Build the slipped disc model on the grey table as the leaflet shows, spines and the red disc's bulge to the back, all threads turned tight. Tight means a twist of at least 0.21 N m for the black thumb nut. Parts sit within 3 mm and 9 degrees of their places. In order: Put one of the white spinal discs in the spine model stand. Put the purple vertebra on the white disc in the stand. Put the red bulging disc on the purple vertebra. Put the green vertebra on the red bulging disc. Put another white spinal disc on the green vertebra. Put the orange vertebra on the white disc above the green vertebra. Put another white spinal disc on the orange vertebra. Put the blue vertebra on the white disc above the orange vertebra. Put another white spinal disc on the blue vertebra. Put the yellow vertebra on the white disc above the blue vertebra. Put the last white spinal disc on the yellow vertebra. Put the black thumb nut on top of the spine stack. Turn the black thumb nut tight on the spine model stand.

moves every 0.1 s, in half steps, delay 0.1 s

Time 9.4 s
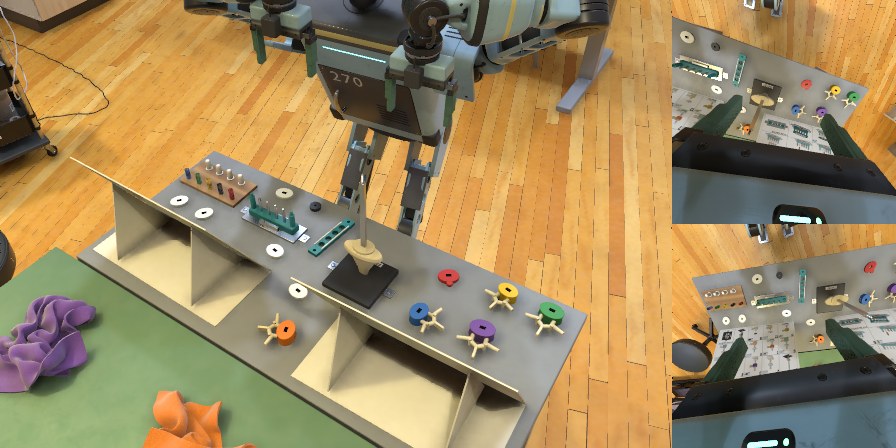C544 R467659528500600499587500450110e421640580 L532676505501600500587499450110e606632524

hold
B499502501
B495507505
B490513509
B486519514
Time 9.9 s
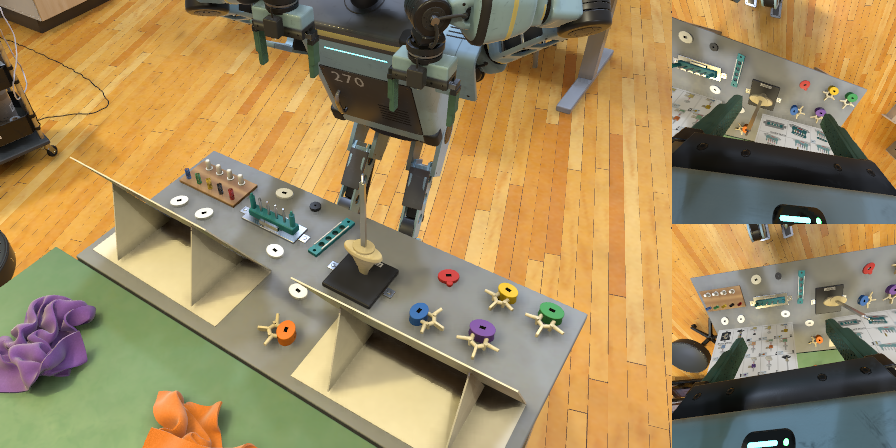C544 R469659527500600499587500451110e423640579 L534676505501600500587499451110e608632524

B482525517
B479529520
B477532522
B476533523
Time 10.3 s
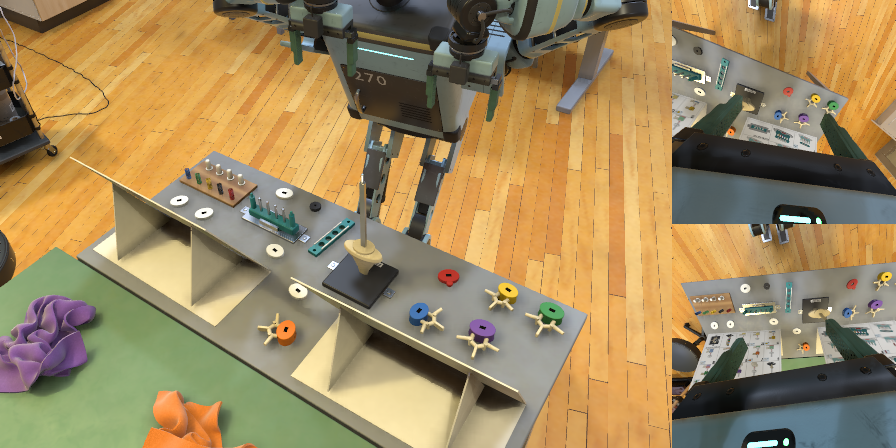C544 R489659527500600499590500456110e438640576 L556676508501600500590499456110e625632530

B475533523
B476531522
B479529520
B482525518
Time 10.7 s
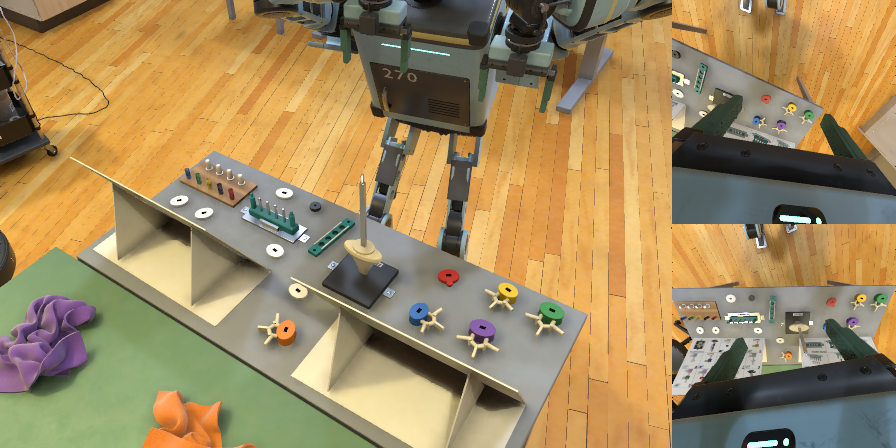C544 R517659528500600499593500463110e464640572 L584676514500600500593500463110e655632543

B486520514
B490514510
B494507506
hold
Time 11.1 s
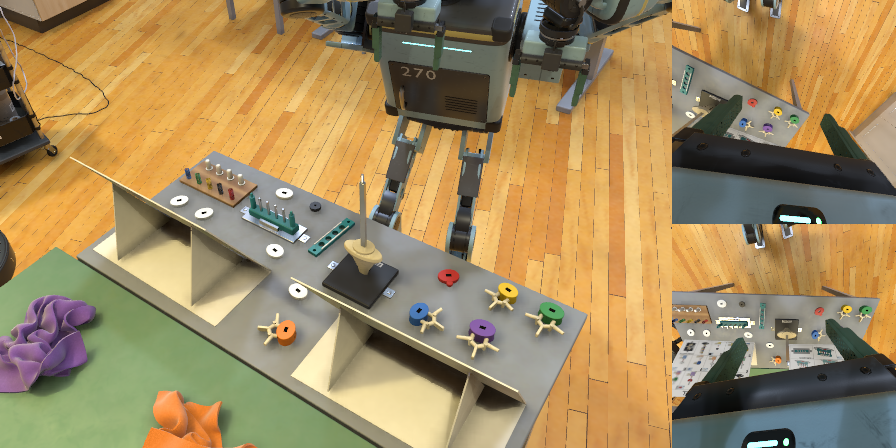C544 R529659528499600499594500466110e474639571 L596676517500600500594500466110e666632548

hold
hold
hold
hold
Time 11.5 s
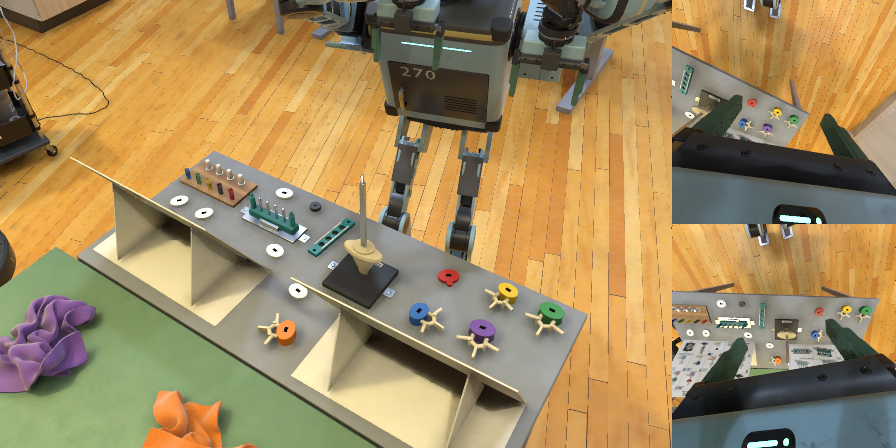C544 R527659528500600499594500466110e473640571 L595676517501600500594499466110e665632548

hold
hold
hold
hold
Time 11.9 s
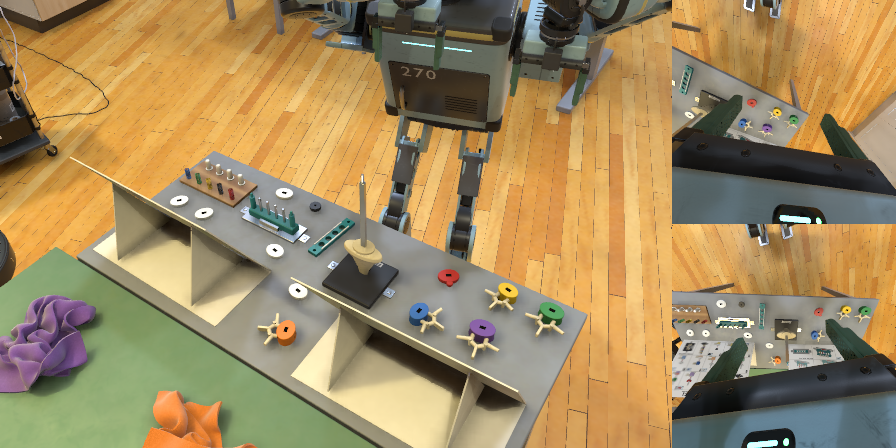C544 R528659528500600499594500466110e473640571 L596676517501600500594499466110e665632548

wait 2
L506500499500496500500
L514500496498490500500
L523500492498484502500
L535502490498478502500e525510518
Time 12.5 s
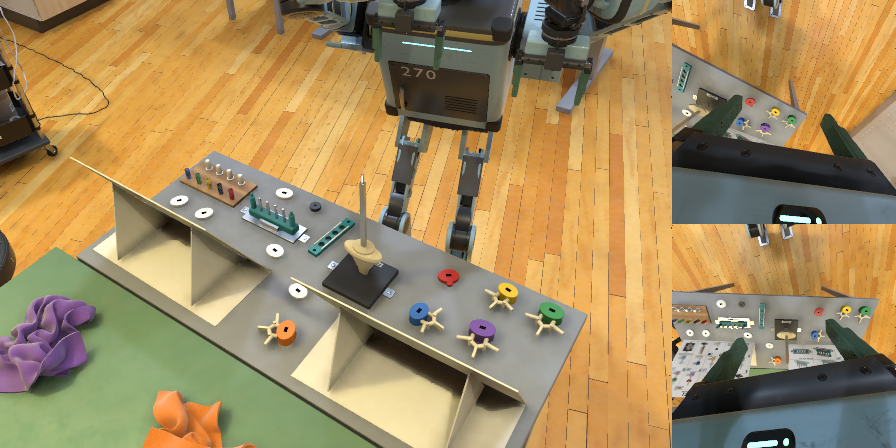C544 R528659528500600499594500466110e473640571 L598676517500600499596499471110e668633549

L545504489498472502500e532512525
L551506488497464505500e539518526
L557510489497460507500e545526529
L563516490499456508500e547534531
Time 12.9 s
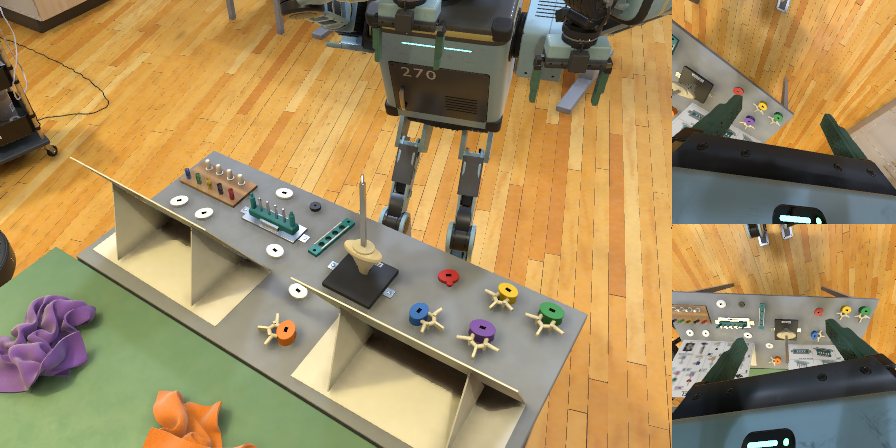C544 R528659528500600499594500466110e473639571 L608677514497600497600503495110e676637555

L564522492502452510500e547540531
L562528494504452510500e547548529
L558534495504450512500e546556525
L550542498506450513500e544564523
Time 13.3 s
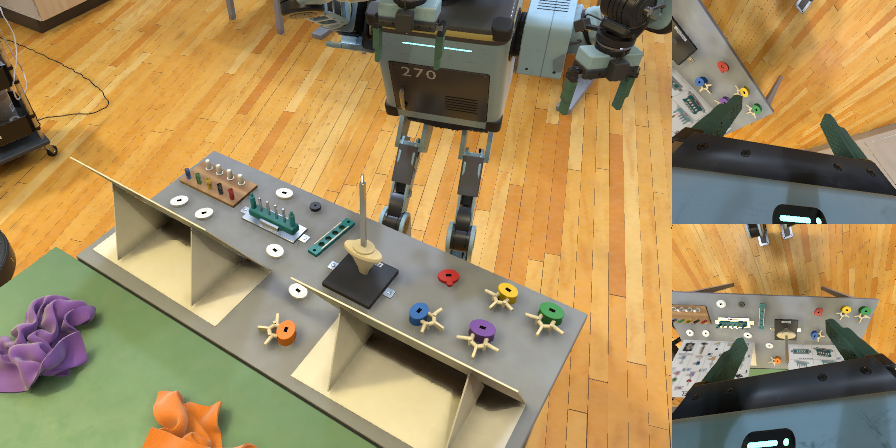C544 R528659528500600499594500466110e473640571 L622683512491599497595510531110e687648562

L540550500508452515500e537568518
L528556500512454514500e532574509
L512556502514458514500e524576500
L498560502514462514500e517580493
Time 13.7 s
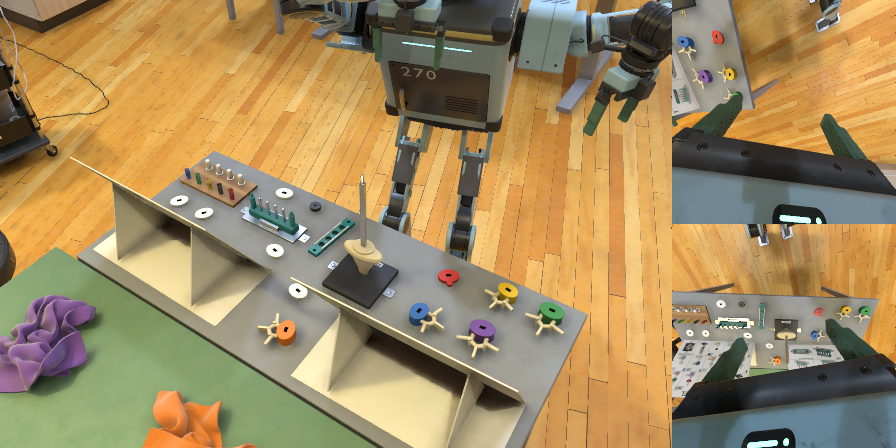C544 R528659528500600499594500466110e473640571 L630694512480598499575516564110e694665564

L486560502514466514500e508576487
L472556502516470512500e501572478
Re500500500 L460550504516474510500e493570469
L452548505515478508500e489568467
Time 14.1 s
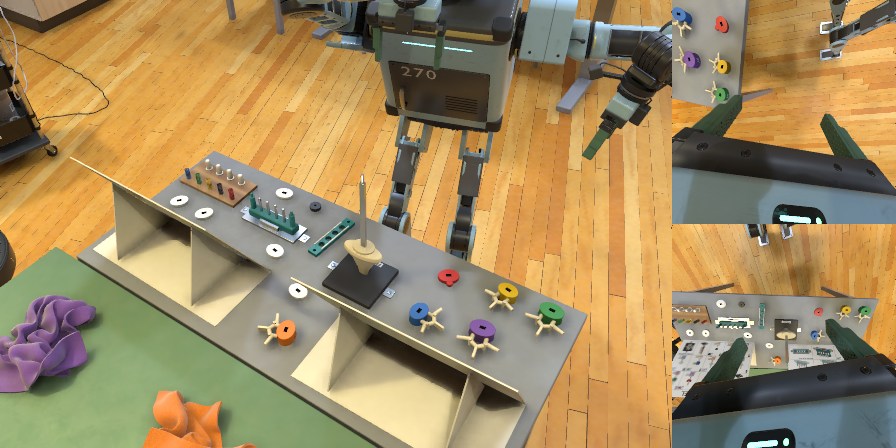C544 R528659528500600499594500466110e473639571 L625707513470595504555514583110e695682559

L446540504513482506500e480558461
L444534505513484504500e478550461
L442526507510488502500e473540460
L445522509510490500500e471534460
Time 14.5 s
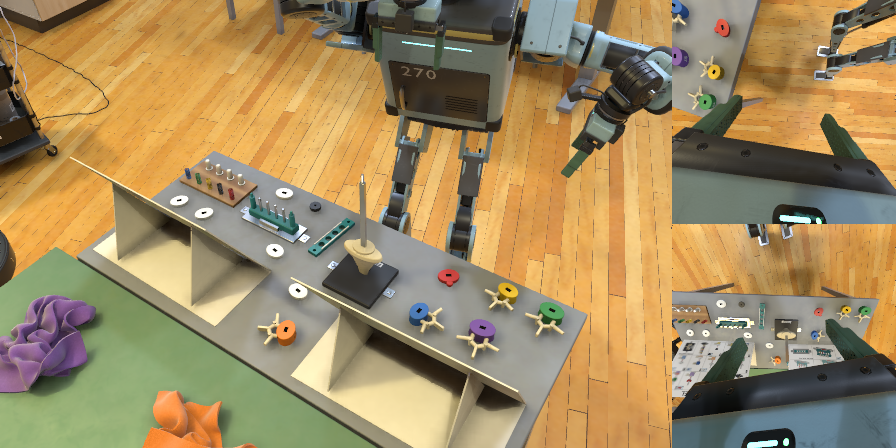C544 R528659528500600499594500466110e473639571 L613715514465593509542507590110e689693550

L447518508508492501500e472526462
L453514509506496499500e477518467
L461508508504496499500e475514471
L469506507502496500500e480510479
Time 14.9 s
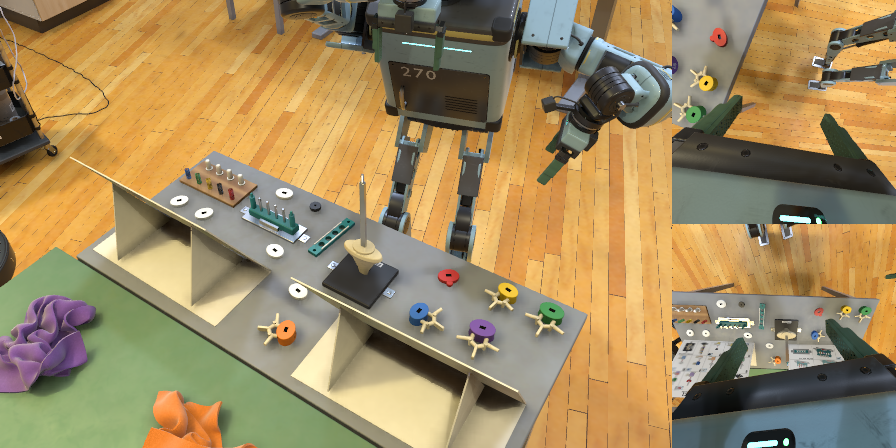C544 R528659528500600499594500466110e473640571 L602719516465593513538501593110e683698542

L477506506502498500500e485506484
L485504504e490504489
L492500501e495500495
L498500500500500500500
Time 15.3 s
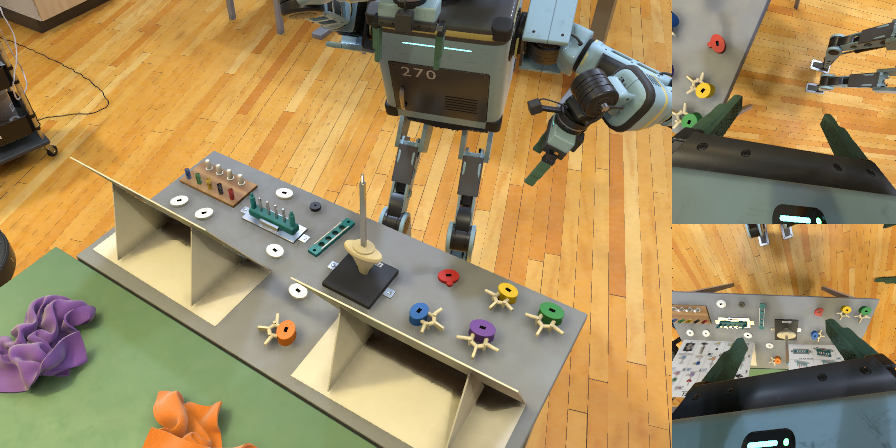C544 R528659528500600499594500466110e473640571 L598720517466593513536500593110e681699540

hold
hold
R494504501502508500460 L497502496500508500462
R486510502502516500460e483496511 L495506491500516500500
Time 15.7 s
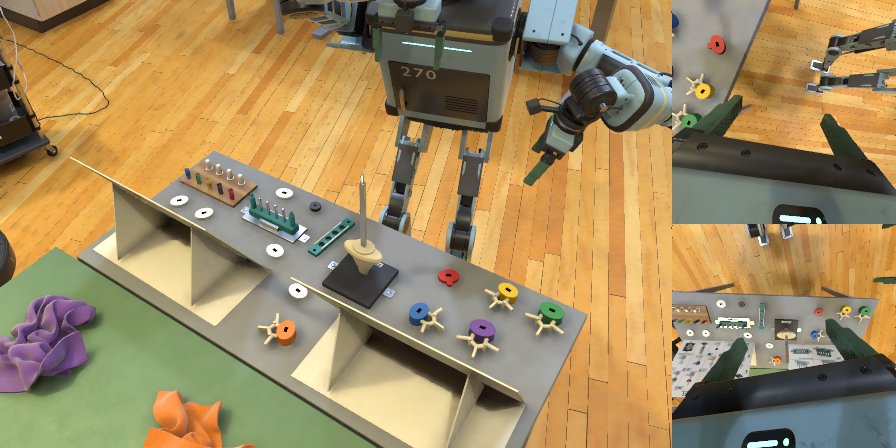C544 R527659528500600500593500464105e473640571 L597720517466593514538500592104e680699539

R472520504504530497463e468498515 L489510481500530500500
R460526506506542497500 L486514474500542500500
R454532505508548497500 L483516468500550498500e453514459
R452532505505554495500 L483518466500554498500e457492460
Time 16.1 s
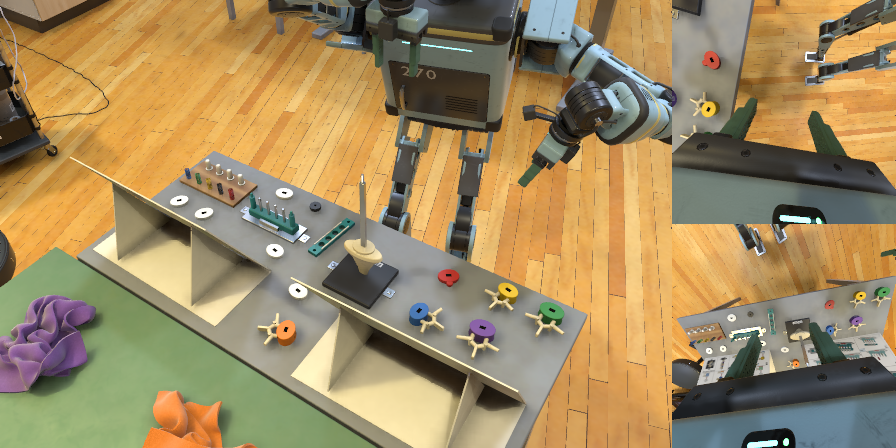C544 R520665529502600503579500439068e465641574 L595723512472593524564500577072e672703532

R453532507505556495500 L483516466500556500500e460478462
R451532510505554493500 L485516468500556500500e460474464
R451536508505554493500 L485518468500554500500e460468466
R450534506505554493500 L485516468500554500500e461464468
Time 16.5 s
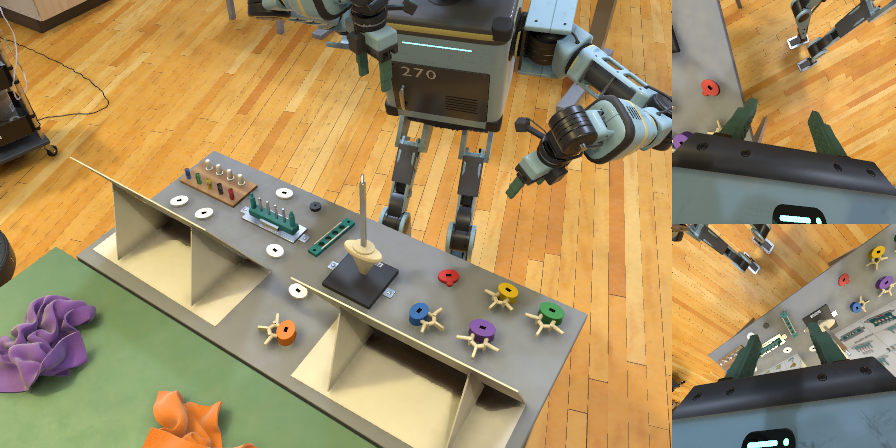C544 R509673531509599504546500411068e452645580 L591727504484593534590499543072e663697524

R450534506503554493500 L485514470500556502500e457462468
R450534506501556492500 L485516472500556502500e455462471
R451532508501556492500 L487514470500556500500e451458473
R451532508501554492500 L487516472500556500500e450458476
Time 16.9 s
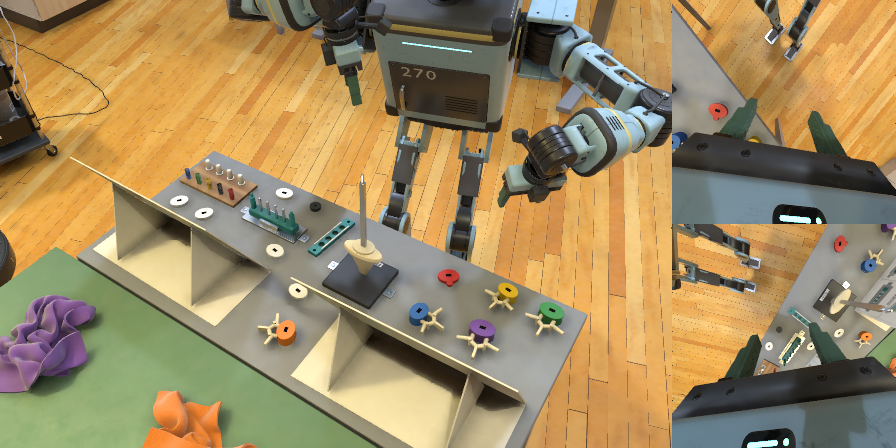C544 R498680533516599501505500400068e441650589 L588730498500592539600500502072e652689518

R450532506501554492500 L487514472502556500500e450456479
R450534506499554492500 L487516472502554500500e446466480
R450534506497554492500 L487514472502554500500e443470483
R450532506497554494500 L488514474502556498500e443470487
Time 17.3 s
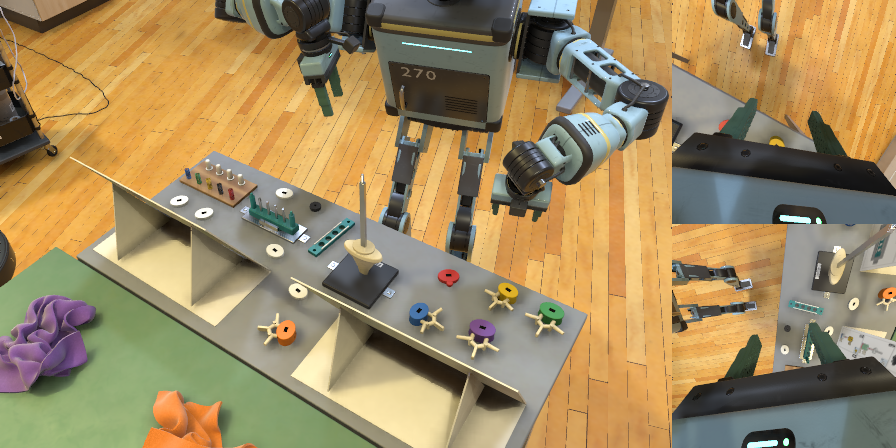C544 R487688534521597491464500407068e431654599 L585734491516591538592500460072e640681513

R448534506497554494500 L490512475502556498500e446476488
R448534506497556492500 L490514475502556498500e450480492
R448532506495556493500 L490512475502556498500e455480495
R448534506493554495500 L490512475502556498500e457490495
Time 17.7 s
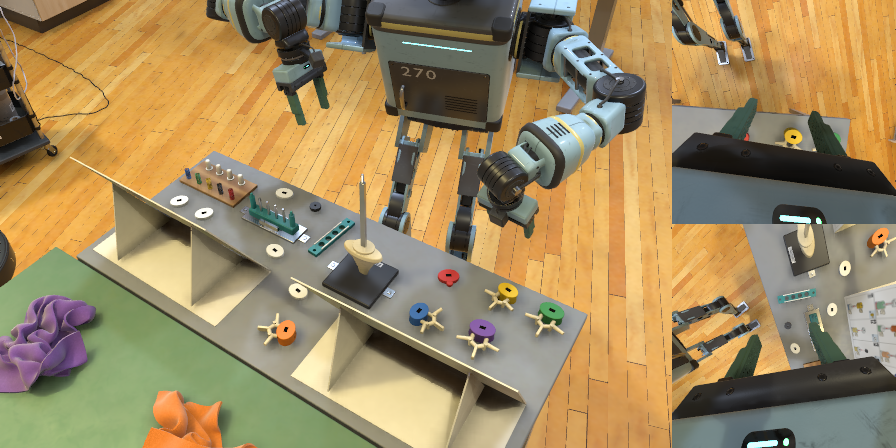C544 R477694535521596481432500427068e426658608 L583736486530590530571500429072e631677512

R448532506493554497500 L492512475501556496500e463500496
R449534508493554497500 L492512475501556496500e467500497
R449534508493554497500 L490512477501556496500
R447532508493556497500 L490512477501556494500
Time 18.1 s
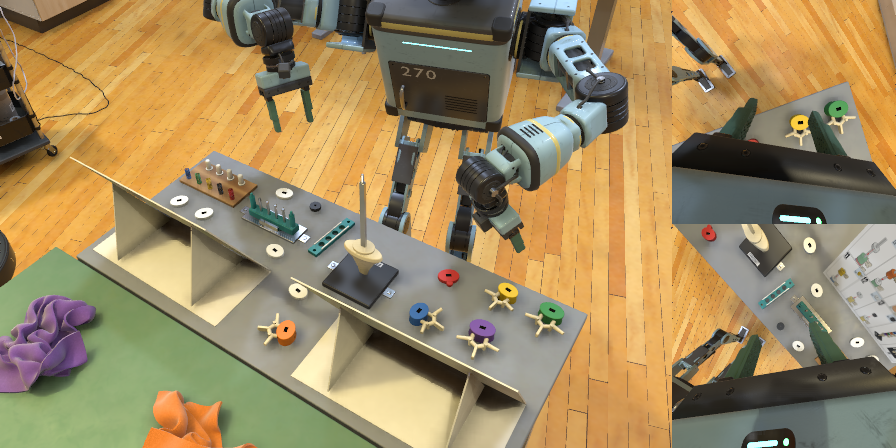C544 R464703537512594467406500466068e420664622 L581739480544589514529500404072e622675511

R447534508492556499500 L492514477501556494500
R446534506492554501500 L492510475499554494500
R447534508492554501500 L492510473499554494500e488492500
R447534508492556501500 L490512473499556492500
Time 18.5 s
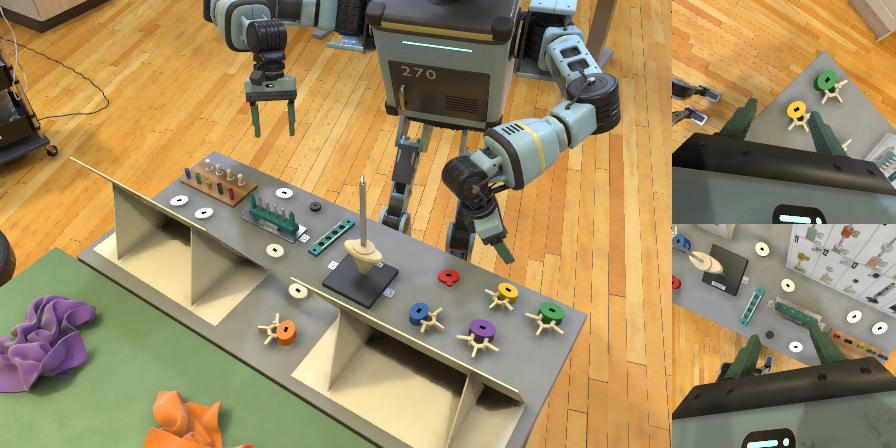C544 R452710539497592460400500508068e418669629 L579742475550586494487500401072e618675511

R447532508492556501500e497510519 L490510473497556492500
R447532508492556503500e498506512 L490510473497554494500
R449532510493554505500e497508509 L489510471497554494500
R449534510493554505500 L489512471495554495500
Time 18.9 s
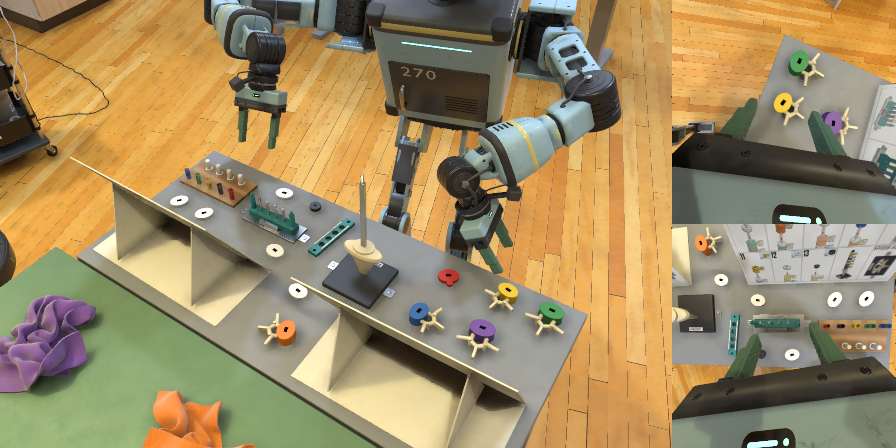C544 R440718541478589460412500548068e418672632 L576744469547583471447500415072e619674511

R447534508493556505500 L487510470495554495500
R447534510495556505500 L487512470495556495500
R447532510495556507500 L487510468493556495500
R449534512495554507500 L487510468493554495500
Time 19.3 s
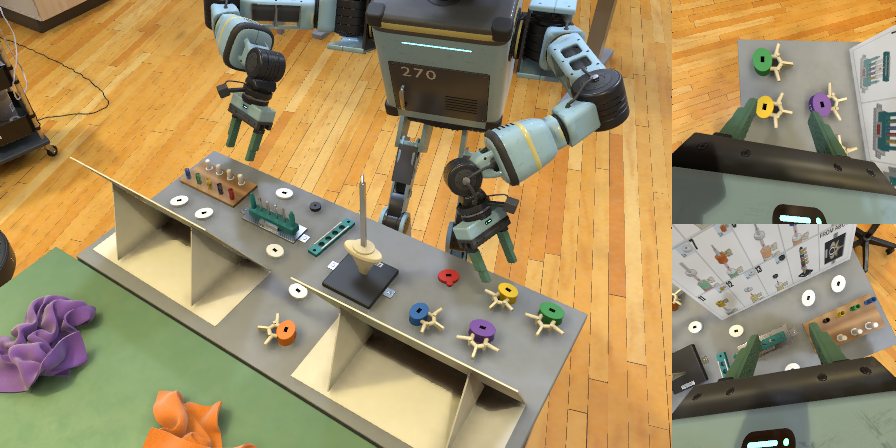C544 R428725543459586469441500580068e418674630 L573747462533580450417500445072e623674511

R449534512497554509500e504502471 L485510468493554497500
R449534512497556509500e503498467 L485512466492556499500
R449532510497556509500 L484512464492556499500
R449532512499554508500 L482512464492554499500
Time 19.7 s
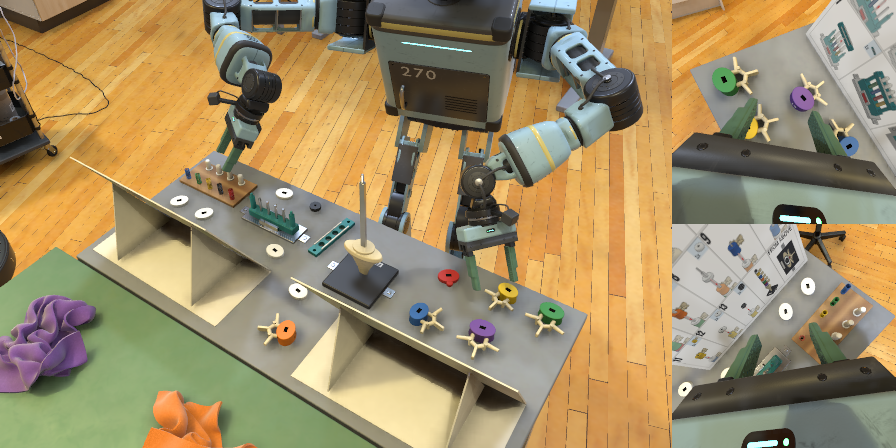C544 R416733546445583488479500598068e418675623 L570749454510576436401500485072e630675512

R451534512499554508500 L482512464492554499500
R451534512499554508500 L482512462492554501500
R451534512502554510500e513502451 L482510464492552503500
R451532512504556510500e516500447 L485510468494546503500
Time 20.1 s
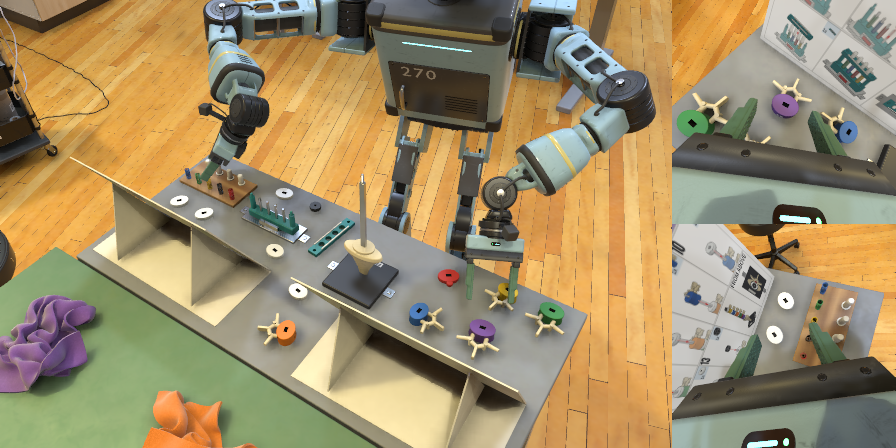C544 R407739548440579510516500599068e419677617 L566751447486573433402500521072e636677512

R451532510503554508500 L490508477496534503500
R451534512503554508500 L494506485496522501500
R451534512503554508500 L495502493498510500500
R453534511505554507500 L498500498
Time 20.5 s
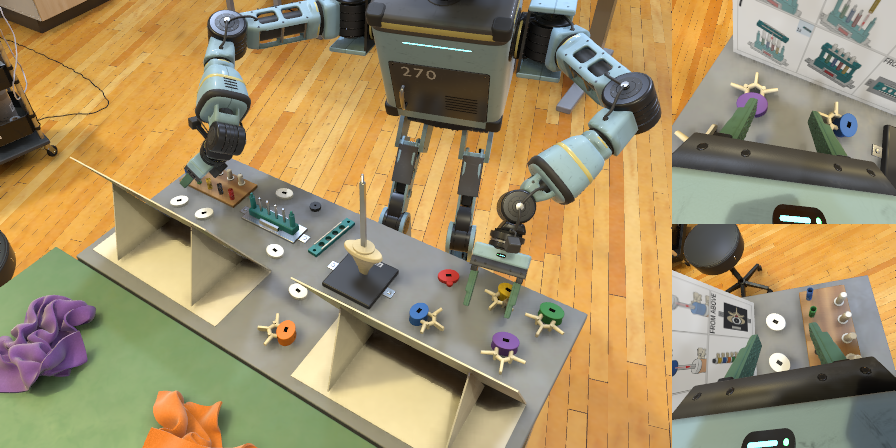C544 R394748551447575540560500580068e424681602 L564753443470571436410500543072e639678513

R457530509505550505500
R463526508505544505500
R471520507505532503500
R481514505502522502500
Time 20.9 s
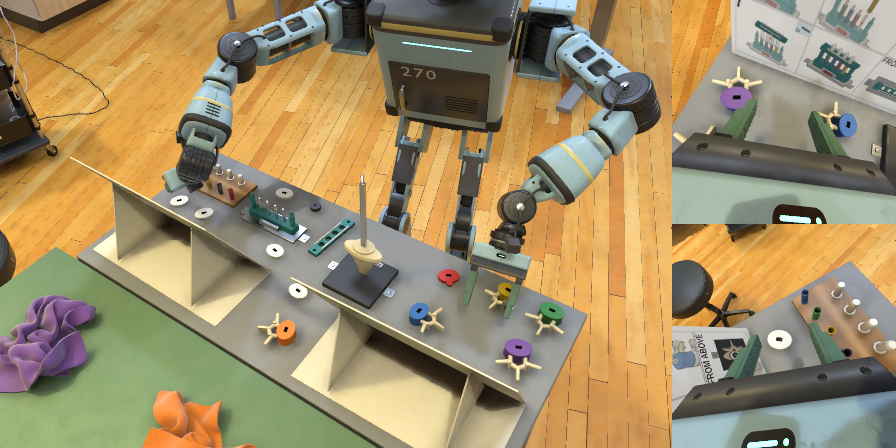C544 R386754553461571559583499556068e431690590 L564753443470571436410500543072e639678513

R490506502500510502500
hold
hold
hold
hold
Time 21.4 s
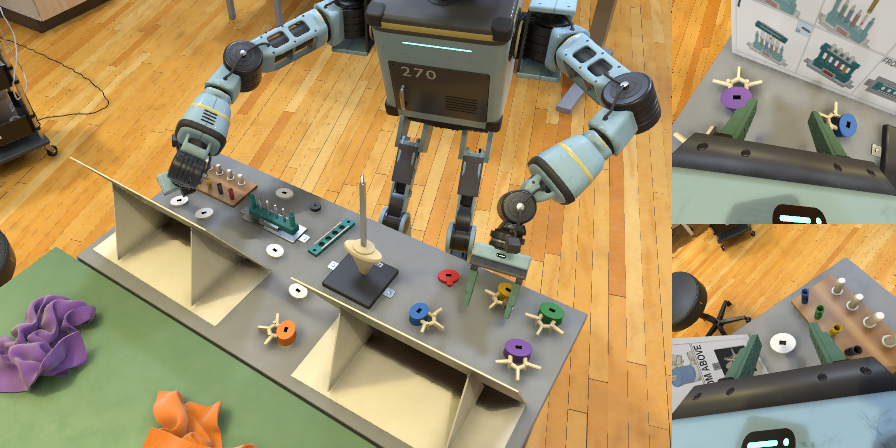C544 R385754553463571560585500552068e433691588 L564753443470571436410500543072e639678513

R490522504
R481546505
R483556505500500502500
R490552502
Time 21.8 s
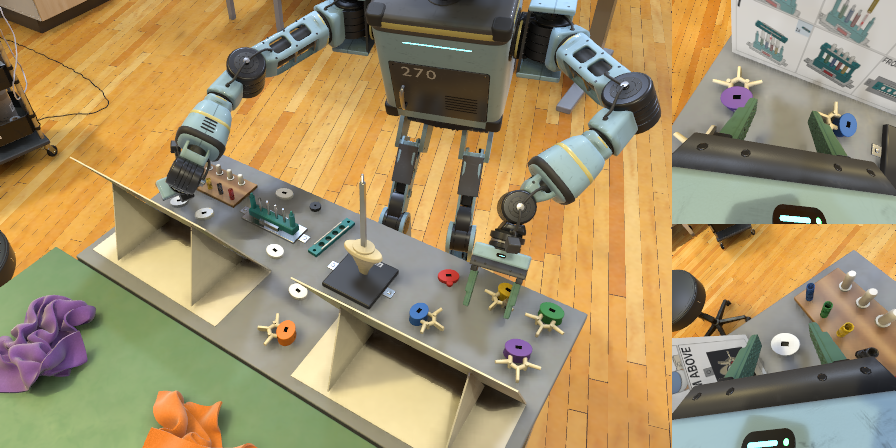C544 R382762554463571561586500552068e435697585 L564753443470571436410500543072e639678513

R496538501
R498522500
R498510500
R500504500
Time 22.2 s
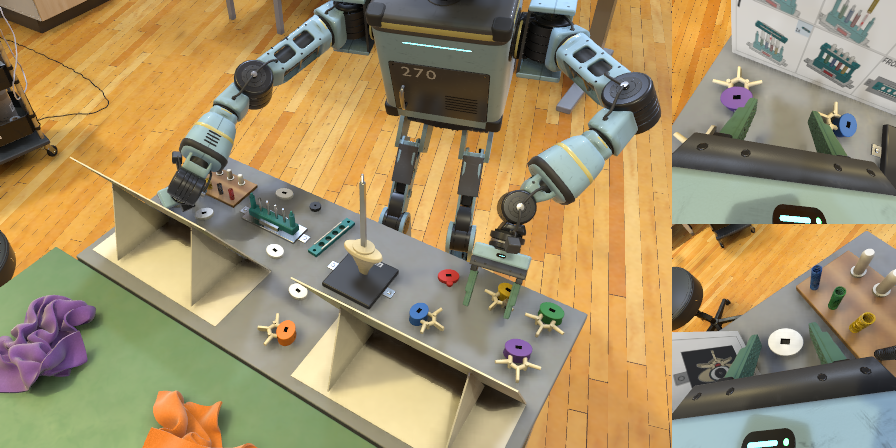C544 R381768554463570560585501552068e438702583 L564753443470571436410500543072e639678513

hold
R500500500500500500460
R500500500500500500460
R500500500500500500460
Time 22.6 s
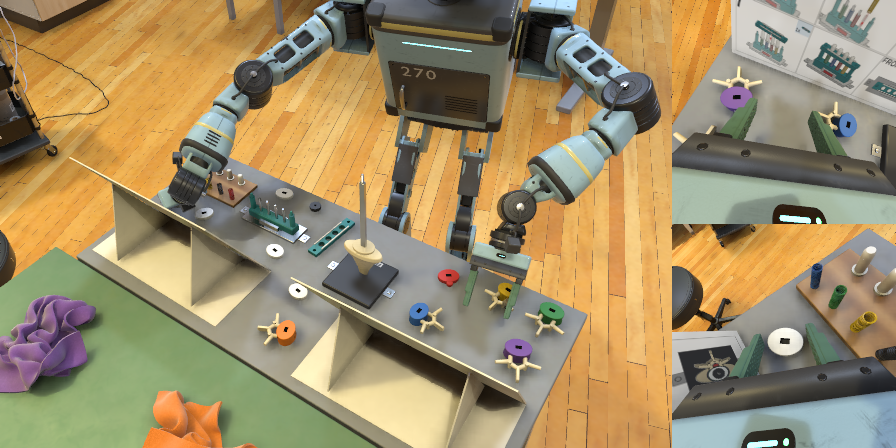C544 R381768554463571560585501552048e438702583 L564753443470571436410500543072e639678513

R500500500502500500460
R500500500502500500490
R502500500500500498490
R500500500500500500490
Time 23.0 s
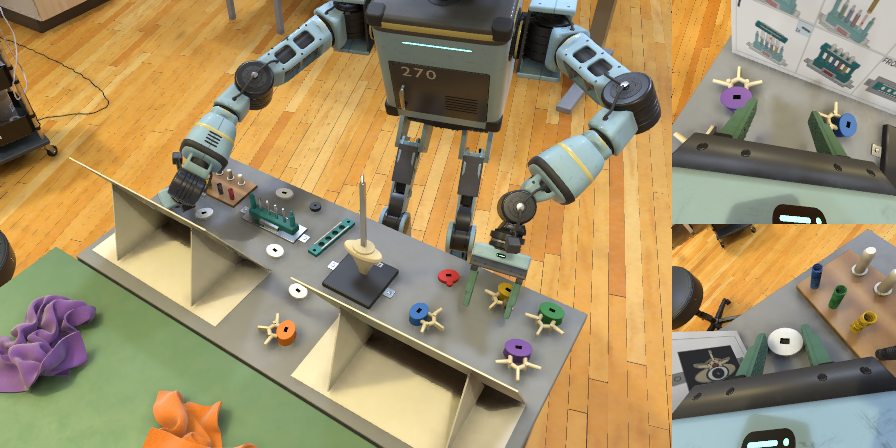C544 R381768554463571560585500552047e438702583 L564753443470571436410500543072e639678513

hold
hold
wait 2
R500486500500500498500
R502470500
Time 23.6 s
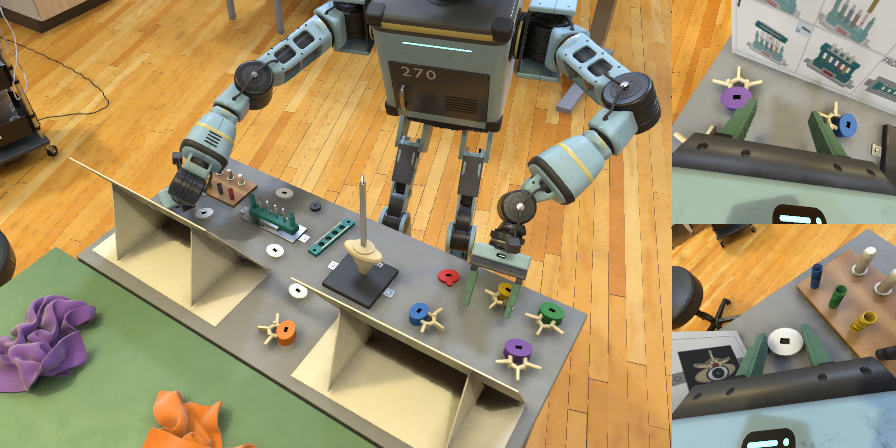C544 R381768554463570560585501552047e438702583 L564753443470571436410500543072e639678513

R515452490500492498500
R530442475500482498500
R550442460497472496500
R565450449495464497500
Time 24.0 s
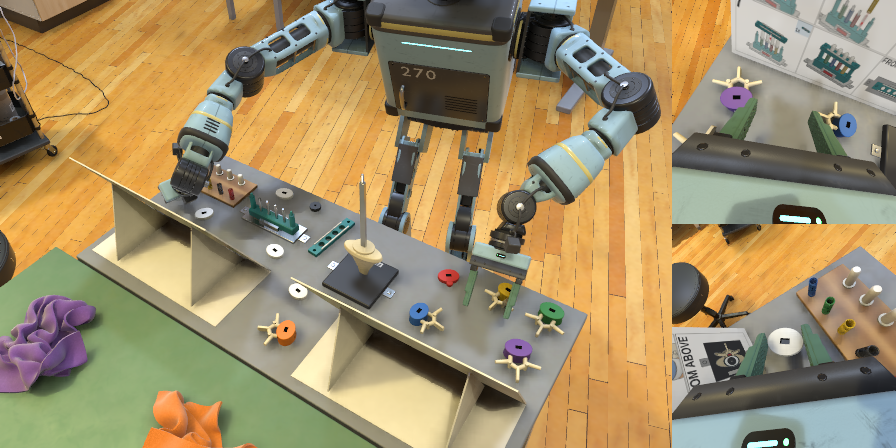C544 R386757550458572556580500560047e432690589 L564753443470571436410500543072e639678513

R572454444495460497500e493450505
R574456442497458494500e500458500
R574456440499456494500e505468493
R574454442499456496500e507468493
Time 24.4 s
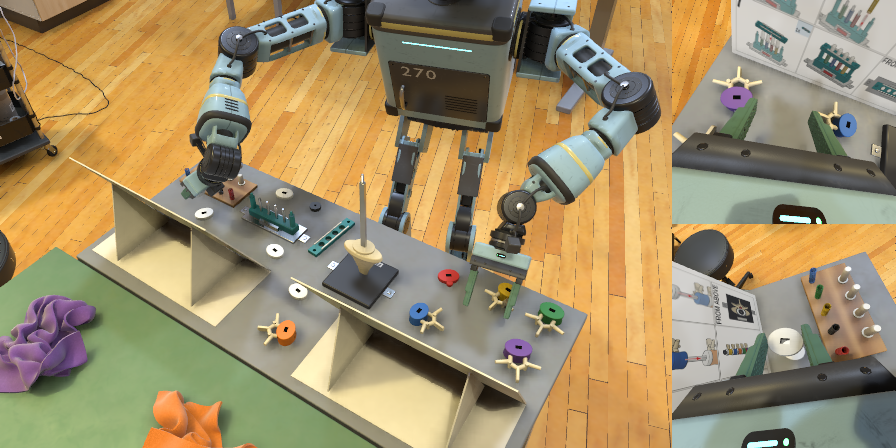C544 R400748539446574541560500580047e431683590 L564753443470571436410500543072e639678513

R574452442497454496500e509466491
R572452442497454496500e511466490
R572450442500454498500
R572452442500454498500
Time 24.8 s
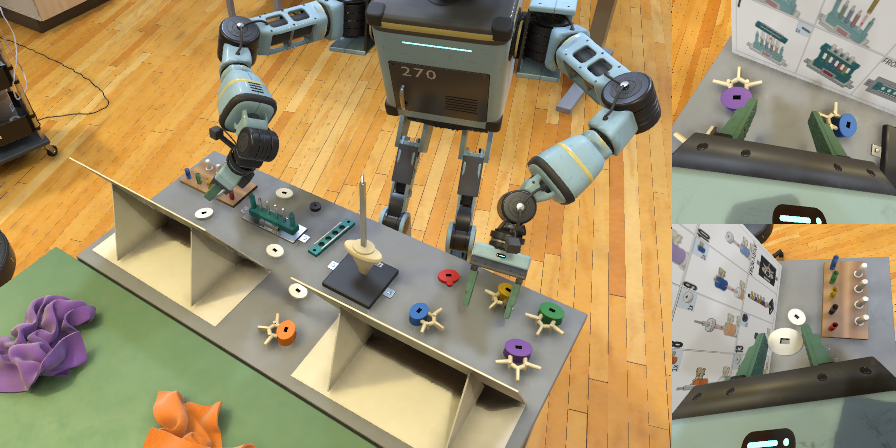C544 R418736525437576516525500597047e434673587 L564753443470571436410500543072e639678513

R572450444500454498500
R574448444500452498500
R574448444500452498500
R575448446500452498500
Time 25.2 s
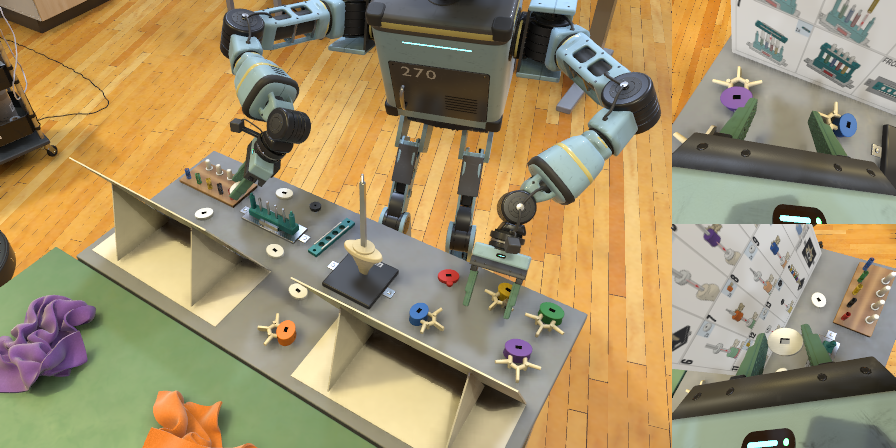C544 R432726513436576496493500600047e436669585 L564753443470571436410500543072e639678513

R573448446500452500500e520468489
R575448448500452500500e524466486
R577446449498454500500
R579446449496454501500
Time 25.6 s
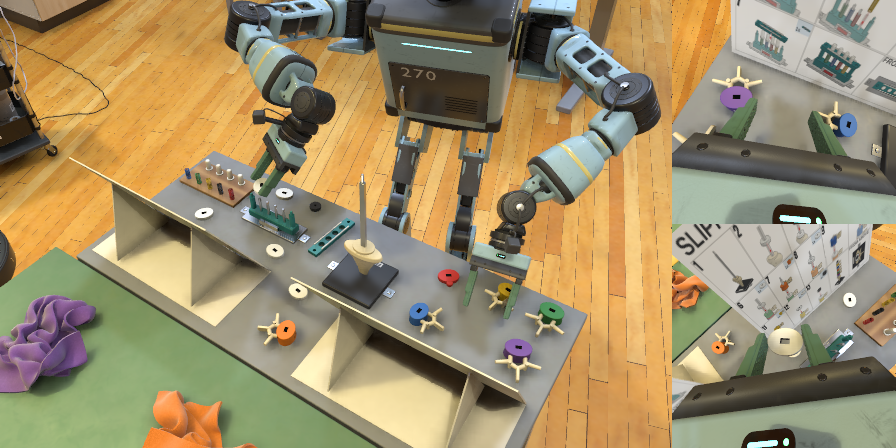C544 R451713500443577470453499588047e442661581 L564753443470571436409500543072e639678513

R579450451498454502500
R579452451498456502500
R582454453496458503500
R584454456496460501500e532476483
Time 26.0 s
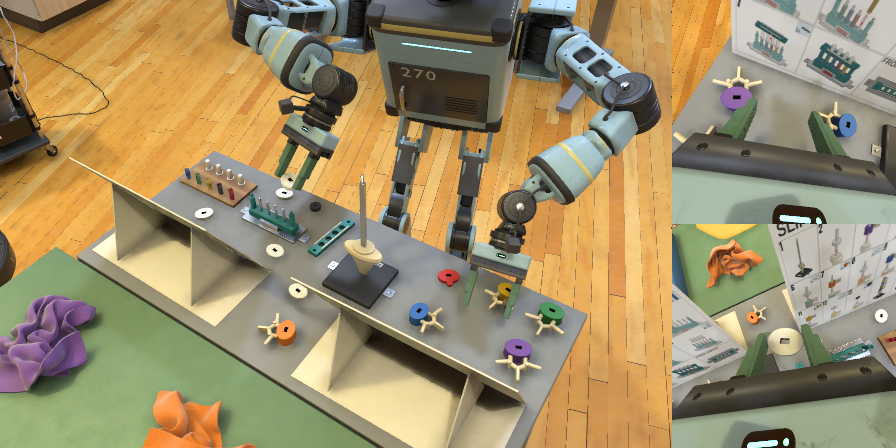C544 R467703490453575454429499570047e446658578 L564753443470571436410500543072e639678513

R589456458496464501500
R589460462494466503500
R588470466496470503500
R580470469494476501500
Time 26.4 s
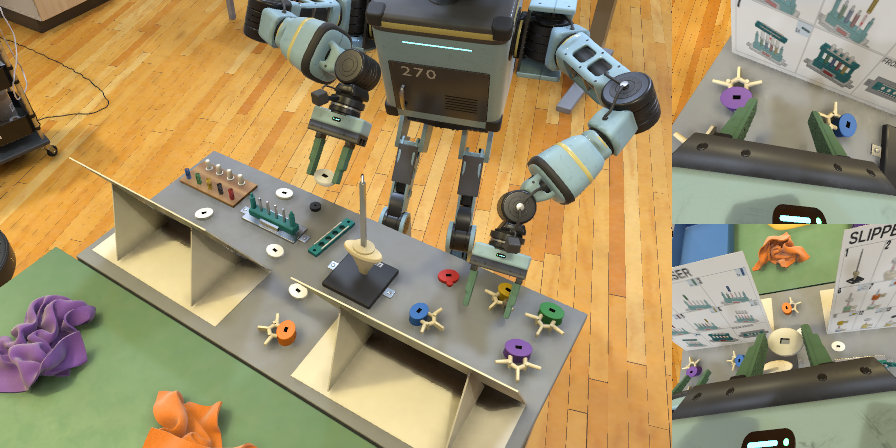C544 R489692480469573439410499545047e457653572 L564753443470571436410500543072e639678513

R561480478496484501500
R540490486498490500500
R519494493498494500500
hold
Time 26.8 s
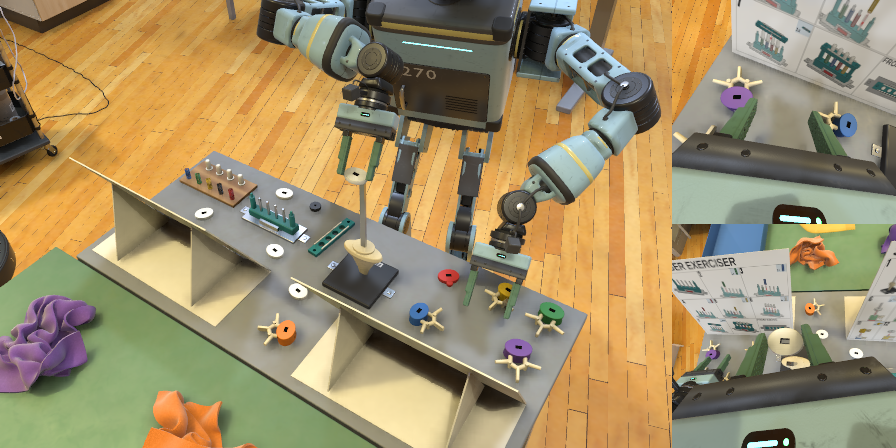C544 R500689476475571434406499535047e462653569 L564753443470571436410500543072e639678513

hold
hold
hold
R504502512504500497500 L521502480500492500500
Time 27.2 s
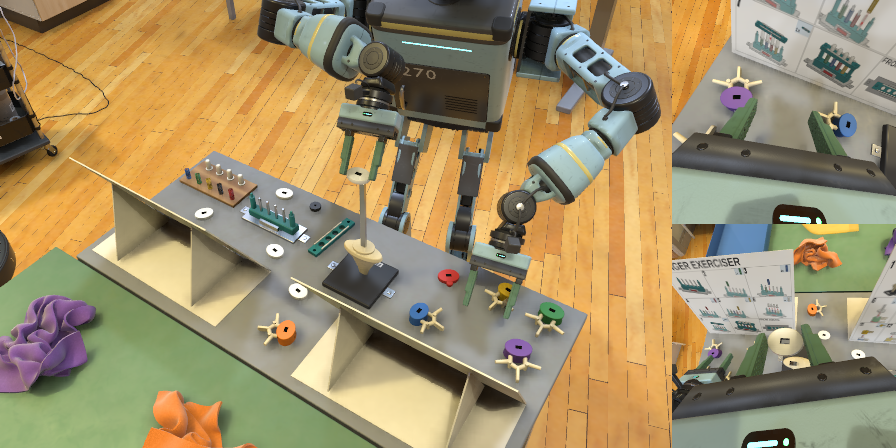C544 R501688476476571434406499534047e462653569 L564753443470571436410500543072e639678513

R506504525505500495500 L544506459500482500500
R507504531505500495500 L558508442500474500500
R507508529507500495500 L561510438500472500500e498526498
R505512517507500495500 L549524454500478500500
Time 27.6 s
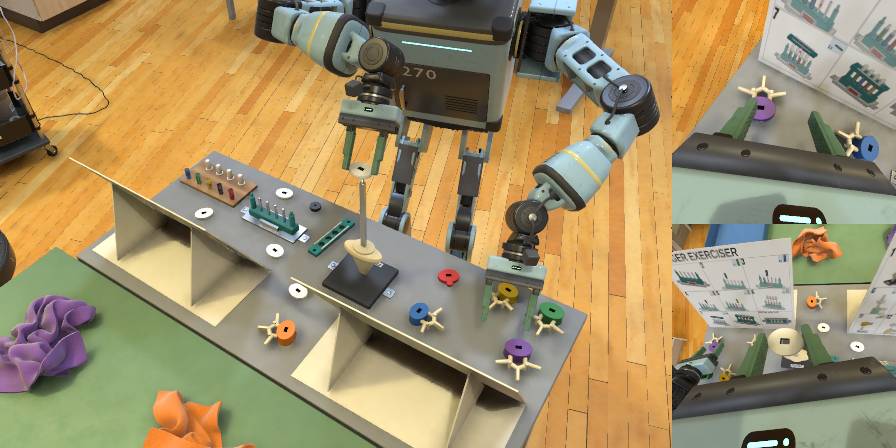C544 R502689482479574437406502534047e459653571 L575754431481571432404500526072e638681513

R501514506507500495500 L532542473500486500500
R500514502 L512550486
R498516500 L503552495
R500516500e500500500 L498540500
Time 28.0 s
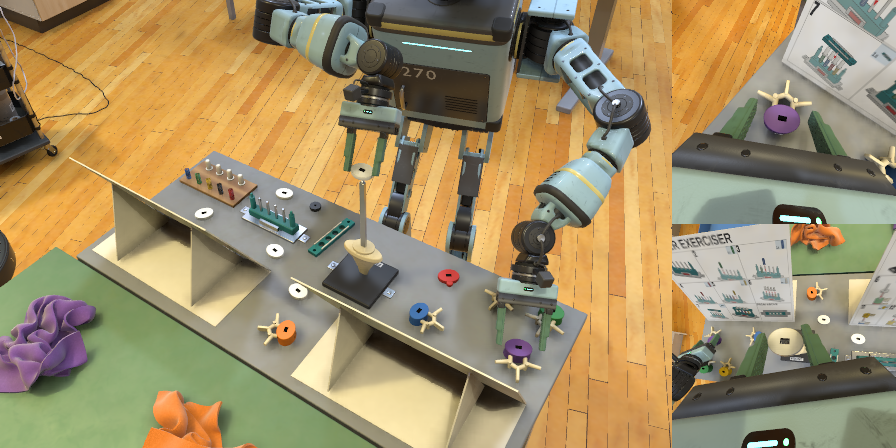C544 R503692482481577439406503534047e459654570 L579764427486571431402500520072e636687512

R500516500 L500524502500500500460
R500516500 L500510502500500500460
R500520498 L500504500500500500460
R500520498 L500502500500500500490
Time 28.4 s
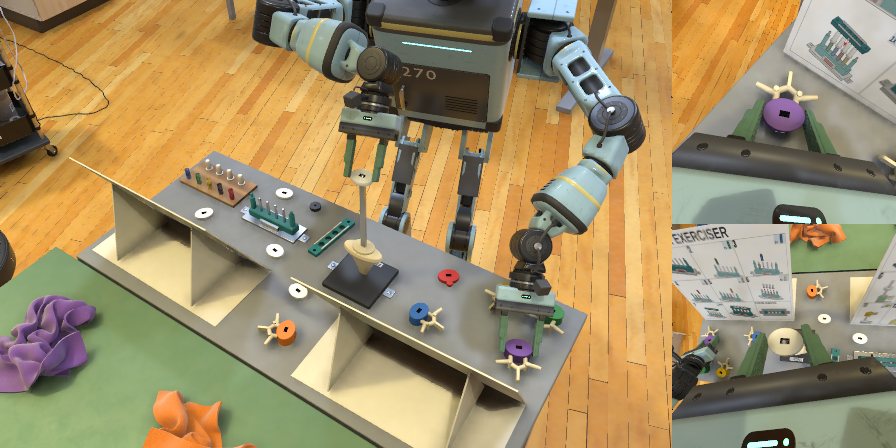C544 R503697482481577439406503534047e458655570 L579768427486571431402500520054e635691512

R500522500498500502500 L500502500500500500490
R498534500491502505500 L500502500500500500490
R500548502485500510500
R500568500489500508500
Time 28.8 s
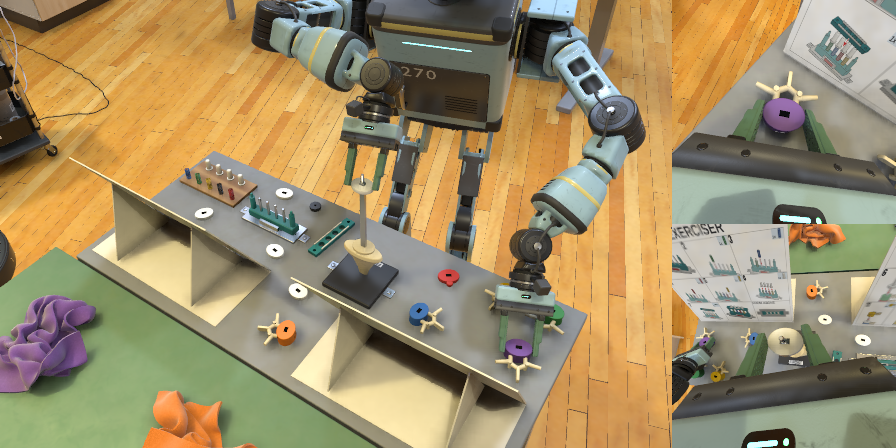C544 R503703483478573436406501534047e458657570 L579768428486571431402500520053e635691512

R500584500e500534488
R500590500
R502590500
R502594500
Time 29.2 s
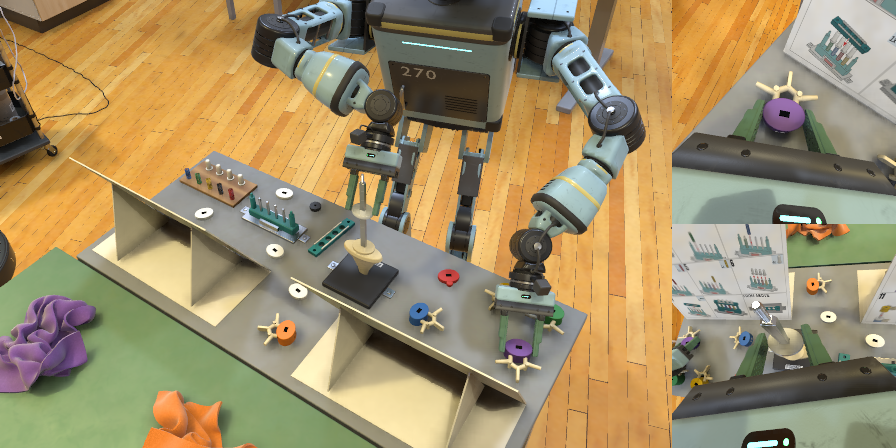C544 R503723483476571434406500534047e457668567 L579768428486571431402500520053e635691512

R500590500
R500578502e505540491
R500562502e507528493
R500540500
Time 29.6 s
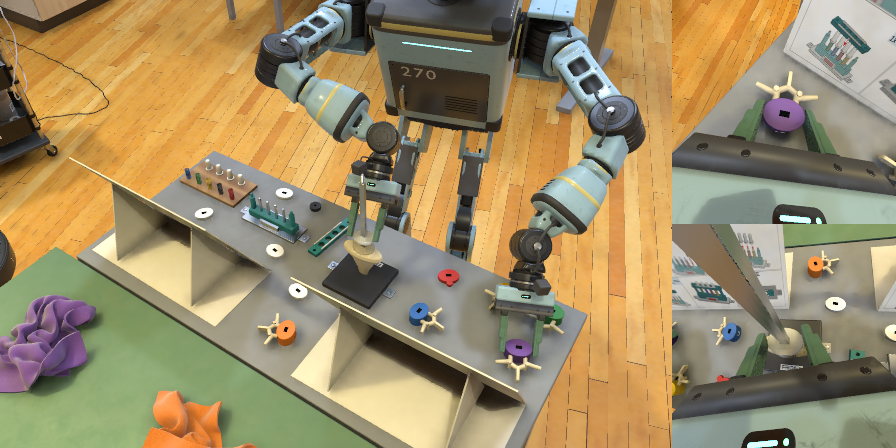C544 R503741483476570433406500534047e458677564 L579768428486571431402500520053e635691512

R500524500
hold
hold
R500506500502500500520
hold
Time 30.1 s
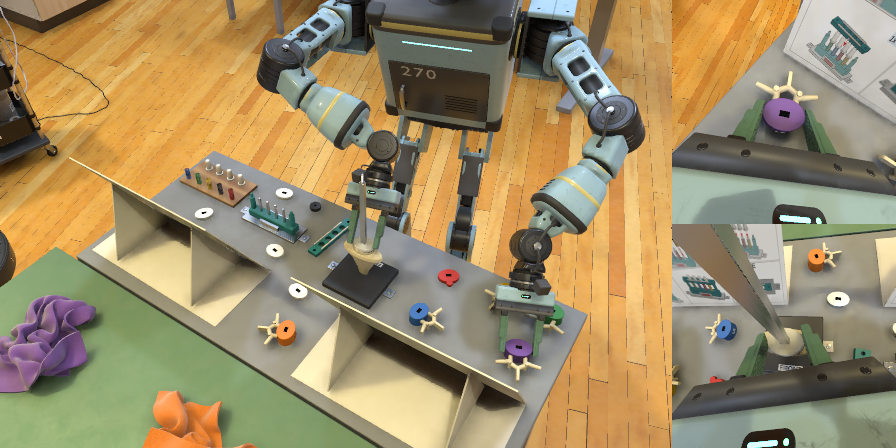C544 R503743483476571433406500534047e459679564 L579768428486571431402500520053e635691512

hold
hold
R500498502 L500500500
R504492512 L500488498
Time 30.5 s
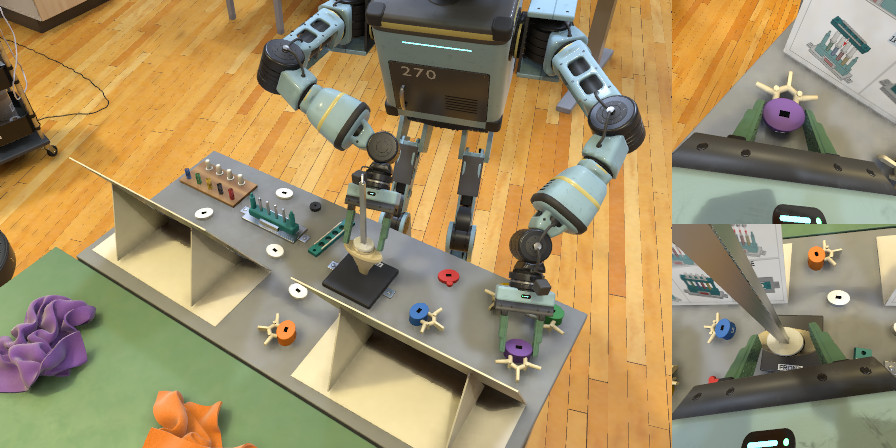C544 R503744483476571434406500534067e459679564 L579768428486571431402500520053e635691512

R508486523 L498472500
R511476543500496500500 L489450508502502500500
R510472565502490500500 L475434520504504499500
R497484583508480499500e449470538 L457428533506508499500
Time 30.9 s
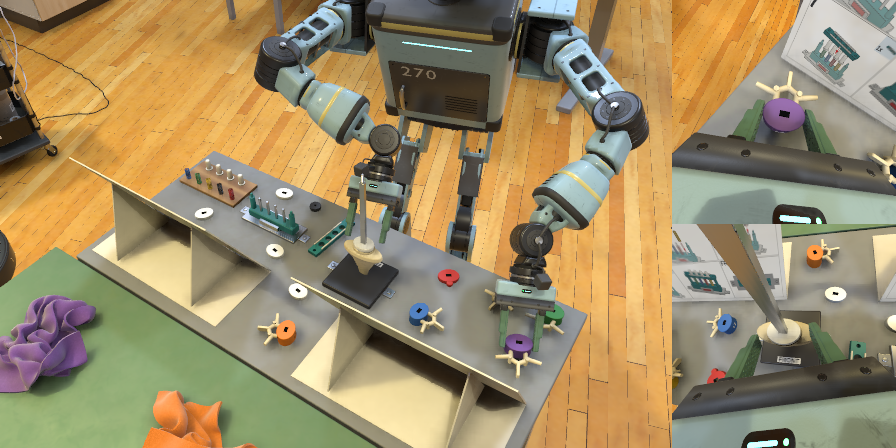C544 R505740490478571433405500532067e454676567 L578760429485572432402500521053e637684512

R482502594515468496503 L442434542510512496500
R473510599518462497500 L434436543510512496500
R469514600520458499500e423488579 L430436543510510498500
R472514593518460499500e435484579 L430434541508508499500e465454497
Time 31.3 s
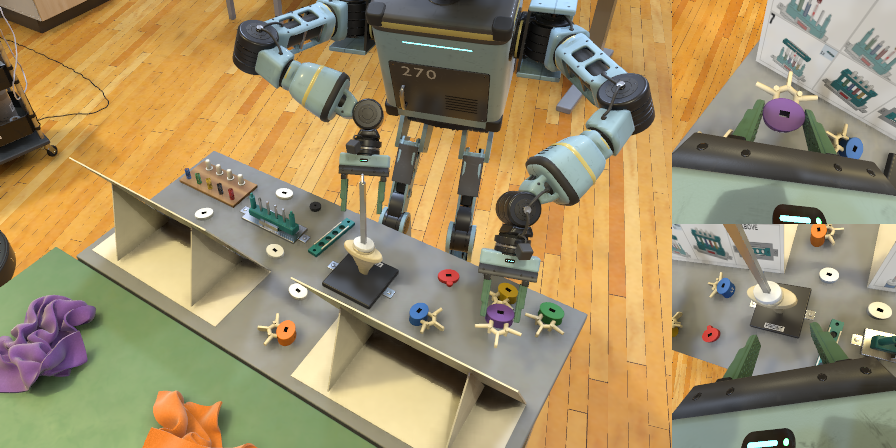C544 R501741511495578438400499508070e438671582 L565745438481576438404500529053e634675512

R475512585516464499500e447488573 L429434537508508497500
R481510562512474500500e464488554 L428434533506506497500
R488508540510484500500e481496531 L428438533506504499500
R495502517506492501500e490496516 L426432532504504499500
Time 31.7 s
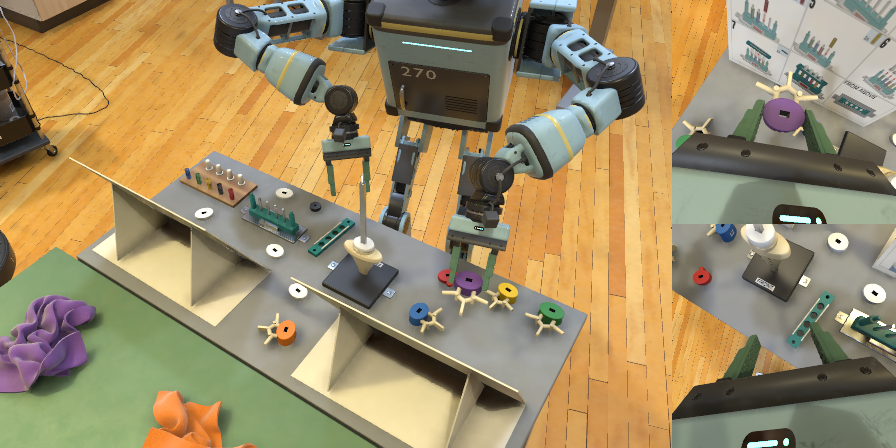C544 R496743527508584447401500485070e430669594 L549731446479579443406500534053e625665513

R499504506 L428438532
L426428530500504500500
R500504502500500500500 L426442532500504500500
R500500500 L424436530
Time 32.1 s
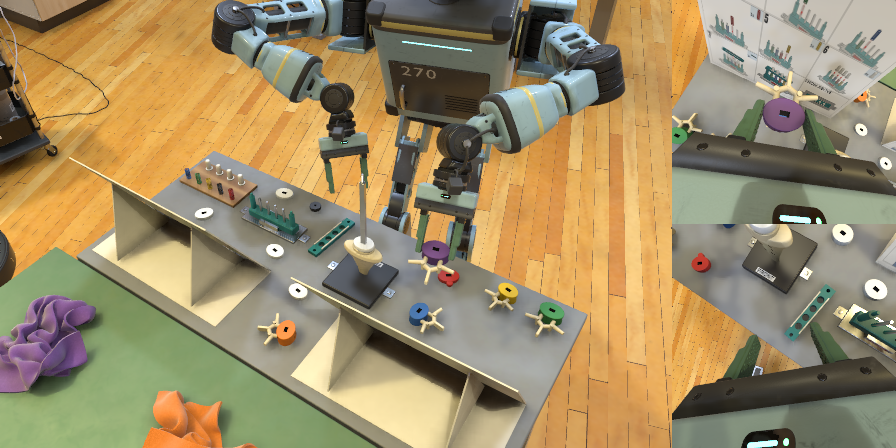C544 R496743528509585449402500482070e429669595 L533716453478581445407500537053e613659514

L426436532496504503500
L425438538494506503500e446470519
L426442542492508503500e451468522
L427446548492512503500e455472521
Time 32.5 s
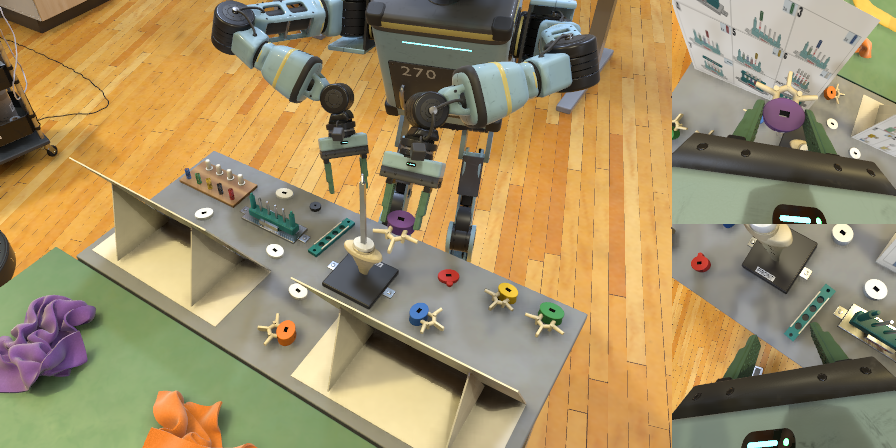C544 R496743528509585448402500482070e429670595 L516703461475578443408500540053e601653518

L429446550493514505500
L434454555491518505500
L440462556489520506500
L456474545491516505500
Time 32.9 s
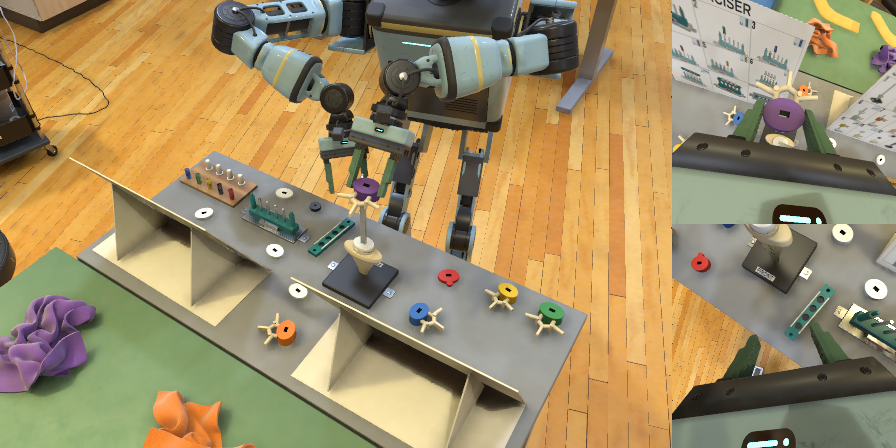C544 R496743528509585448402500482070e429670595 L501692473466573442414500551053e594649522

L472482531494512503500
L486492516
hold
hold
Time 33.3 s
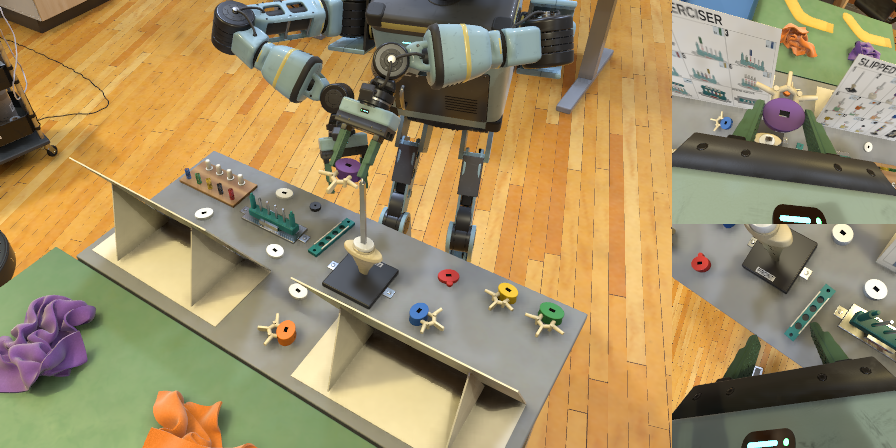C544 R496743528509585448402500482070e429670595 L495688479460571442418500557053e594648523

hold
hold
L511502506502500500500
L523502515504500499500e522488499
L529502520504500497500e528484500
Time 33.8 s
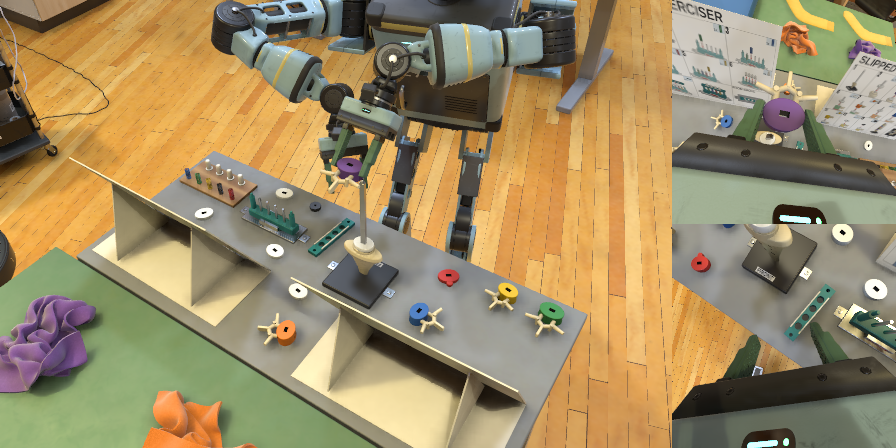C544 R496743528509585448402500482070e429670595 L498689480460572443418500557053e596647523

L529504520504500497500e528490498
L518510513504500497500e516496498
L507514505504500497500
L500516502504500497500
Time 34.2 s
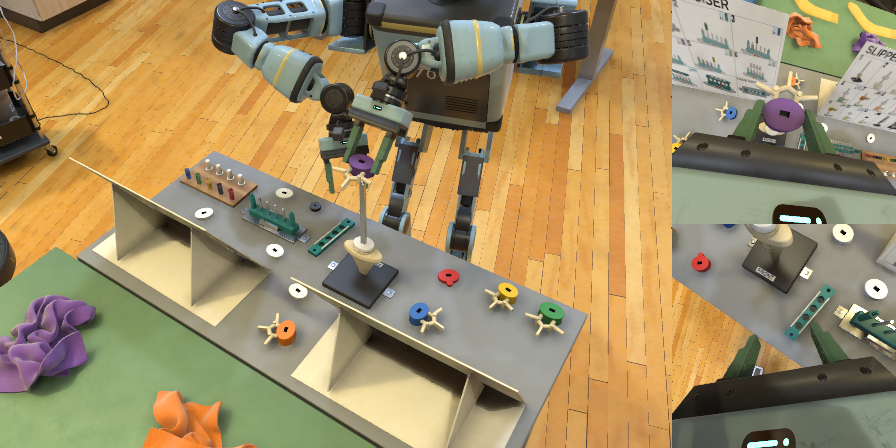C544 R496743528509585448402500482070e429670595 L502690483461573444418500557053e600645522

L500518500
L500514500
L500514500
L500516498
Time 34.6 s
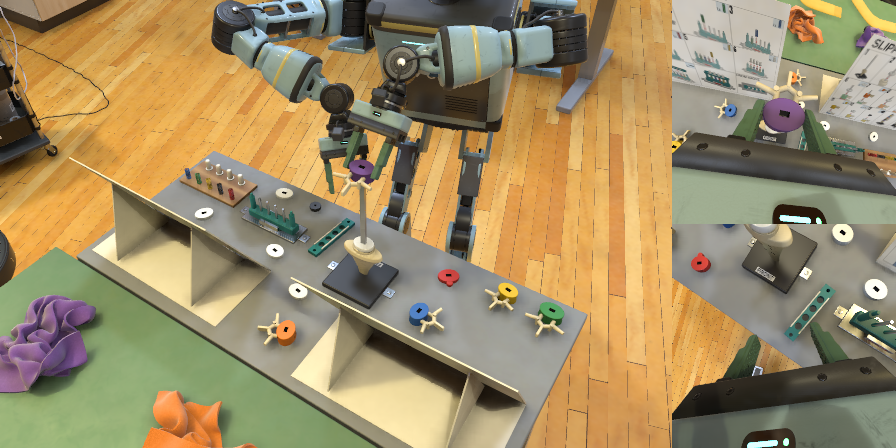C544 R496743528509585448402500482070e429669595 L502694483462575445418500557053e599647522

L500520498
L500520498
L500522498498500502500
L500532500495500505500
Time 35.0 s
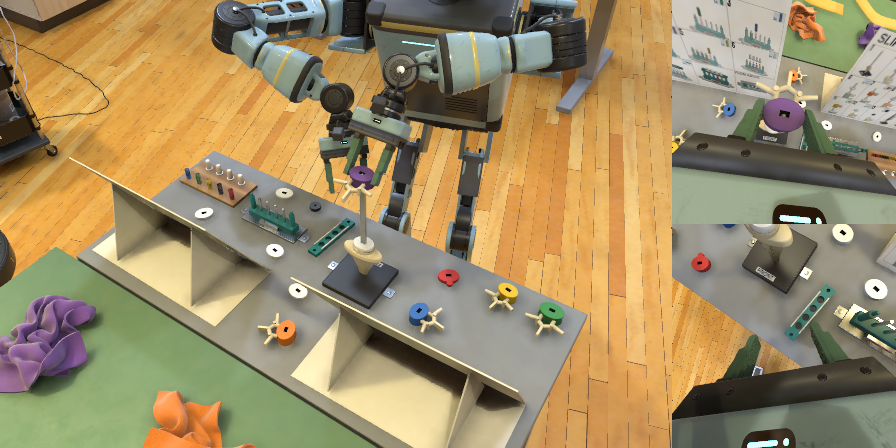C544 R496743529509585448402500482070e429669595 L502698483462574445418500557053e599649521

L500548500491500505500
L500564500e497520492
L502580500
L500586500
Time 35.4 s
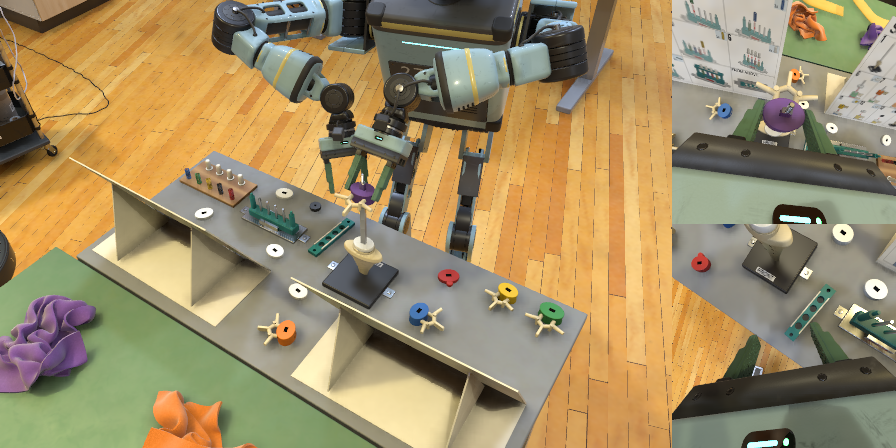C544 R496743529509585448402500482070e429670595 L502710483460571442418500557053e600652519

L500588500
L500588500
L500586500e485542492
L500572500e485540494
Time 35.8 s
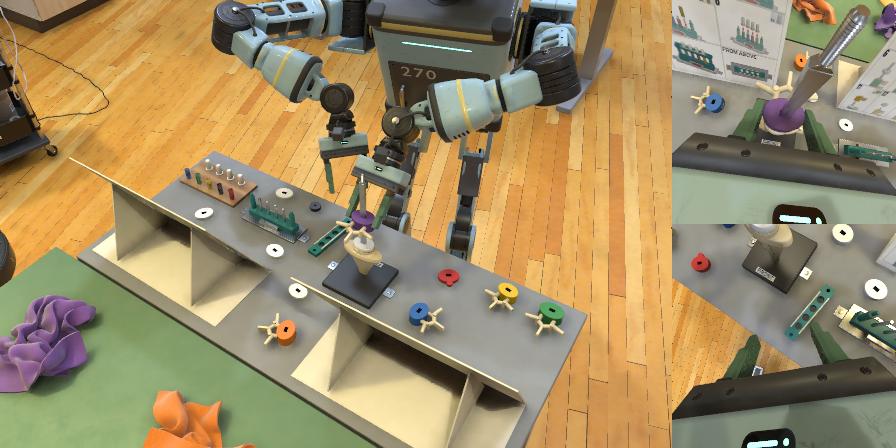C544 R496743528509585448402500482070e429670595 L502732484460571442418500557053e596665516

L500556500e491534495
L500536500
L500522500
L500512500
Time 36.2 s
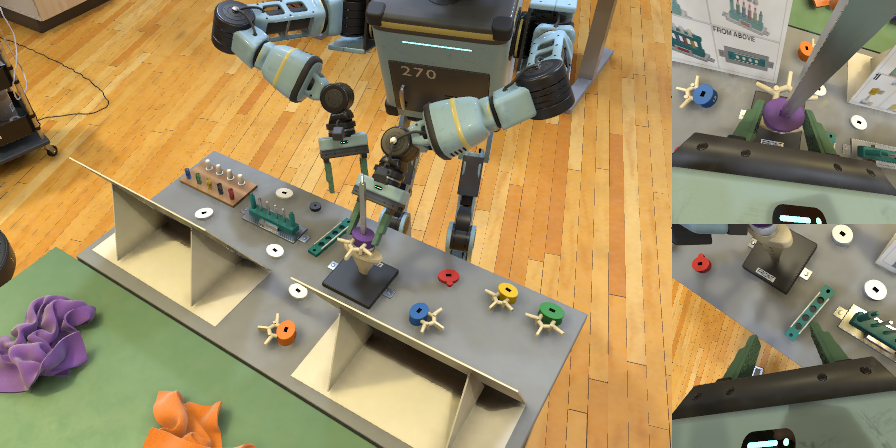C544 R496743528509585448402500482070e429669595 L502740483460571442418500557053e595670515

hold
hold
L500506500500500500520
hold
hold
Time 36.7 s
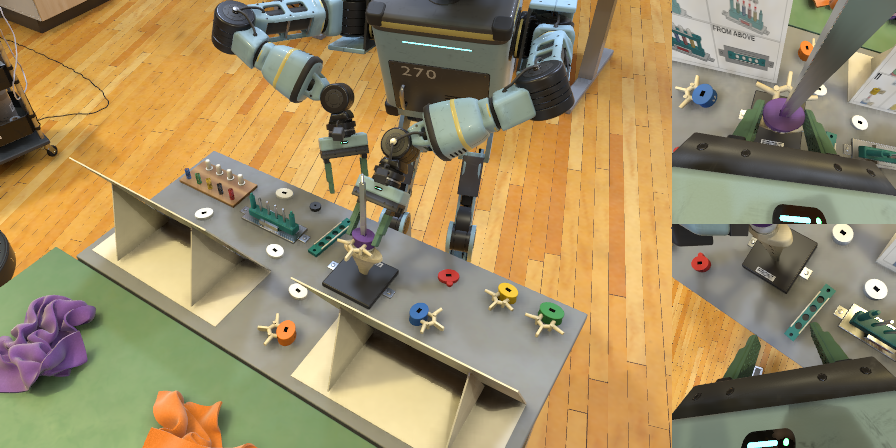C544 R496743529509585448402500482070e429669595 L503741484460570442418500557058e595670515

hold
L503494506
L510488515
L526482526500502500500
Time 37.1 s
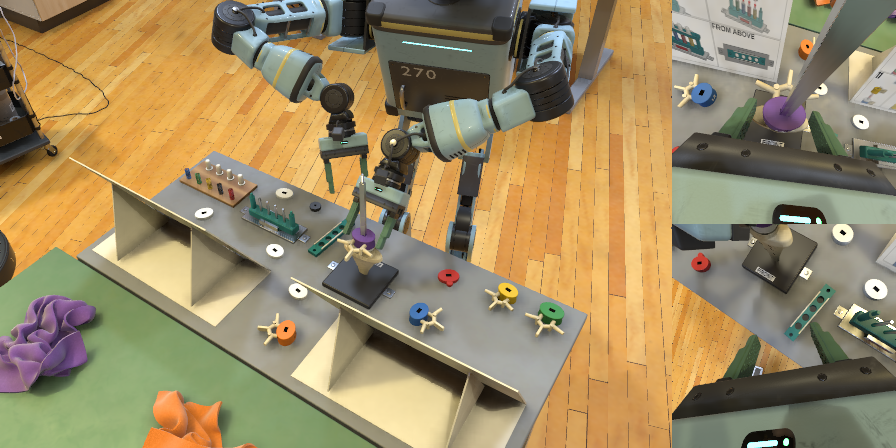C544 R496743528509585448402500482070e429669595 L503741484460570442418500557073e596669515

L550476535500506500500
R505500495500500500497 L572480521500510500500
R516502487498502498500 L590496494500516500500
R534508472496504499500 L601510474500520498497
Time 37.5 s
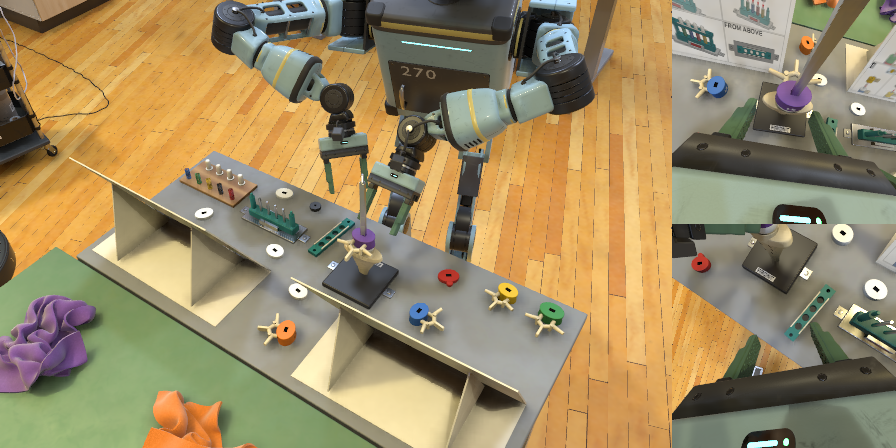C544 R496743528509585448402500482067e429669595 L513736490457570443420500560073e606665514

R552512457494504499500e539510439 L604516465502518498500e609492501
R566514445492506499500e559514424 L601520462506510497500
R573516438492508499500e569522420 L601520462507502495500
R579518433490508500500e573528424 L601520458509492493500e579514514
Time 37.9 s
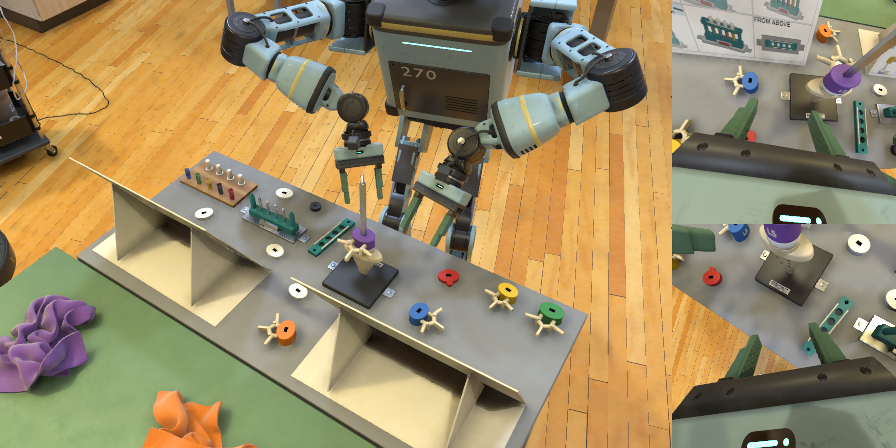C544 R509746517508582443401500486067e442673578 L538740482452572450428500569070e634663514

R579518435490508500500e576532431 L600526454511482490500e573532511
R581516435490508498500e580532439 L597528450511476490500e561532513
R579516433490508498500e583530447 L597526448509474493500e548522511
R579518435490508500500e588532452 L596528453507478495500e555532516
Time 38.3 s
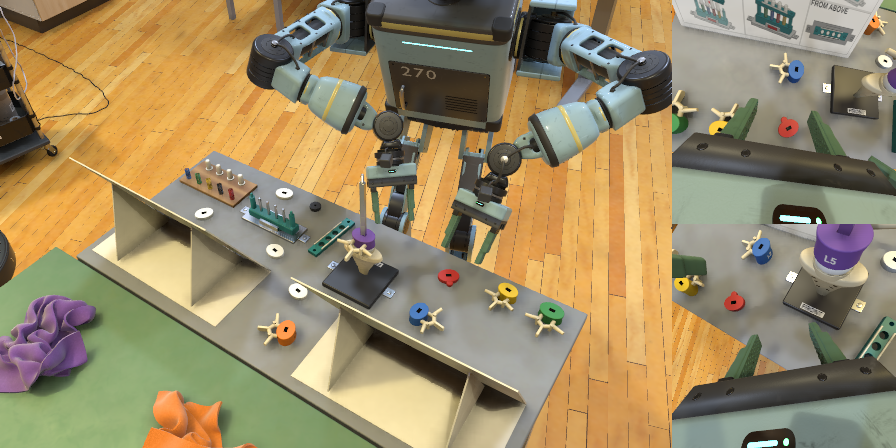C544 R526750503505578437400500493067e460680563 L560746471464579450419500559070e649670517

R579516435490508500500e591532457 L596524453502486498500e559534525
R577518437490508500500e590534466 L600526454496494501500e563526529
R570514441490506500500e585530475 L598520454491504505500e571530538
R555512453492504501500 L595518459489512508500e572534543
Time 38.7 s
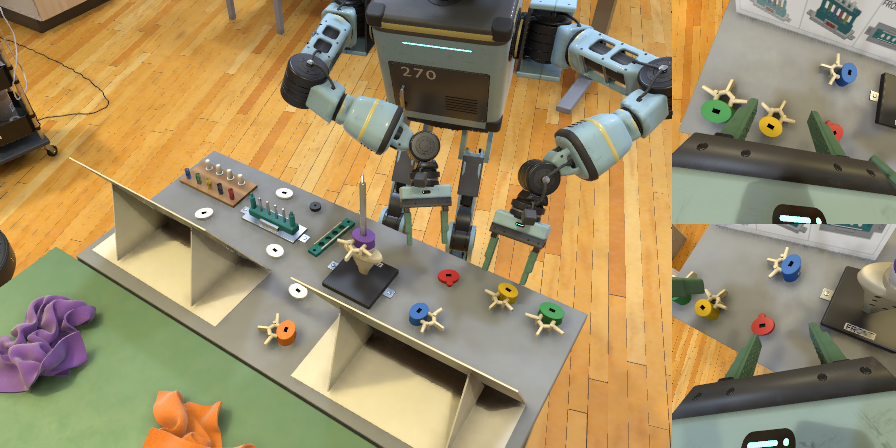C544 R544754488501573432400500499067e479687555 L581751461468579447415500552070e663677523

R537508468494504501500 L589516464487516508500e561524543
R520504483 L572512470487514508500e544510534
L550508480491512505500e525506520
L526502488
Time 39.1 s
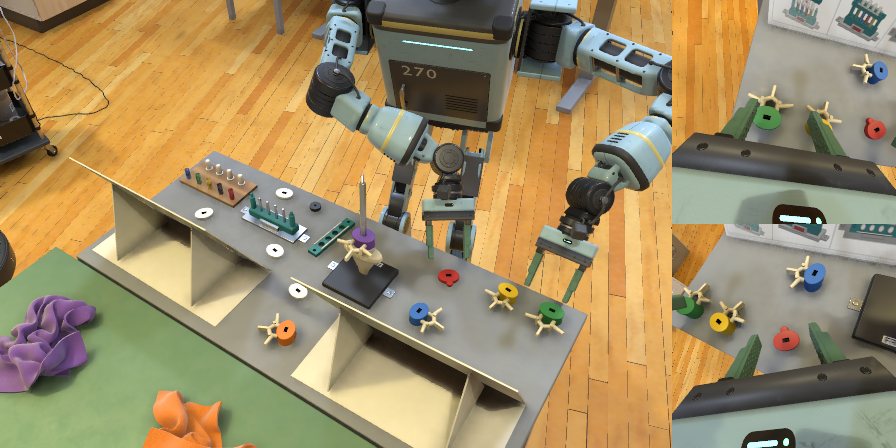C544 R551755482499571430400500501067e487690554 L599754453458572445421500561070e673680531

R498498498 L511500494498502500500
hold
hold
hold
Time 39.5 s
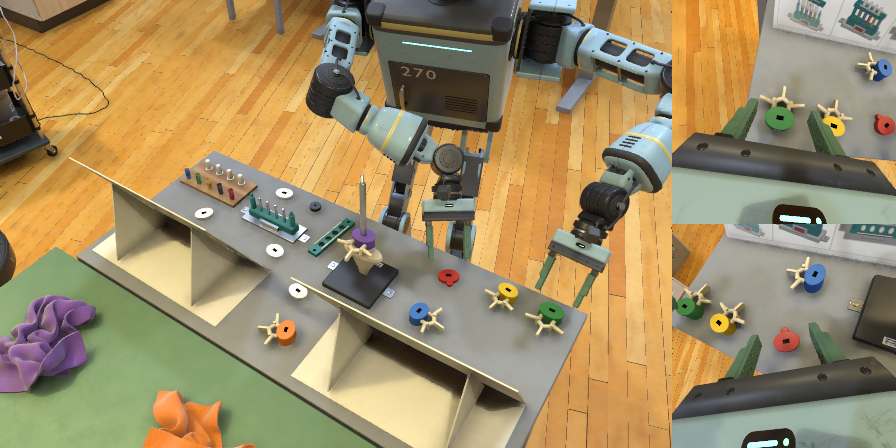C544 R551755482499571429400500501067e487690554 L602755452456571445422500562070e674680531

hold
hold
L498500500
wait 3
R501524492
R502548486
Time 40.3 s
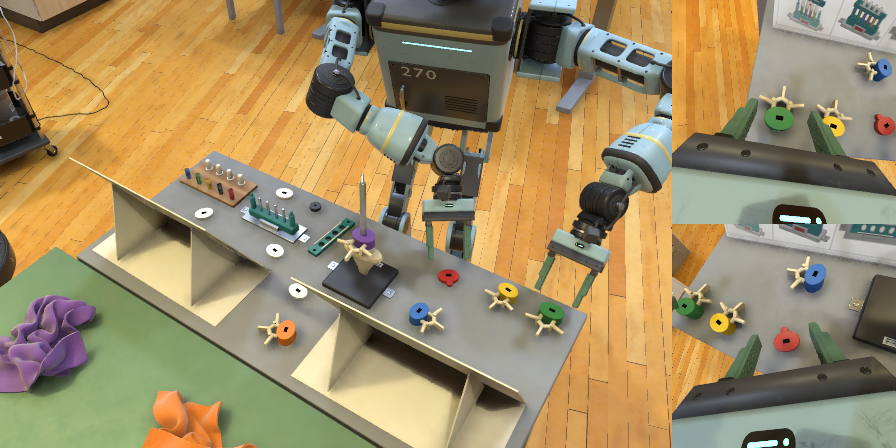C544 R551755482499571429400500501067e487691554 L601754452456571445422500562070e674680531

R502554488 L500502500
R501548492
R502536498
R502520500
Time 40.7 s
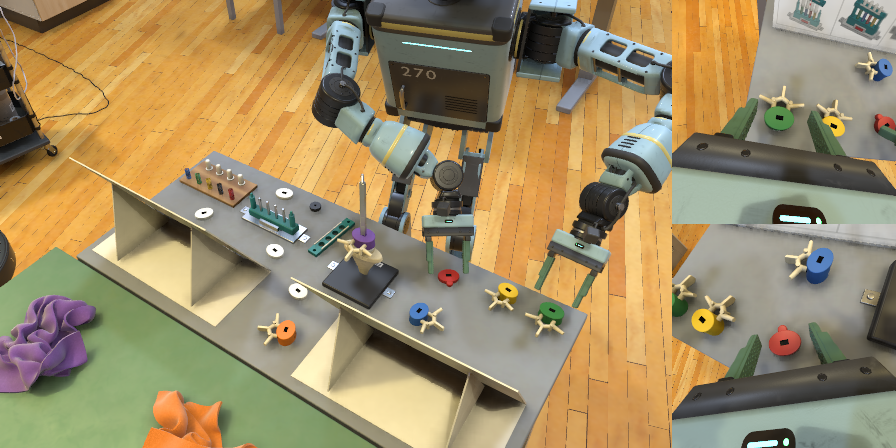C544 R551766479499571429400500501067e490697554 L601755452456571445422500562070e674680531

R500508500500502500500
hold
hold
R500500500500500498460
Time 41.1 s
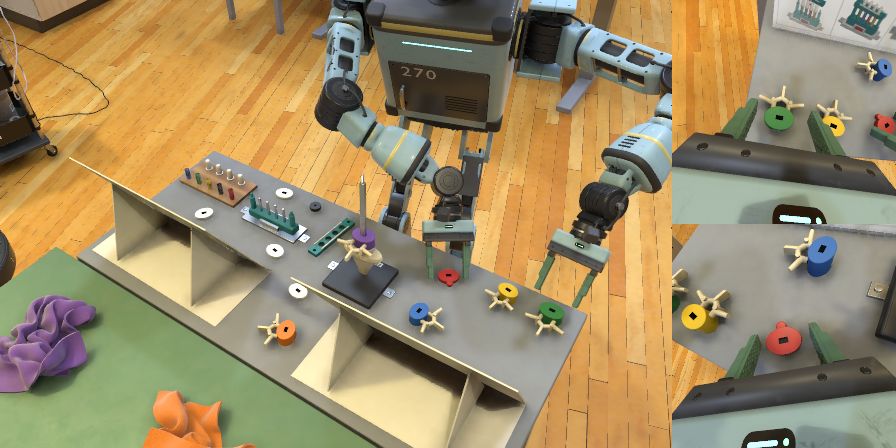C544 R551768479499571429400500502067e491699555 L601755452456571445422500562070e674680531

R500500500500500500460
R498500500500500500460
R500500500500500500490
R500500500500500500490
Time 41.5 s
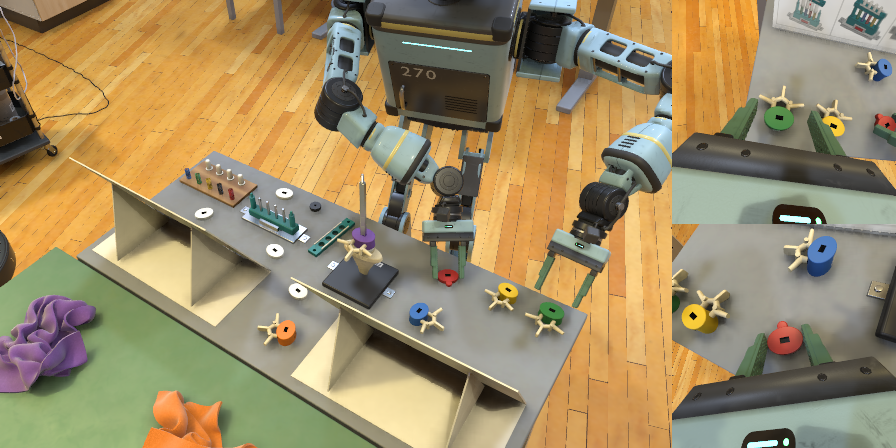C544 R551768479499571429400500502048e491699555 L601755452456571445422500562070e674680531

R500500500500500500490
hold
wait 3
R500486500
R498468500e497474494
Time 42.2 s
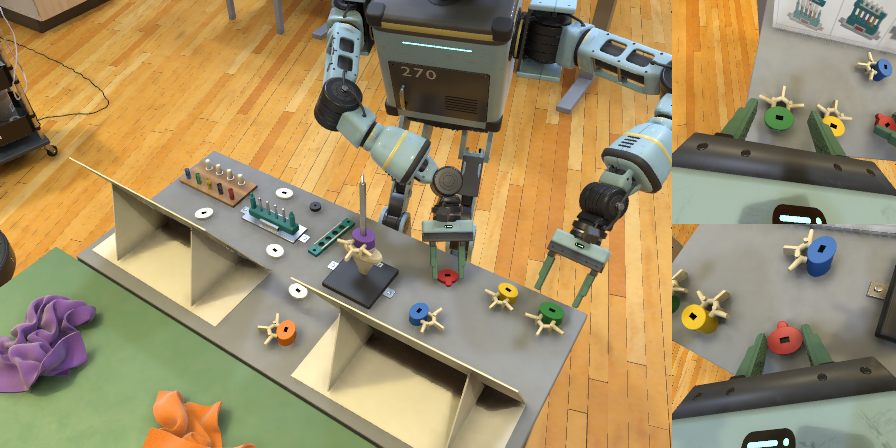C544 R551768479499571429400500502048e491699555 L601755452456571445422500562070e674680531

R488444500500504500500
R475428498500510500500
R459418496500516500500
R446414492500520500500
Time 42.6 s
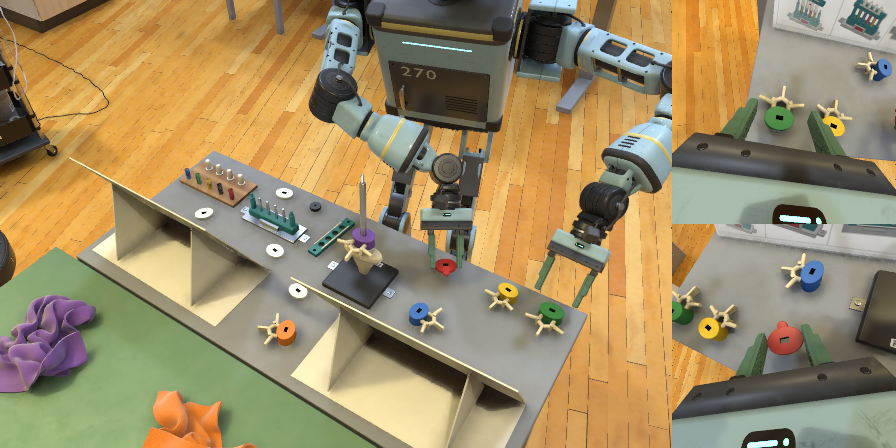C544 R547755479495571429400500507048e485689554 L601755452456571445422500562070e674680531

R444412489502520500500e472442504
R447410484502518502500
R450408479504514501500
R452410477504510499500
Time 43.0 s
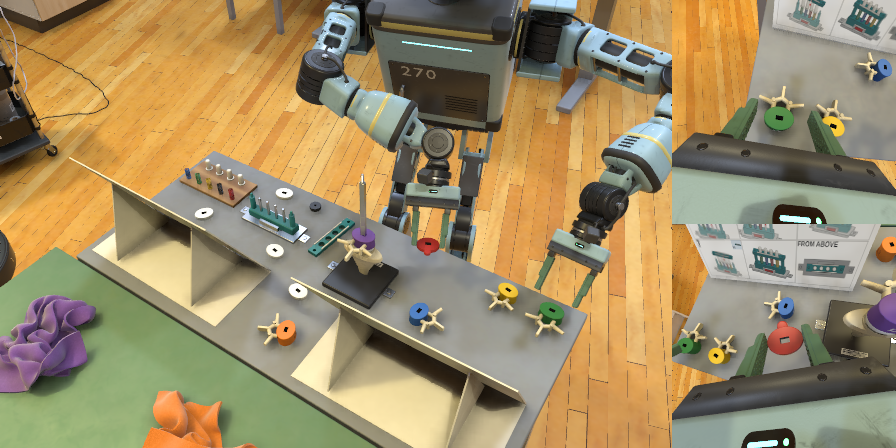C544 R535735476485571432402500521048e480677556 L601755452456571445422500562070e674680531

R453408473504506499500
R457408472504506499500
R456408477504506499500
R453408481502508500500e492452511
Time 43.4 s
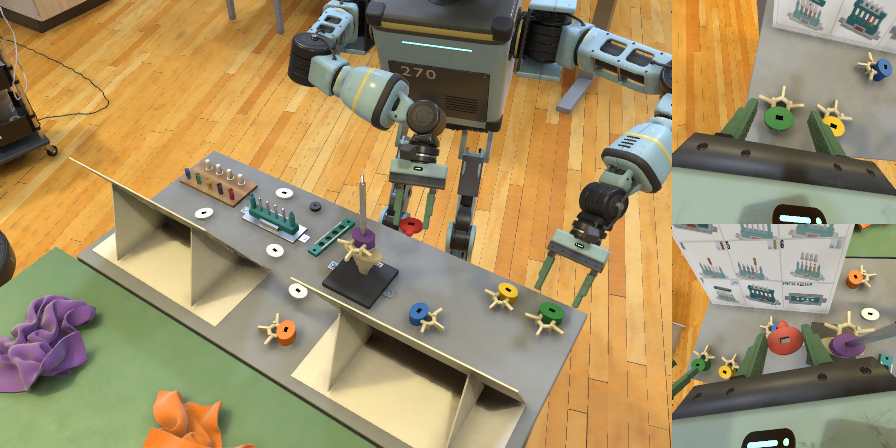C544 R525714471482574435404500526048e476668558 L601755452456571445422500562070e674680531

R444412491500514500500
R434418502498522500500
R428432517496530501500
R425448528494536503500
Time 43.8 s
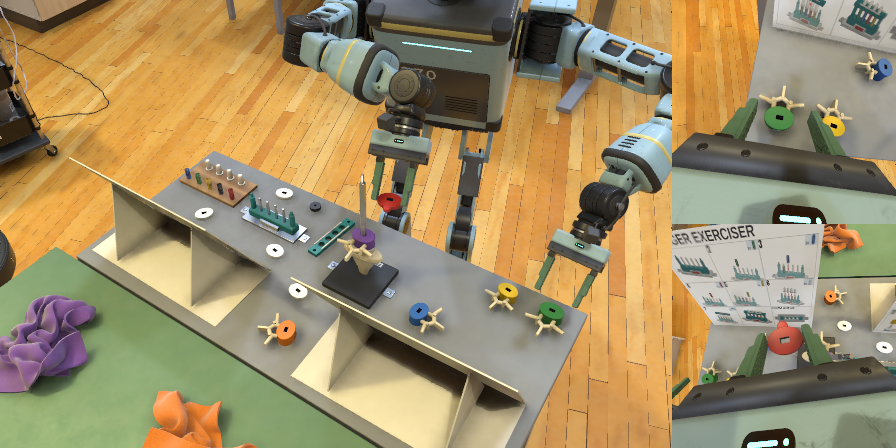C544 R512695470474573437408500539048e473658562 L601755452456571445422500562070e674680531

R440466528495530505500
R459478521497522505500
R481490511498512502500
R494498503
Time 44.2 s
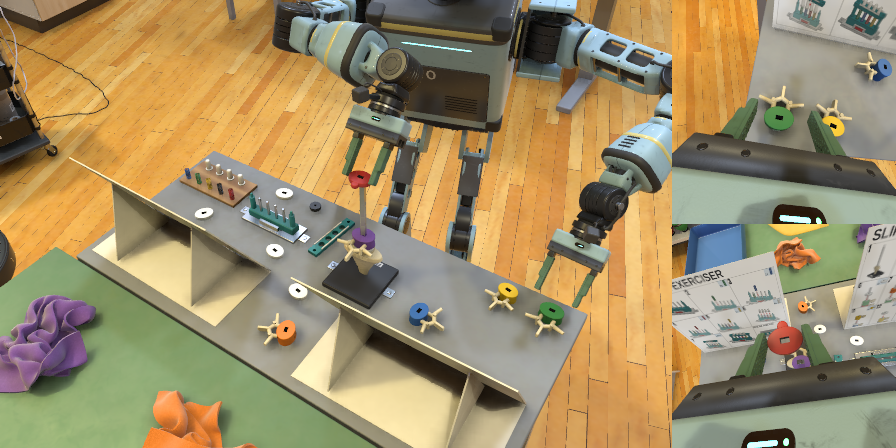C544 R501689475461571441417500555048e470655564 L601755452456571445422500562070e674680531

hold
hold
hold
R504502512504500497500 L497522494
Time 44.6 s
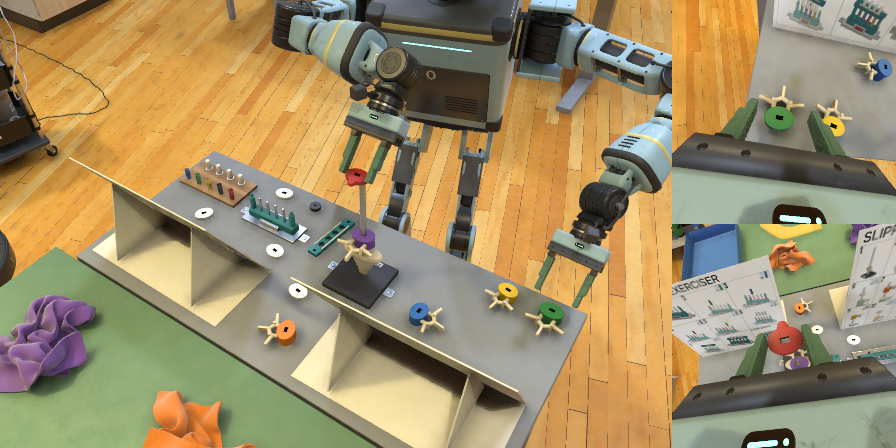C544 R500689476460570442418500557048e470655564 L601755452456571445422500562070e674680531

R508502525505502495500 L494546489500500502500
R509504531507502495500 L495554493
R511506531507502495500 L498548498500500500500
R507510521507500495500 L502536500
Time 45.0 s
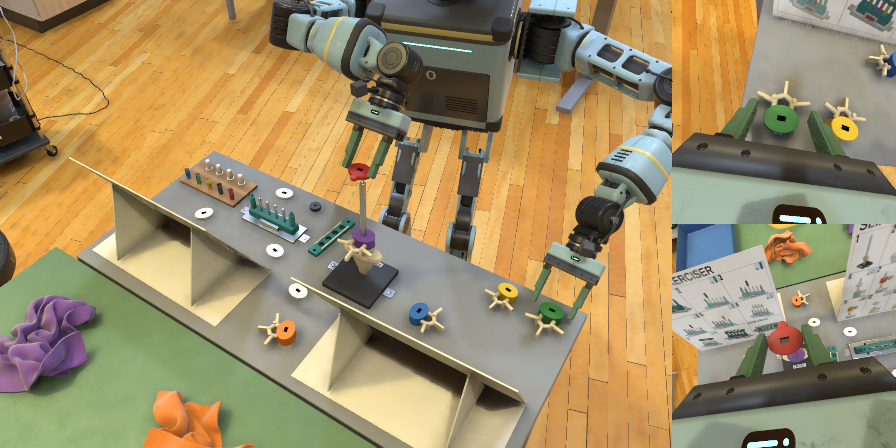C544 R502690482462575446418500558048e467654565 L600765451456571445422500562070e670685528

R502512510508500497500 L502520500500500500460
R500516502 L500510500500500500460
R500516500 L500504500500500500460
R500516500 L500500500500500500460
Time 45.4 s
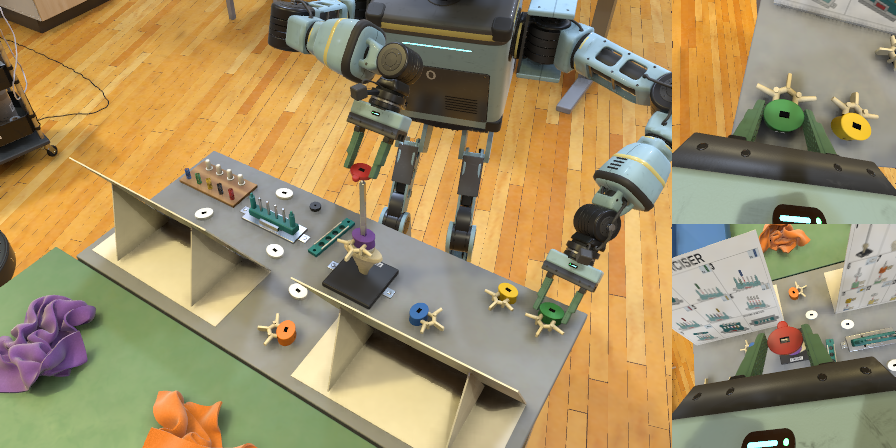C544 R502692483463577448418500558048e467655565 L600768450456571445422500562052e669687528

R500516498 L500500500500500500490
R500518498 L500500500500500500490
R500520498 L500500500500500500490
R498522498
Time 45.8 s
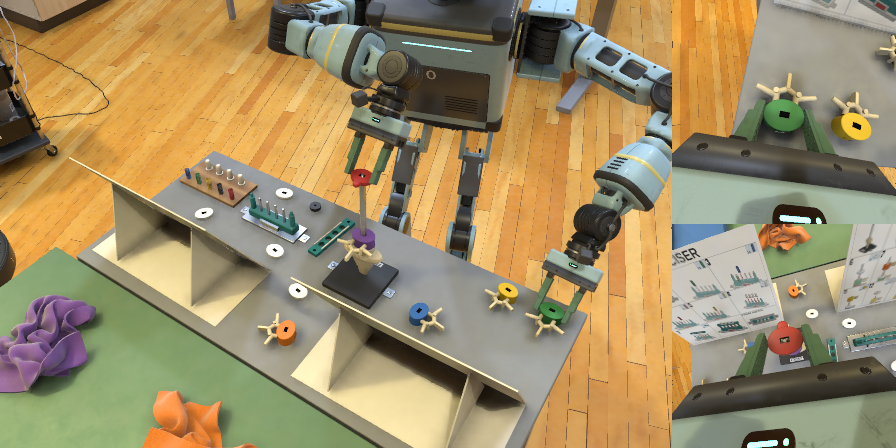C544 R502697483463577448418500558048e467658565 L600768451456571445422500562051e669687527

R498524498498500500500e496504501
R498534500491500505500
R500548500485500510500
R500570500491500505500
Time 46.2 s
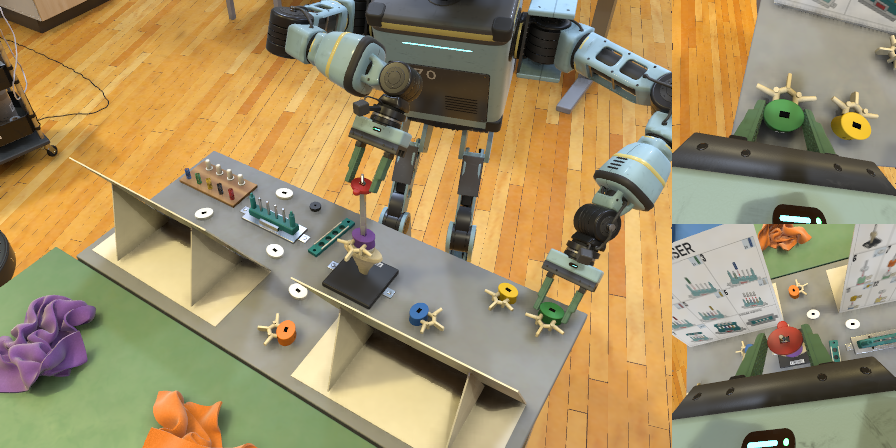C544 R502704483460572444418500558048e466660564 L601768451456571445422500562051e670687528

R500586500496500503500
R500594500
R500592500
R500580500e505536491
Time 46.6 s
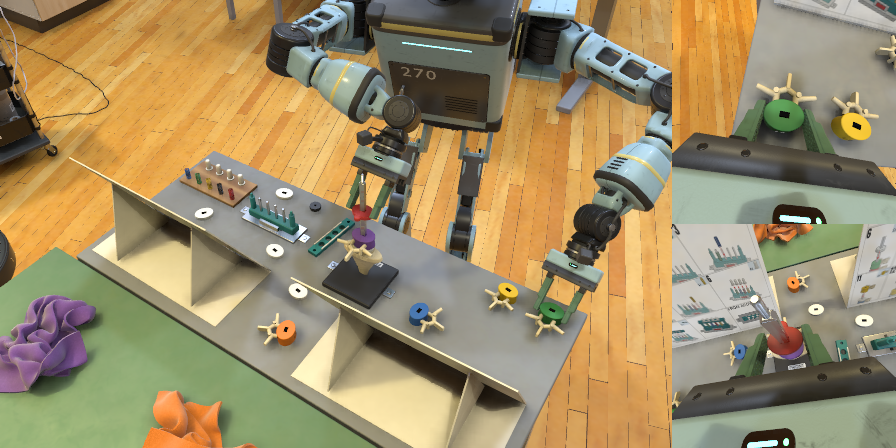C544 R502724483459571443418500558048e465671562 L600768451456571445422500562051e670687528

R500566502
R500544502
R500526500
R500510500
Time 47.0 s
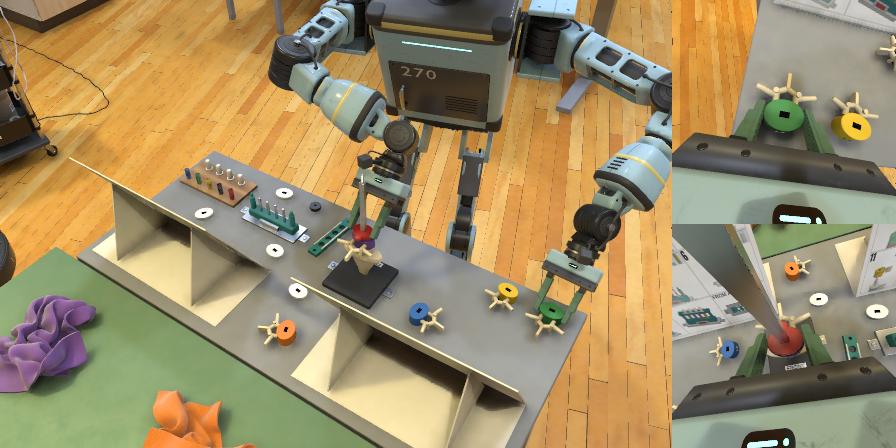C544 R502735483459571442418500558048e466675561 L600768451456571445422500562051e669687527

hold
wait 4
L502500498
hold
hold
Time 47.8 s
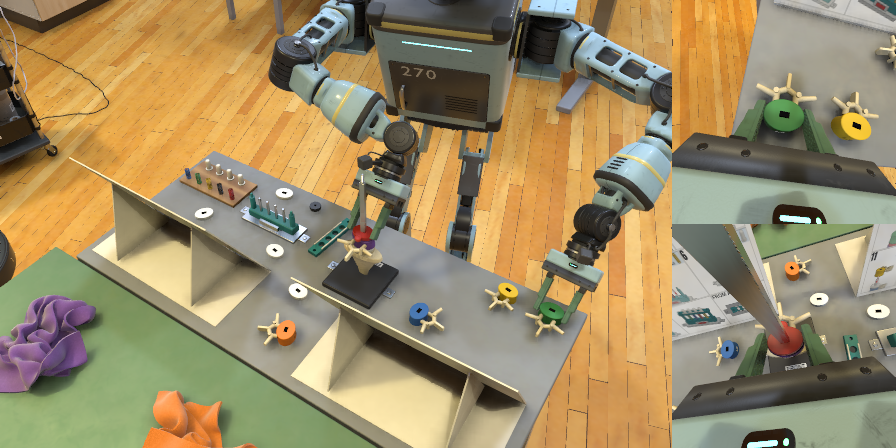C544 R502735483459570442418500558048e466675561 L601768450456571445422500562051e669687527

hold
R500504500502500500520
hold
hold
hold
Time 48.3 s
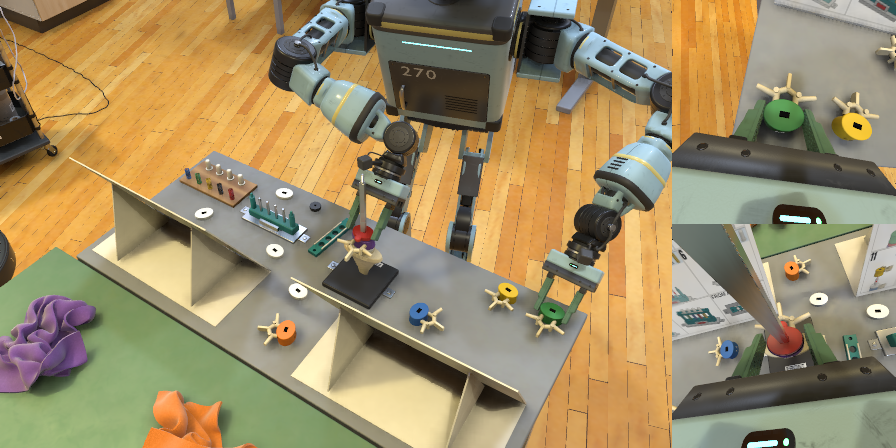C544 R502735483459571443418500558068e466676561 L601768450456571445422500562051e669687527

R500500500
hold
R503496506 L500492500
R508490513 L500478500
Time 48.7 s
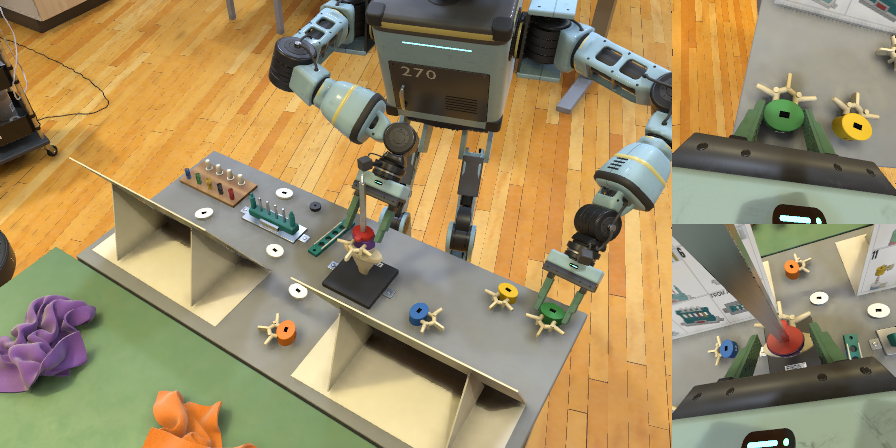C544 R503735484459571443418500558068e466676561 L601767450456571445422500562051e670686527

R514482526500500498500 L488458504
R521474545502498498500 L469438511498498500500
R508472562509496495500 L450428518496498501500
R479482574522492486500 L431432525496498503500
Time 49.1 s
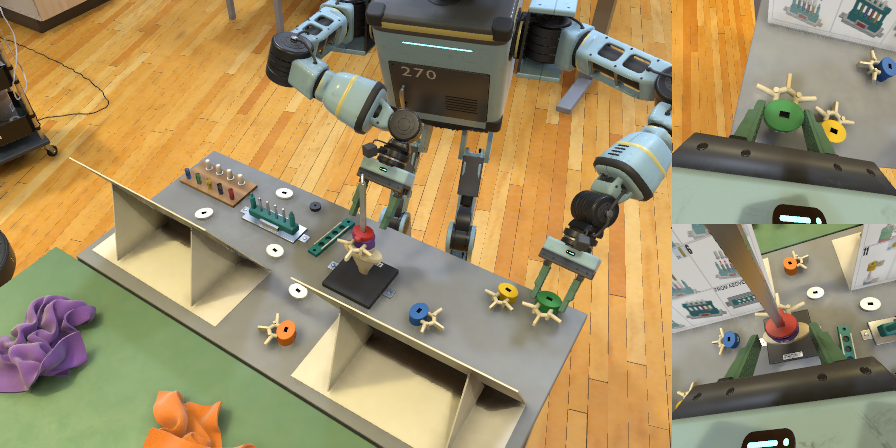C544 R506730493462574444417500556068e462672563 L595755453456570444421500562051e671683529

R456490580529488481503e417480553 L417436527497498505500
R446496583533488479500 L413436526496498503500
R444498584537486480500 L415434524496498503500
R444498584537486480500 L414432520
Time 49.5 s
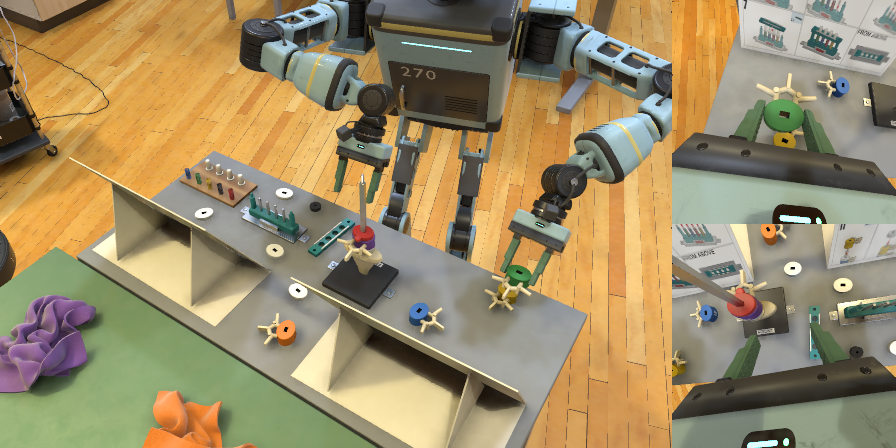C544 R497729509476588458413500550071e448669572 L578742458456568441420500561051e668681526

R442496584538486482500 L414432518498498502500
R440496584538486482500 L414432518e445464472
R444496580536488484500 L415432515500498500500e439460473
R449496575534488487500 L417430511e431460474
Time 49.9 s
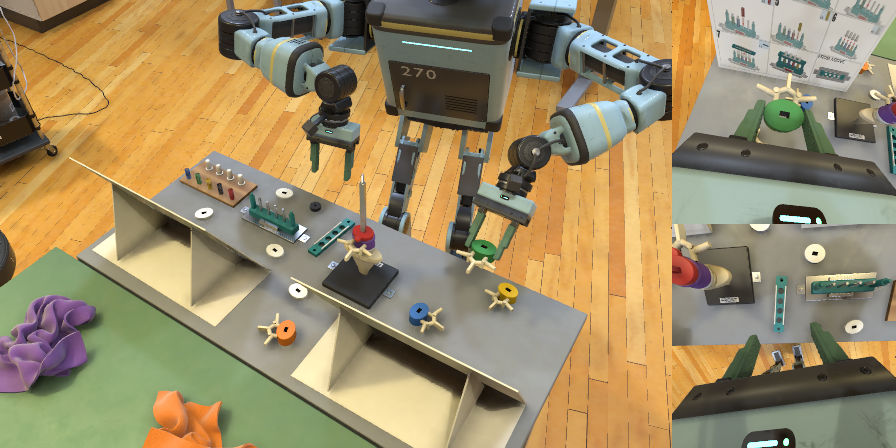C544 R483727529494599485408500539071e431670591 L557725462456566440419500559051e653673519

R459496561529490489500 L417432511500498500500e428460477
R472494541519494493500 L416426509500498500500e427456485
R485498523512496496500 L416430509502498498500
L416434509504498497500
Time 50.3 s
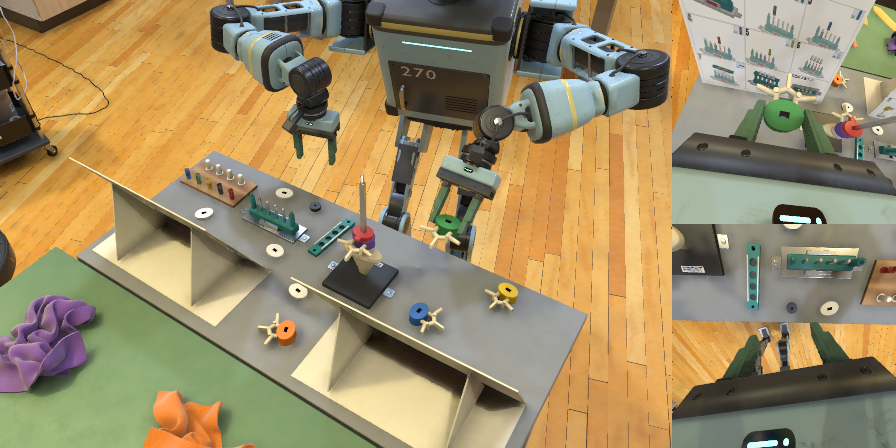C544 R476727539500600500406500534071e427672598 L539710465457567440419500558051e637663515

R498500500 L415434511
L413436516502498498500
L410442520504498497500e408464508
L407448527e405468513
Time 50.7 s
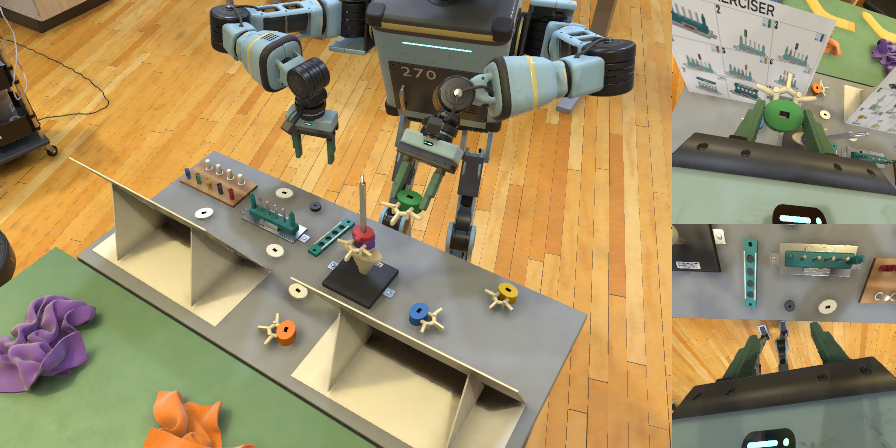C544 R476727539500600501406500534071e427672598 L519696468459570441418500557051e617656515

L408458533502500500500e409478516
L413468540e416484519
L427480540500500500500e428488519
L446490531
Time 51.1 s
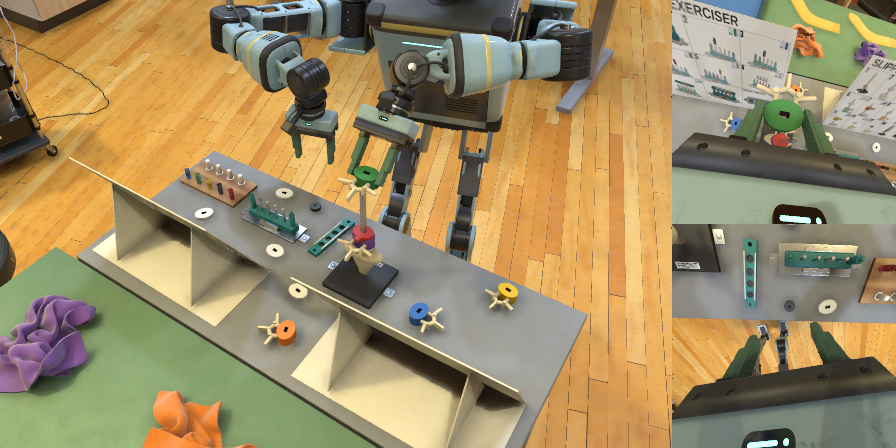C544 R476727539500600501406500534071e427672598 L502689475460571442418500557051e602652518

L468494517
L489498506
hold
hold
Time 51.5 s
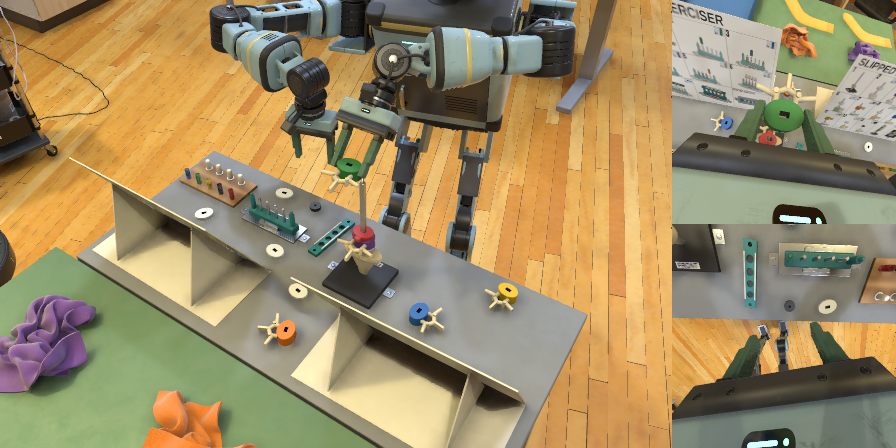C544 R476727539500600501406500534071e427672598 L496688478460571442418500557051e595651521

hold
hold
L511502508502500498500
L521504517504500497500
L527504520506500497500
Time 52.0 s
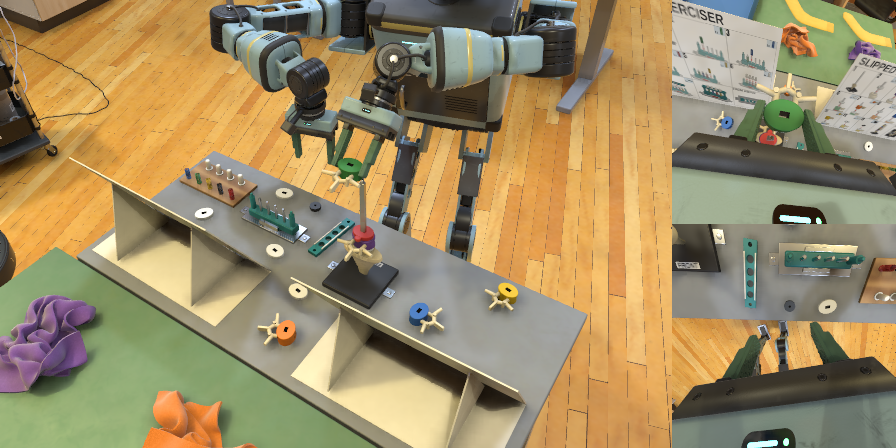C544 R476727539500600500406500534071e427672598 L498688480461571442418500557051e597651520

L527506520
L516510514504500497500
L505514505504500497500
L500516500504500497500
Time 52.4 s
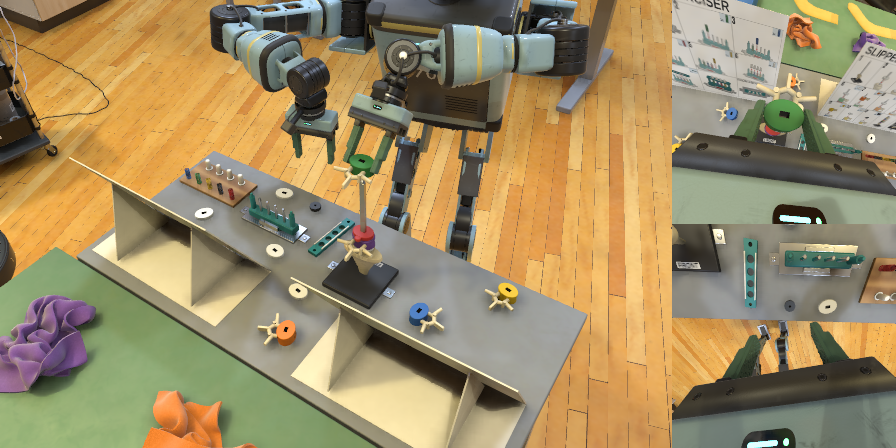C544 R476727539500600500406500534071e427672598 L502690483462574444418500557051e600651520

L500516500
L500516500
L500516498
L500518498
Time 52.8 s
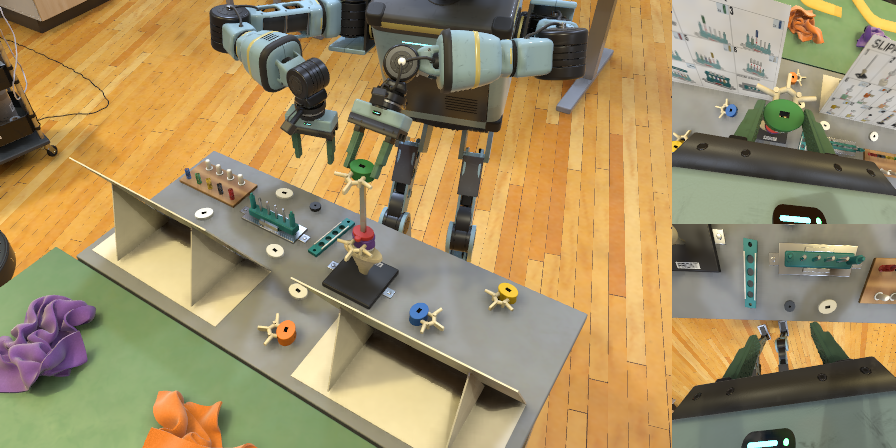C544 R476727539500600500406500534071e427672598 L502694483462575445418500557051e600653519

L500520500
L500520500e498500500
L500520500498500500500e500500500
L500532500494500503500
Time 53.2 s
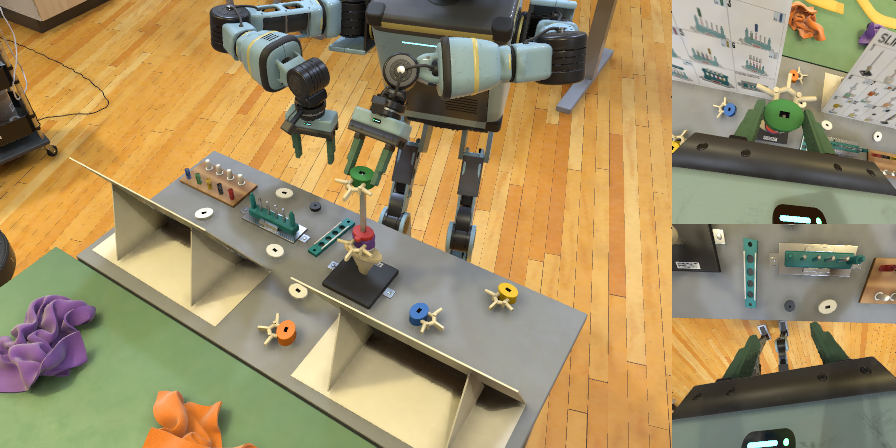C544 R476727539500600500406500534071e427672598 L502698483462575445418500557051e600654519

L500546500493500505500
L502566500495500505500
L500582500
L500590500
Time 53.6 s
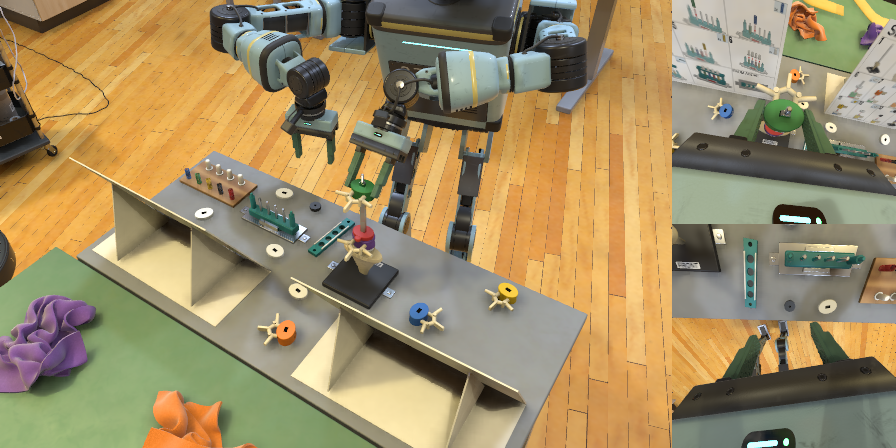C544 R476727539500600500406500534071e427672598 L502708483460571442418500557051e601658517

L500586500
L500574500e489536494
Re500500500 L500560500e493524497
L502538500
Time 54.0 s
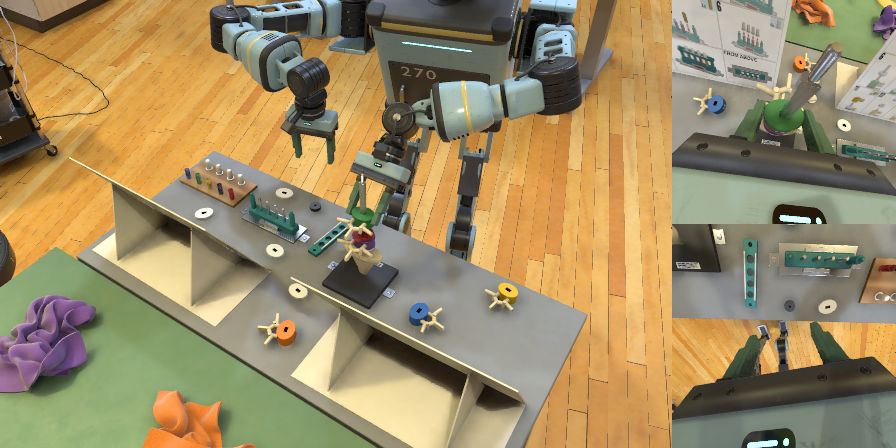C544 R476727539500600500406500534071e427672598 L502726483460571442418500557051e599668515

L500518500
L500514500
hold
hold
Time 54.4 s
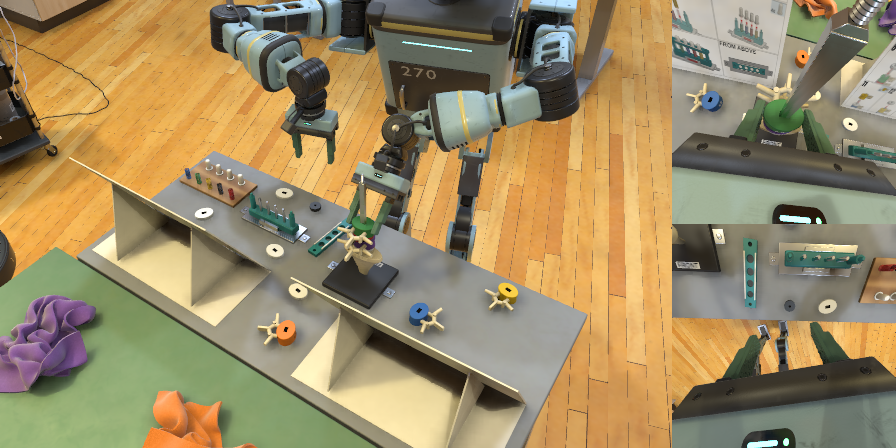C544 R476727539500600500406500534071e427672598 L502731483460571442418500557051e598670514

L500506500500500500520
hold
hold
hold
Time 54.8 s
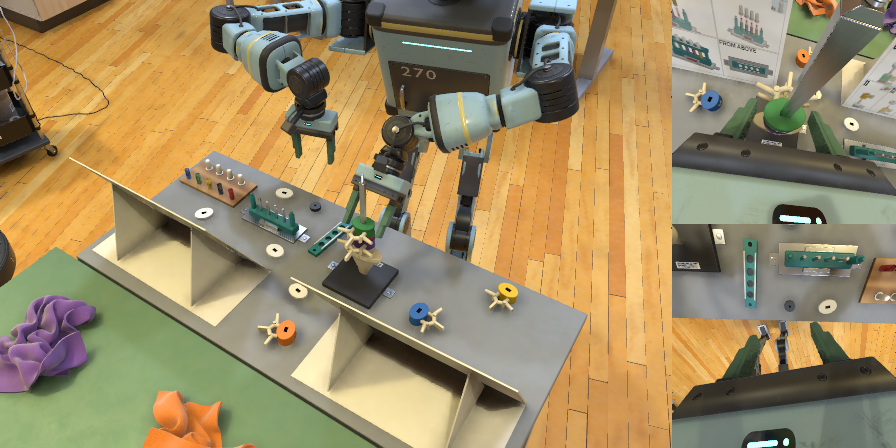C544 R476727539500600501406500534071e427672598 L502732483460571442418500557071e598670514

L503496506
L510490515
L523482529502500498500
L539476544503498495500
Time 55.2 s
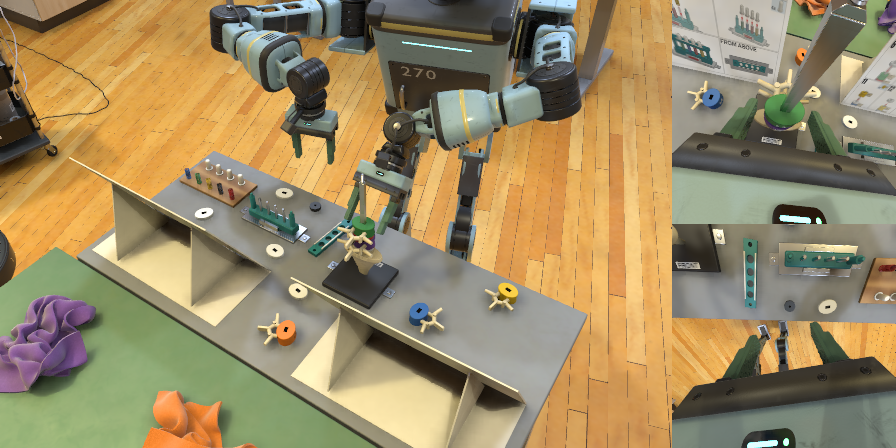C544 R476727539500600500406500534071e427672598 L505730487460571442418500557071e600668514

L557486556511496492500
L574508561522492486500
L587524561530488483500
L590532559533488481500e548490497
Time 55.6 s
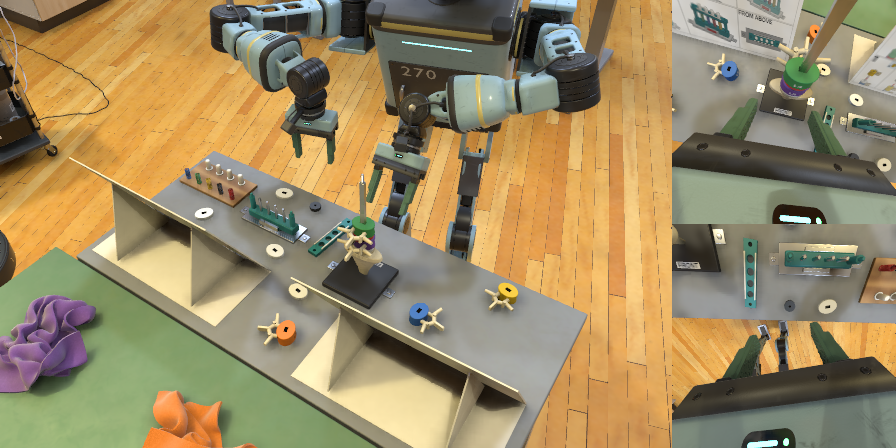C544 R476727539500600500406500534071e427672598 L521731500470582451415500552071e610665513

L592534558535488480500e548494497
L592534560535486480500e550502496
L595534562537486480500e552510496
L593532562538486482500e554510498
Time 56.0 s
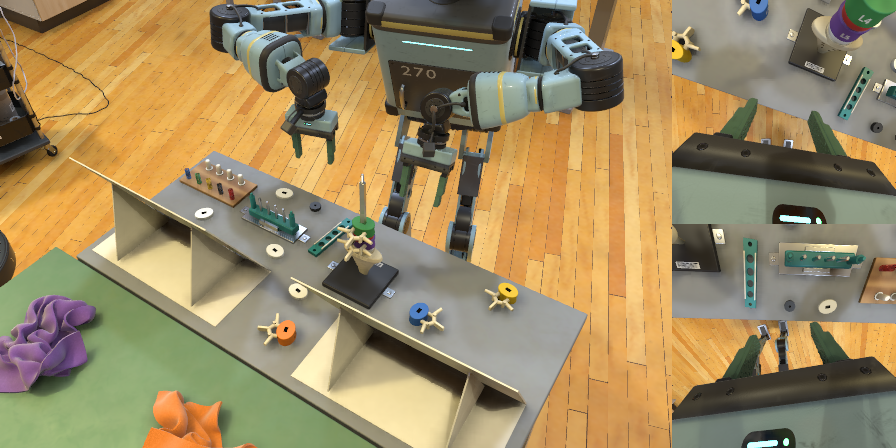C544 R476727539500600500406500534071e427672598 L541738513486595472410500544071e621665513

L589530561536488484500
L584528556534488485500
L568522546528490487500
L545516531521494493500
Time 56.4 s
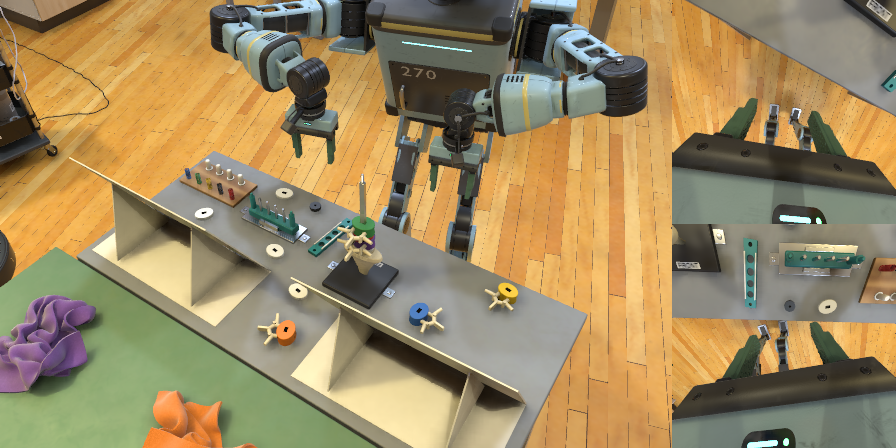C544 R476727539500600500406500534071e427672598 L557743523497600493407500536071e630667513

L525510518512496496500
L509504509
hold
L500500500
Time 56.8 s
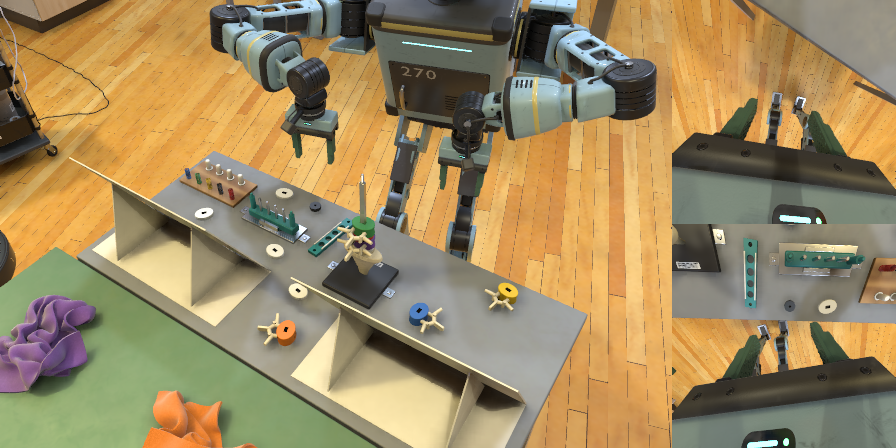C544 R476727539500600500406500534071e427672598 L562744527500600500406500534071e635670513

hold
B503499500
B513496500
B527493500
B540489501
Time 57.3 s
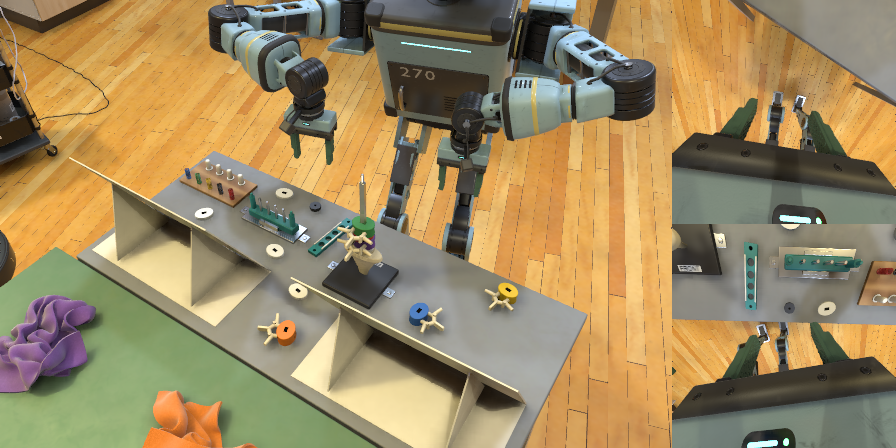C544 R473726535500600500406500534071e423672594 L559744523500600499406500534071e632670508

B550486501
B555485500
B555485500
B552486501
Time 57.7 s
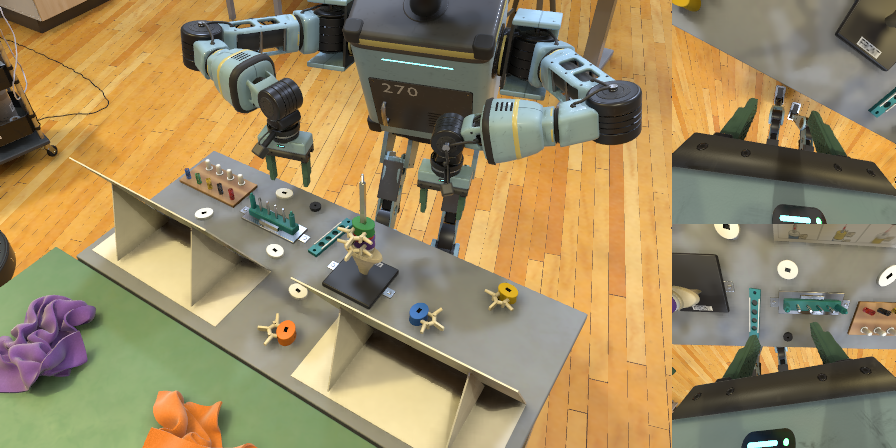C544 R461727517500600500406500534071e413672579 L547744505500600500406500534071e622670494

B546488501
B535490500
L503498504500500500500 B522494500
B509498500
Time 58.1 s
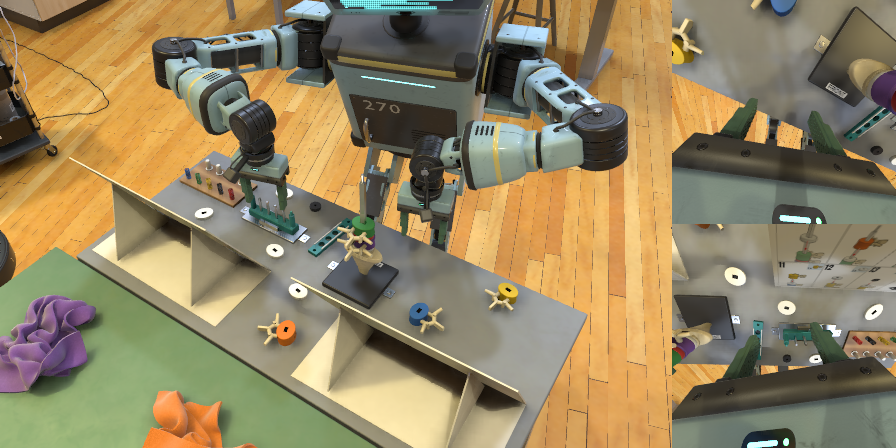C544 R449727499500600501406500534071e400672559 L535745488500600500406500534071e609670475

L505498505500500500500
hold
L500500500
hold
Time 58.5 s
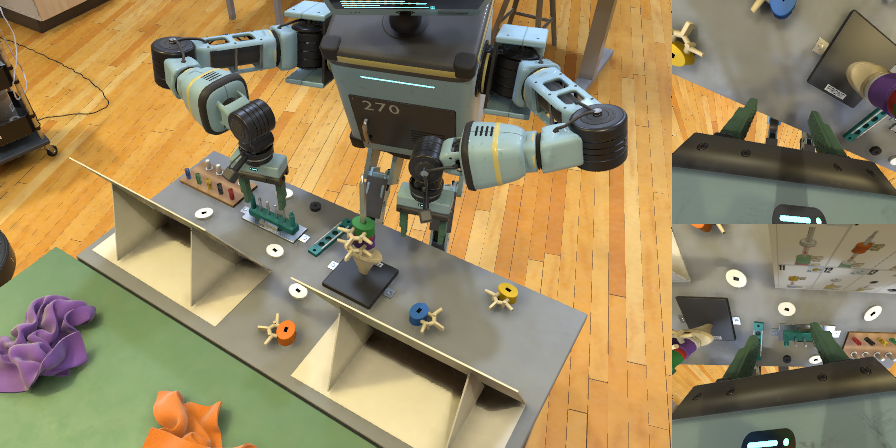C544 R450726500500600500406500534071e400672559 L536744488500600500406500534071e609670475

hold
hold
hold
Le502510500
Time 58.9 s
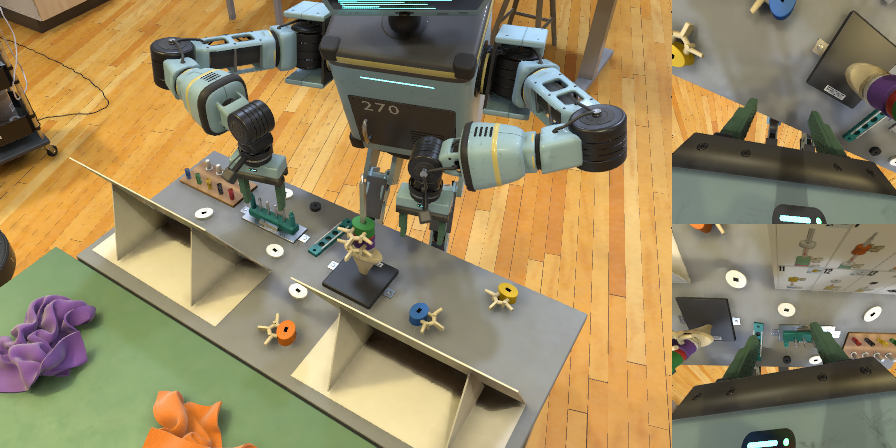C544 R450727500500600500406500534071e400672559 L536744488500600500406500534071e609670475

Le508532497
L500502500e510548496
Le510556496
Le508550499
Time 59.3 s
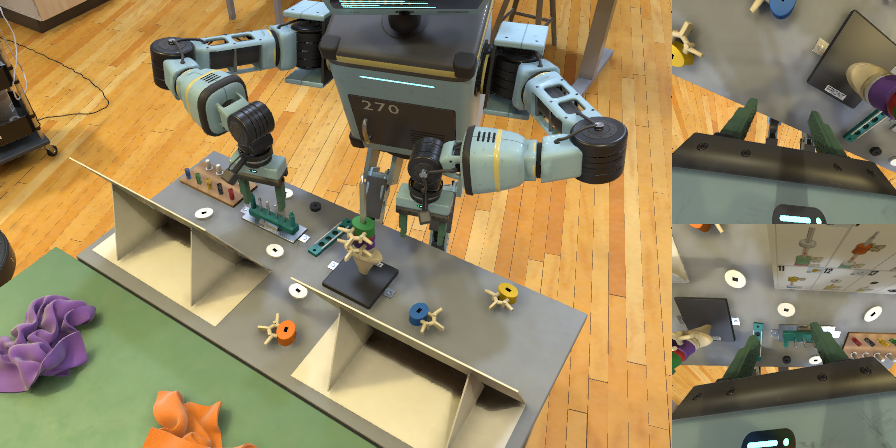C544 R450726500500600500406500534071e400671559 L535744488500600500406500534071e610678474

Le504552499
L500500500500500500486e504550501
L487502510496506503500e490536498
L471504525490514504500
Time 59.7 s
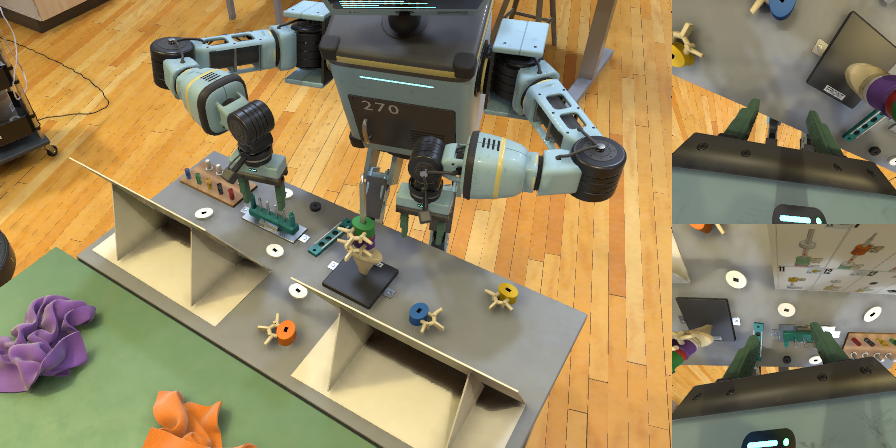C544 R450727500500600500406500534071e400671559 L535744488500600500406500534059e611687474

L452504544483524507500
L432506559478532512500
L424510571476538514500
L418510574478542516500
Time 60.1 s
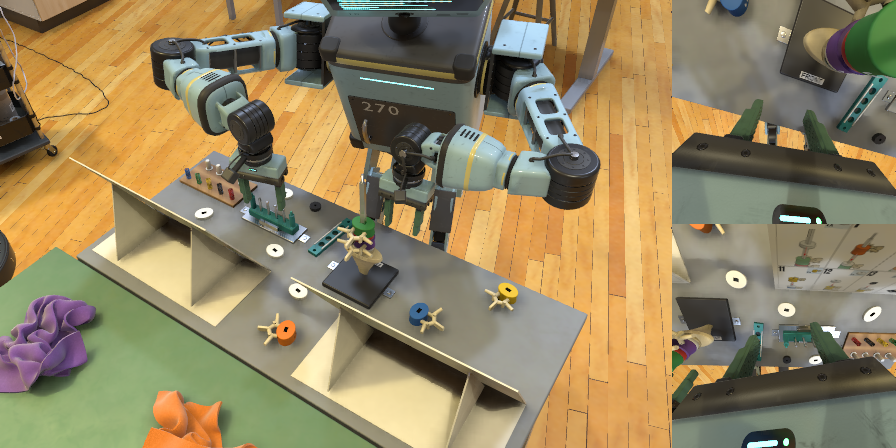C544 R450727500500600500406500534071e400672559 L523746499492599487415500553057e600690472

L416510574480546517500
L416510574482548517500
L416510574485550519500
L416512572487550520500
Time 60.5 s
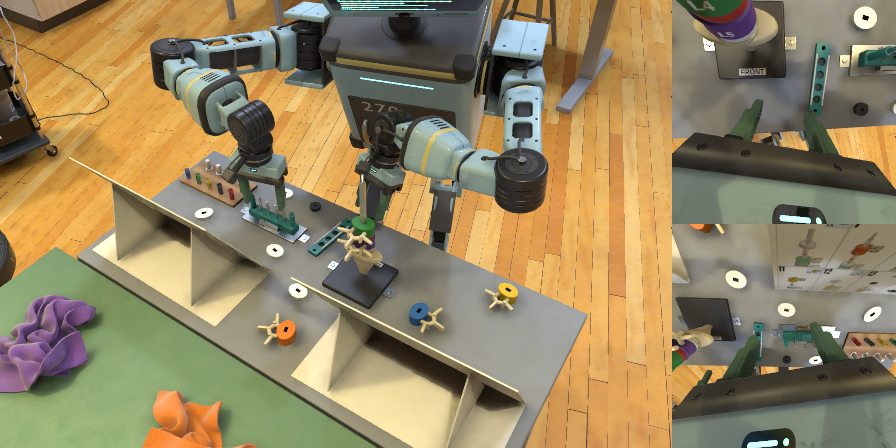C544 R450727500500600501406500534071e400672559 L505748516473594479439500579057e578692473

L416512570489550520500
L414512570491550520500
L412512569495550521500
L411512567497552521500
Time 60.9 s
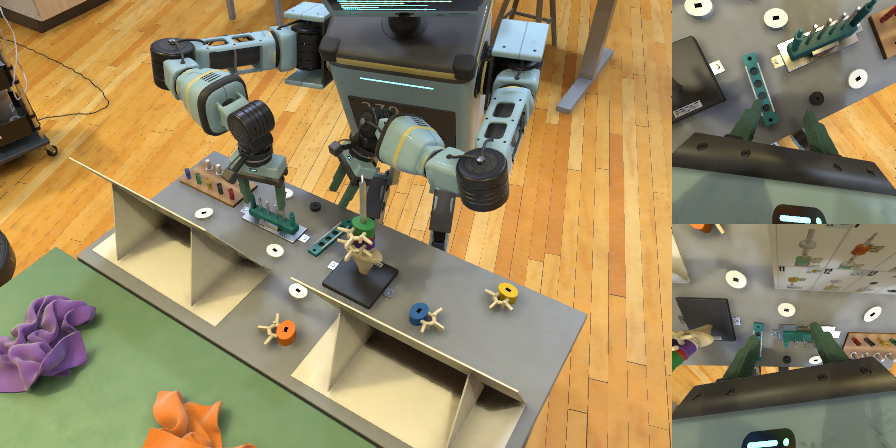C544 R450727500500600501406500534071e400672559 L484751534450586489478500598057e558696480

L413512564497550521500
L411512565499550522500
L412512560503548520500
L416510556505546519500
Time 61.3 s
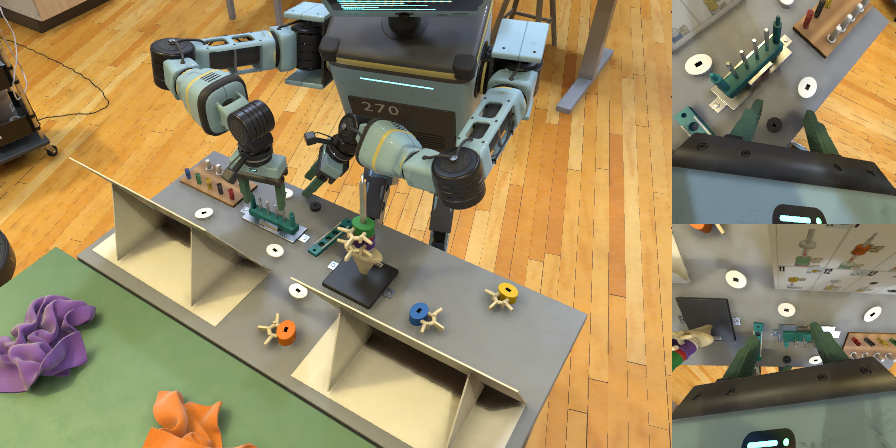C544 R450727500500600500406500534071e400672559 L464754548437577510516500599057e548699485

L430508545505538517500
L450504532504526512500
L472502516503514506500
hold
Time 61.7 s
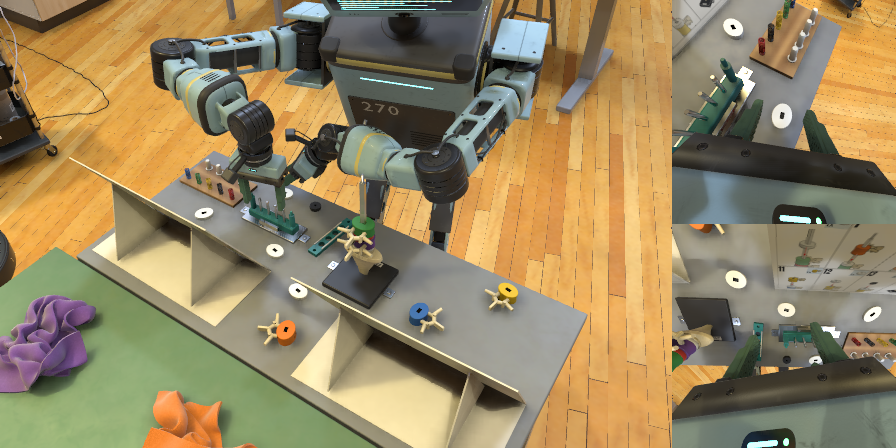C544 R449727500500600500406500534071e400672559 L453755557435571526536500593057e542699490

L497500496500500502500
L500500498
hold
hold
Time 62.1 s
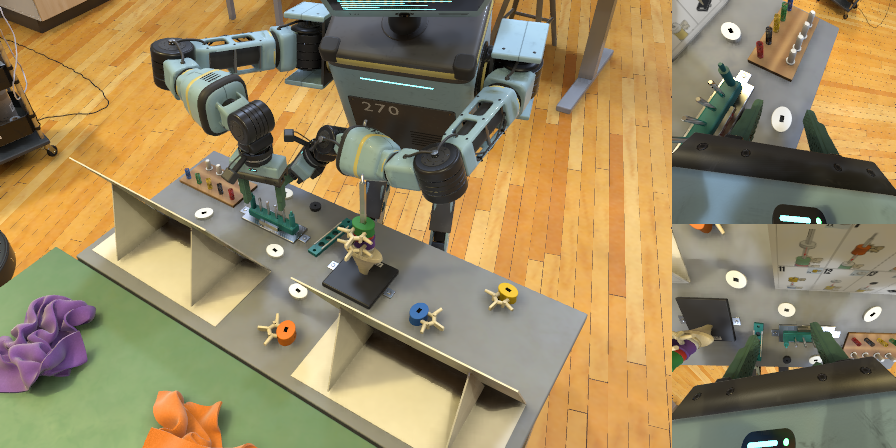C544 R450727500500600500406500534071e400672559 L453755556434571526537500593057e543700490

L495524505500502498500
L491548509
L494556511500502500500
L497552507
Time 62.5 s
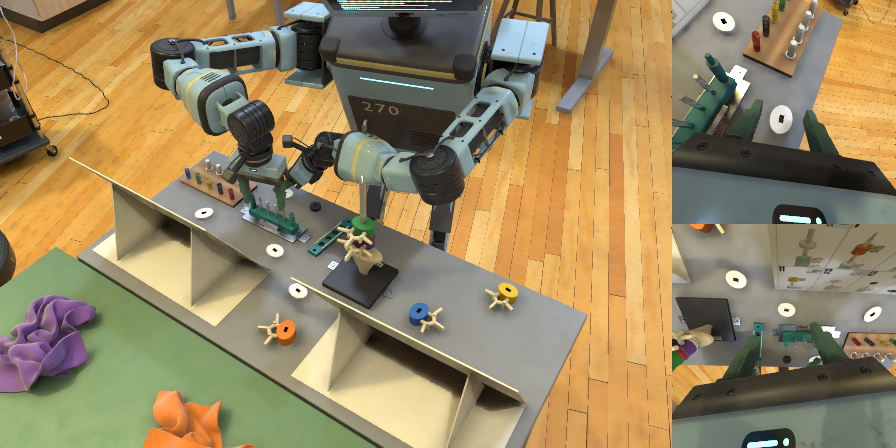C544 R450727500500600500406500534071e400672559 L451762558435571526538500593057e541702491

L498538502
L500522500
L500510500
hold
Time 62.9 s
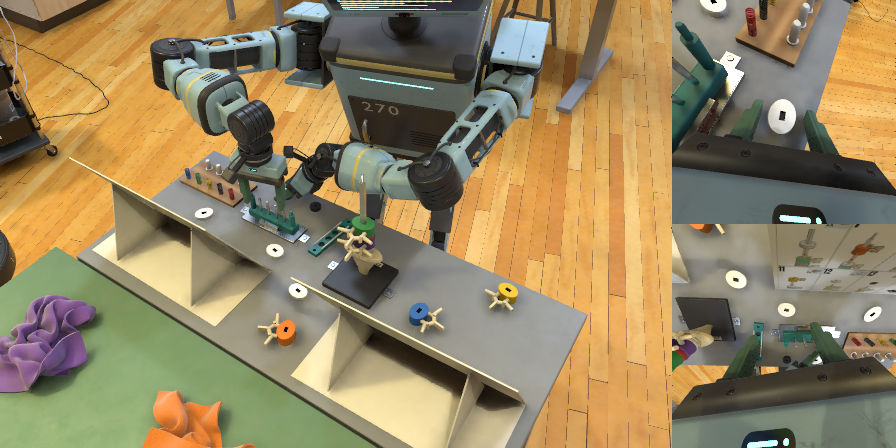C544 R450727500500600500406500534071e400672559 L451769558435571527538500592057e541708493

hold
L500500500500500500460
L500500500500500500460
L500500500500500500460
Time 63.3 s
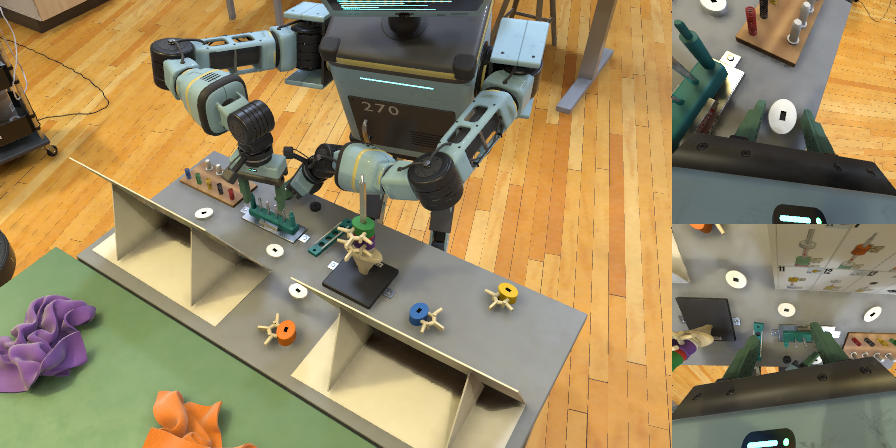C544 R450727500500600500406500534071e400672559 L451769558435571527538500592043e541708493

L500500500500500500462
hold
hold
R504506487500510500497 L500484500
R508512470500522500500 L502468498500498498500
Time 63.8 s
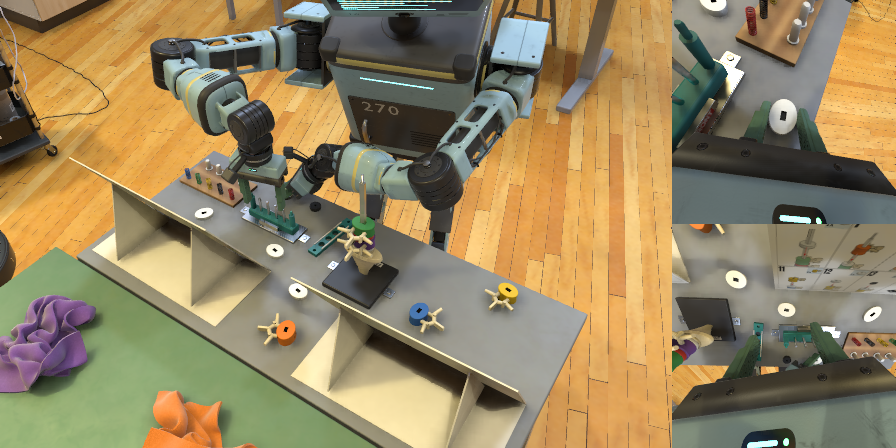C544 R450727500500600500406500535070e400672559 L451769558435571527538500592037e541708493

R513520453500534500500 L512454486499486494500e506480489
R517526439500542500500 L522448474498472490500
R522530432500548500500 L533458463498460486500
R524534432500552500500 L540472455497450482500
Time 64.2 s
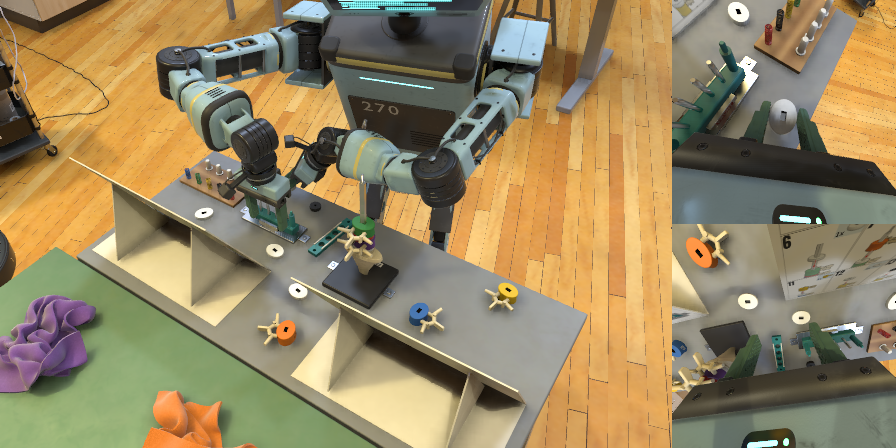C544 R453732487500600501422500563068e407674548 L456758553436576513520499598037e543703491

R527536429498552500500 L541480453497448480500
R530538431498550502500 L542482455499448480500
R526538431498550502500 L540482457501446482500
R522538432498552502500e553514453 L540482459503446483500
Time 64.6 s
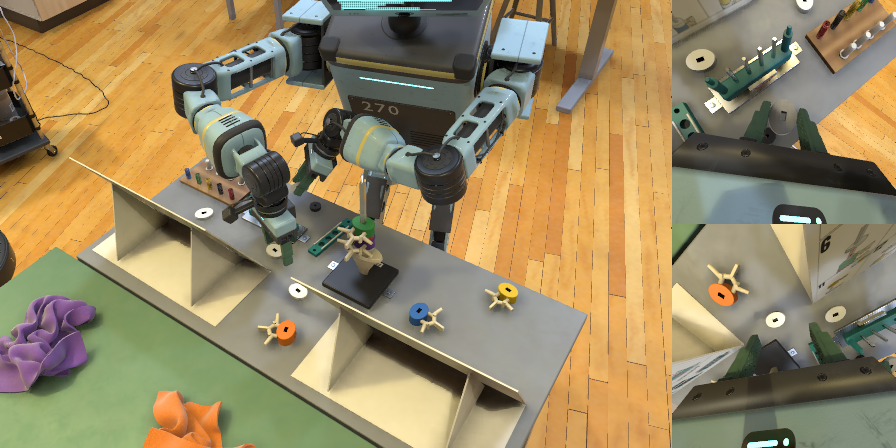C544 R459741471500600501453499588068e417678535 L465753543447584489479500598037e543701490

R516538435498552500500 L541482463506446485500
R510536436498552500500 L541482465506444487500
R504536437500552500500 L539482468506444489500
R500534437500550500500 L540480469507446491500
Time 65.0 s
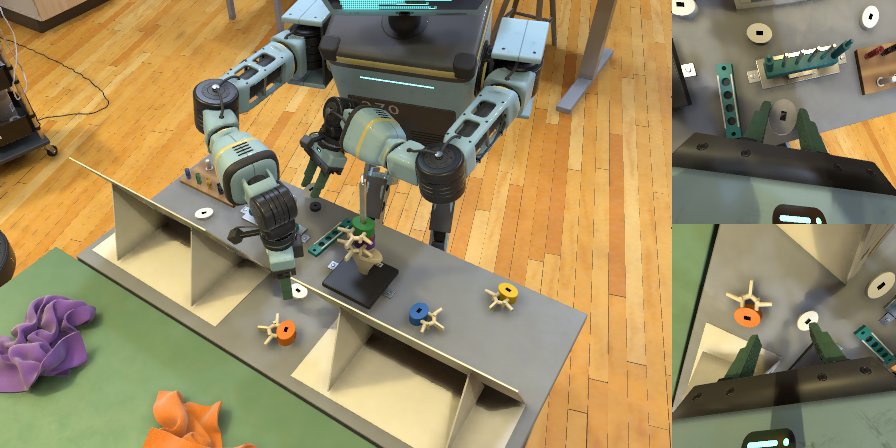C544 R461749456500600501492499600068e430683526 L473749535463589474441499581037e543700490

R497530442498546500500 L540478471505446493500
R496526450498542500500 L538478474505444493500e497474496
R496520462498532500500 L537478476507444495500e496440490
R496512474498520500500 L537478476507446495500e498424490
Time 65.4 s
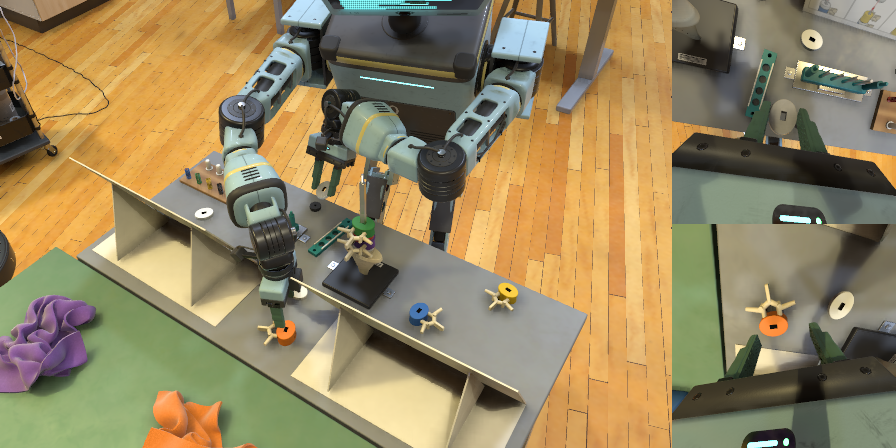C544 R461754446500600500521499598068e440687521 L481745530478592467416499554037e543698489

R498506488 L537478478508446497500e505428491
R499500496500502500500 L537478478506444497500e509436493
L535478478506444497500e513450492
L533478481506446499500e513456494
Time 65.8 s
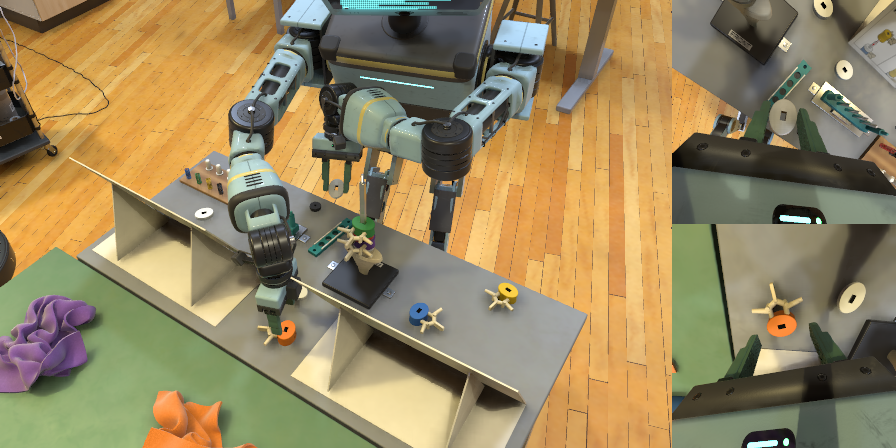C544 R460755444501600500527500596068e445689519 L490739524497594466400500509037e545680487

L534476483504446501500e519456491
L534476483504444499500e519468491
L532476485504444499500e517462495
L532476485502444500500e519462495
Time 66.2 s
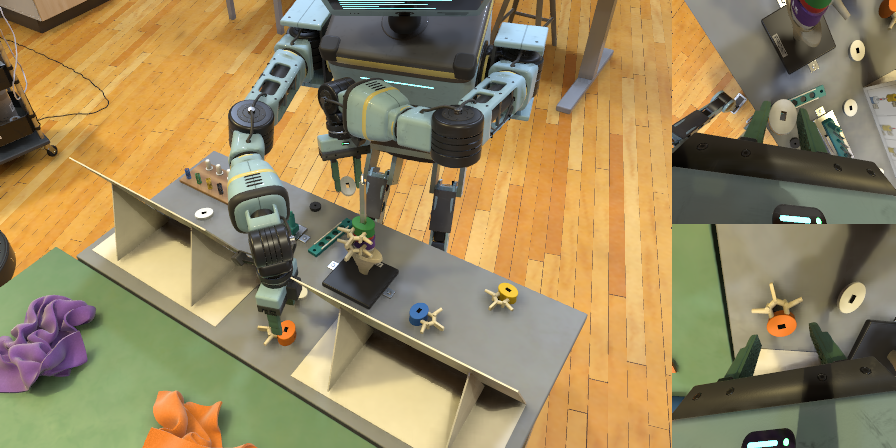C544 R460755444500600500527500596068e445689519 L498734520510595471406500467037e549671485

L530476485500446500500e521474493
L530478487502446500500e525470492
L528476487500444500500e524460496
Re502498498 L526476488500444500500e524466496
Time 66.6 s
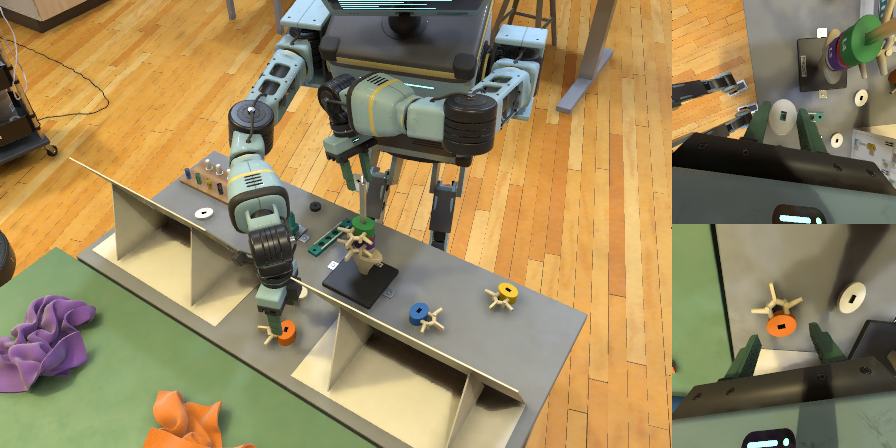C544 R460755444500600500527500596068e445689519 L504729517521595477428499431037e554664484

L527476490500446498500
L527478490500446498500
L523476490500444498500
L523476490499444496500
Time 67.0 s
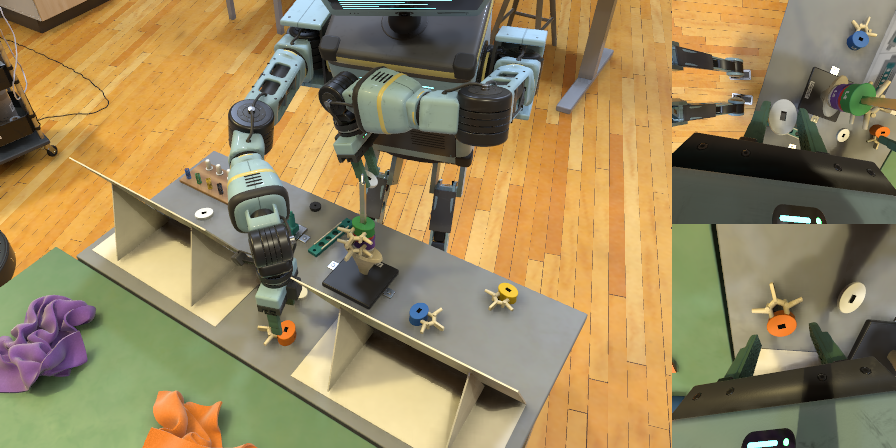C544 R460755444500600500527500596068e445689519 L509724515528595487458500409037e558661483

L523476490499446496500e526480496
L521476491499446496500
L519476491499446496500
L519476489501446496500
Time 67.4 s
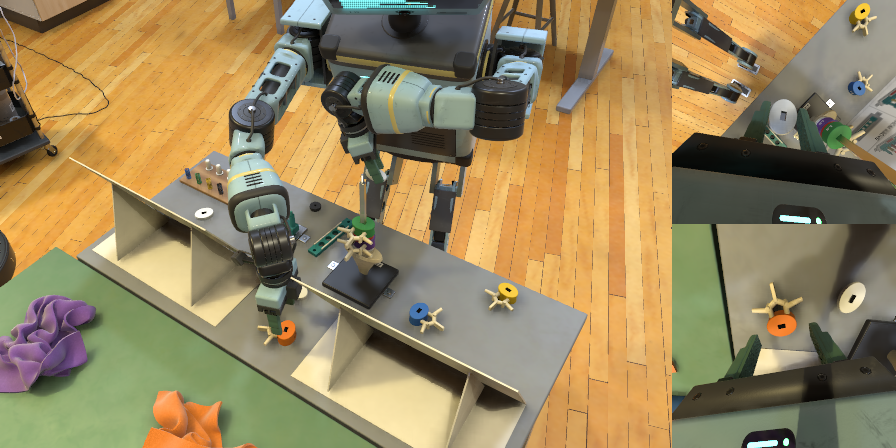C544 R460755444501600500527500596068e445689519 L514719513534594499500500400037e564657481

L517476489501446494500
L517478489503444493500
L512478488503444493500e538484496
L512476486503446495500
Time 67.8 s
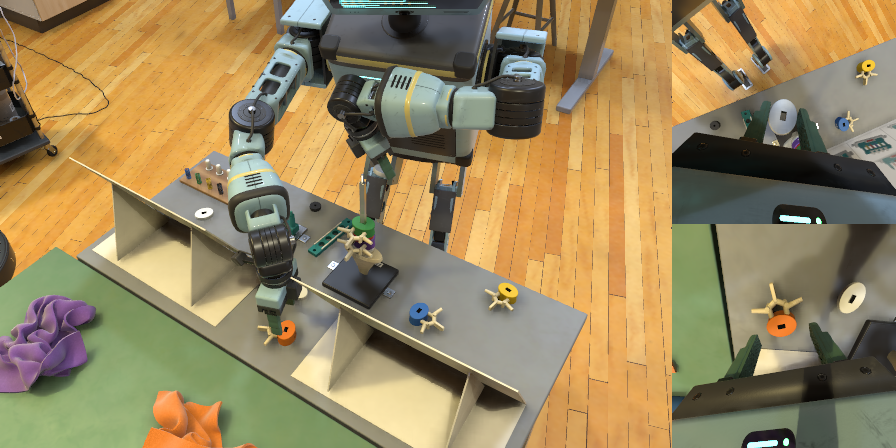C544 R460755444500600500527500596068e445689519 L518713510535592518546500411037e573654480

L508476487503446495500
L508478487505446493500
L506478487507446493500
L504476485507446495500
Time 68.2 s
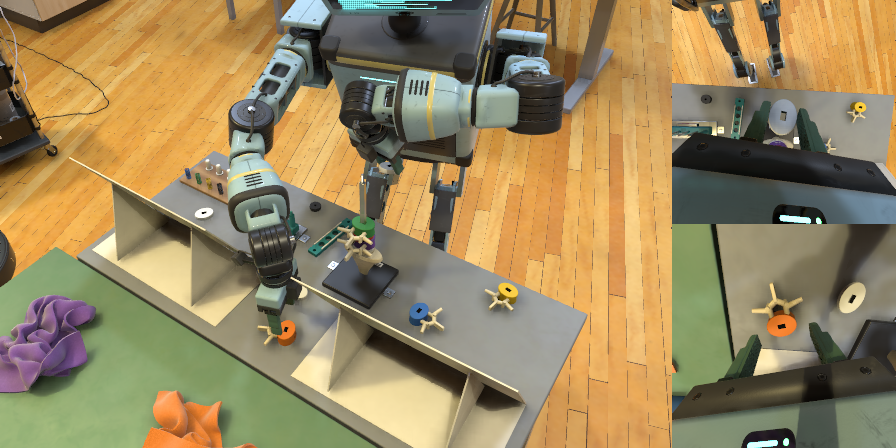C544 R460755444501600500527500596068e445689519 L520708507528590535578499438037e581653479

L503478483508446497500
L503478483508446497500
L503478483508446497500
L499478482510446498500
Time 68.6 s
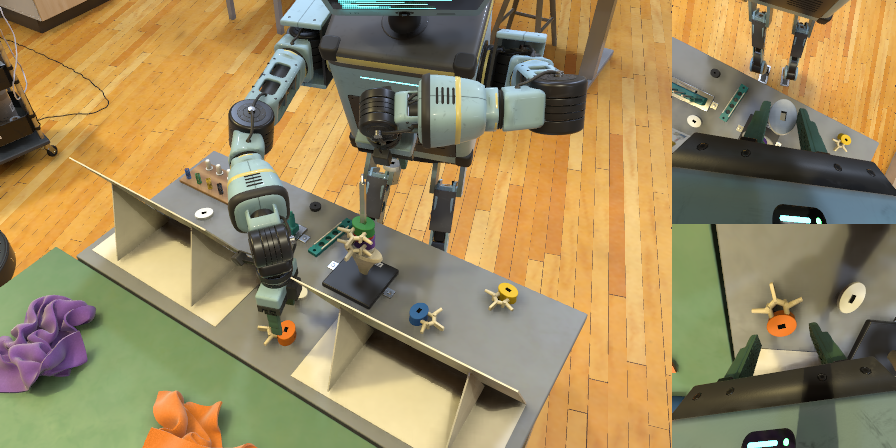C544 R460755444501600500527500596068e445689519 L520703503513587548597499476037e590653478

L497478478510446500500
L496478476510446500500
L494478477510446502500
L492480475510448502500e548494509
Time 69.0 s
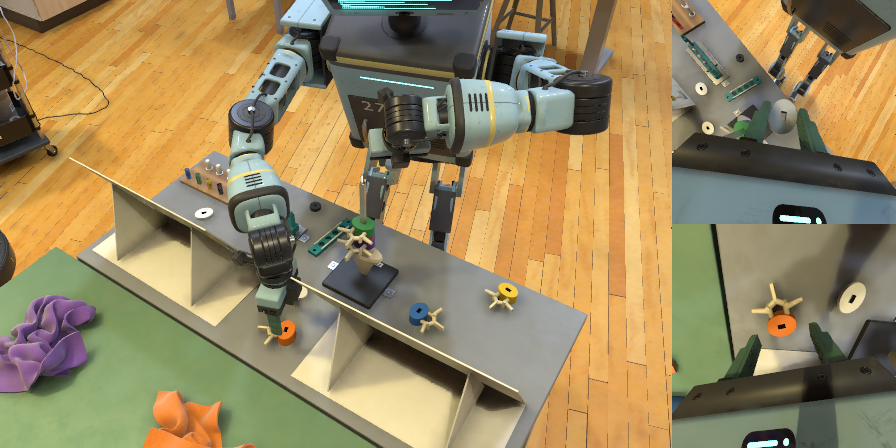C544 R460755444501600500527500596068e445689519 L520698499493583556599500512037e598653478

L489480471511448504500e545506505
L485480470511446504500e545520501
L485480468511446506500e545514505
L483480466511446508500e542502510
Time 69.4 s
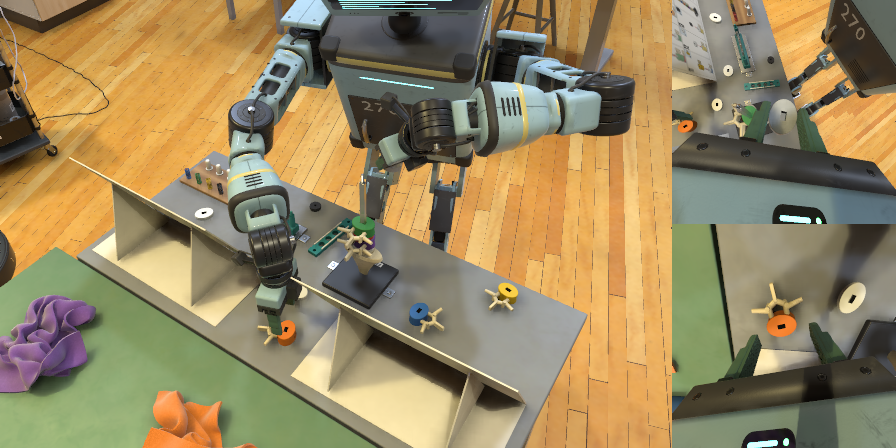C544 R460755444501600500527500596068e445689519 L516694492465577553583500555037e611655479

L483482466509450509500
L485486470507458509500
L491492481505474505500
L497496494
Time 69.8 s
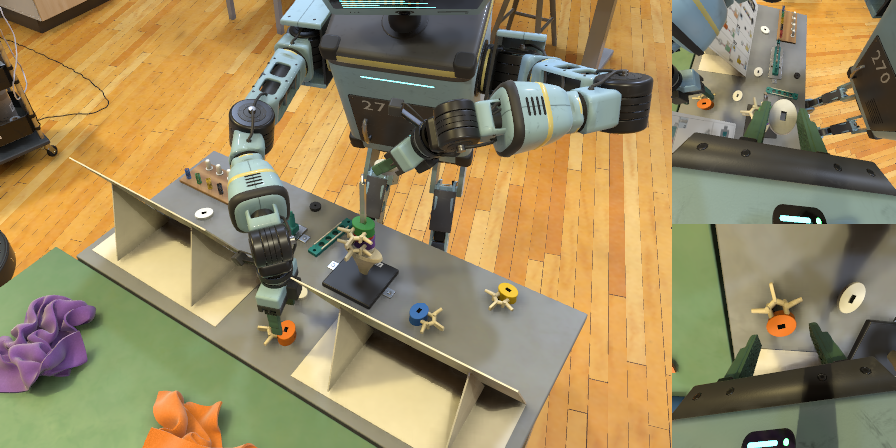C544 R461755444500600500527500596068e445689519 L513690486446571544563499578037e617655481

hold
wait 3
L500500502
hold
hold
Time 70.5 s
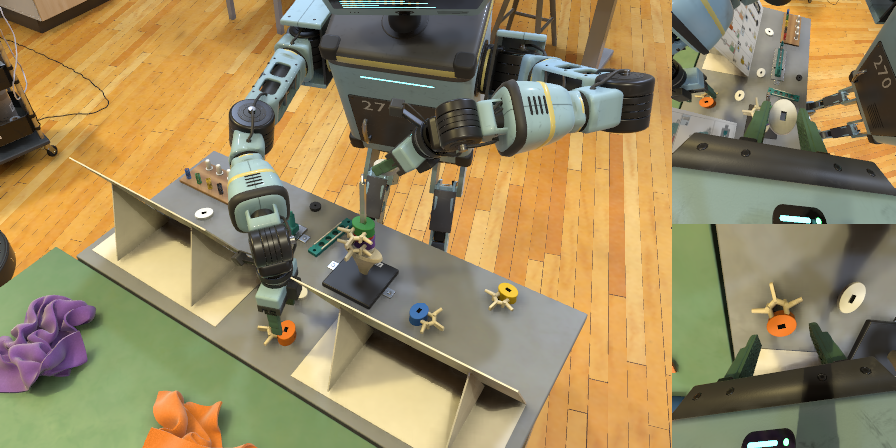C544 R460755444500600500527500596068e445689519 L513690486446571544562499578037e618655481

hold
R500500500500500502500 L497498494500492500500
L496496490500486502500
L497496494
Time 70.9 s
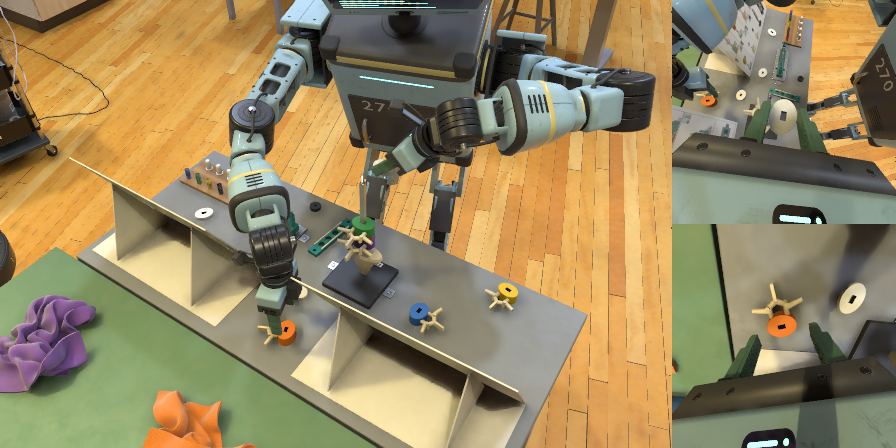C544 R460755444500600500527500596068e446689519 L513690485443571541558500582037e619655482

L500498498
hold
hold
hold
R502522498 L482502503502498498500
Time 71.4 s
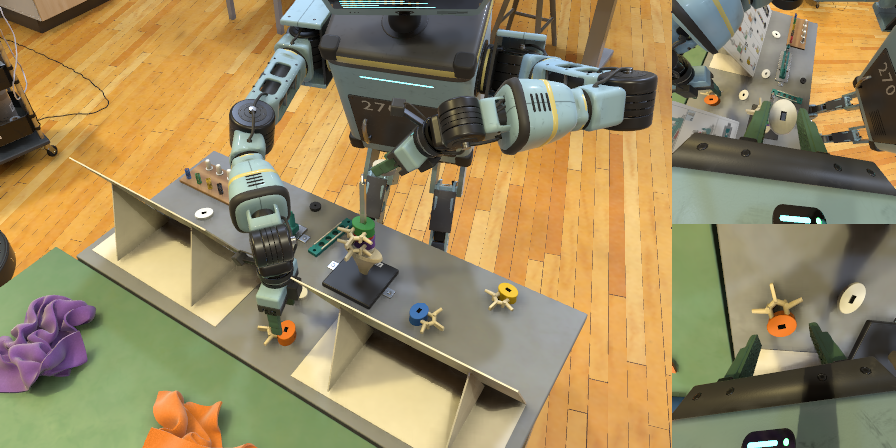C544 R460755444500600500527500596068e446689519 L513689485442571540557500582037e619655482

R501544496 L464504504506498497500
R499552496 L452506503506500497500
R498548498 L452506505506500497500e451510483
R500534500498500500500 L468508505507500495500e465518485
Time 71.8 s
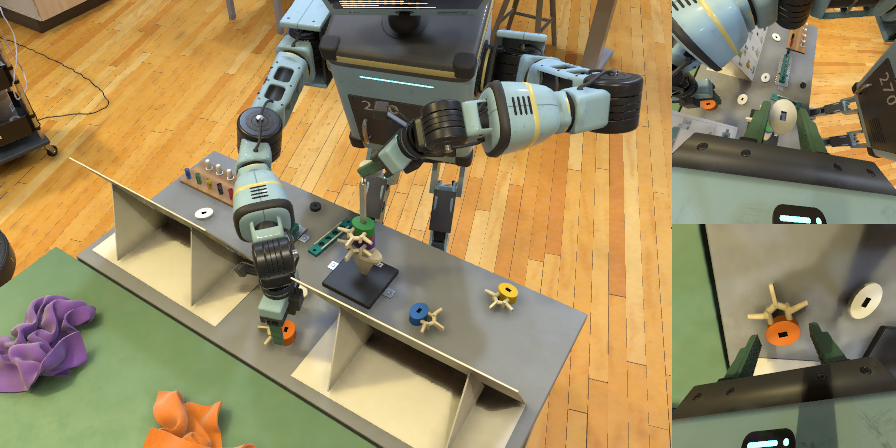C544 R460765443500600500527500596068e450695518 L503691486444571543557495582037e609655479

R500520500498500500460 L486514502508500497500e482522489
R500506500500500500460 L496514501e495518493
R500504502500500500460 L500516498
R502498498500500500460 L500514498
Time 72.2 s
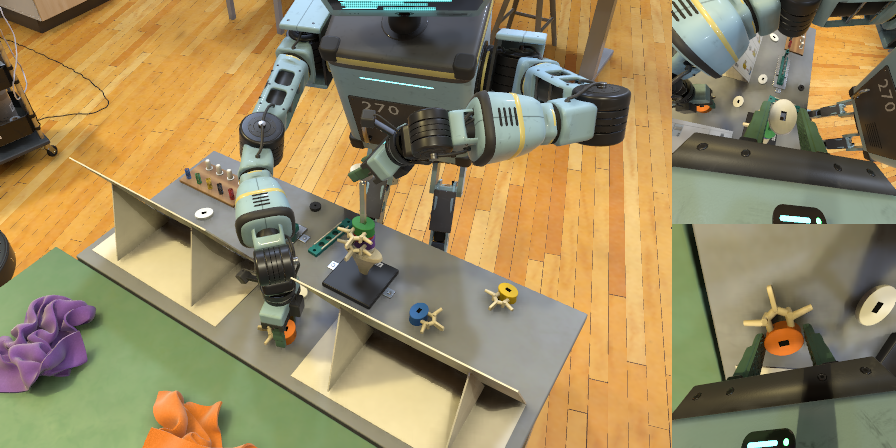C544 R461768443500600500527500596050e450696518 L502694486445570545557491582037e607659477

R500502500500500500490 L500518500
R500500500500500500490 L500518498
R498498500500500500490 L500520498
L500522498
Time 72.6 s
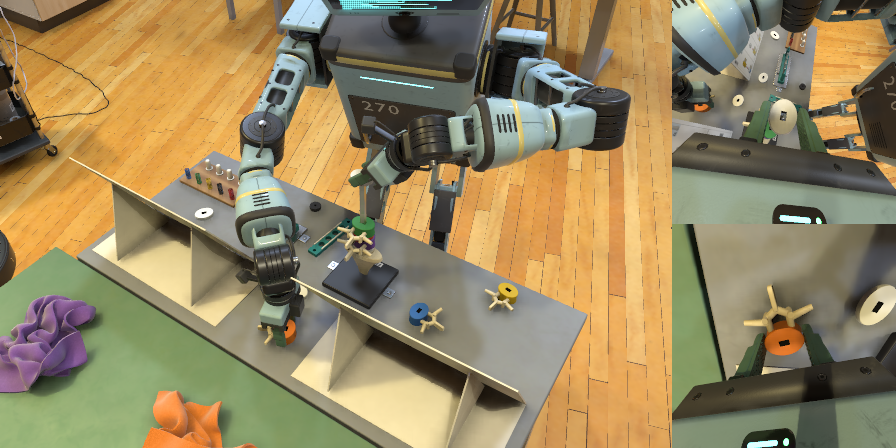C544 R460768443500600500527500596050e450697518 L502698486445570545557491582037e607661476

L500522498498500500500
L500530500490500504500
L500550500485500508500
L500558500489500508500e514520498
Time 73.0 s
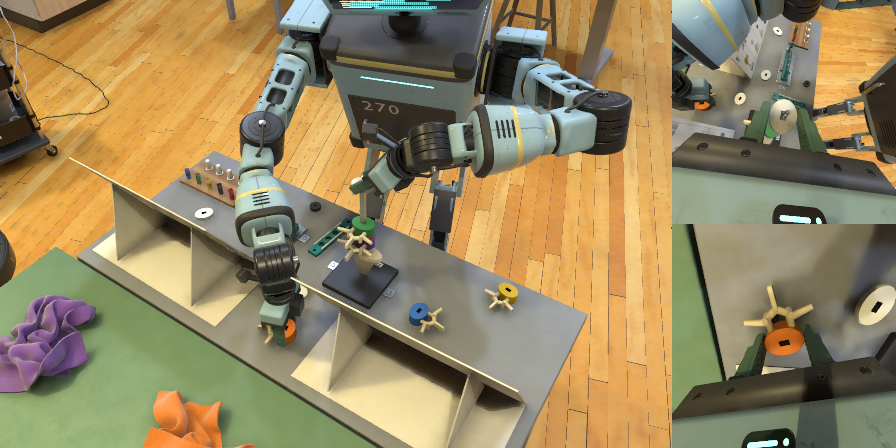C544 R461768443500600500527500596050e450697518 L502704486443571541557498582037e609664476

R500500500 L500568500e503522495
L498572500e495532493
L498572500e495530493
L500560500e495524495
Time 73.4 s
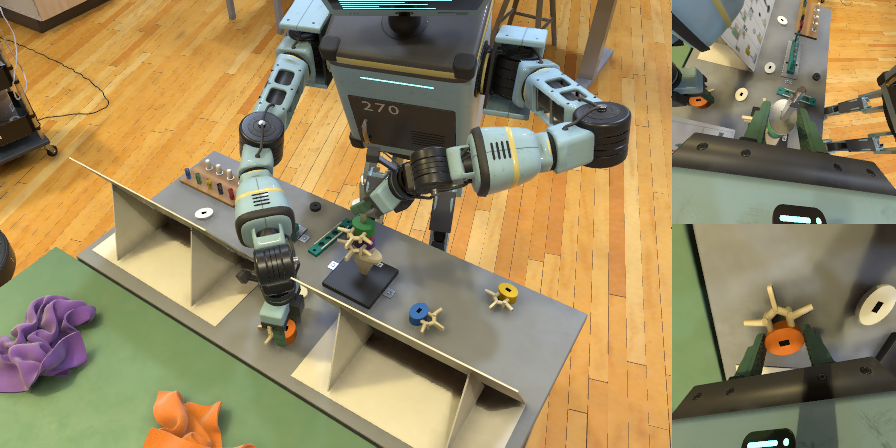C544 R460768443500600500527500596050e450697518 L502720486442571540557500582037e609670475

L500544500
L500530500
L500516500
L500508500
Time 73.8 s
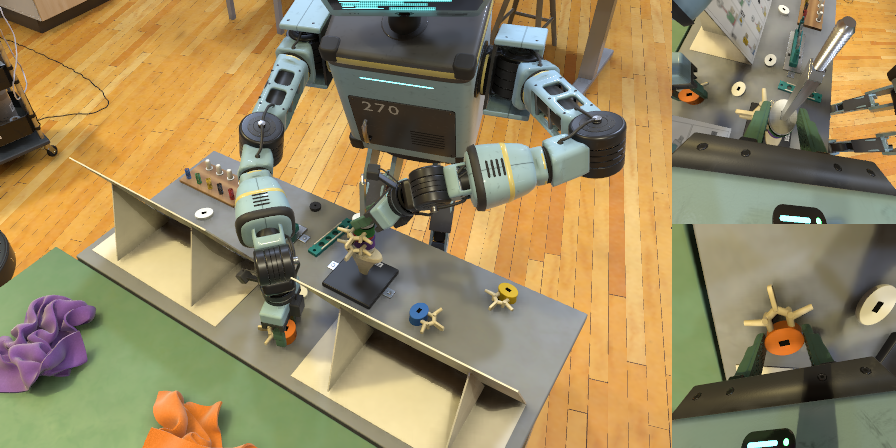C544 R461768443500600500527500596050e450697518 L502726486441571540557501582037e609673474

hold
hold
L500506500500500498520
hold
hold
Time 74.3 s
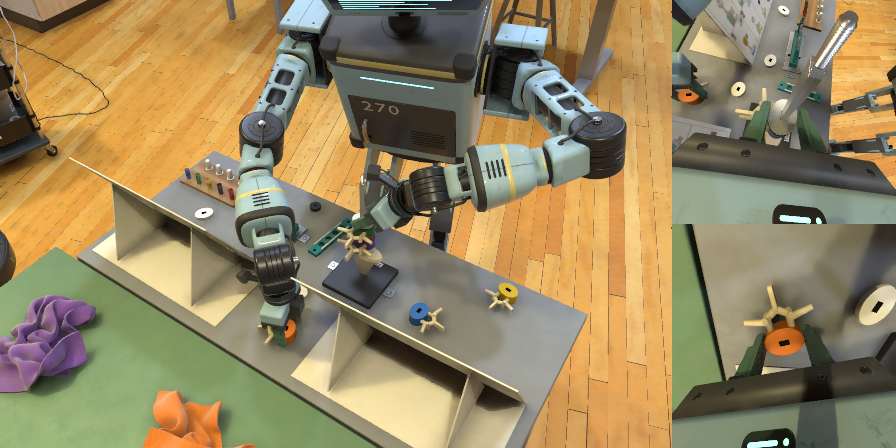C544 R461768443500600500527500596050e450697518 L502726486441570540557500582044e609673474

hold
L502498498
L509492493
L520484487
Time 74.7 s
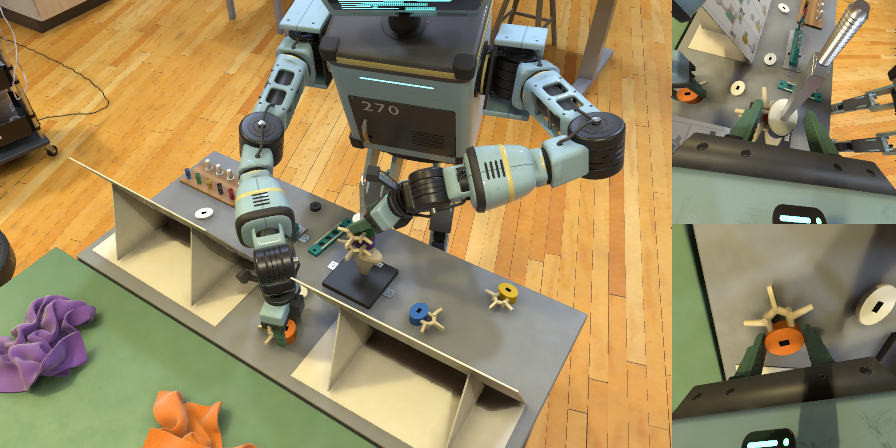C544 R461768443500600500527500596050e450697518 L502727486442571540557500582057e609673474

L539474478500508500500
L550470472500520500500
L544478481500536498500
L531488493499548496513
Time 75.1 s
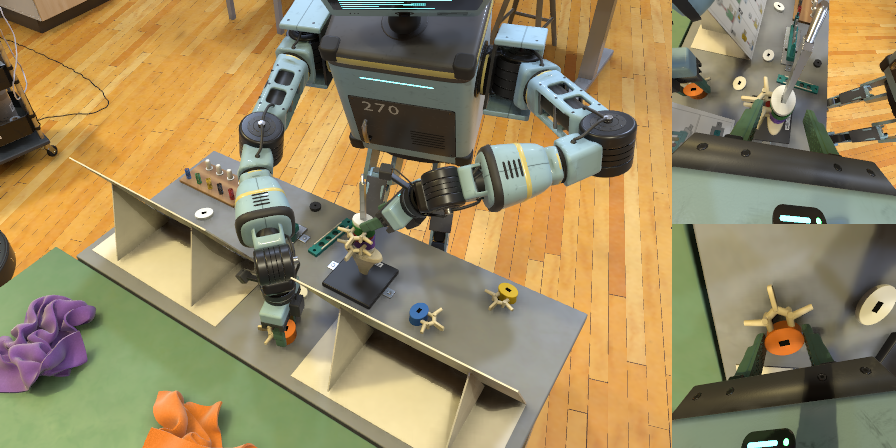C544 R461768443500600500527500596050e450697518 L509722482445571544563500578057e614674475

L522494501497554496500e454500489
L521496503498556498500
L520494501498556498500
L522496499498556498500
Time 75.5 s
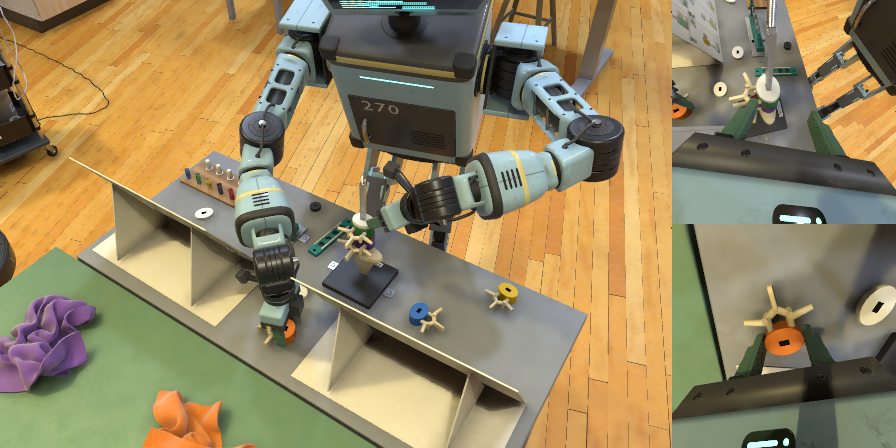C544 R460768443500600500527500596050e450697518 L516720481470573562590500543070e603675473

L520496499498556498500
L522498499498554498500e447494496
L522496499498554498500e451492500
L522494497496554499500e454492501
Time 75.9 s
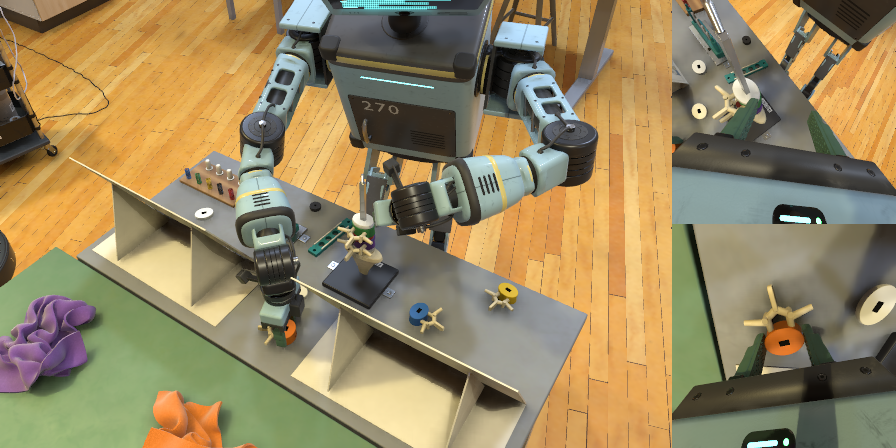C544 R461768443500600500527500596050e450697518 L520719480495574568600500507070e595675472

L521494495496556501500e452492502
L521496493498556500500e458490505
L521496493498554500500e459472507
L521496491496554501500e463452512
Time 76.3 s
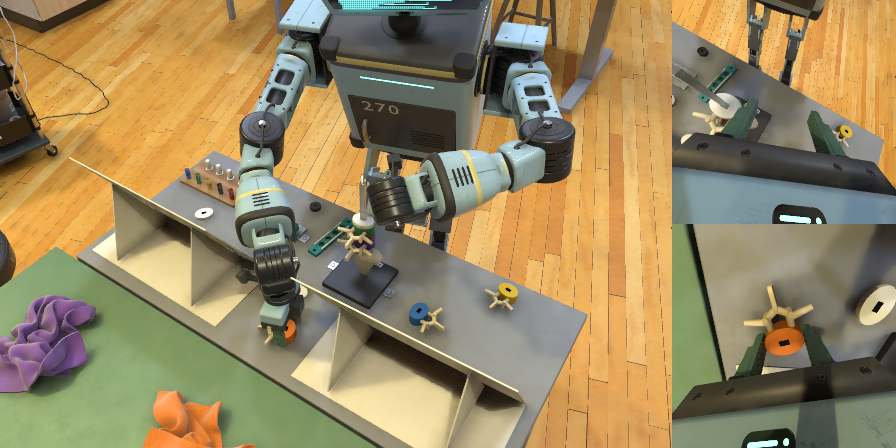C544 R460768443500600500527500596050e450697518 L526718479526575561592500461070e583671473

L519494491496554501500e466444515
L519494491496556501500e463440520
L520496489498556500500e471446521
L518494487498554502500e477448522
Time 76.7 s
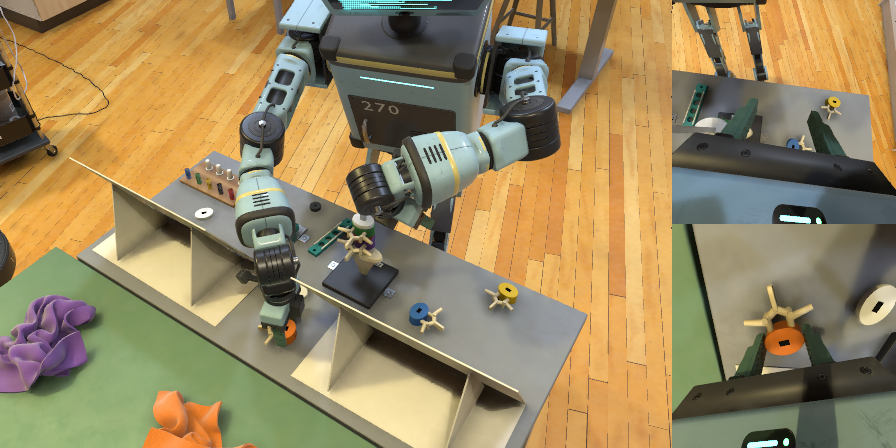C544 R461768443500600500527500596050e450697518 L530717477545576546572500430070e577662476

L516494487498554502500e485458519
L516496487498556502500e492466515
L516494487498556502500e495462517
L514494488498554502500e501464516
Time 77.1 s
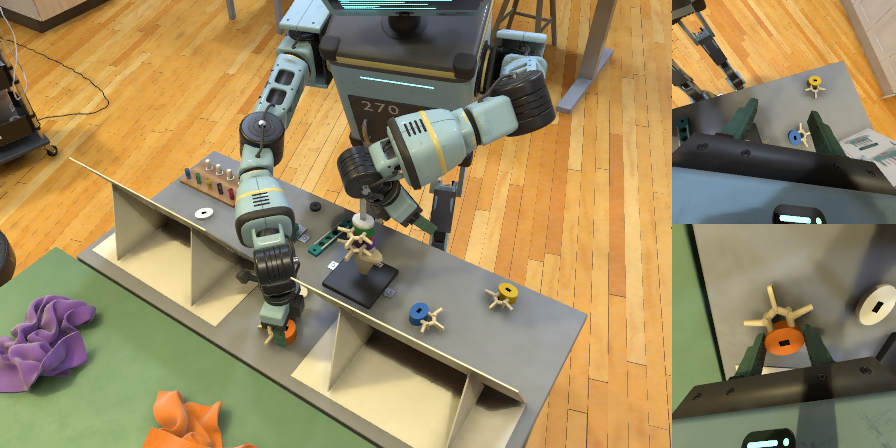C544 R460768443500600500527500596050e450697518 L534715473560578520531500405070e573650481

L512494488498554502500e510474511
L512496486500554502500e517482505
L512496486500554502500e523482504
R500496500 L512494486501554504500e529482504
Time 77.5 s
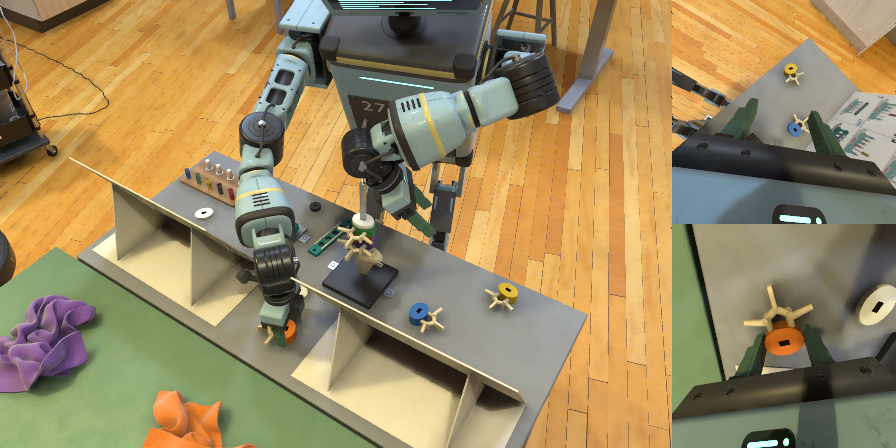C544 R460768443500600500527500596050e450697518 L537714471561579494490500401070e576645483

R500486500 L510494488500554502500e533484503
R500468502 L508494489500554502500e535486503
R504444512500496500500 L508494489500554502500e539488502
R510424525500490502500 L508494489500554502500e543488503
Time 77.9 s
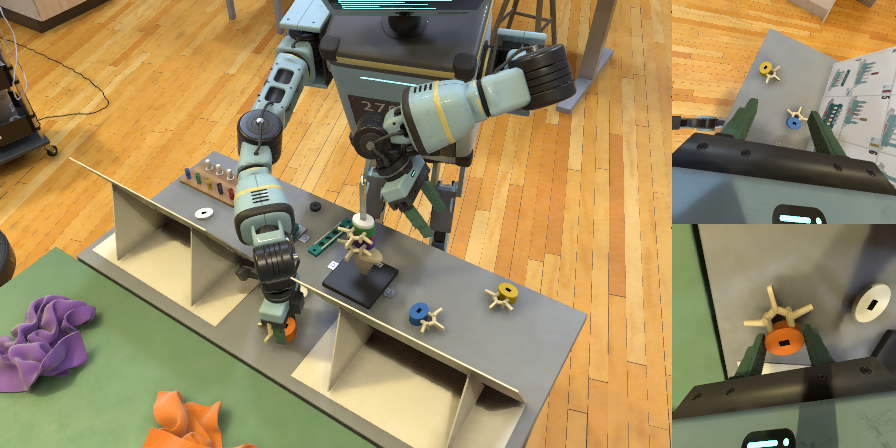C544 R461763444500600500526500596050e445692519 L539713468552580470450500413070e584642483

R519416542502482502500 L507496491502554502500e550498498
R530416552502476502500 L507496491502554502500e556506495
R544416550502470502500 L507496491502554502500
R555416540502466500500 L507494491502554502500
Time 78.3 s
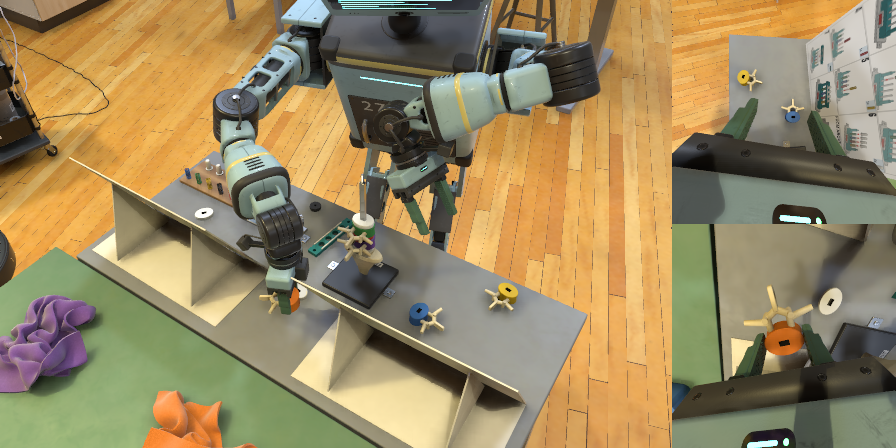C544 R466745453498600500511501599050e435679523 L541712466534581453419500442070e596642483

R565418530502464498500 L507494491502554502500
R572420521502464498500 L507494493502554502500
R579424514502462498500 L505496495502554500500e569506512
R583426511501460496500 L505496495502554500500
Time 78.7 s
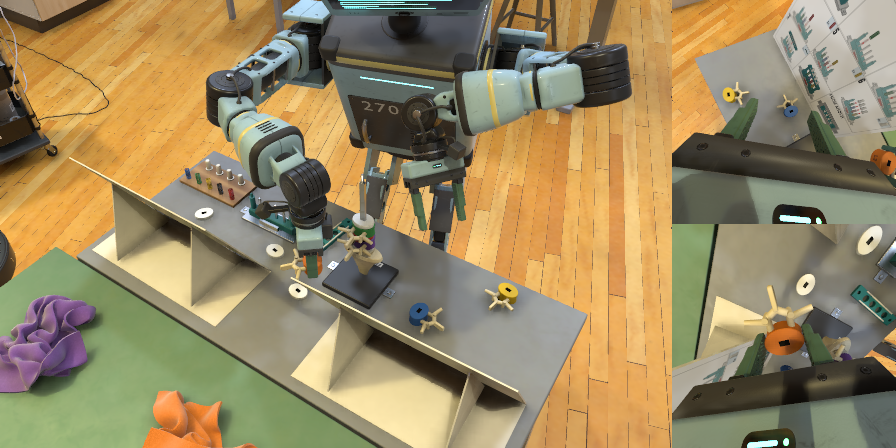C544 R481727459499600500484500599050e439670522 L542711464511583445402500480070e611644485

R581428512501460496500 L505494495502554500500
R581430514501460496500 L505494495502554500500e578544508
R581432524501458496500 L506496497502554500500
R578432532500458498500 L508496499504554499500
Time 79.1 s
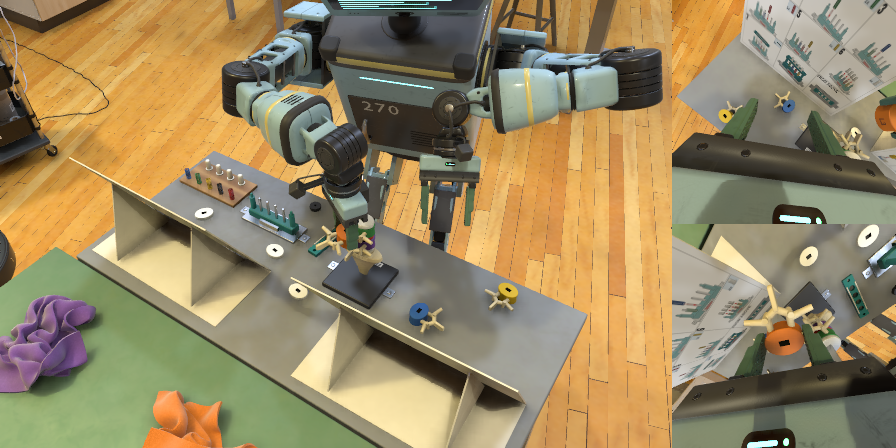C544 R499711462501600501454500589050e449663520 L543710463488584446402500522070e627651487

R570430544500458500500 L506494499502556500500
R563432555500460500500 L506496499502554500500
R554440560498462500500 L506496499502550498500
R544446560498466502500 L506494499502546498500
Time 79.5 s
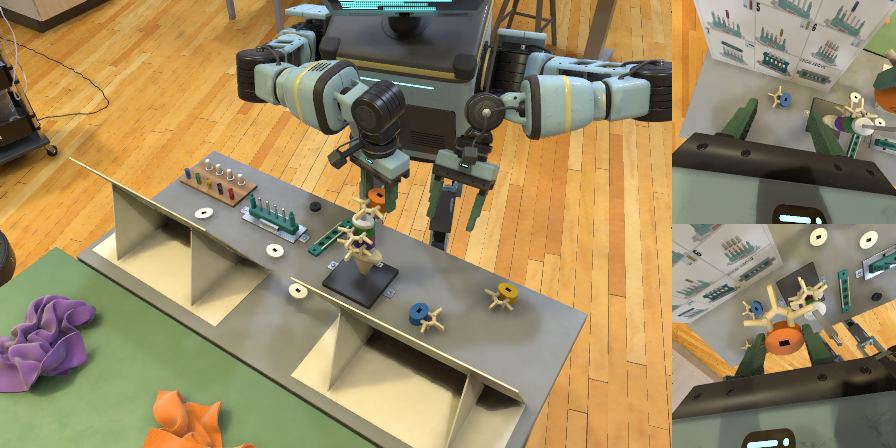C544 R514696473501600501429500570050e455655521 L545709463468585457419500559070e640659492

R530460548500476502500 L504496501502534500500
R517474532500484500500 L504498501500520500500
R508488515
L500500498500502500500
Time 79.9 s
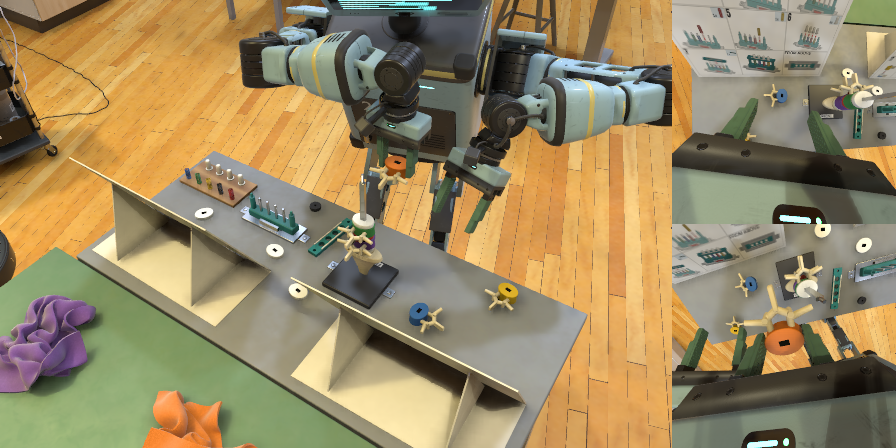C544 R520689482500600500418500557050e457652522 L546708463460585465434500575070e643661493

hold
L500500500
hold
hold
hold
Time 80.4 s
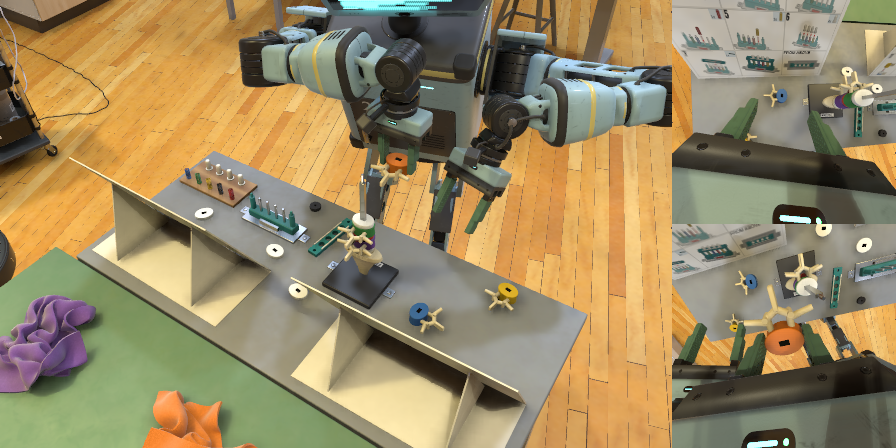C544 R521688482500600500418500557050e457652522 L546708463460585466435500576070e644662494

R484502502
R466502503502500500500
R448502504504502497500
R438502508504502497500
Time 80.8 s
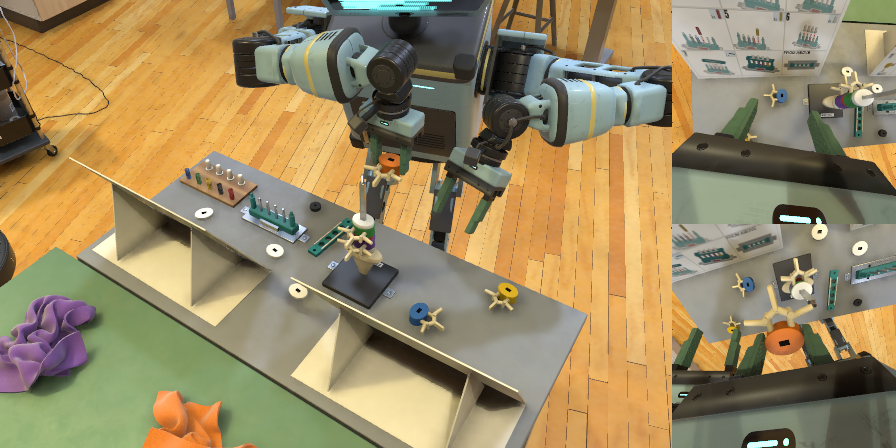C544 R514689483501600501418500557050e451652523 L546708463460585466435500576070e644661494

R440502507504502497500
R450504506504502499500
R470510505504502499500
R488514502
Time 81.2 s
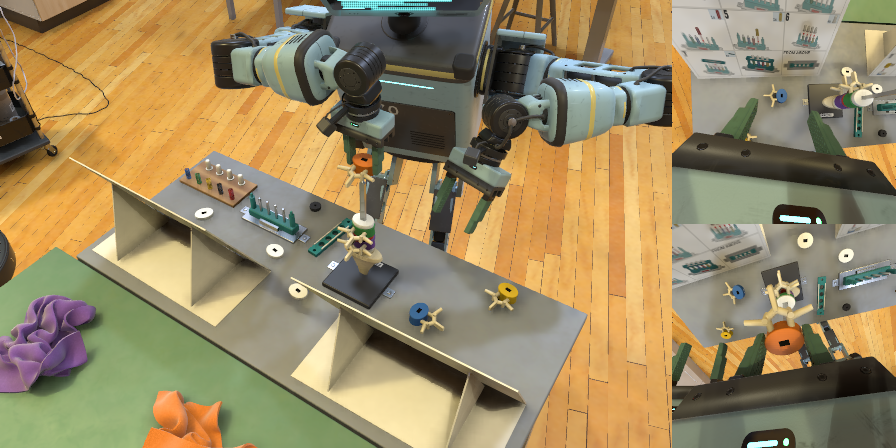C544 R503690484503600504419500559050e441655526 L545708463460585466435500576070e644661494

R498516500502500500500
R500516500
R500516498
R500514498
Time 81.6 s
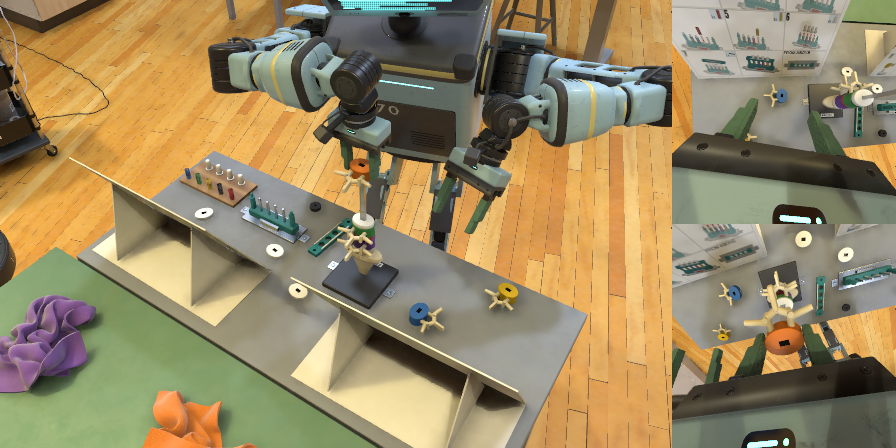C544 R503693484503600505419499559050e441656526 L546708463460585466435500576070e644661494

hold
hold
hold
R498510498
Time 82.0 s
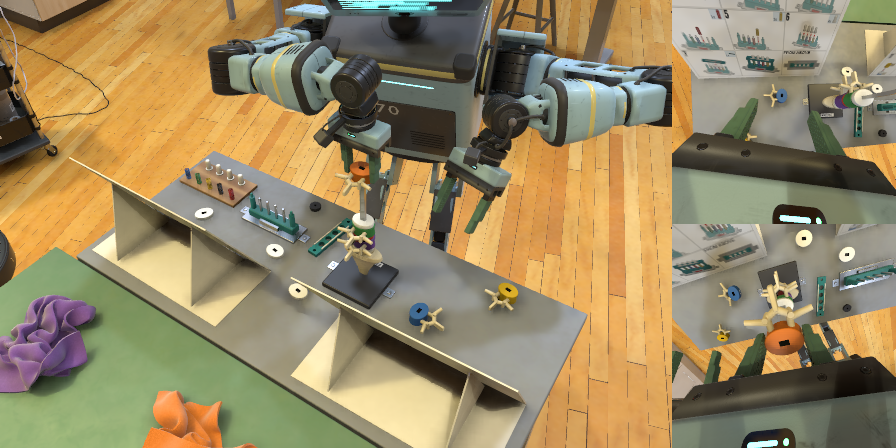C544 R503694484503600505419499559050e440657525 L546708463460585466435500576070e644661494

R498518498
R498522498
R498522498498500500500
R500528498494500503500
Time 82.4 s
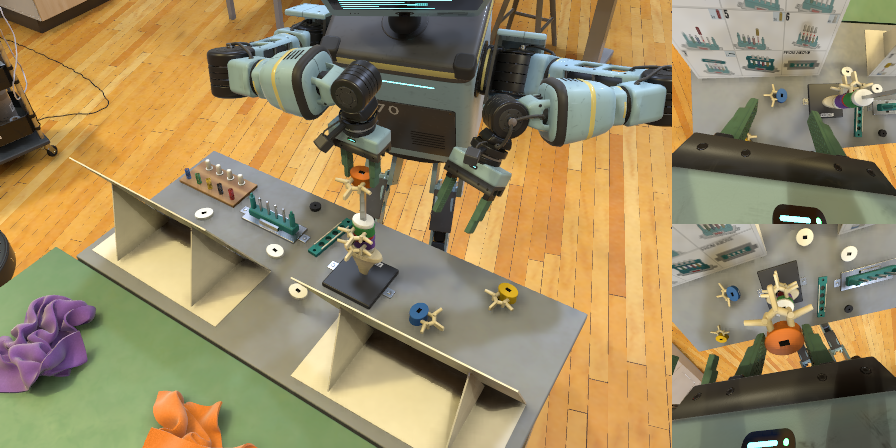C544 R503698484503600505419500558050e439659525 L546708463460585466435500576070e644661494

R500534498491500505500
R500528500493500505500e494500503
R500518500
R500510500
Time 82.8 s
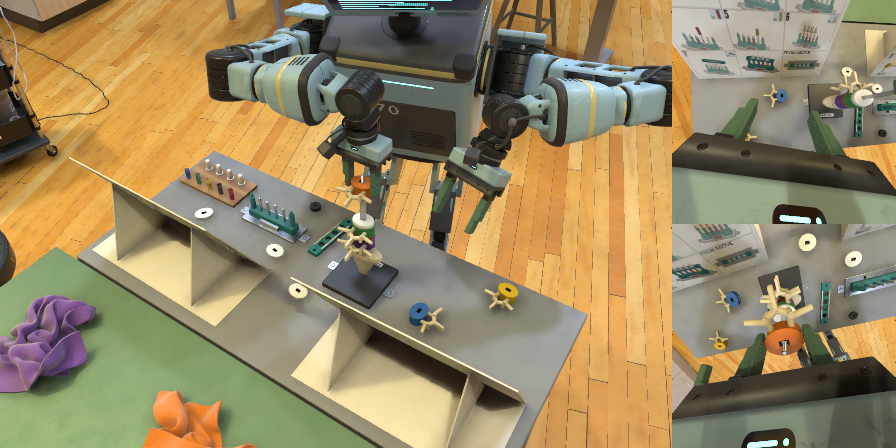C544 R503704484500600500419500559050e438660525 L545708463460585466435500576070e644661494

hold
hold
hold
R500502498496500503508
R500504498491500505500
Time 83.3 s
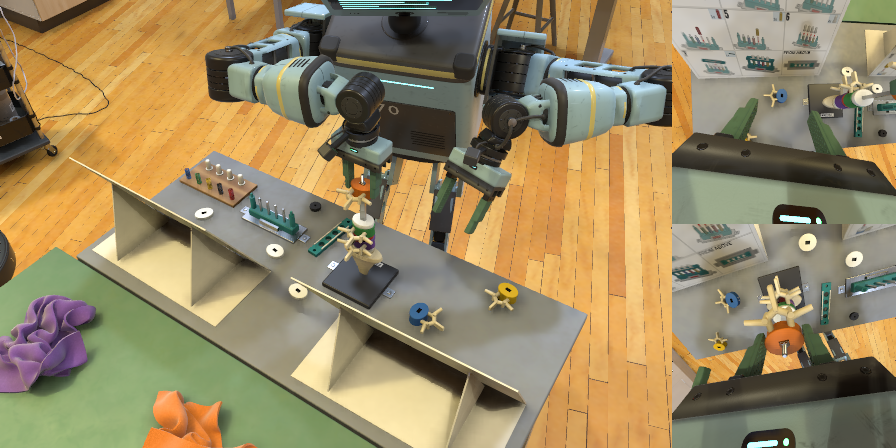C544 R503705484500600499419500559050e438660525 L545708463460585466435500576070e644661494

R498508498483500511500
R497512496476500516508
R497514496473500520500
R497516496471500523508
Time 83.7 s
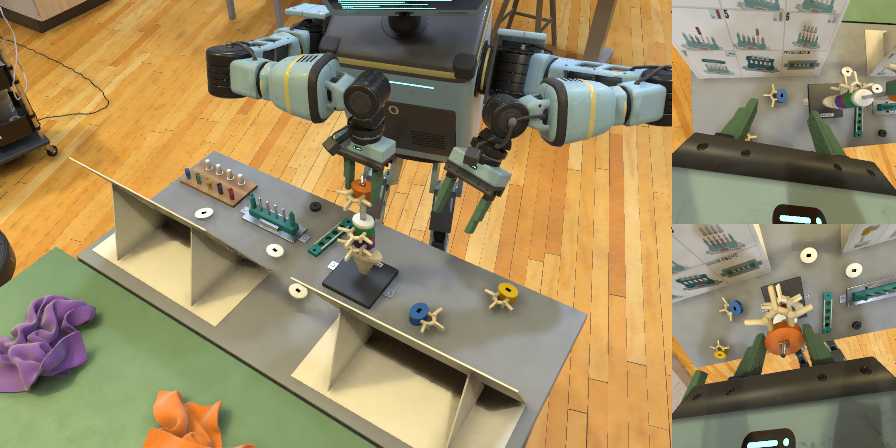C544 R503707484492599488419501558051e439658526 L546708463460585466435500576070e644661494

R499518496469500521500
R500524498471502521500
R498532498475500518500
R500540498478500516500
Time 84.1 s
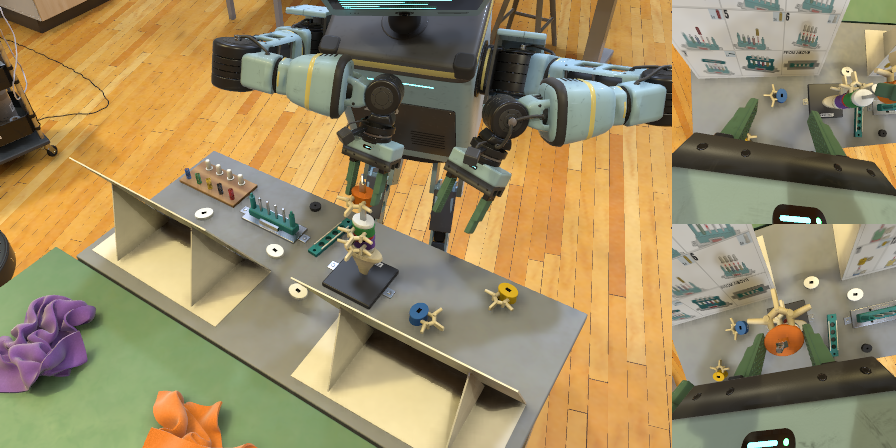C544 R503711484476591466419500559051e443654525 L545708463460585466435500576070e644661494

R500544498483500511500
R500544500491500507500
R500534500497500505500
R500522500
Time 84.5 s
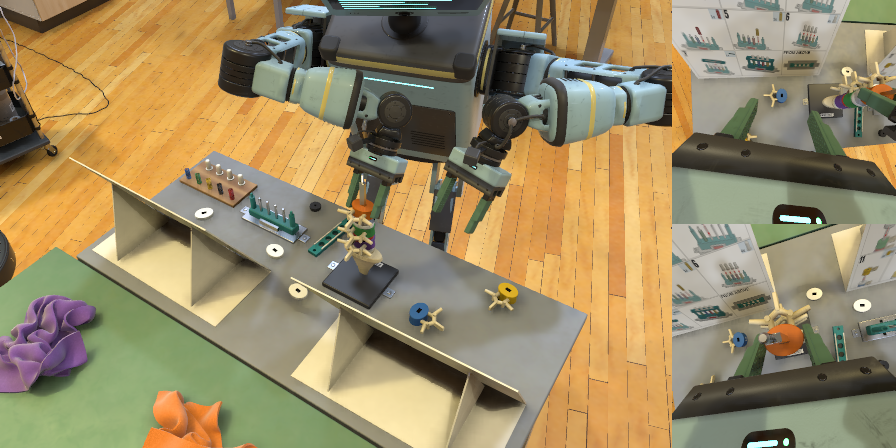C544 R502720483468584456419500559051e446657523 L545708463460585466435500576070e644661494

R500510500
hold
hold
R500504500500500500519
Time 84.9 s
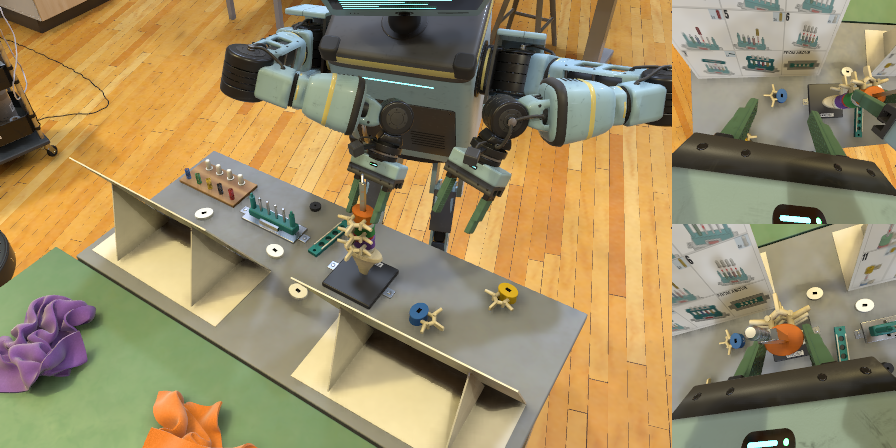C544 R502723483467583455419500559050e447658522 L545708463460585466435500576070e644661494

hold
hold
hold
R505496505
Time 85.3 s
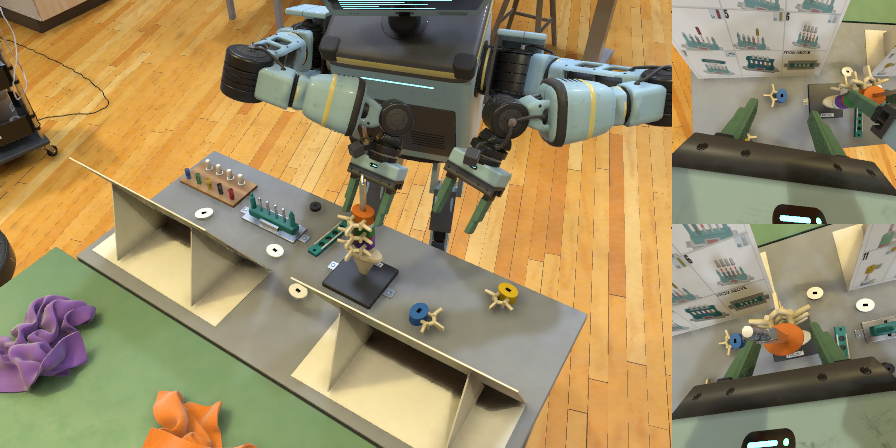C544 R502723483467583455419500559069e447658522 L545708463460585466435500576070e644661494

R510490513
R516482528e509482503
R523472545502498498500e513474506
R514480561509490495500
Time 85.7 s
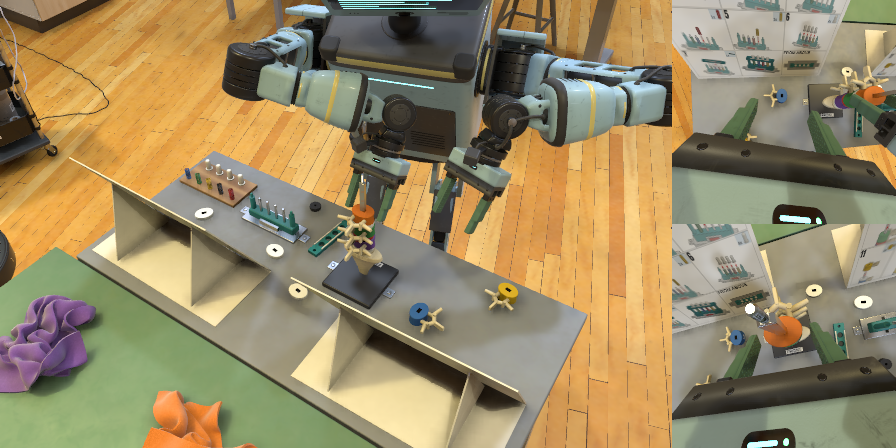C544 R505720488468583455419500559069e449655523 L545708463460585466435500576070e644661494

R485504571519476489500
R455528564522466486500
R436546546519460491500
R428554521514456496500
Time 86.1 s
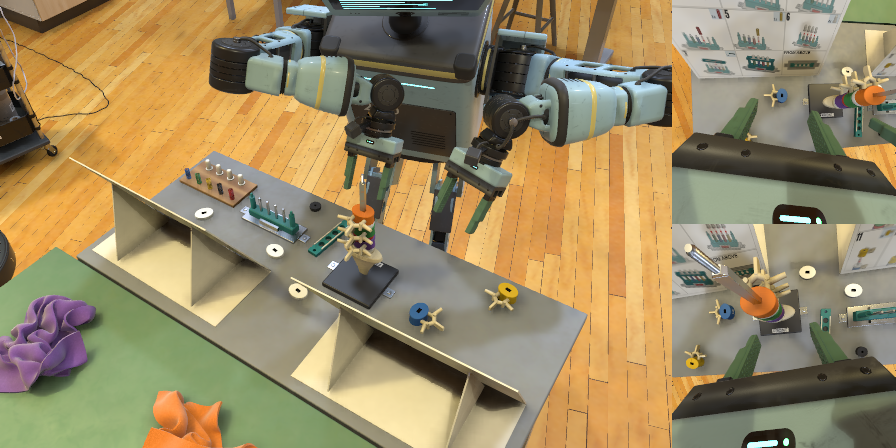C544 R502721501480590460411500545069e437657527 L546708463460585466435500576070e644661494

R427554499506456499500e398544560 Le500498500
R426552481496458501500e407542567 Le500498500
R426550467490460500500e418542572
R429544459488462500500
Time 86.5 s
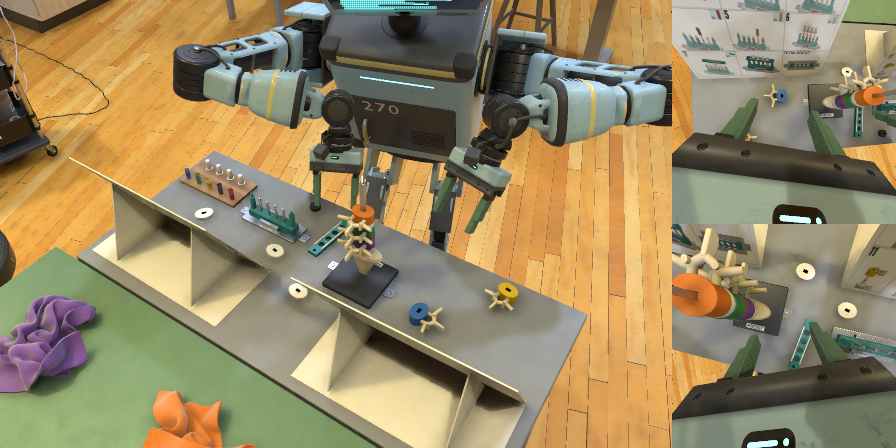C544 R484734500497591459400500509069e411669544 L546708463460585466435500576070e644661494

R436536453484466501500
R449528459484472501500
R463520471488480500500
R479510481492490499500
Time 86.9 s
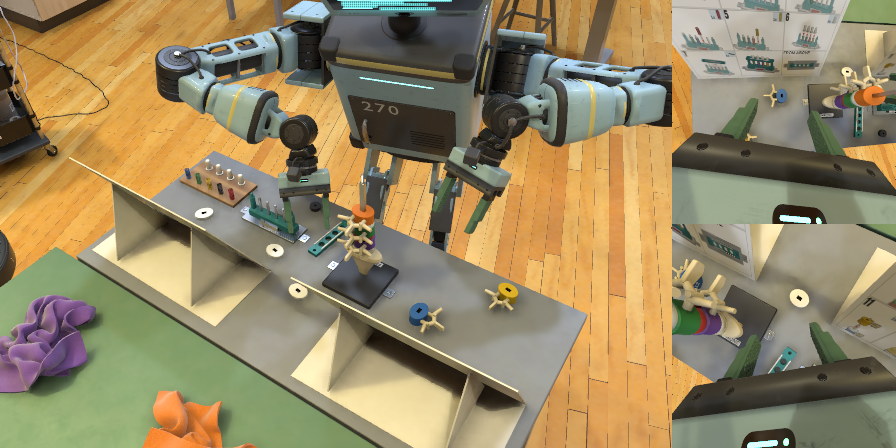C544 R471742492508586450401500485069e401676556 L545708463460585466435500576070e644662494

R493502491496496499500
R498500498
hold
hold
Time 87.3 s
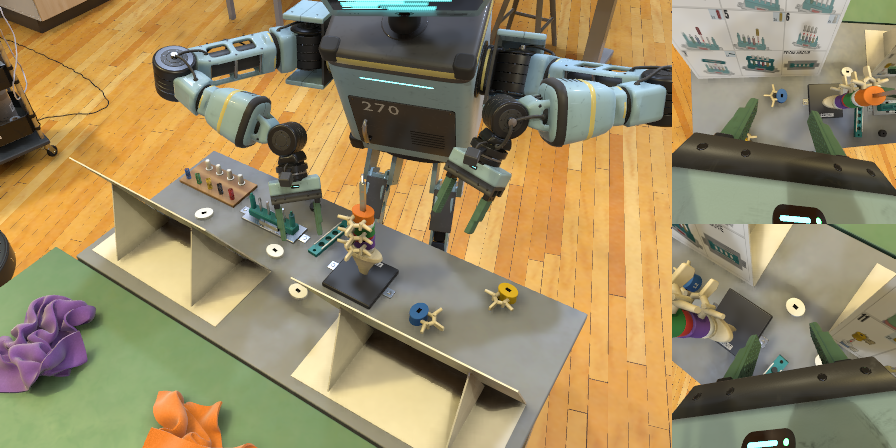C544 R469742490510585448402500482069e400677558 L546708463460585466435500576070e644662494

R502494500e498508502 L500496500
R502480500e495526509 L500480502e501510494
R498464498e497530517 L500462502498500500500e501516492
R498452498498500500500e499524520 L502452500498500500500e499506494
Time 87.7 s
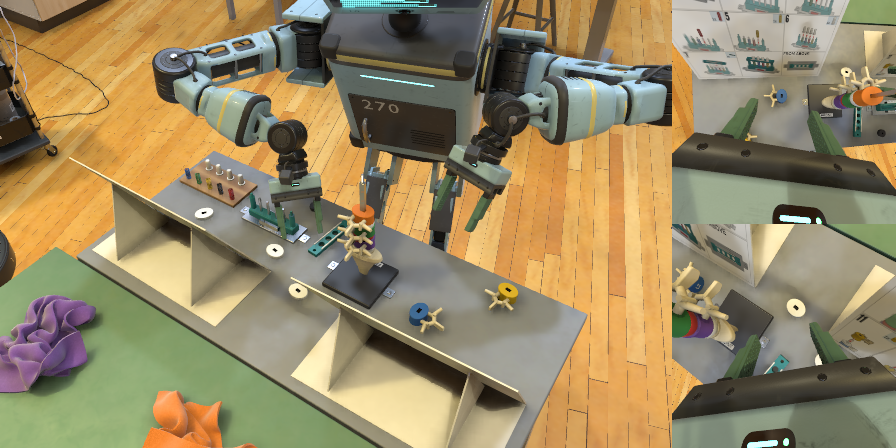C544 R470740490510585447402500482069e400680559 L545706463460585466435500576070e644662493

R498444498e505510519 L500446500e496492499
R500452500e509498517 L500452502e496484501
R500454500498500500500e511488517 L500454502498500500500e497478505
R500458500e513486516 L500458500e497476509
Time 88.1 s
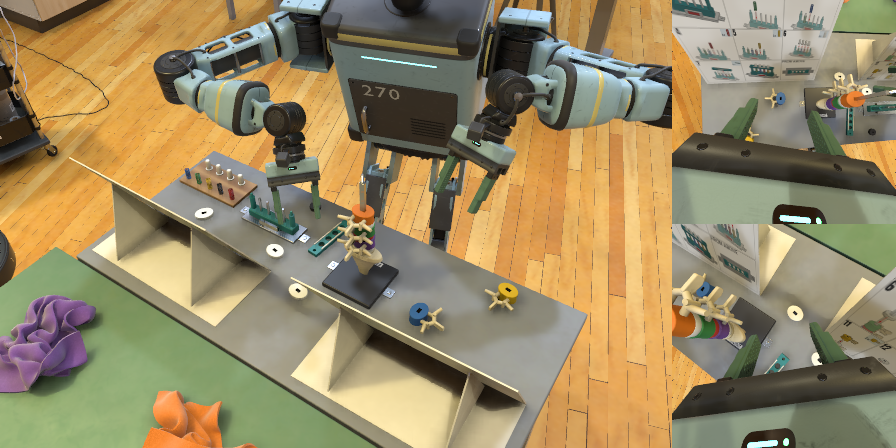C544 R469728489510584447402500481069e400682563 L546694463460584465435501576070e643661493

R500464502e515484518 L500464500e496476511
R500464500e517482520 L500464500e496476513
R500466502e520486521 L500466500e494480513
R500474502502500500500e522494523 L500474500502500500500e492488515
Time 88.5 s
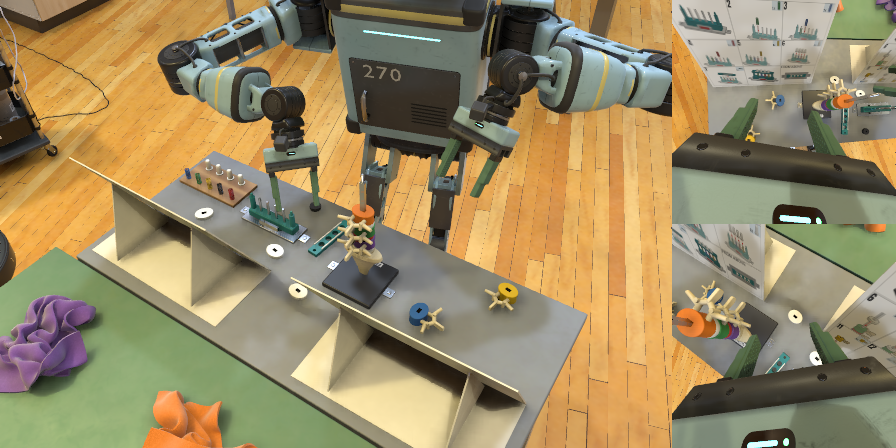C544 R469718489509584446402499482069e404677568 L546684463459584464435501576070e642654496

R500492502504500499500e526500524 L500490498504500499500e491496518
R500508502504500499500e519516517 L497506496504500499500e489510508
R500512502e509520505 L499512496e494516499
hold
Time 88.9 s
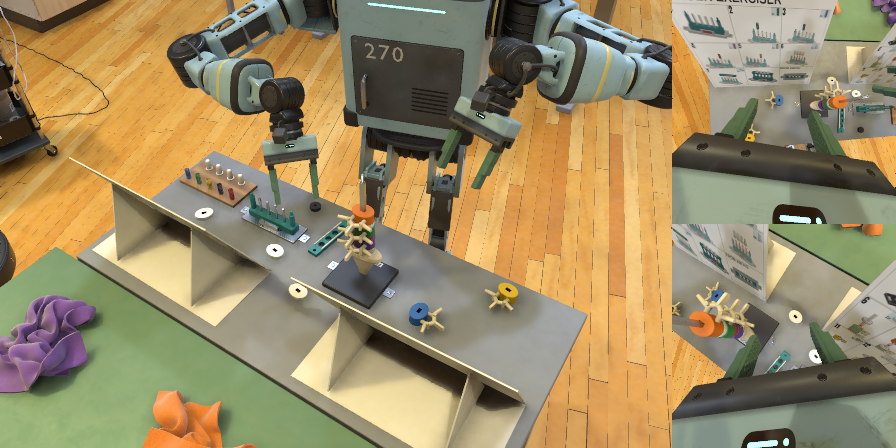C544 R469716490510584447402500481069e408678572 L546681463460585465435500576070e640654498

L500488500498500500500
hold
R500500502500500500497 L500500502500498500496
R491504505500494500496 L498510498500492500500
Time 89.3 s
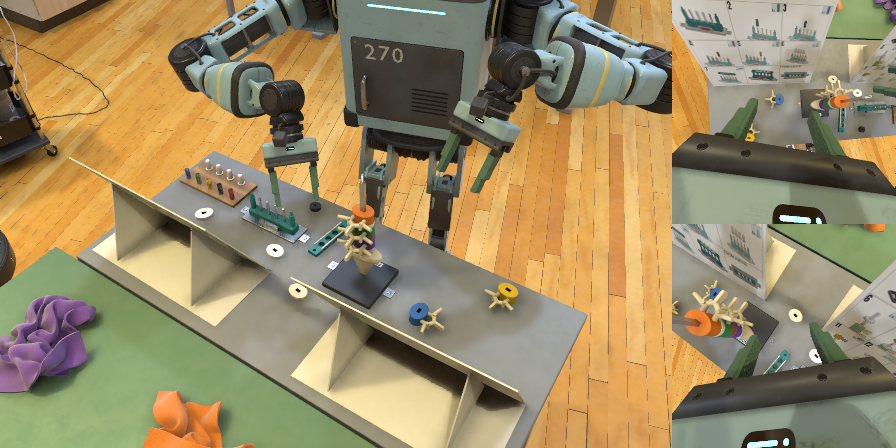C544 R469717490510585448402500481069e408680572 L546683463460585466435500576070e640656497

R478510514500484500500 L495522495500484498500
R460520529500472500497 L491540493503472495500
R446528541500460500500 L489556492505460495500
R435534549500452498497 L484568490505452495500
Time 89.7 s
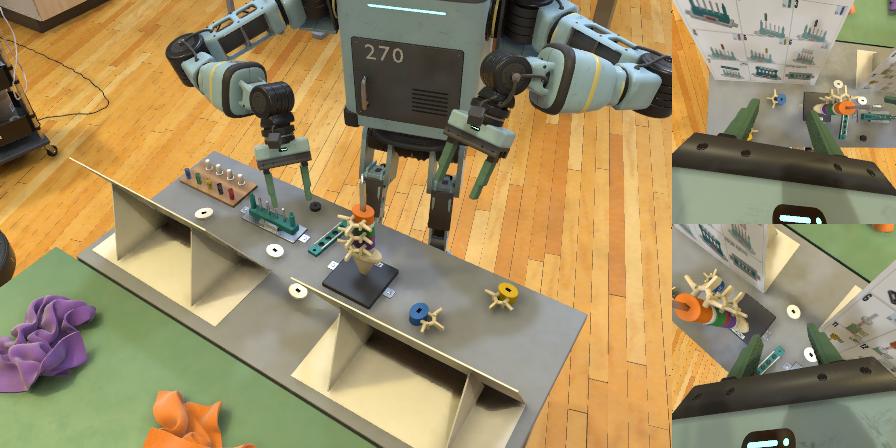C544 R465720493516585450405500470062e404679579 L545688462466586463426500567066e637657496

R429538552500448498500 L484572490505446495500
R429538552500448500497 L486574490508446497500
R431538551500448500500 L486574490508448499500
R429540552500448500500 L486574490508448499500
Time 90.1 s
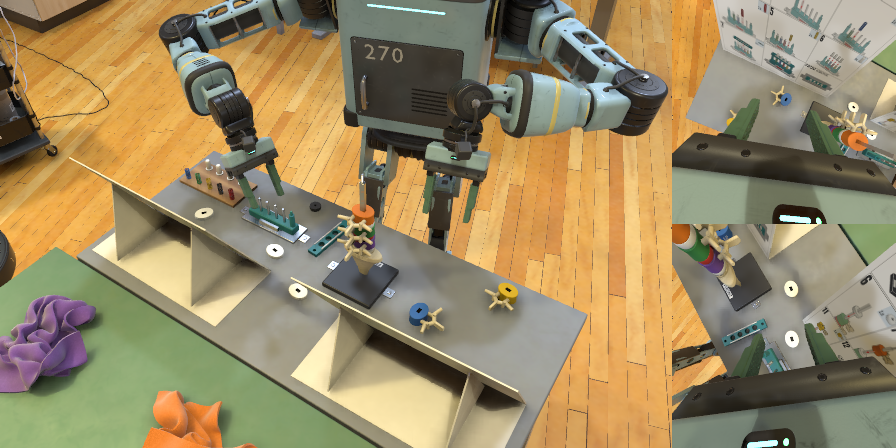C544 R449728505534585459422500437056e398676597 L541704460485589458406500533066e626663491

R427540552500446500500 L484574490508446499500
R427540554500446500500 L484576490508446499500
R426540556500446498500 L484576490508446501500
R425538554500446498500 L485576492507446503500
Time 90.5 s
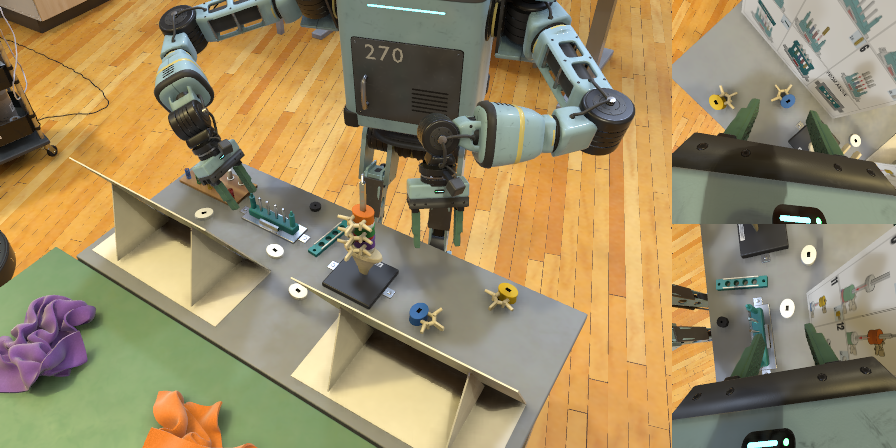C544 R431739518548585478458500409056e397675606 L538723457505592462401500487066e610674488

R427540554500446500500 L485576492507446503500
R427542554500446500500 L484576490507446503500e446536506
R425540554500446500500 L483576493507446505500e447534510
R429538552500448500500 L485572492507450505500
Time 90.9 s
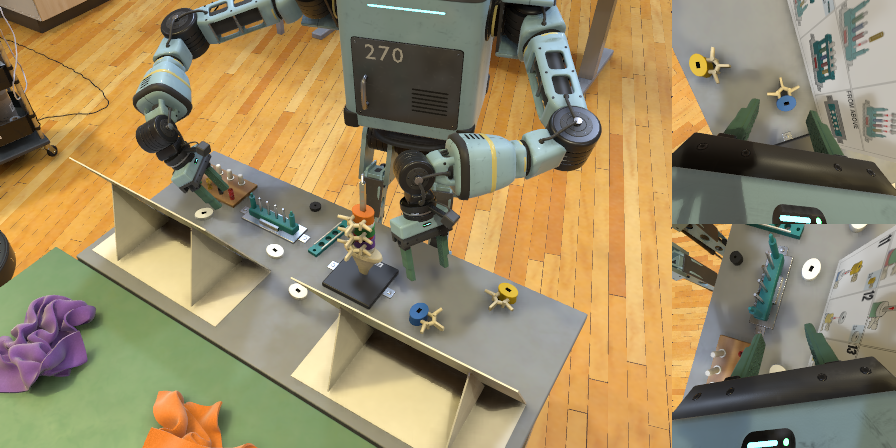C544 R415748530554584499497500400056e398678603 L534740455517594472415500448066e598683490

R438534546500454502500 L487564494505456505500
R453526534500466502500 L489548496503466504500
R469516521500478502500 L493530497502478502500
R485508510500488502500 L496514499500490502500
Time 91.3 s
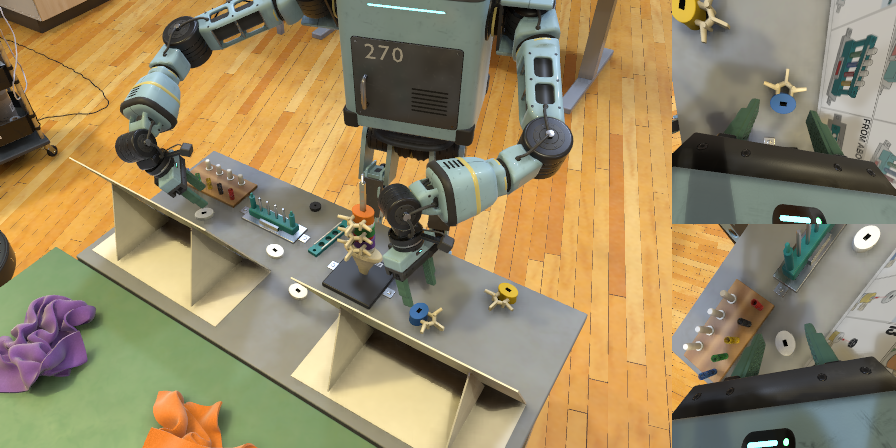C544 R402754539552584515527500404056e399681599 L531753454522596482435501424066e590689492

hold
hold
L500498498500500500500
L500500498
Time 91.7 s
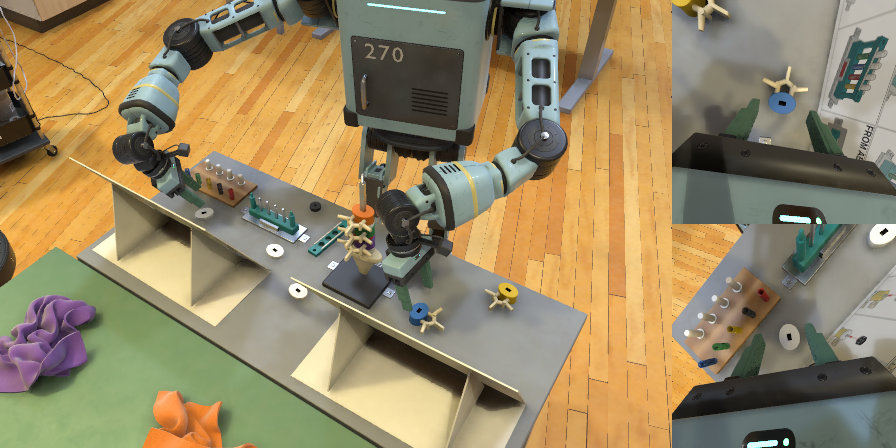C544 R402755540551585516530501405056e399681599 L531754454522596483437500423066e589689493

L500500500
hold
R500500500
R500504500
R502522498
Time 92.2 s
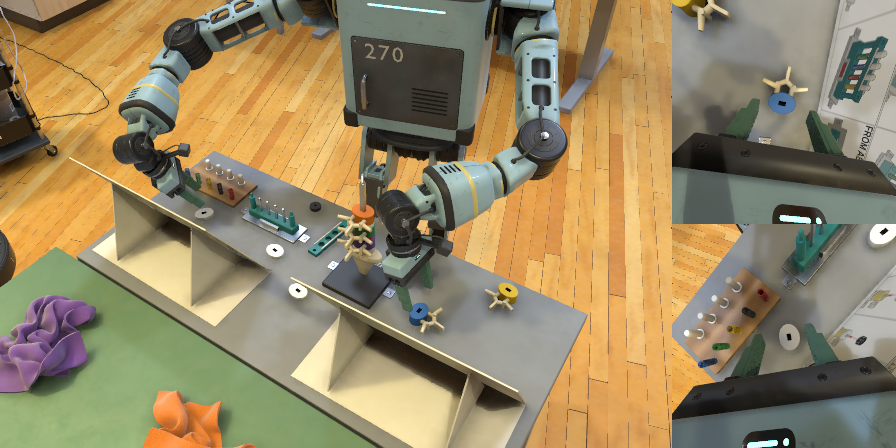C544 R402755540550585516530501405056e399681599 L531754454522596483437500423066e589689493

R506544497498500498500
R508556497
R504554499
R502538500
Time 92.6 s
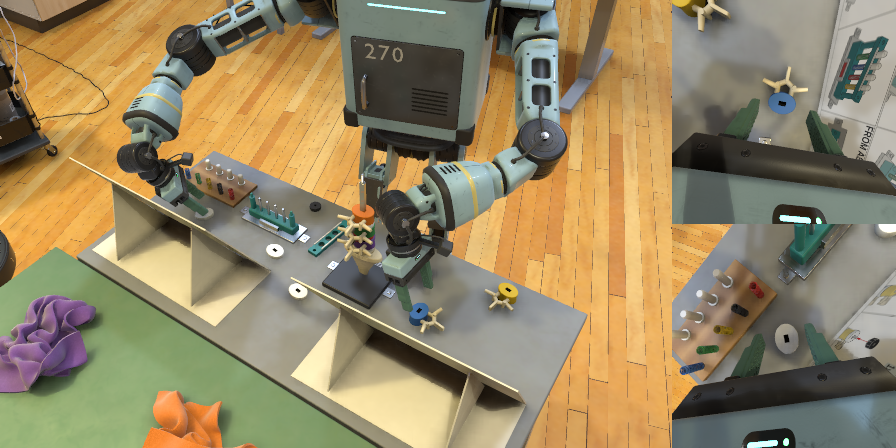C544 R403765539551584516530499405056e402686595 L531754454522596483437500423066e589689493

R500522500
R500510500
R500504500
hold
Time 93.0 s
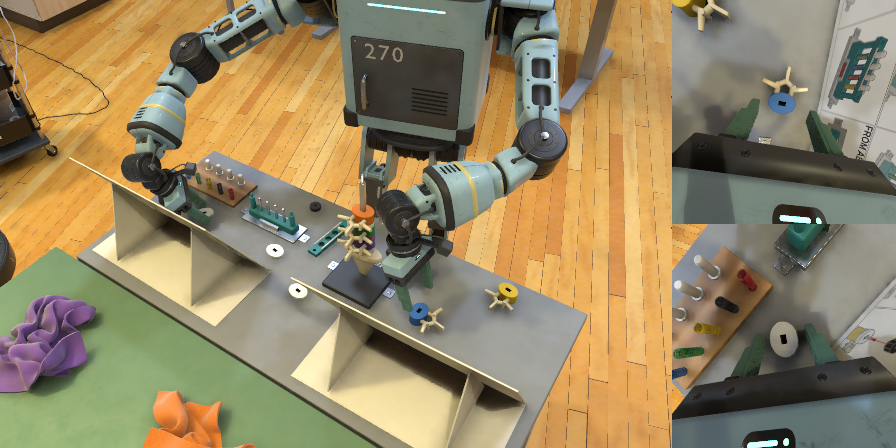C544 R403769540551585516530499405056e403688594 L531754454522596483437500423066e589689493

R500500500500500500460
R500498500500500500460
R500498500500500500460
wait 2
R500500500500500500460
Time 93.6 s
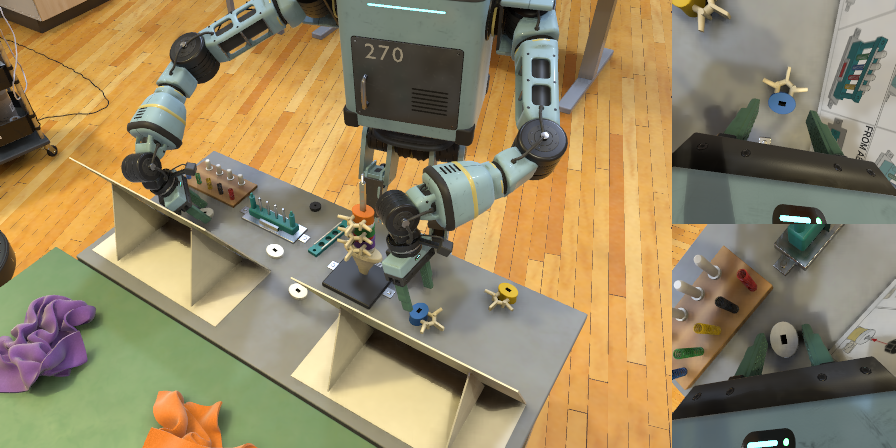C544 R403769540551585516530500405042e403688594 L531754454522596483437500423066e589689493

R500500500500500500490
R500500500500500500490
R500500500500500500490
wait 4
R500486500e492486501
R502468498
R515446492502506500500
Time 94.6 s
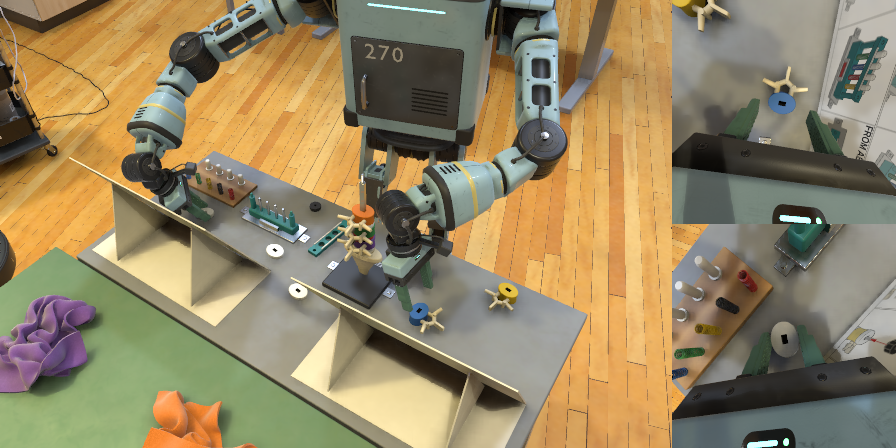C544 R403767539551585516530500405037e401685595 L531754454522596483437500423066e589689493

R534432483501516496500
R552430470501524494500
R567432461503530491500
R577436460503530491500
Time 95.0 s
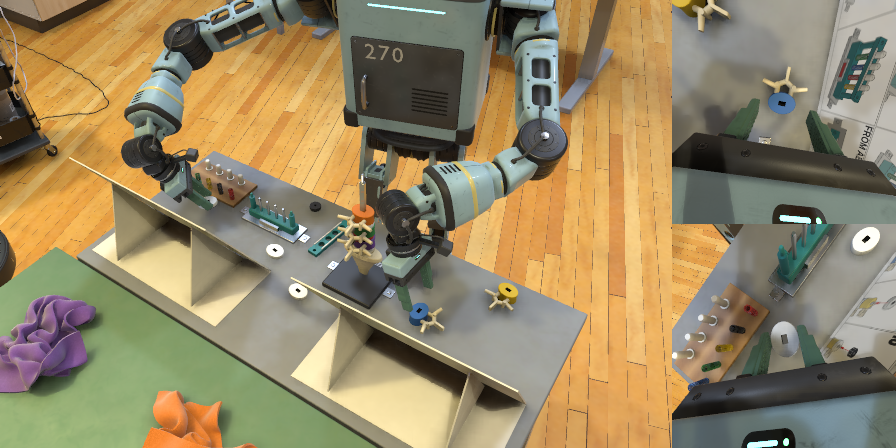C544 R409754535554583510519500402037e399681599 L531754454522596483437500423066e589689493

R578438457501526494500
R579440459499520496500
R581440459499516496500
R583440459500514498500
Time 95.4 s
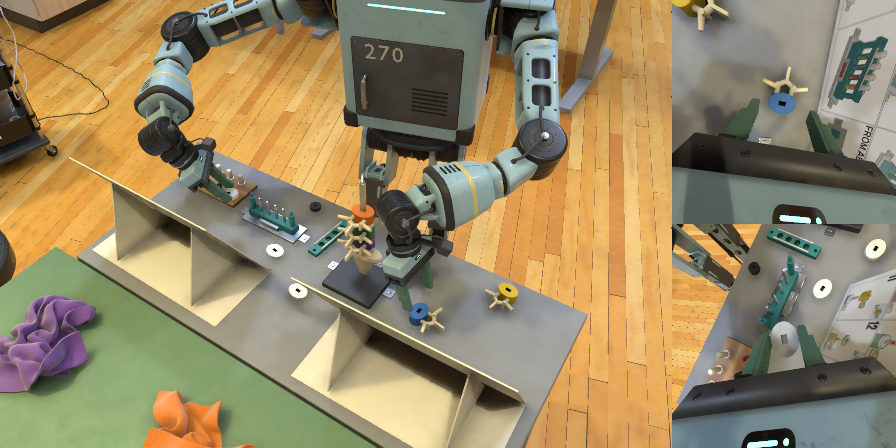C544 R429739525559581499498500400037e398677601 L531754454522596483437500423066e589689493

R583442461500512500500
R581442461500510502500e503488469
R581442463500510502500e506488461
R583444463499510504500e509490454
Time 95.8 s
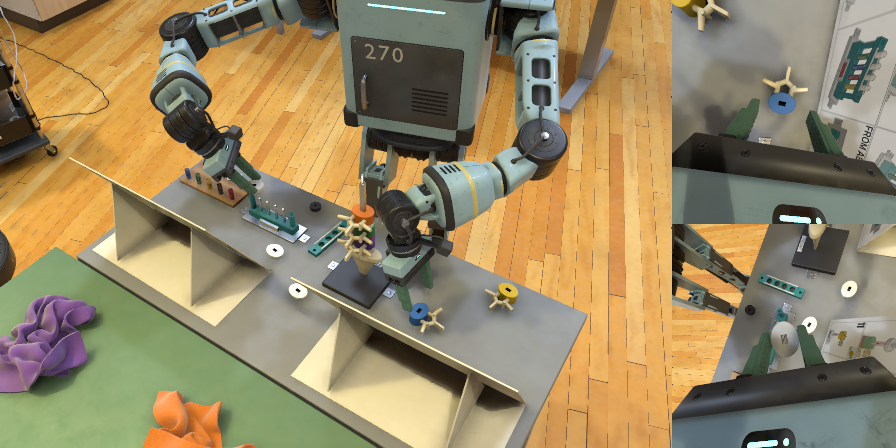C544 R447725516558581494489500401037e399675594 L531754454522596483437500423066e589689493

R583446463501510504500
R583444461501512504500
R583442461501516504500
R583442463501520504500
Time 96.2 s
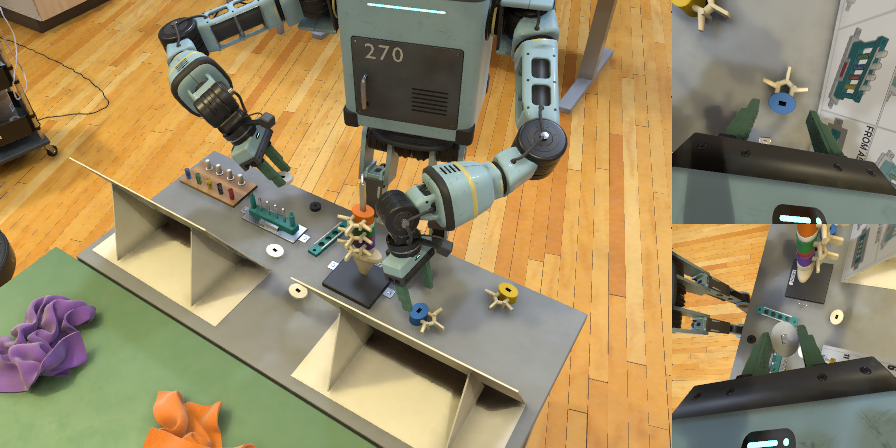C544 R466713508555583490481500402037e402673581 L531754454522596483437500423066e589689493

R581442461500522502500
R581442461500526502500
R581442461500530502500
R579444461500530502500e536464434
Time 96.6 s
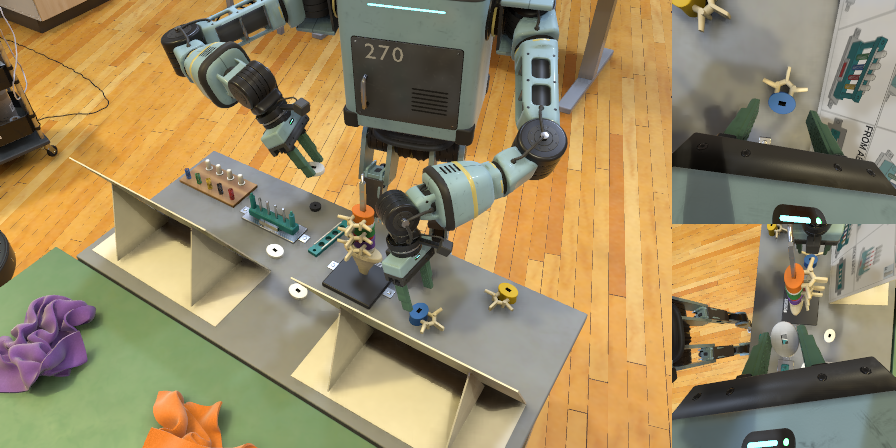C544 R484700499550584481463500407037e409668566 L531754454522596483437500423066e589689493

R571448465500530502500
R553462474500524500500
R536474482500516500500
R517488491500510500500
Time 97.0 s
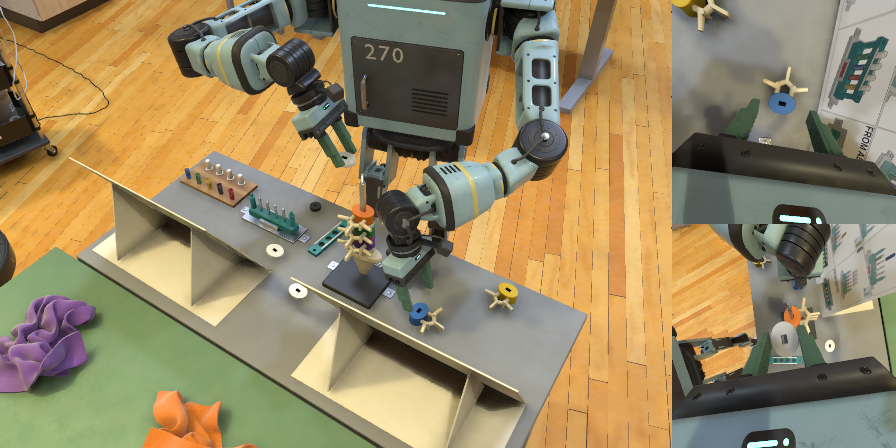C544 R497691493545585472447500415037e415662557 L531754454522596483437500423066e589689492

hold
hold
hold
hold
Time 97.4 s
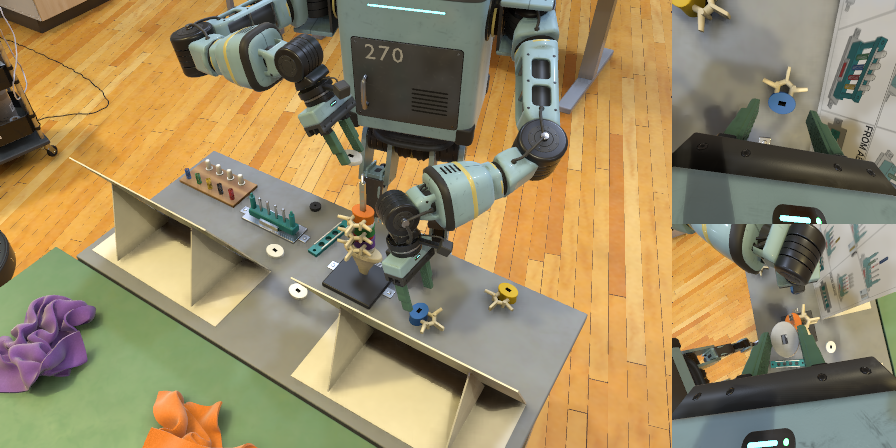C544 R499689492544585470443500418037e416661555 L531754454522596483437500423066e589689493

R508500487502500498500 L506524497
R518500475506500497500 L511550494500498500500
R525502466505498495500 L510560496
R525504464505500495500 L504550497
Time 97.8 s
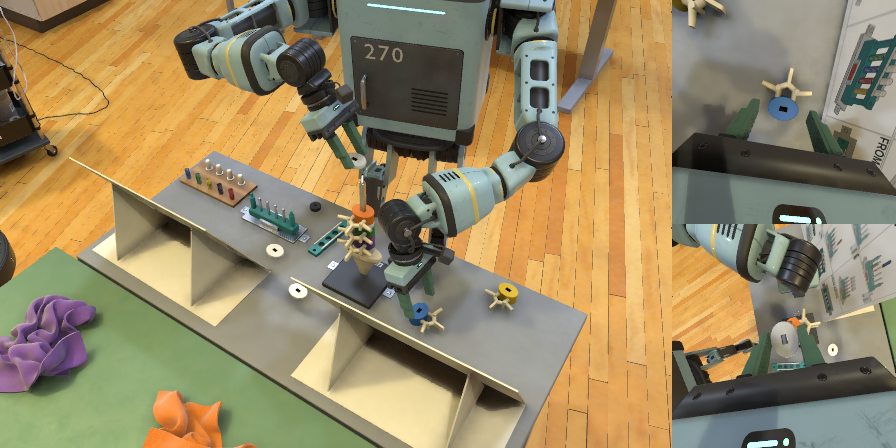C544 R502689488545585473443503418037e419662552 L532761453522596483437500422066e589692494

R515510477505500495500 L500538500
R505514493505500495500 L498522500500500500460
R502514500 L498510500500500500460
R500514500 L500502500500500500460
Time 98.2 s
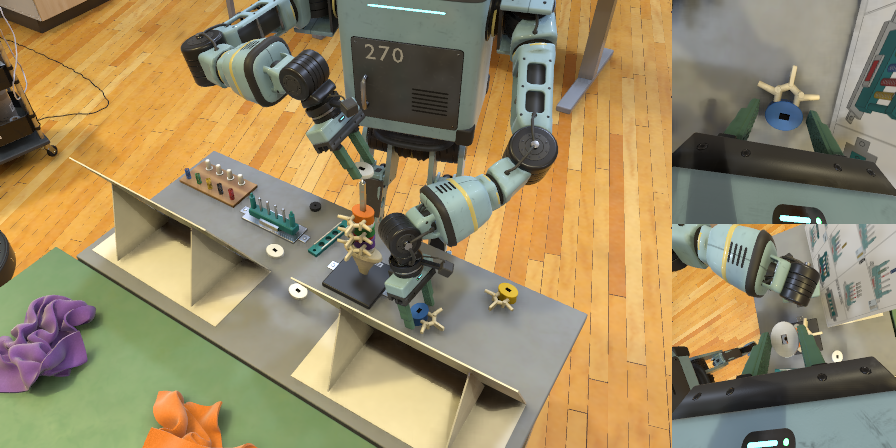C544 R505692484548584476444509418037e423664549 L532769453522596483437501422052e587695496

R500516498 L502500500500500500460
R500518498 L502500500500500500490
R500518500 L500500500500500500490
R498520500 L500500500500500500490
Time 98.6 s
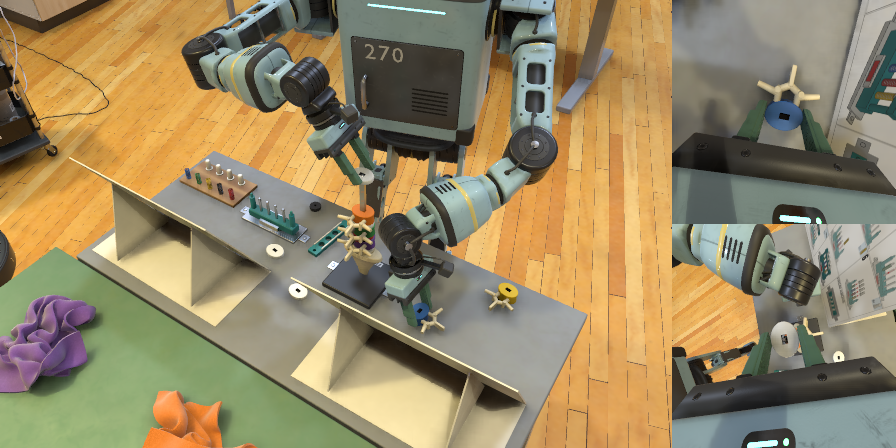C544 R505696484548584476444509418037e423666549 L533769453522596483437501422047e587695496

R498520498
R500522498
R500528500493500505500
R500538500485500510500
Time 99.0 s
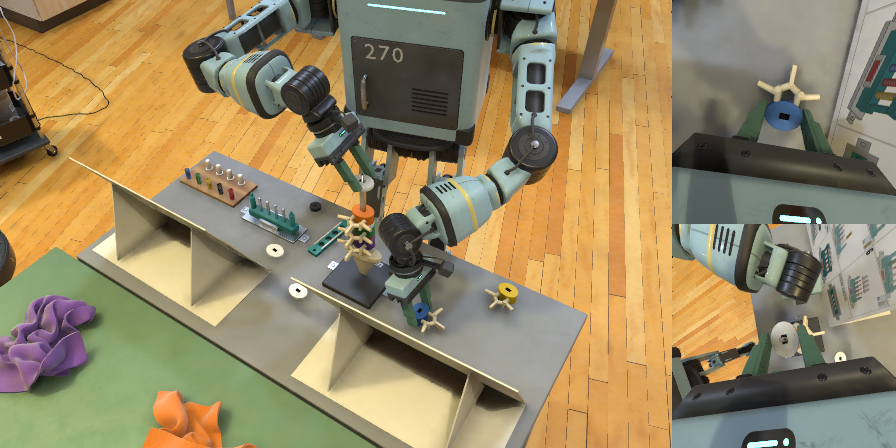C544 R505701484547584474444506417037e423668550 L533769453522596483437501422047e587695496

R500552500489500508500
R500562502
R500556502
R500542500
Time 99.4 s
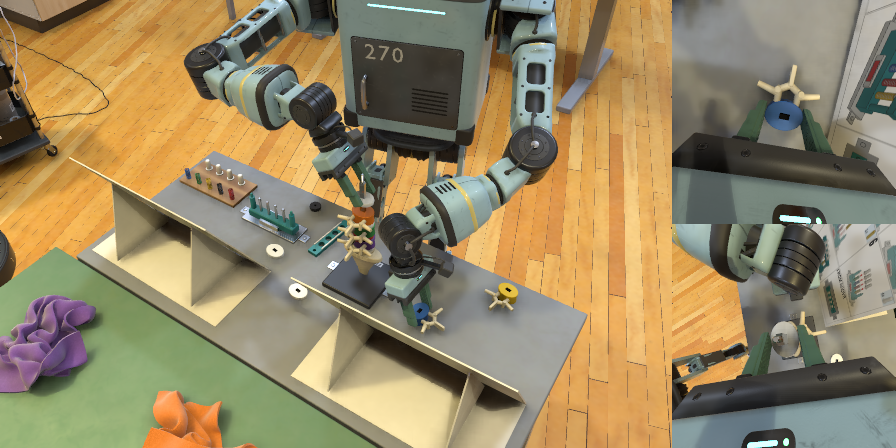C544 R505713484544585470444500417037e422674551 L533769453522596483437501422047e587695496

R500528500
R500516500
R500508500
hold
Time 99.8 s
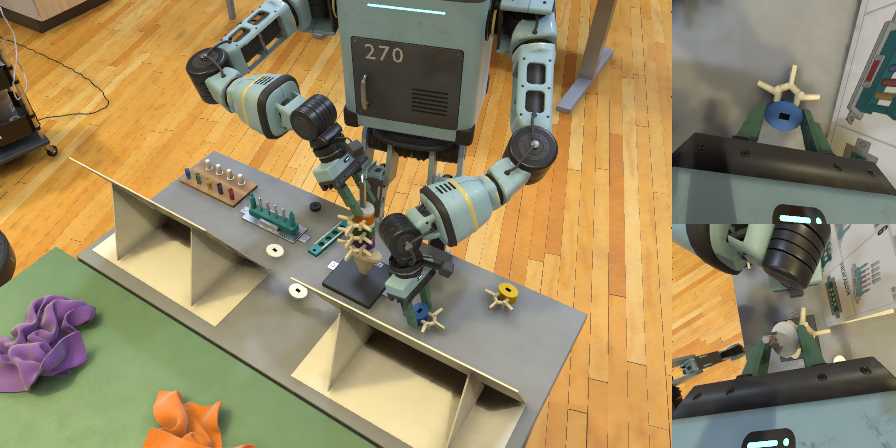C544 R505717484544584470444500417037e423676552 L533769453522596483437501422047e587695496

R498504500500500502500
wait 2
R498506500502502502520
hold
R500504500500500500500
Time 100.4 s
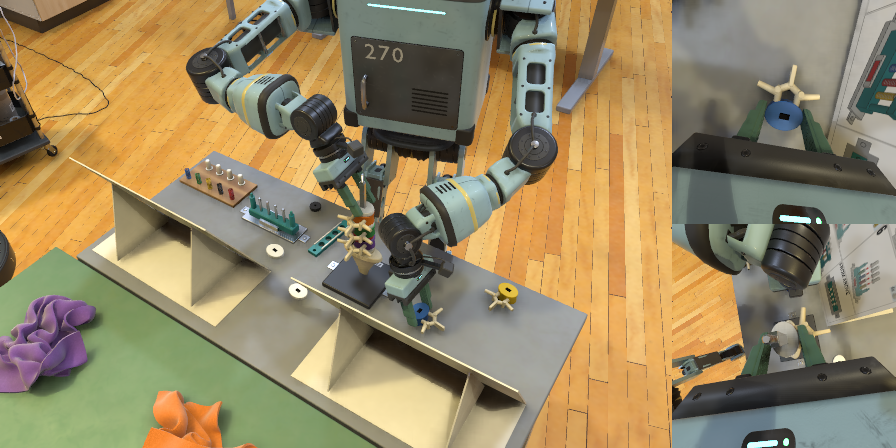C544 R505718484543585470443500418053e423676552 L533769453522596483437501422047e587695496

hold
R498498502 L500498500
R489492508 L500488500498500502500
R478484514 L498472500498502502500
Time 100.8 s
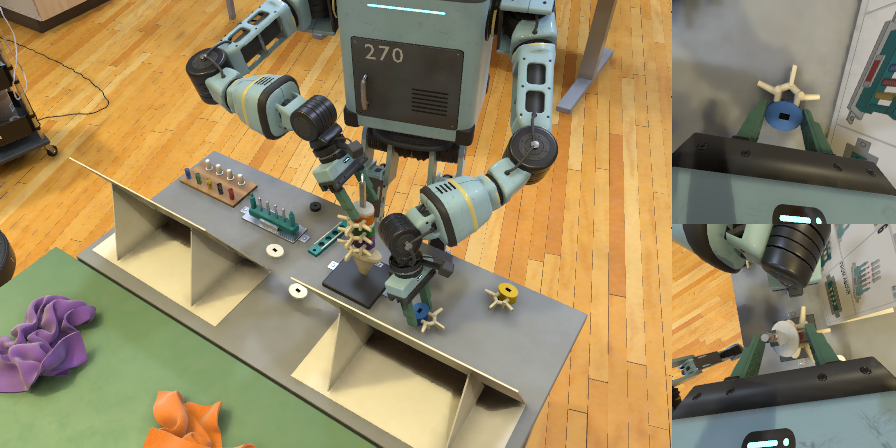C544 R504717485544585470443500418057e422676552 L533768453521596483437500422047e588695495

R461474522502496502500e470476525 L497450505500508500500
R441468525502490502500 L493430509500518500500
R425482510503480504500 L490418516500532500500
R416510491505472505500 L486416526502542500500e527458482
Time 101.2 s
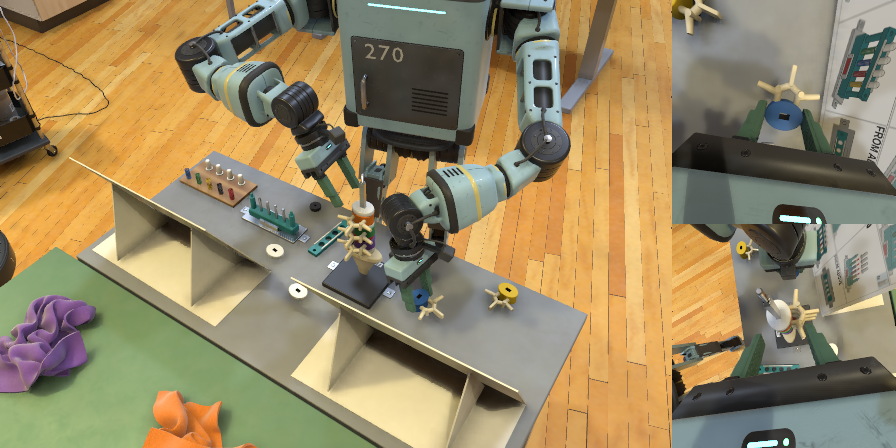C544 R491711489545586474450500413057e414671559 L531753455518596479427499432047e593689492

R425542473 L482414527502548498500e525456480
R438570469500498500500 L482414527500552498500e522456484
R449592472500510498500 L483418531500552500500
R457590470498518498500 L480412529500552500500
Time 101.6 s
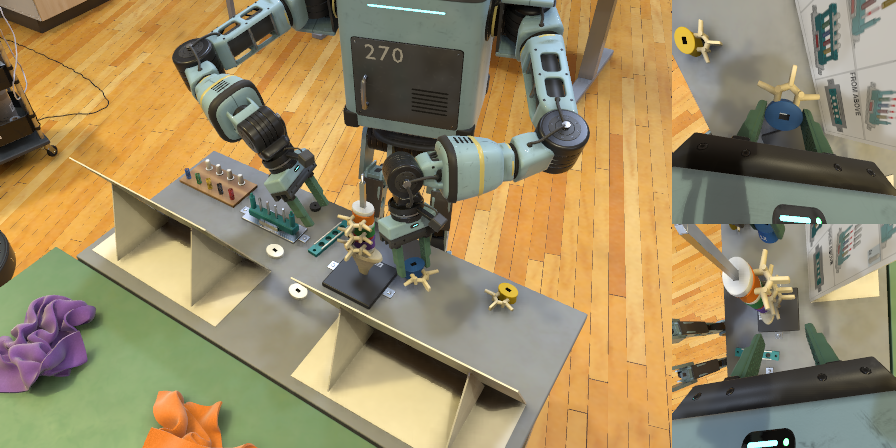C544 R478723483545586478456501410057e413675561 L528737461511596474408499460047e597682489

R461598474500524498500 L482418529502552500500
R463596473498526498500 L482416529502552500500
R467592473498528500500 L482414529500552500500
R472584476498528500500 L482416529500552500500
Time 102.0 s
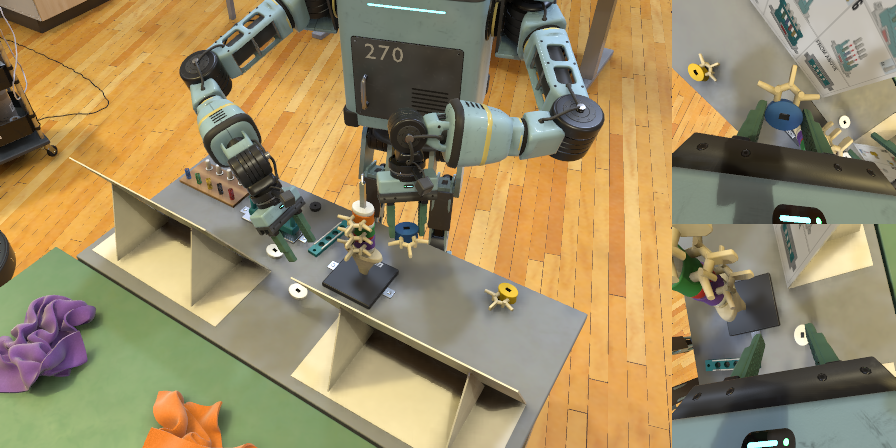C544 R469744477542585470441501420057e415684564 L524718468500596473400499500047e601673487

R479564481498522500500 L482416529500552500500
R486542488500514500500 L482418529500550500500
R493520493500508500500 L482422529500548500500
L484430527502542500500
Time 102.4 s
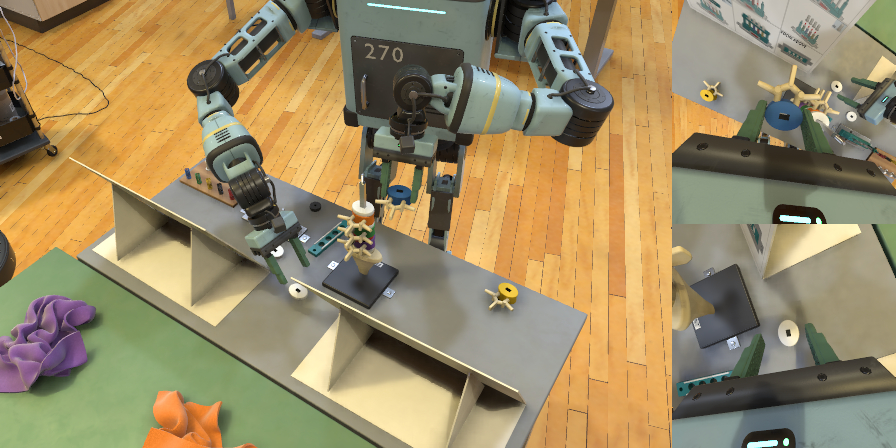C544 R465756473538585464430501429057e418690564 L520699474489596474408500538047e602663486

L489450520502530500500
L494470511500520500500
L497486505
R500500500 L500494500500502500500
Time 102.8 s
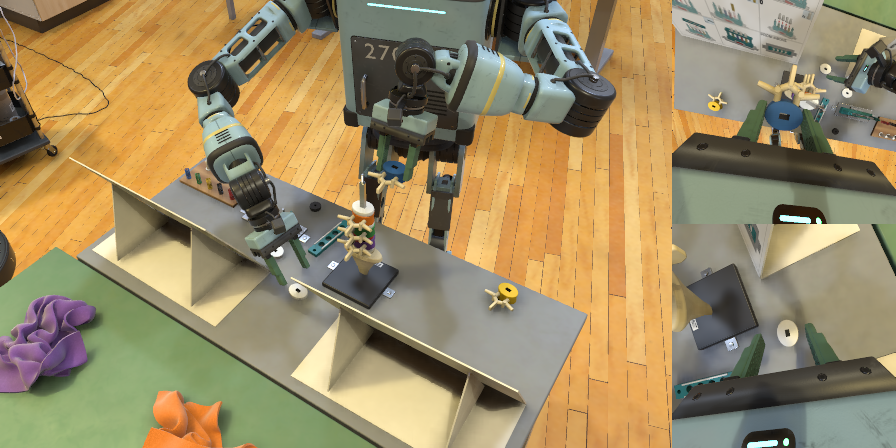C544 R465756473537585463429500429057e418691564 L518689478484596478418500557047e601658486

L500500500
hold
hold
hold
L486500504
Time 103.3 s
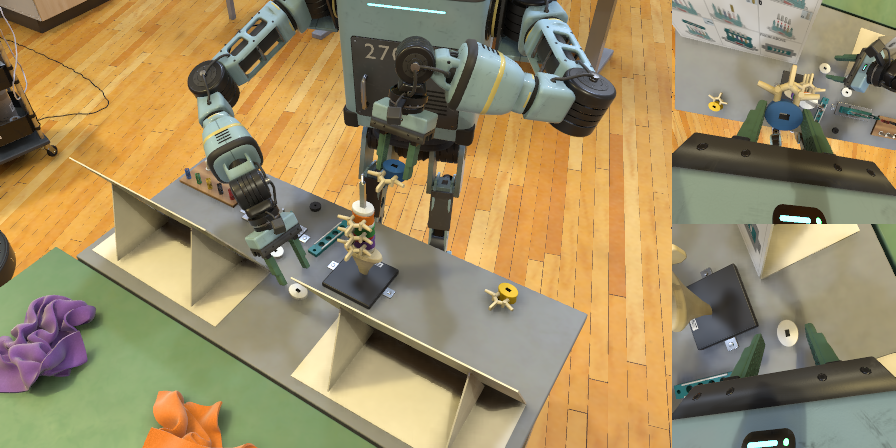C544 R465756473537585463429500429057e418691564 L518689478484596478418500557047e601658486

L469500511502500498500
L454502519
L445502523502500498500
L449502520502500498500
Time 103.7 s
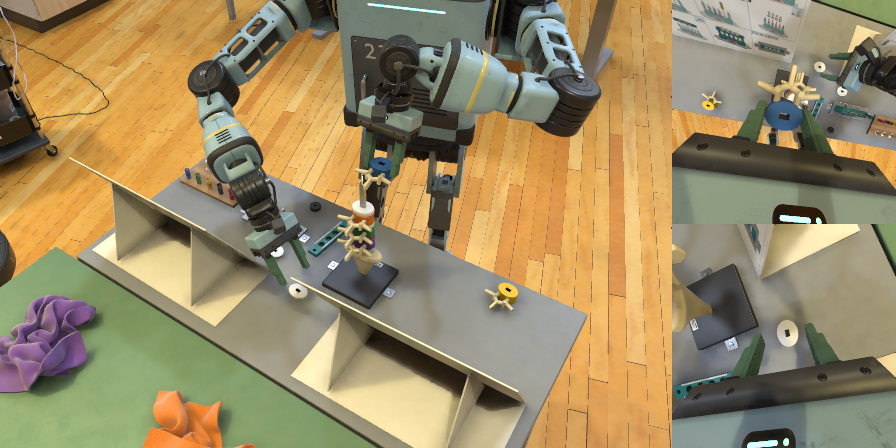C544 R465756473537585463429500429057e418691564 L509690482486597479418500557047e591657486

L458502517504500499500
L475508510504500499500
L490514504
L498516500
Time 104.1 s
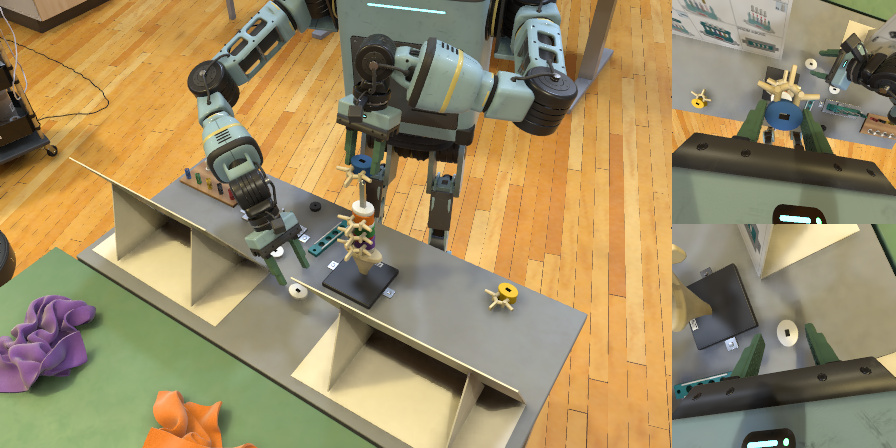C544 R465756473537585463429500429057e418691564 L503691484487597481418500557047e584657486

L500516500
L500516500
L498514500e500500500
L500508500
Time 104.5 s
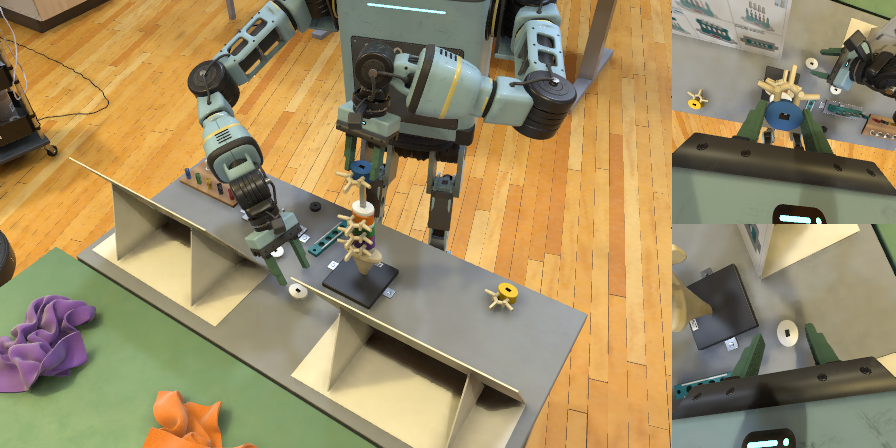C544 R465756473537585463429500429057e418691564 L503695484487597481418500557047e584659486

hold
L500500500
hold
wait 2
R505522493 L500508500
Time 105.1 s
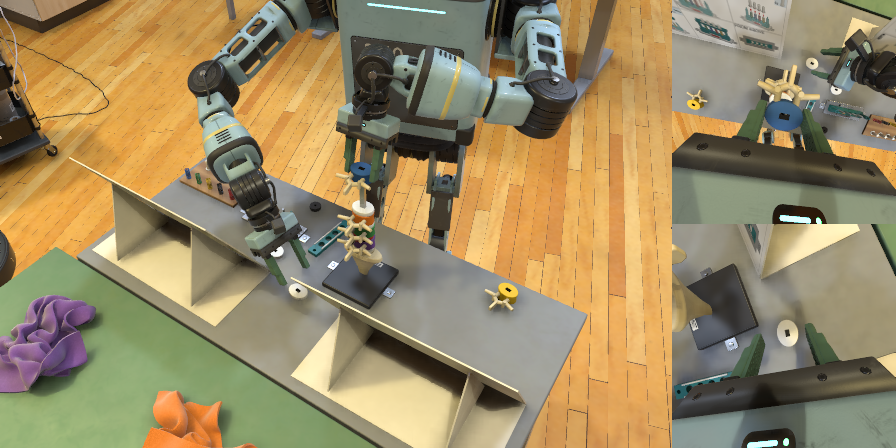C544 R465756473537585463429500429057e418691564 L503695484487597481418500557047e585659486

R510546484498500500500 L500518498
R508554489 L500522498
R503546493 L500520498
R500532498 L500526500496500503500
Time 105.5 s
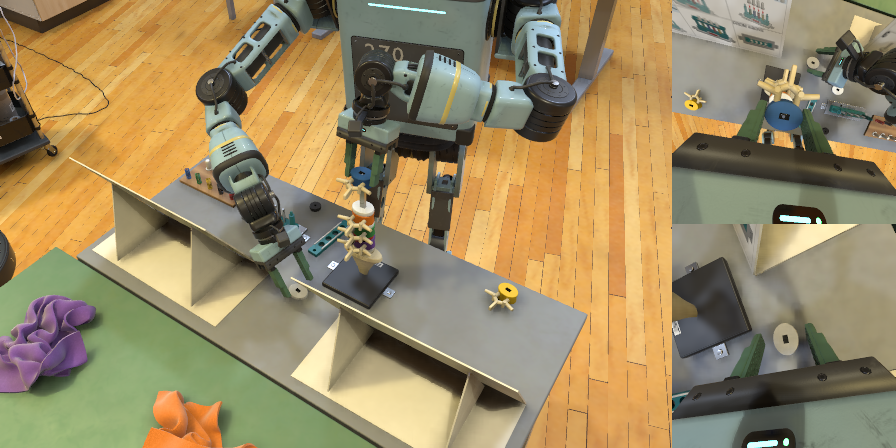C544 R467766471537585463430500429057e424696562 L503698484486597481418500557047e585660486

R500522500500502500460 L500540502493500505500
R500508498500502500460 L500546500
R500502500500500500460 L500552500
R500500502500500500460 L500548500498500500500
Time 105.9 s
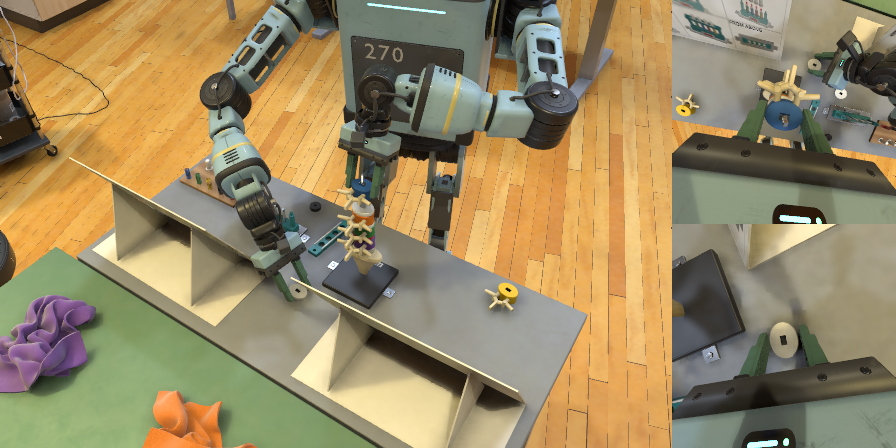C544 R467769471537585462429500430038e425697561 L503709485484596478418500557047e587666487

R500500500500500500490 L500534500
R500500500500500500490 L500522500
R500500500500500500490 L500514500
hold
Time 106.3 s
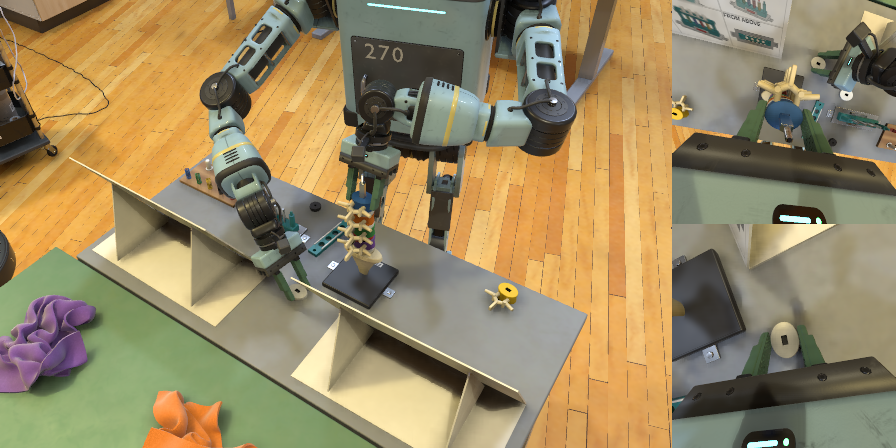C544 R467769471537585462429500430037e425697562 L503714484484596477418500557047e587669487

hold
hold
L500504500502500500520
hold
L500504500500500500500
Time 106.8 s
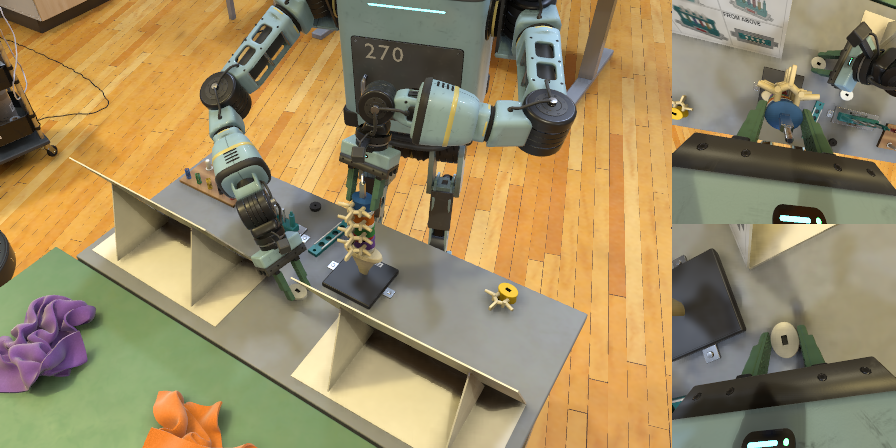C544 R467769471537585462429500430037e425697562 L503714484484596477418500557047e587669487

hold
R500498498 L500498502
R500488500 L506492511
R500472500 L518486522
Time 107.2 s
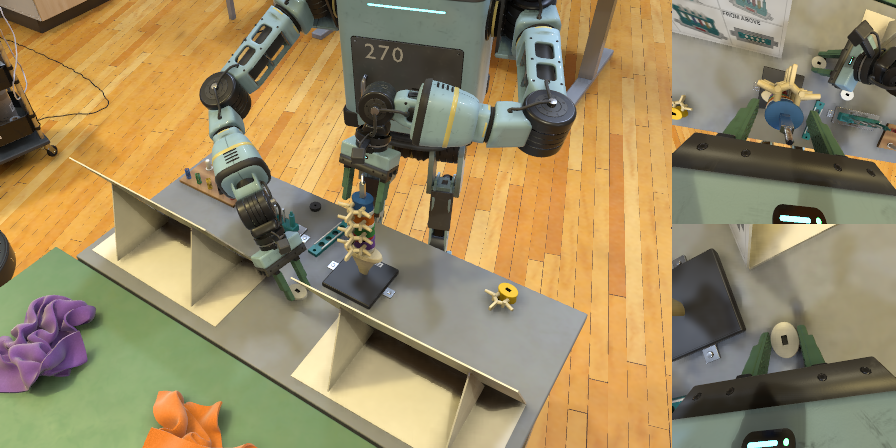C544 R467768471537585462429500430037e424696562 L503715485484596477418500557067e588669487

R503450506498500498500 L538484535
R508430513497502496500 L557490542500498500500
R514416522495506493500 L575512527
R517410530491508491500e453464536 L588538508500500500497
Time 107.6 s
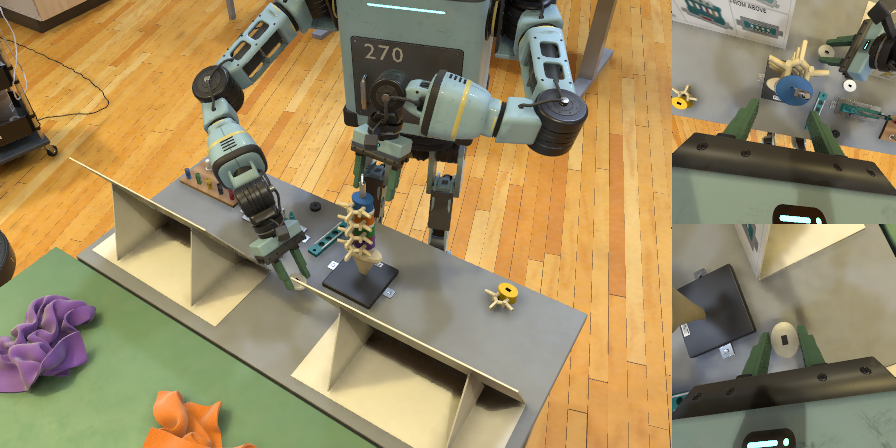C544 R468756473538583460428500431037e417691566 L513712492484596477417500556067e598670487

R520410537491506491500 L594554493498504502500
R520408539493504491500 L593556483496510503500
R520410539495502493500 L591556476498518500500
R520408537495498497500 L588554470498522500500
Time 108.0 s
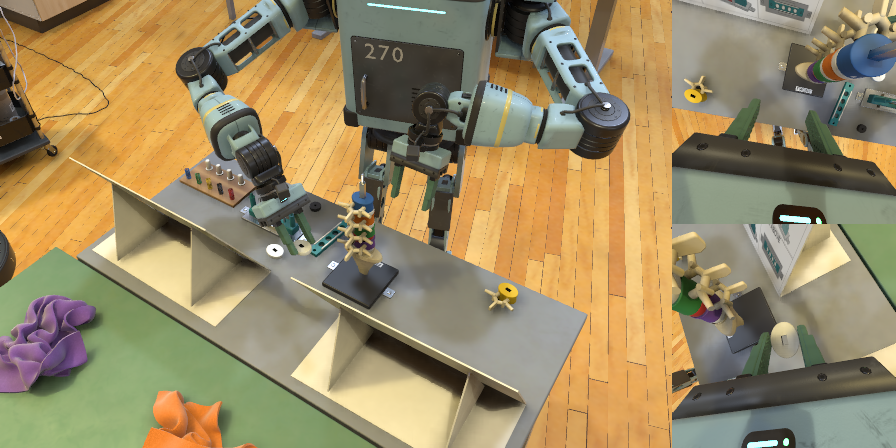C544 R472736481541578453425500434037e409683574 L533724490481595476421500561064e623675492

R524410535500494498500 L585554462498522502500
R527410532502492500500 L582554457498522502500
R537412527505488503500 L582554453500518500500
R544414521507484507500e507452465 L582554455500514498500
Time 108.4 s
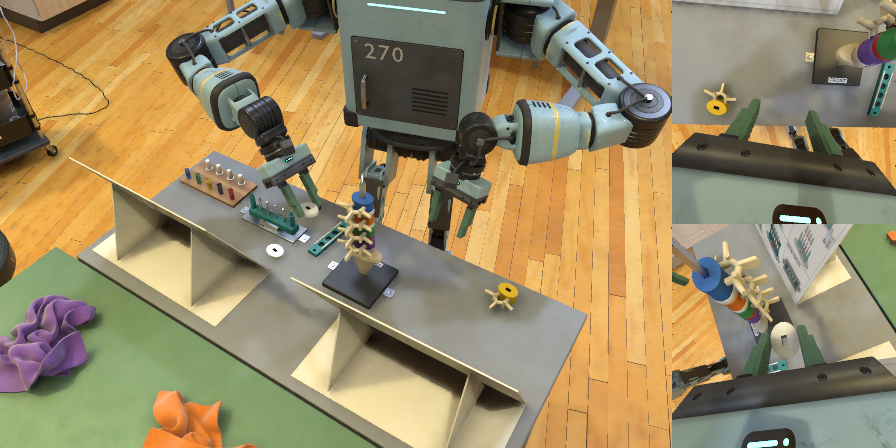C544 R478715489543577454428500431037e406676574 L552736481476595479432500573064e643675502

R555418514509482507500 L582556457502508498500
R562422508507482507500 L584556456502504498500
R565432502507484507500 L581554459502500498500
R561440499505486507500 L574550466503498495500
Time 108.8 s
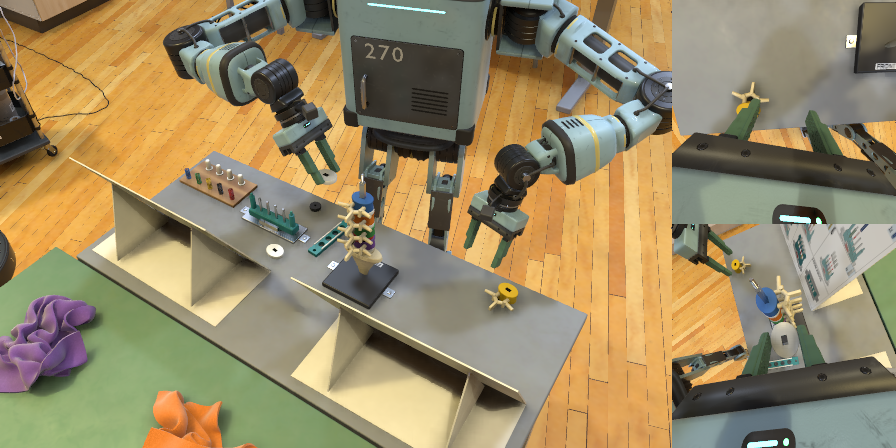C544 R490698492544582464437500422037e411666562 L570748471477595481436500577064e653674509

R548456497503488506500 L557536475
R532472497503492504500 L536524482502496498500
R514486500 L517510491
hold
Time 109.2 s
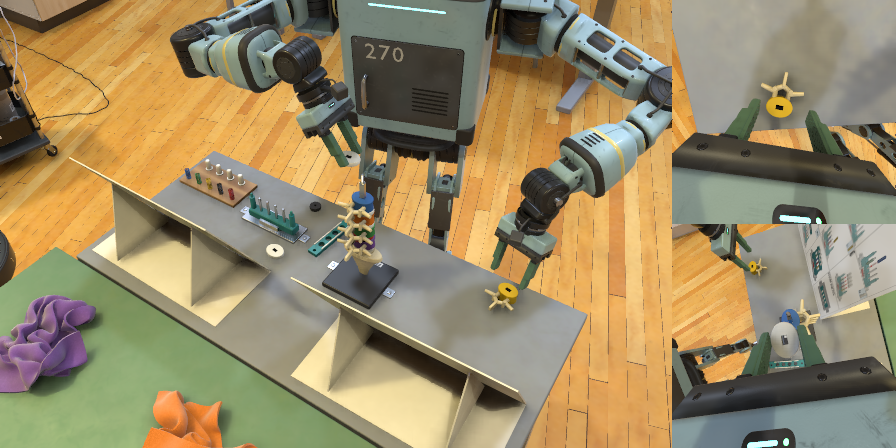C544 R500689491543585470443500418037e417661555 L581755466479596483435500576064e655674511

R500500500
hold
hold
R508500487504500497500 L498524500498502500500e493504493
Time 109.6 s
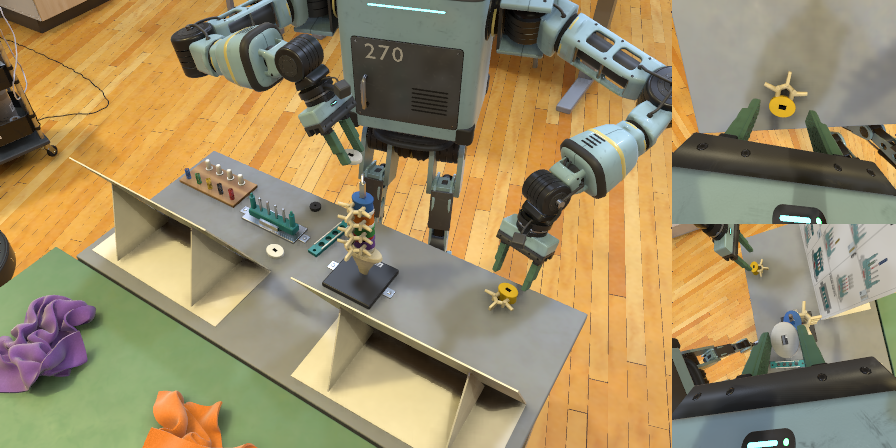C544 R500689491543585470443500418037e417662555 L581755466479596483434500576064e655674512

R518502475505498495500 L498548500
R523504466505498495500 L498554498
R525504464505500495500 L500546498
R517508477505502495500 L500536500
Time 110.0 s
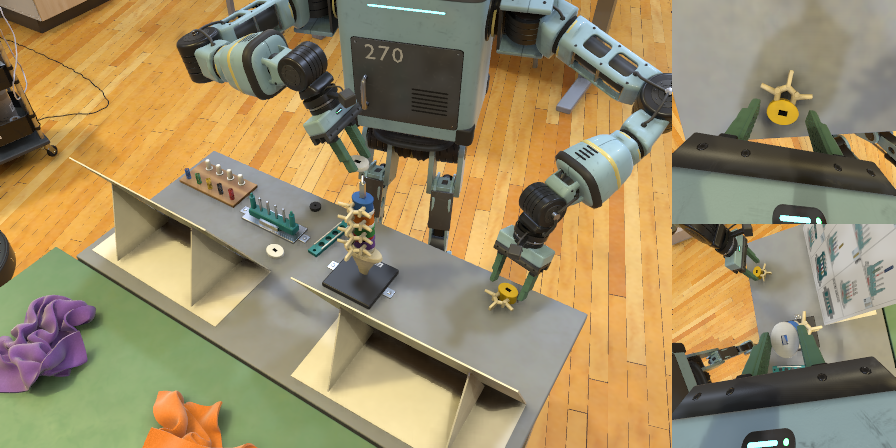C544 R504690485547585474444506417037e422663549 L581766466479596482435500576064e652678510

R507514491505500495500 L500522502500500500460
R500516498504500497500 L500508502500500500460
R498516500 L500502500500500500460
R500516500 L500500500500500500490
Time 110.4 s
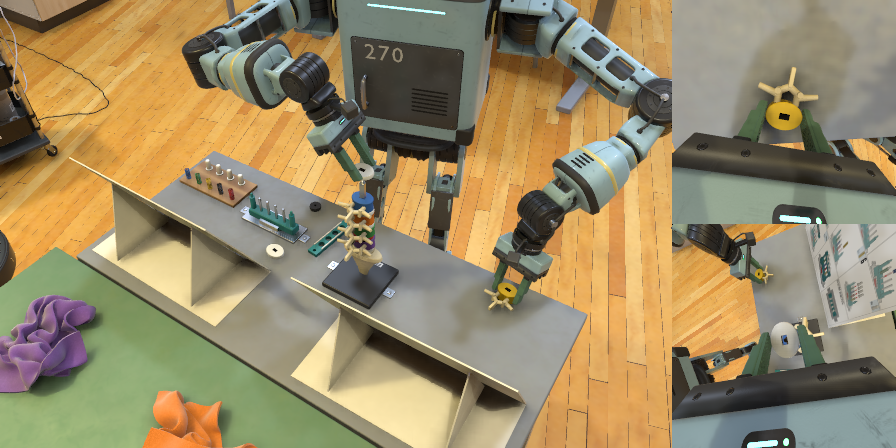C544 R505693483548584476444509418037e423665548 L581769466479596482435500576045e651679510

R500516500 L500500500500500500490
R500518498 L500500500500500500490
R498520498
R498522498
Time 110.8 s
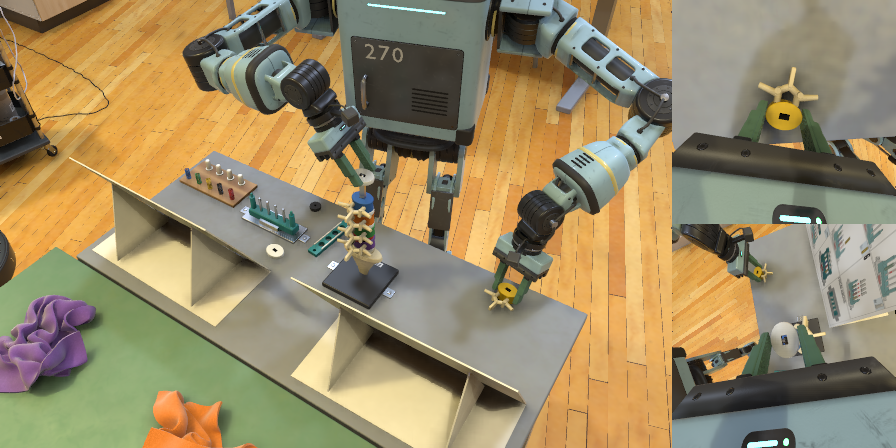C544 R505697483549584477444509418037e423667549 L581769466479596482435500576045e651679510

R498522498
R500526500491500505500
R500534500485500510500
R500536500489500508500
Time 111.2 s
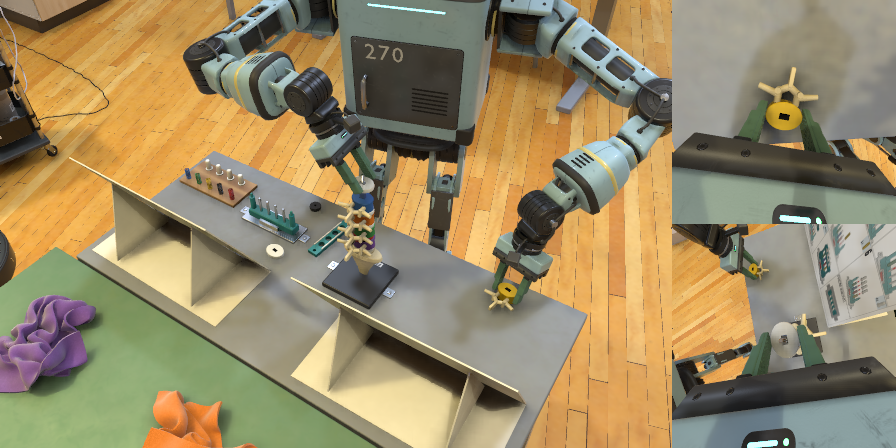C544 R505703484545585472444502417037e423669550 L581769466479596482435500576045e651679510

R500532500
R500522500
R500514500
R500508500
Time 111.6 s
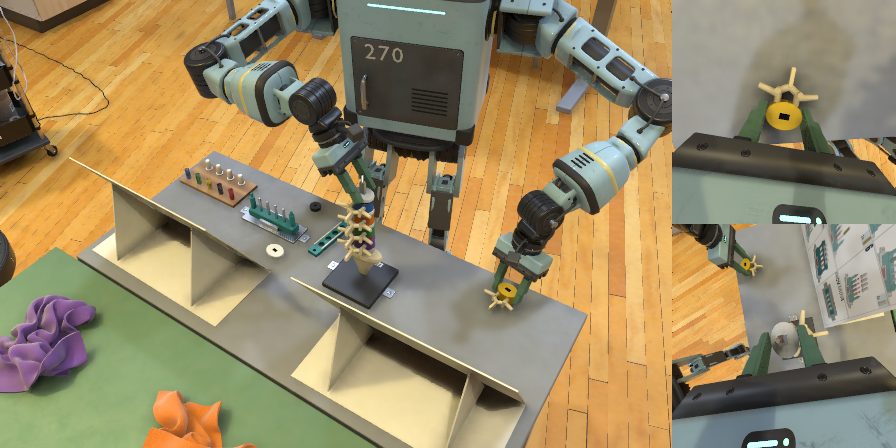C544 R505708484544585470444500417037e423672550 L581769466479596482435500576045e651679510

hold
hold
R500502500500500500520
hold
hold
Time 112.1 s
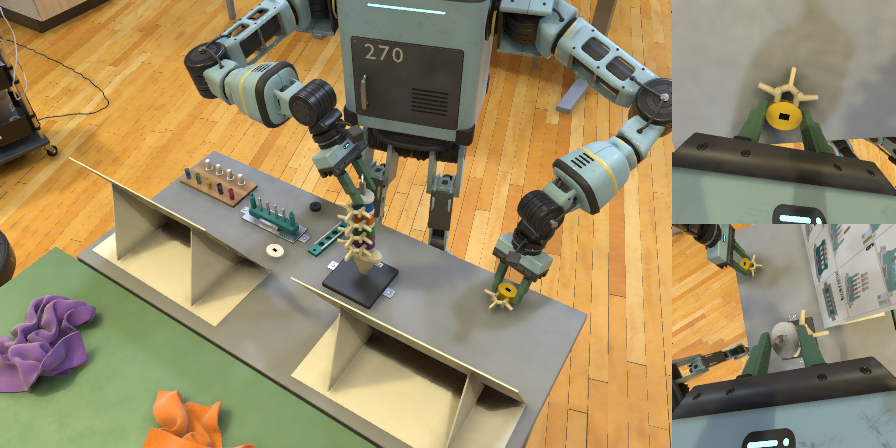C544 R505708484544585470444500417046e423672550 L581769466479596482435500576045e651679510

hold
R495496505e494490503 L500494500
R485488510 L500480500
R467480519500504502500 L494460501
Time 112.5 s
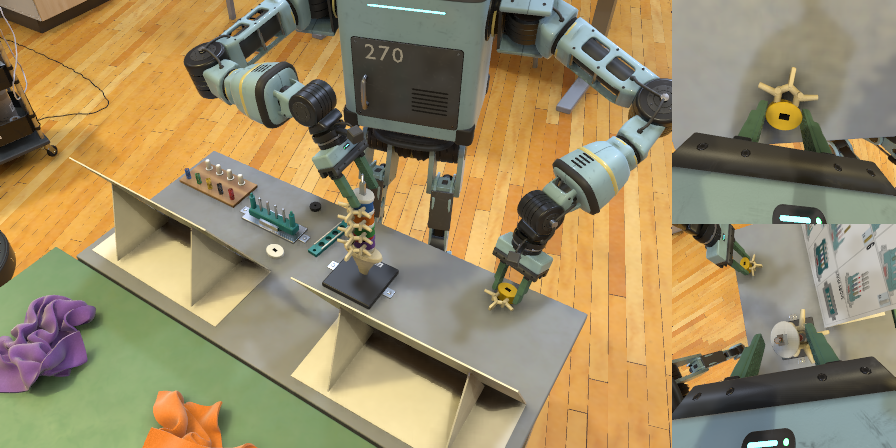C544 R504708484544585470444500417057e421670552 L581768466479596482435500576045e652678510

R446476533503512504500 L482442503500498500500
R437484534505526507500 L468428505500496500500
R441504525510542511500 L451424510500494500500
R446526519514550512511 L441424511500494500500
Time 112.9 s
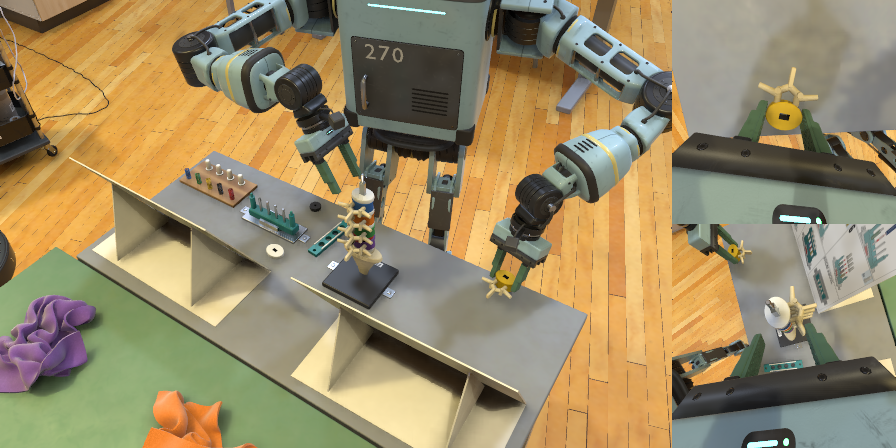C544 R493704491536587466432500427057e414667559 L576754467479596481433500575045e652675509

R448540514516552512500 L435426510502492500500
R448550514516554512500 L433426511502492500500
R446558517516554510500 L431426513500492500500
R446564517517552505500 L433424513500492500500e452480463
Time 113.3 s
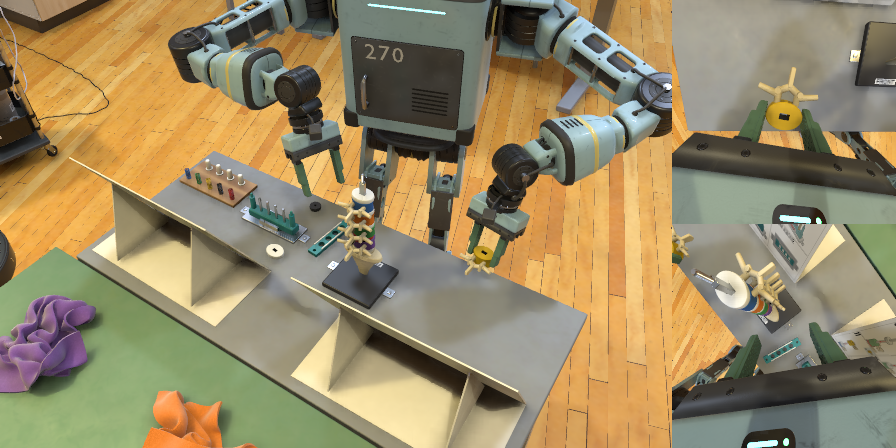C544 R481714494515593467408500460068e412669561 L561737470481596480429500571045e644672502

R446570517517552505500 L433424513500492500500e447476462
R444574517517554503500 L433426511500492500500e442476463
R446576517516554501500 L431428513500492500500
R448574516516554499500 L431424513500492500500
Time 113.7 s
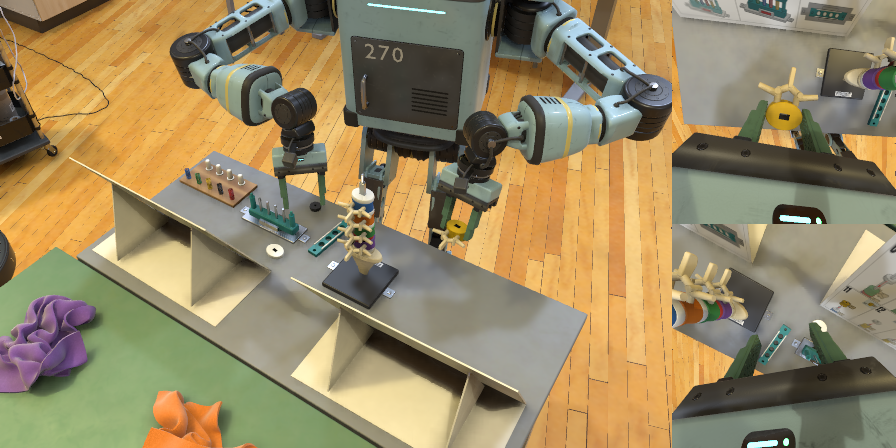C544 R469730498500597477400500500068e412675564 L546721473482596479425500566045e631667493

R452574516516554498500 L433426513500492500500
R454570515516552498500e500524510 L433426513500492500500
R458564515515552496500 L433426513500492500500
R460558514513552494500 L435428512500492500500
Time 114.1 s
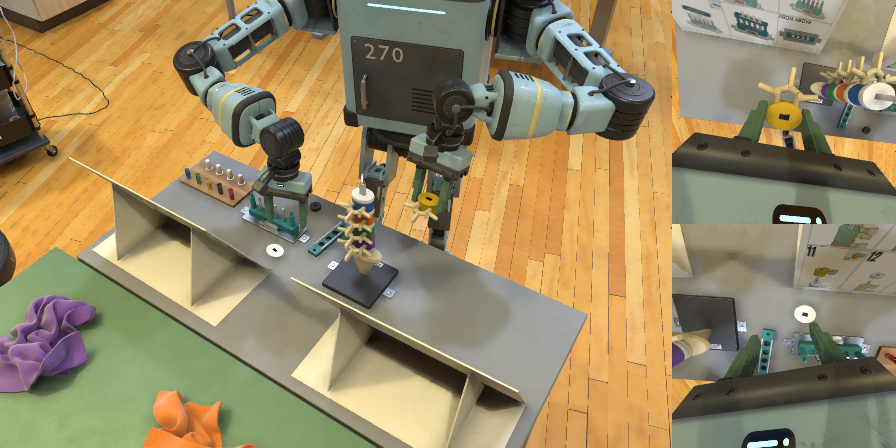C544 R459744501496599488407500535068e412680566 L533706475483596478421500562045e619662489

R464552516511550492500 L441434511500494500500
R472540513509542495500 L453448509500496502500
R481526509505530495500 L468466505500496502500
R492514503504516497500 L484482502
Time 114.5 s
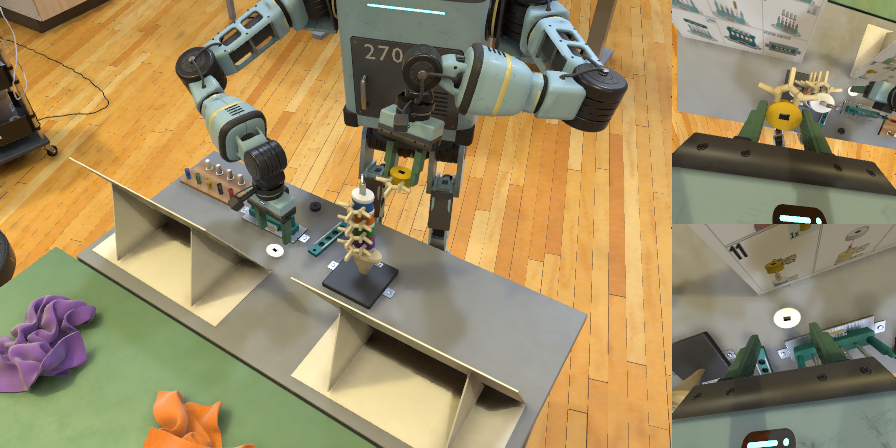C544 R451756504499600499428500569068e412685570 L520691478484596477418500557045e603654486

hold
R500500500500500500500
hold
hold
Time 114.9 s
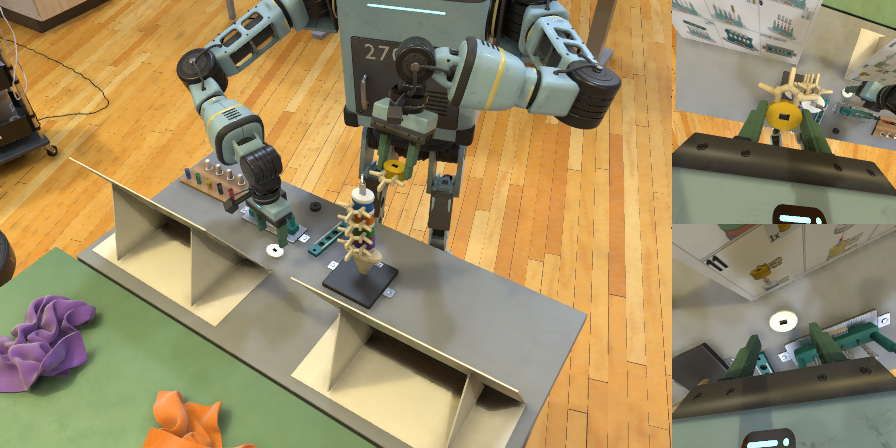C544 R450757505500600500431500573068e412686570 L518689478484596477418500557045e602654485

hold
L486500504502500498500
L471500511
L454500519502500498500
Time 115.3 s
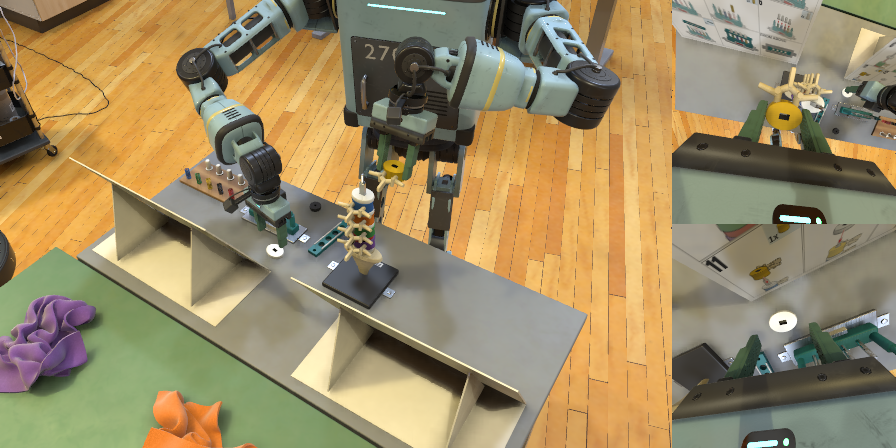C544 R450757505500600500431500572068e412686570 L516690479485596478418500557045e598653485

L445502523504500497500e441488501
L447502521
L456502517502500500500
R502500500 L474508512504500499500
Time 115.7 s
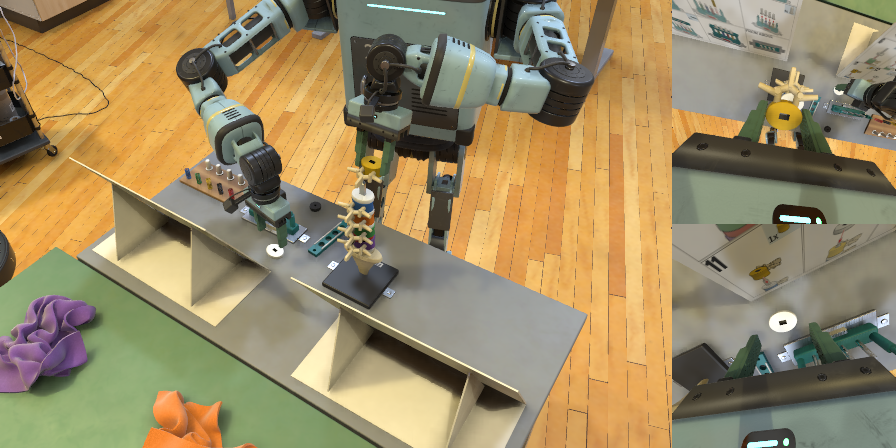C544 R450757505500600500431500572068e412686570 L505690483487597480418500557045e587652486

L490514504
L498516500502500500500
L500516500
L500516500
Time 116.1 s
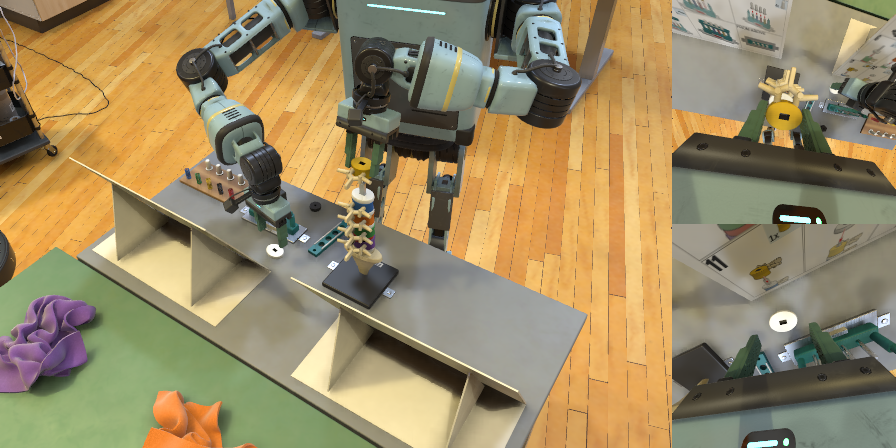C544 R450757505500600500431500572068e412686570 L503693484487597482418500557045e585654486

L500514498
L500508498
hold
hold
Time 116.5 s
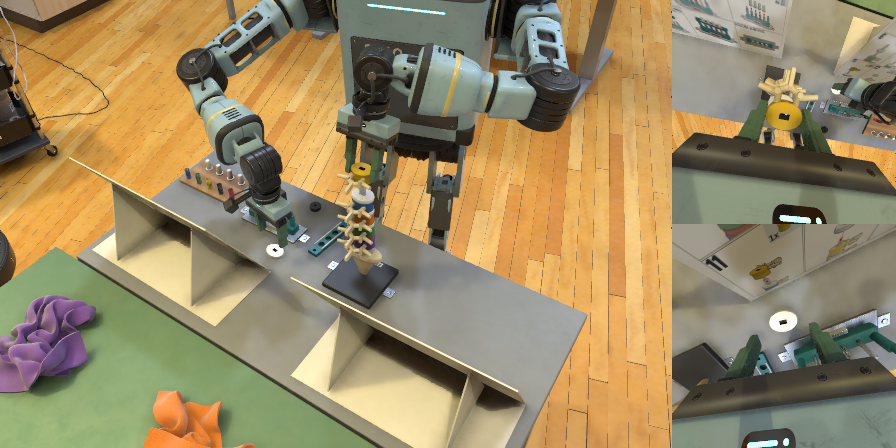C544 R450757505500600500431500572068e412686570 L503695484487597482418500557045e585655486

R498524500 L500508500
R496548501500502500500 L500518500
R498556500 L500522500
R500546498 L500520500498500500500
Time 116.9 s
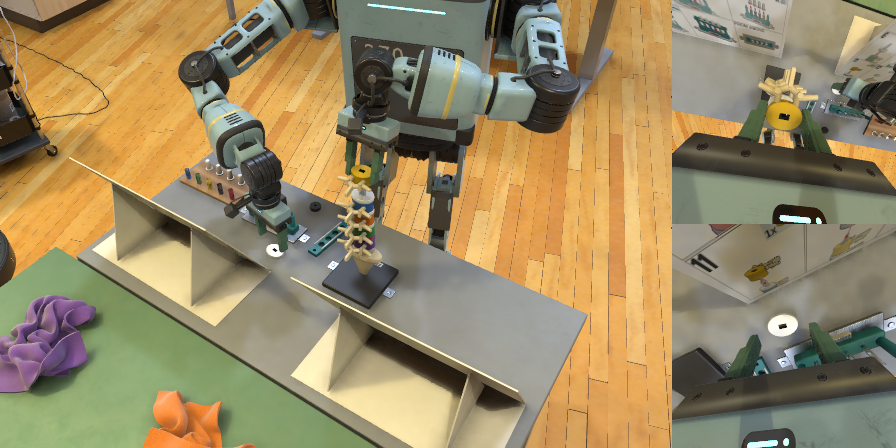C544 R450763505500600501431500573068e413688570 L503697484487598482418500557045e585656486

R500534500 L500528500494500503500
R500520500500500500460 L500534502493500505500
R500508500500500500460 L500530500494500503500
R500502500500500500460 L500520500
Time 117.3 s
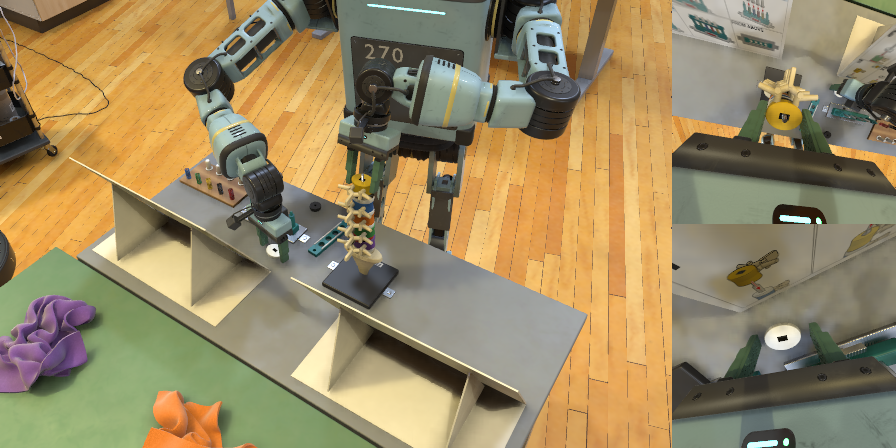C544 R450770504500600500432500573057e415692569 L503704484485596478418500557045e587660486

R498500500500500500460 L500510502
R500500500500500500490 L500506502500500500500
R500500500500500500490
R500500500500500500490 L500506500
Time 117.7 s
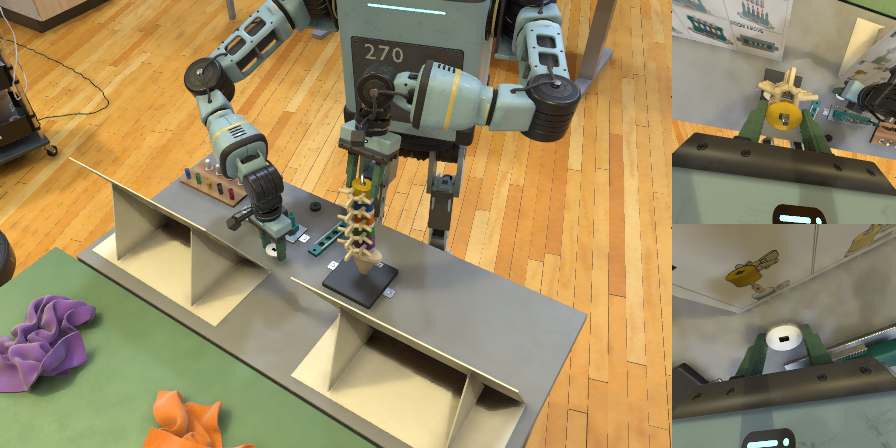C544 R450770505500600500432500573048e415692569 L503705484485596477418501557045e587660486

hold
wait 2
L500506500502500500520
hold
L500502500500500500500
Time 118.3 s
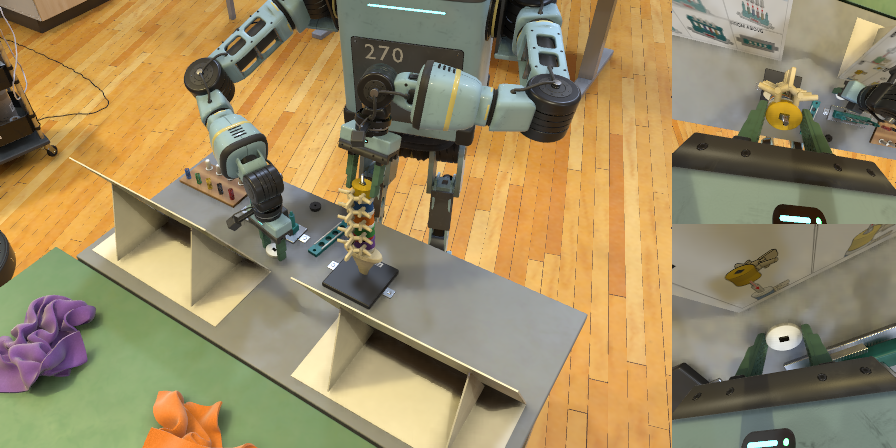C544 R450770505500600500432500573048e415692569 L503706484485596478418500557060e587661486

hold
R500494500 L503496506
R502480500 L508492513
R506458497498498500500 L520484525500502502500
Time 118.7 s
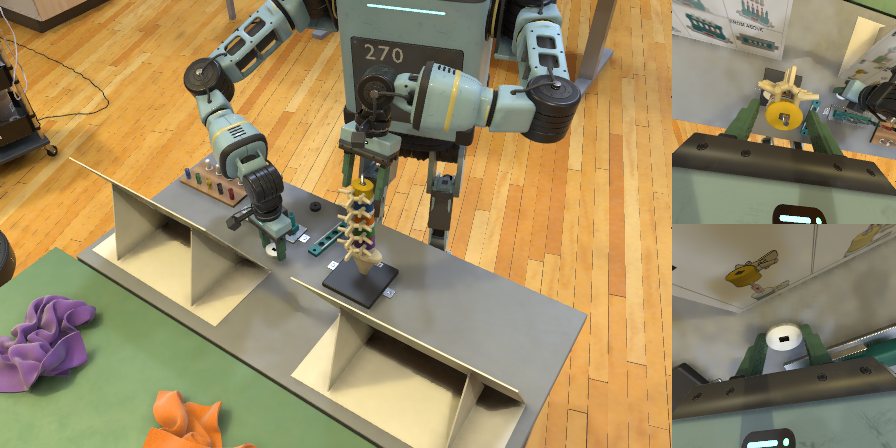C544 R450769505500600500432500573048e414691569 L503706485485596477418500557065e588660486

R513436494496498501500 L534478539500504502500
R527420492494496503500e492464487 L548498535500512500500
R543416489495492507500 L559532515498524502500
R553416492495486507500 L564560496493528505505
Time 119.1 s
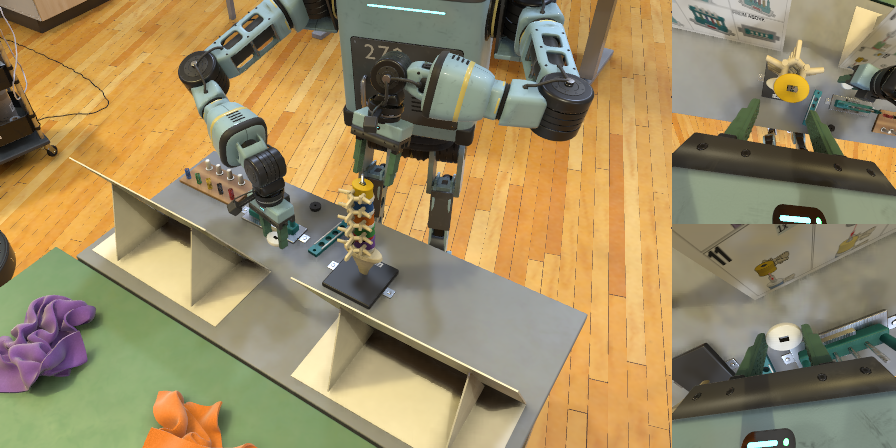C544 R453757503499600497430501572048e412686569 L510703492483596478420500560065e594660485

R558414497495482505500 L564568484486526512500
R559414503495478505500 L560566481482520517500
R560416509496476503500 L555560479481510519500
R563416512498474500500 L548550482483504519500
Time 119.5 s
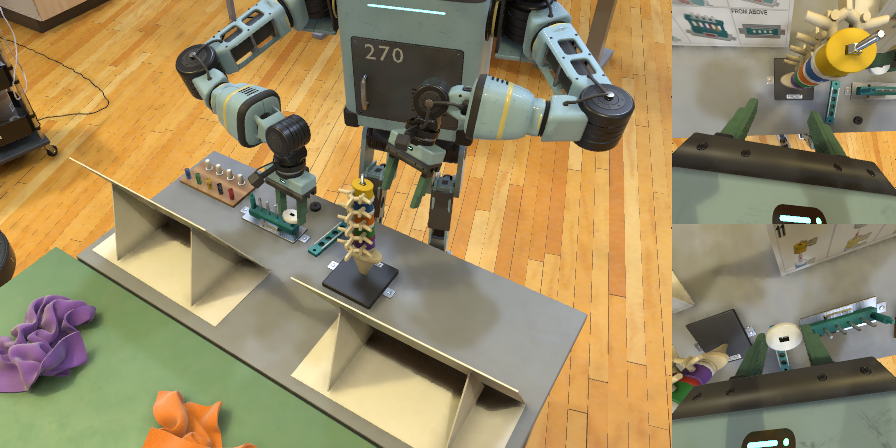C544 R465738503495600492421501562048e414679562 L524717489470592473433500574070e616669488

R563418514500474500500 L539536488490504514500
R565420514502474500500 L525522492495502507500
R567420512504476499500
R568422506506482497500e539456453
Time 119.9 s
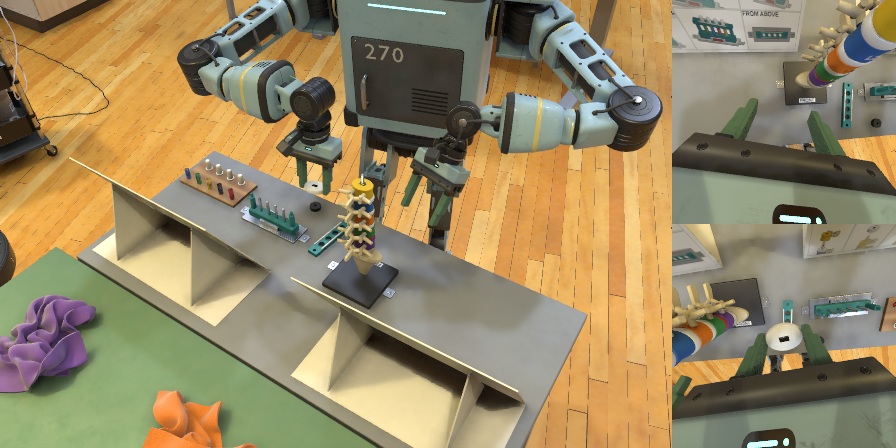C544 R479719506496599490411501545048e418672555 L533725486460585466435500576070e631674495

R570426495508488497500e549452450 L500500500
R572430481508496497500e557438449
R574434466506508497500e565434449
R568444455506518497500e568432457
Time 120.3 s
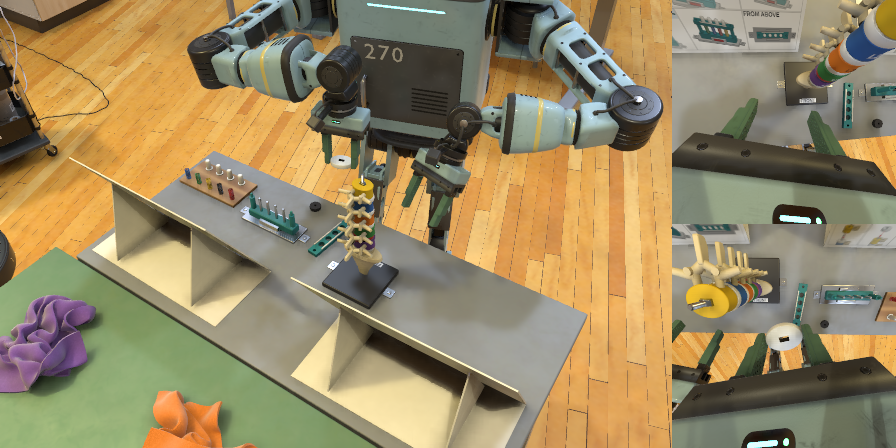C544 R495702505498600495407500536048e429661544 L533725486460585466435500576070e631674495

R560456444506526497500e569448463
R546466446504526497500e562470470
R532480459504520497500
R516488475500514498500
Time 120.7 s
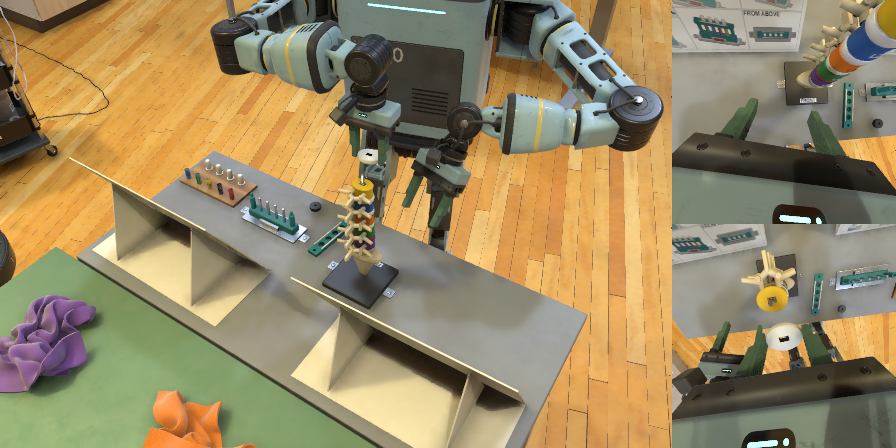C544 R509691493500600500415500553048e446649534 L533726486460585466435500576070e631674495

R505496491
R500500498
hold
hold
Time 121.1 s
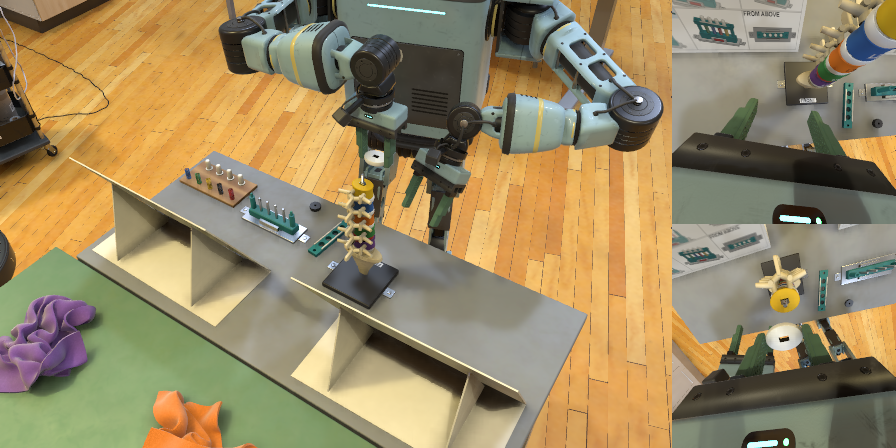C544 R510690490500600499418501557048e447649534 L533725486460585466435500576070e631674495

hold
R489502492504500499500
R477504481508500497500
R470506474507502495500
R469506472507502495500
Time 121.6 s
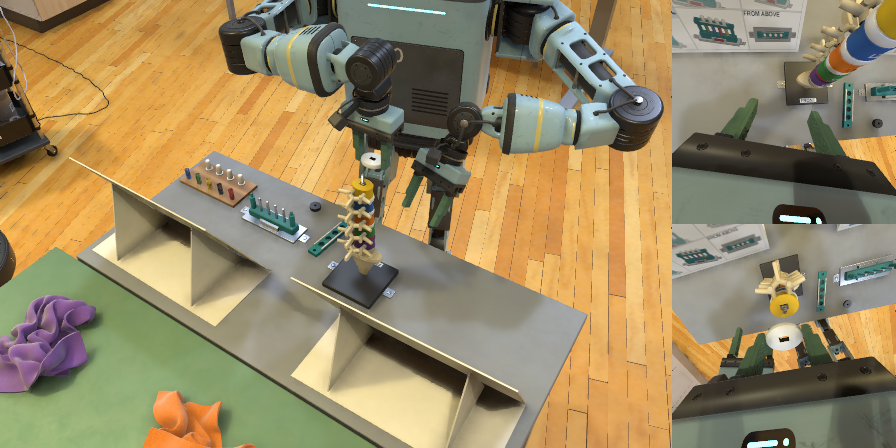C544 R507691488502600503418500557048e446650534 L533725486460585466435500576070e631674495

R479510483508500497500
R491514493506500497500
R498516498
R500516500
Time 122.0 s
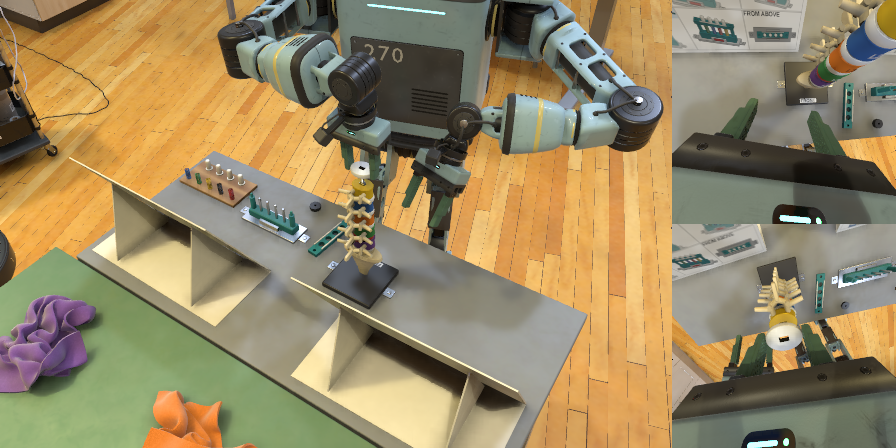C544 R503693484505600508418500557048e446652534 L533725486460585466435500576070e631674495

R500516500
R500514500
R500508500
hold
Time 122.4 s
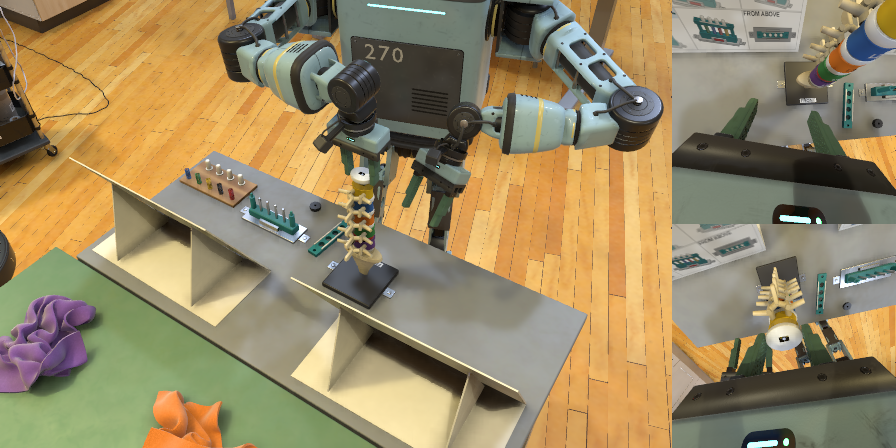C544 R503696484505600508418500557048e446653534 L533725486460585466435500576070e631674495

hold
R500508498
R498516498
R498520498
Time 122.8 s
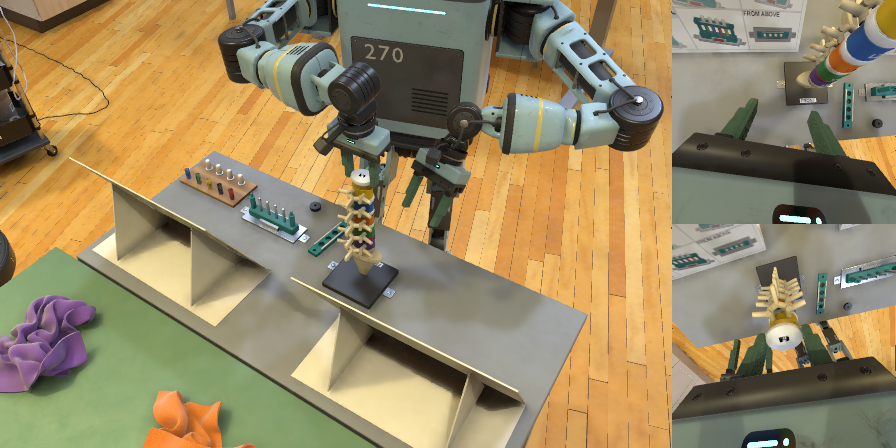C544 R503698484505600508418500557048e446654534 L533725486460585466435500576070e631674495

R498518498
R500512498495500505500
R500506500487500508500
R500506500491500505500
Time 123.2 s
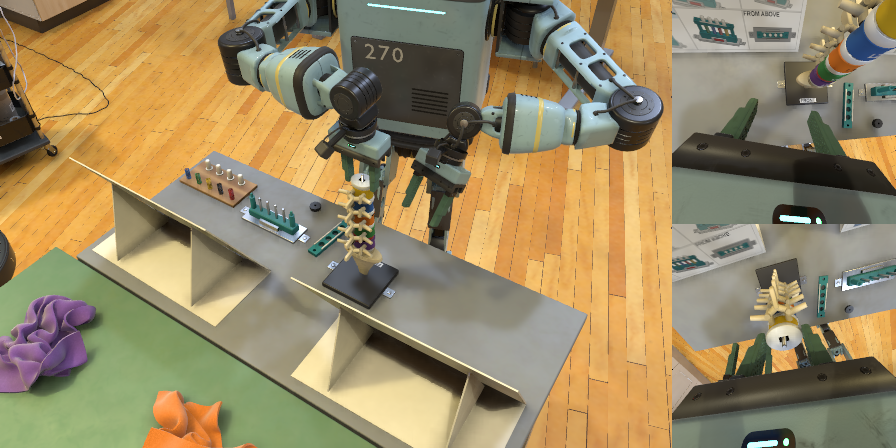C544 R503700484502600503418500557048e445654534 L533725486460585466435500576070e631674495

hold
hold
R500504500500500500520
hold
hold
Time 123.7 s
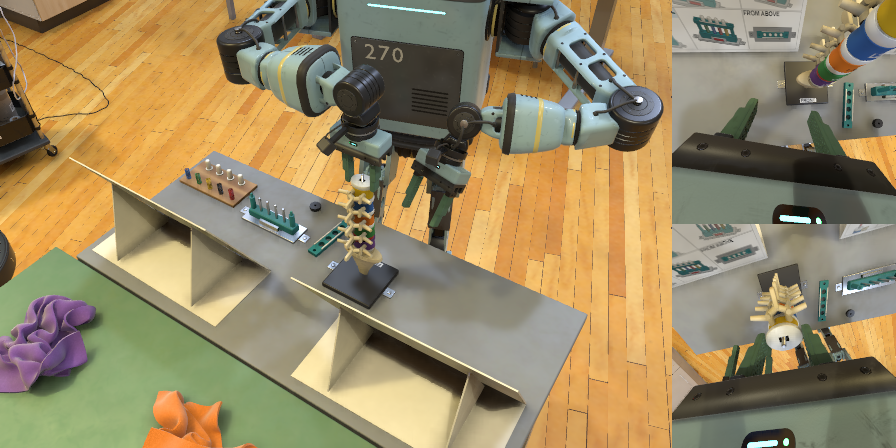C544 R503701484501600502418500557058e445655534 L533726486460585466435500576070e631674495

hold
R502492500
R502482500
R504466510500496500500
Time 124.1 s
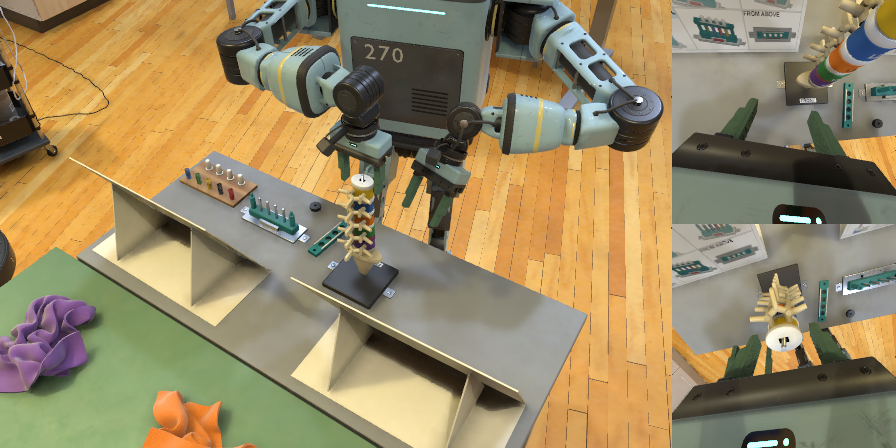C544 R503700484501600502418500557068e445654534 L533725486460585466435500576070e631674495

R507452529502488500500
R506470552504478497500
R499510573506468497500
R490544580506462497479
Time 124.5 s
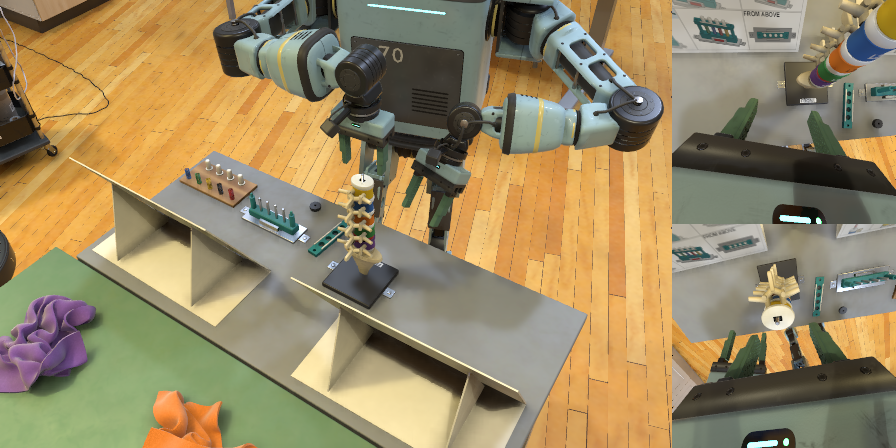C544 R504693493502600504412500547068e440652536 L533725486460585466435500576070e631674495

R482560578506462497500
R473568571506464499500
R469572563506466499500
R467574560504468499500
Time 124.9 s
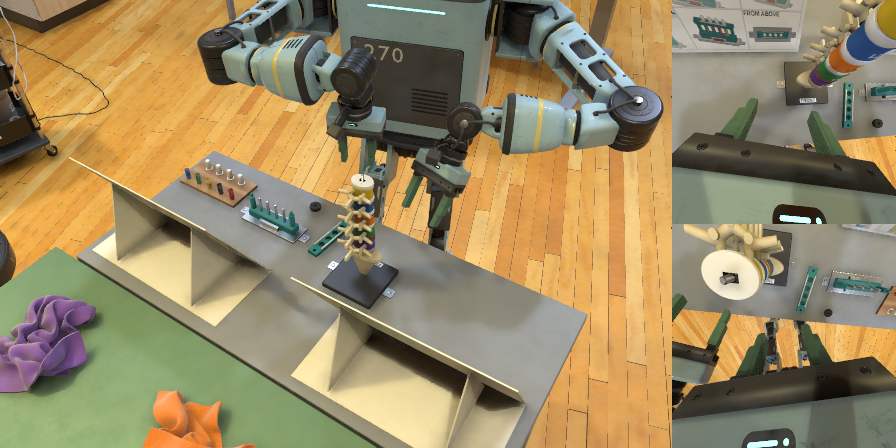C544 R500707509501600508402500520047e430661543 L533725486460585466435500576070e631674495

R464576556502470500500
R462578555502470500500
R459578551500470500500
R459578549498470500500
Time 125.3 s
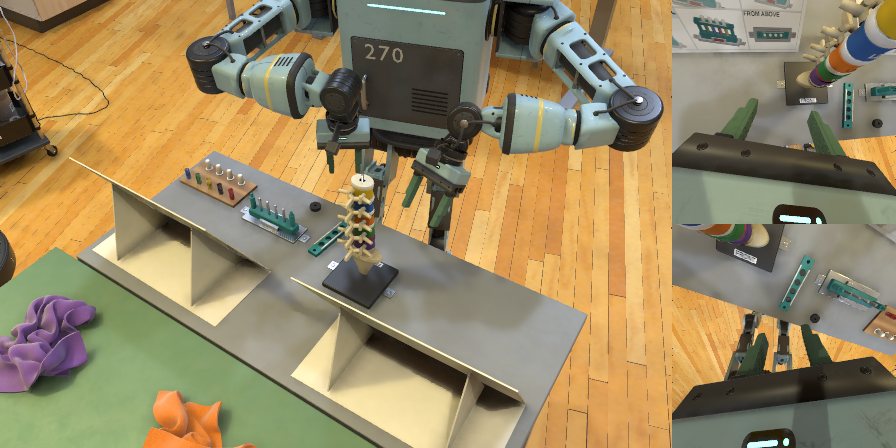C544 R492724522500600509400500496047e421670551 L533725486460585466435500576070e631674495

R459578549498468500500
R457578547498468498500
R457576547496468499500
R456574545494468499500e464518556
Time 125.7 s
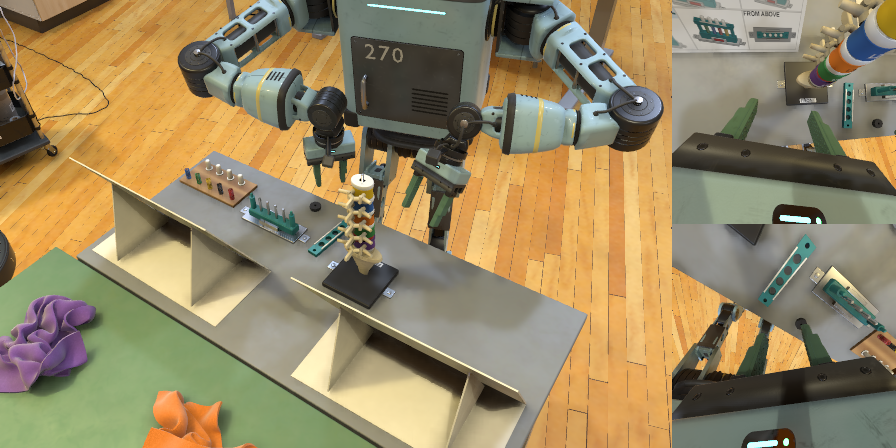C544 R483742533498600507404500472047e413678563 L533725486460585466435500576070e631674495

R458568541491470497500e467514558
R465556534491474495500e472512553
R475540524495482497500
R486522512498490498500
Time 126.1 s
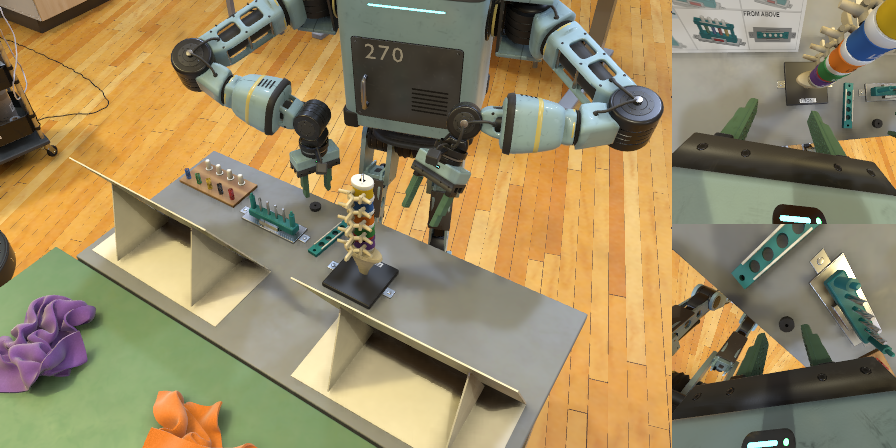C544 R475754540499600501412500453047e408680572 L533726486460585466435500576070e631674495

R495508505
hold
hold
hold
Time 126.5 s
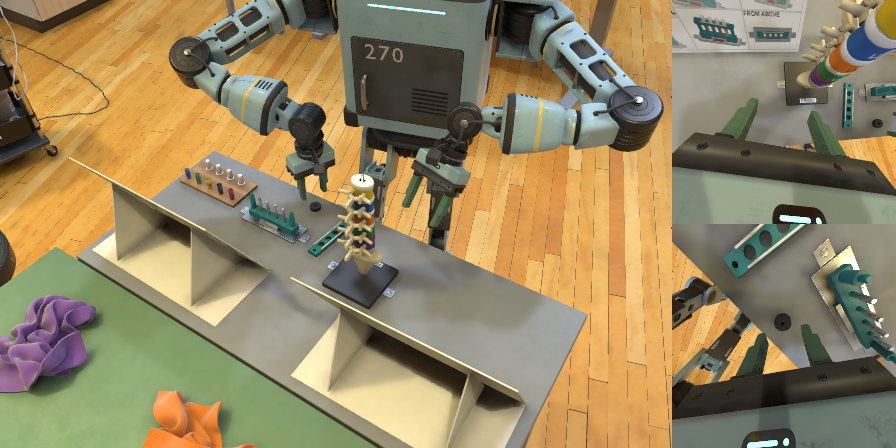C544 R473757542500600500414500449047e407681575 L533725486460585466435500576070e631674495

hold
R502524500
R502548500
R502552500498498500500
R500544500
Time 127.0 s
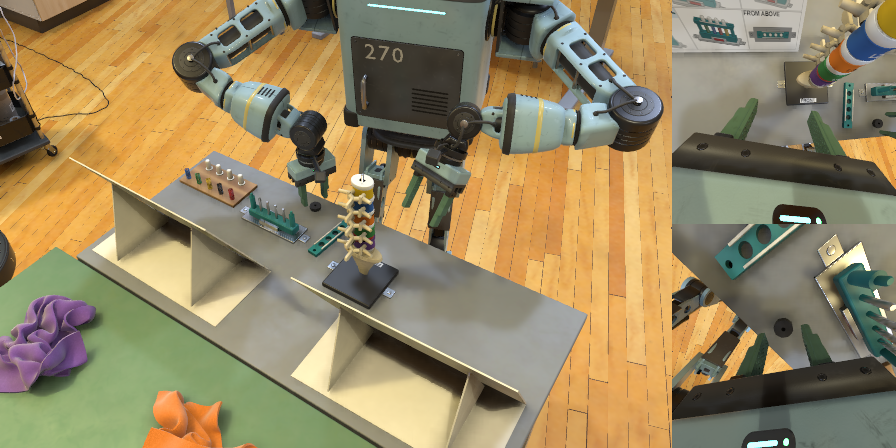C544 R473765542500600500414500449047e408685575 L533726486460585466435500576070e631674495

R500532500
R500520500
R500508500
hold
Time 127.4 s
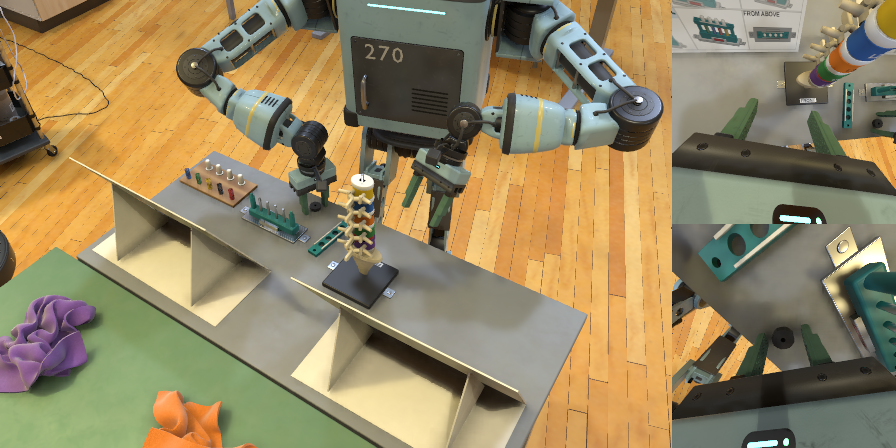C544 R473770542499600499414499449047e409687575 L533725486460585466435500576070e631674495

hold
R500500500500500500460
R500500500500500500460
R500500500500500500460
R500500500500500500469
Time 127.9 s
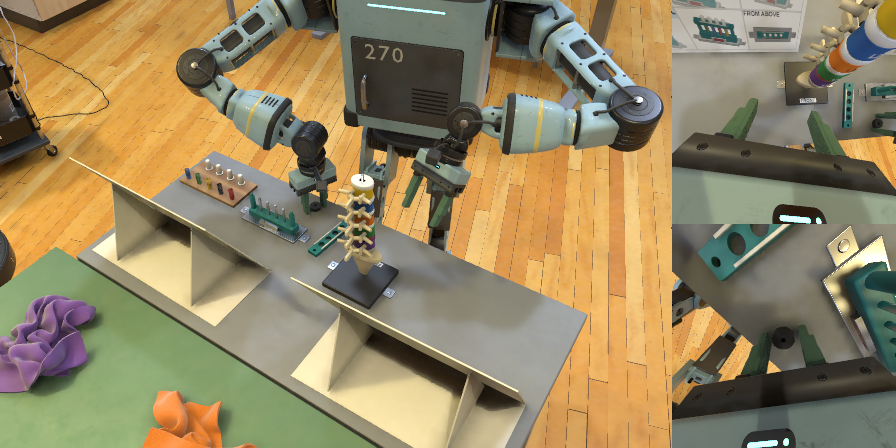C544 R473770542499600499414499449027e409687575 L533725486460585466435500576070e631674495

hold
hold
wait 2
R500486500502500498500
R502470500
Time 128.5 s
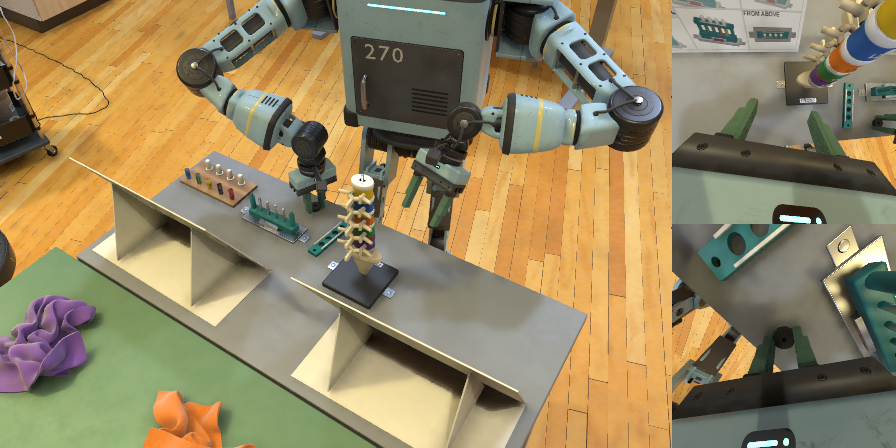C544 R473769542500600500414500449026e409687575 L533726486460585466435500576070e631674495

R504448489500496498500
R509430478500488500500e497460480
R516422463500476498500e505454465
R523418450498468498500e509454456
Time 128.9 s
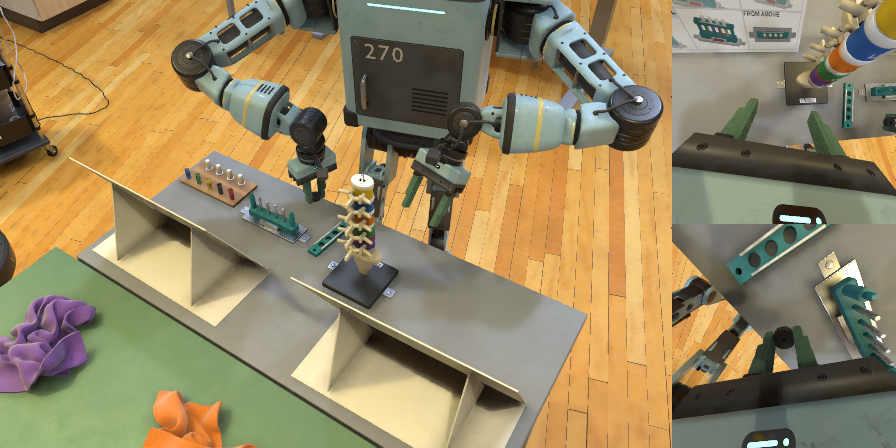C544 R475757539501600499418500443026e408682574 L533725486460585466435500576070e631674495

R524416448500462498500e513454455
R523410450500458498500e514448459
R521410452498456498500e515446465
R519412456500456498500e515448467
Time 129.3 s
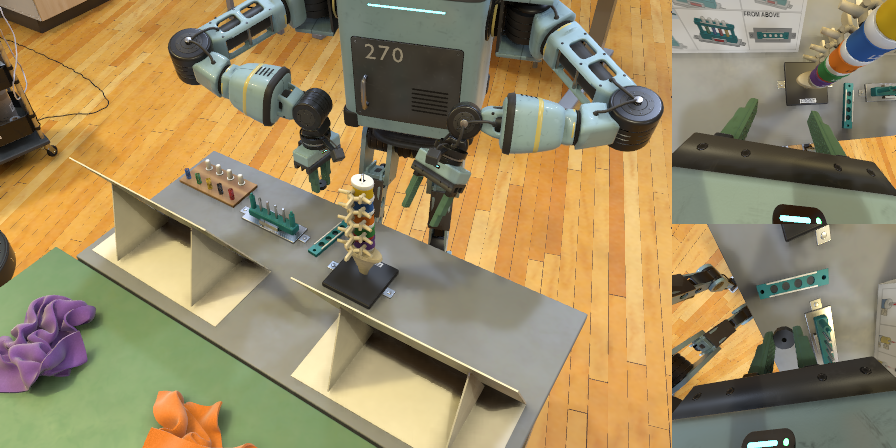C544 R480735526503600499442500419026e411668562 L533725486460585466435500576070e631674495

R517408455500454498500
R516408457500452500500
R515408455500450500500
R517410451500448500500
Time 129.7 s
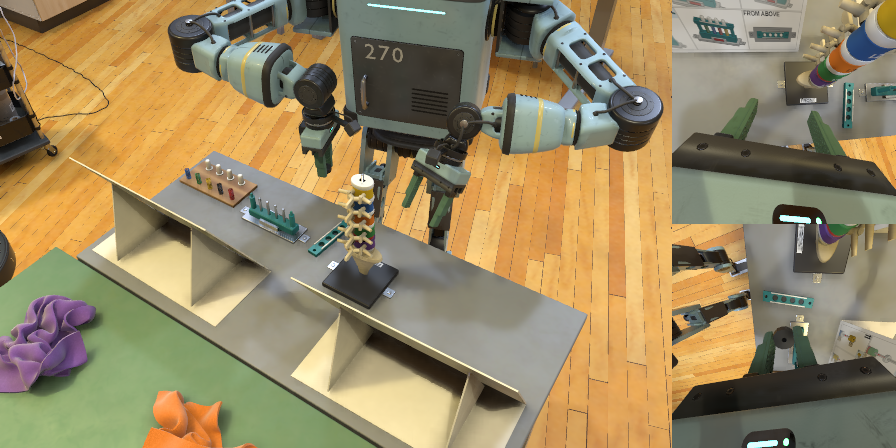C544 R484715517504600500475501403026e415657556 L533725486460585466435500576070e631674495

R518416445500448502500
R518424436500448502500
R519434426500450502500
R520444418498454502500
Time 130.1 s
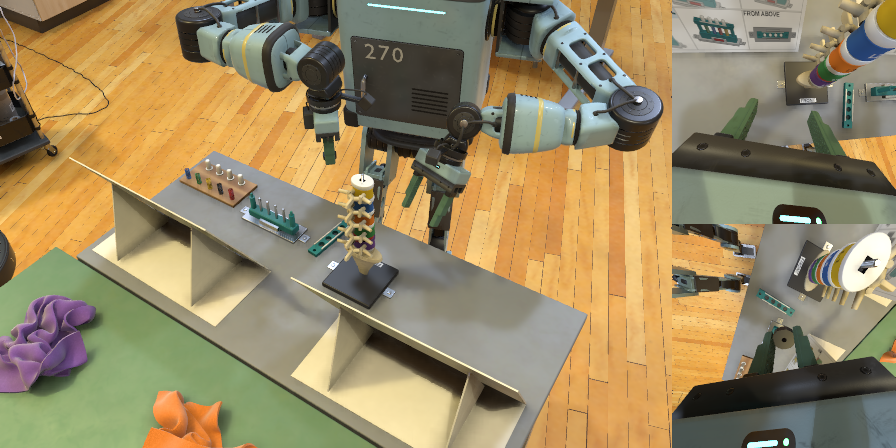C544 R488697503502600501515501401026e424648547 L533725486460585466435500576070e631674495

R521460416498460502500
R520476418498466502500
R514488435498474502500
R510494458496484503500
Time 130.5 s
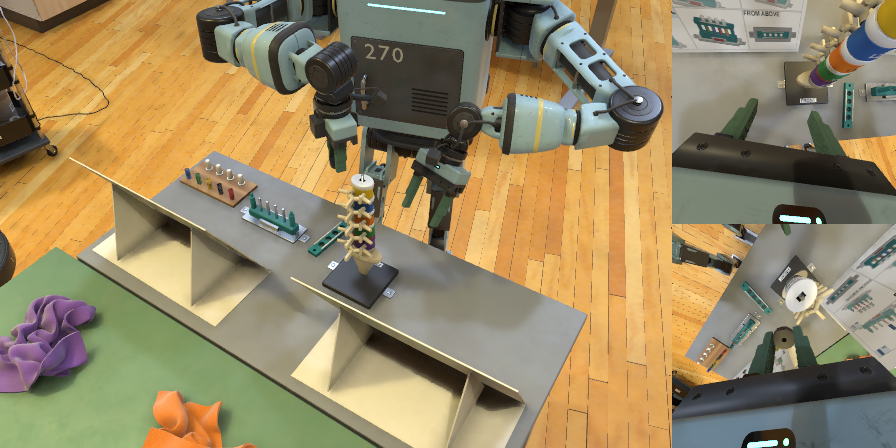C544 R492691486500600502540501408026e437645539 L533726486460585466435500576070e631674495

R505498479
hold
R498502500500500500500
hold
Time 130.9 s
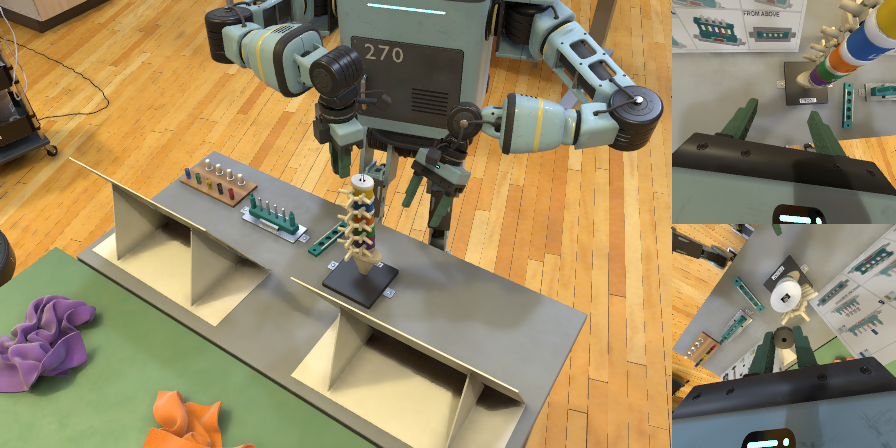C544 R493690483499600500543500410026e439645538 L533725486460585466435500576070e631674495

hold
R500500500
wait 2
R518500501
R537502504500500498500
R548502509
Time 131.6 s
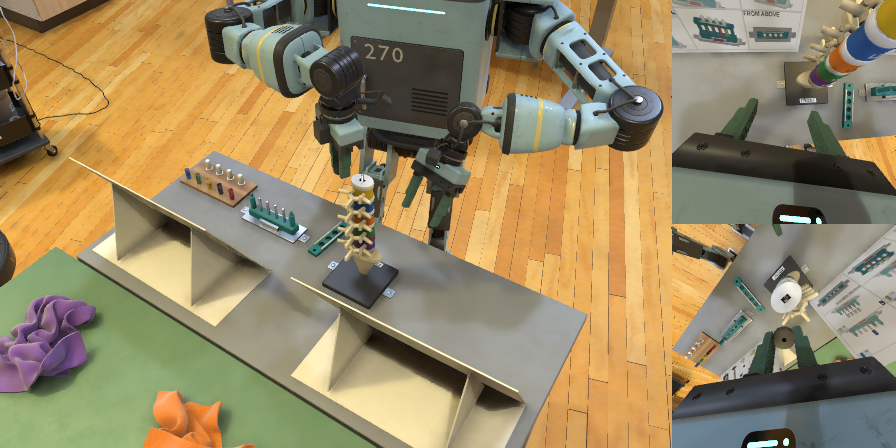C544 R495691483500600500543501410026e441645537 L533725486460585466435500576070e631674495

R548504509
R531510505
R512516502
R504514499
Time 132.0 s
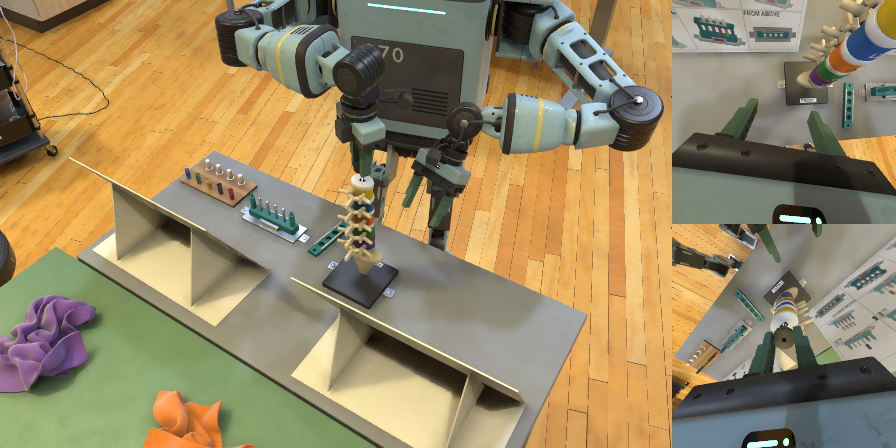C544 R503692485500600500543500410026e445646535 L533725486460585466435500576070e631674495

R500512500
R500512500
R500510500
R500506500
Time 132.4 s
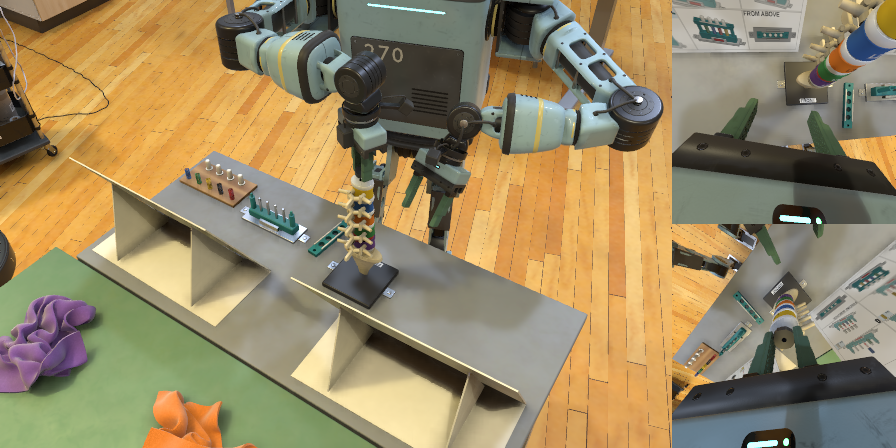C544 R504695485500600500543500410026e445647535 L533725486460585466435500576070e631674495

hold
hold
hold
R500504500
R500510500
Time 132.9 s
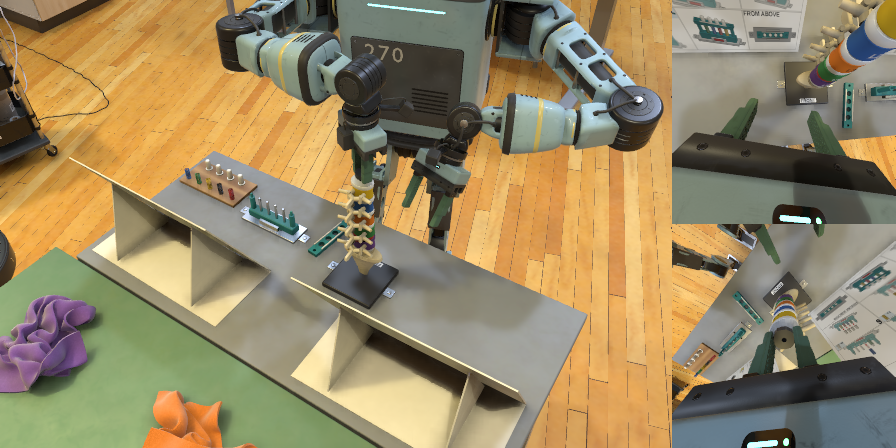C544 R504696485500600500543500410026e445648535 L533725486460585466435500576070e631674495

R500510500
R500508500
hold
R500504498500508500500
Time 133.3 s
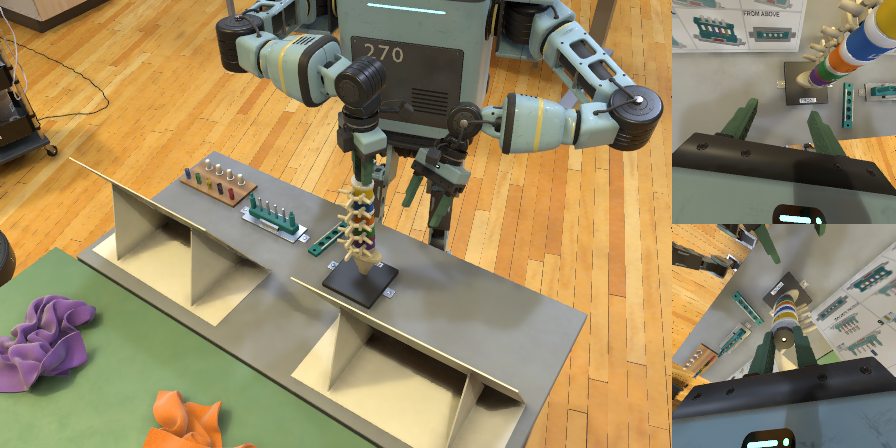C544 R504697485500600500543500410026e445648535 L533725486460585466435500576070e631674495

R500504498500546500500
R500504498500586500500e500490500
R502504498500604502500
R502504498500608502500
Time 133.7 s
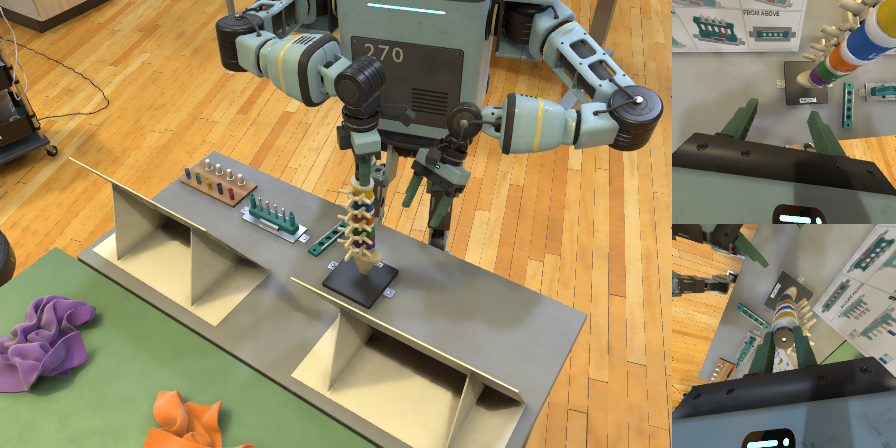C544 R504697485500600500500500400026e445647535 L533726486460585466435500576070e631674495

R502504498500610502500
R502504498500610502500
R502504498500608502500
R502504498500608502500
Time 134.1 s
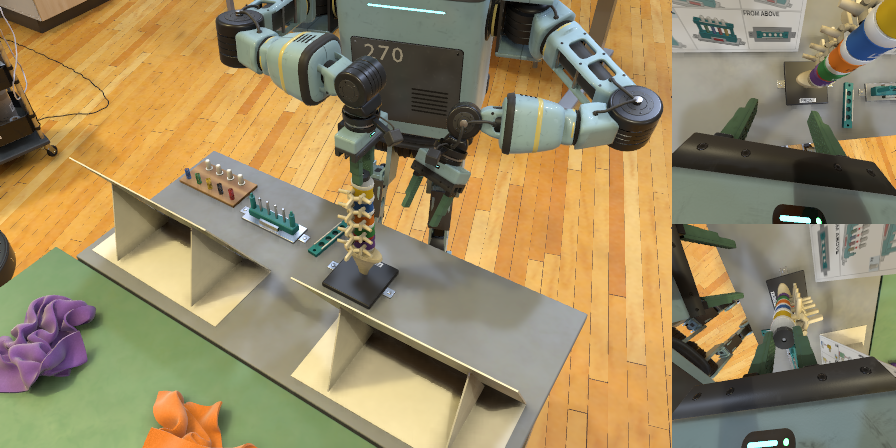C544 R504697485500600500434500425026e445646535 L533725486460585466435500576070e631674495

R502504498500608502500
R502504498500608502500
R502502498500608502500
R502502498500610502500
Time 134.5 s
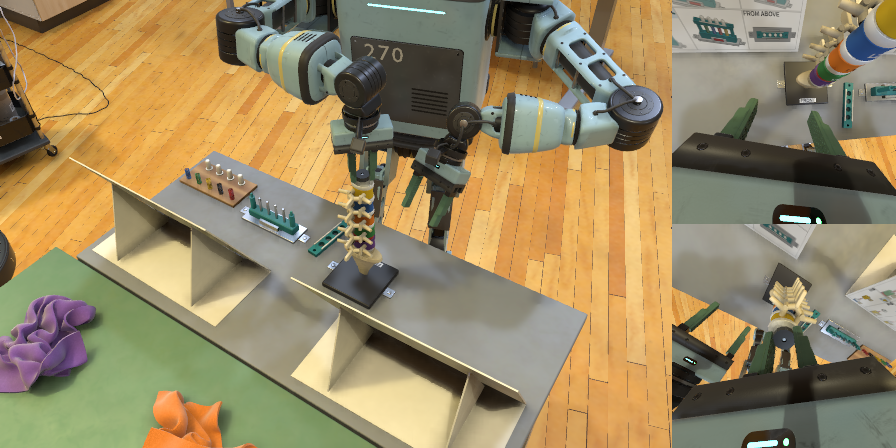C544 R503697484500600500400500507026e445644535 L533725486460585466435500576070e631674495

R502502498500610502500
R502502498500608502500
R502502498500608502500e504484501
R502502498500608502500
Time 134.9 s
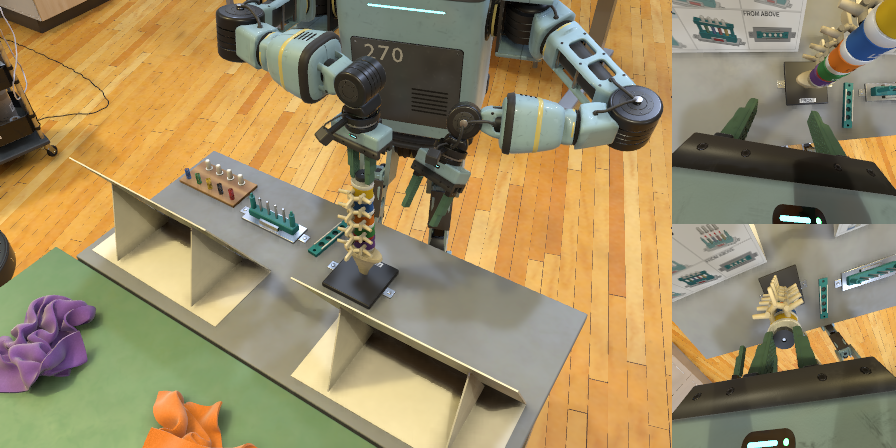C544 R503697485500600500438500578026e445642535 L533725486460585466435500576070e631674495

R502502498500608502500
R502502498502602502500
R502502498502564502500
R502502498500522500500
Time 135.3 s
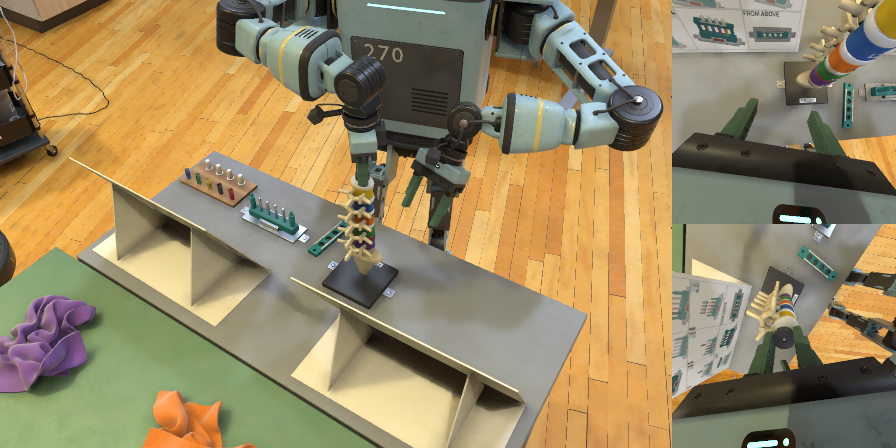C544 R503697485500600500508500600026e445640536 L533725486460585466435500576070e631674495

R502502498500504500500
hold
R502502498500500500514
hold
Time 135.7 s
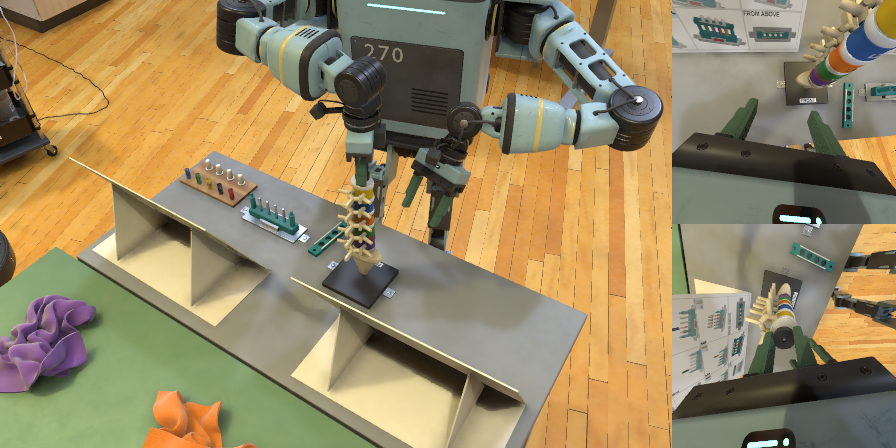C544 R503697485500600500512500599027e445640536 L533725486460585466435500576070e631674495

hold
hold
R500498500500494500500
R500498500500454500500
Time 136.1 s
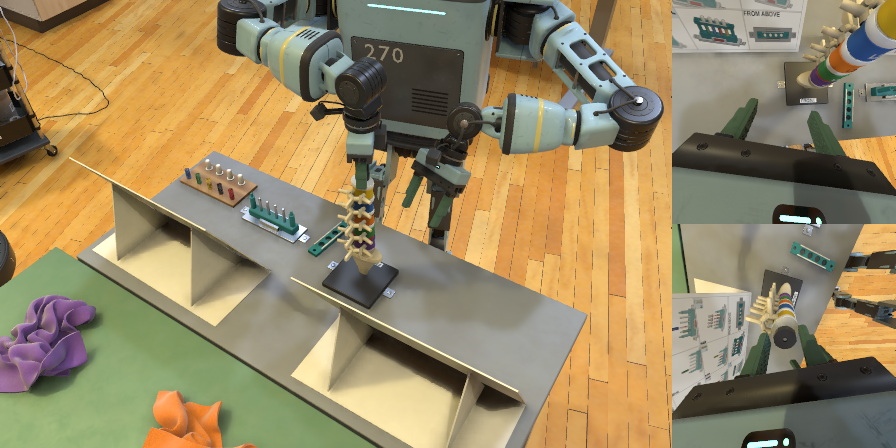C544 R503697484500600500511500599040e446640536 L533725486460585466435500576070e631674495

R500498500500412500500
R500498502500394500500
R498498502500392500500
R498498502500392498500
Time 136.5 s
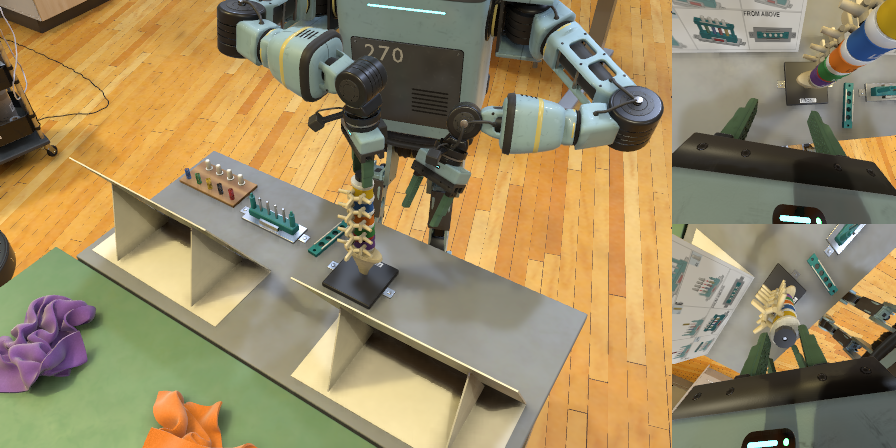C544 R503697485499600500449500586040e445642535 L533725486460585466435500576070e631674495

R500498500500390498500
R500500500500390500500
R500500500500392500500
R500500500500392500500
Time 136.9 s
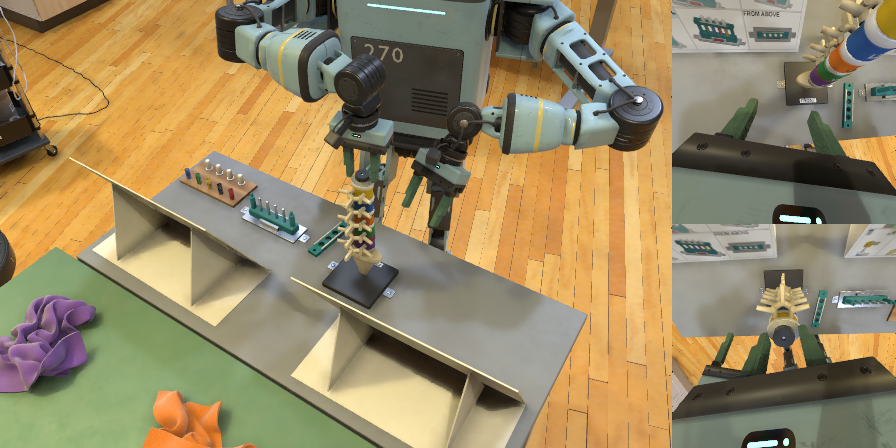C544 R503696485500600500402500519040e445644535 L533725486460585466435500576070e631674495

R500500500500390500500
R500500500500390500500
R500502500500392498500
R500502500500392498500
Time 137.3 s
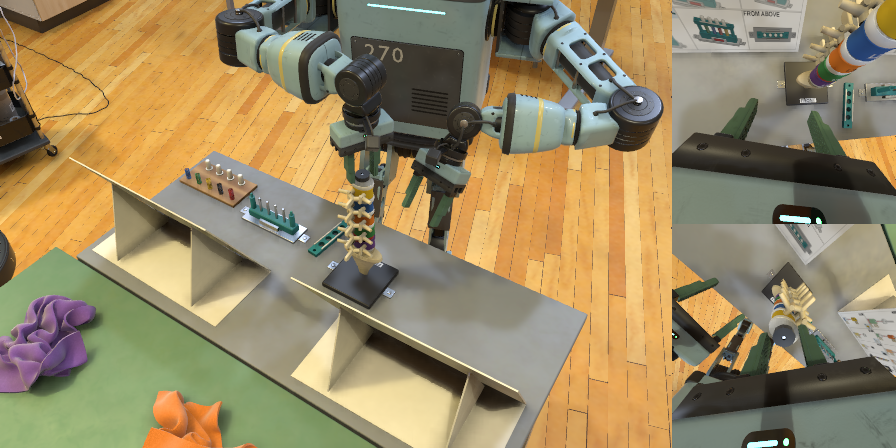C544 R503696485500600500420500440040e445646535 L533725486460585466435500576070e631674495

R500500500500390500500
R500500500500390500500
R500500500500392500500e500500500
R500500500500392498500
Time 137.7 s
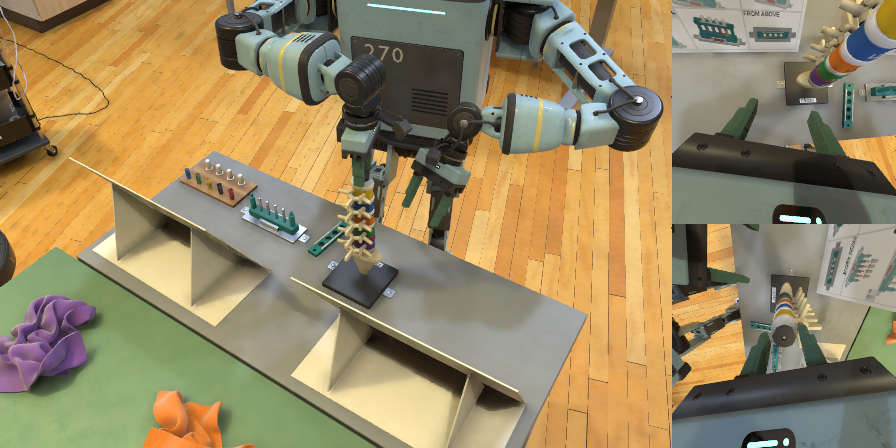C544 R503696485500600500491500400040e445647535 L533725486460585466435500576070e631674495

R500500500500390498500
R500502500500390500500
R500500500500392500500
R500500500500392500500
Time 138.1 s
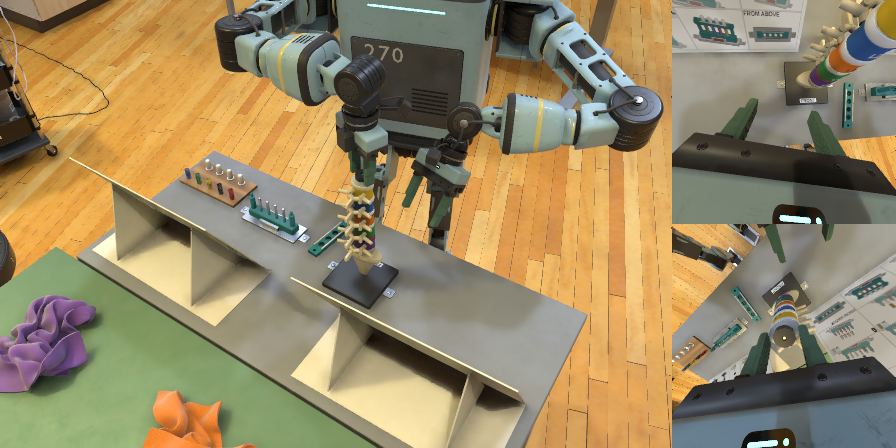C544 R503696485500600500568500427040e445648535 L533725486460585466435500576070e631674495

R500500500500392500500
R500500500500392500500
R500500500500390500500
R500500500500390500500
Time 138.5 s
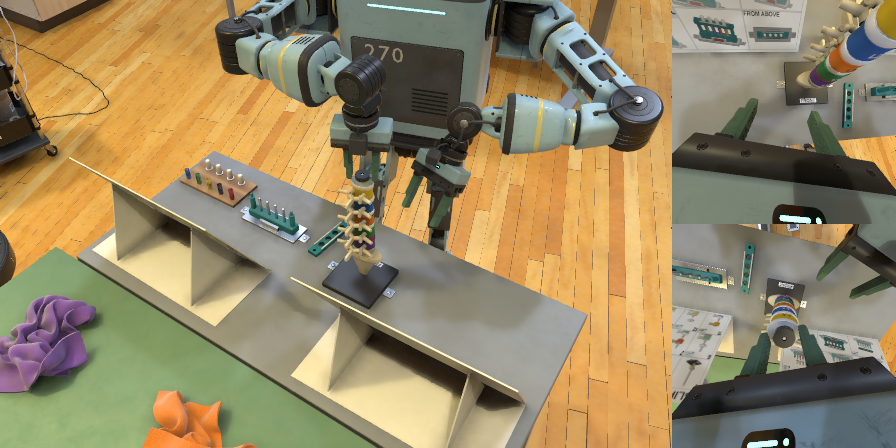C544 R503696485500600500600500501040e445649535 L533725486460585466435500576070e631674495

R500500500500398500500
R500500500500438500500
R500500500502478500500
hold
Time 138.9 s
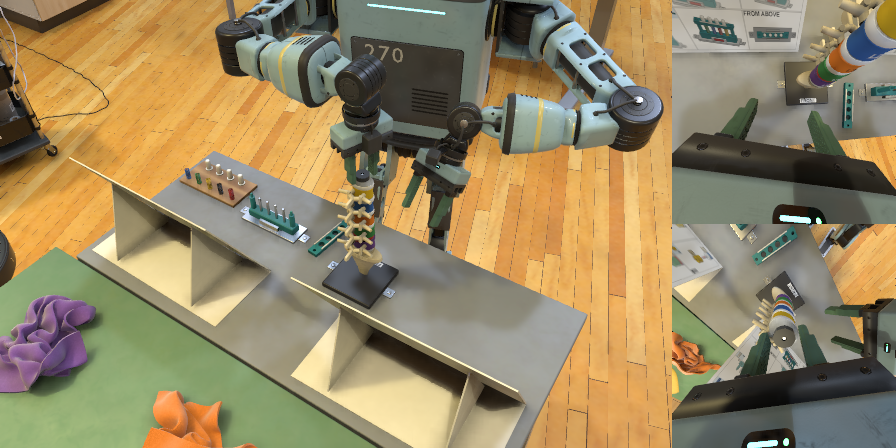C544 R503696485500600500582500557040e445650534 L533725486460585466435500576070e631674495

R500502500500500500460
hold
R500500500
hold
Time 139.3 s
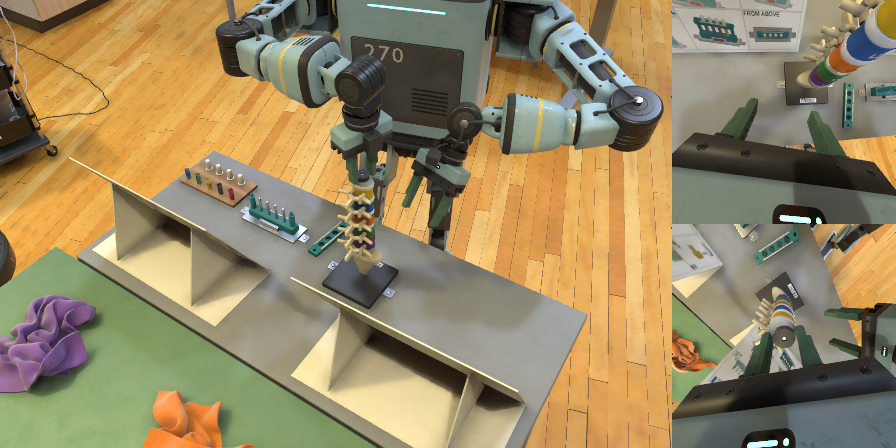C544 R503696485500600500582500557027e445650534 L533725486460585466435500576070e631674495

R500500500500508500500
R500500500500548500500
R500500500500588500500
R500500500500606500500
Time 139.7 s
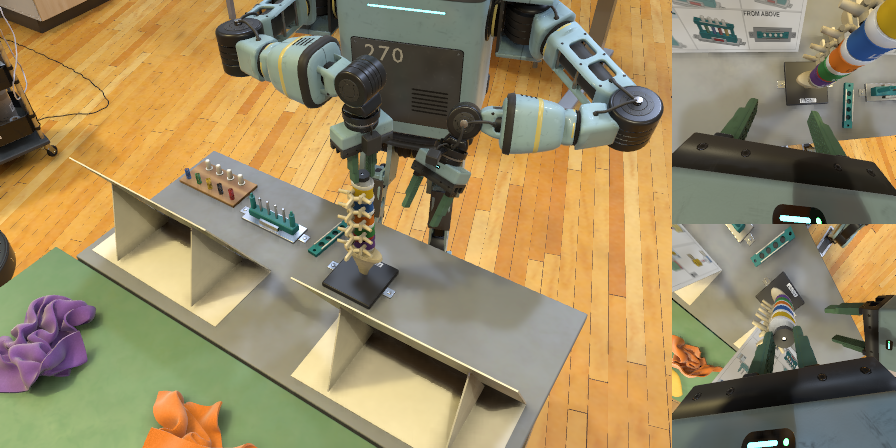C544 R503696485500600500594500535026e445650534 L533725486460585466435500576070e631674495

R500500500500610502500
R500500500500610502500e500488502
R500500500500608502500
R500500500500608502500
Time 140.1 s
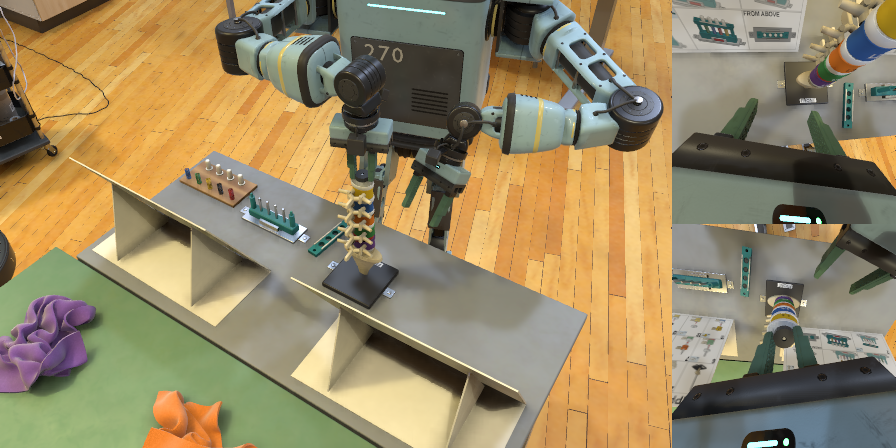C544 R503696485501600500593499464026e445649535 L533725486460585466435500576070e631674495

R498500500500610502500
R498500500502610502500
R498500500502610502500
R498500500502610502500
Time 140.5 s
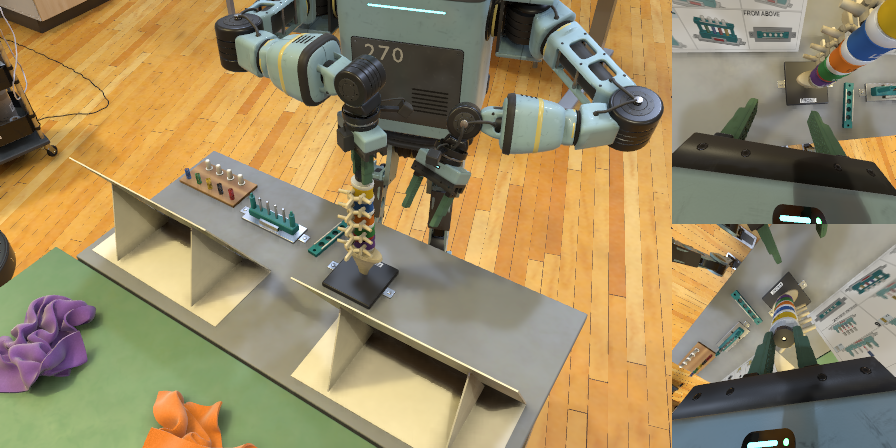C544 R504697485500600500536499407026e444648535 L533726486460585466435500576070e631674495

R498500500502608502500
R498500500502608502500
R498500500502610500500
R498500500500610500500
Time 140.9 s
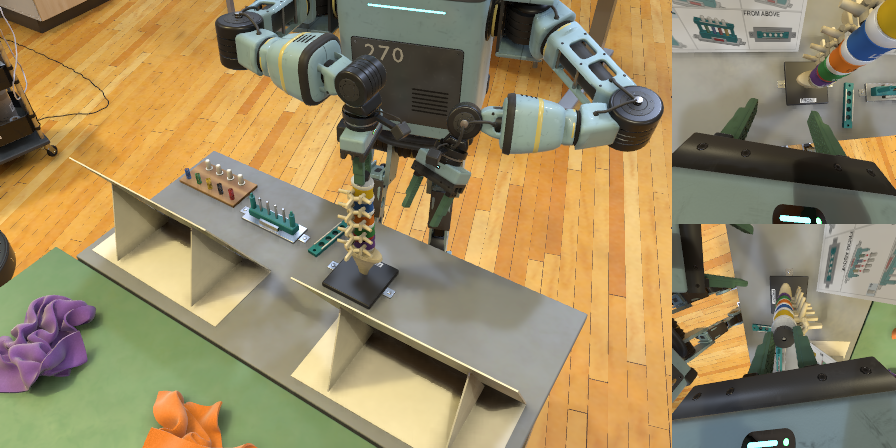C544 R504697485500600500446500416026e445646535 L533725486460585466435500576070e631674495

R498500500500610500500e500486502
R498500502500610500500
R500500502502608502500
R500500502502608500500
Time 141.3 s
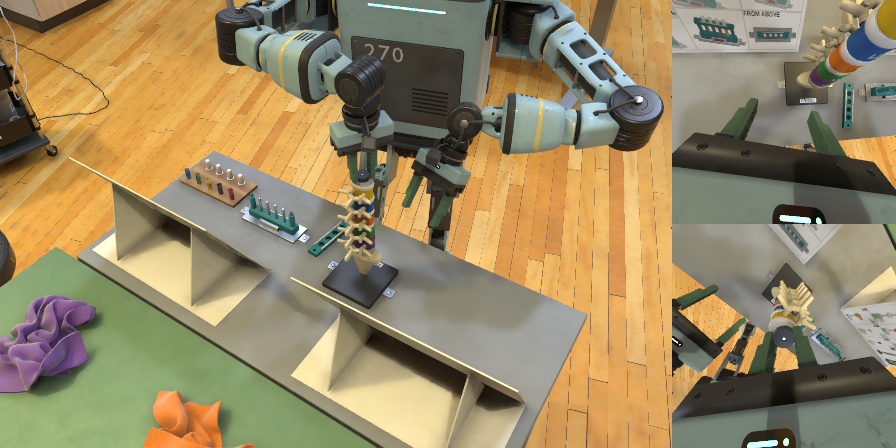C544 R503697484500600499401500485026e445644535 L533725486460585466435500576070e631674495

R500500502500610500500
R500500502500610502500
R500500502500608502500
R500500502500608502500
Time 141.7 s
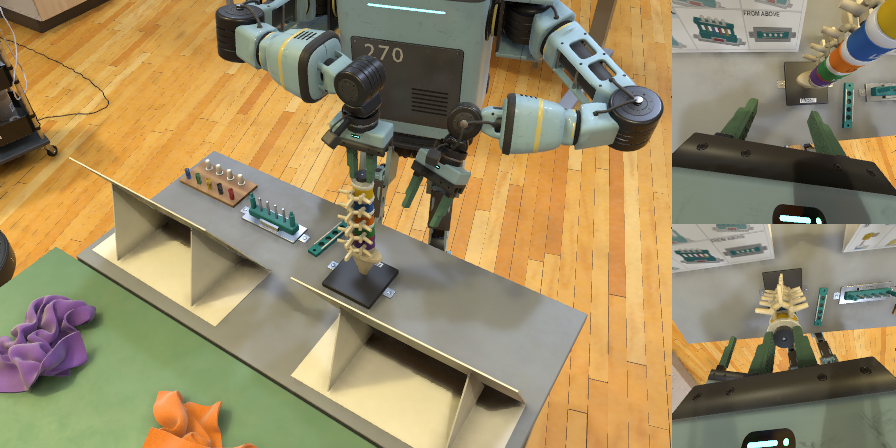C544 R503697485500600500416500555026e445643536 L533726486460585466435500576070e631674495

R500500502502608502500
R500500502502610502500
R500500502502602502500
R500500502502562500500
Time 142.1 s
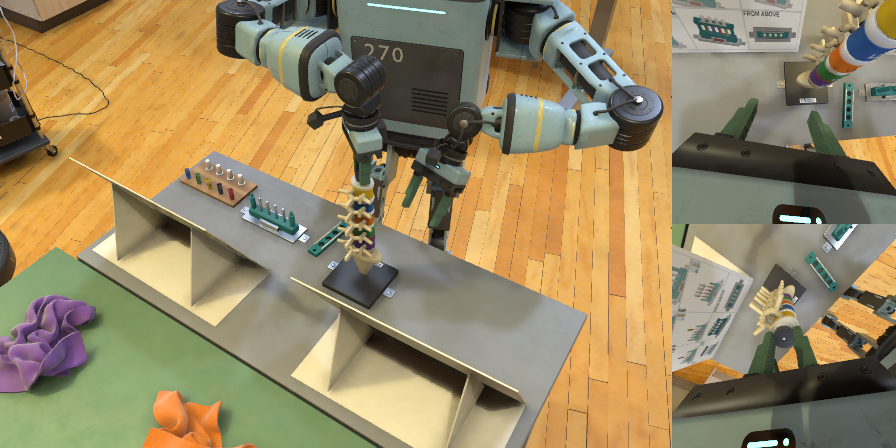C544 R503697485500600499494501600026e445640536 L533725486460585466435500576070e631674495

R500500500502522500500
hold
hold
R500500500502500500514
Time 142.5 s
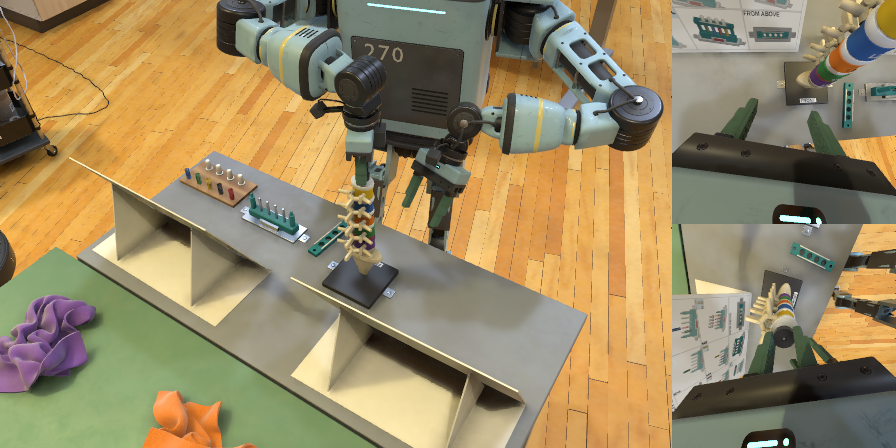C544 R503697485500600500513500599026e445640536 L533725486460585466435500576070e631674495

hold
hold
hold
R500500502500492500500
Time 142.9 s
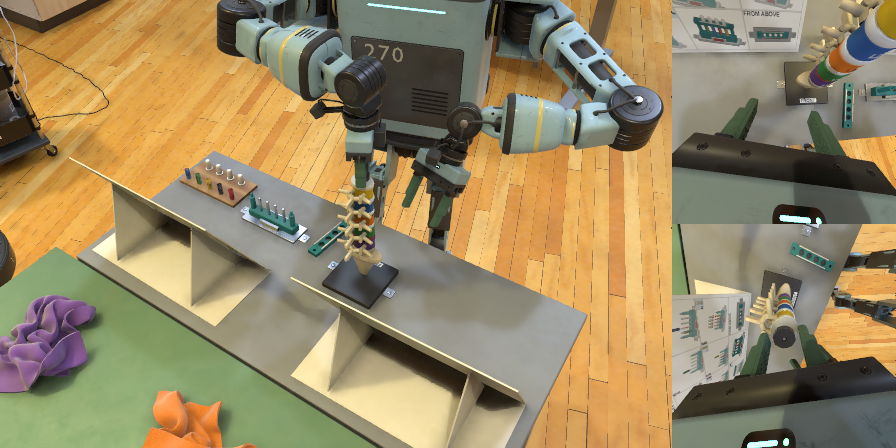C544 R503697485500600500513500599040e445640536 L533725486460585466435500576070e631674495

R500500502500452500500
R500500500500412500500
R500500498500394500500
R500500498500392498500
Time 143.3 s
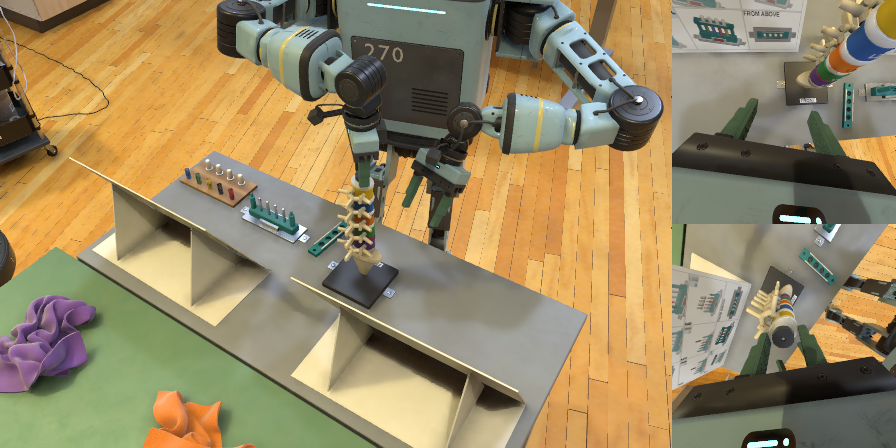C544 R503697485499600500468500595040e445642535 L533725486460585466435500576070e631674495

R500500500500392498500
R500500500500390500500e498502500
R500500500500390500500
R500500500500392498500
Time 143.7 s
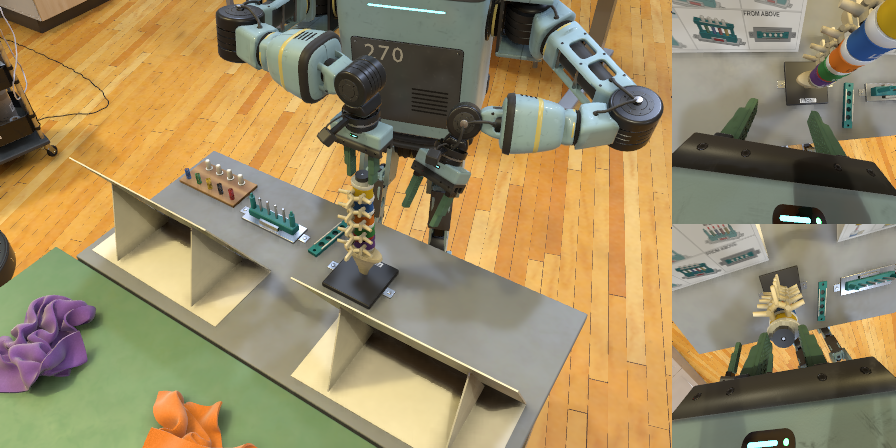C544 R503697485500600500413500549040e445643535 L533726486460585466435500576070e631674495

R500500500500392498500
R500500500500390500500
R500500500500390500500
R500500500500392498500
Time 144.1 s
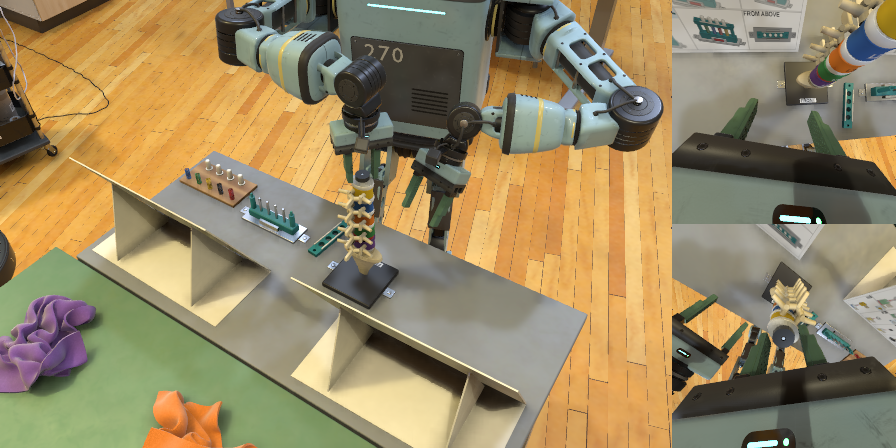C544 R503697485500600500409500458040e445645535 L533725486460585466435500576070e631674495

R500502500500392498500
R500500500500390498500
R500500500500390500500
R500500500500392500500
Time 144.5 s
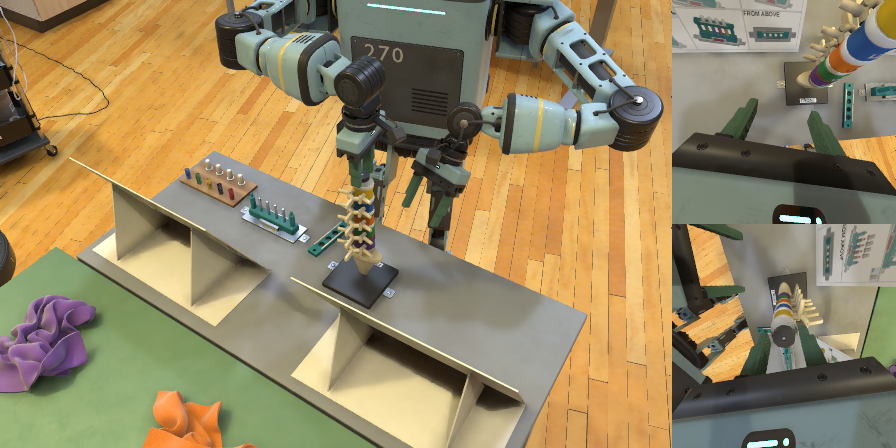C544 R503697485500600500471500404040e445647535 L533725486460585466435500576070e631674495

R500500500500392498500
R500500500500392498500
R500500500500390500500
R500500500500390500500
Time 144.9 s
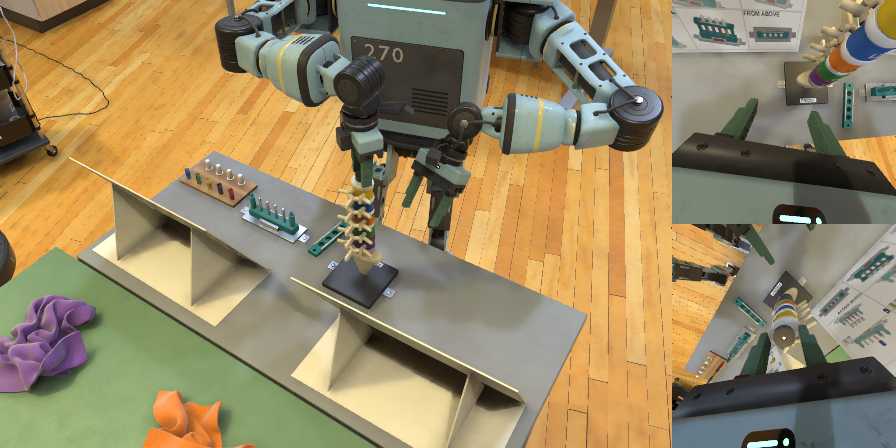C544 R503697485500600500541500409040e444648535 L533725486460585466435500576070e631674495

R500500500500392500500
R500500500500392498500
R500500500500390498500
R500500500500390500500
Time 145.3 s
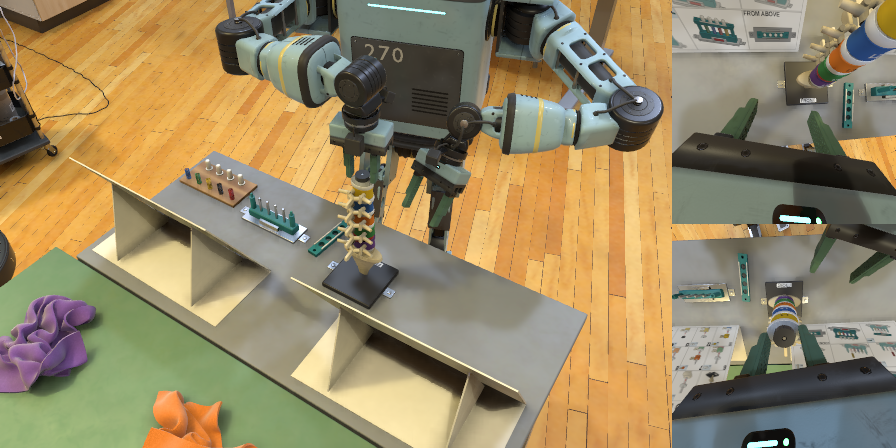C544 R503697485500600500595500470040e445650535 L533725486460585466435500576070e631674495

R500500500500392500500
R500500500500400500500
R500502500500438500500
R500500500500478500500
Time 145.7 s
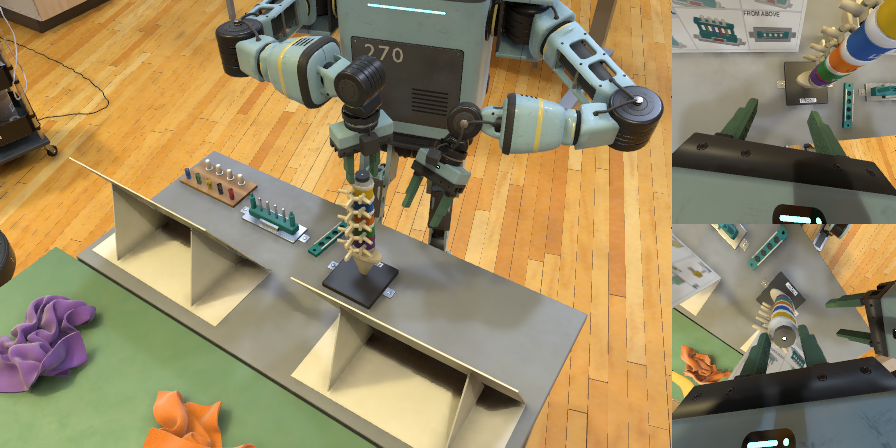C544 R503697485500600500585500553040e445651534 L533725486460585466435500576070e631674495

R500500500
R500500500500500500460
hold
hold
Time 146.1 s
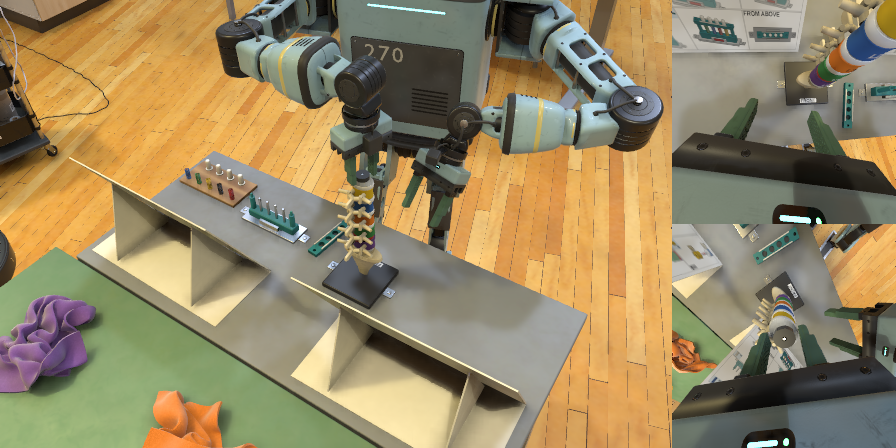C544 R503697485500600500582500557032e445651534 L533725486460585466435500576070e631674495

hold
R500500500500508500500
R500500500500546500500e500490502
R500500500500588500500
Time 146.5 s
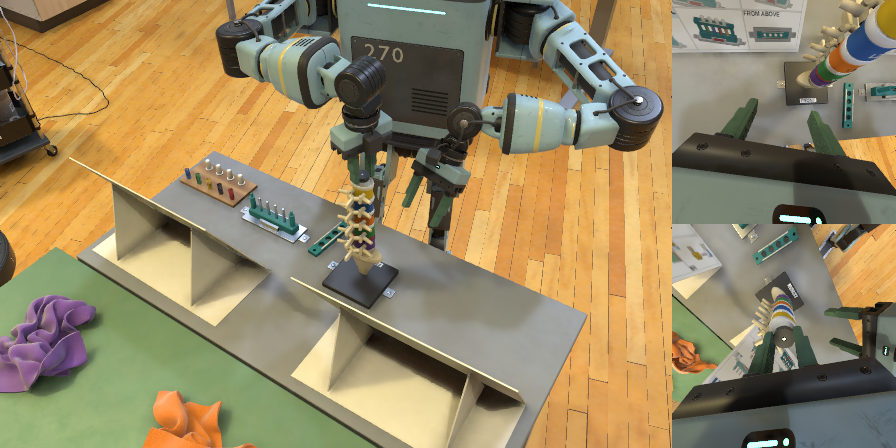C544 R503697485500600500586500551027e445650535 L533725486460585466435500576070e631674495

R500500500500606502500
R500500500500610502500
R500500500500610500500
R500500500500608500500
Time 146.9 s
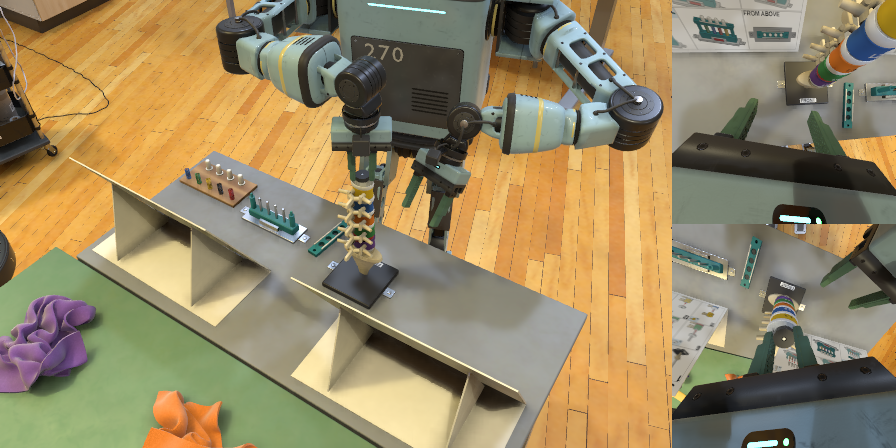C544 R503697485500600500599500484026e445649535 L533726486460585466435500576070e631674495

R498500500500608500500
R498500500500610502500
R498500500500610502500
R498500500500610502500
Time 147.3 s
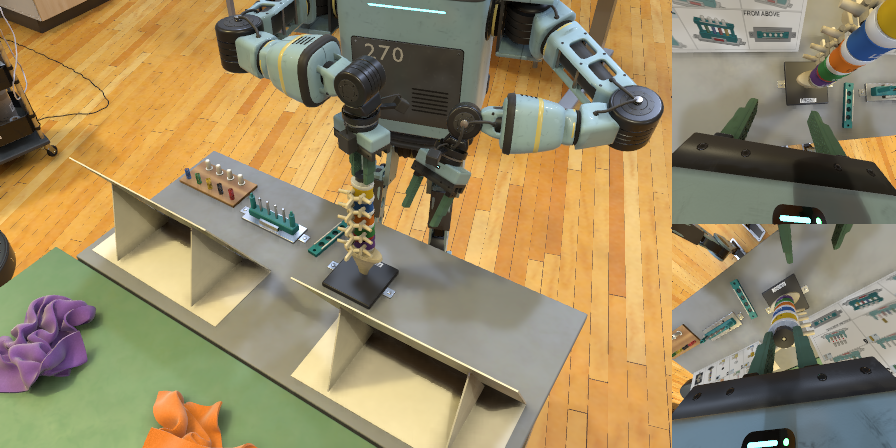C544 R503697485500600500554500416026e445648535 L533725486460585466435500576070e631674495

R498500500500610502500
R498500500500608500500
R498500500500608500500
R498500500502610502500
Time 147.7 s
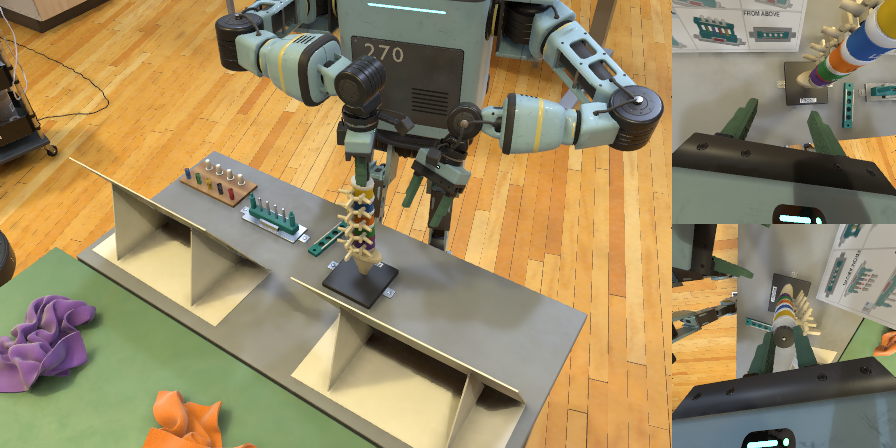C544 R503697485500600499464500407026e444647535 L533725486460585466435500576070e631674495

R498500500502610502500e502486500
R498500500500610500500
R498500500500610500500
R498500500500608502500
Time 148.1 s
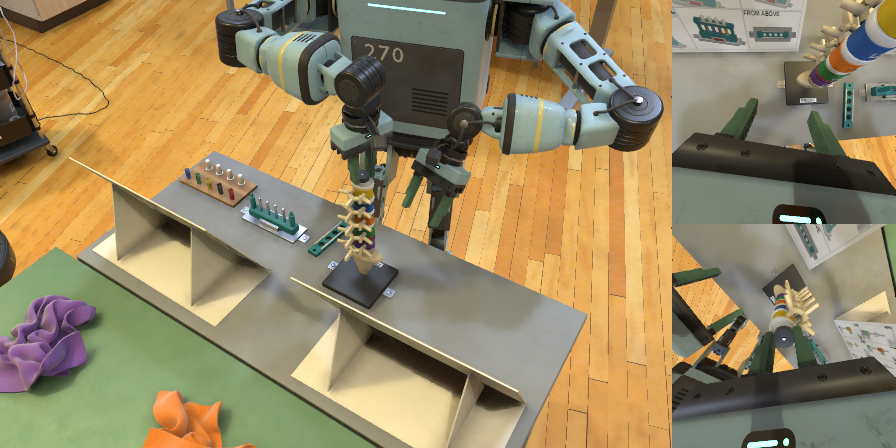C544 R503697485500600499406500465026e444645535 L533726486460585466435500576070e631674495

R498500500500608502500
R500500500502610502500
R500500500502610502500
R500500500500608502500
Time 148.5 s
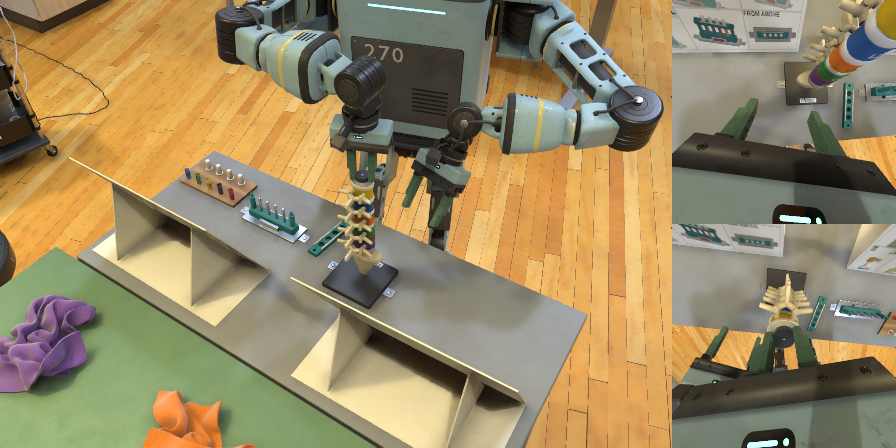C544 R503697485500600500407500536026e445644535 L533725486460585466435500576070e631674495

R500500502500608502500
R500500502502610502500
R500500500502610502500
R500500500502602502500e504484501
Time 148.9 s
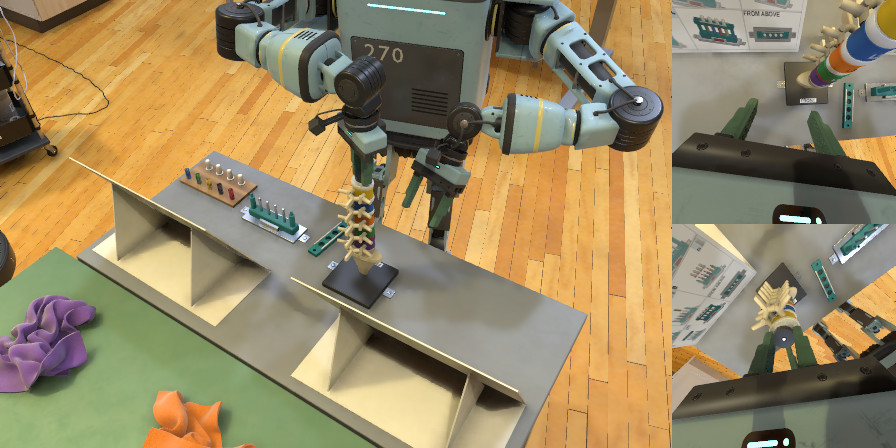C544 R503697485500600499474501597026e445641536 L533725486460585466435500576070e631674495

R500500500502562500500
R500500500502522500500
hold
hold
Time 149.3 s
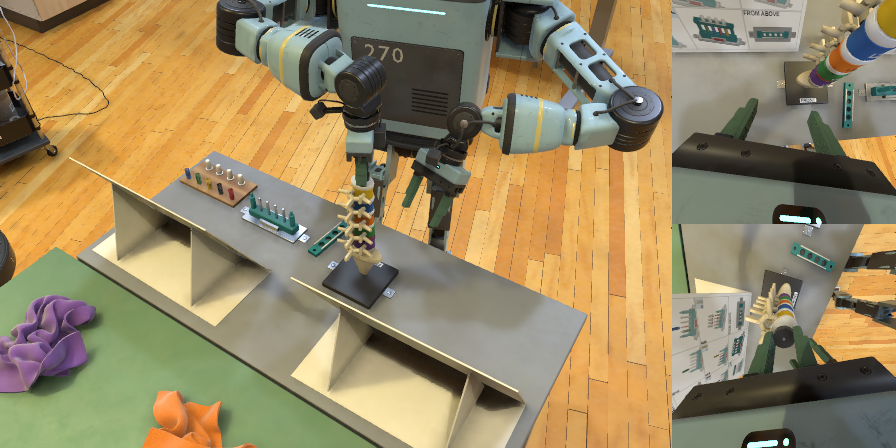C544 R503697485500600499513501599026e445640536 L533725486460585466435500576070e631674495

R500500500502498500514
hold
hold
hold
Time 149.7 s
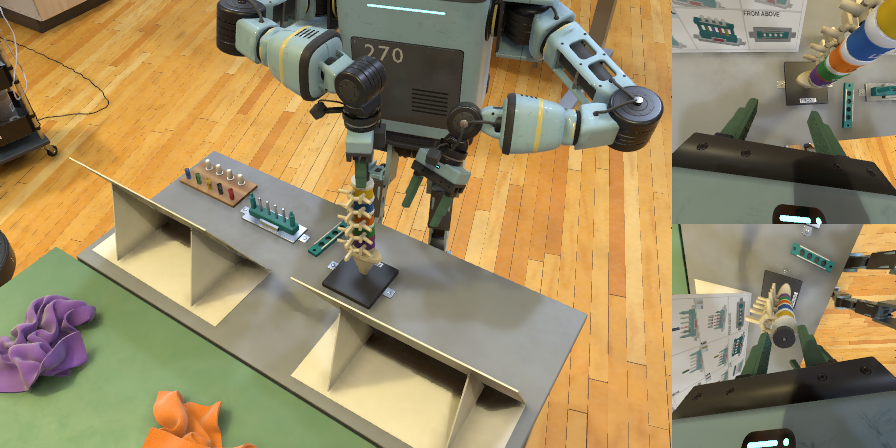C544 R503697485500600500512500599040e445640536 L533725486460585466435500576070e631674495

R500500502500494500500
R500500500500454500500
R500500500500412500500
R500502500500394500500
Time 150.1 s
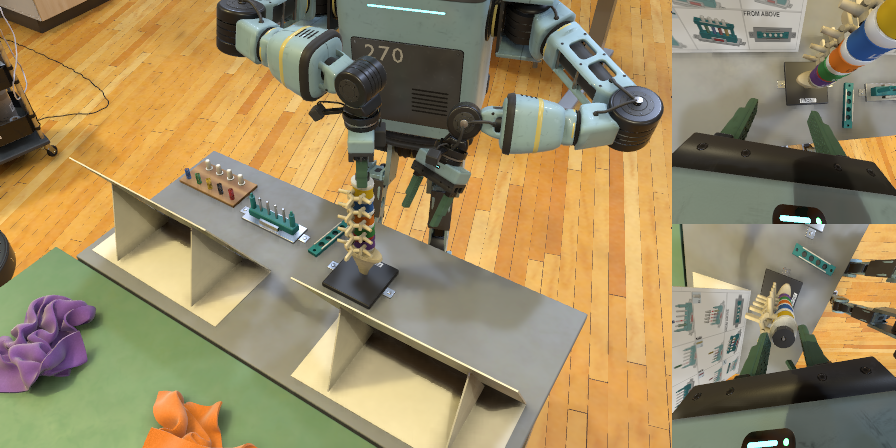C544 R503697485500600500488500599040e445641535 L533725486460585466435500576070e631674495

R500502500500392498500
R500500500500392498500
R498500500500390500500
R500500500500390500500
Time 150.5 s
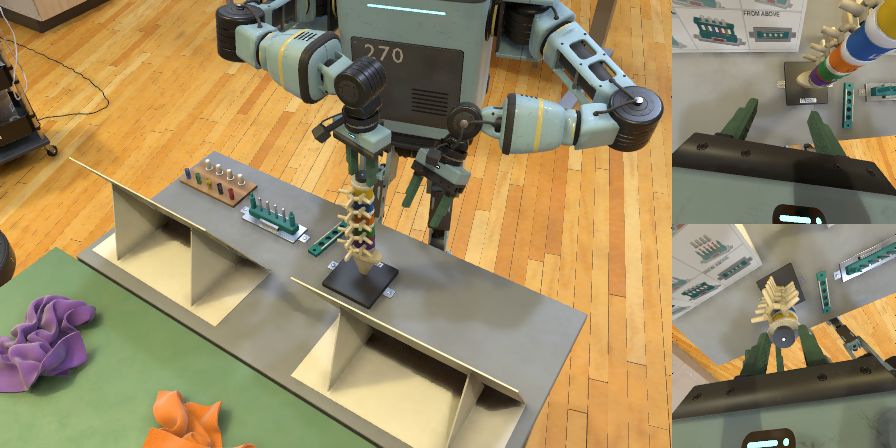C544 R503697485500600500418500558040e445644535 L533725486460585466435500576070e631674495

R502500500500392498500
R500500500500392498500
R498500500498390500500
R500500500498390500500
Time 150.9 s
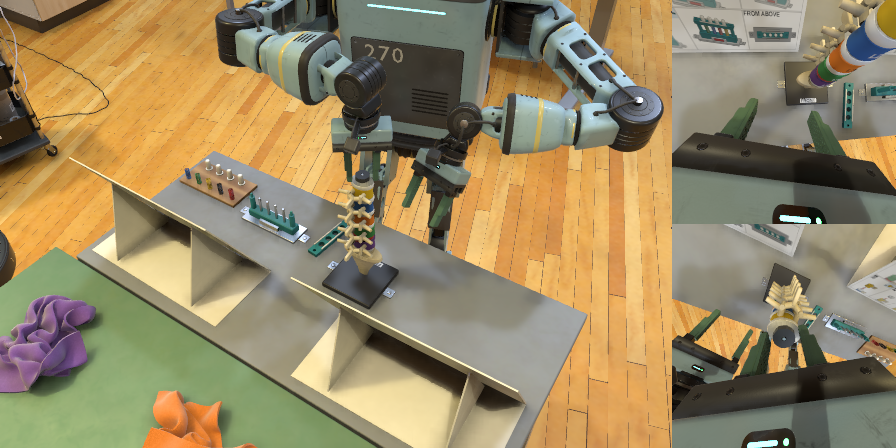C544 R503697485500600500401500489040e445645535 L533725486460585466435500576070e631674495

R500500500500392500500
R500500500502392500500
R500500498500390498500
R500500498500390498500
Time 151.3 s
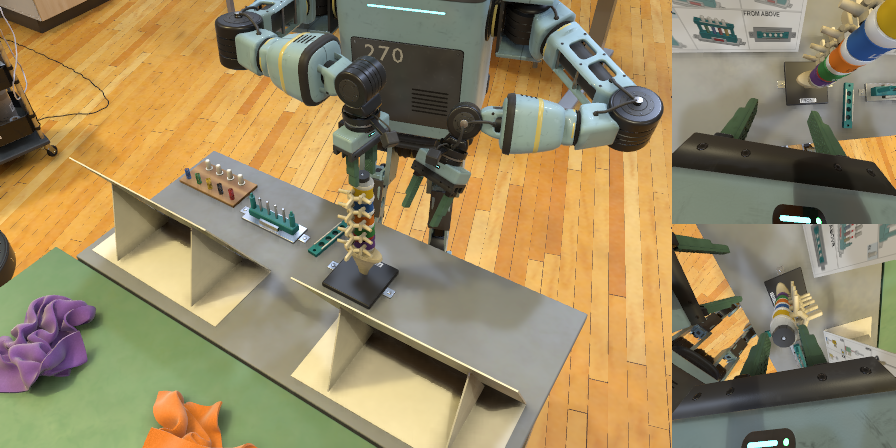C544 R503697485500600500451500413040e444647535 L533725486460585466435500576070e631674495

R500500500500392500500
R500500502500392500500
R500500502500390500500
R500500500500390498500
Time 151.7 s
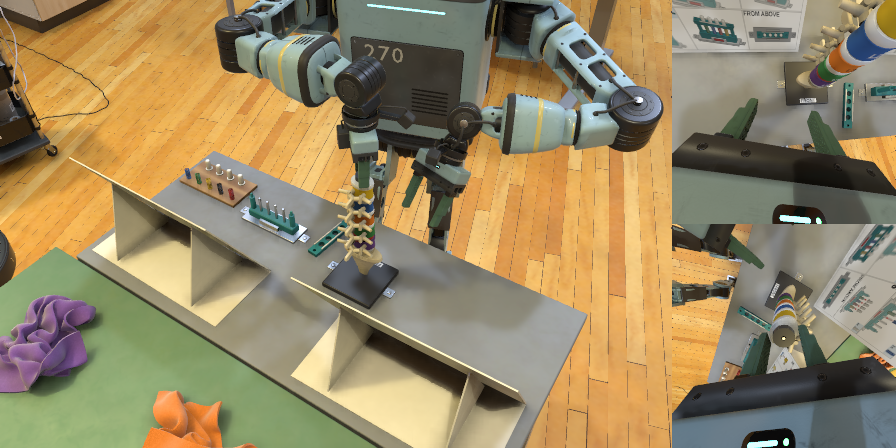C544 R503697485500600500532500405040e444649535 L533725486460585466435500576070e631674495

R500500500500392498500e502498502
R500500498500392500500
R500500498500390500500
R500504500500390500500
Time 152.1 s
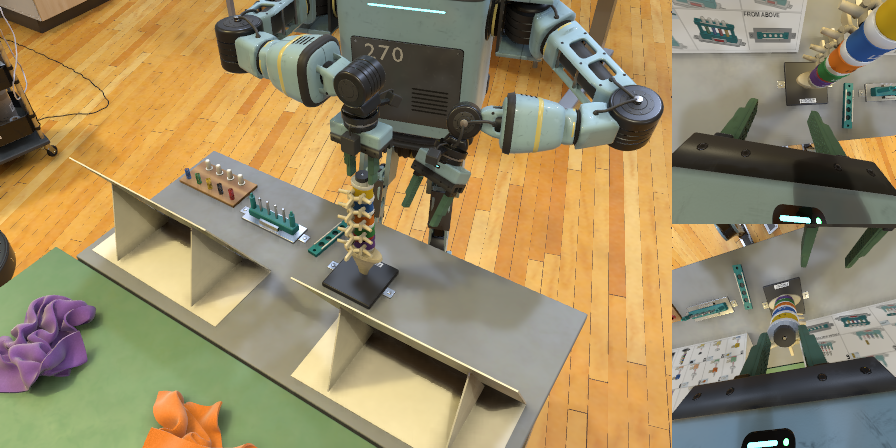C544 R503697485500600500592500460040e445649535 L533725486460585466435500576070e631674495

R500500500500392500500
R500500502500392500500
R500500502500398500500
R500500500500436500500
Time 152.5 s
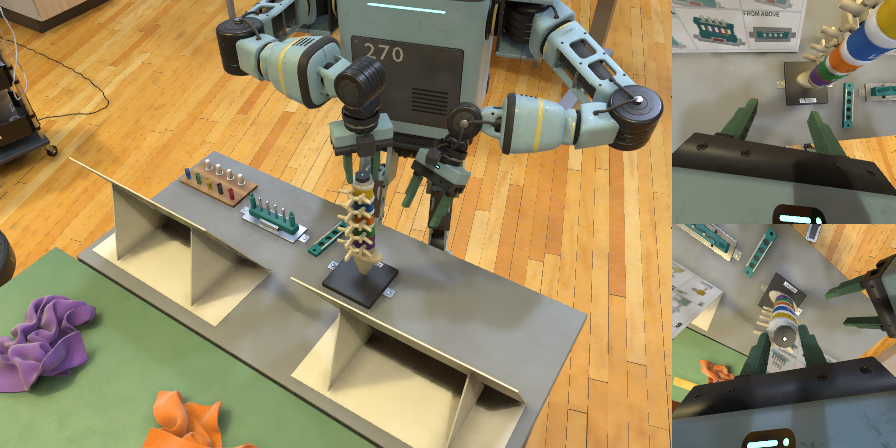C544 R503697485500600500591500541040e445650535 L533725486460585466435500576070e631674495

hold
hold
R500500500500500500460
hold
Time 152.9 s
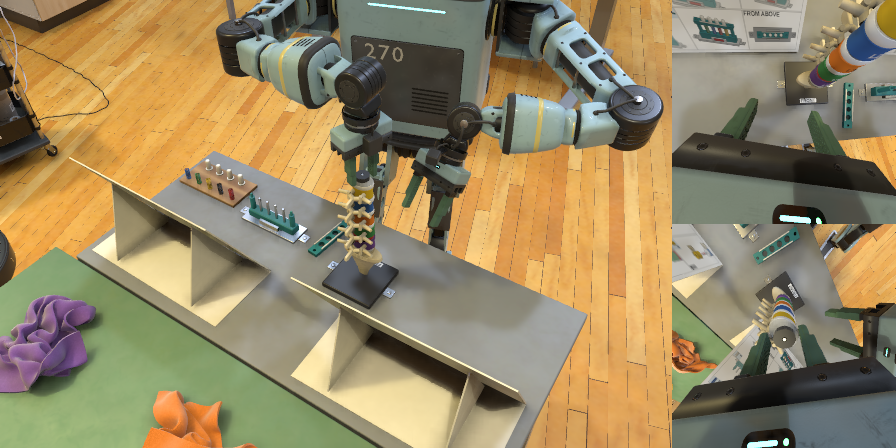C544 R503697485500600500582500557040e445650535 L533725486460585466435500576070e631674495

hold
hold
R500498500500508500500
R500498500500548500500
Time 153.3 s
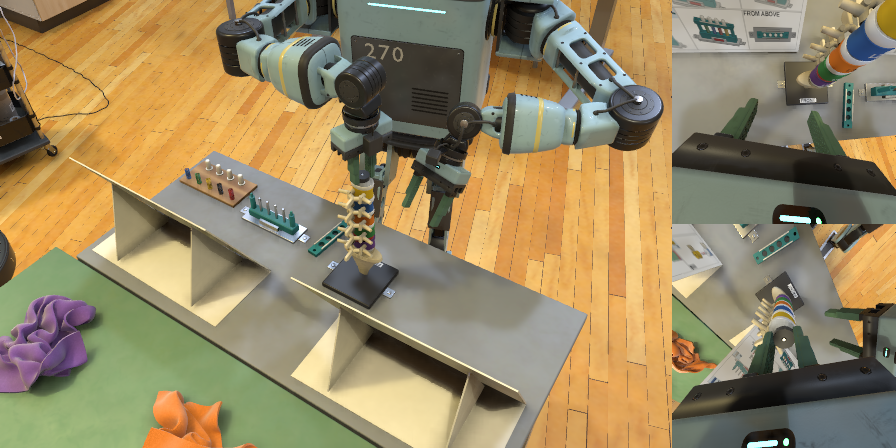C544 R503697485500600500583500556027e445650535 L533725486460585466435500576070e631674495

R500500500500588500500
R500500500500606500500
R500500500500608500500
R498500500500608502500
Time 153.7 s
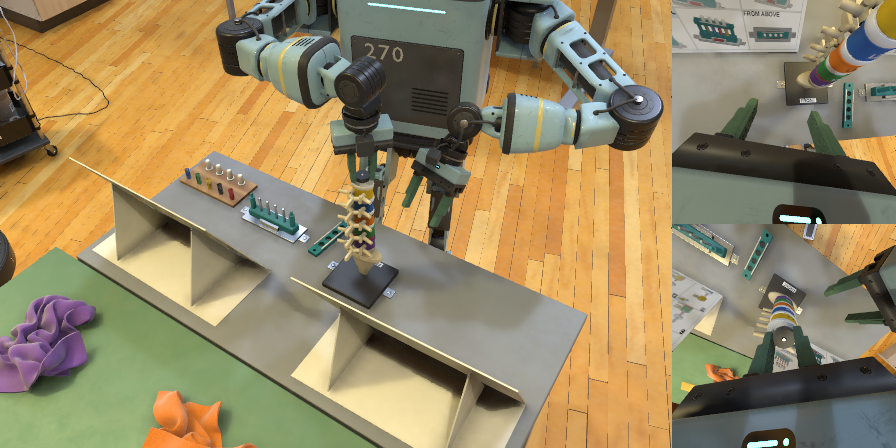C544 R503697485500600500600500505027e445650535 L533725486460585466435500576070e631674495

R498500500500610502500
R498500500500610500500
R498500500500610500500
R498500500500610500500e500488500
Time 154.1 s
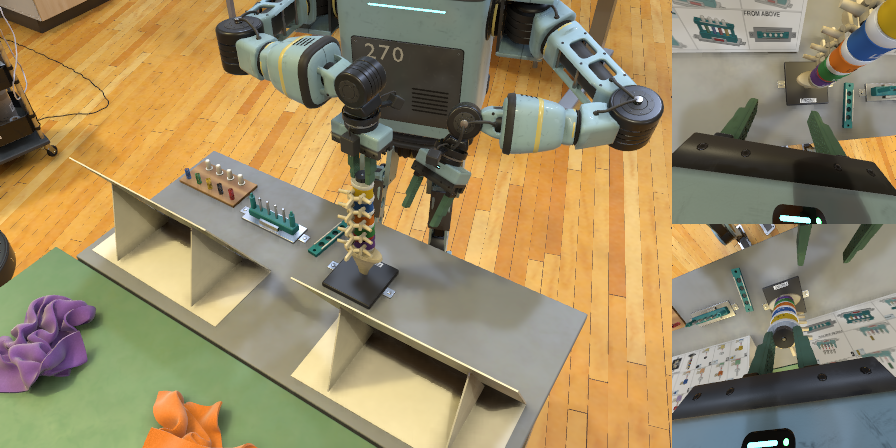C544 R503697485500600500563500422026e445649535 L533725486460585466435500576070e631674495

R498500500500608502500
R498500500502608502500
R498500500502610500500
R498500500500610500500
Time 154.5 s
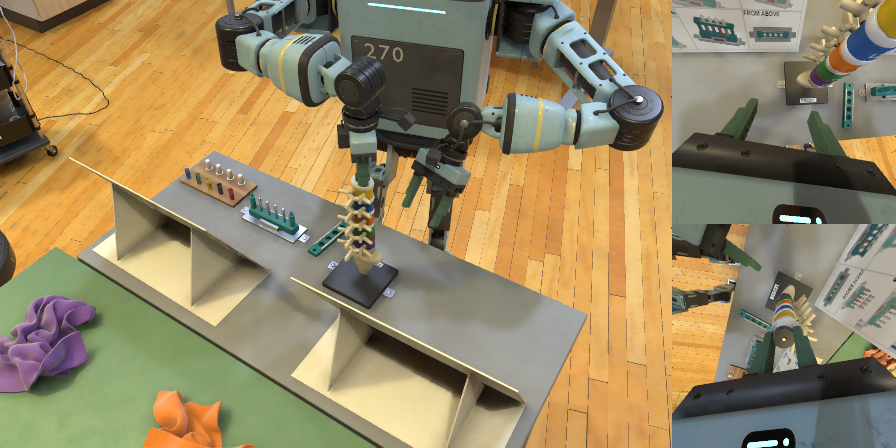C544 R503697485500600500484500401026e444647535 L533725486460585466435500576070e631674495

R498500500500610502500
R498500500502610500500
R498500500502608500500
R498500500500608502500
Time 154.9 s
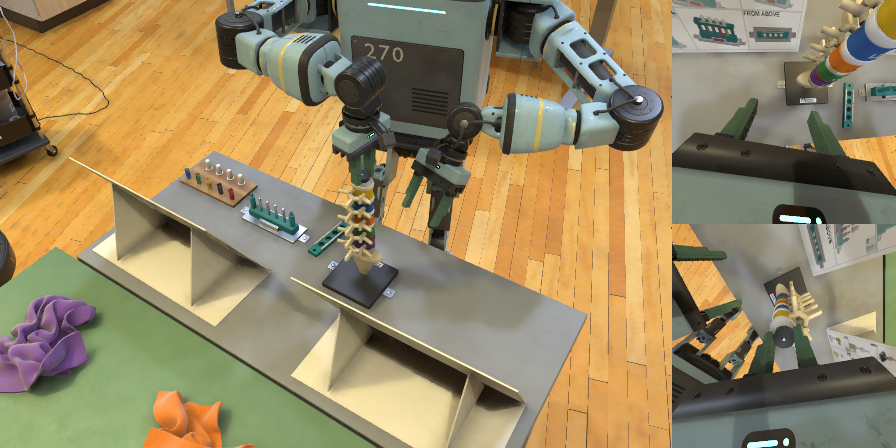C544 R503697485500600499422500437026e444646535 L533725486460585466435500576070e631674495

R498500500500610502500
R498500500500610502500
R498500500502610502500e502484500
R498500500502610502500
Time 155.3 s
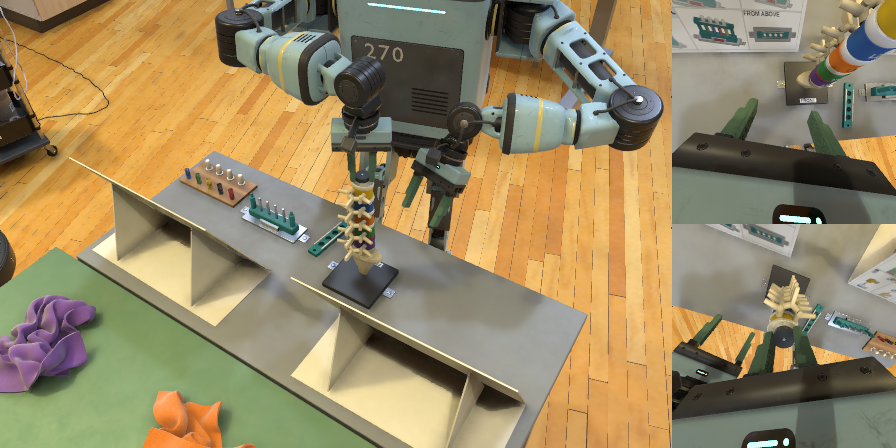C544 R503697485500600499403501526026e444644535 L533725486460585466435500576070e631674495

R498500500500608502500
R498500500502608502500
R500500500502610502500
R500500500502610502500
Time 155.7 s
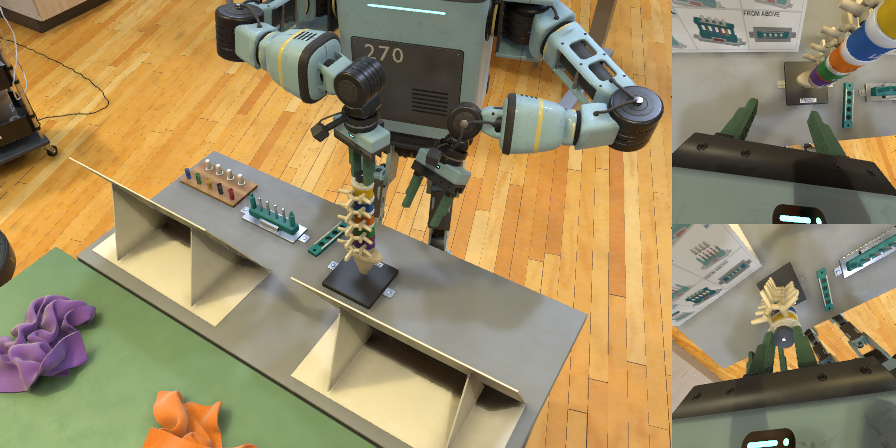C544 R503697485501600499455501589026e445642536 L533725486460585466435500576070e631674495

R500500500502602502500
R500500500502562502500
R500500500502520502500
hold
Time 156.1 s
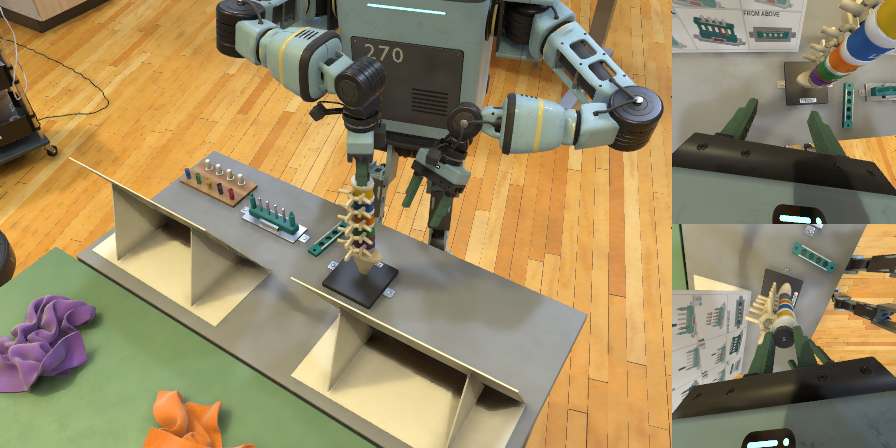C544 R503697485500600500512500599026e445641536 L533725486460585466435500576070e631674495

hold
R500500500500500500514
hold
hold
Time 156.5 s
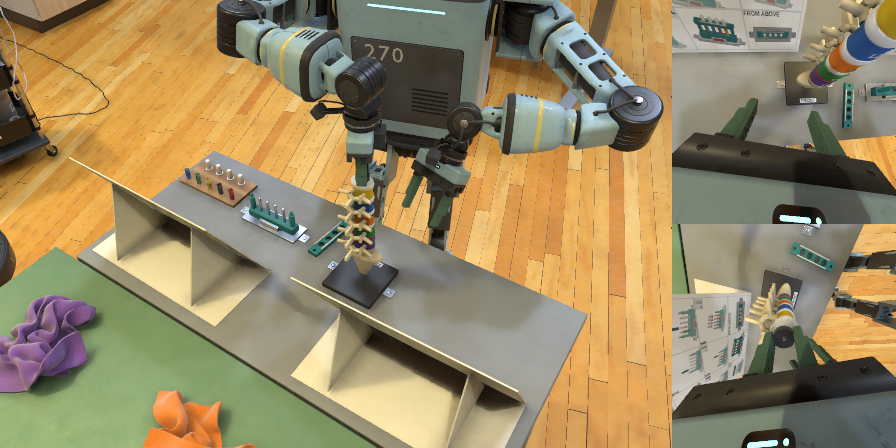C544 R503697485500600499512501599040e445641536 L533725486460585466435500576070e631674495

R500500500502500500500
R500500500502476500500
R500500500500432500500
R500500500500400500500
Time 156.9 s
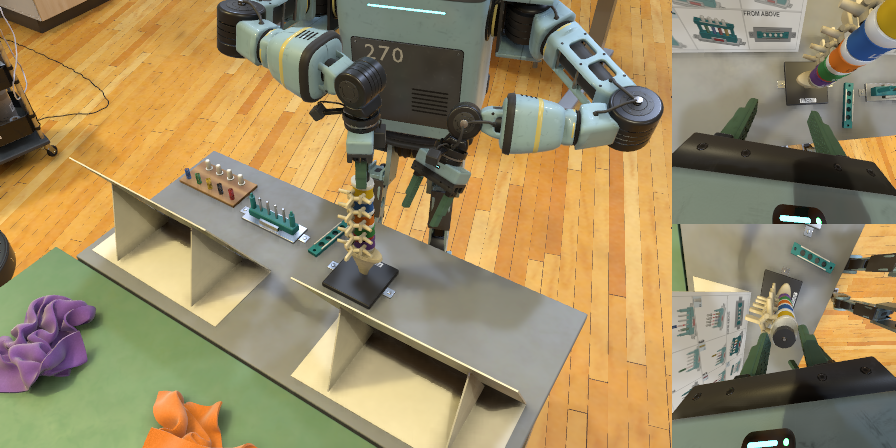C544 R503697485500600500497500600040e445641535 L533725486460585466435500576070e631674495

R500500500500392498500
R500500500500390498500
R500500500500390500500
R500500500500392500500
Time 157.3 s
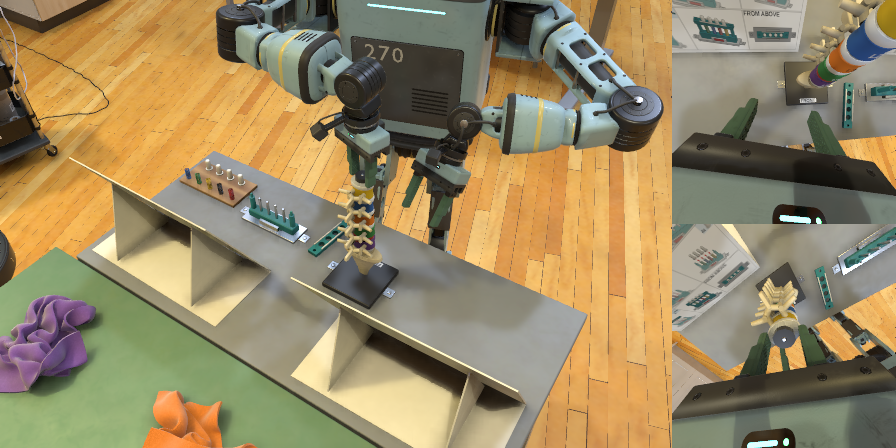C544 R503697485500600500432500573040e445643535 L533725486460585466435500576070e631674495

R500500500500392498500
R500500500500390498500
R500500500498390500500
R500502500498392500500
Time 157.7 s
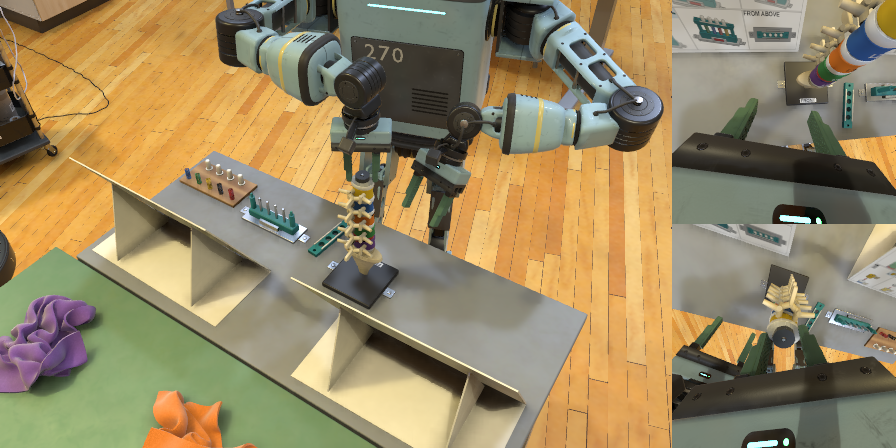C544 R503697484500600500401500488040e445646535 L533725486460585466435500576070e631674495

R500500500500392498500
R500500500500390498500
R500500500500390500500
R500500500500392500500
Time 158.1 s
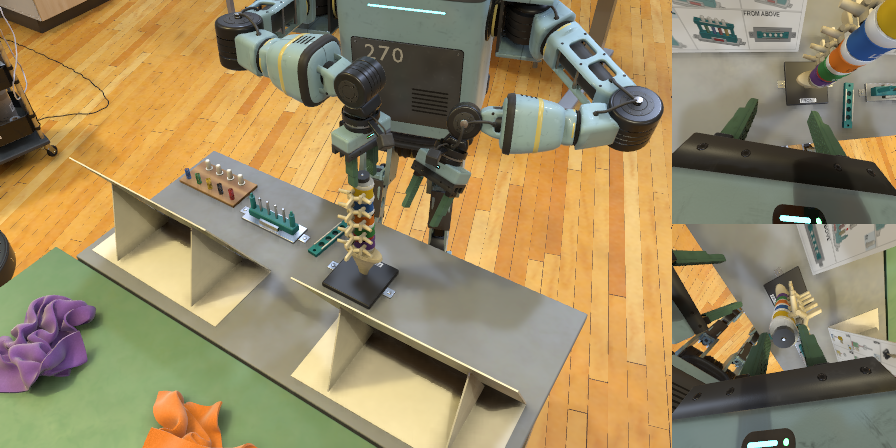C544 R503697485500600499434500425040e444647535 L533725486460585466435500576070e631674495

R500500500500392500500
R498500500500390500500
R500500500500390500500
R500500500500392498500
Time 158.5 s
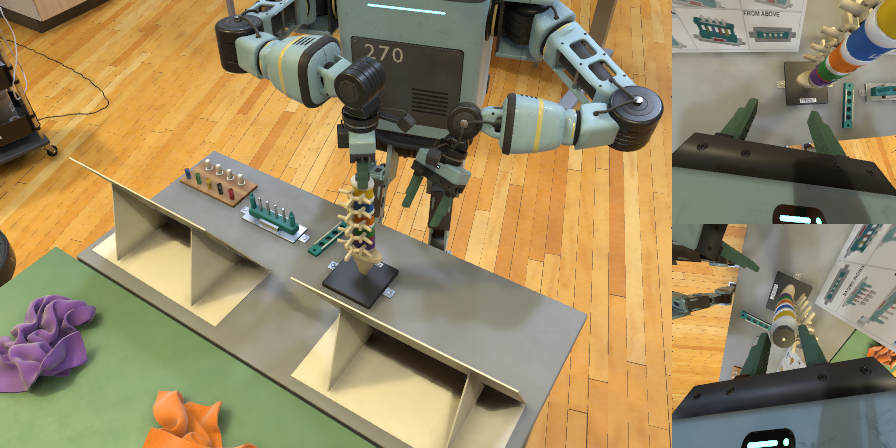C544 R503697485500600500512500401040e444649535 L533725486460585466435500576070e631674495

R500500500500392498500
R500500500500392500500
R500500500500390500500e504496499
R500500500500390500500
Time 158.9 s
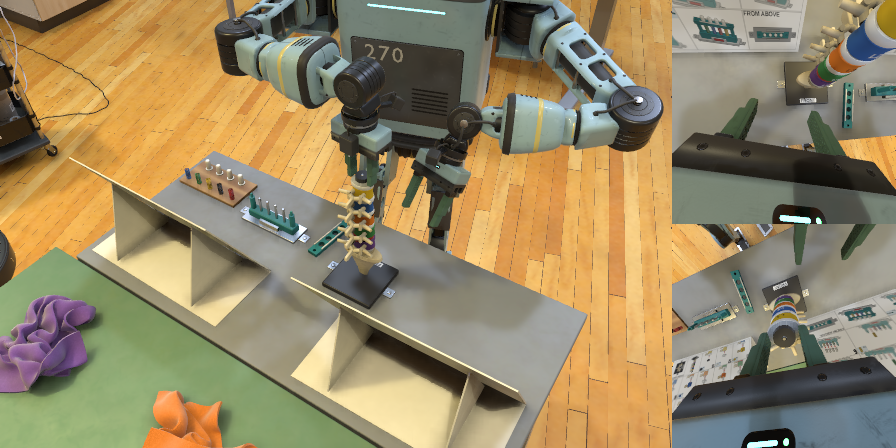C544 R503697485500600500587500451040e444649535 L533725486460585466435500576070e631674495

R500500500500392500500
R500502500500392500500
R500500500500390500500
R500500500500416500500
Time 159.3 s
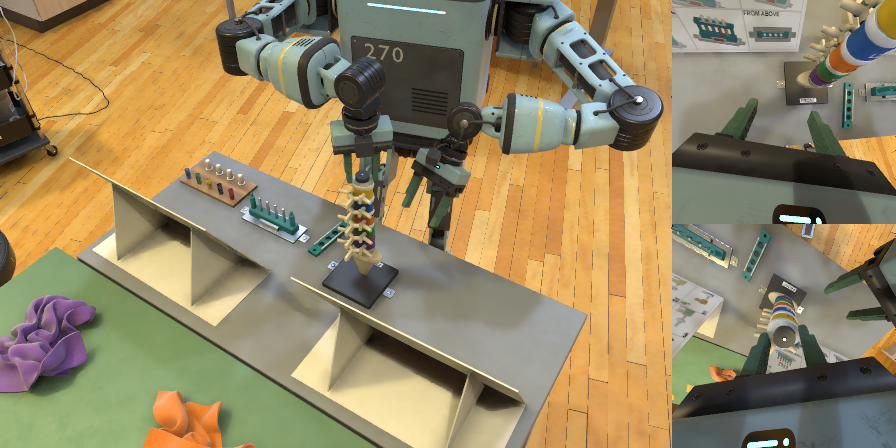C544 R503697485500600500595500532040e445650535 L533726486460585466435500576070e631674495

R500500500500460500500
hold
hold
R500500500500502500460
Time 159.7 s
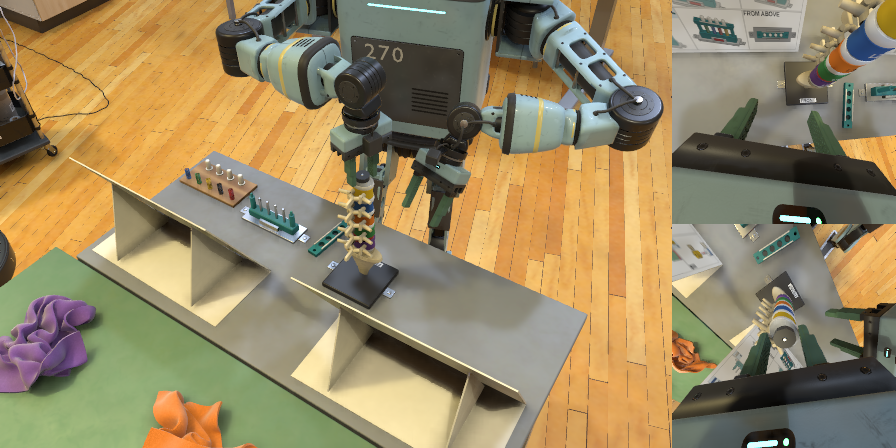C544 R503697485500600500582500557040e445650535 L533725486460585466435500576070e631674495

hold
R500500500500500500500
hold
R500500500500524500500
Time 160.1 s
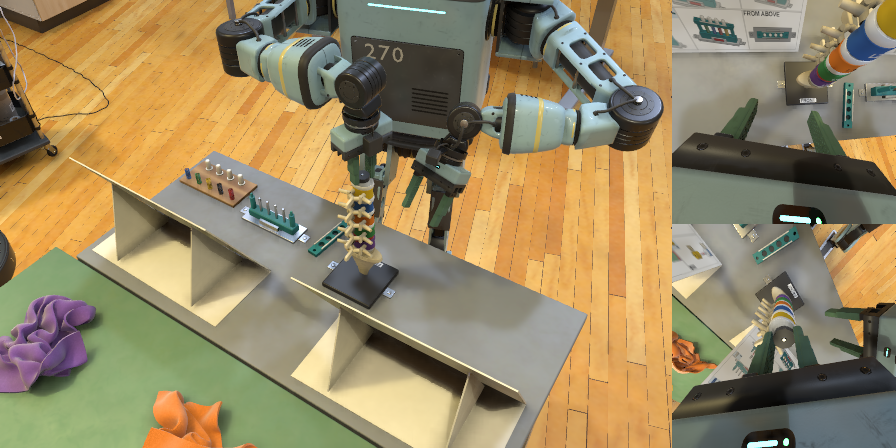C544 R503697485500600500582500557027e445650535 L533725486460585466435500576070e631674495

R500500500500566500500
R500500500500594500500
R500500500500604500500
R500500498500604502500
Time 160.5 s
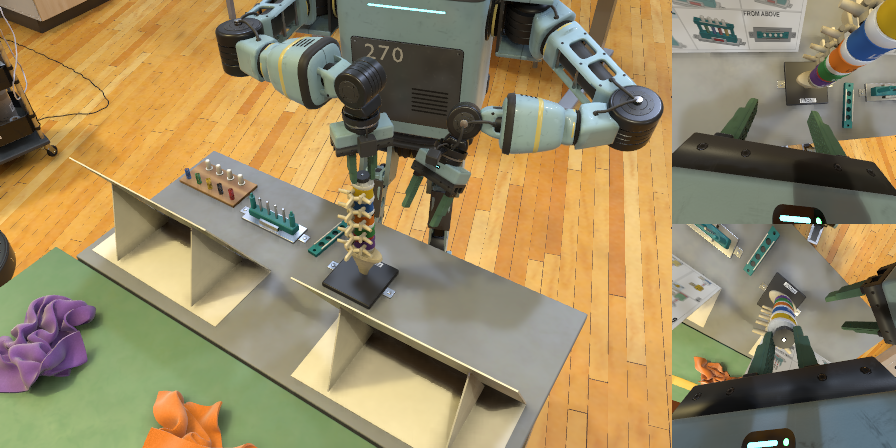C544 R503697485500600500600500508027e445650535 L533725486460585466435500576070e631674495

R500500498500604502500
R498500500500606502500
R498500500500606500500
R498500500500604500500
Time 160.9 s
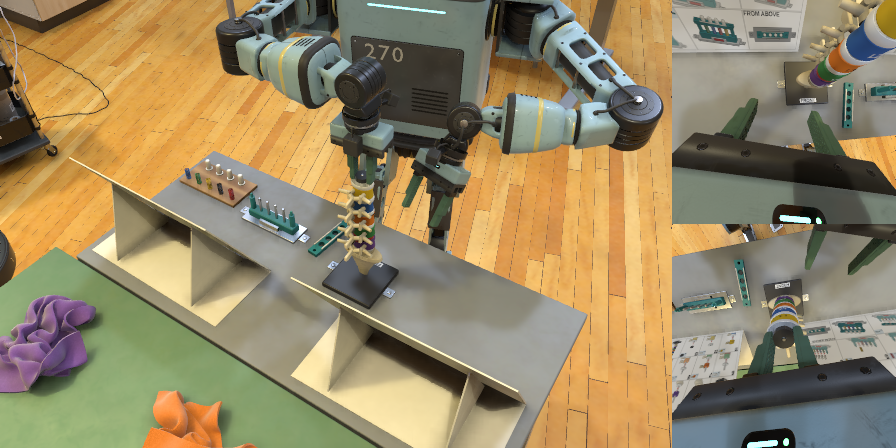C544 R503697485500600500581500441027e445650535 L533725486460585466435500576070e631674495

R498500500500604502500e500490500
R498500500500604502500
R498500500500604500500
R498500500500606500500
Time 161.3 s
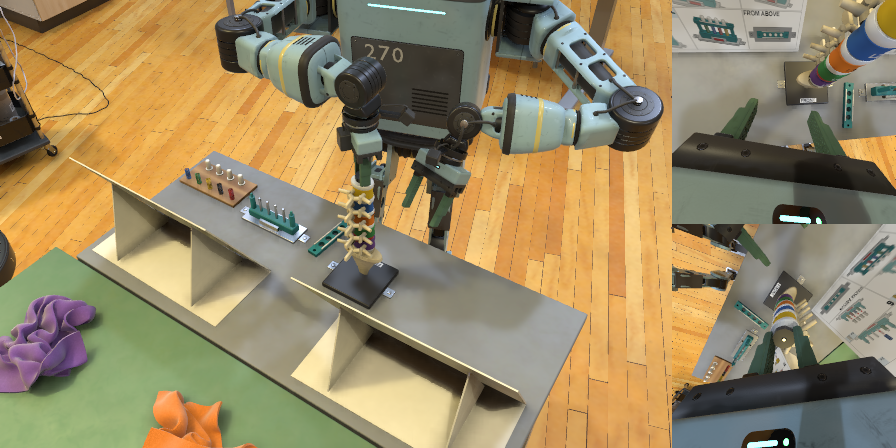C544 R503697485500600500505500400027e444648535 L533726486460585466435500576070e631674495

R498500500502606502500
R498500500502604502500
R498500500500604500500
R498500500500606500500
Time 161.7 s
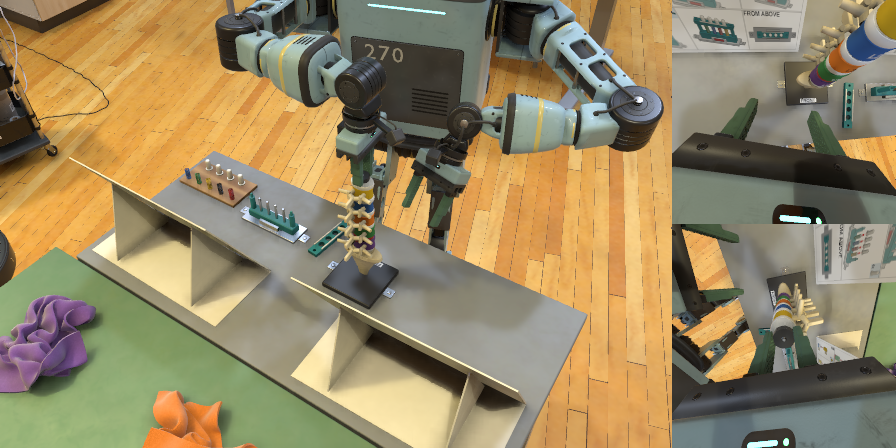C544 R503697485500600500440500420026e445647535 L533725486460585466435500576070e631674495

R498500500500606502500
R500500500500604502500e502486502
R500500500500604502500
R500500500500606502500
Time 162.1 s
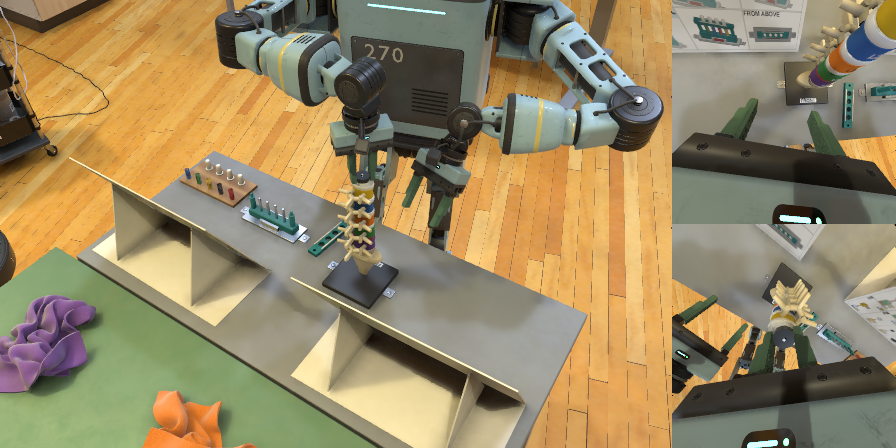C544 R503697485500600500401500488026e444646535 L533725486460585466435500576070e631674495

R500500500500606502500
R500500500502604502500
R500500500502604502500
R500500500500606502500
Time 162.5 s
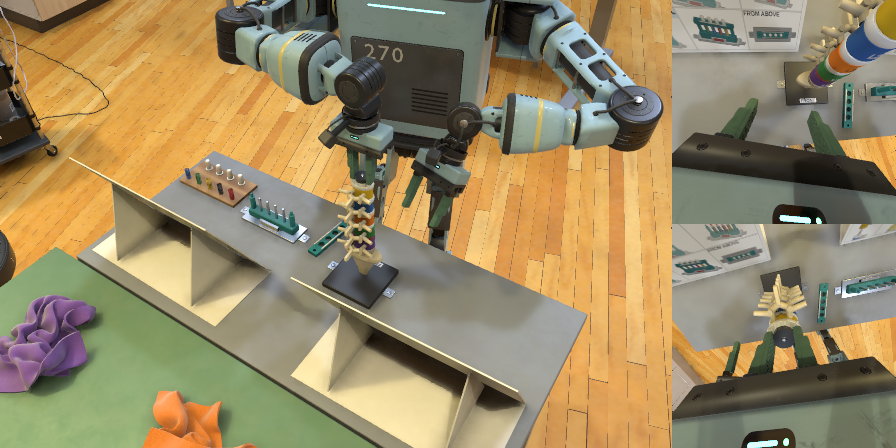C544 R503698485500600500422500563026e445644535 L533725486460585466435500576070e631674495

R500500500500606502500
R500500500502582500500
R500500500502538500500
hold
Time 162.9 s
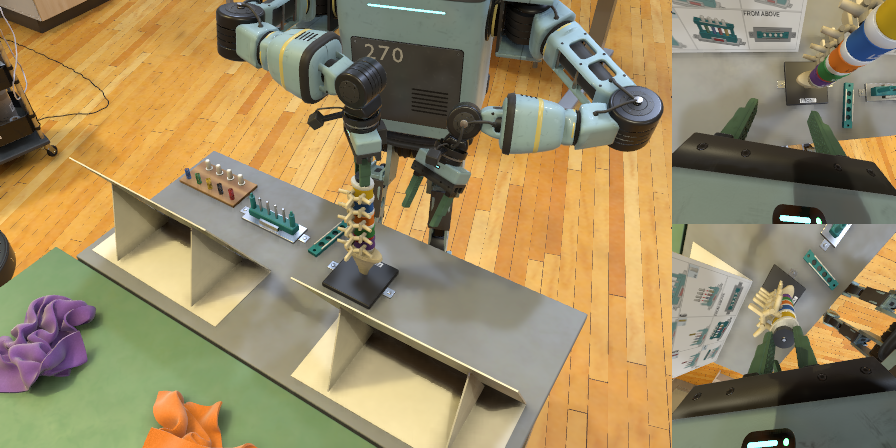C544 R503698485500600500486500599026e445642535 L533725486460585466435500576070e631674495

R500500500500502500500
hold
hold
R500500500500518500500
R500500500500534500500
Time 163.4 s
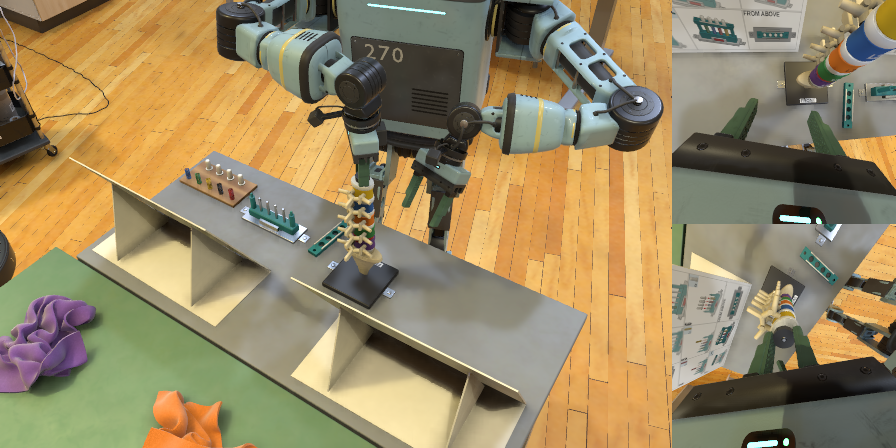C544 R503698485500600500489500599026e445642535 L533725486460585466435500576070e631674495

R500500500500538500500
R500500500500536500500
R500500500502526500500
hold
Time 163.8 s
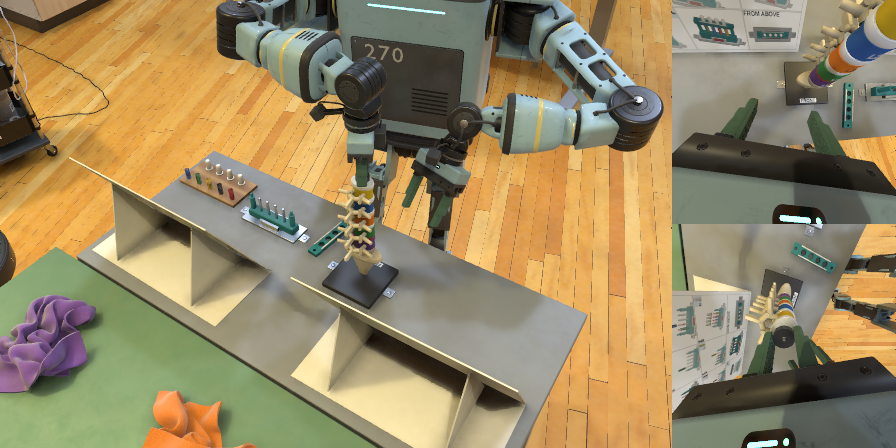C544 R503698485500600500514500599028e445642536 L533725486460585466435500576070e631674495

hold
R500500500500504500528
hold
hold
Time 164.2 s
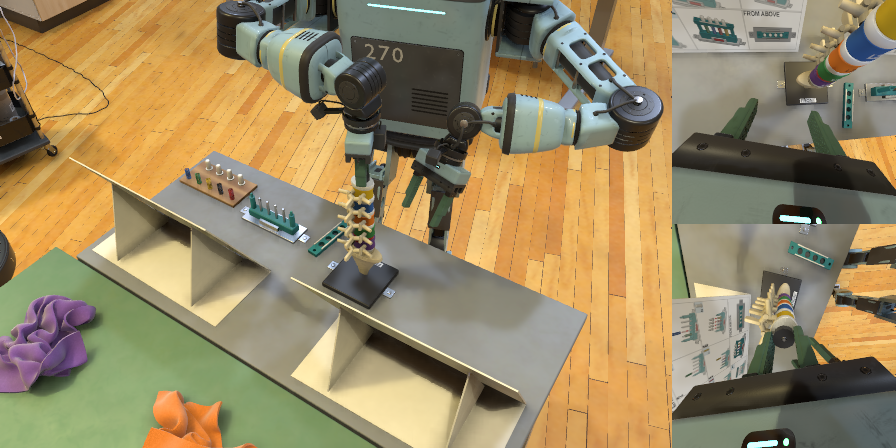C544 R503698485500600500516500599029e445642536 L533725486460585466435500576070e631674495

hold
R500498500
R500486500
R500470502
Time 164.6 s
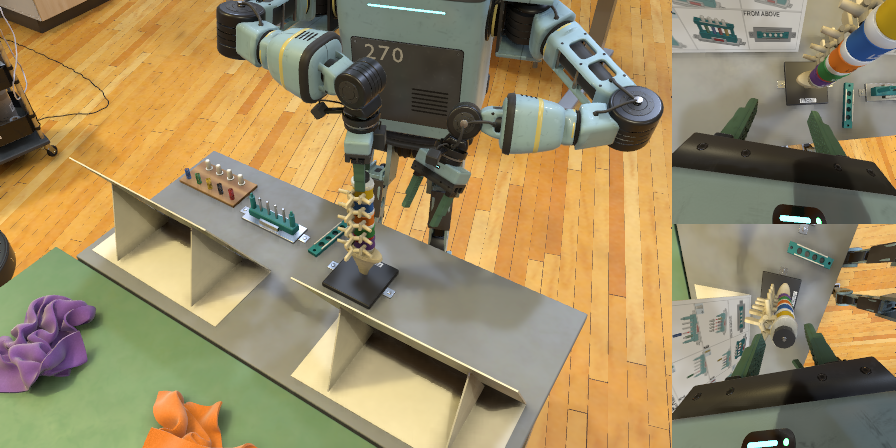C544 R503697485500600500518500598056e445641536 L533725486460585466435500576070e631674495

R498454512
R494444529
R490450550e470462525
R485464569
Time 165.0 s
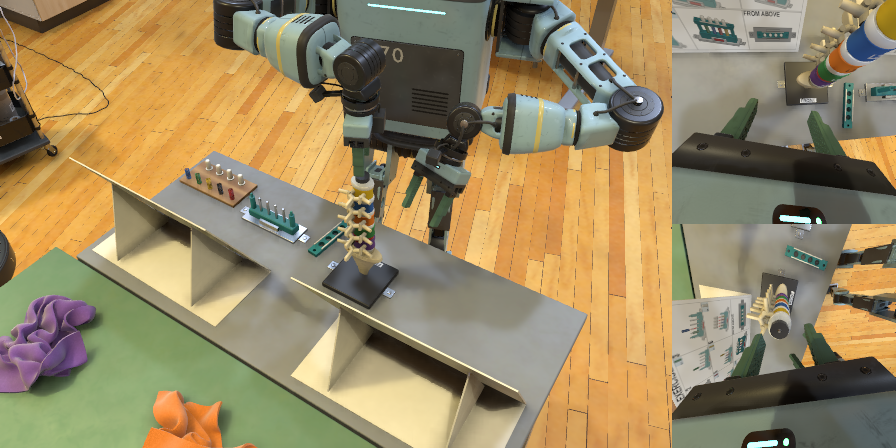C544 R503687489500600500518500598056e441634539 L533725486460585466435500576070e631674495

R484474577
R485478575
R489484558
R492490538
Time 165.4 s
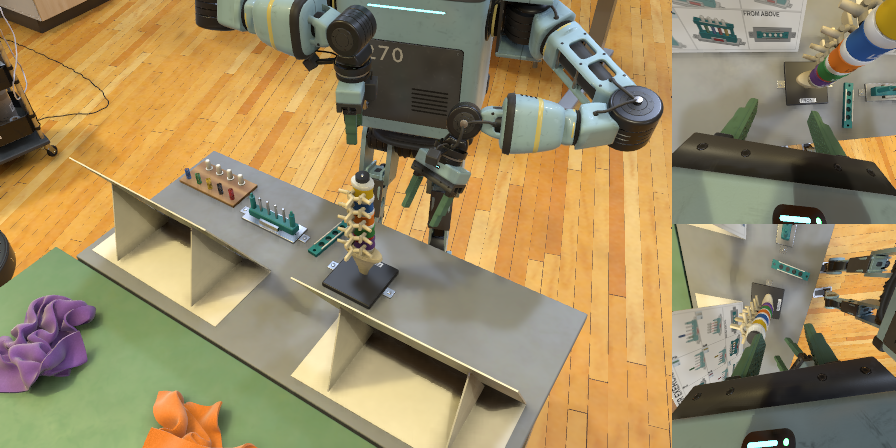C544 R499681505500600500518500598056e433630546 L533725486460585466435500576070e631674495

R497496519
hold
hold
hold
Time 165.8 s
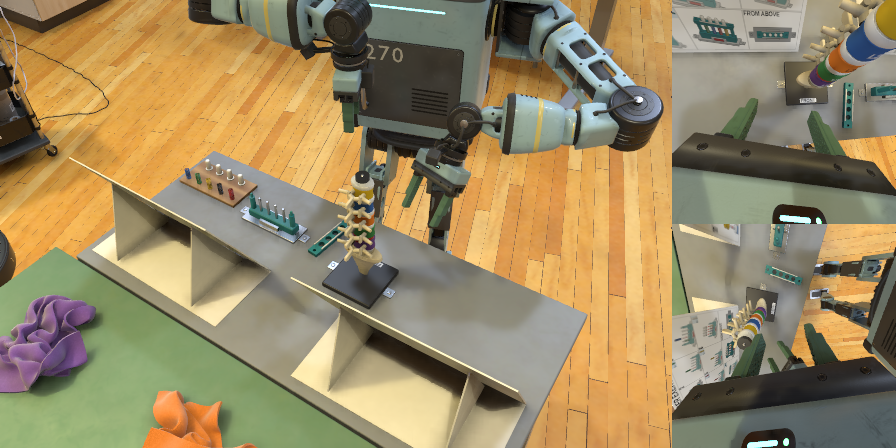C544 R499680509500600500518500598056e431630547 L533726486460585466435500576070e631674495

hold
hold
hold
hold
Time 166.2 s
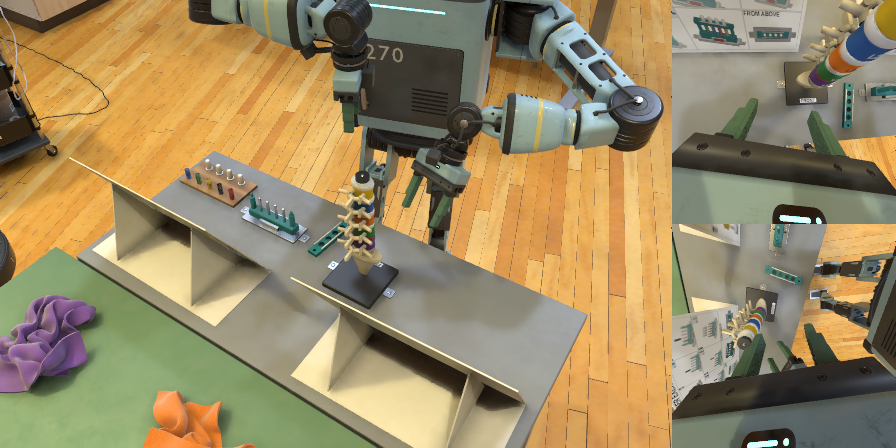C544 R499680509500600500518500598056e431630547 L533725486460585466435500576070e631674495

hold
hold
hold
hold
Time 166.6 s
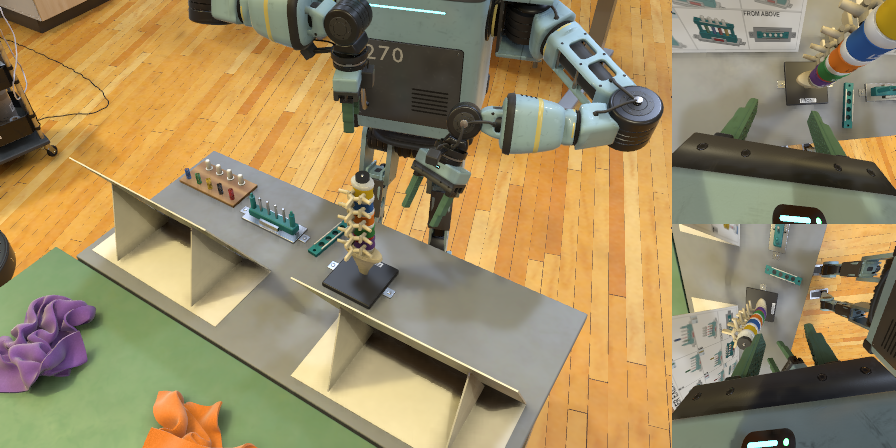C544 R499680509500600500518500598056e431630547 L533725486460585466435500576070e631674495

done
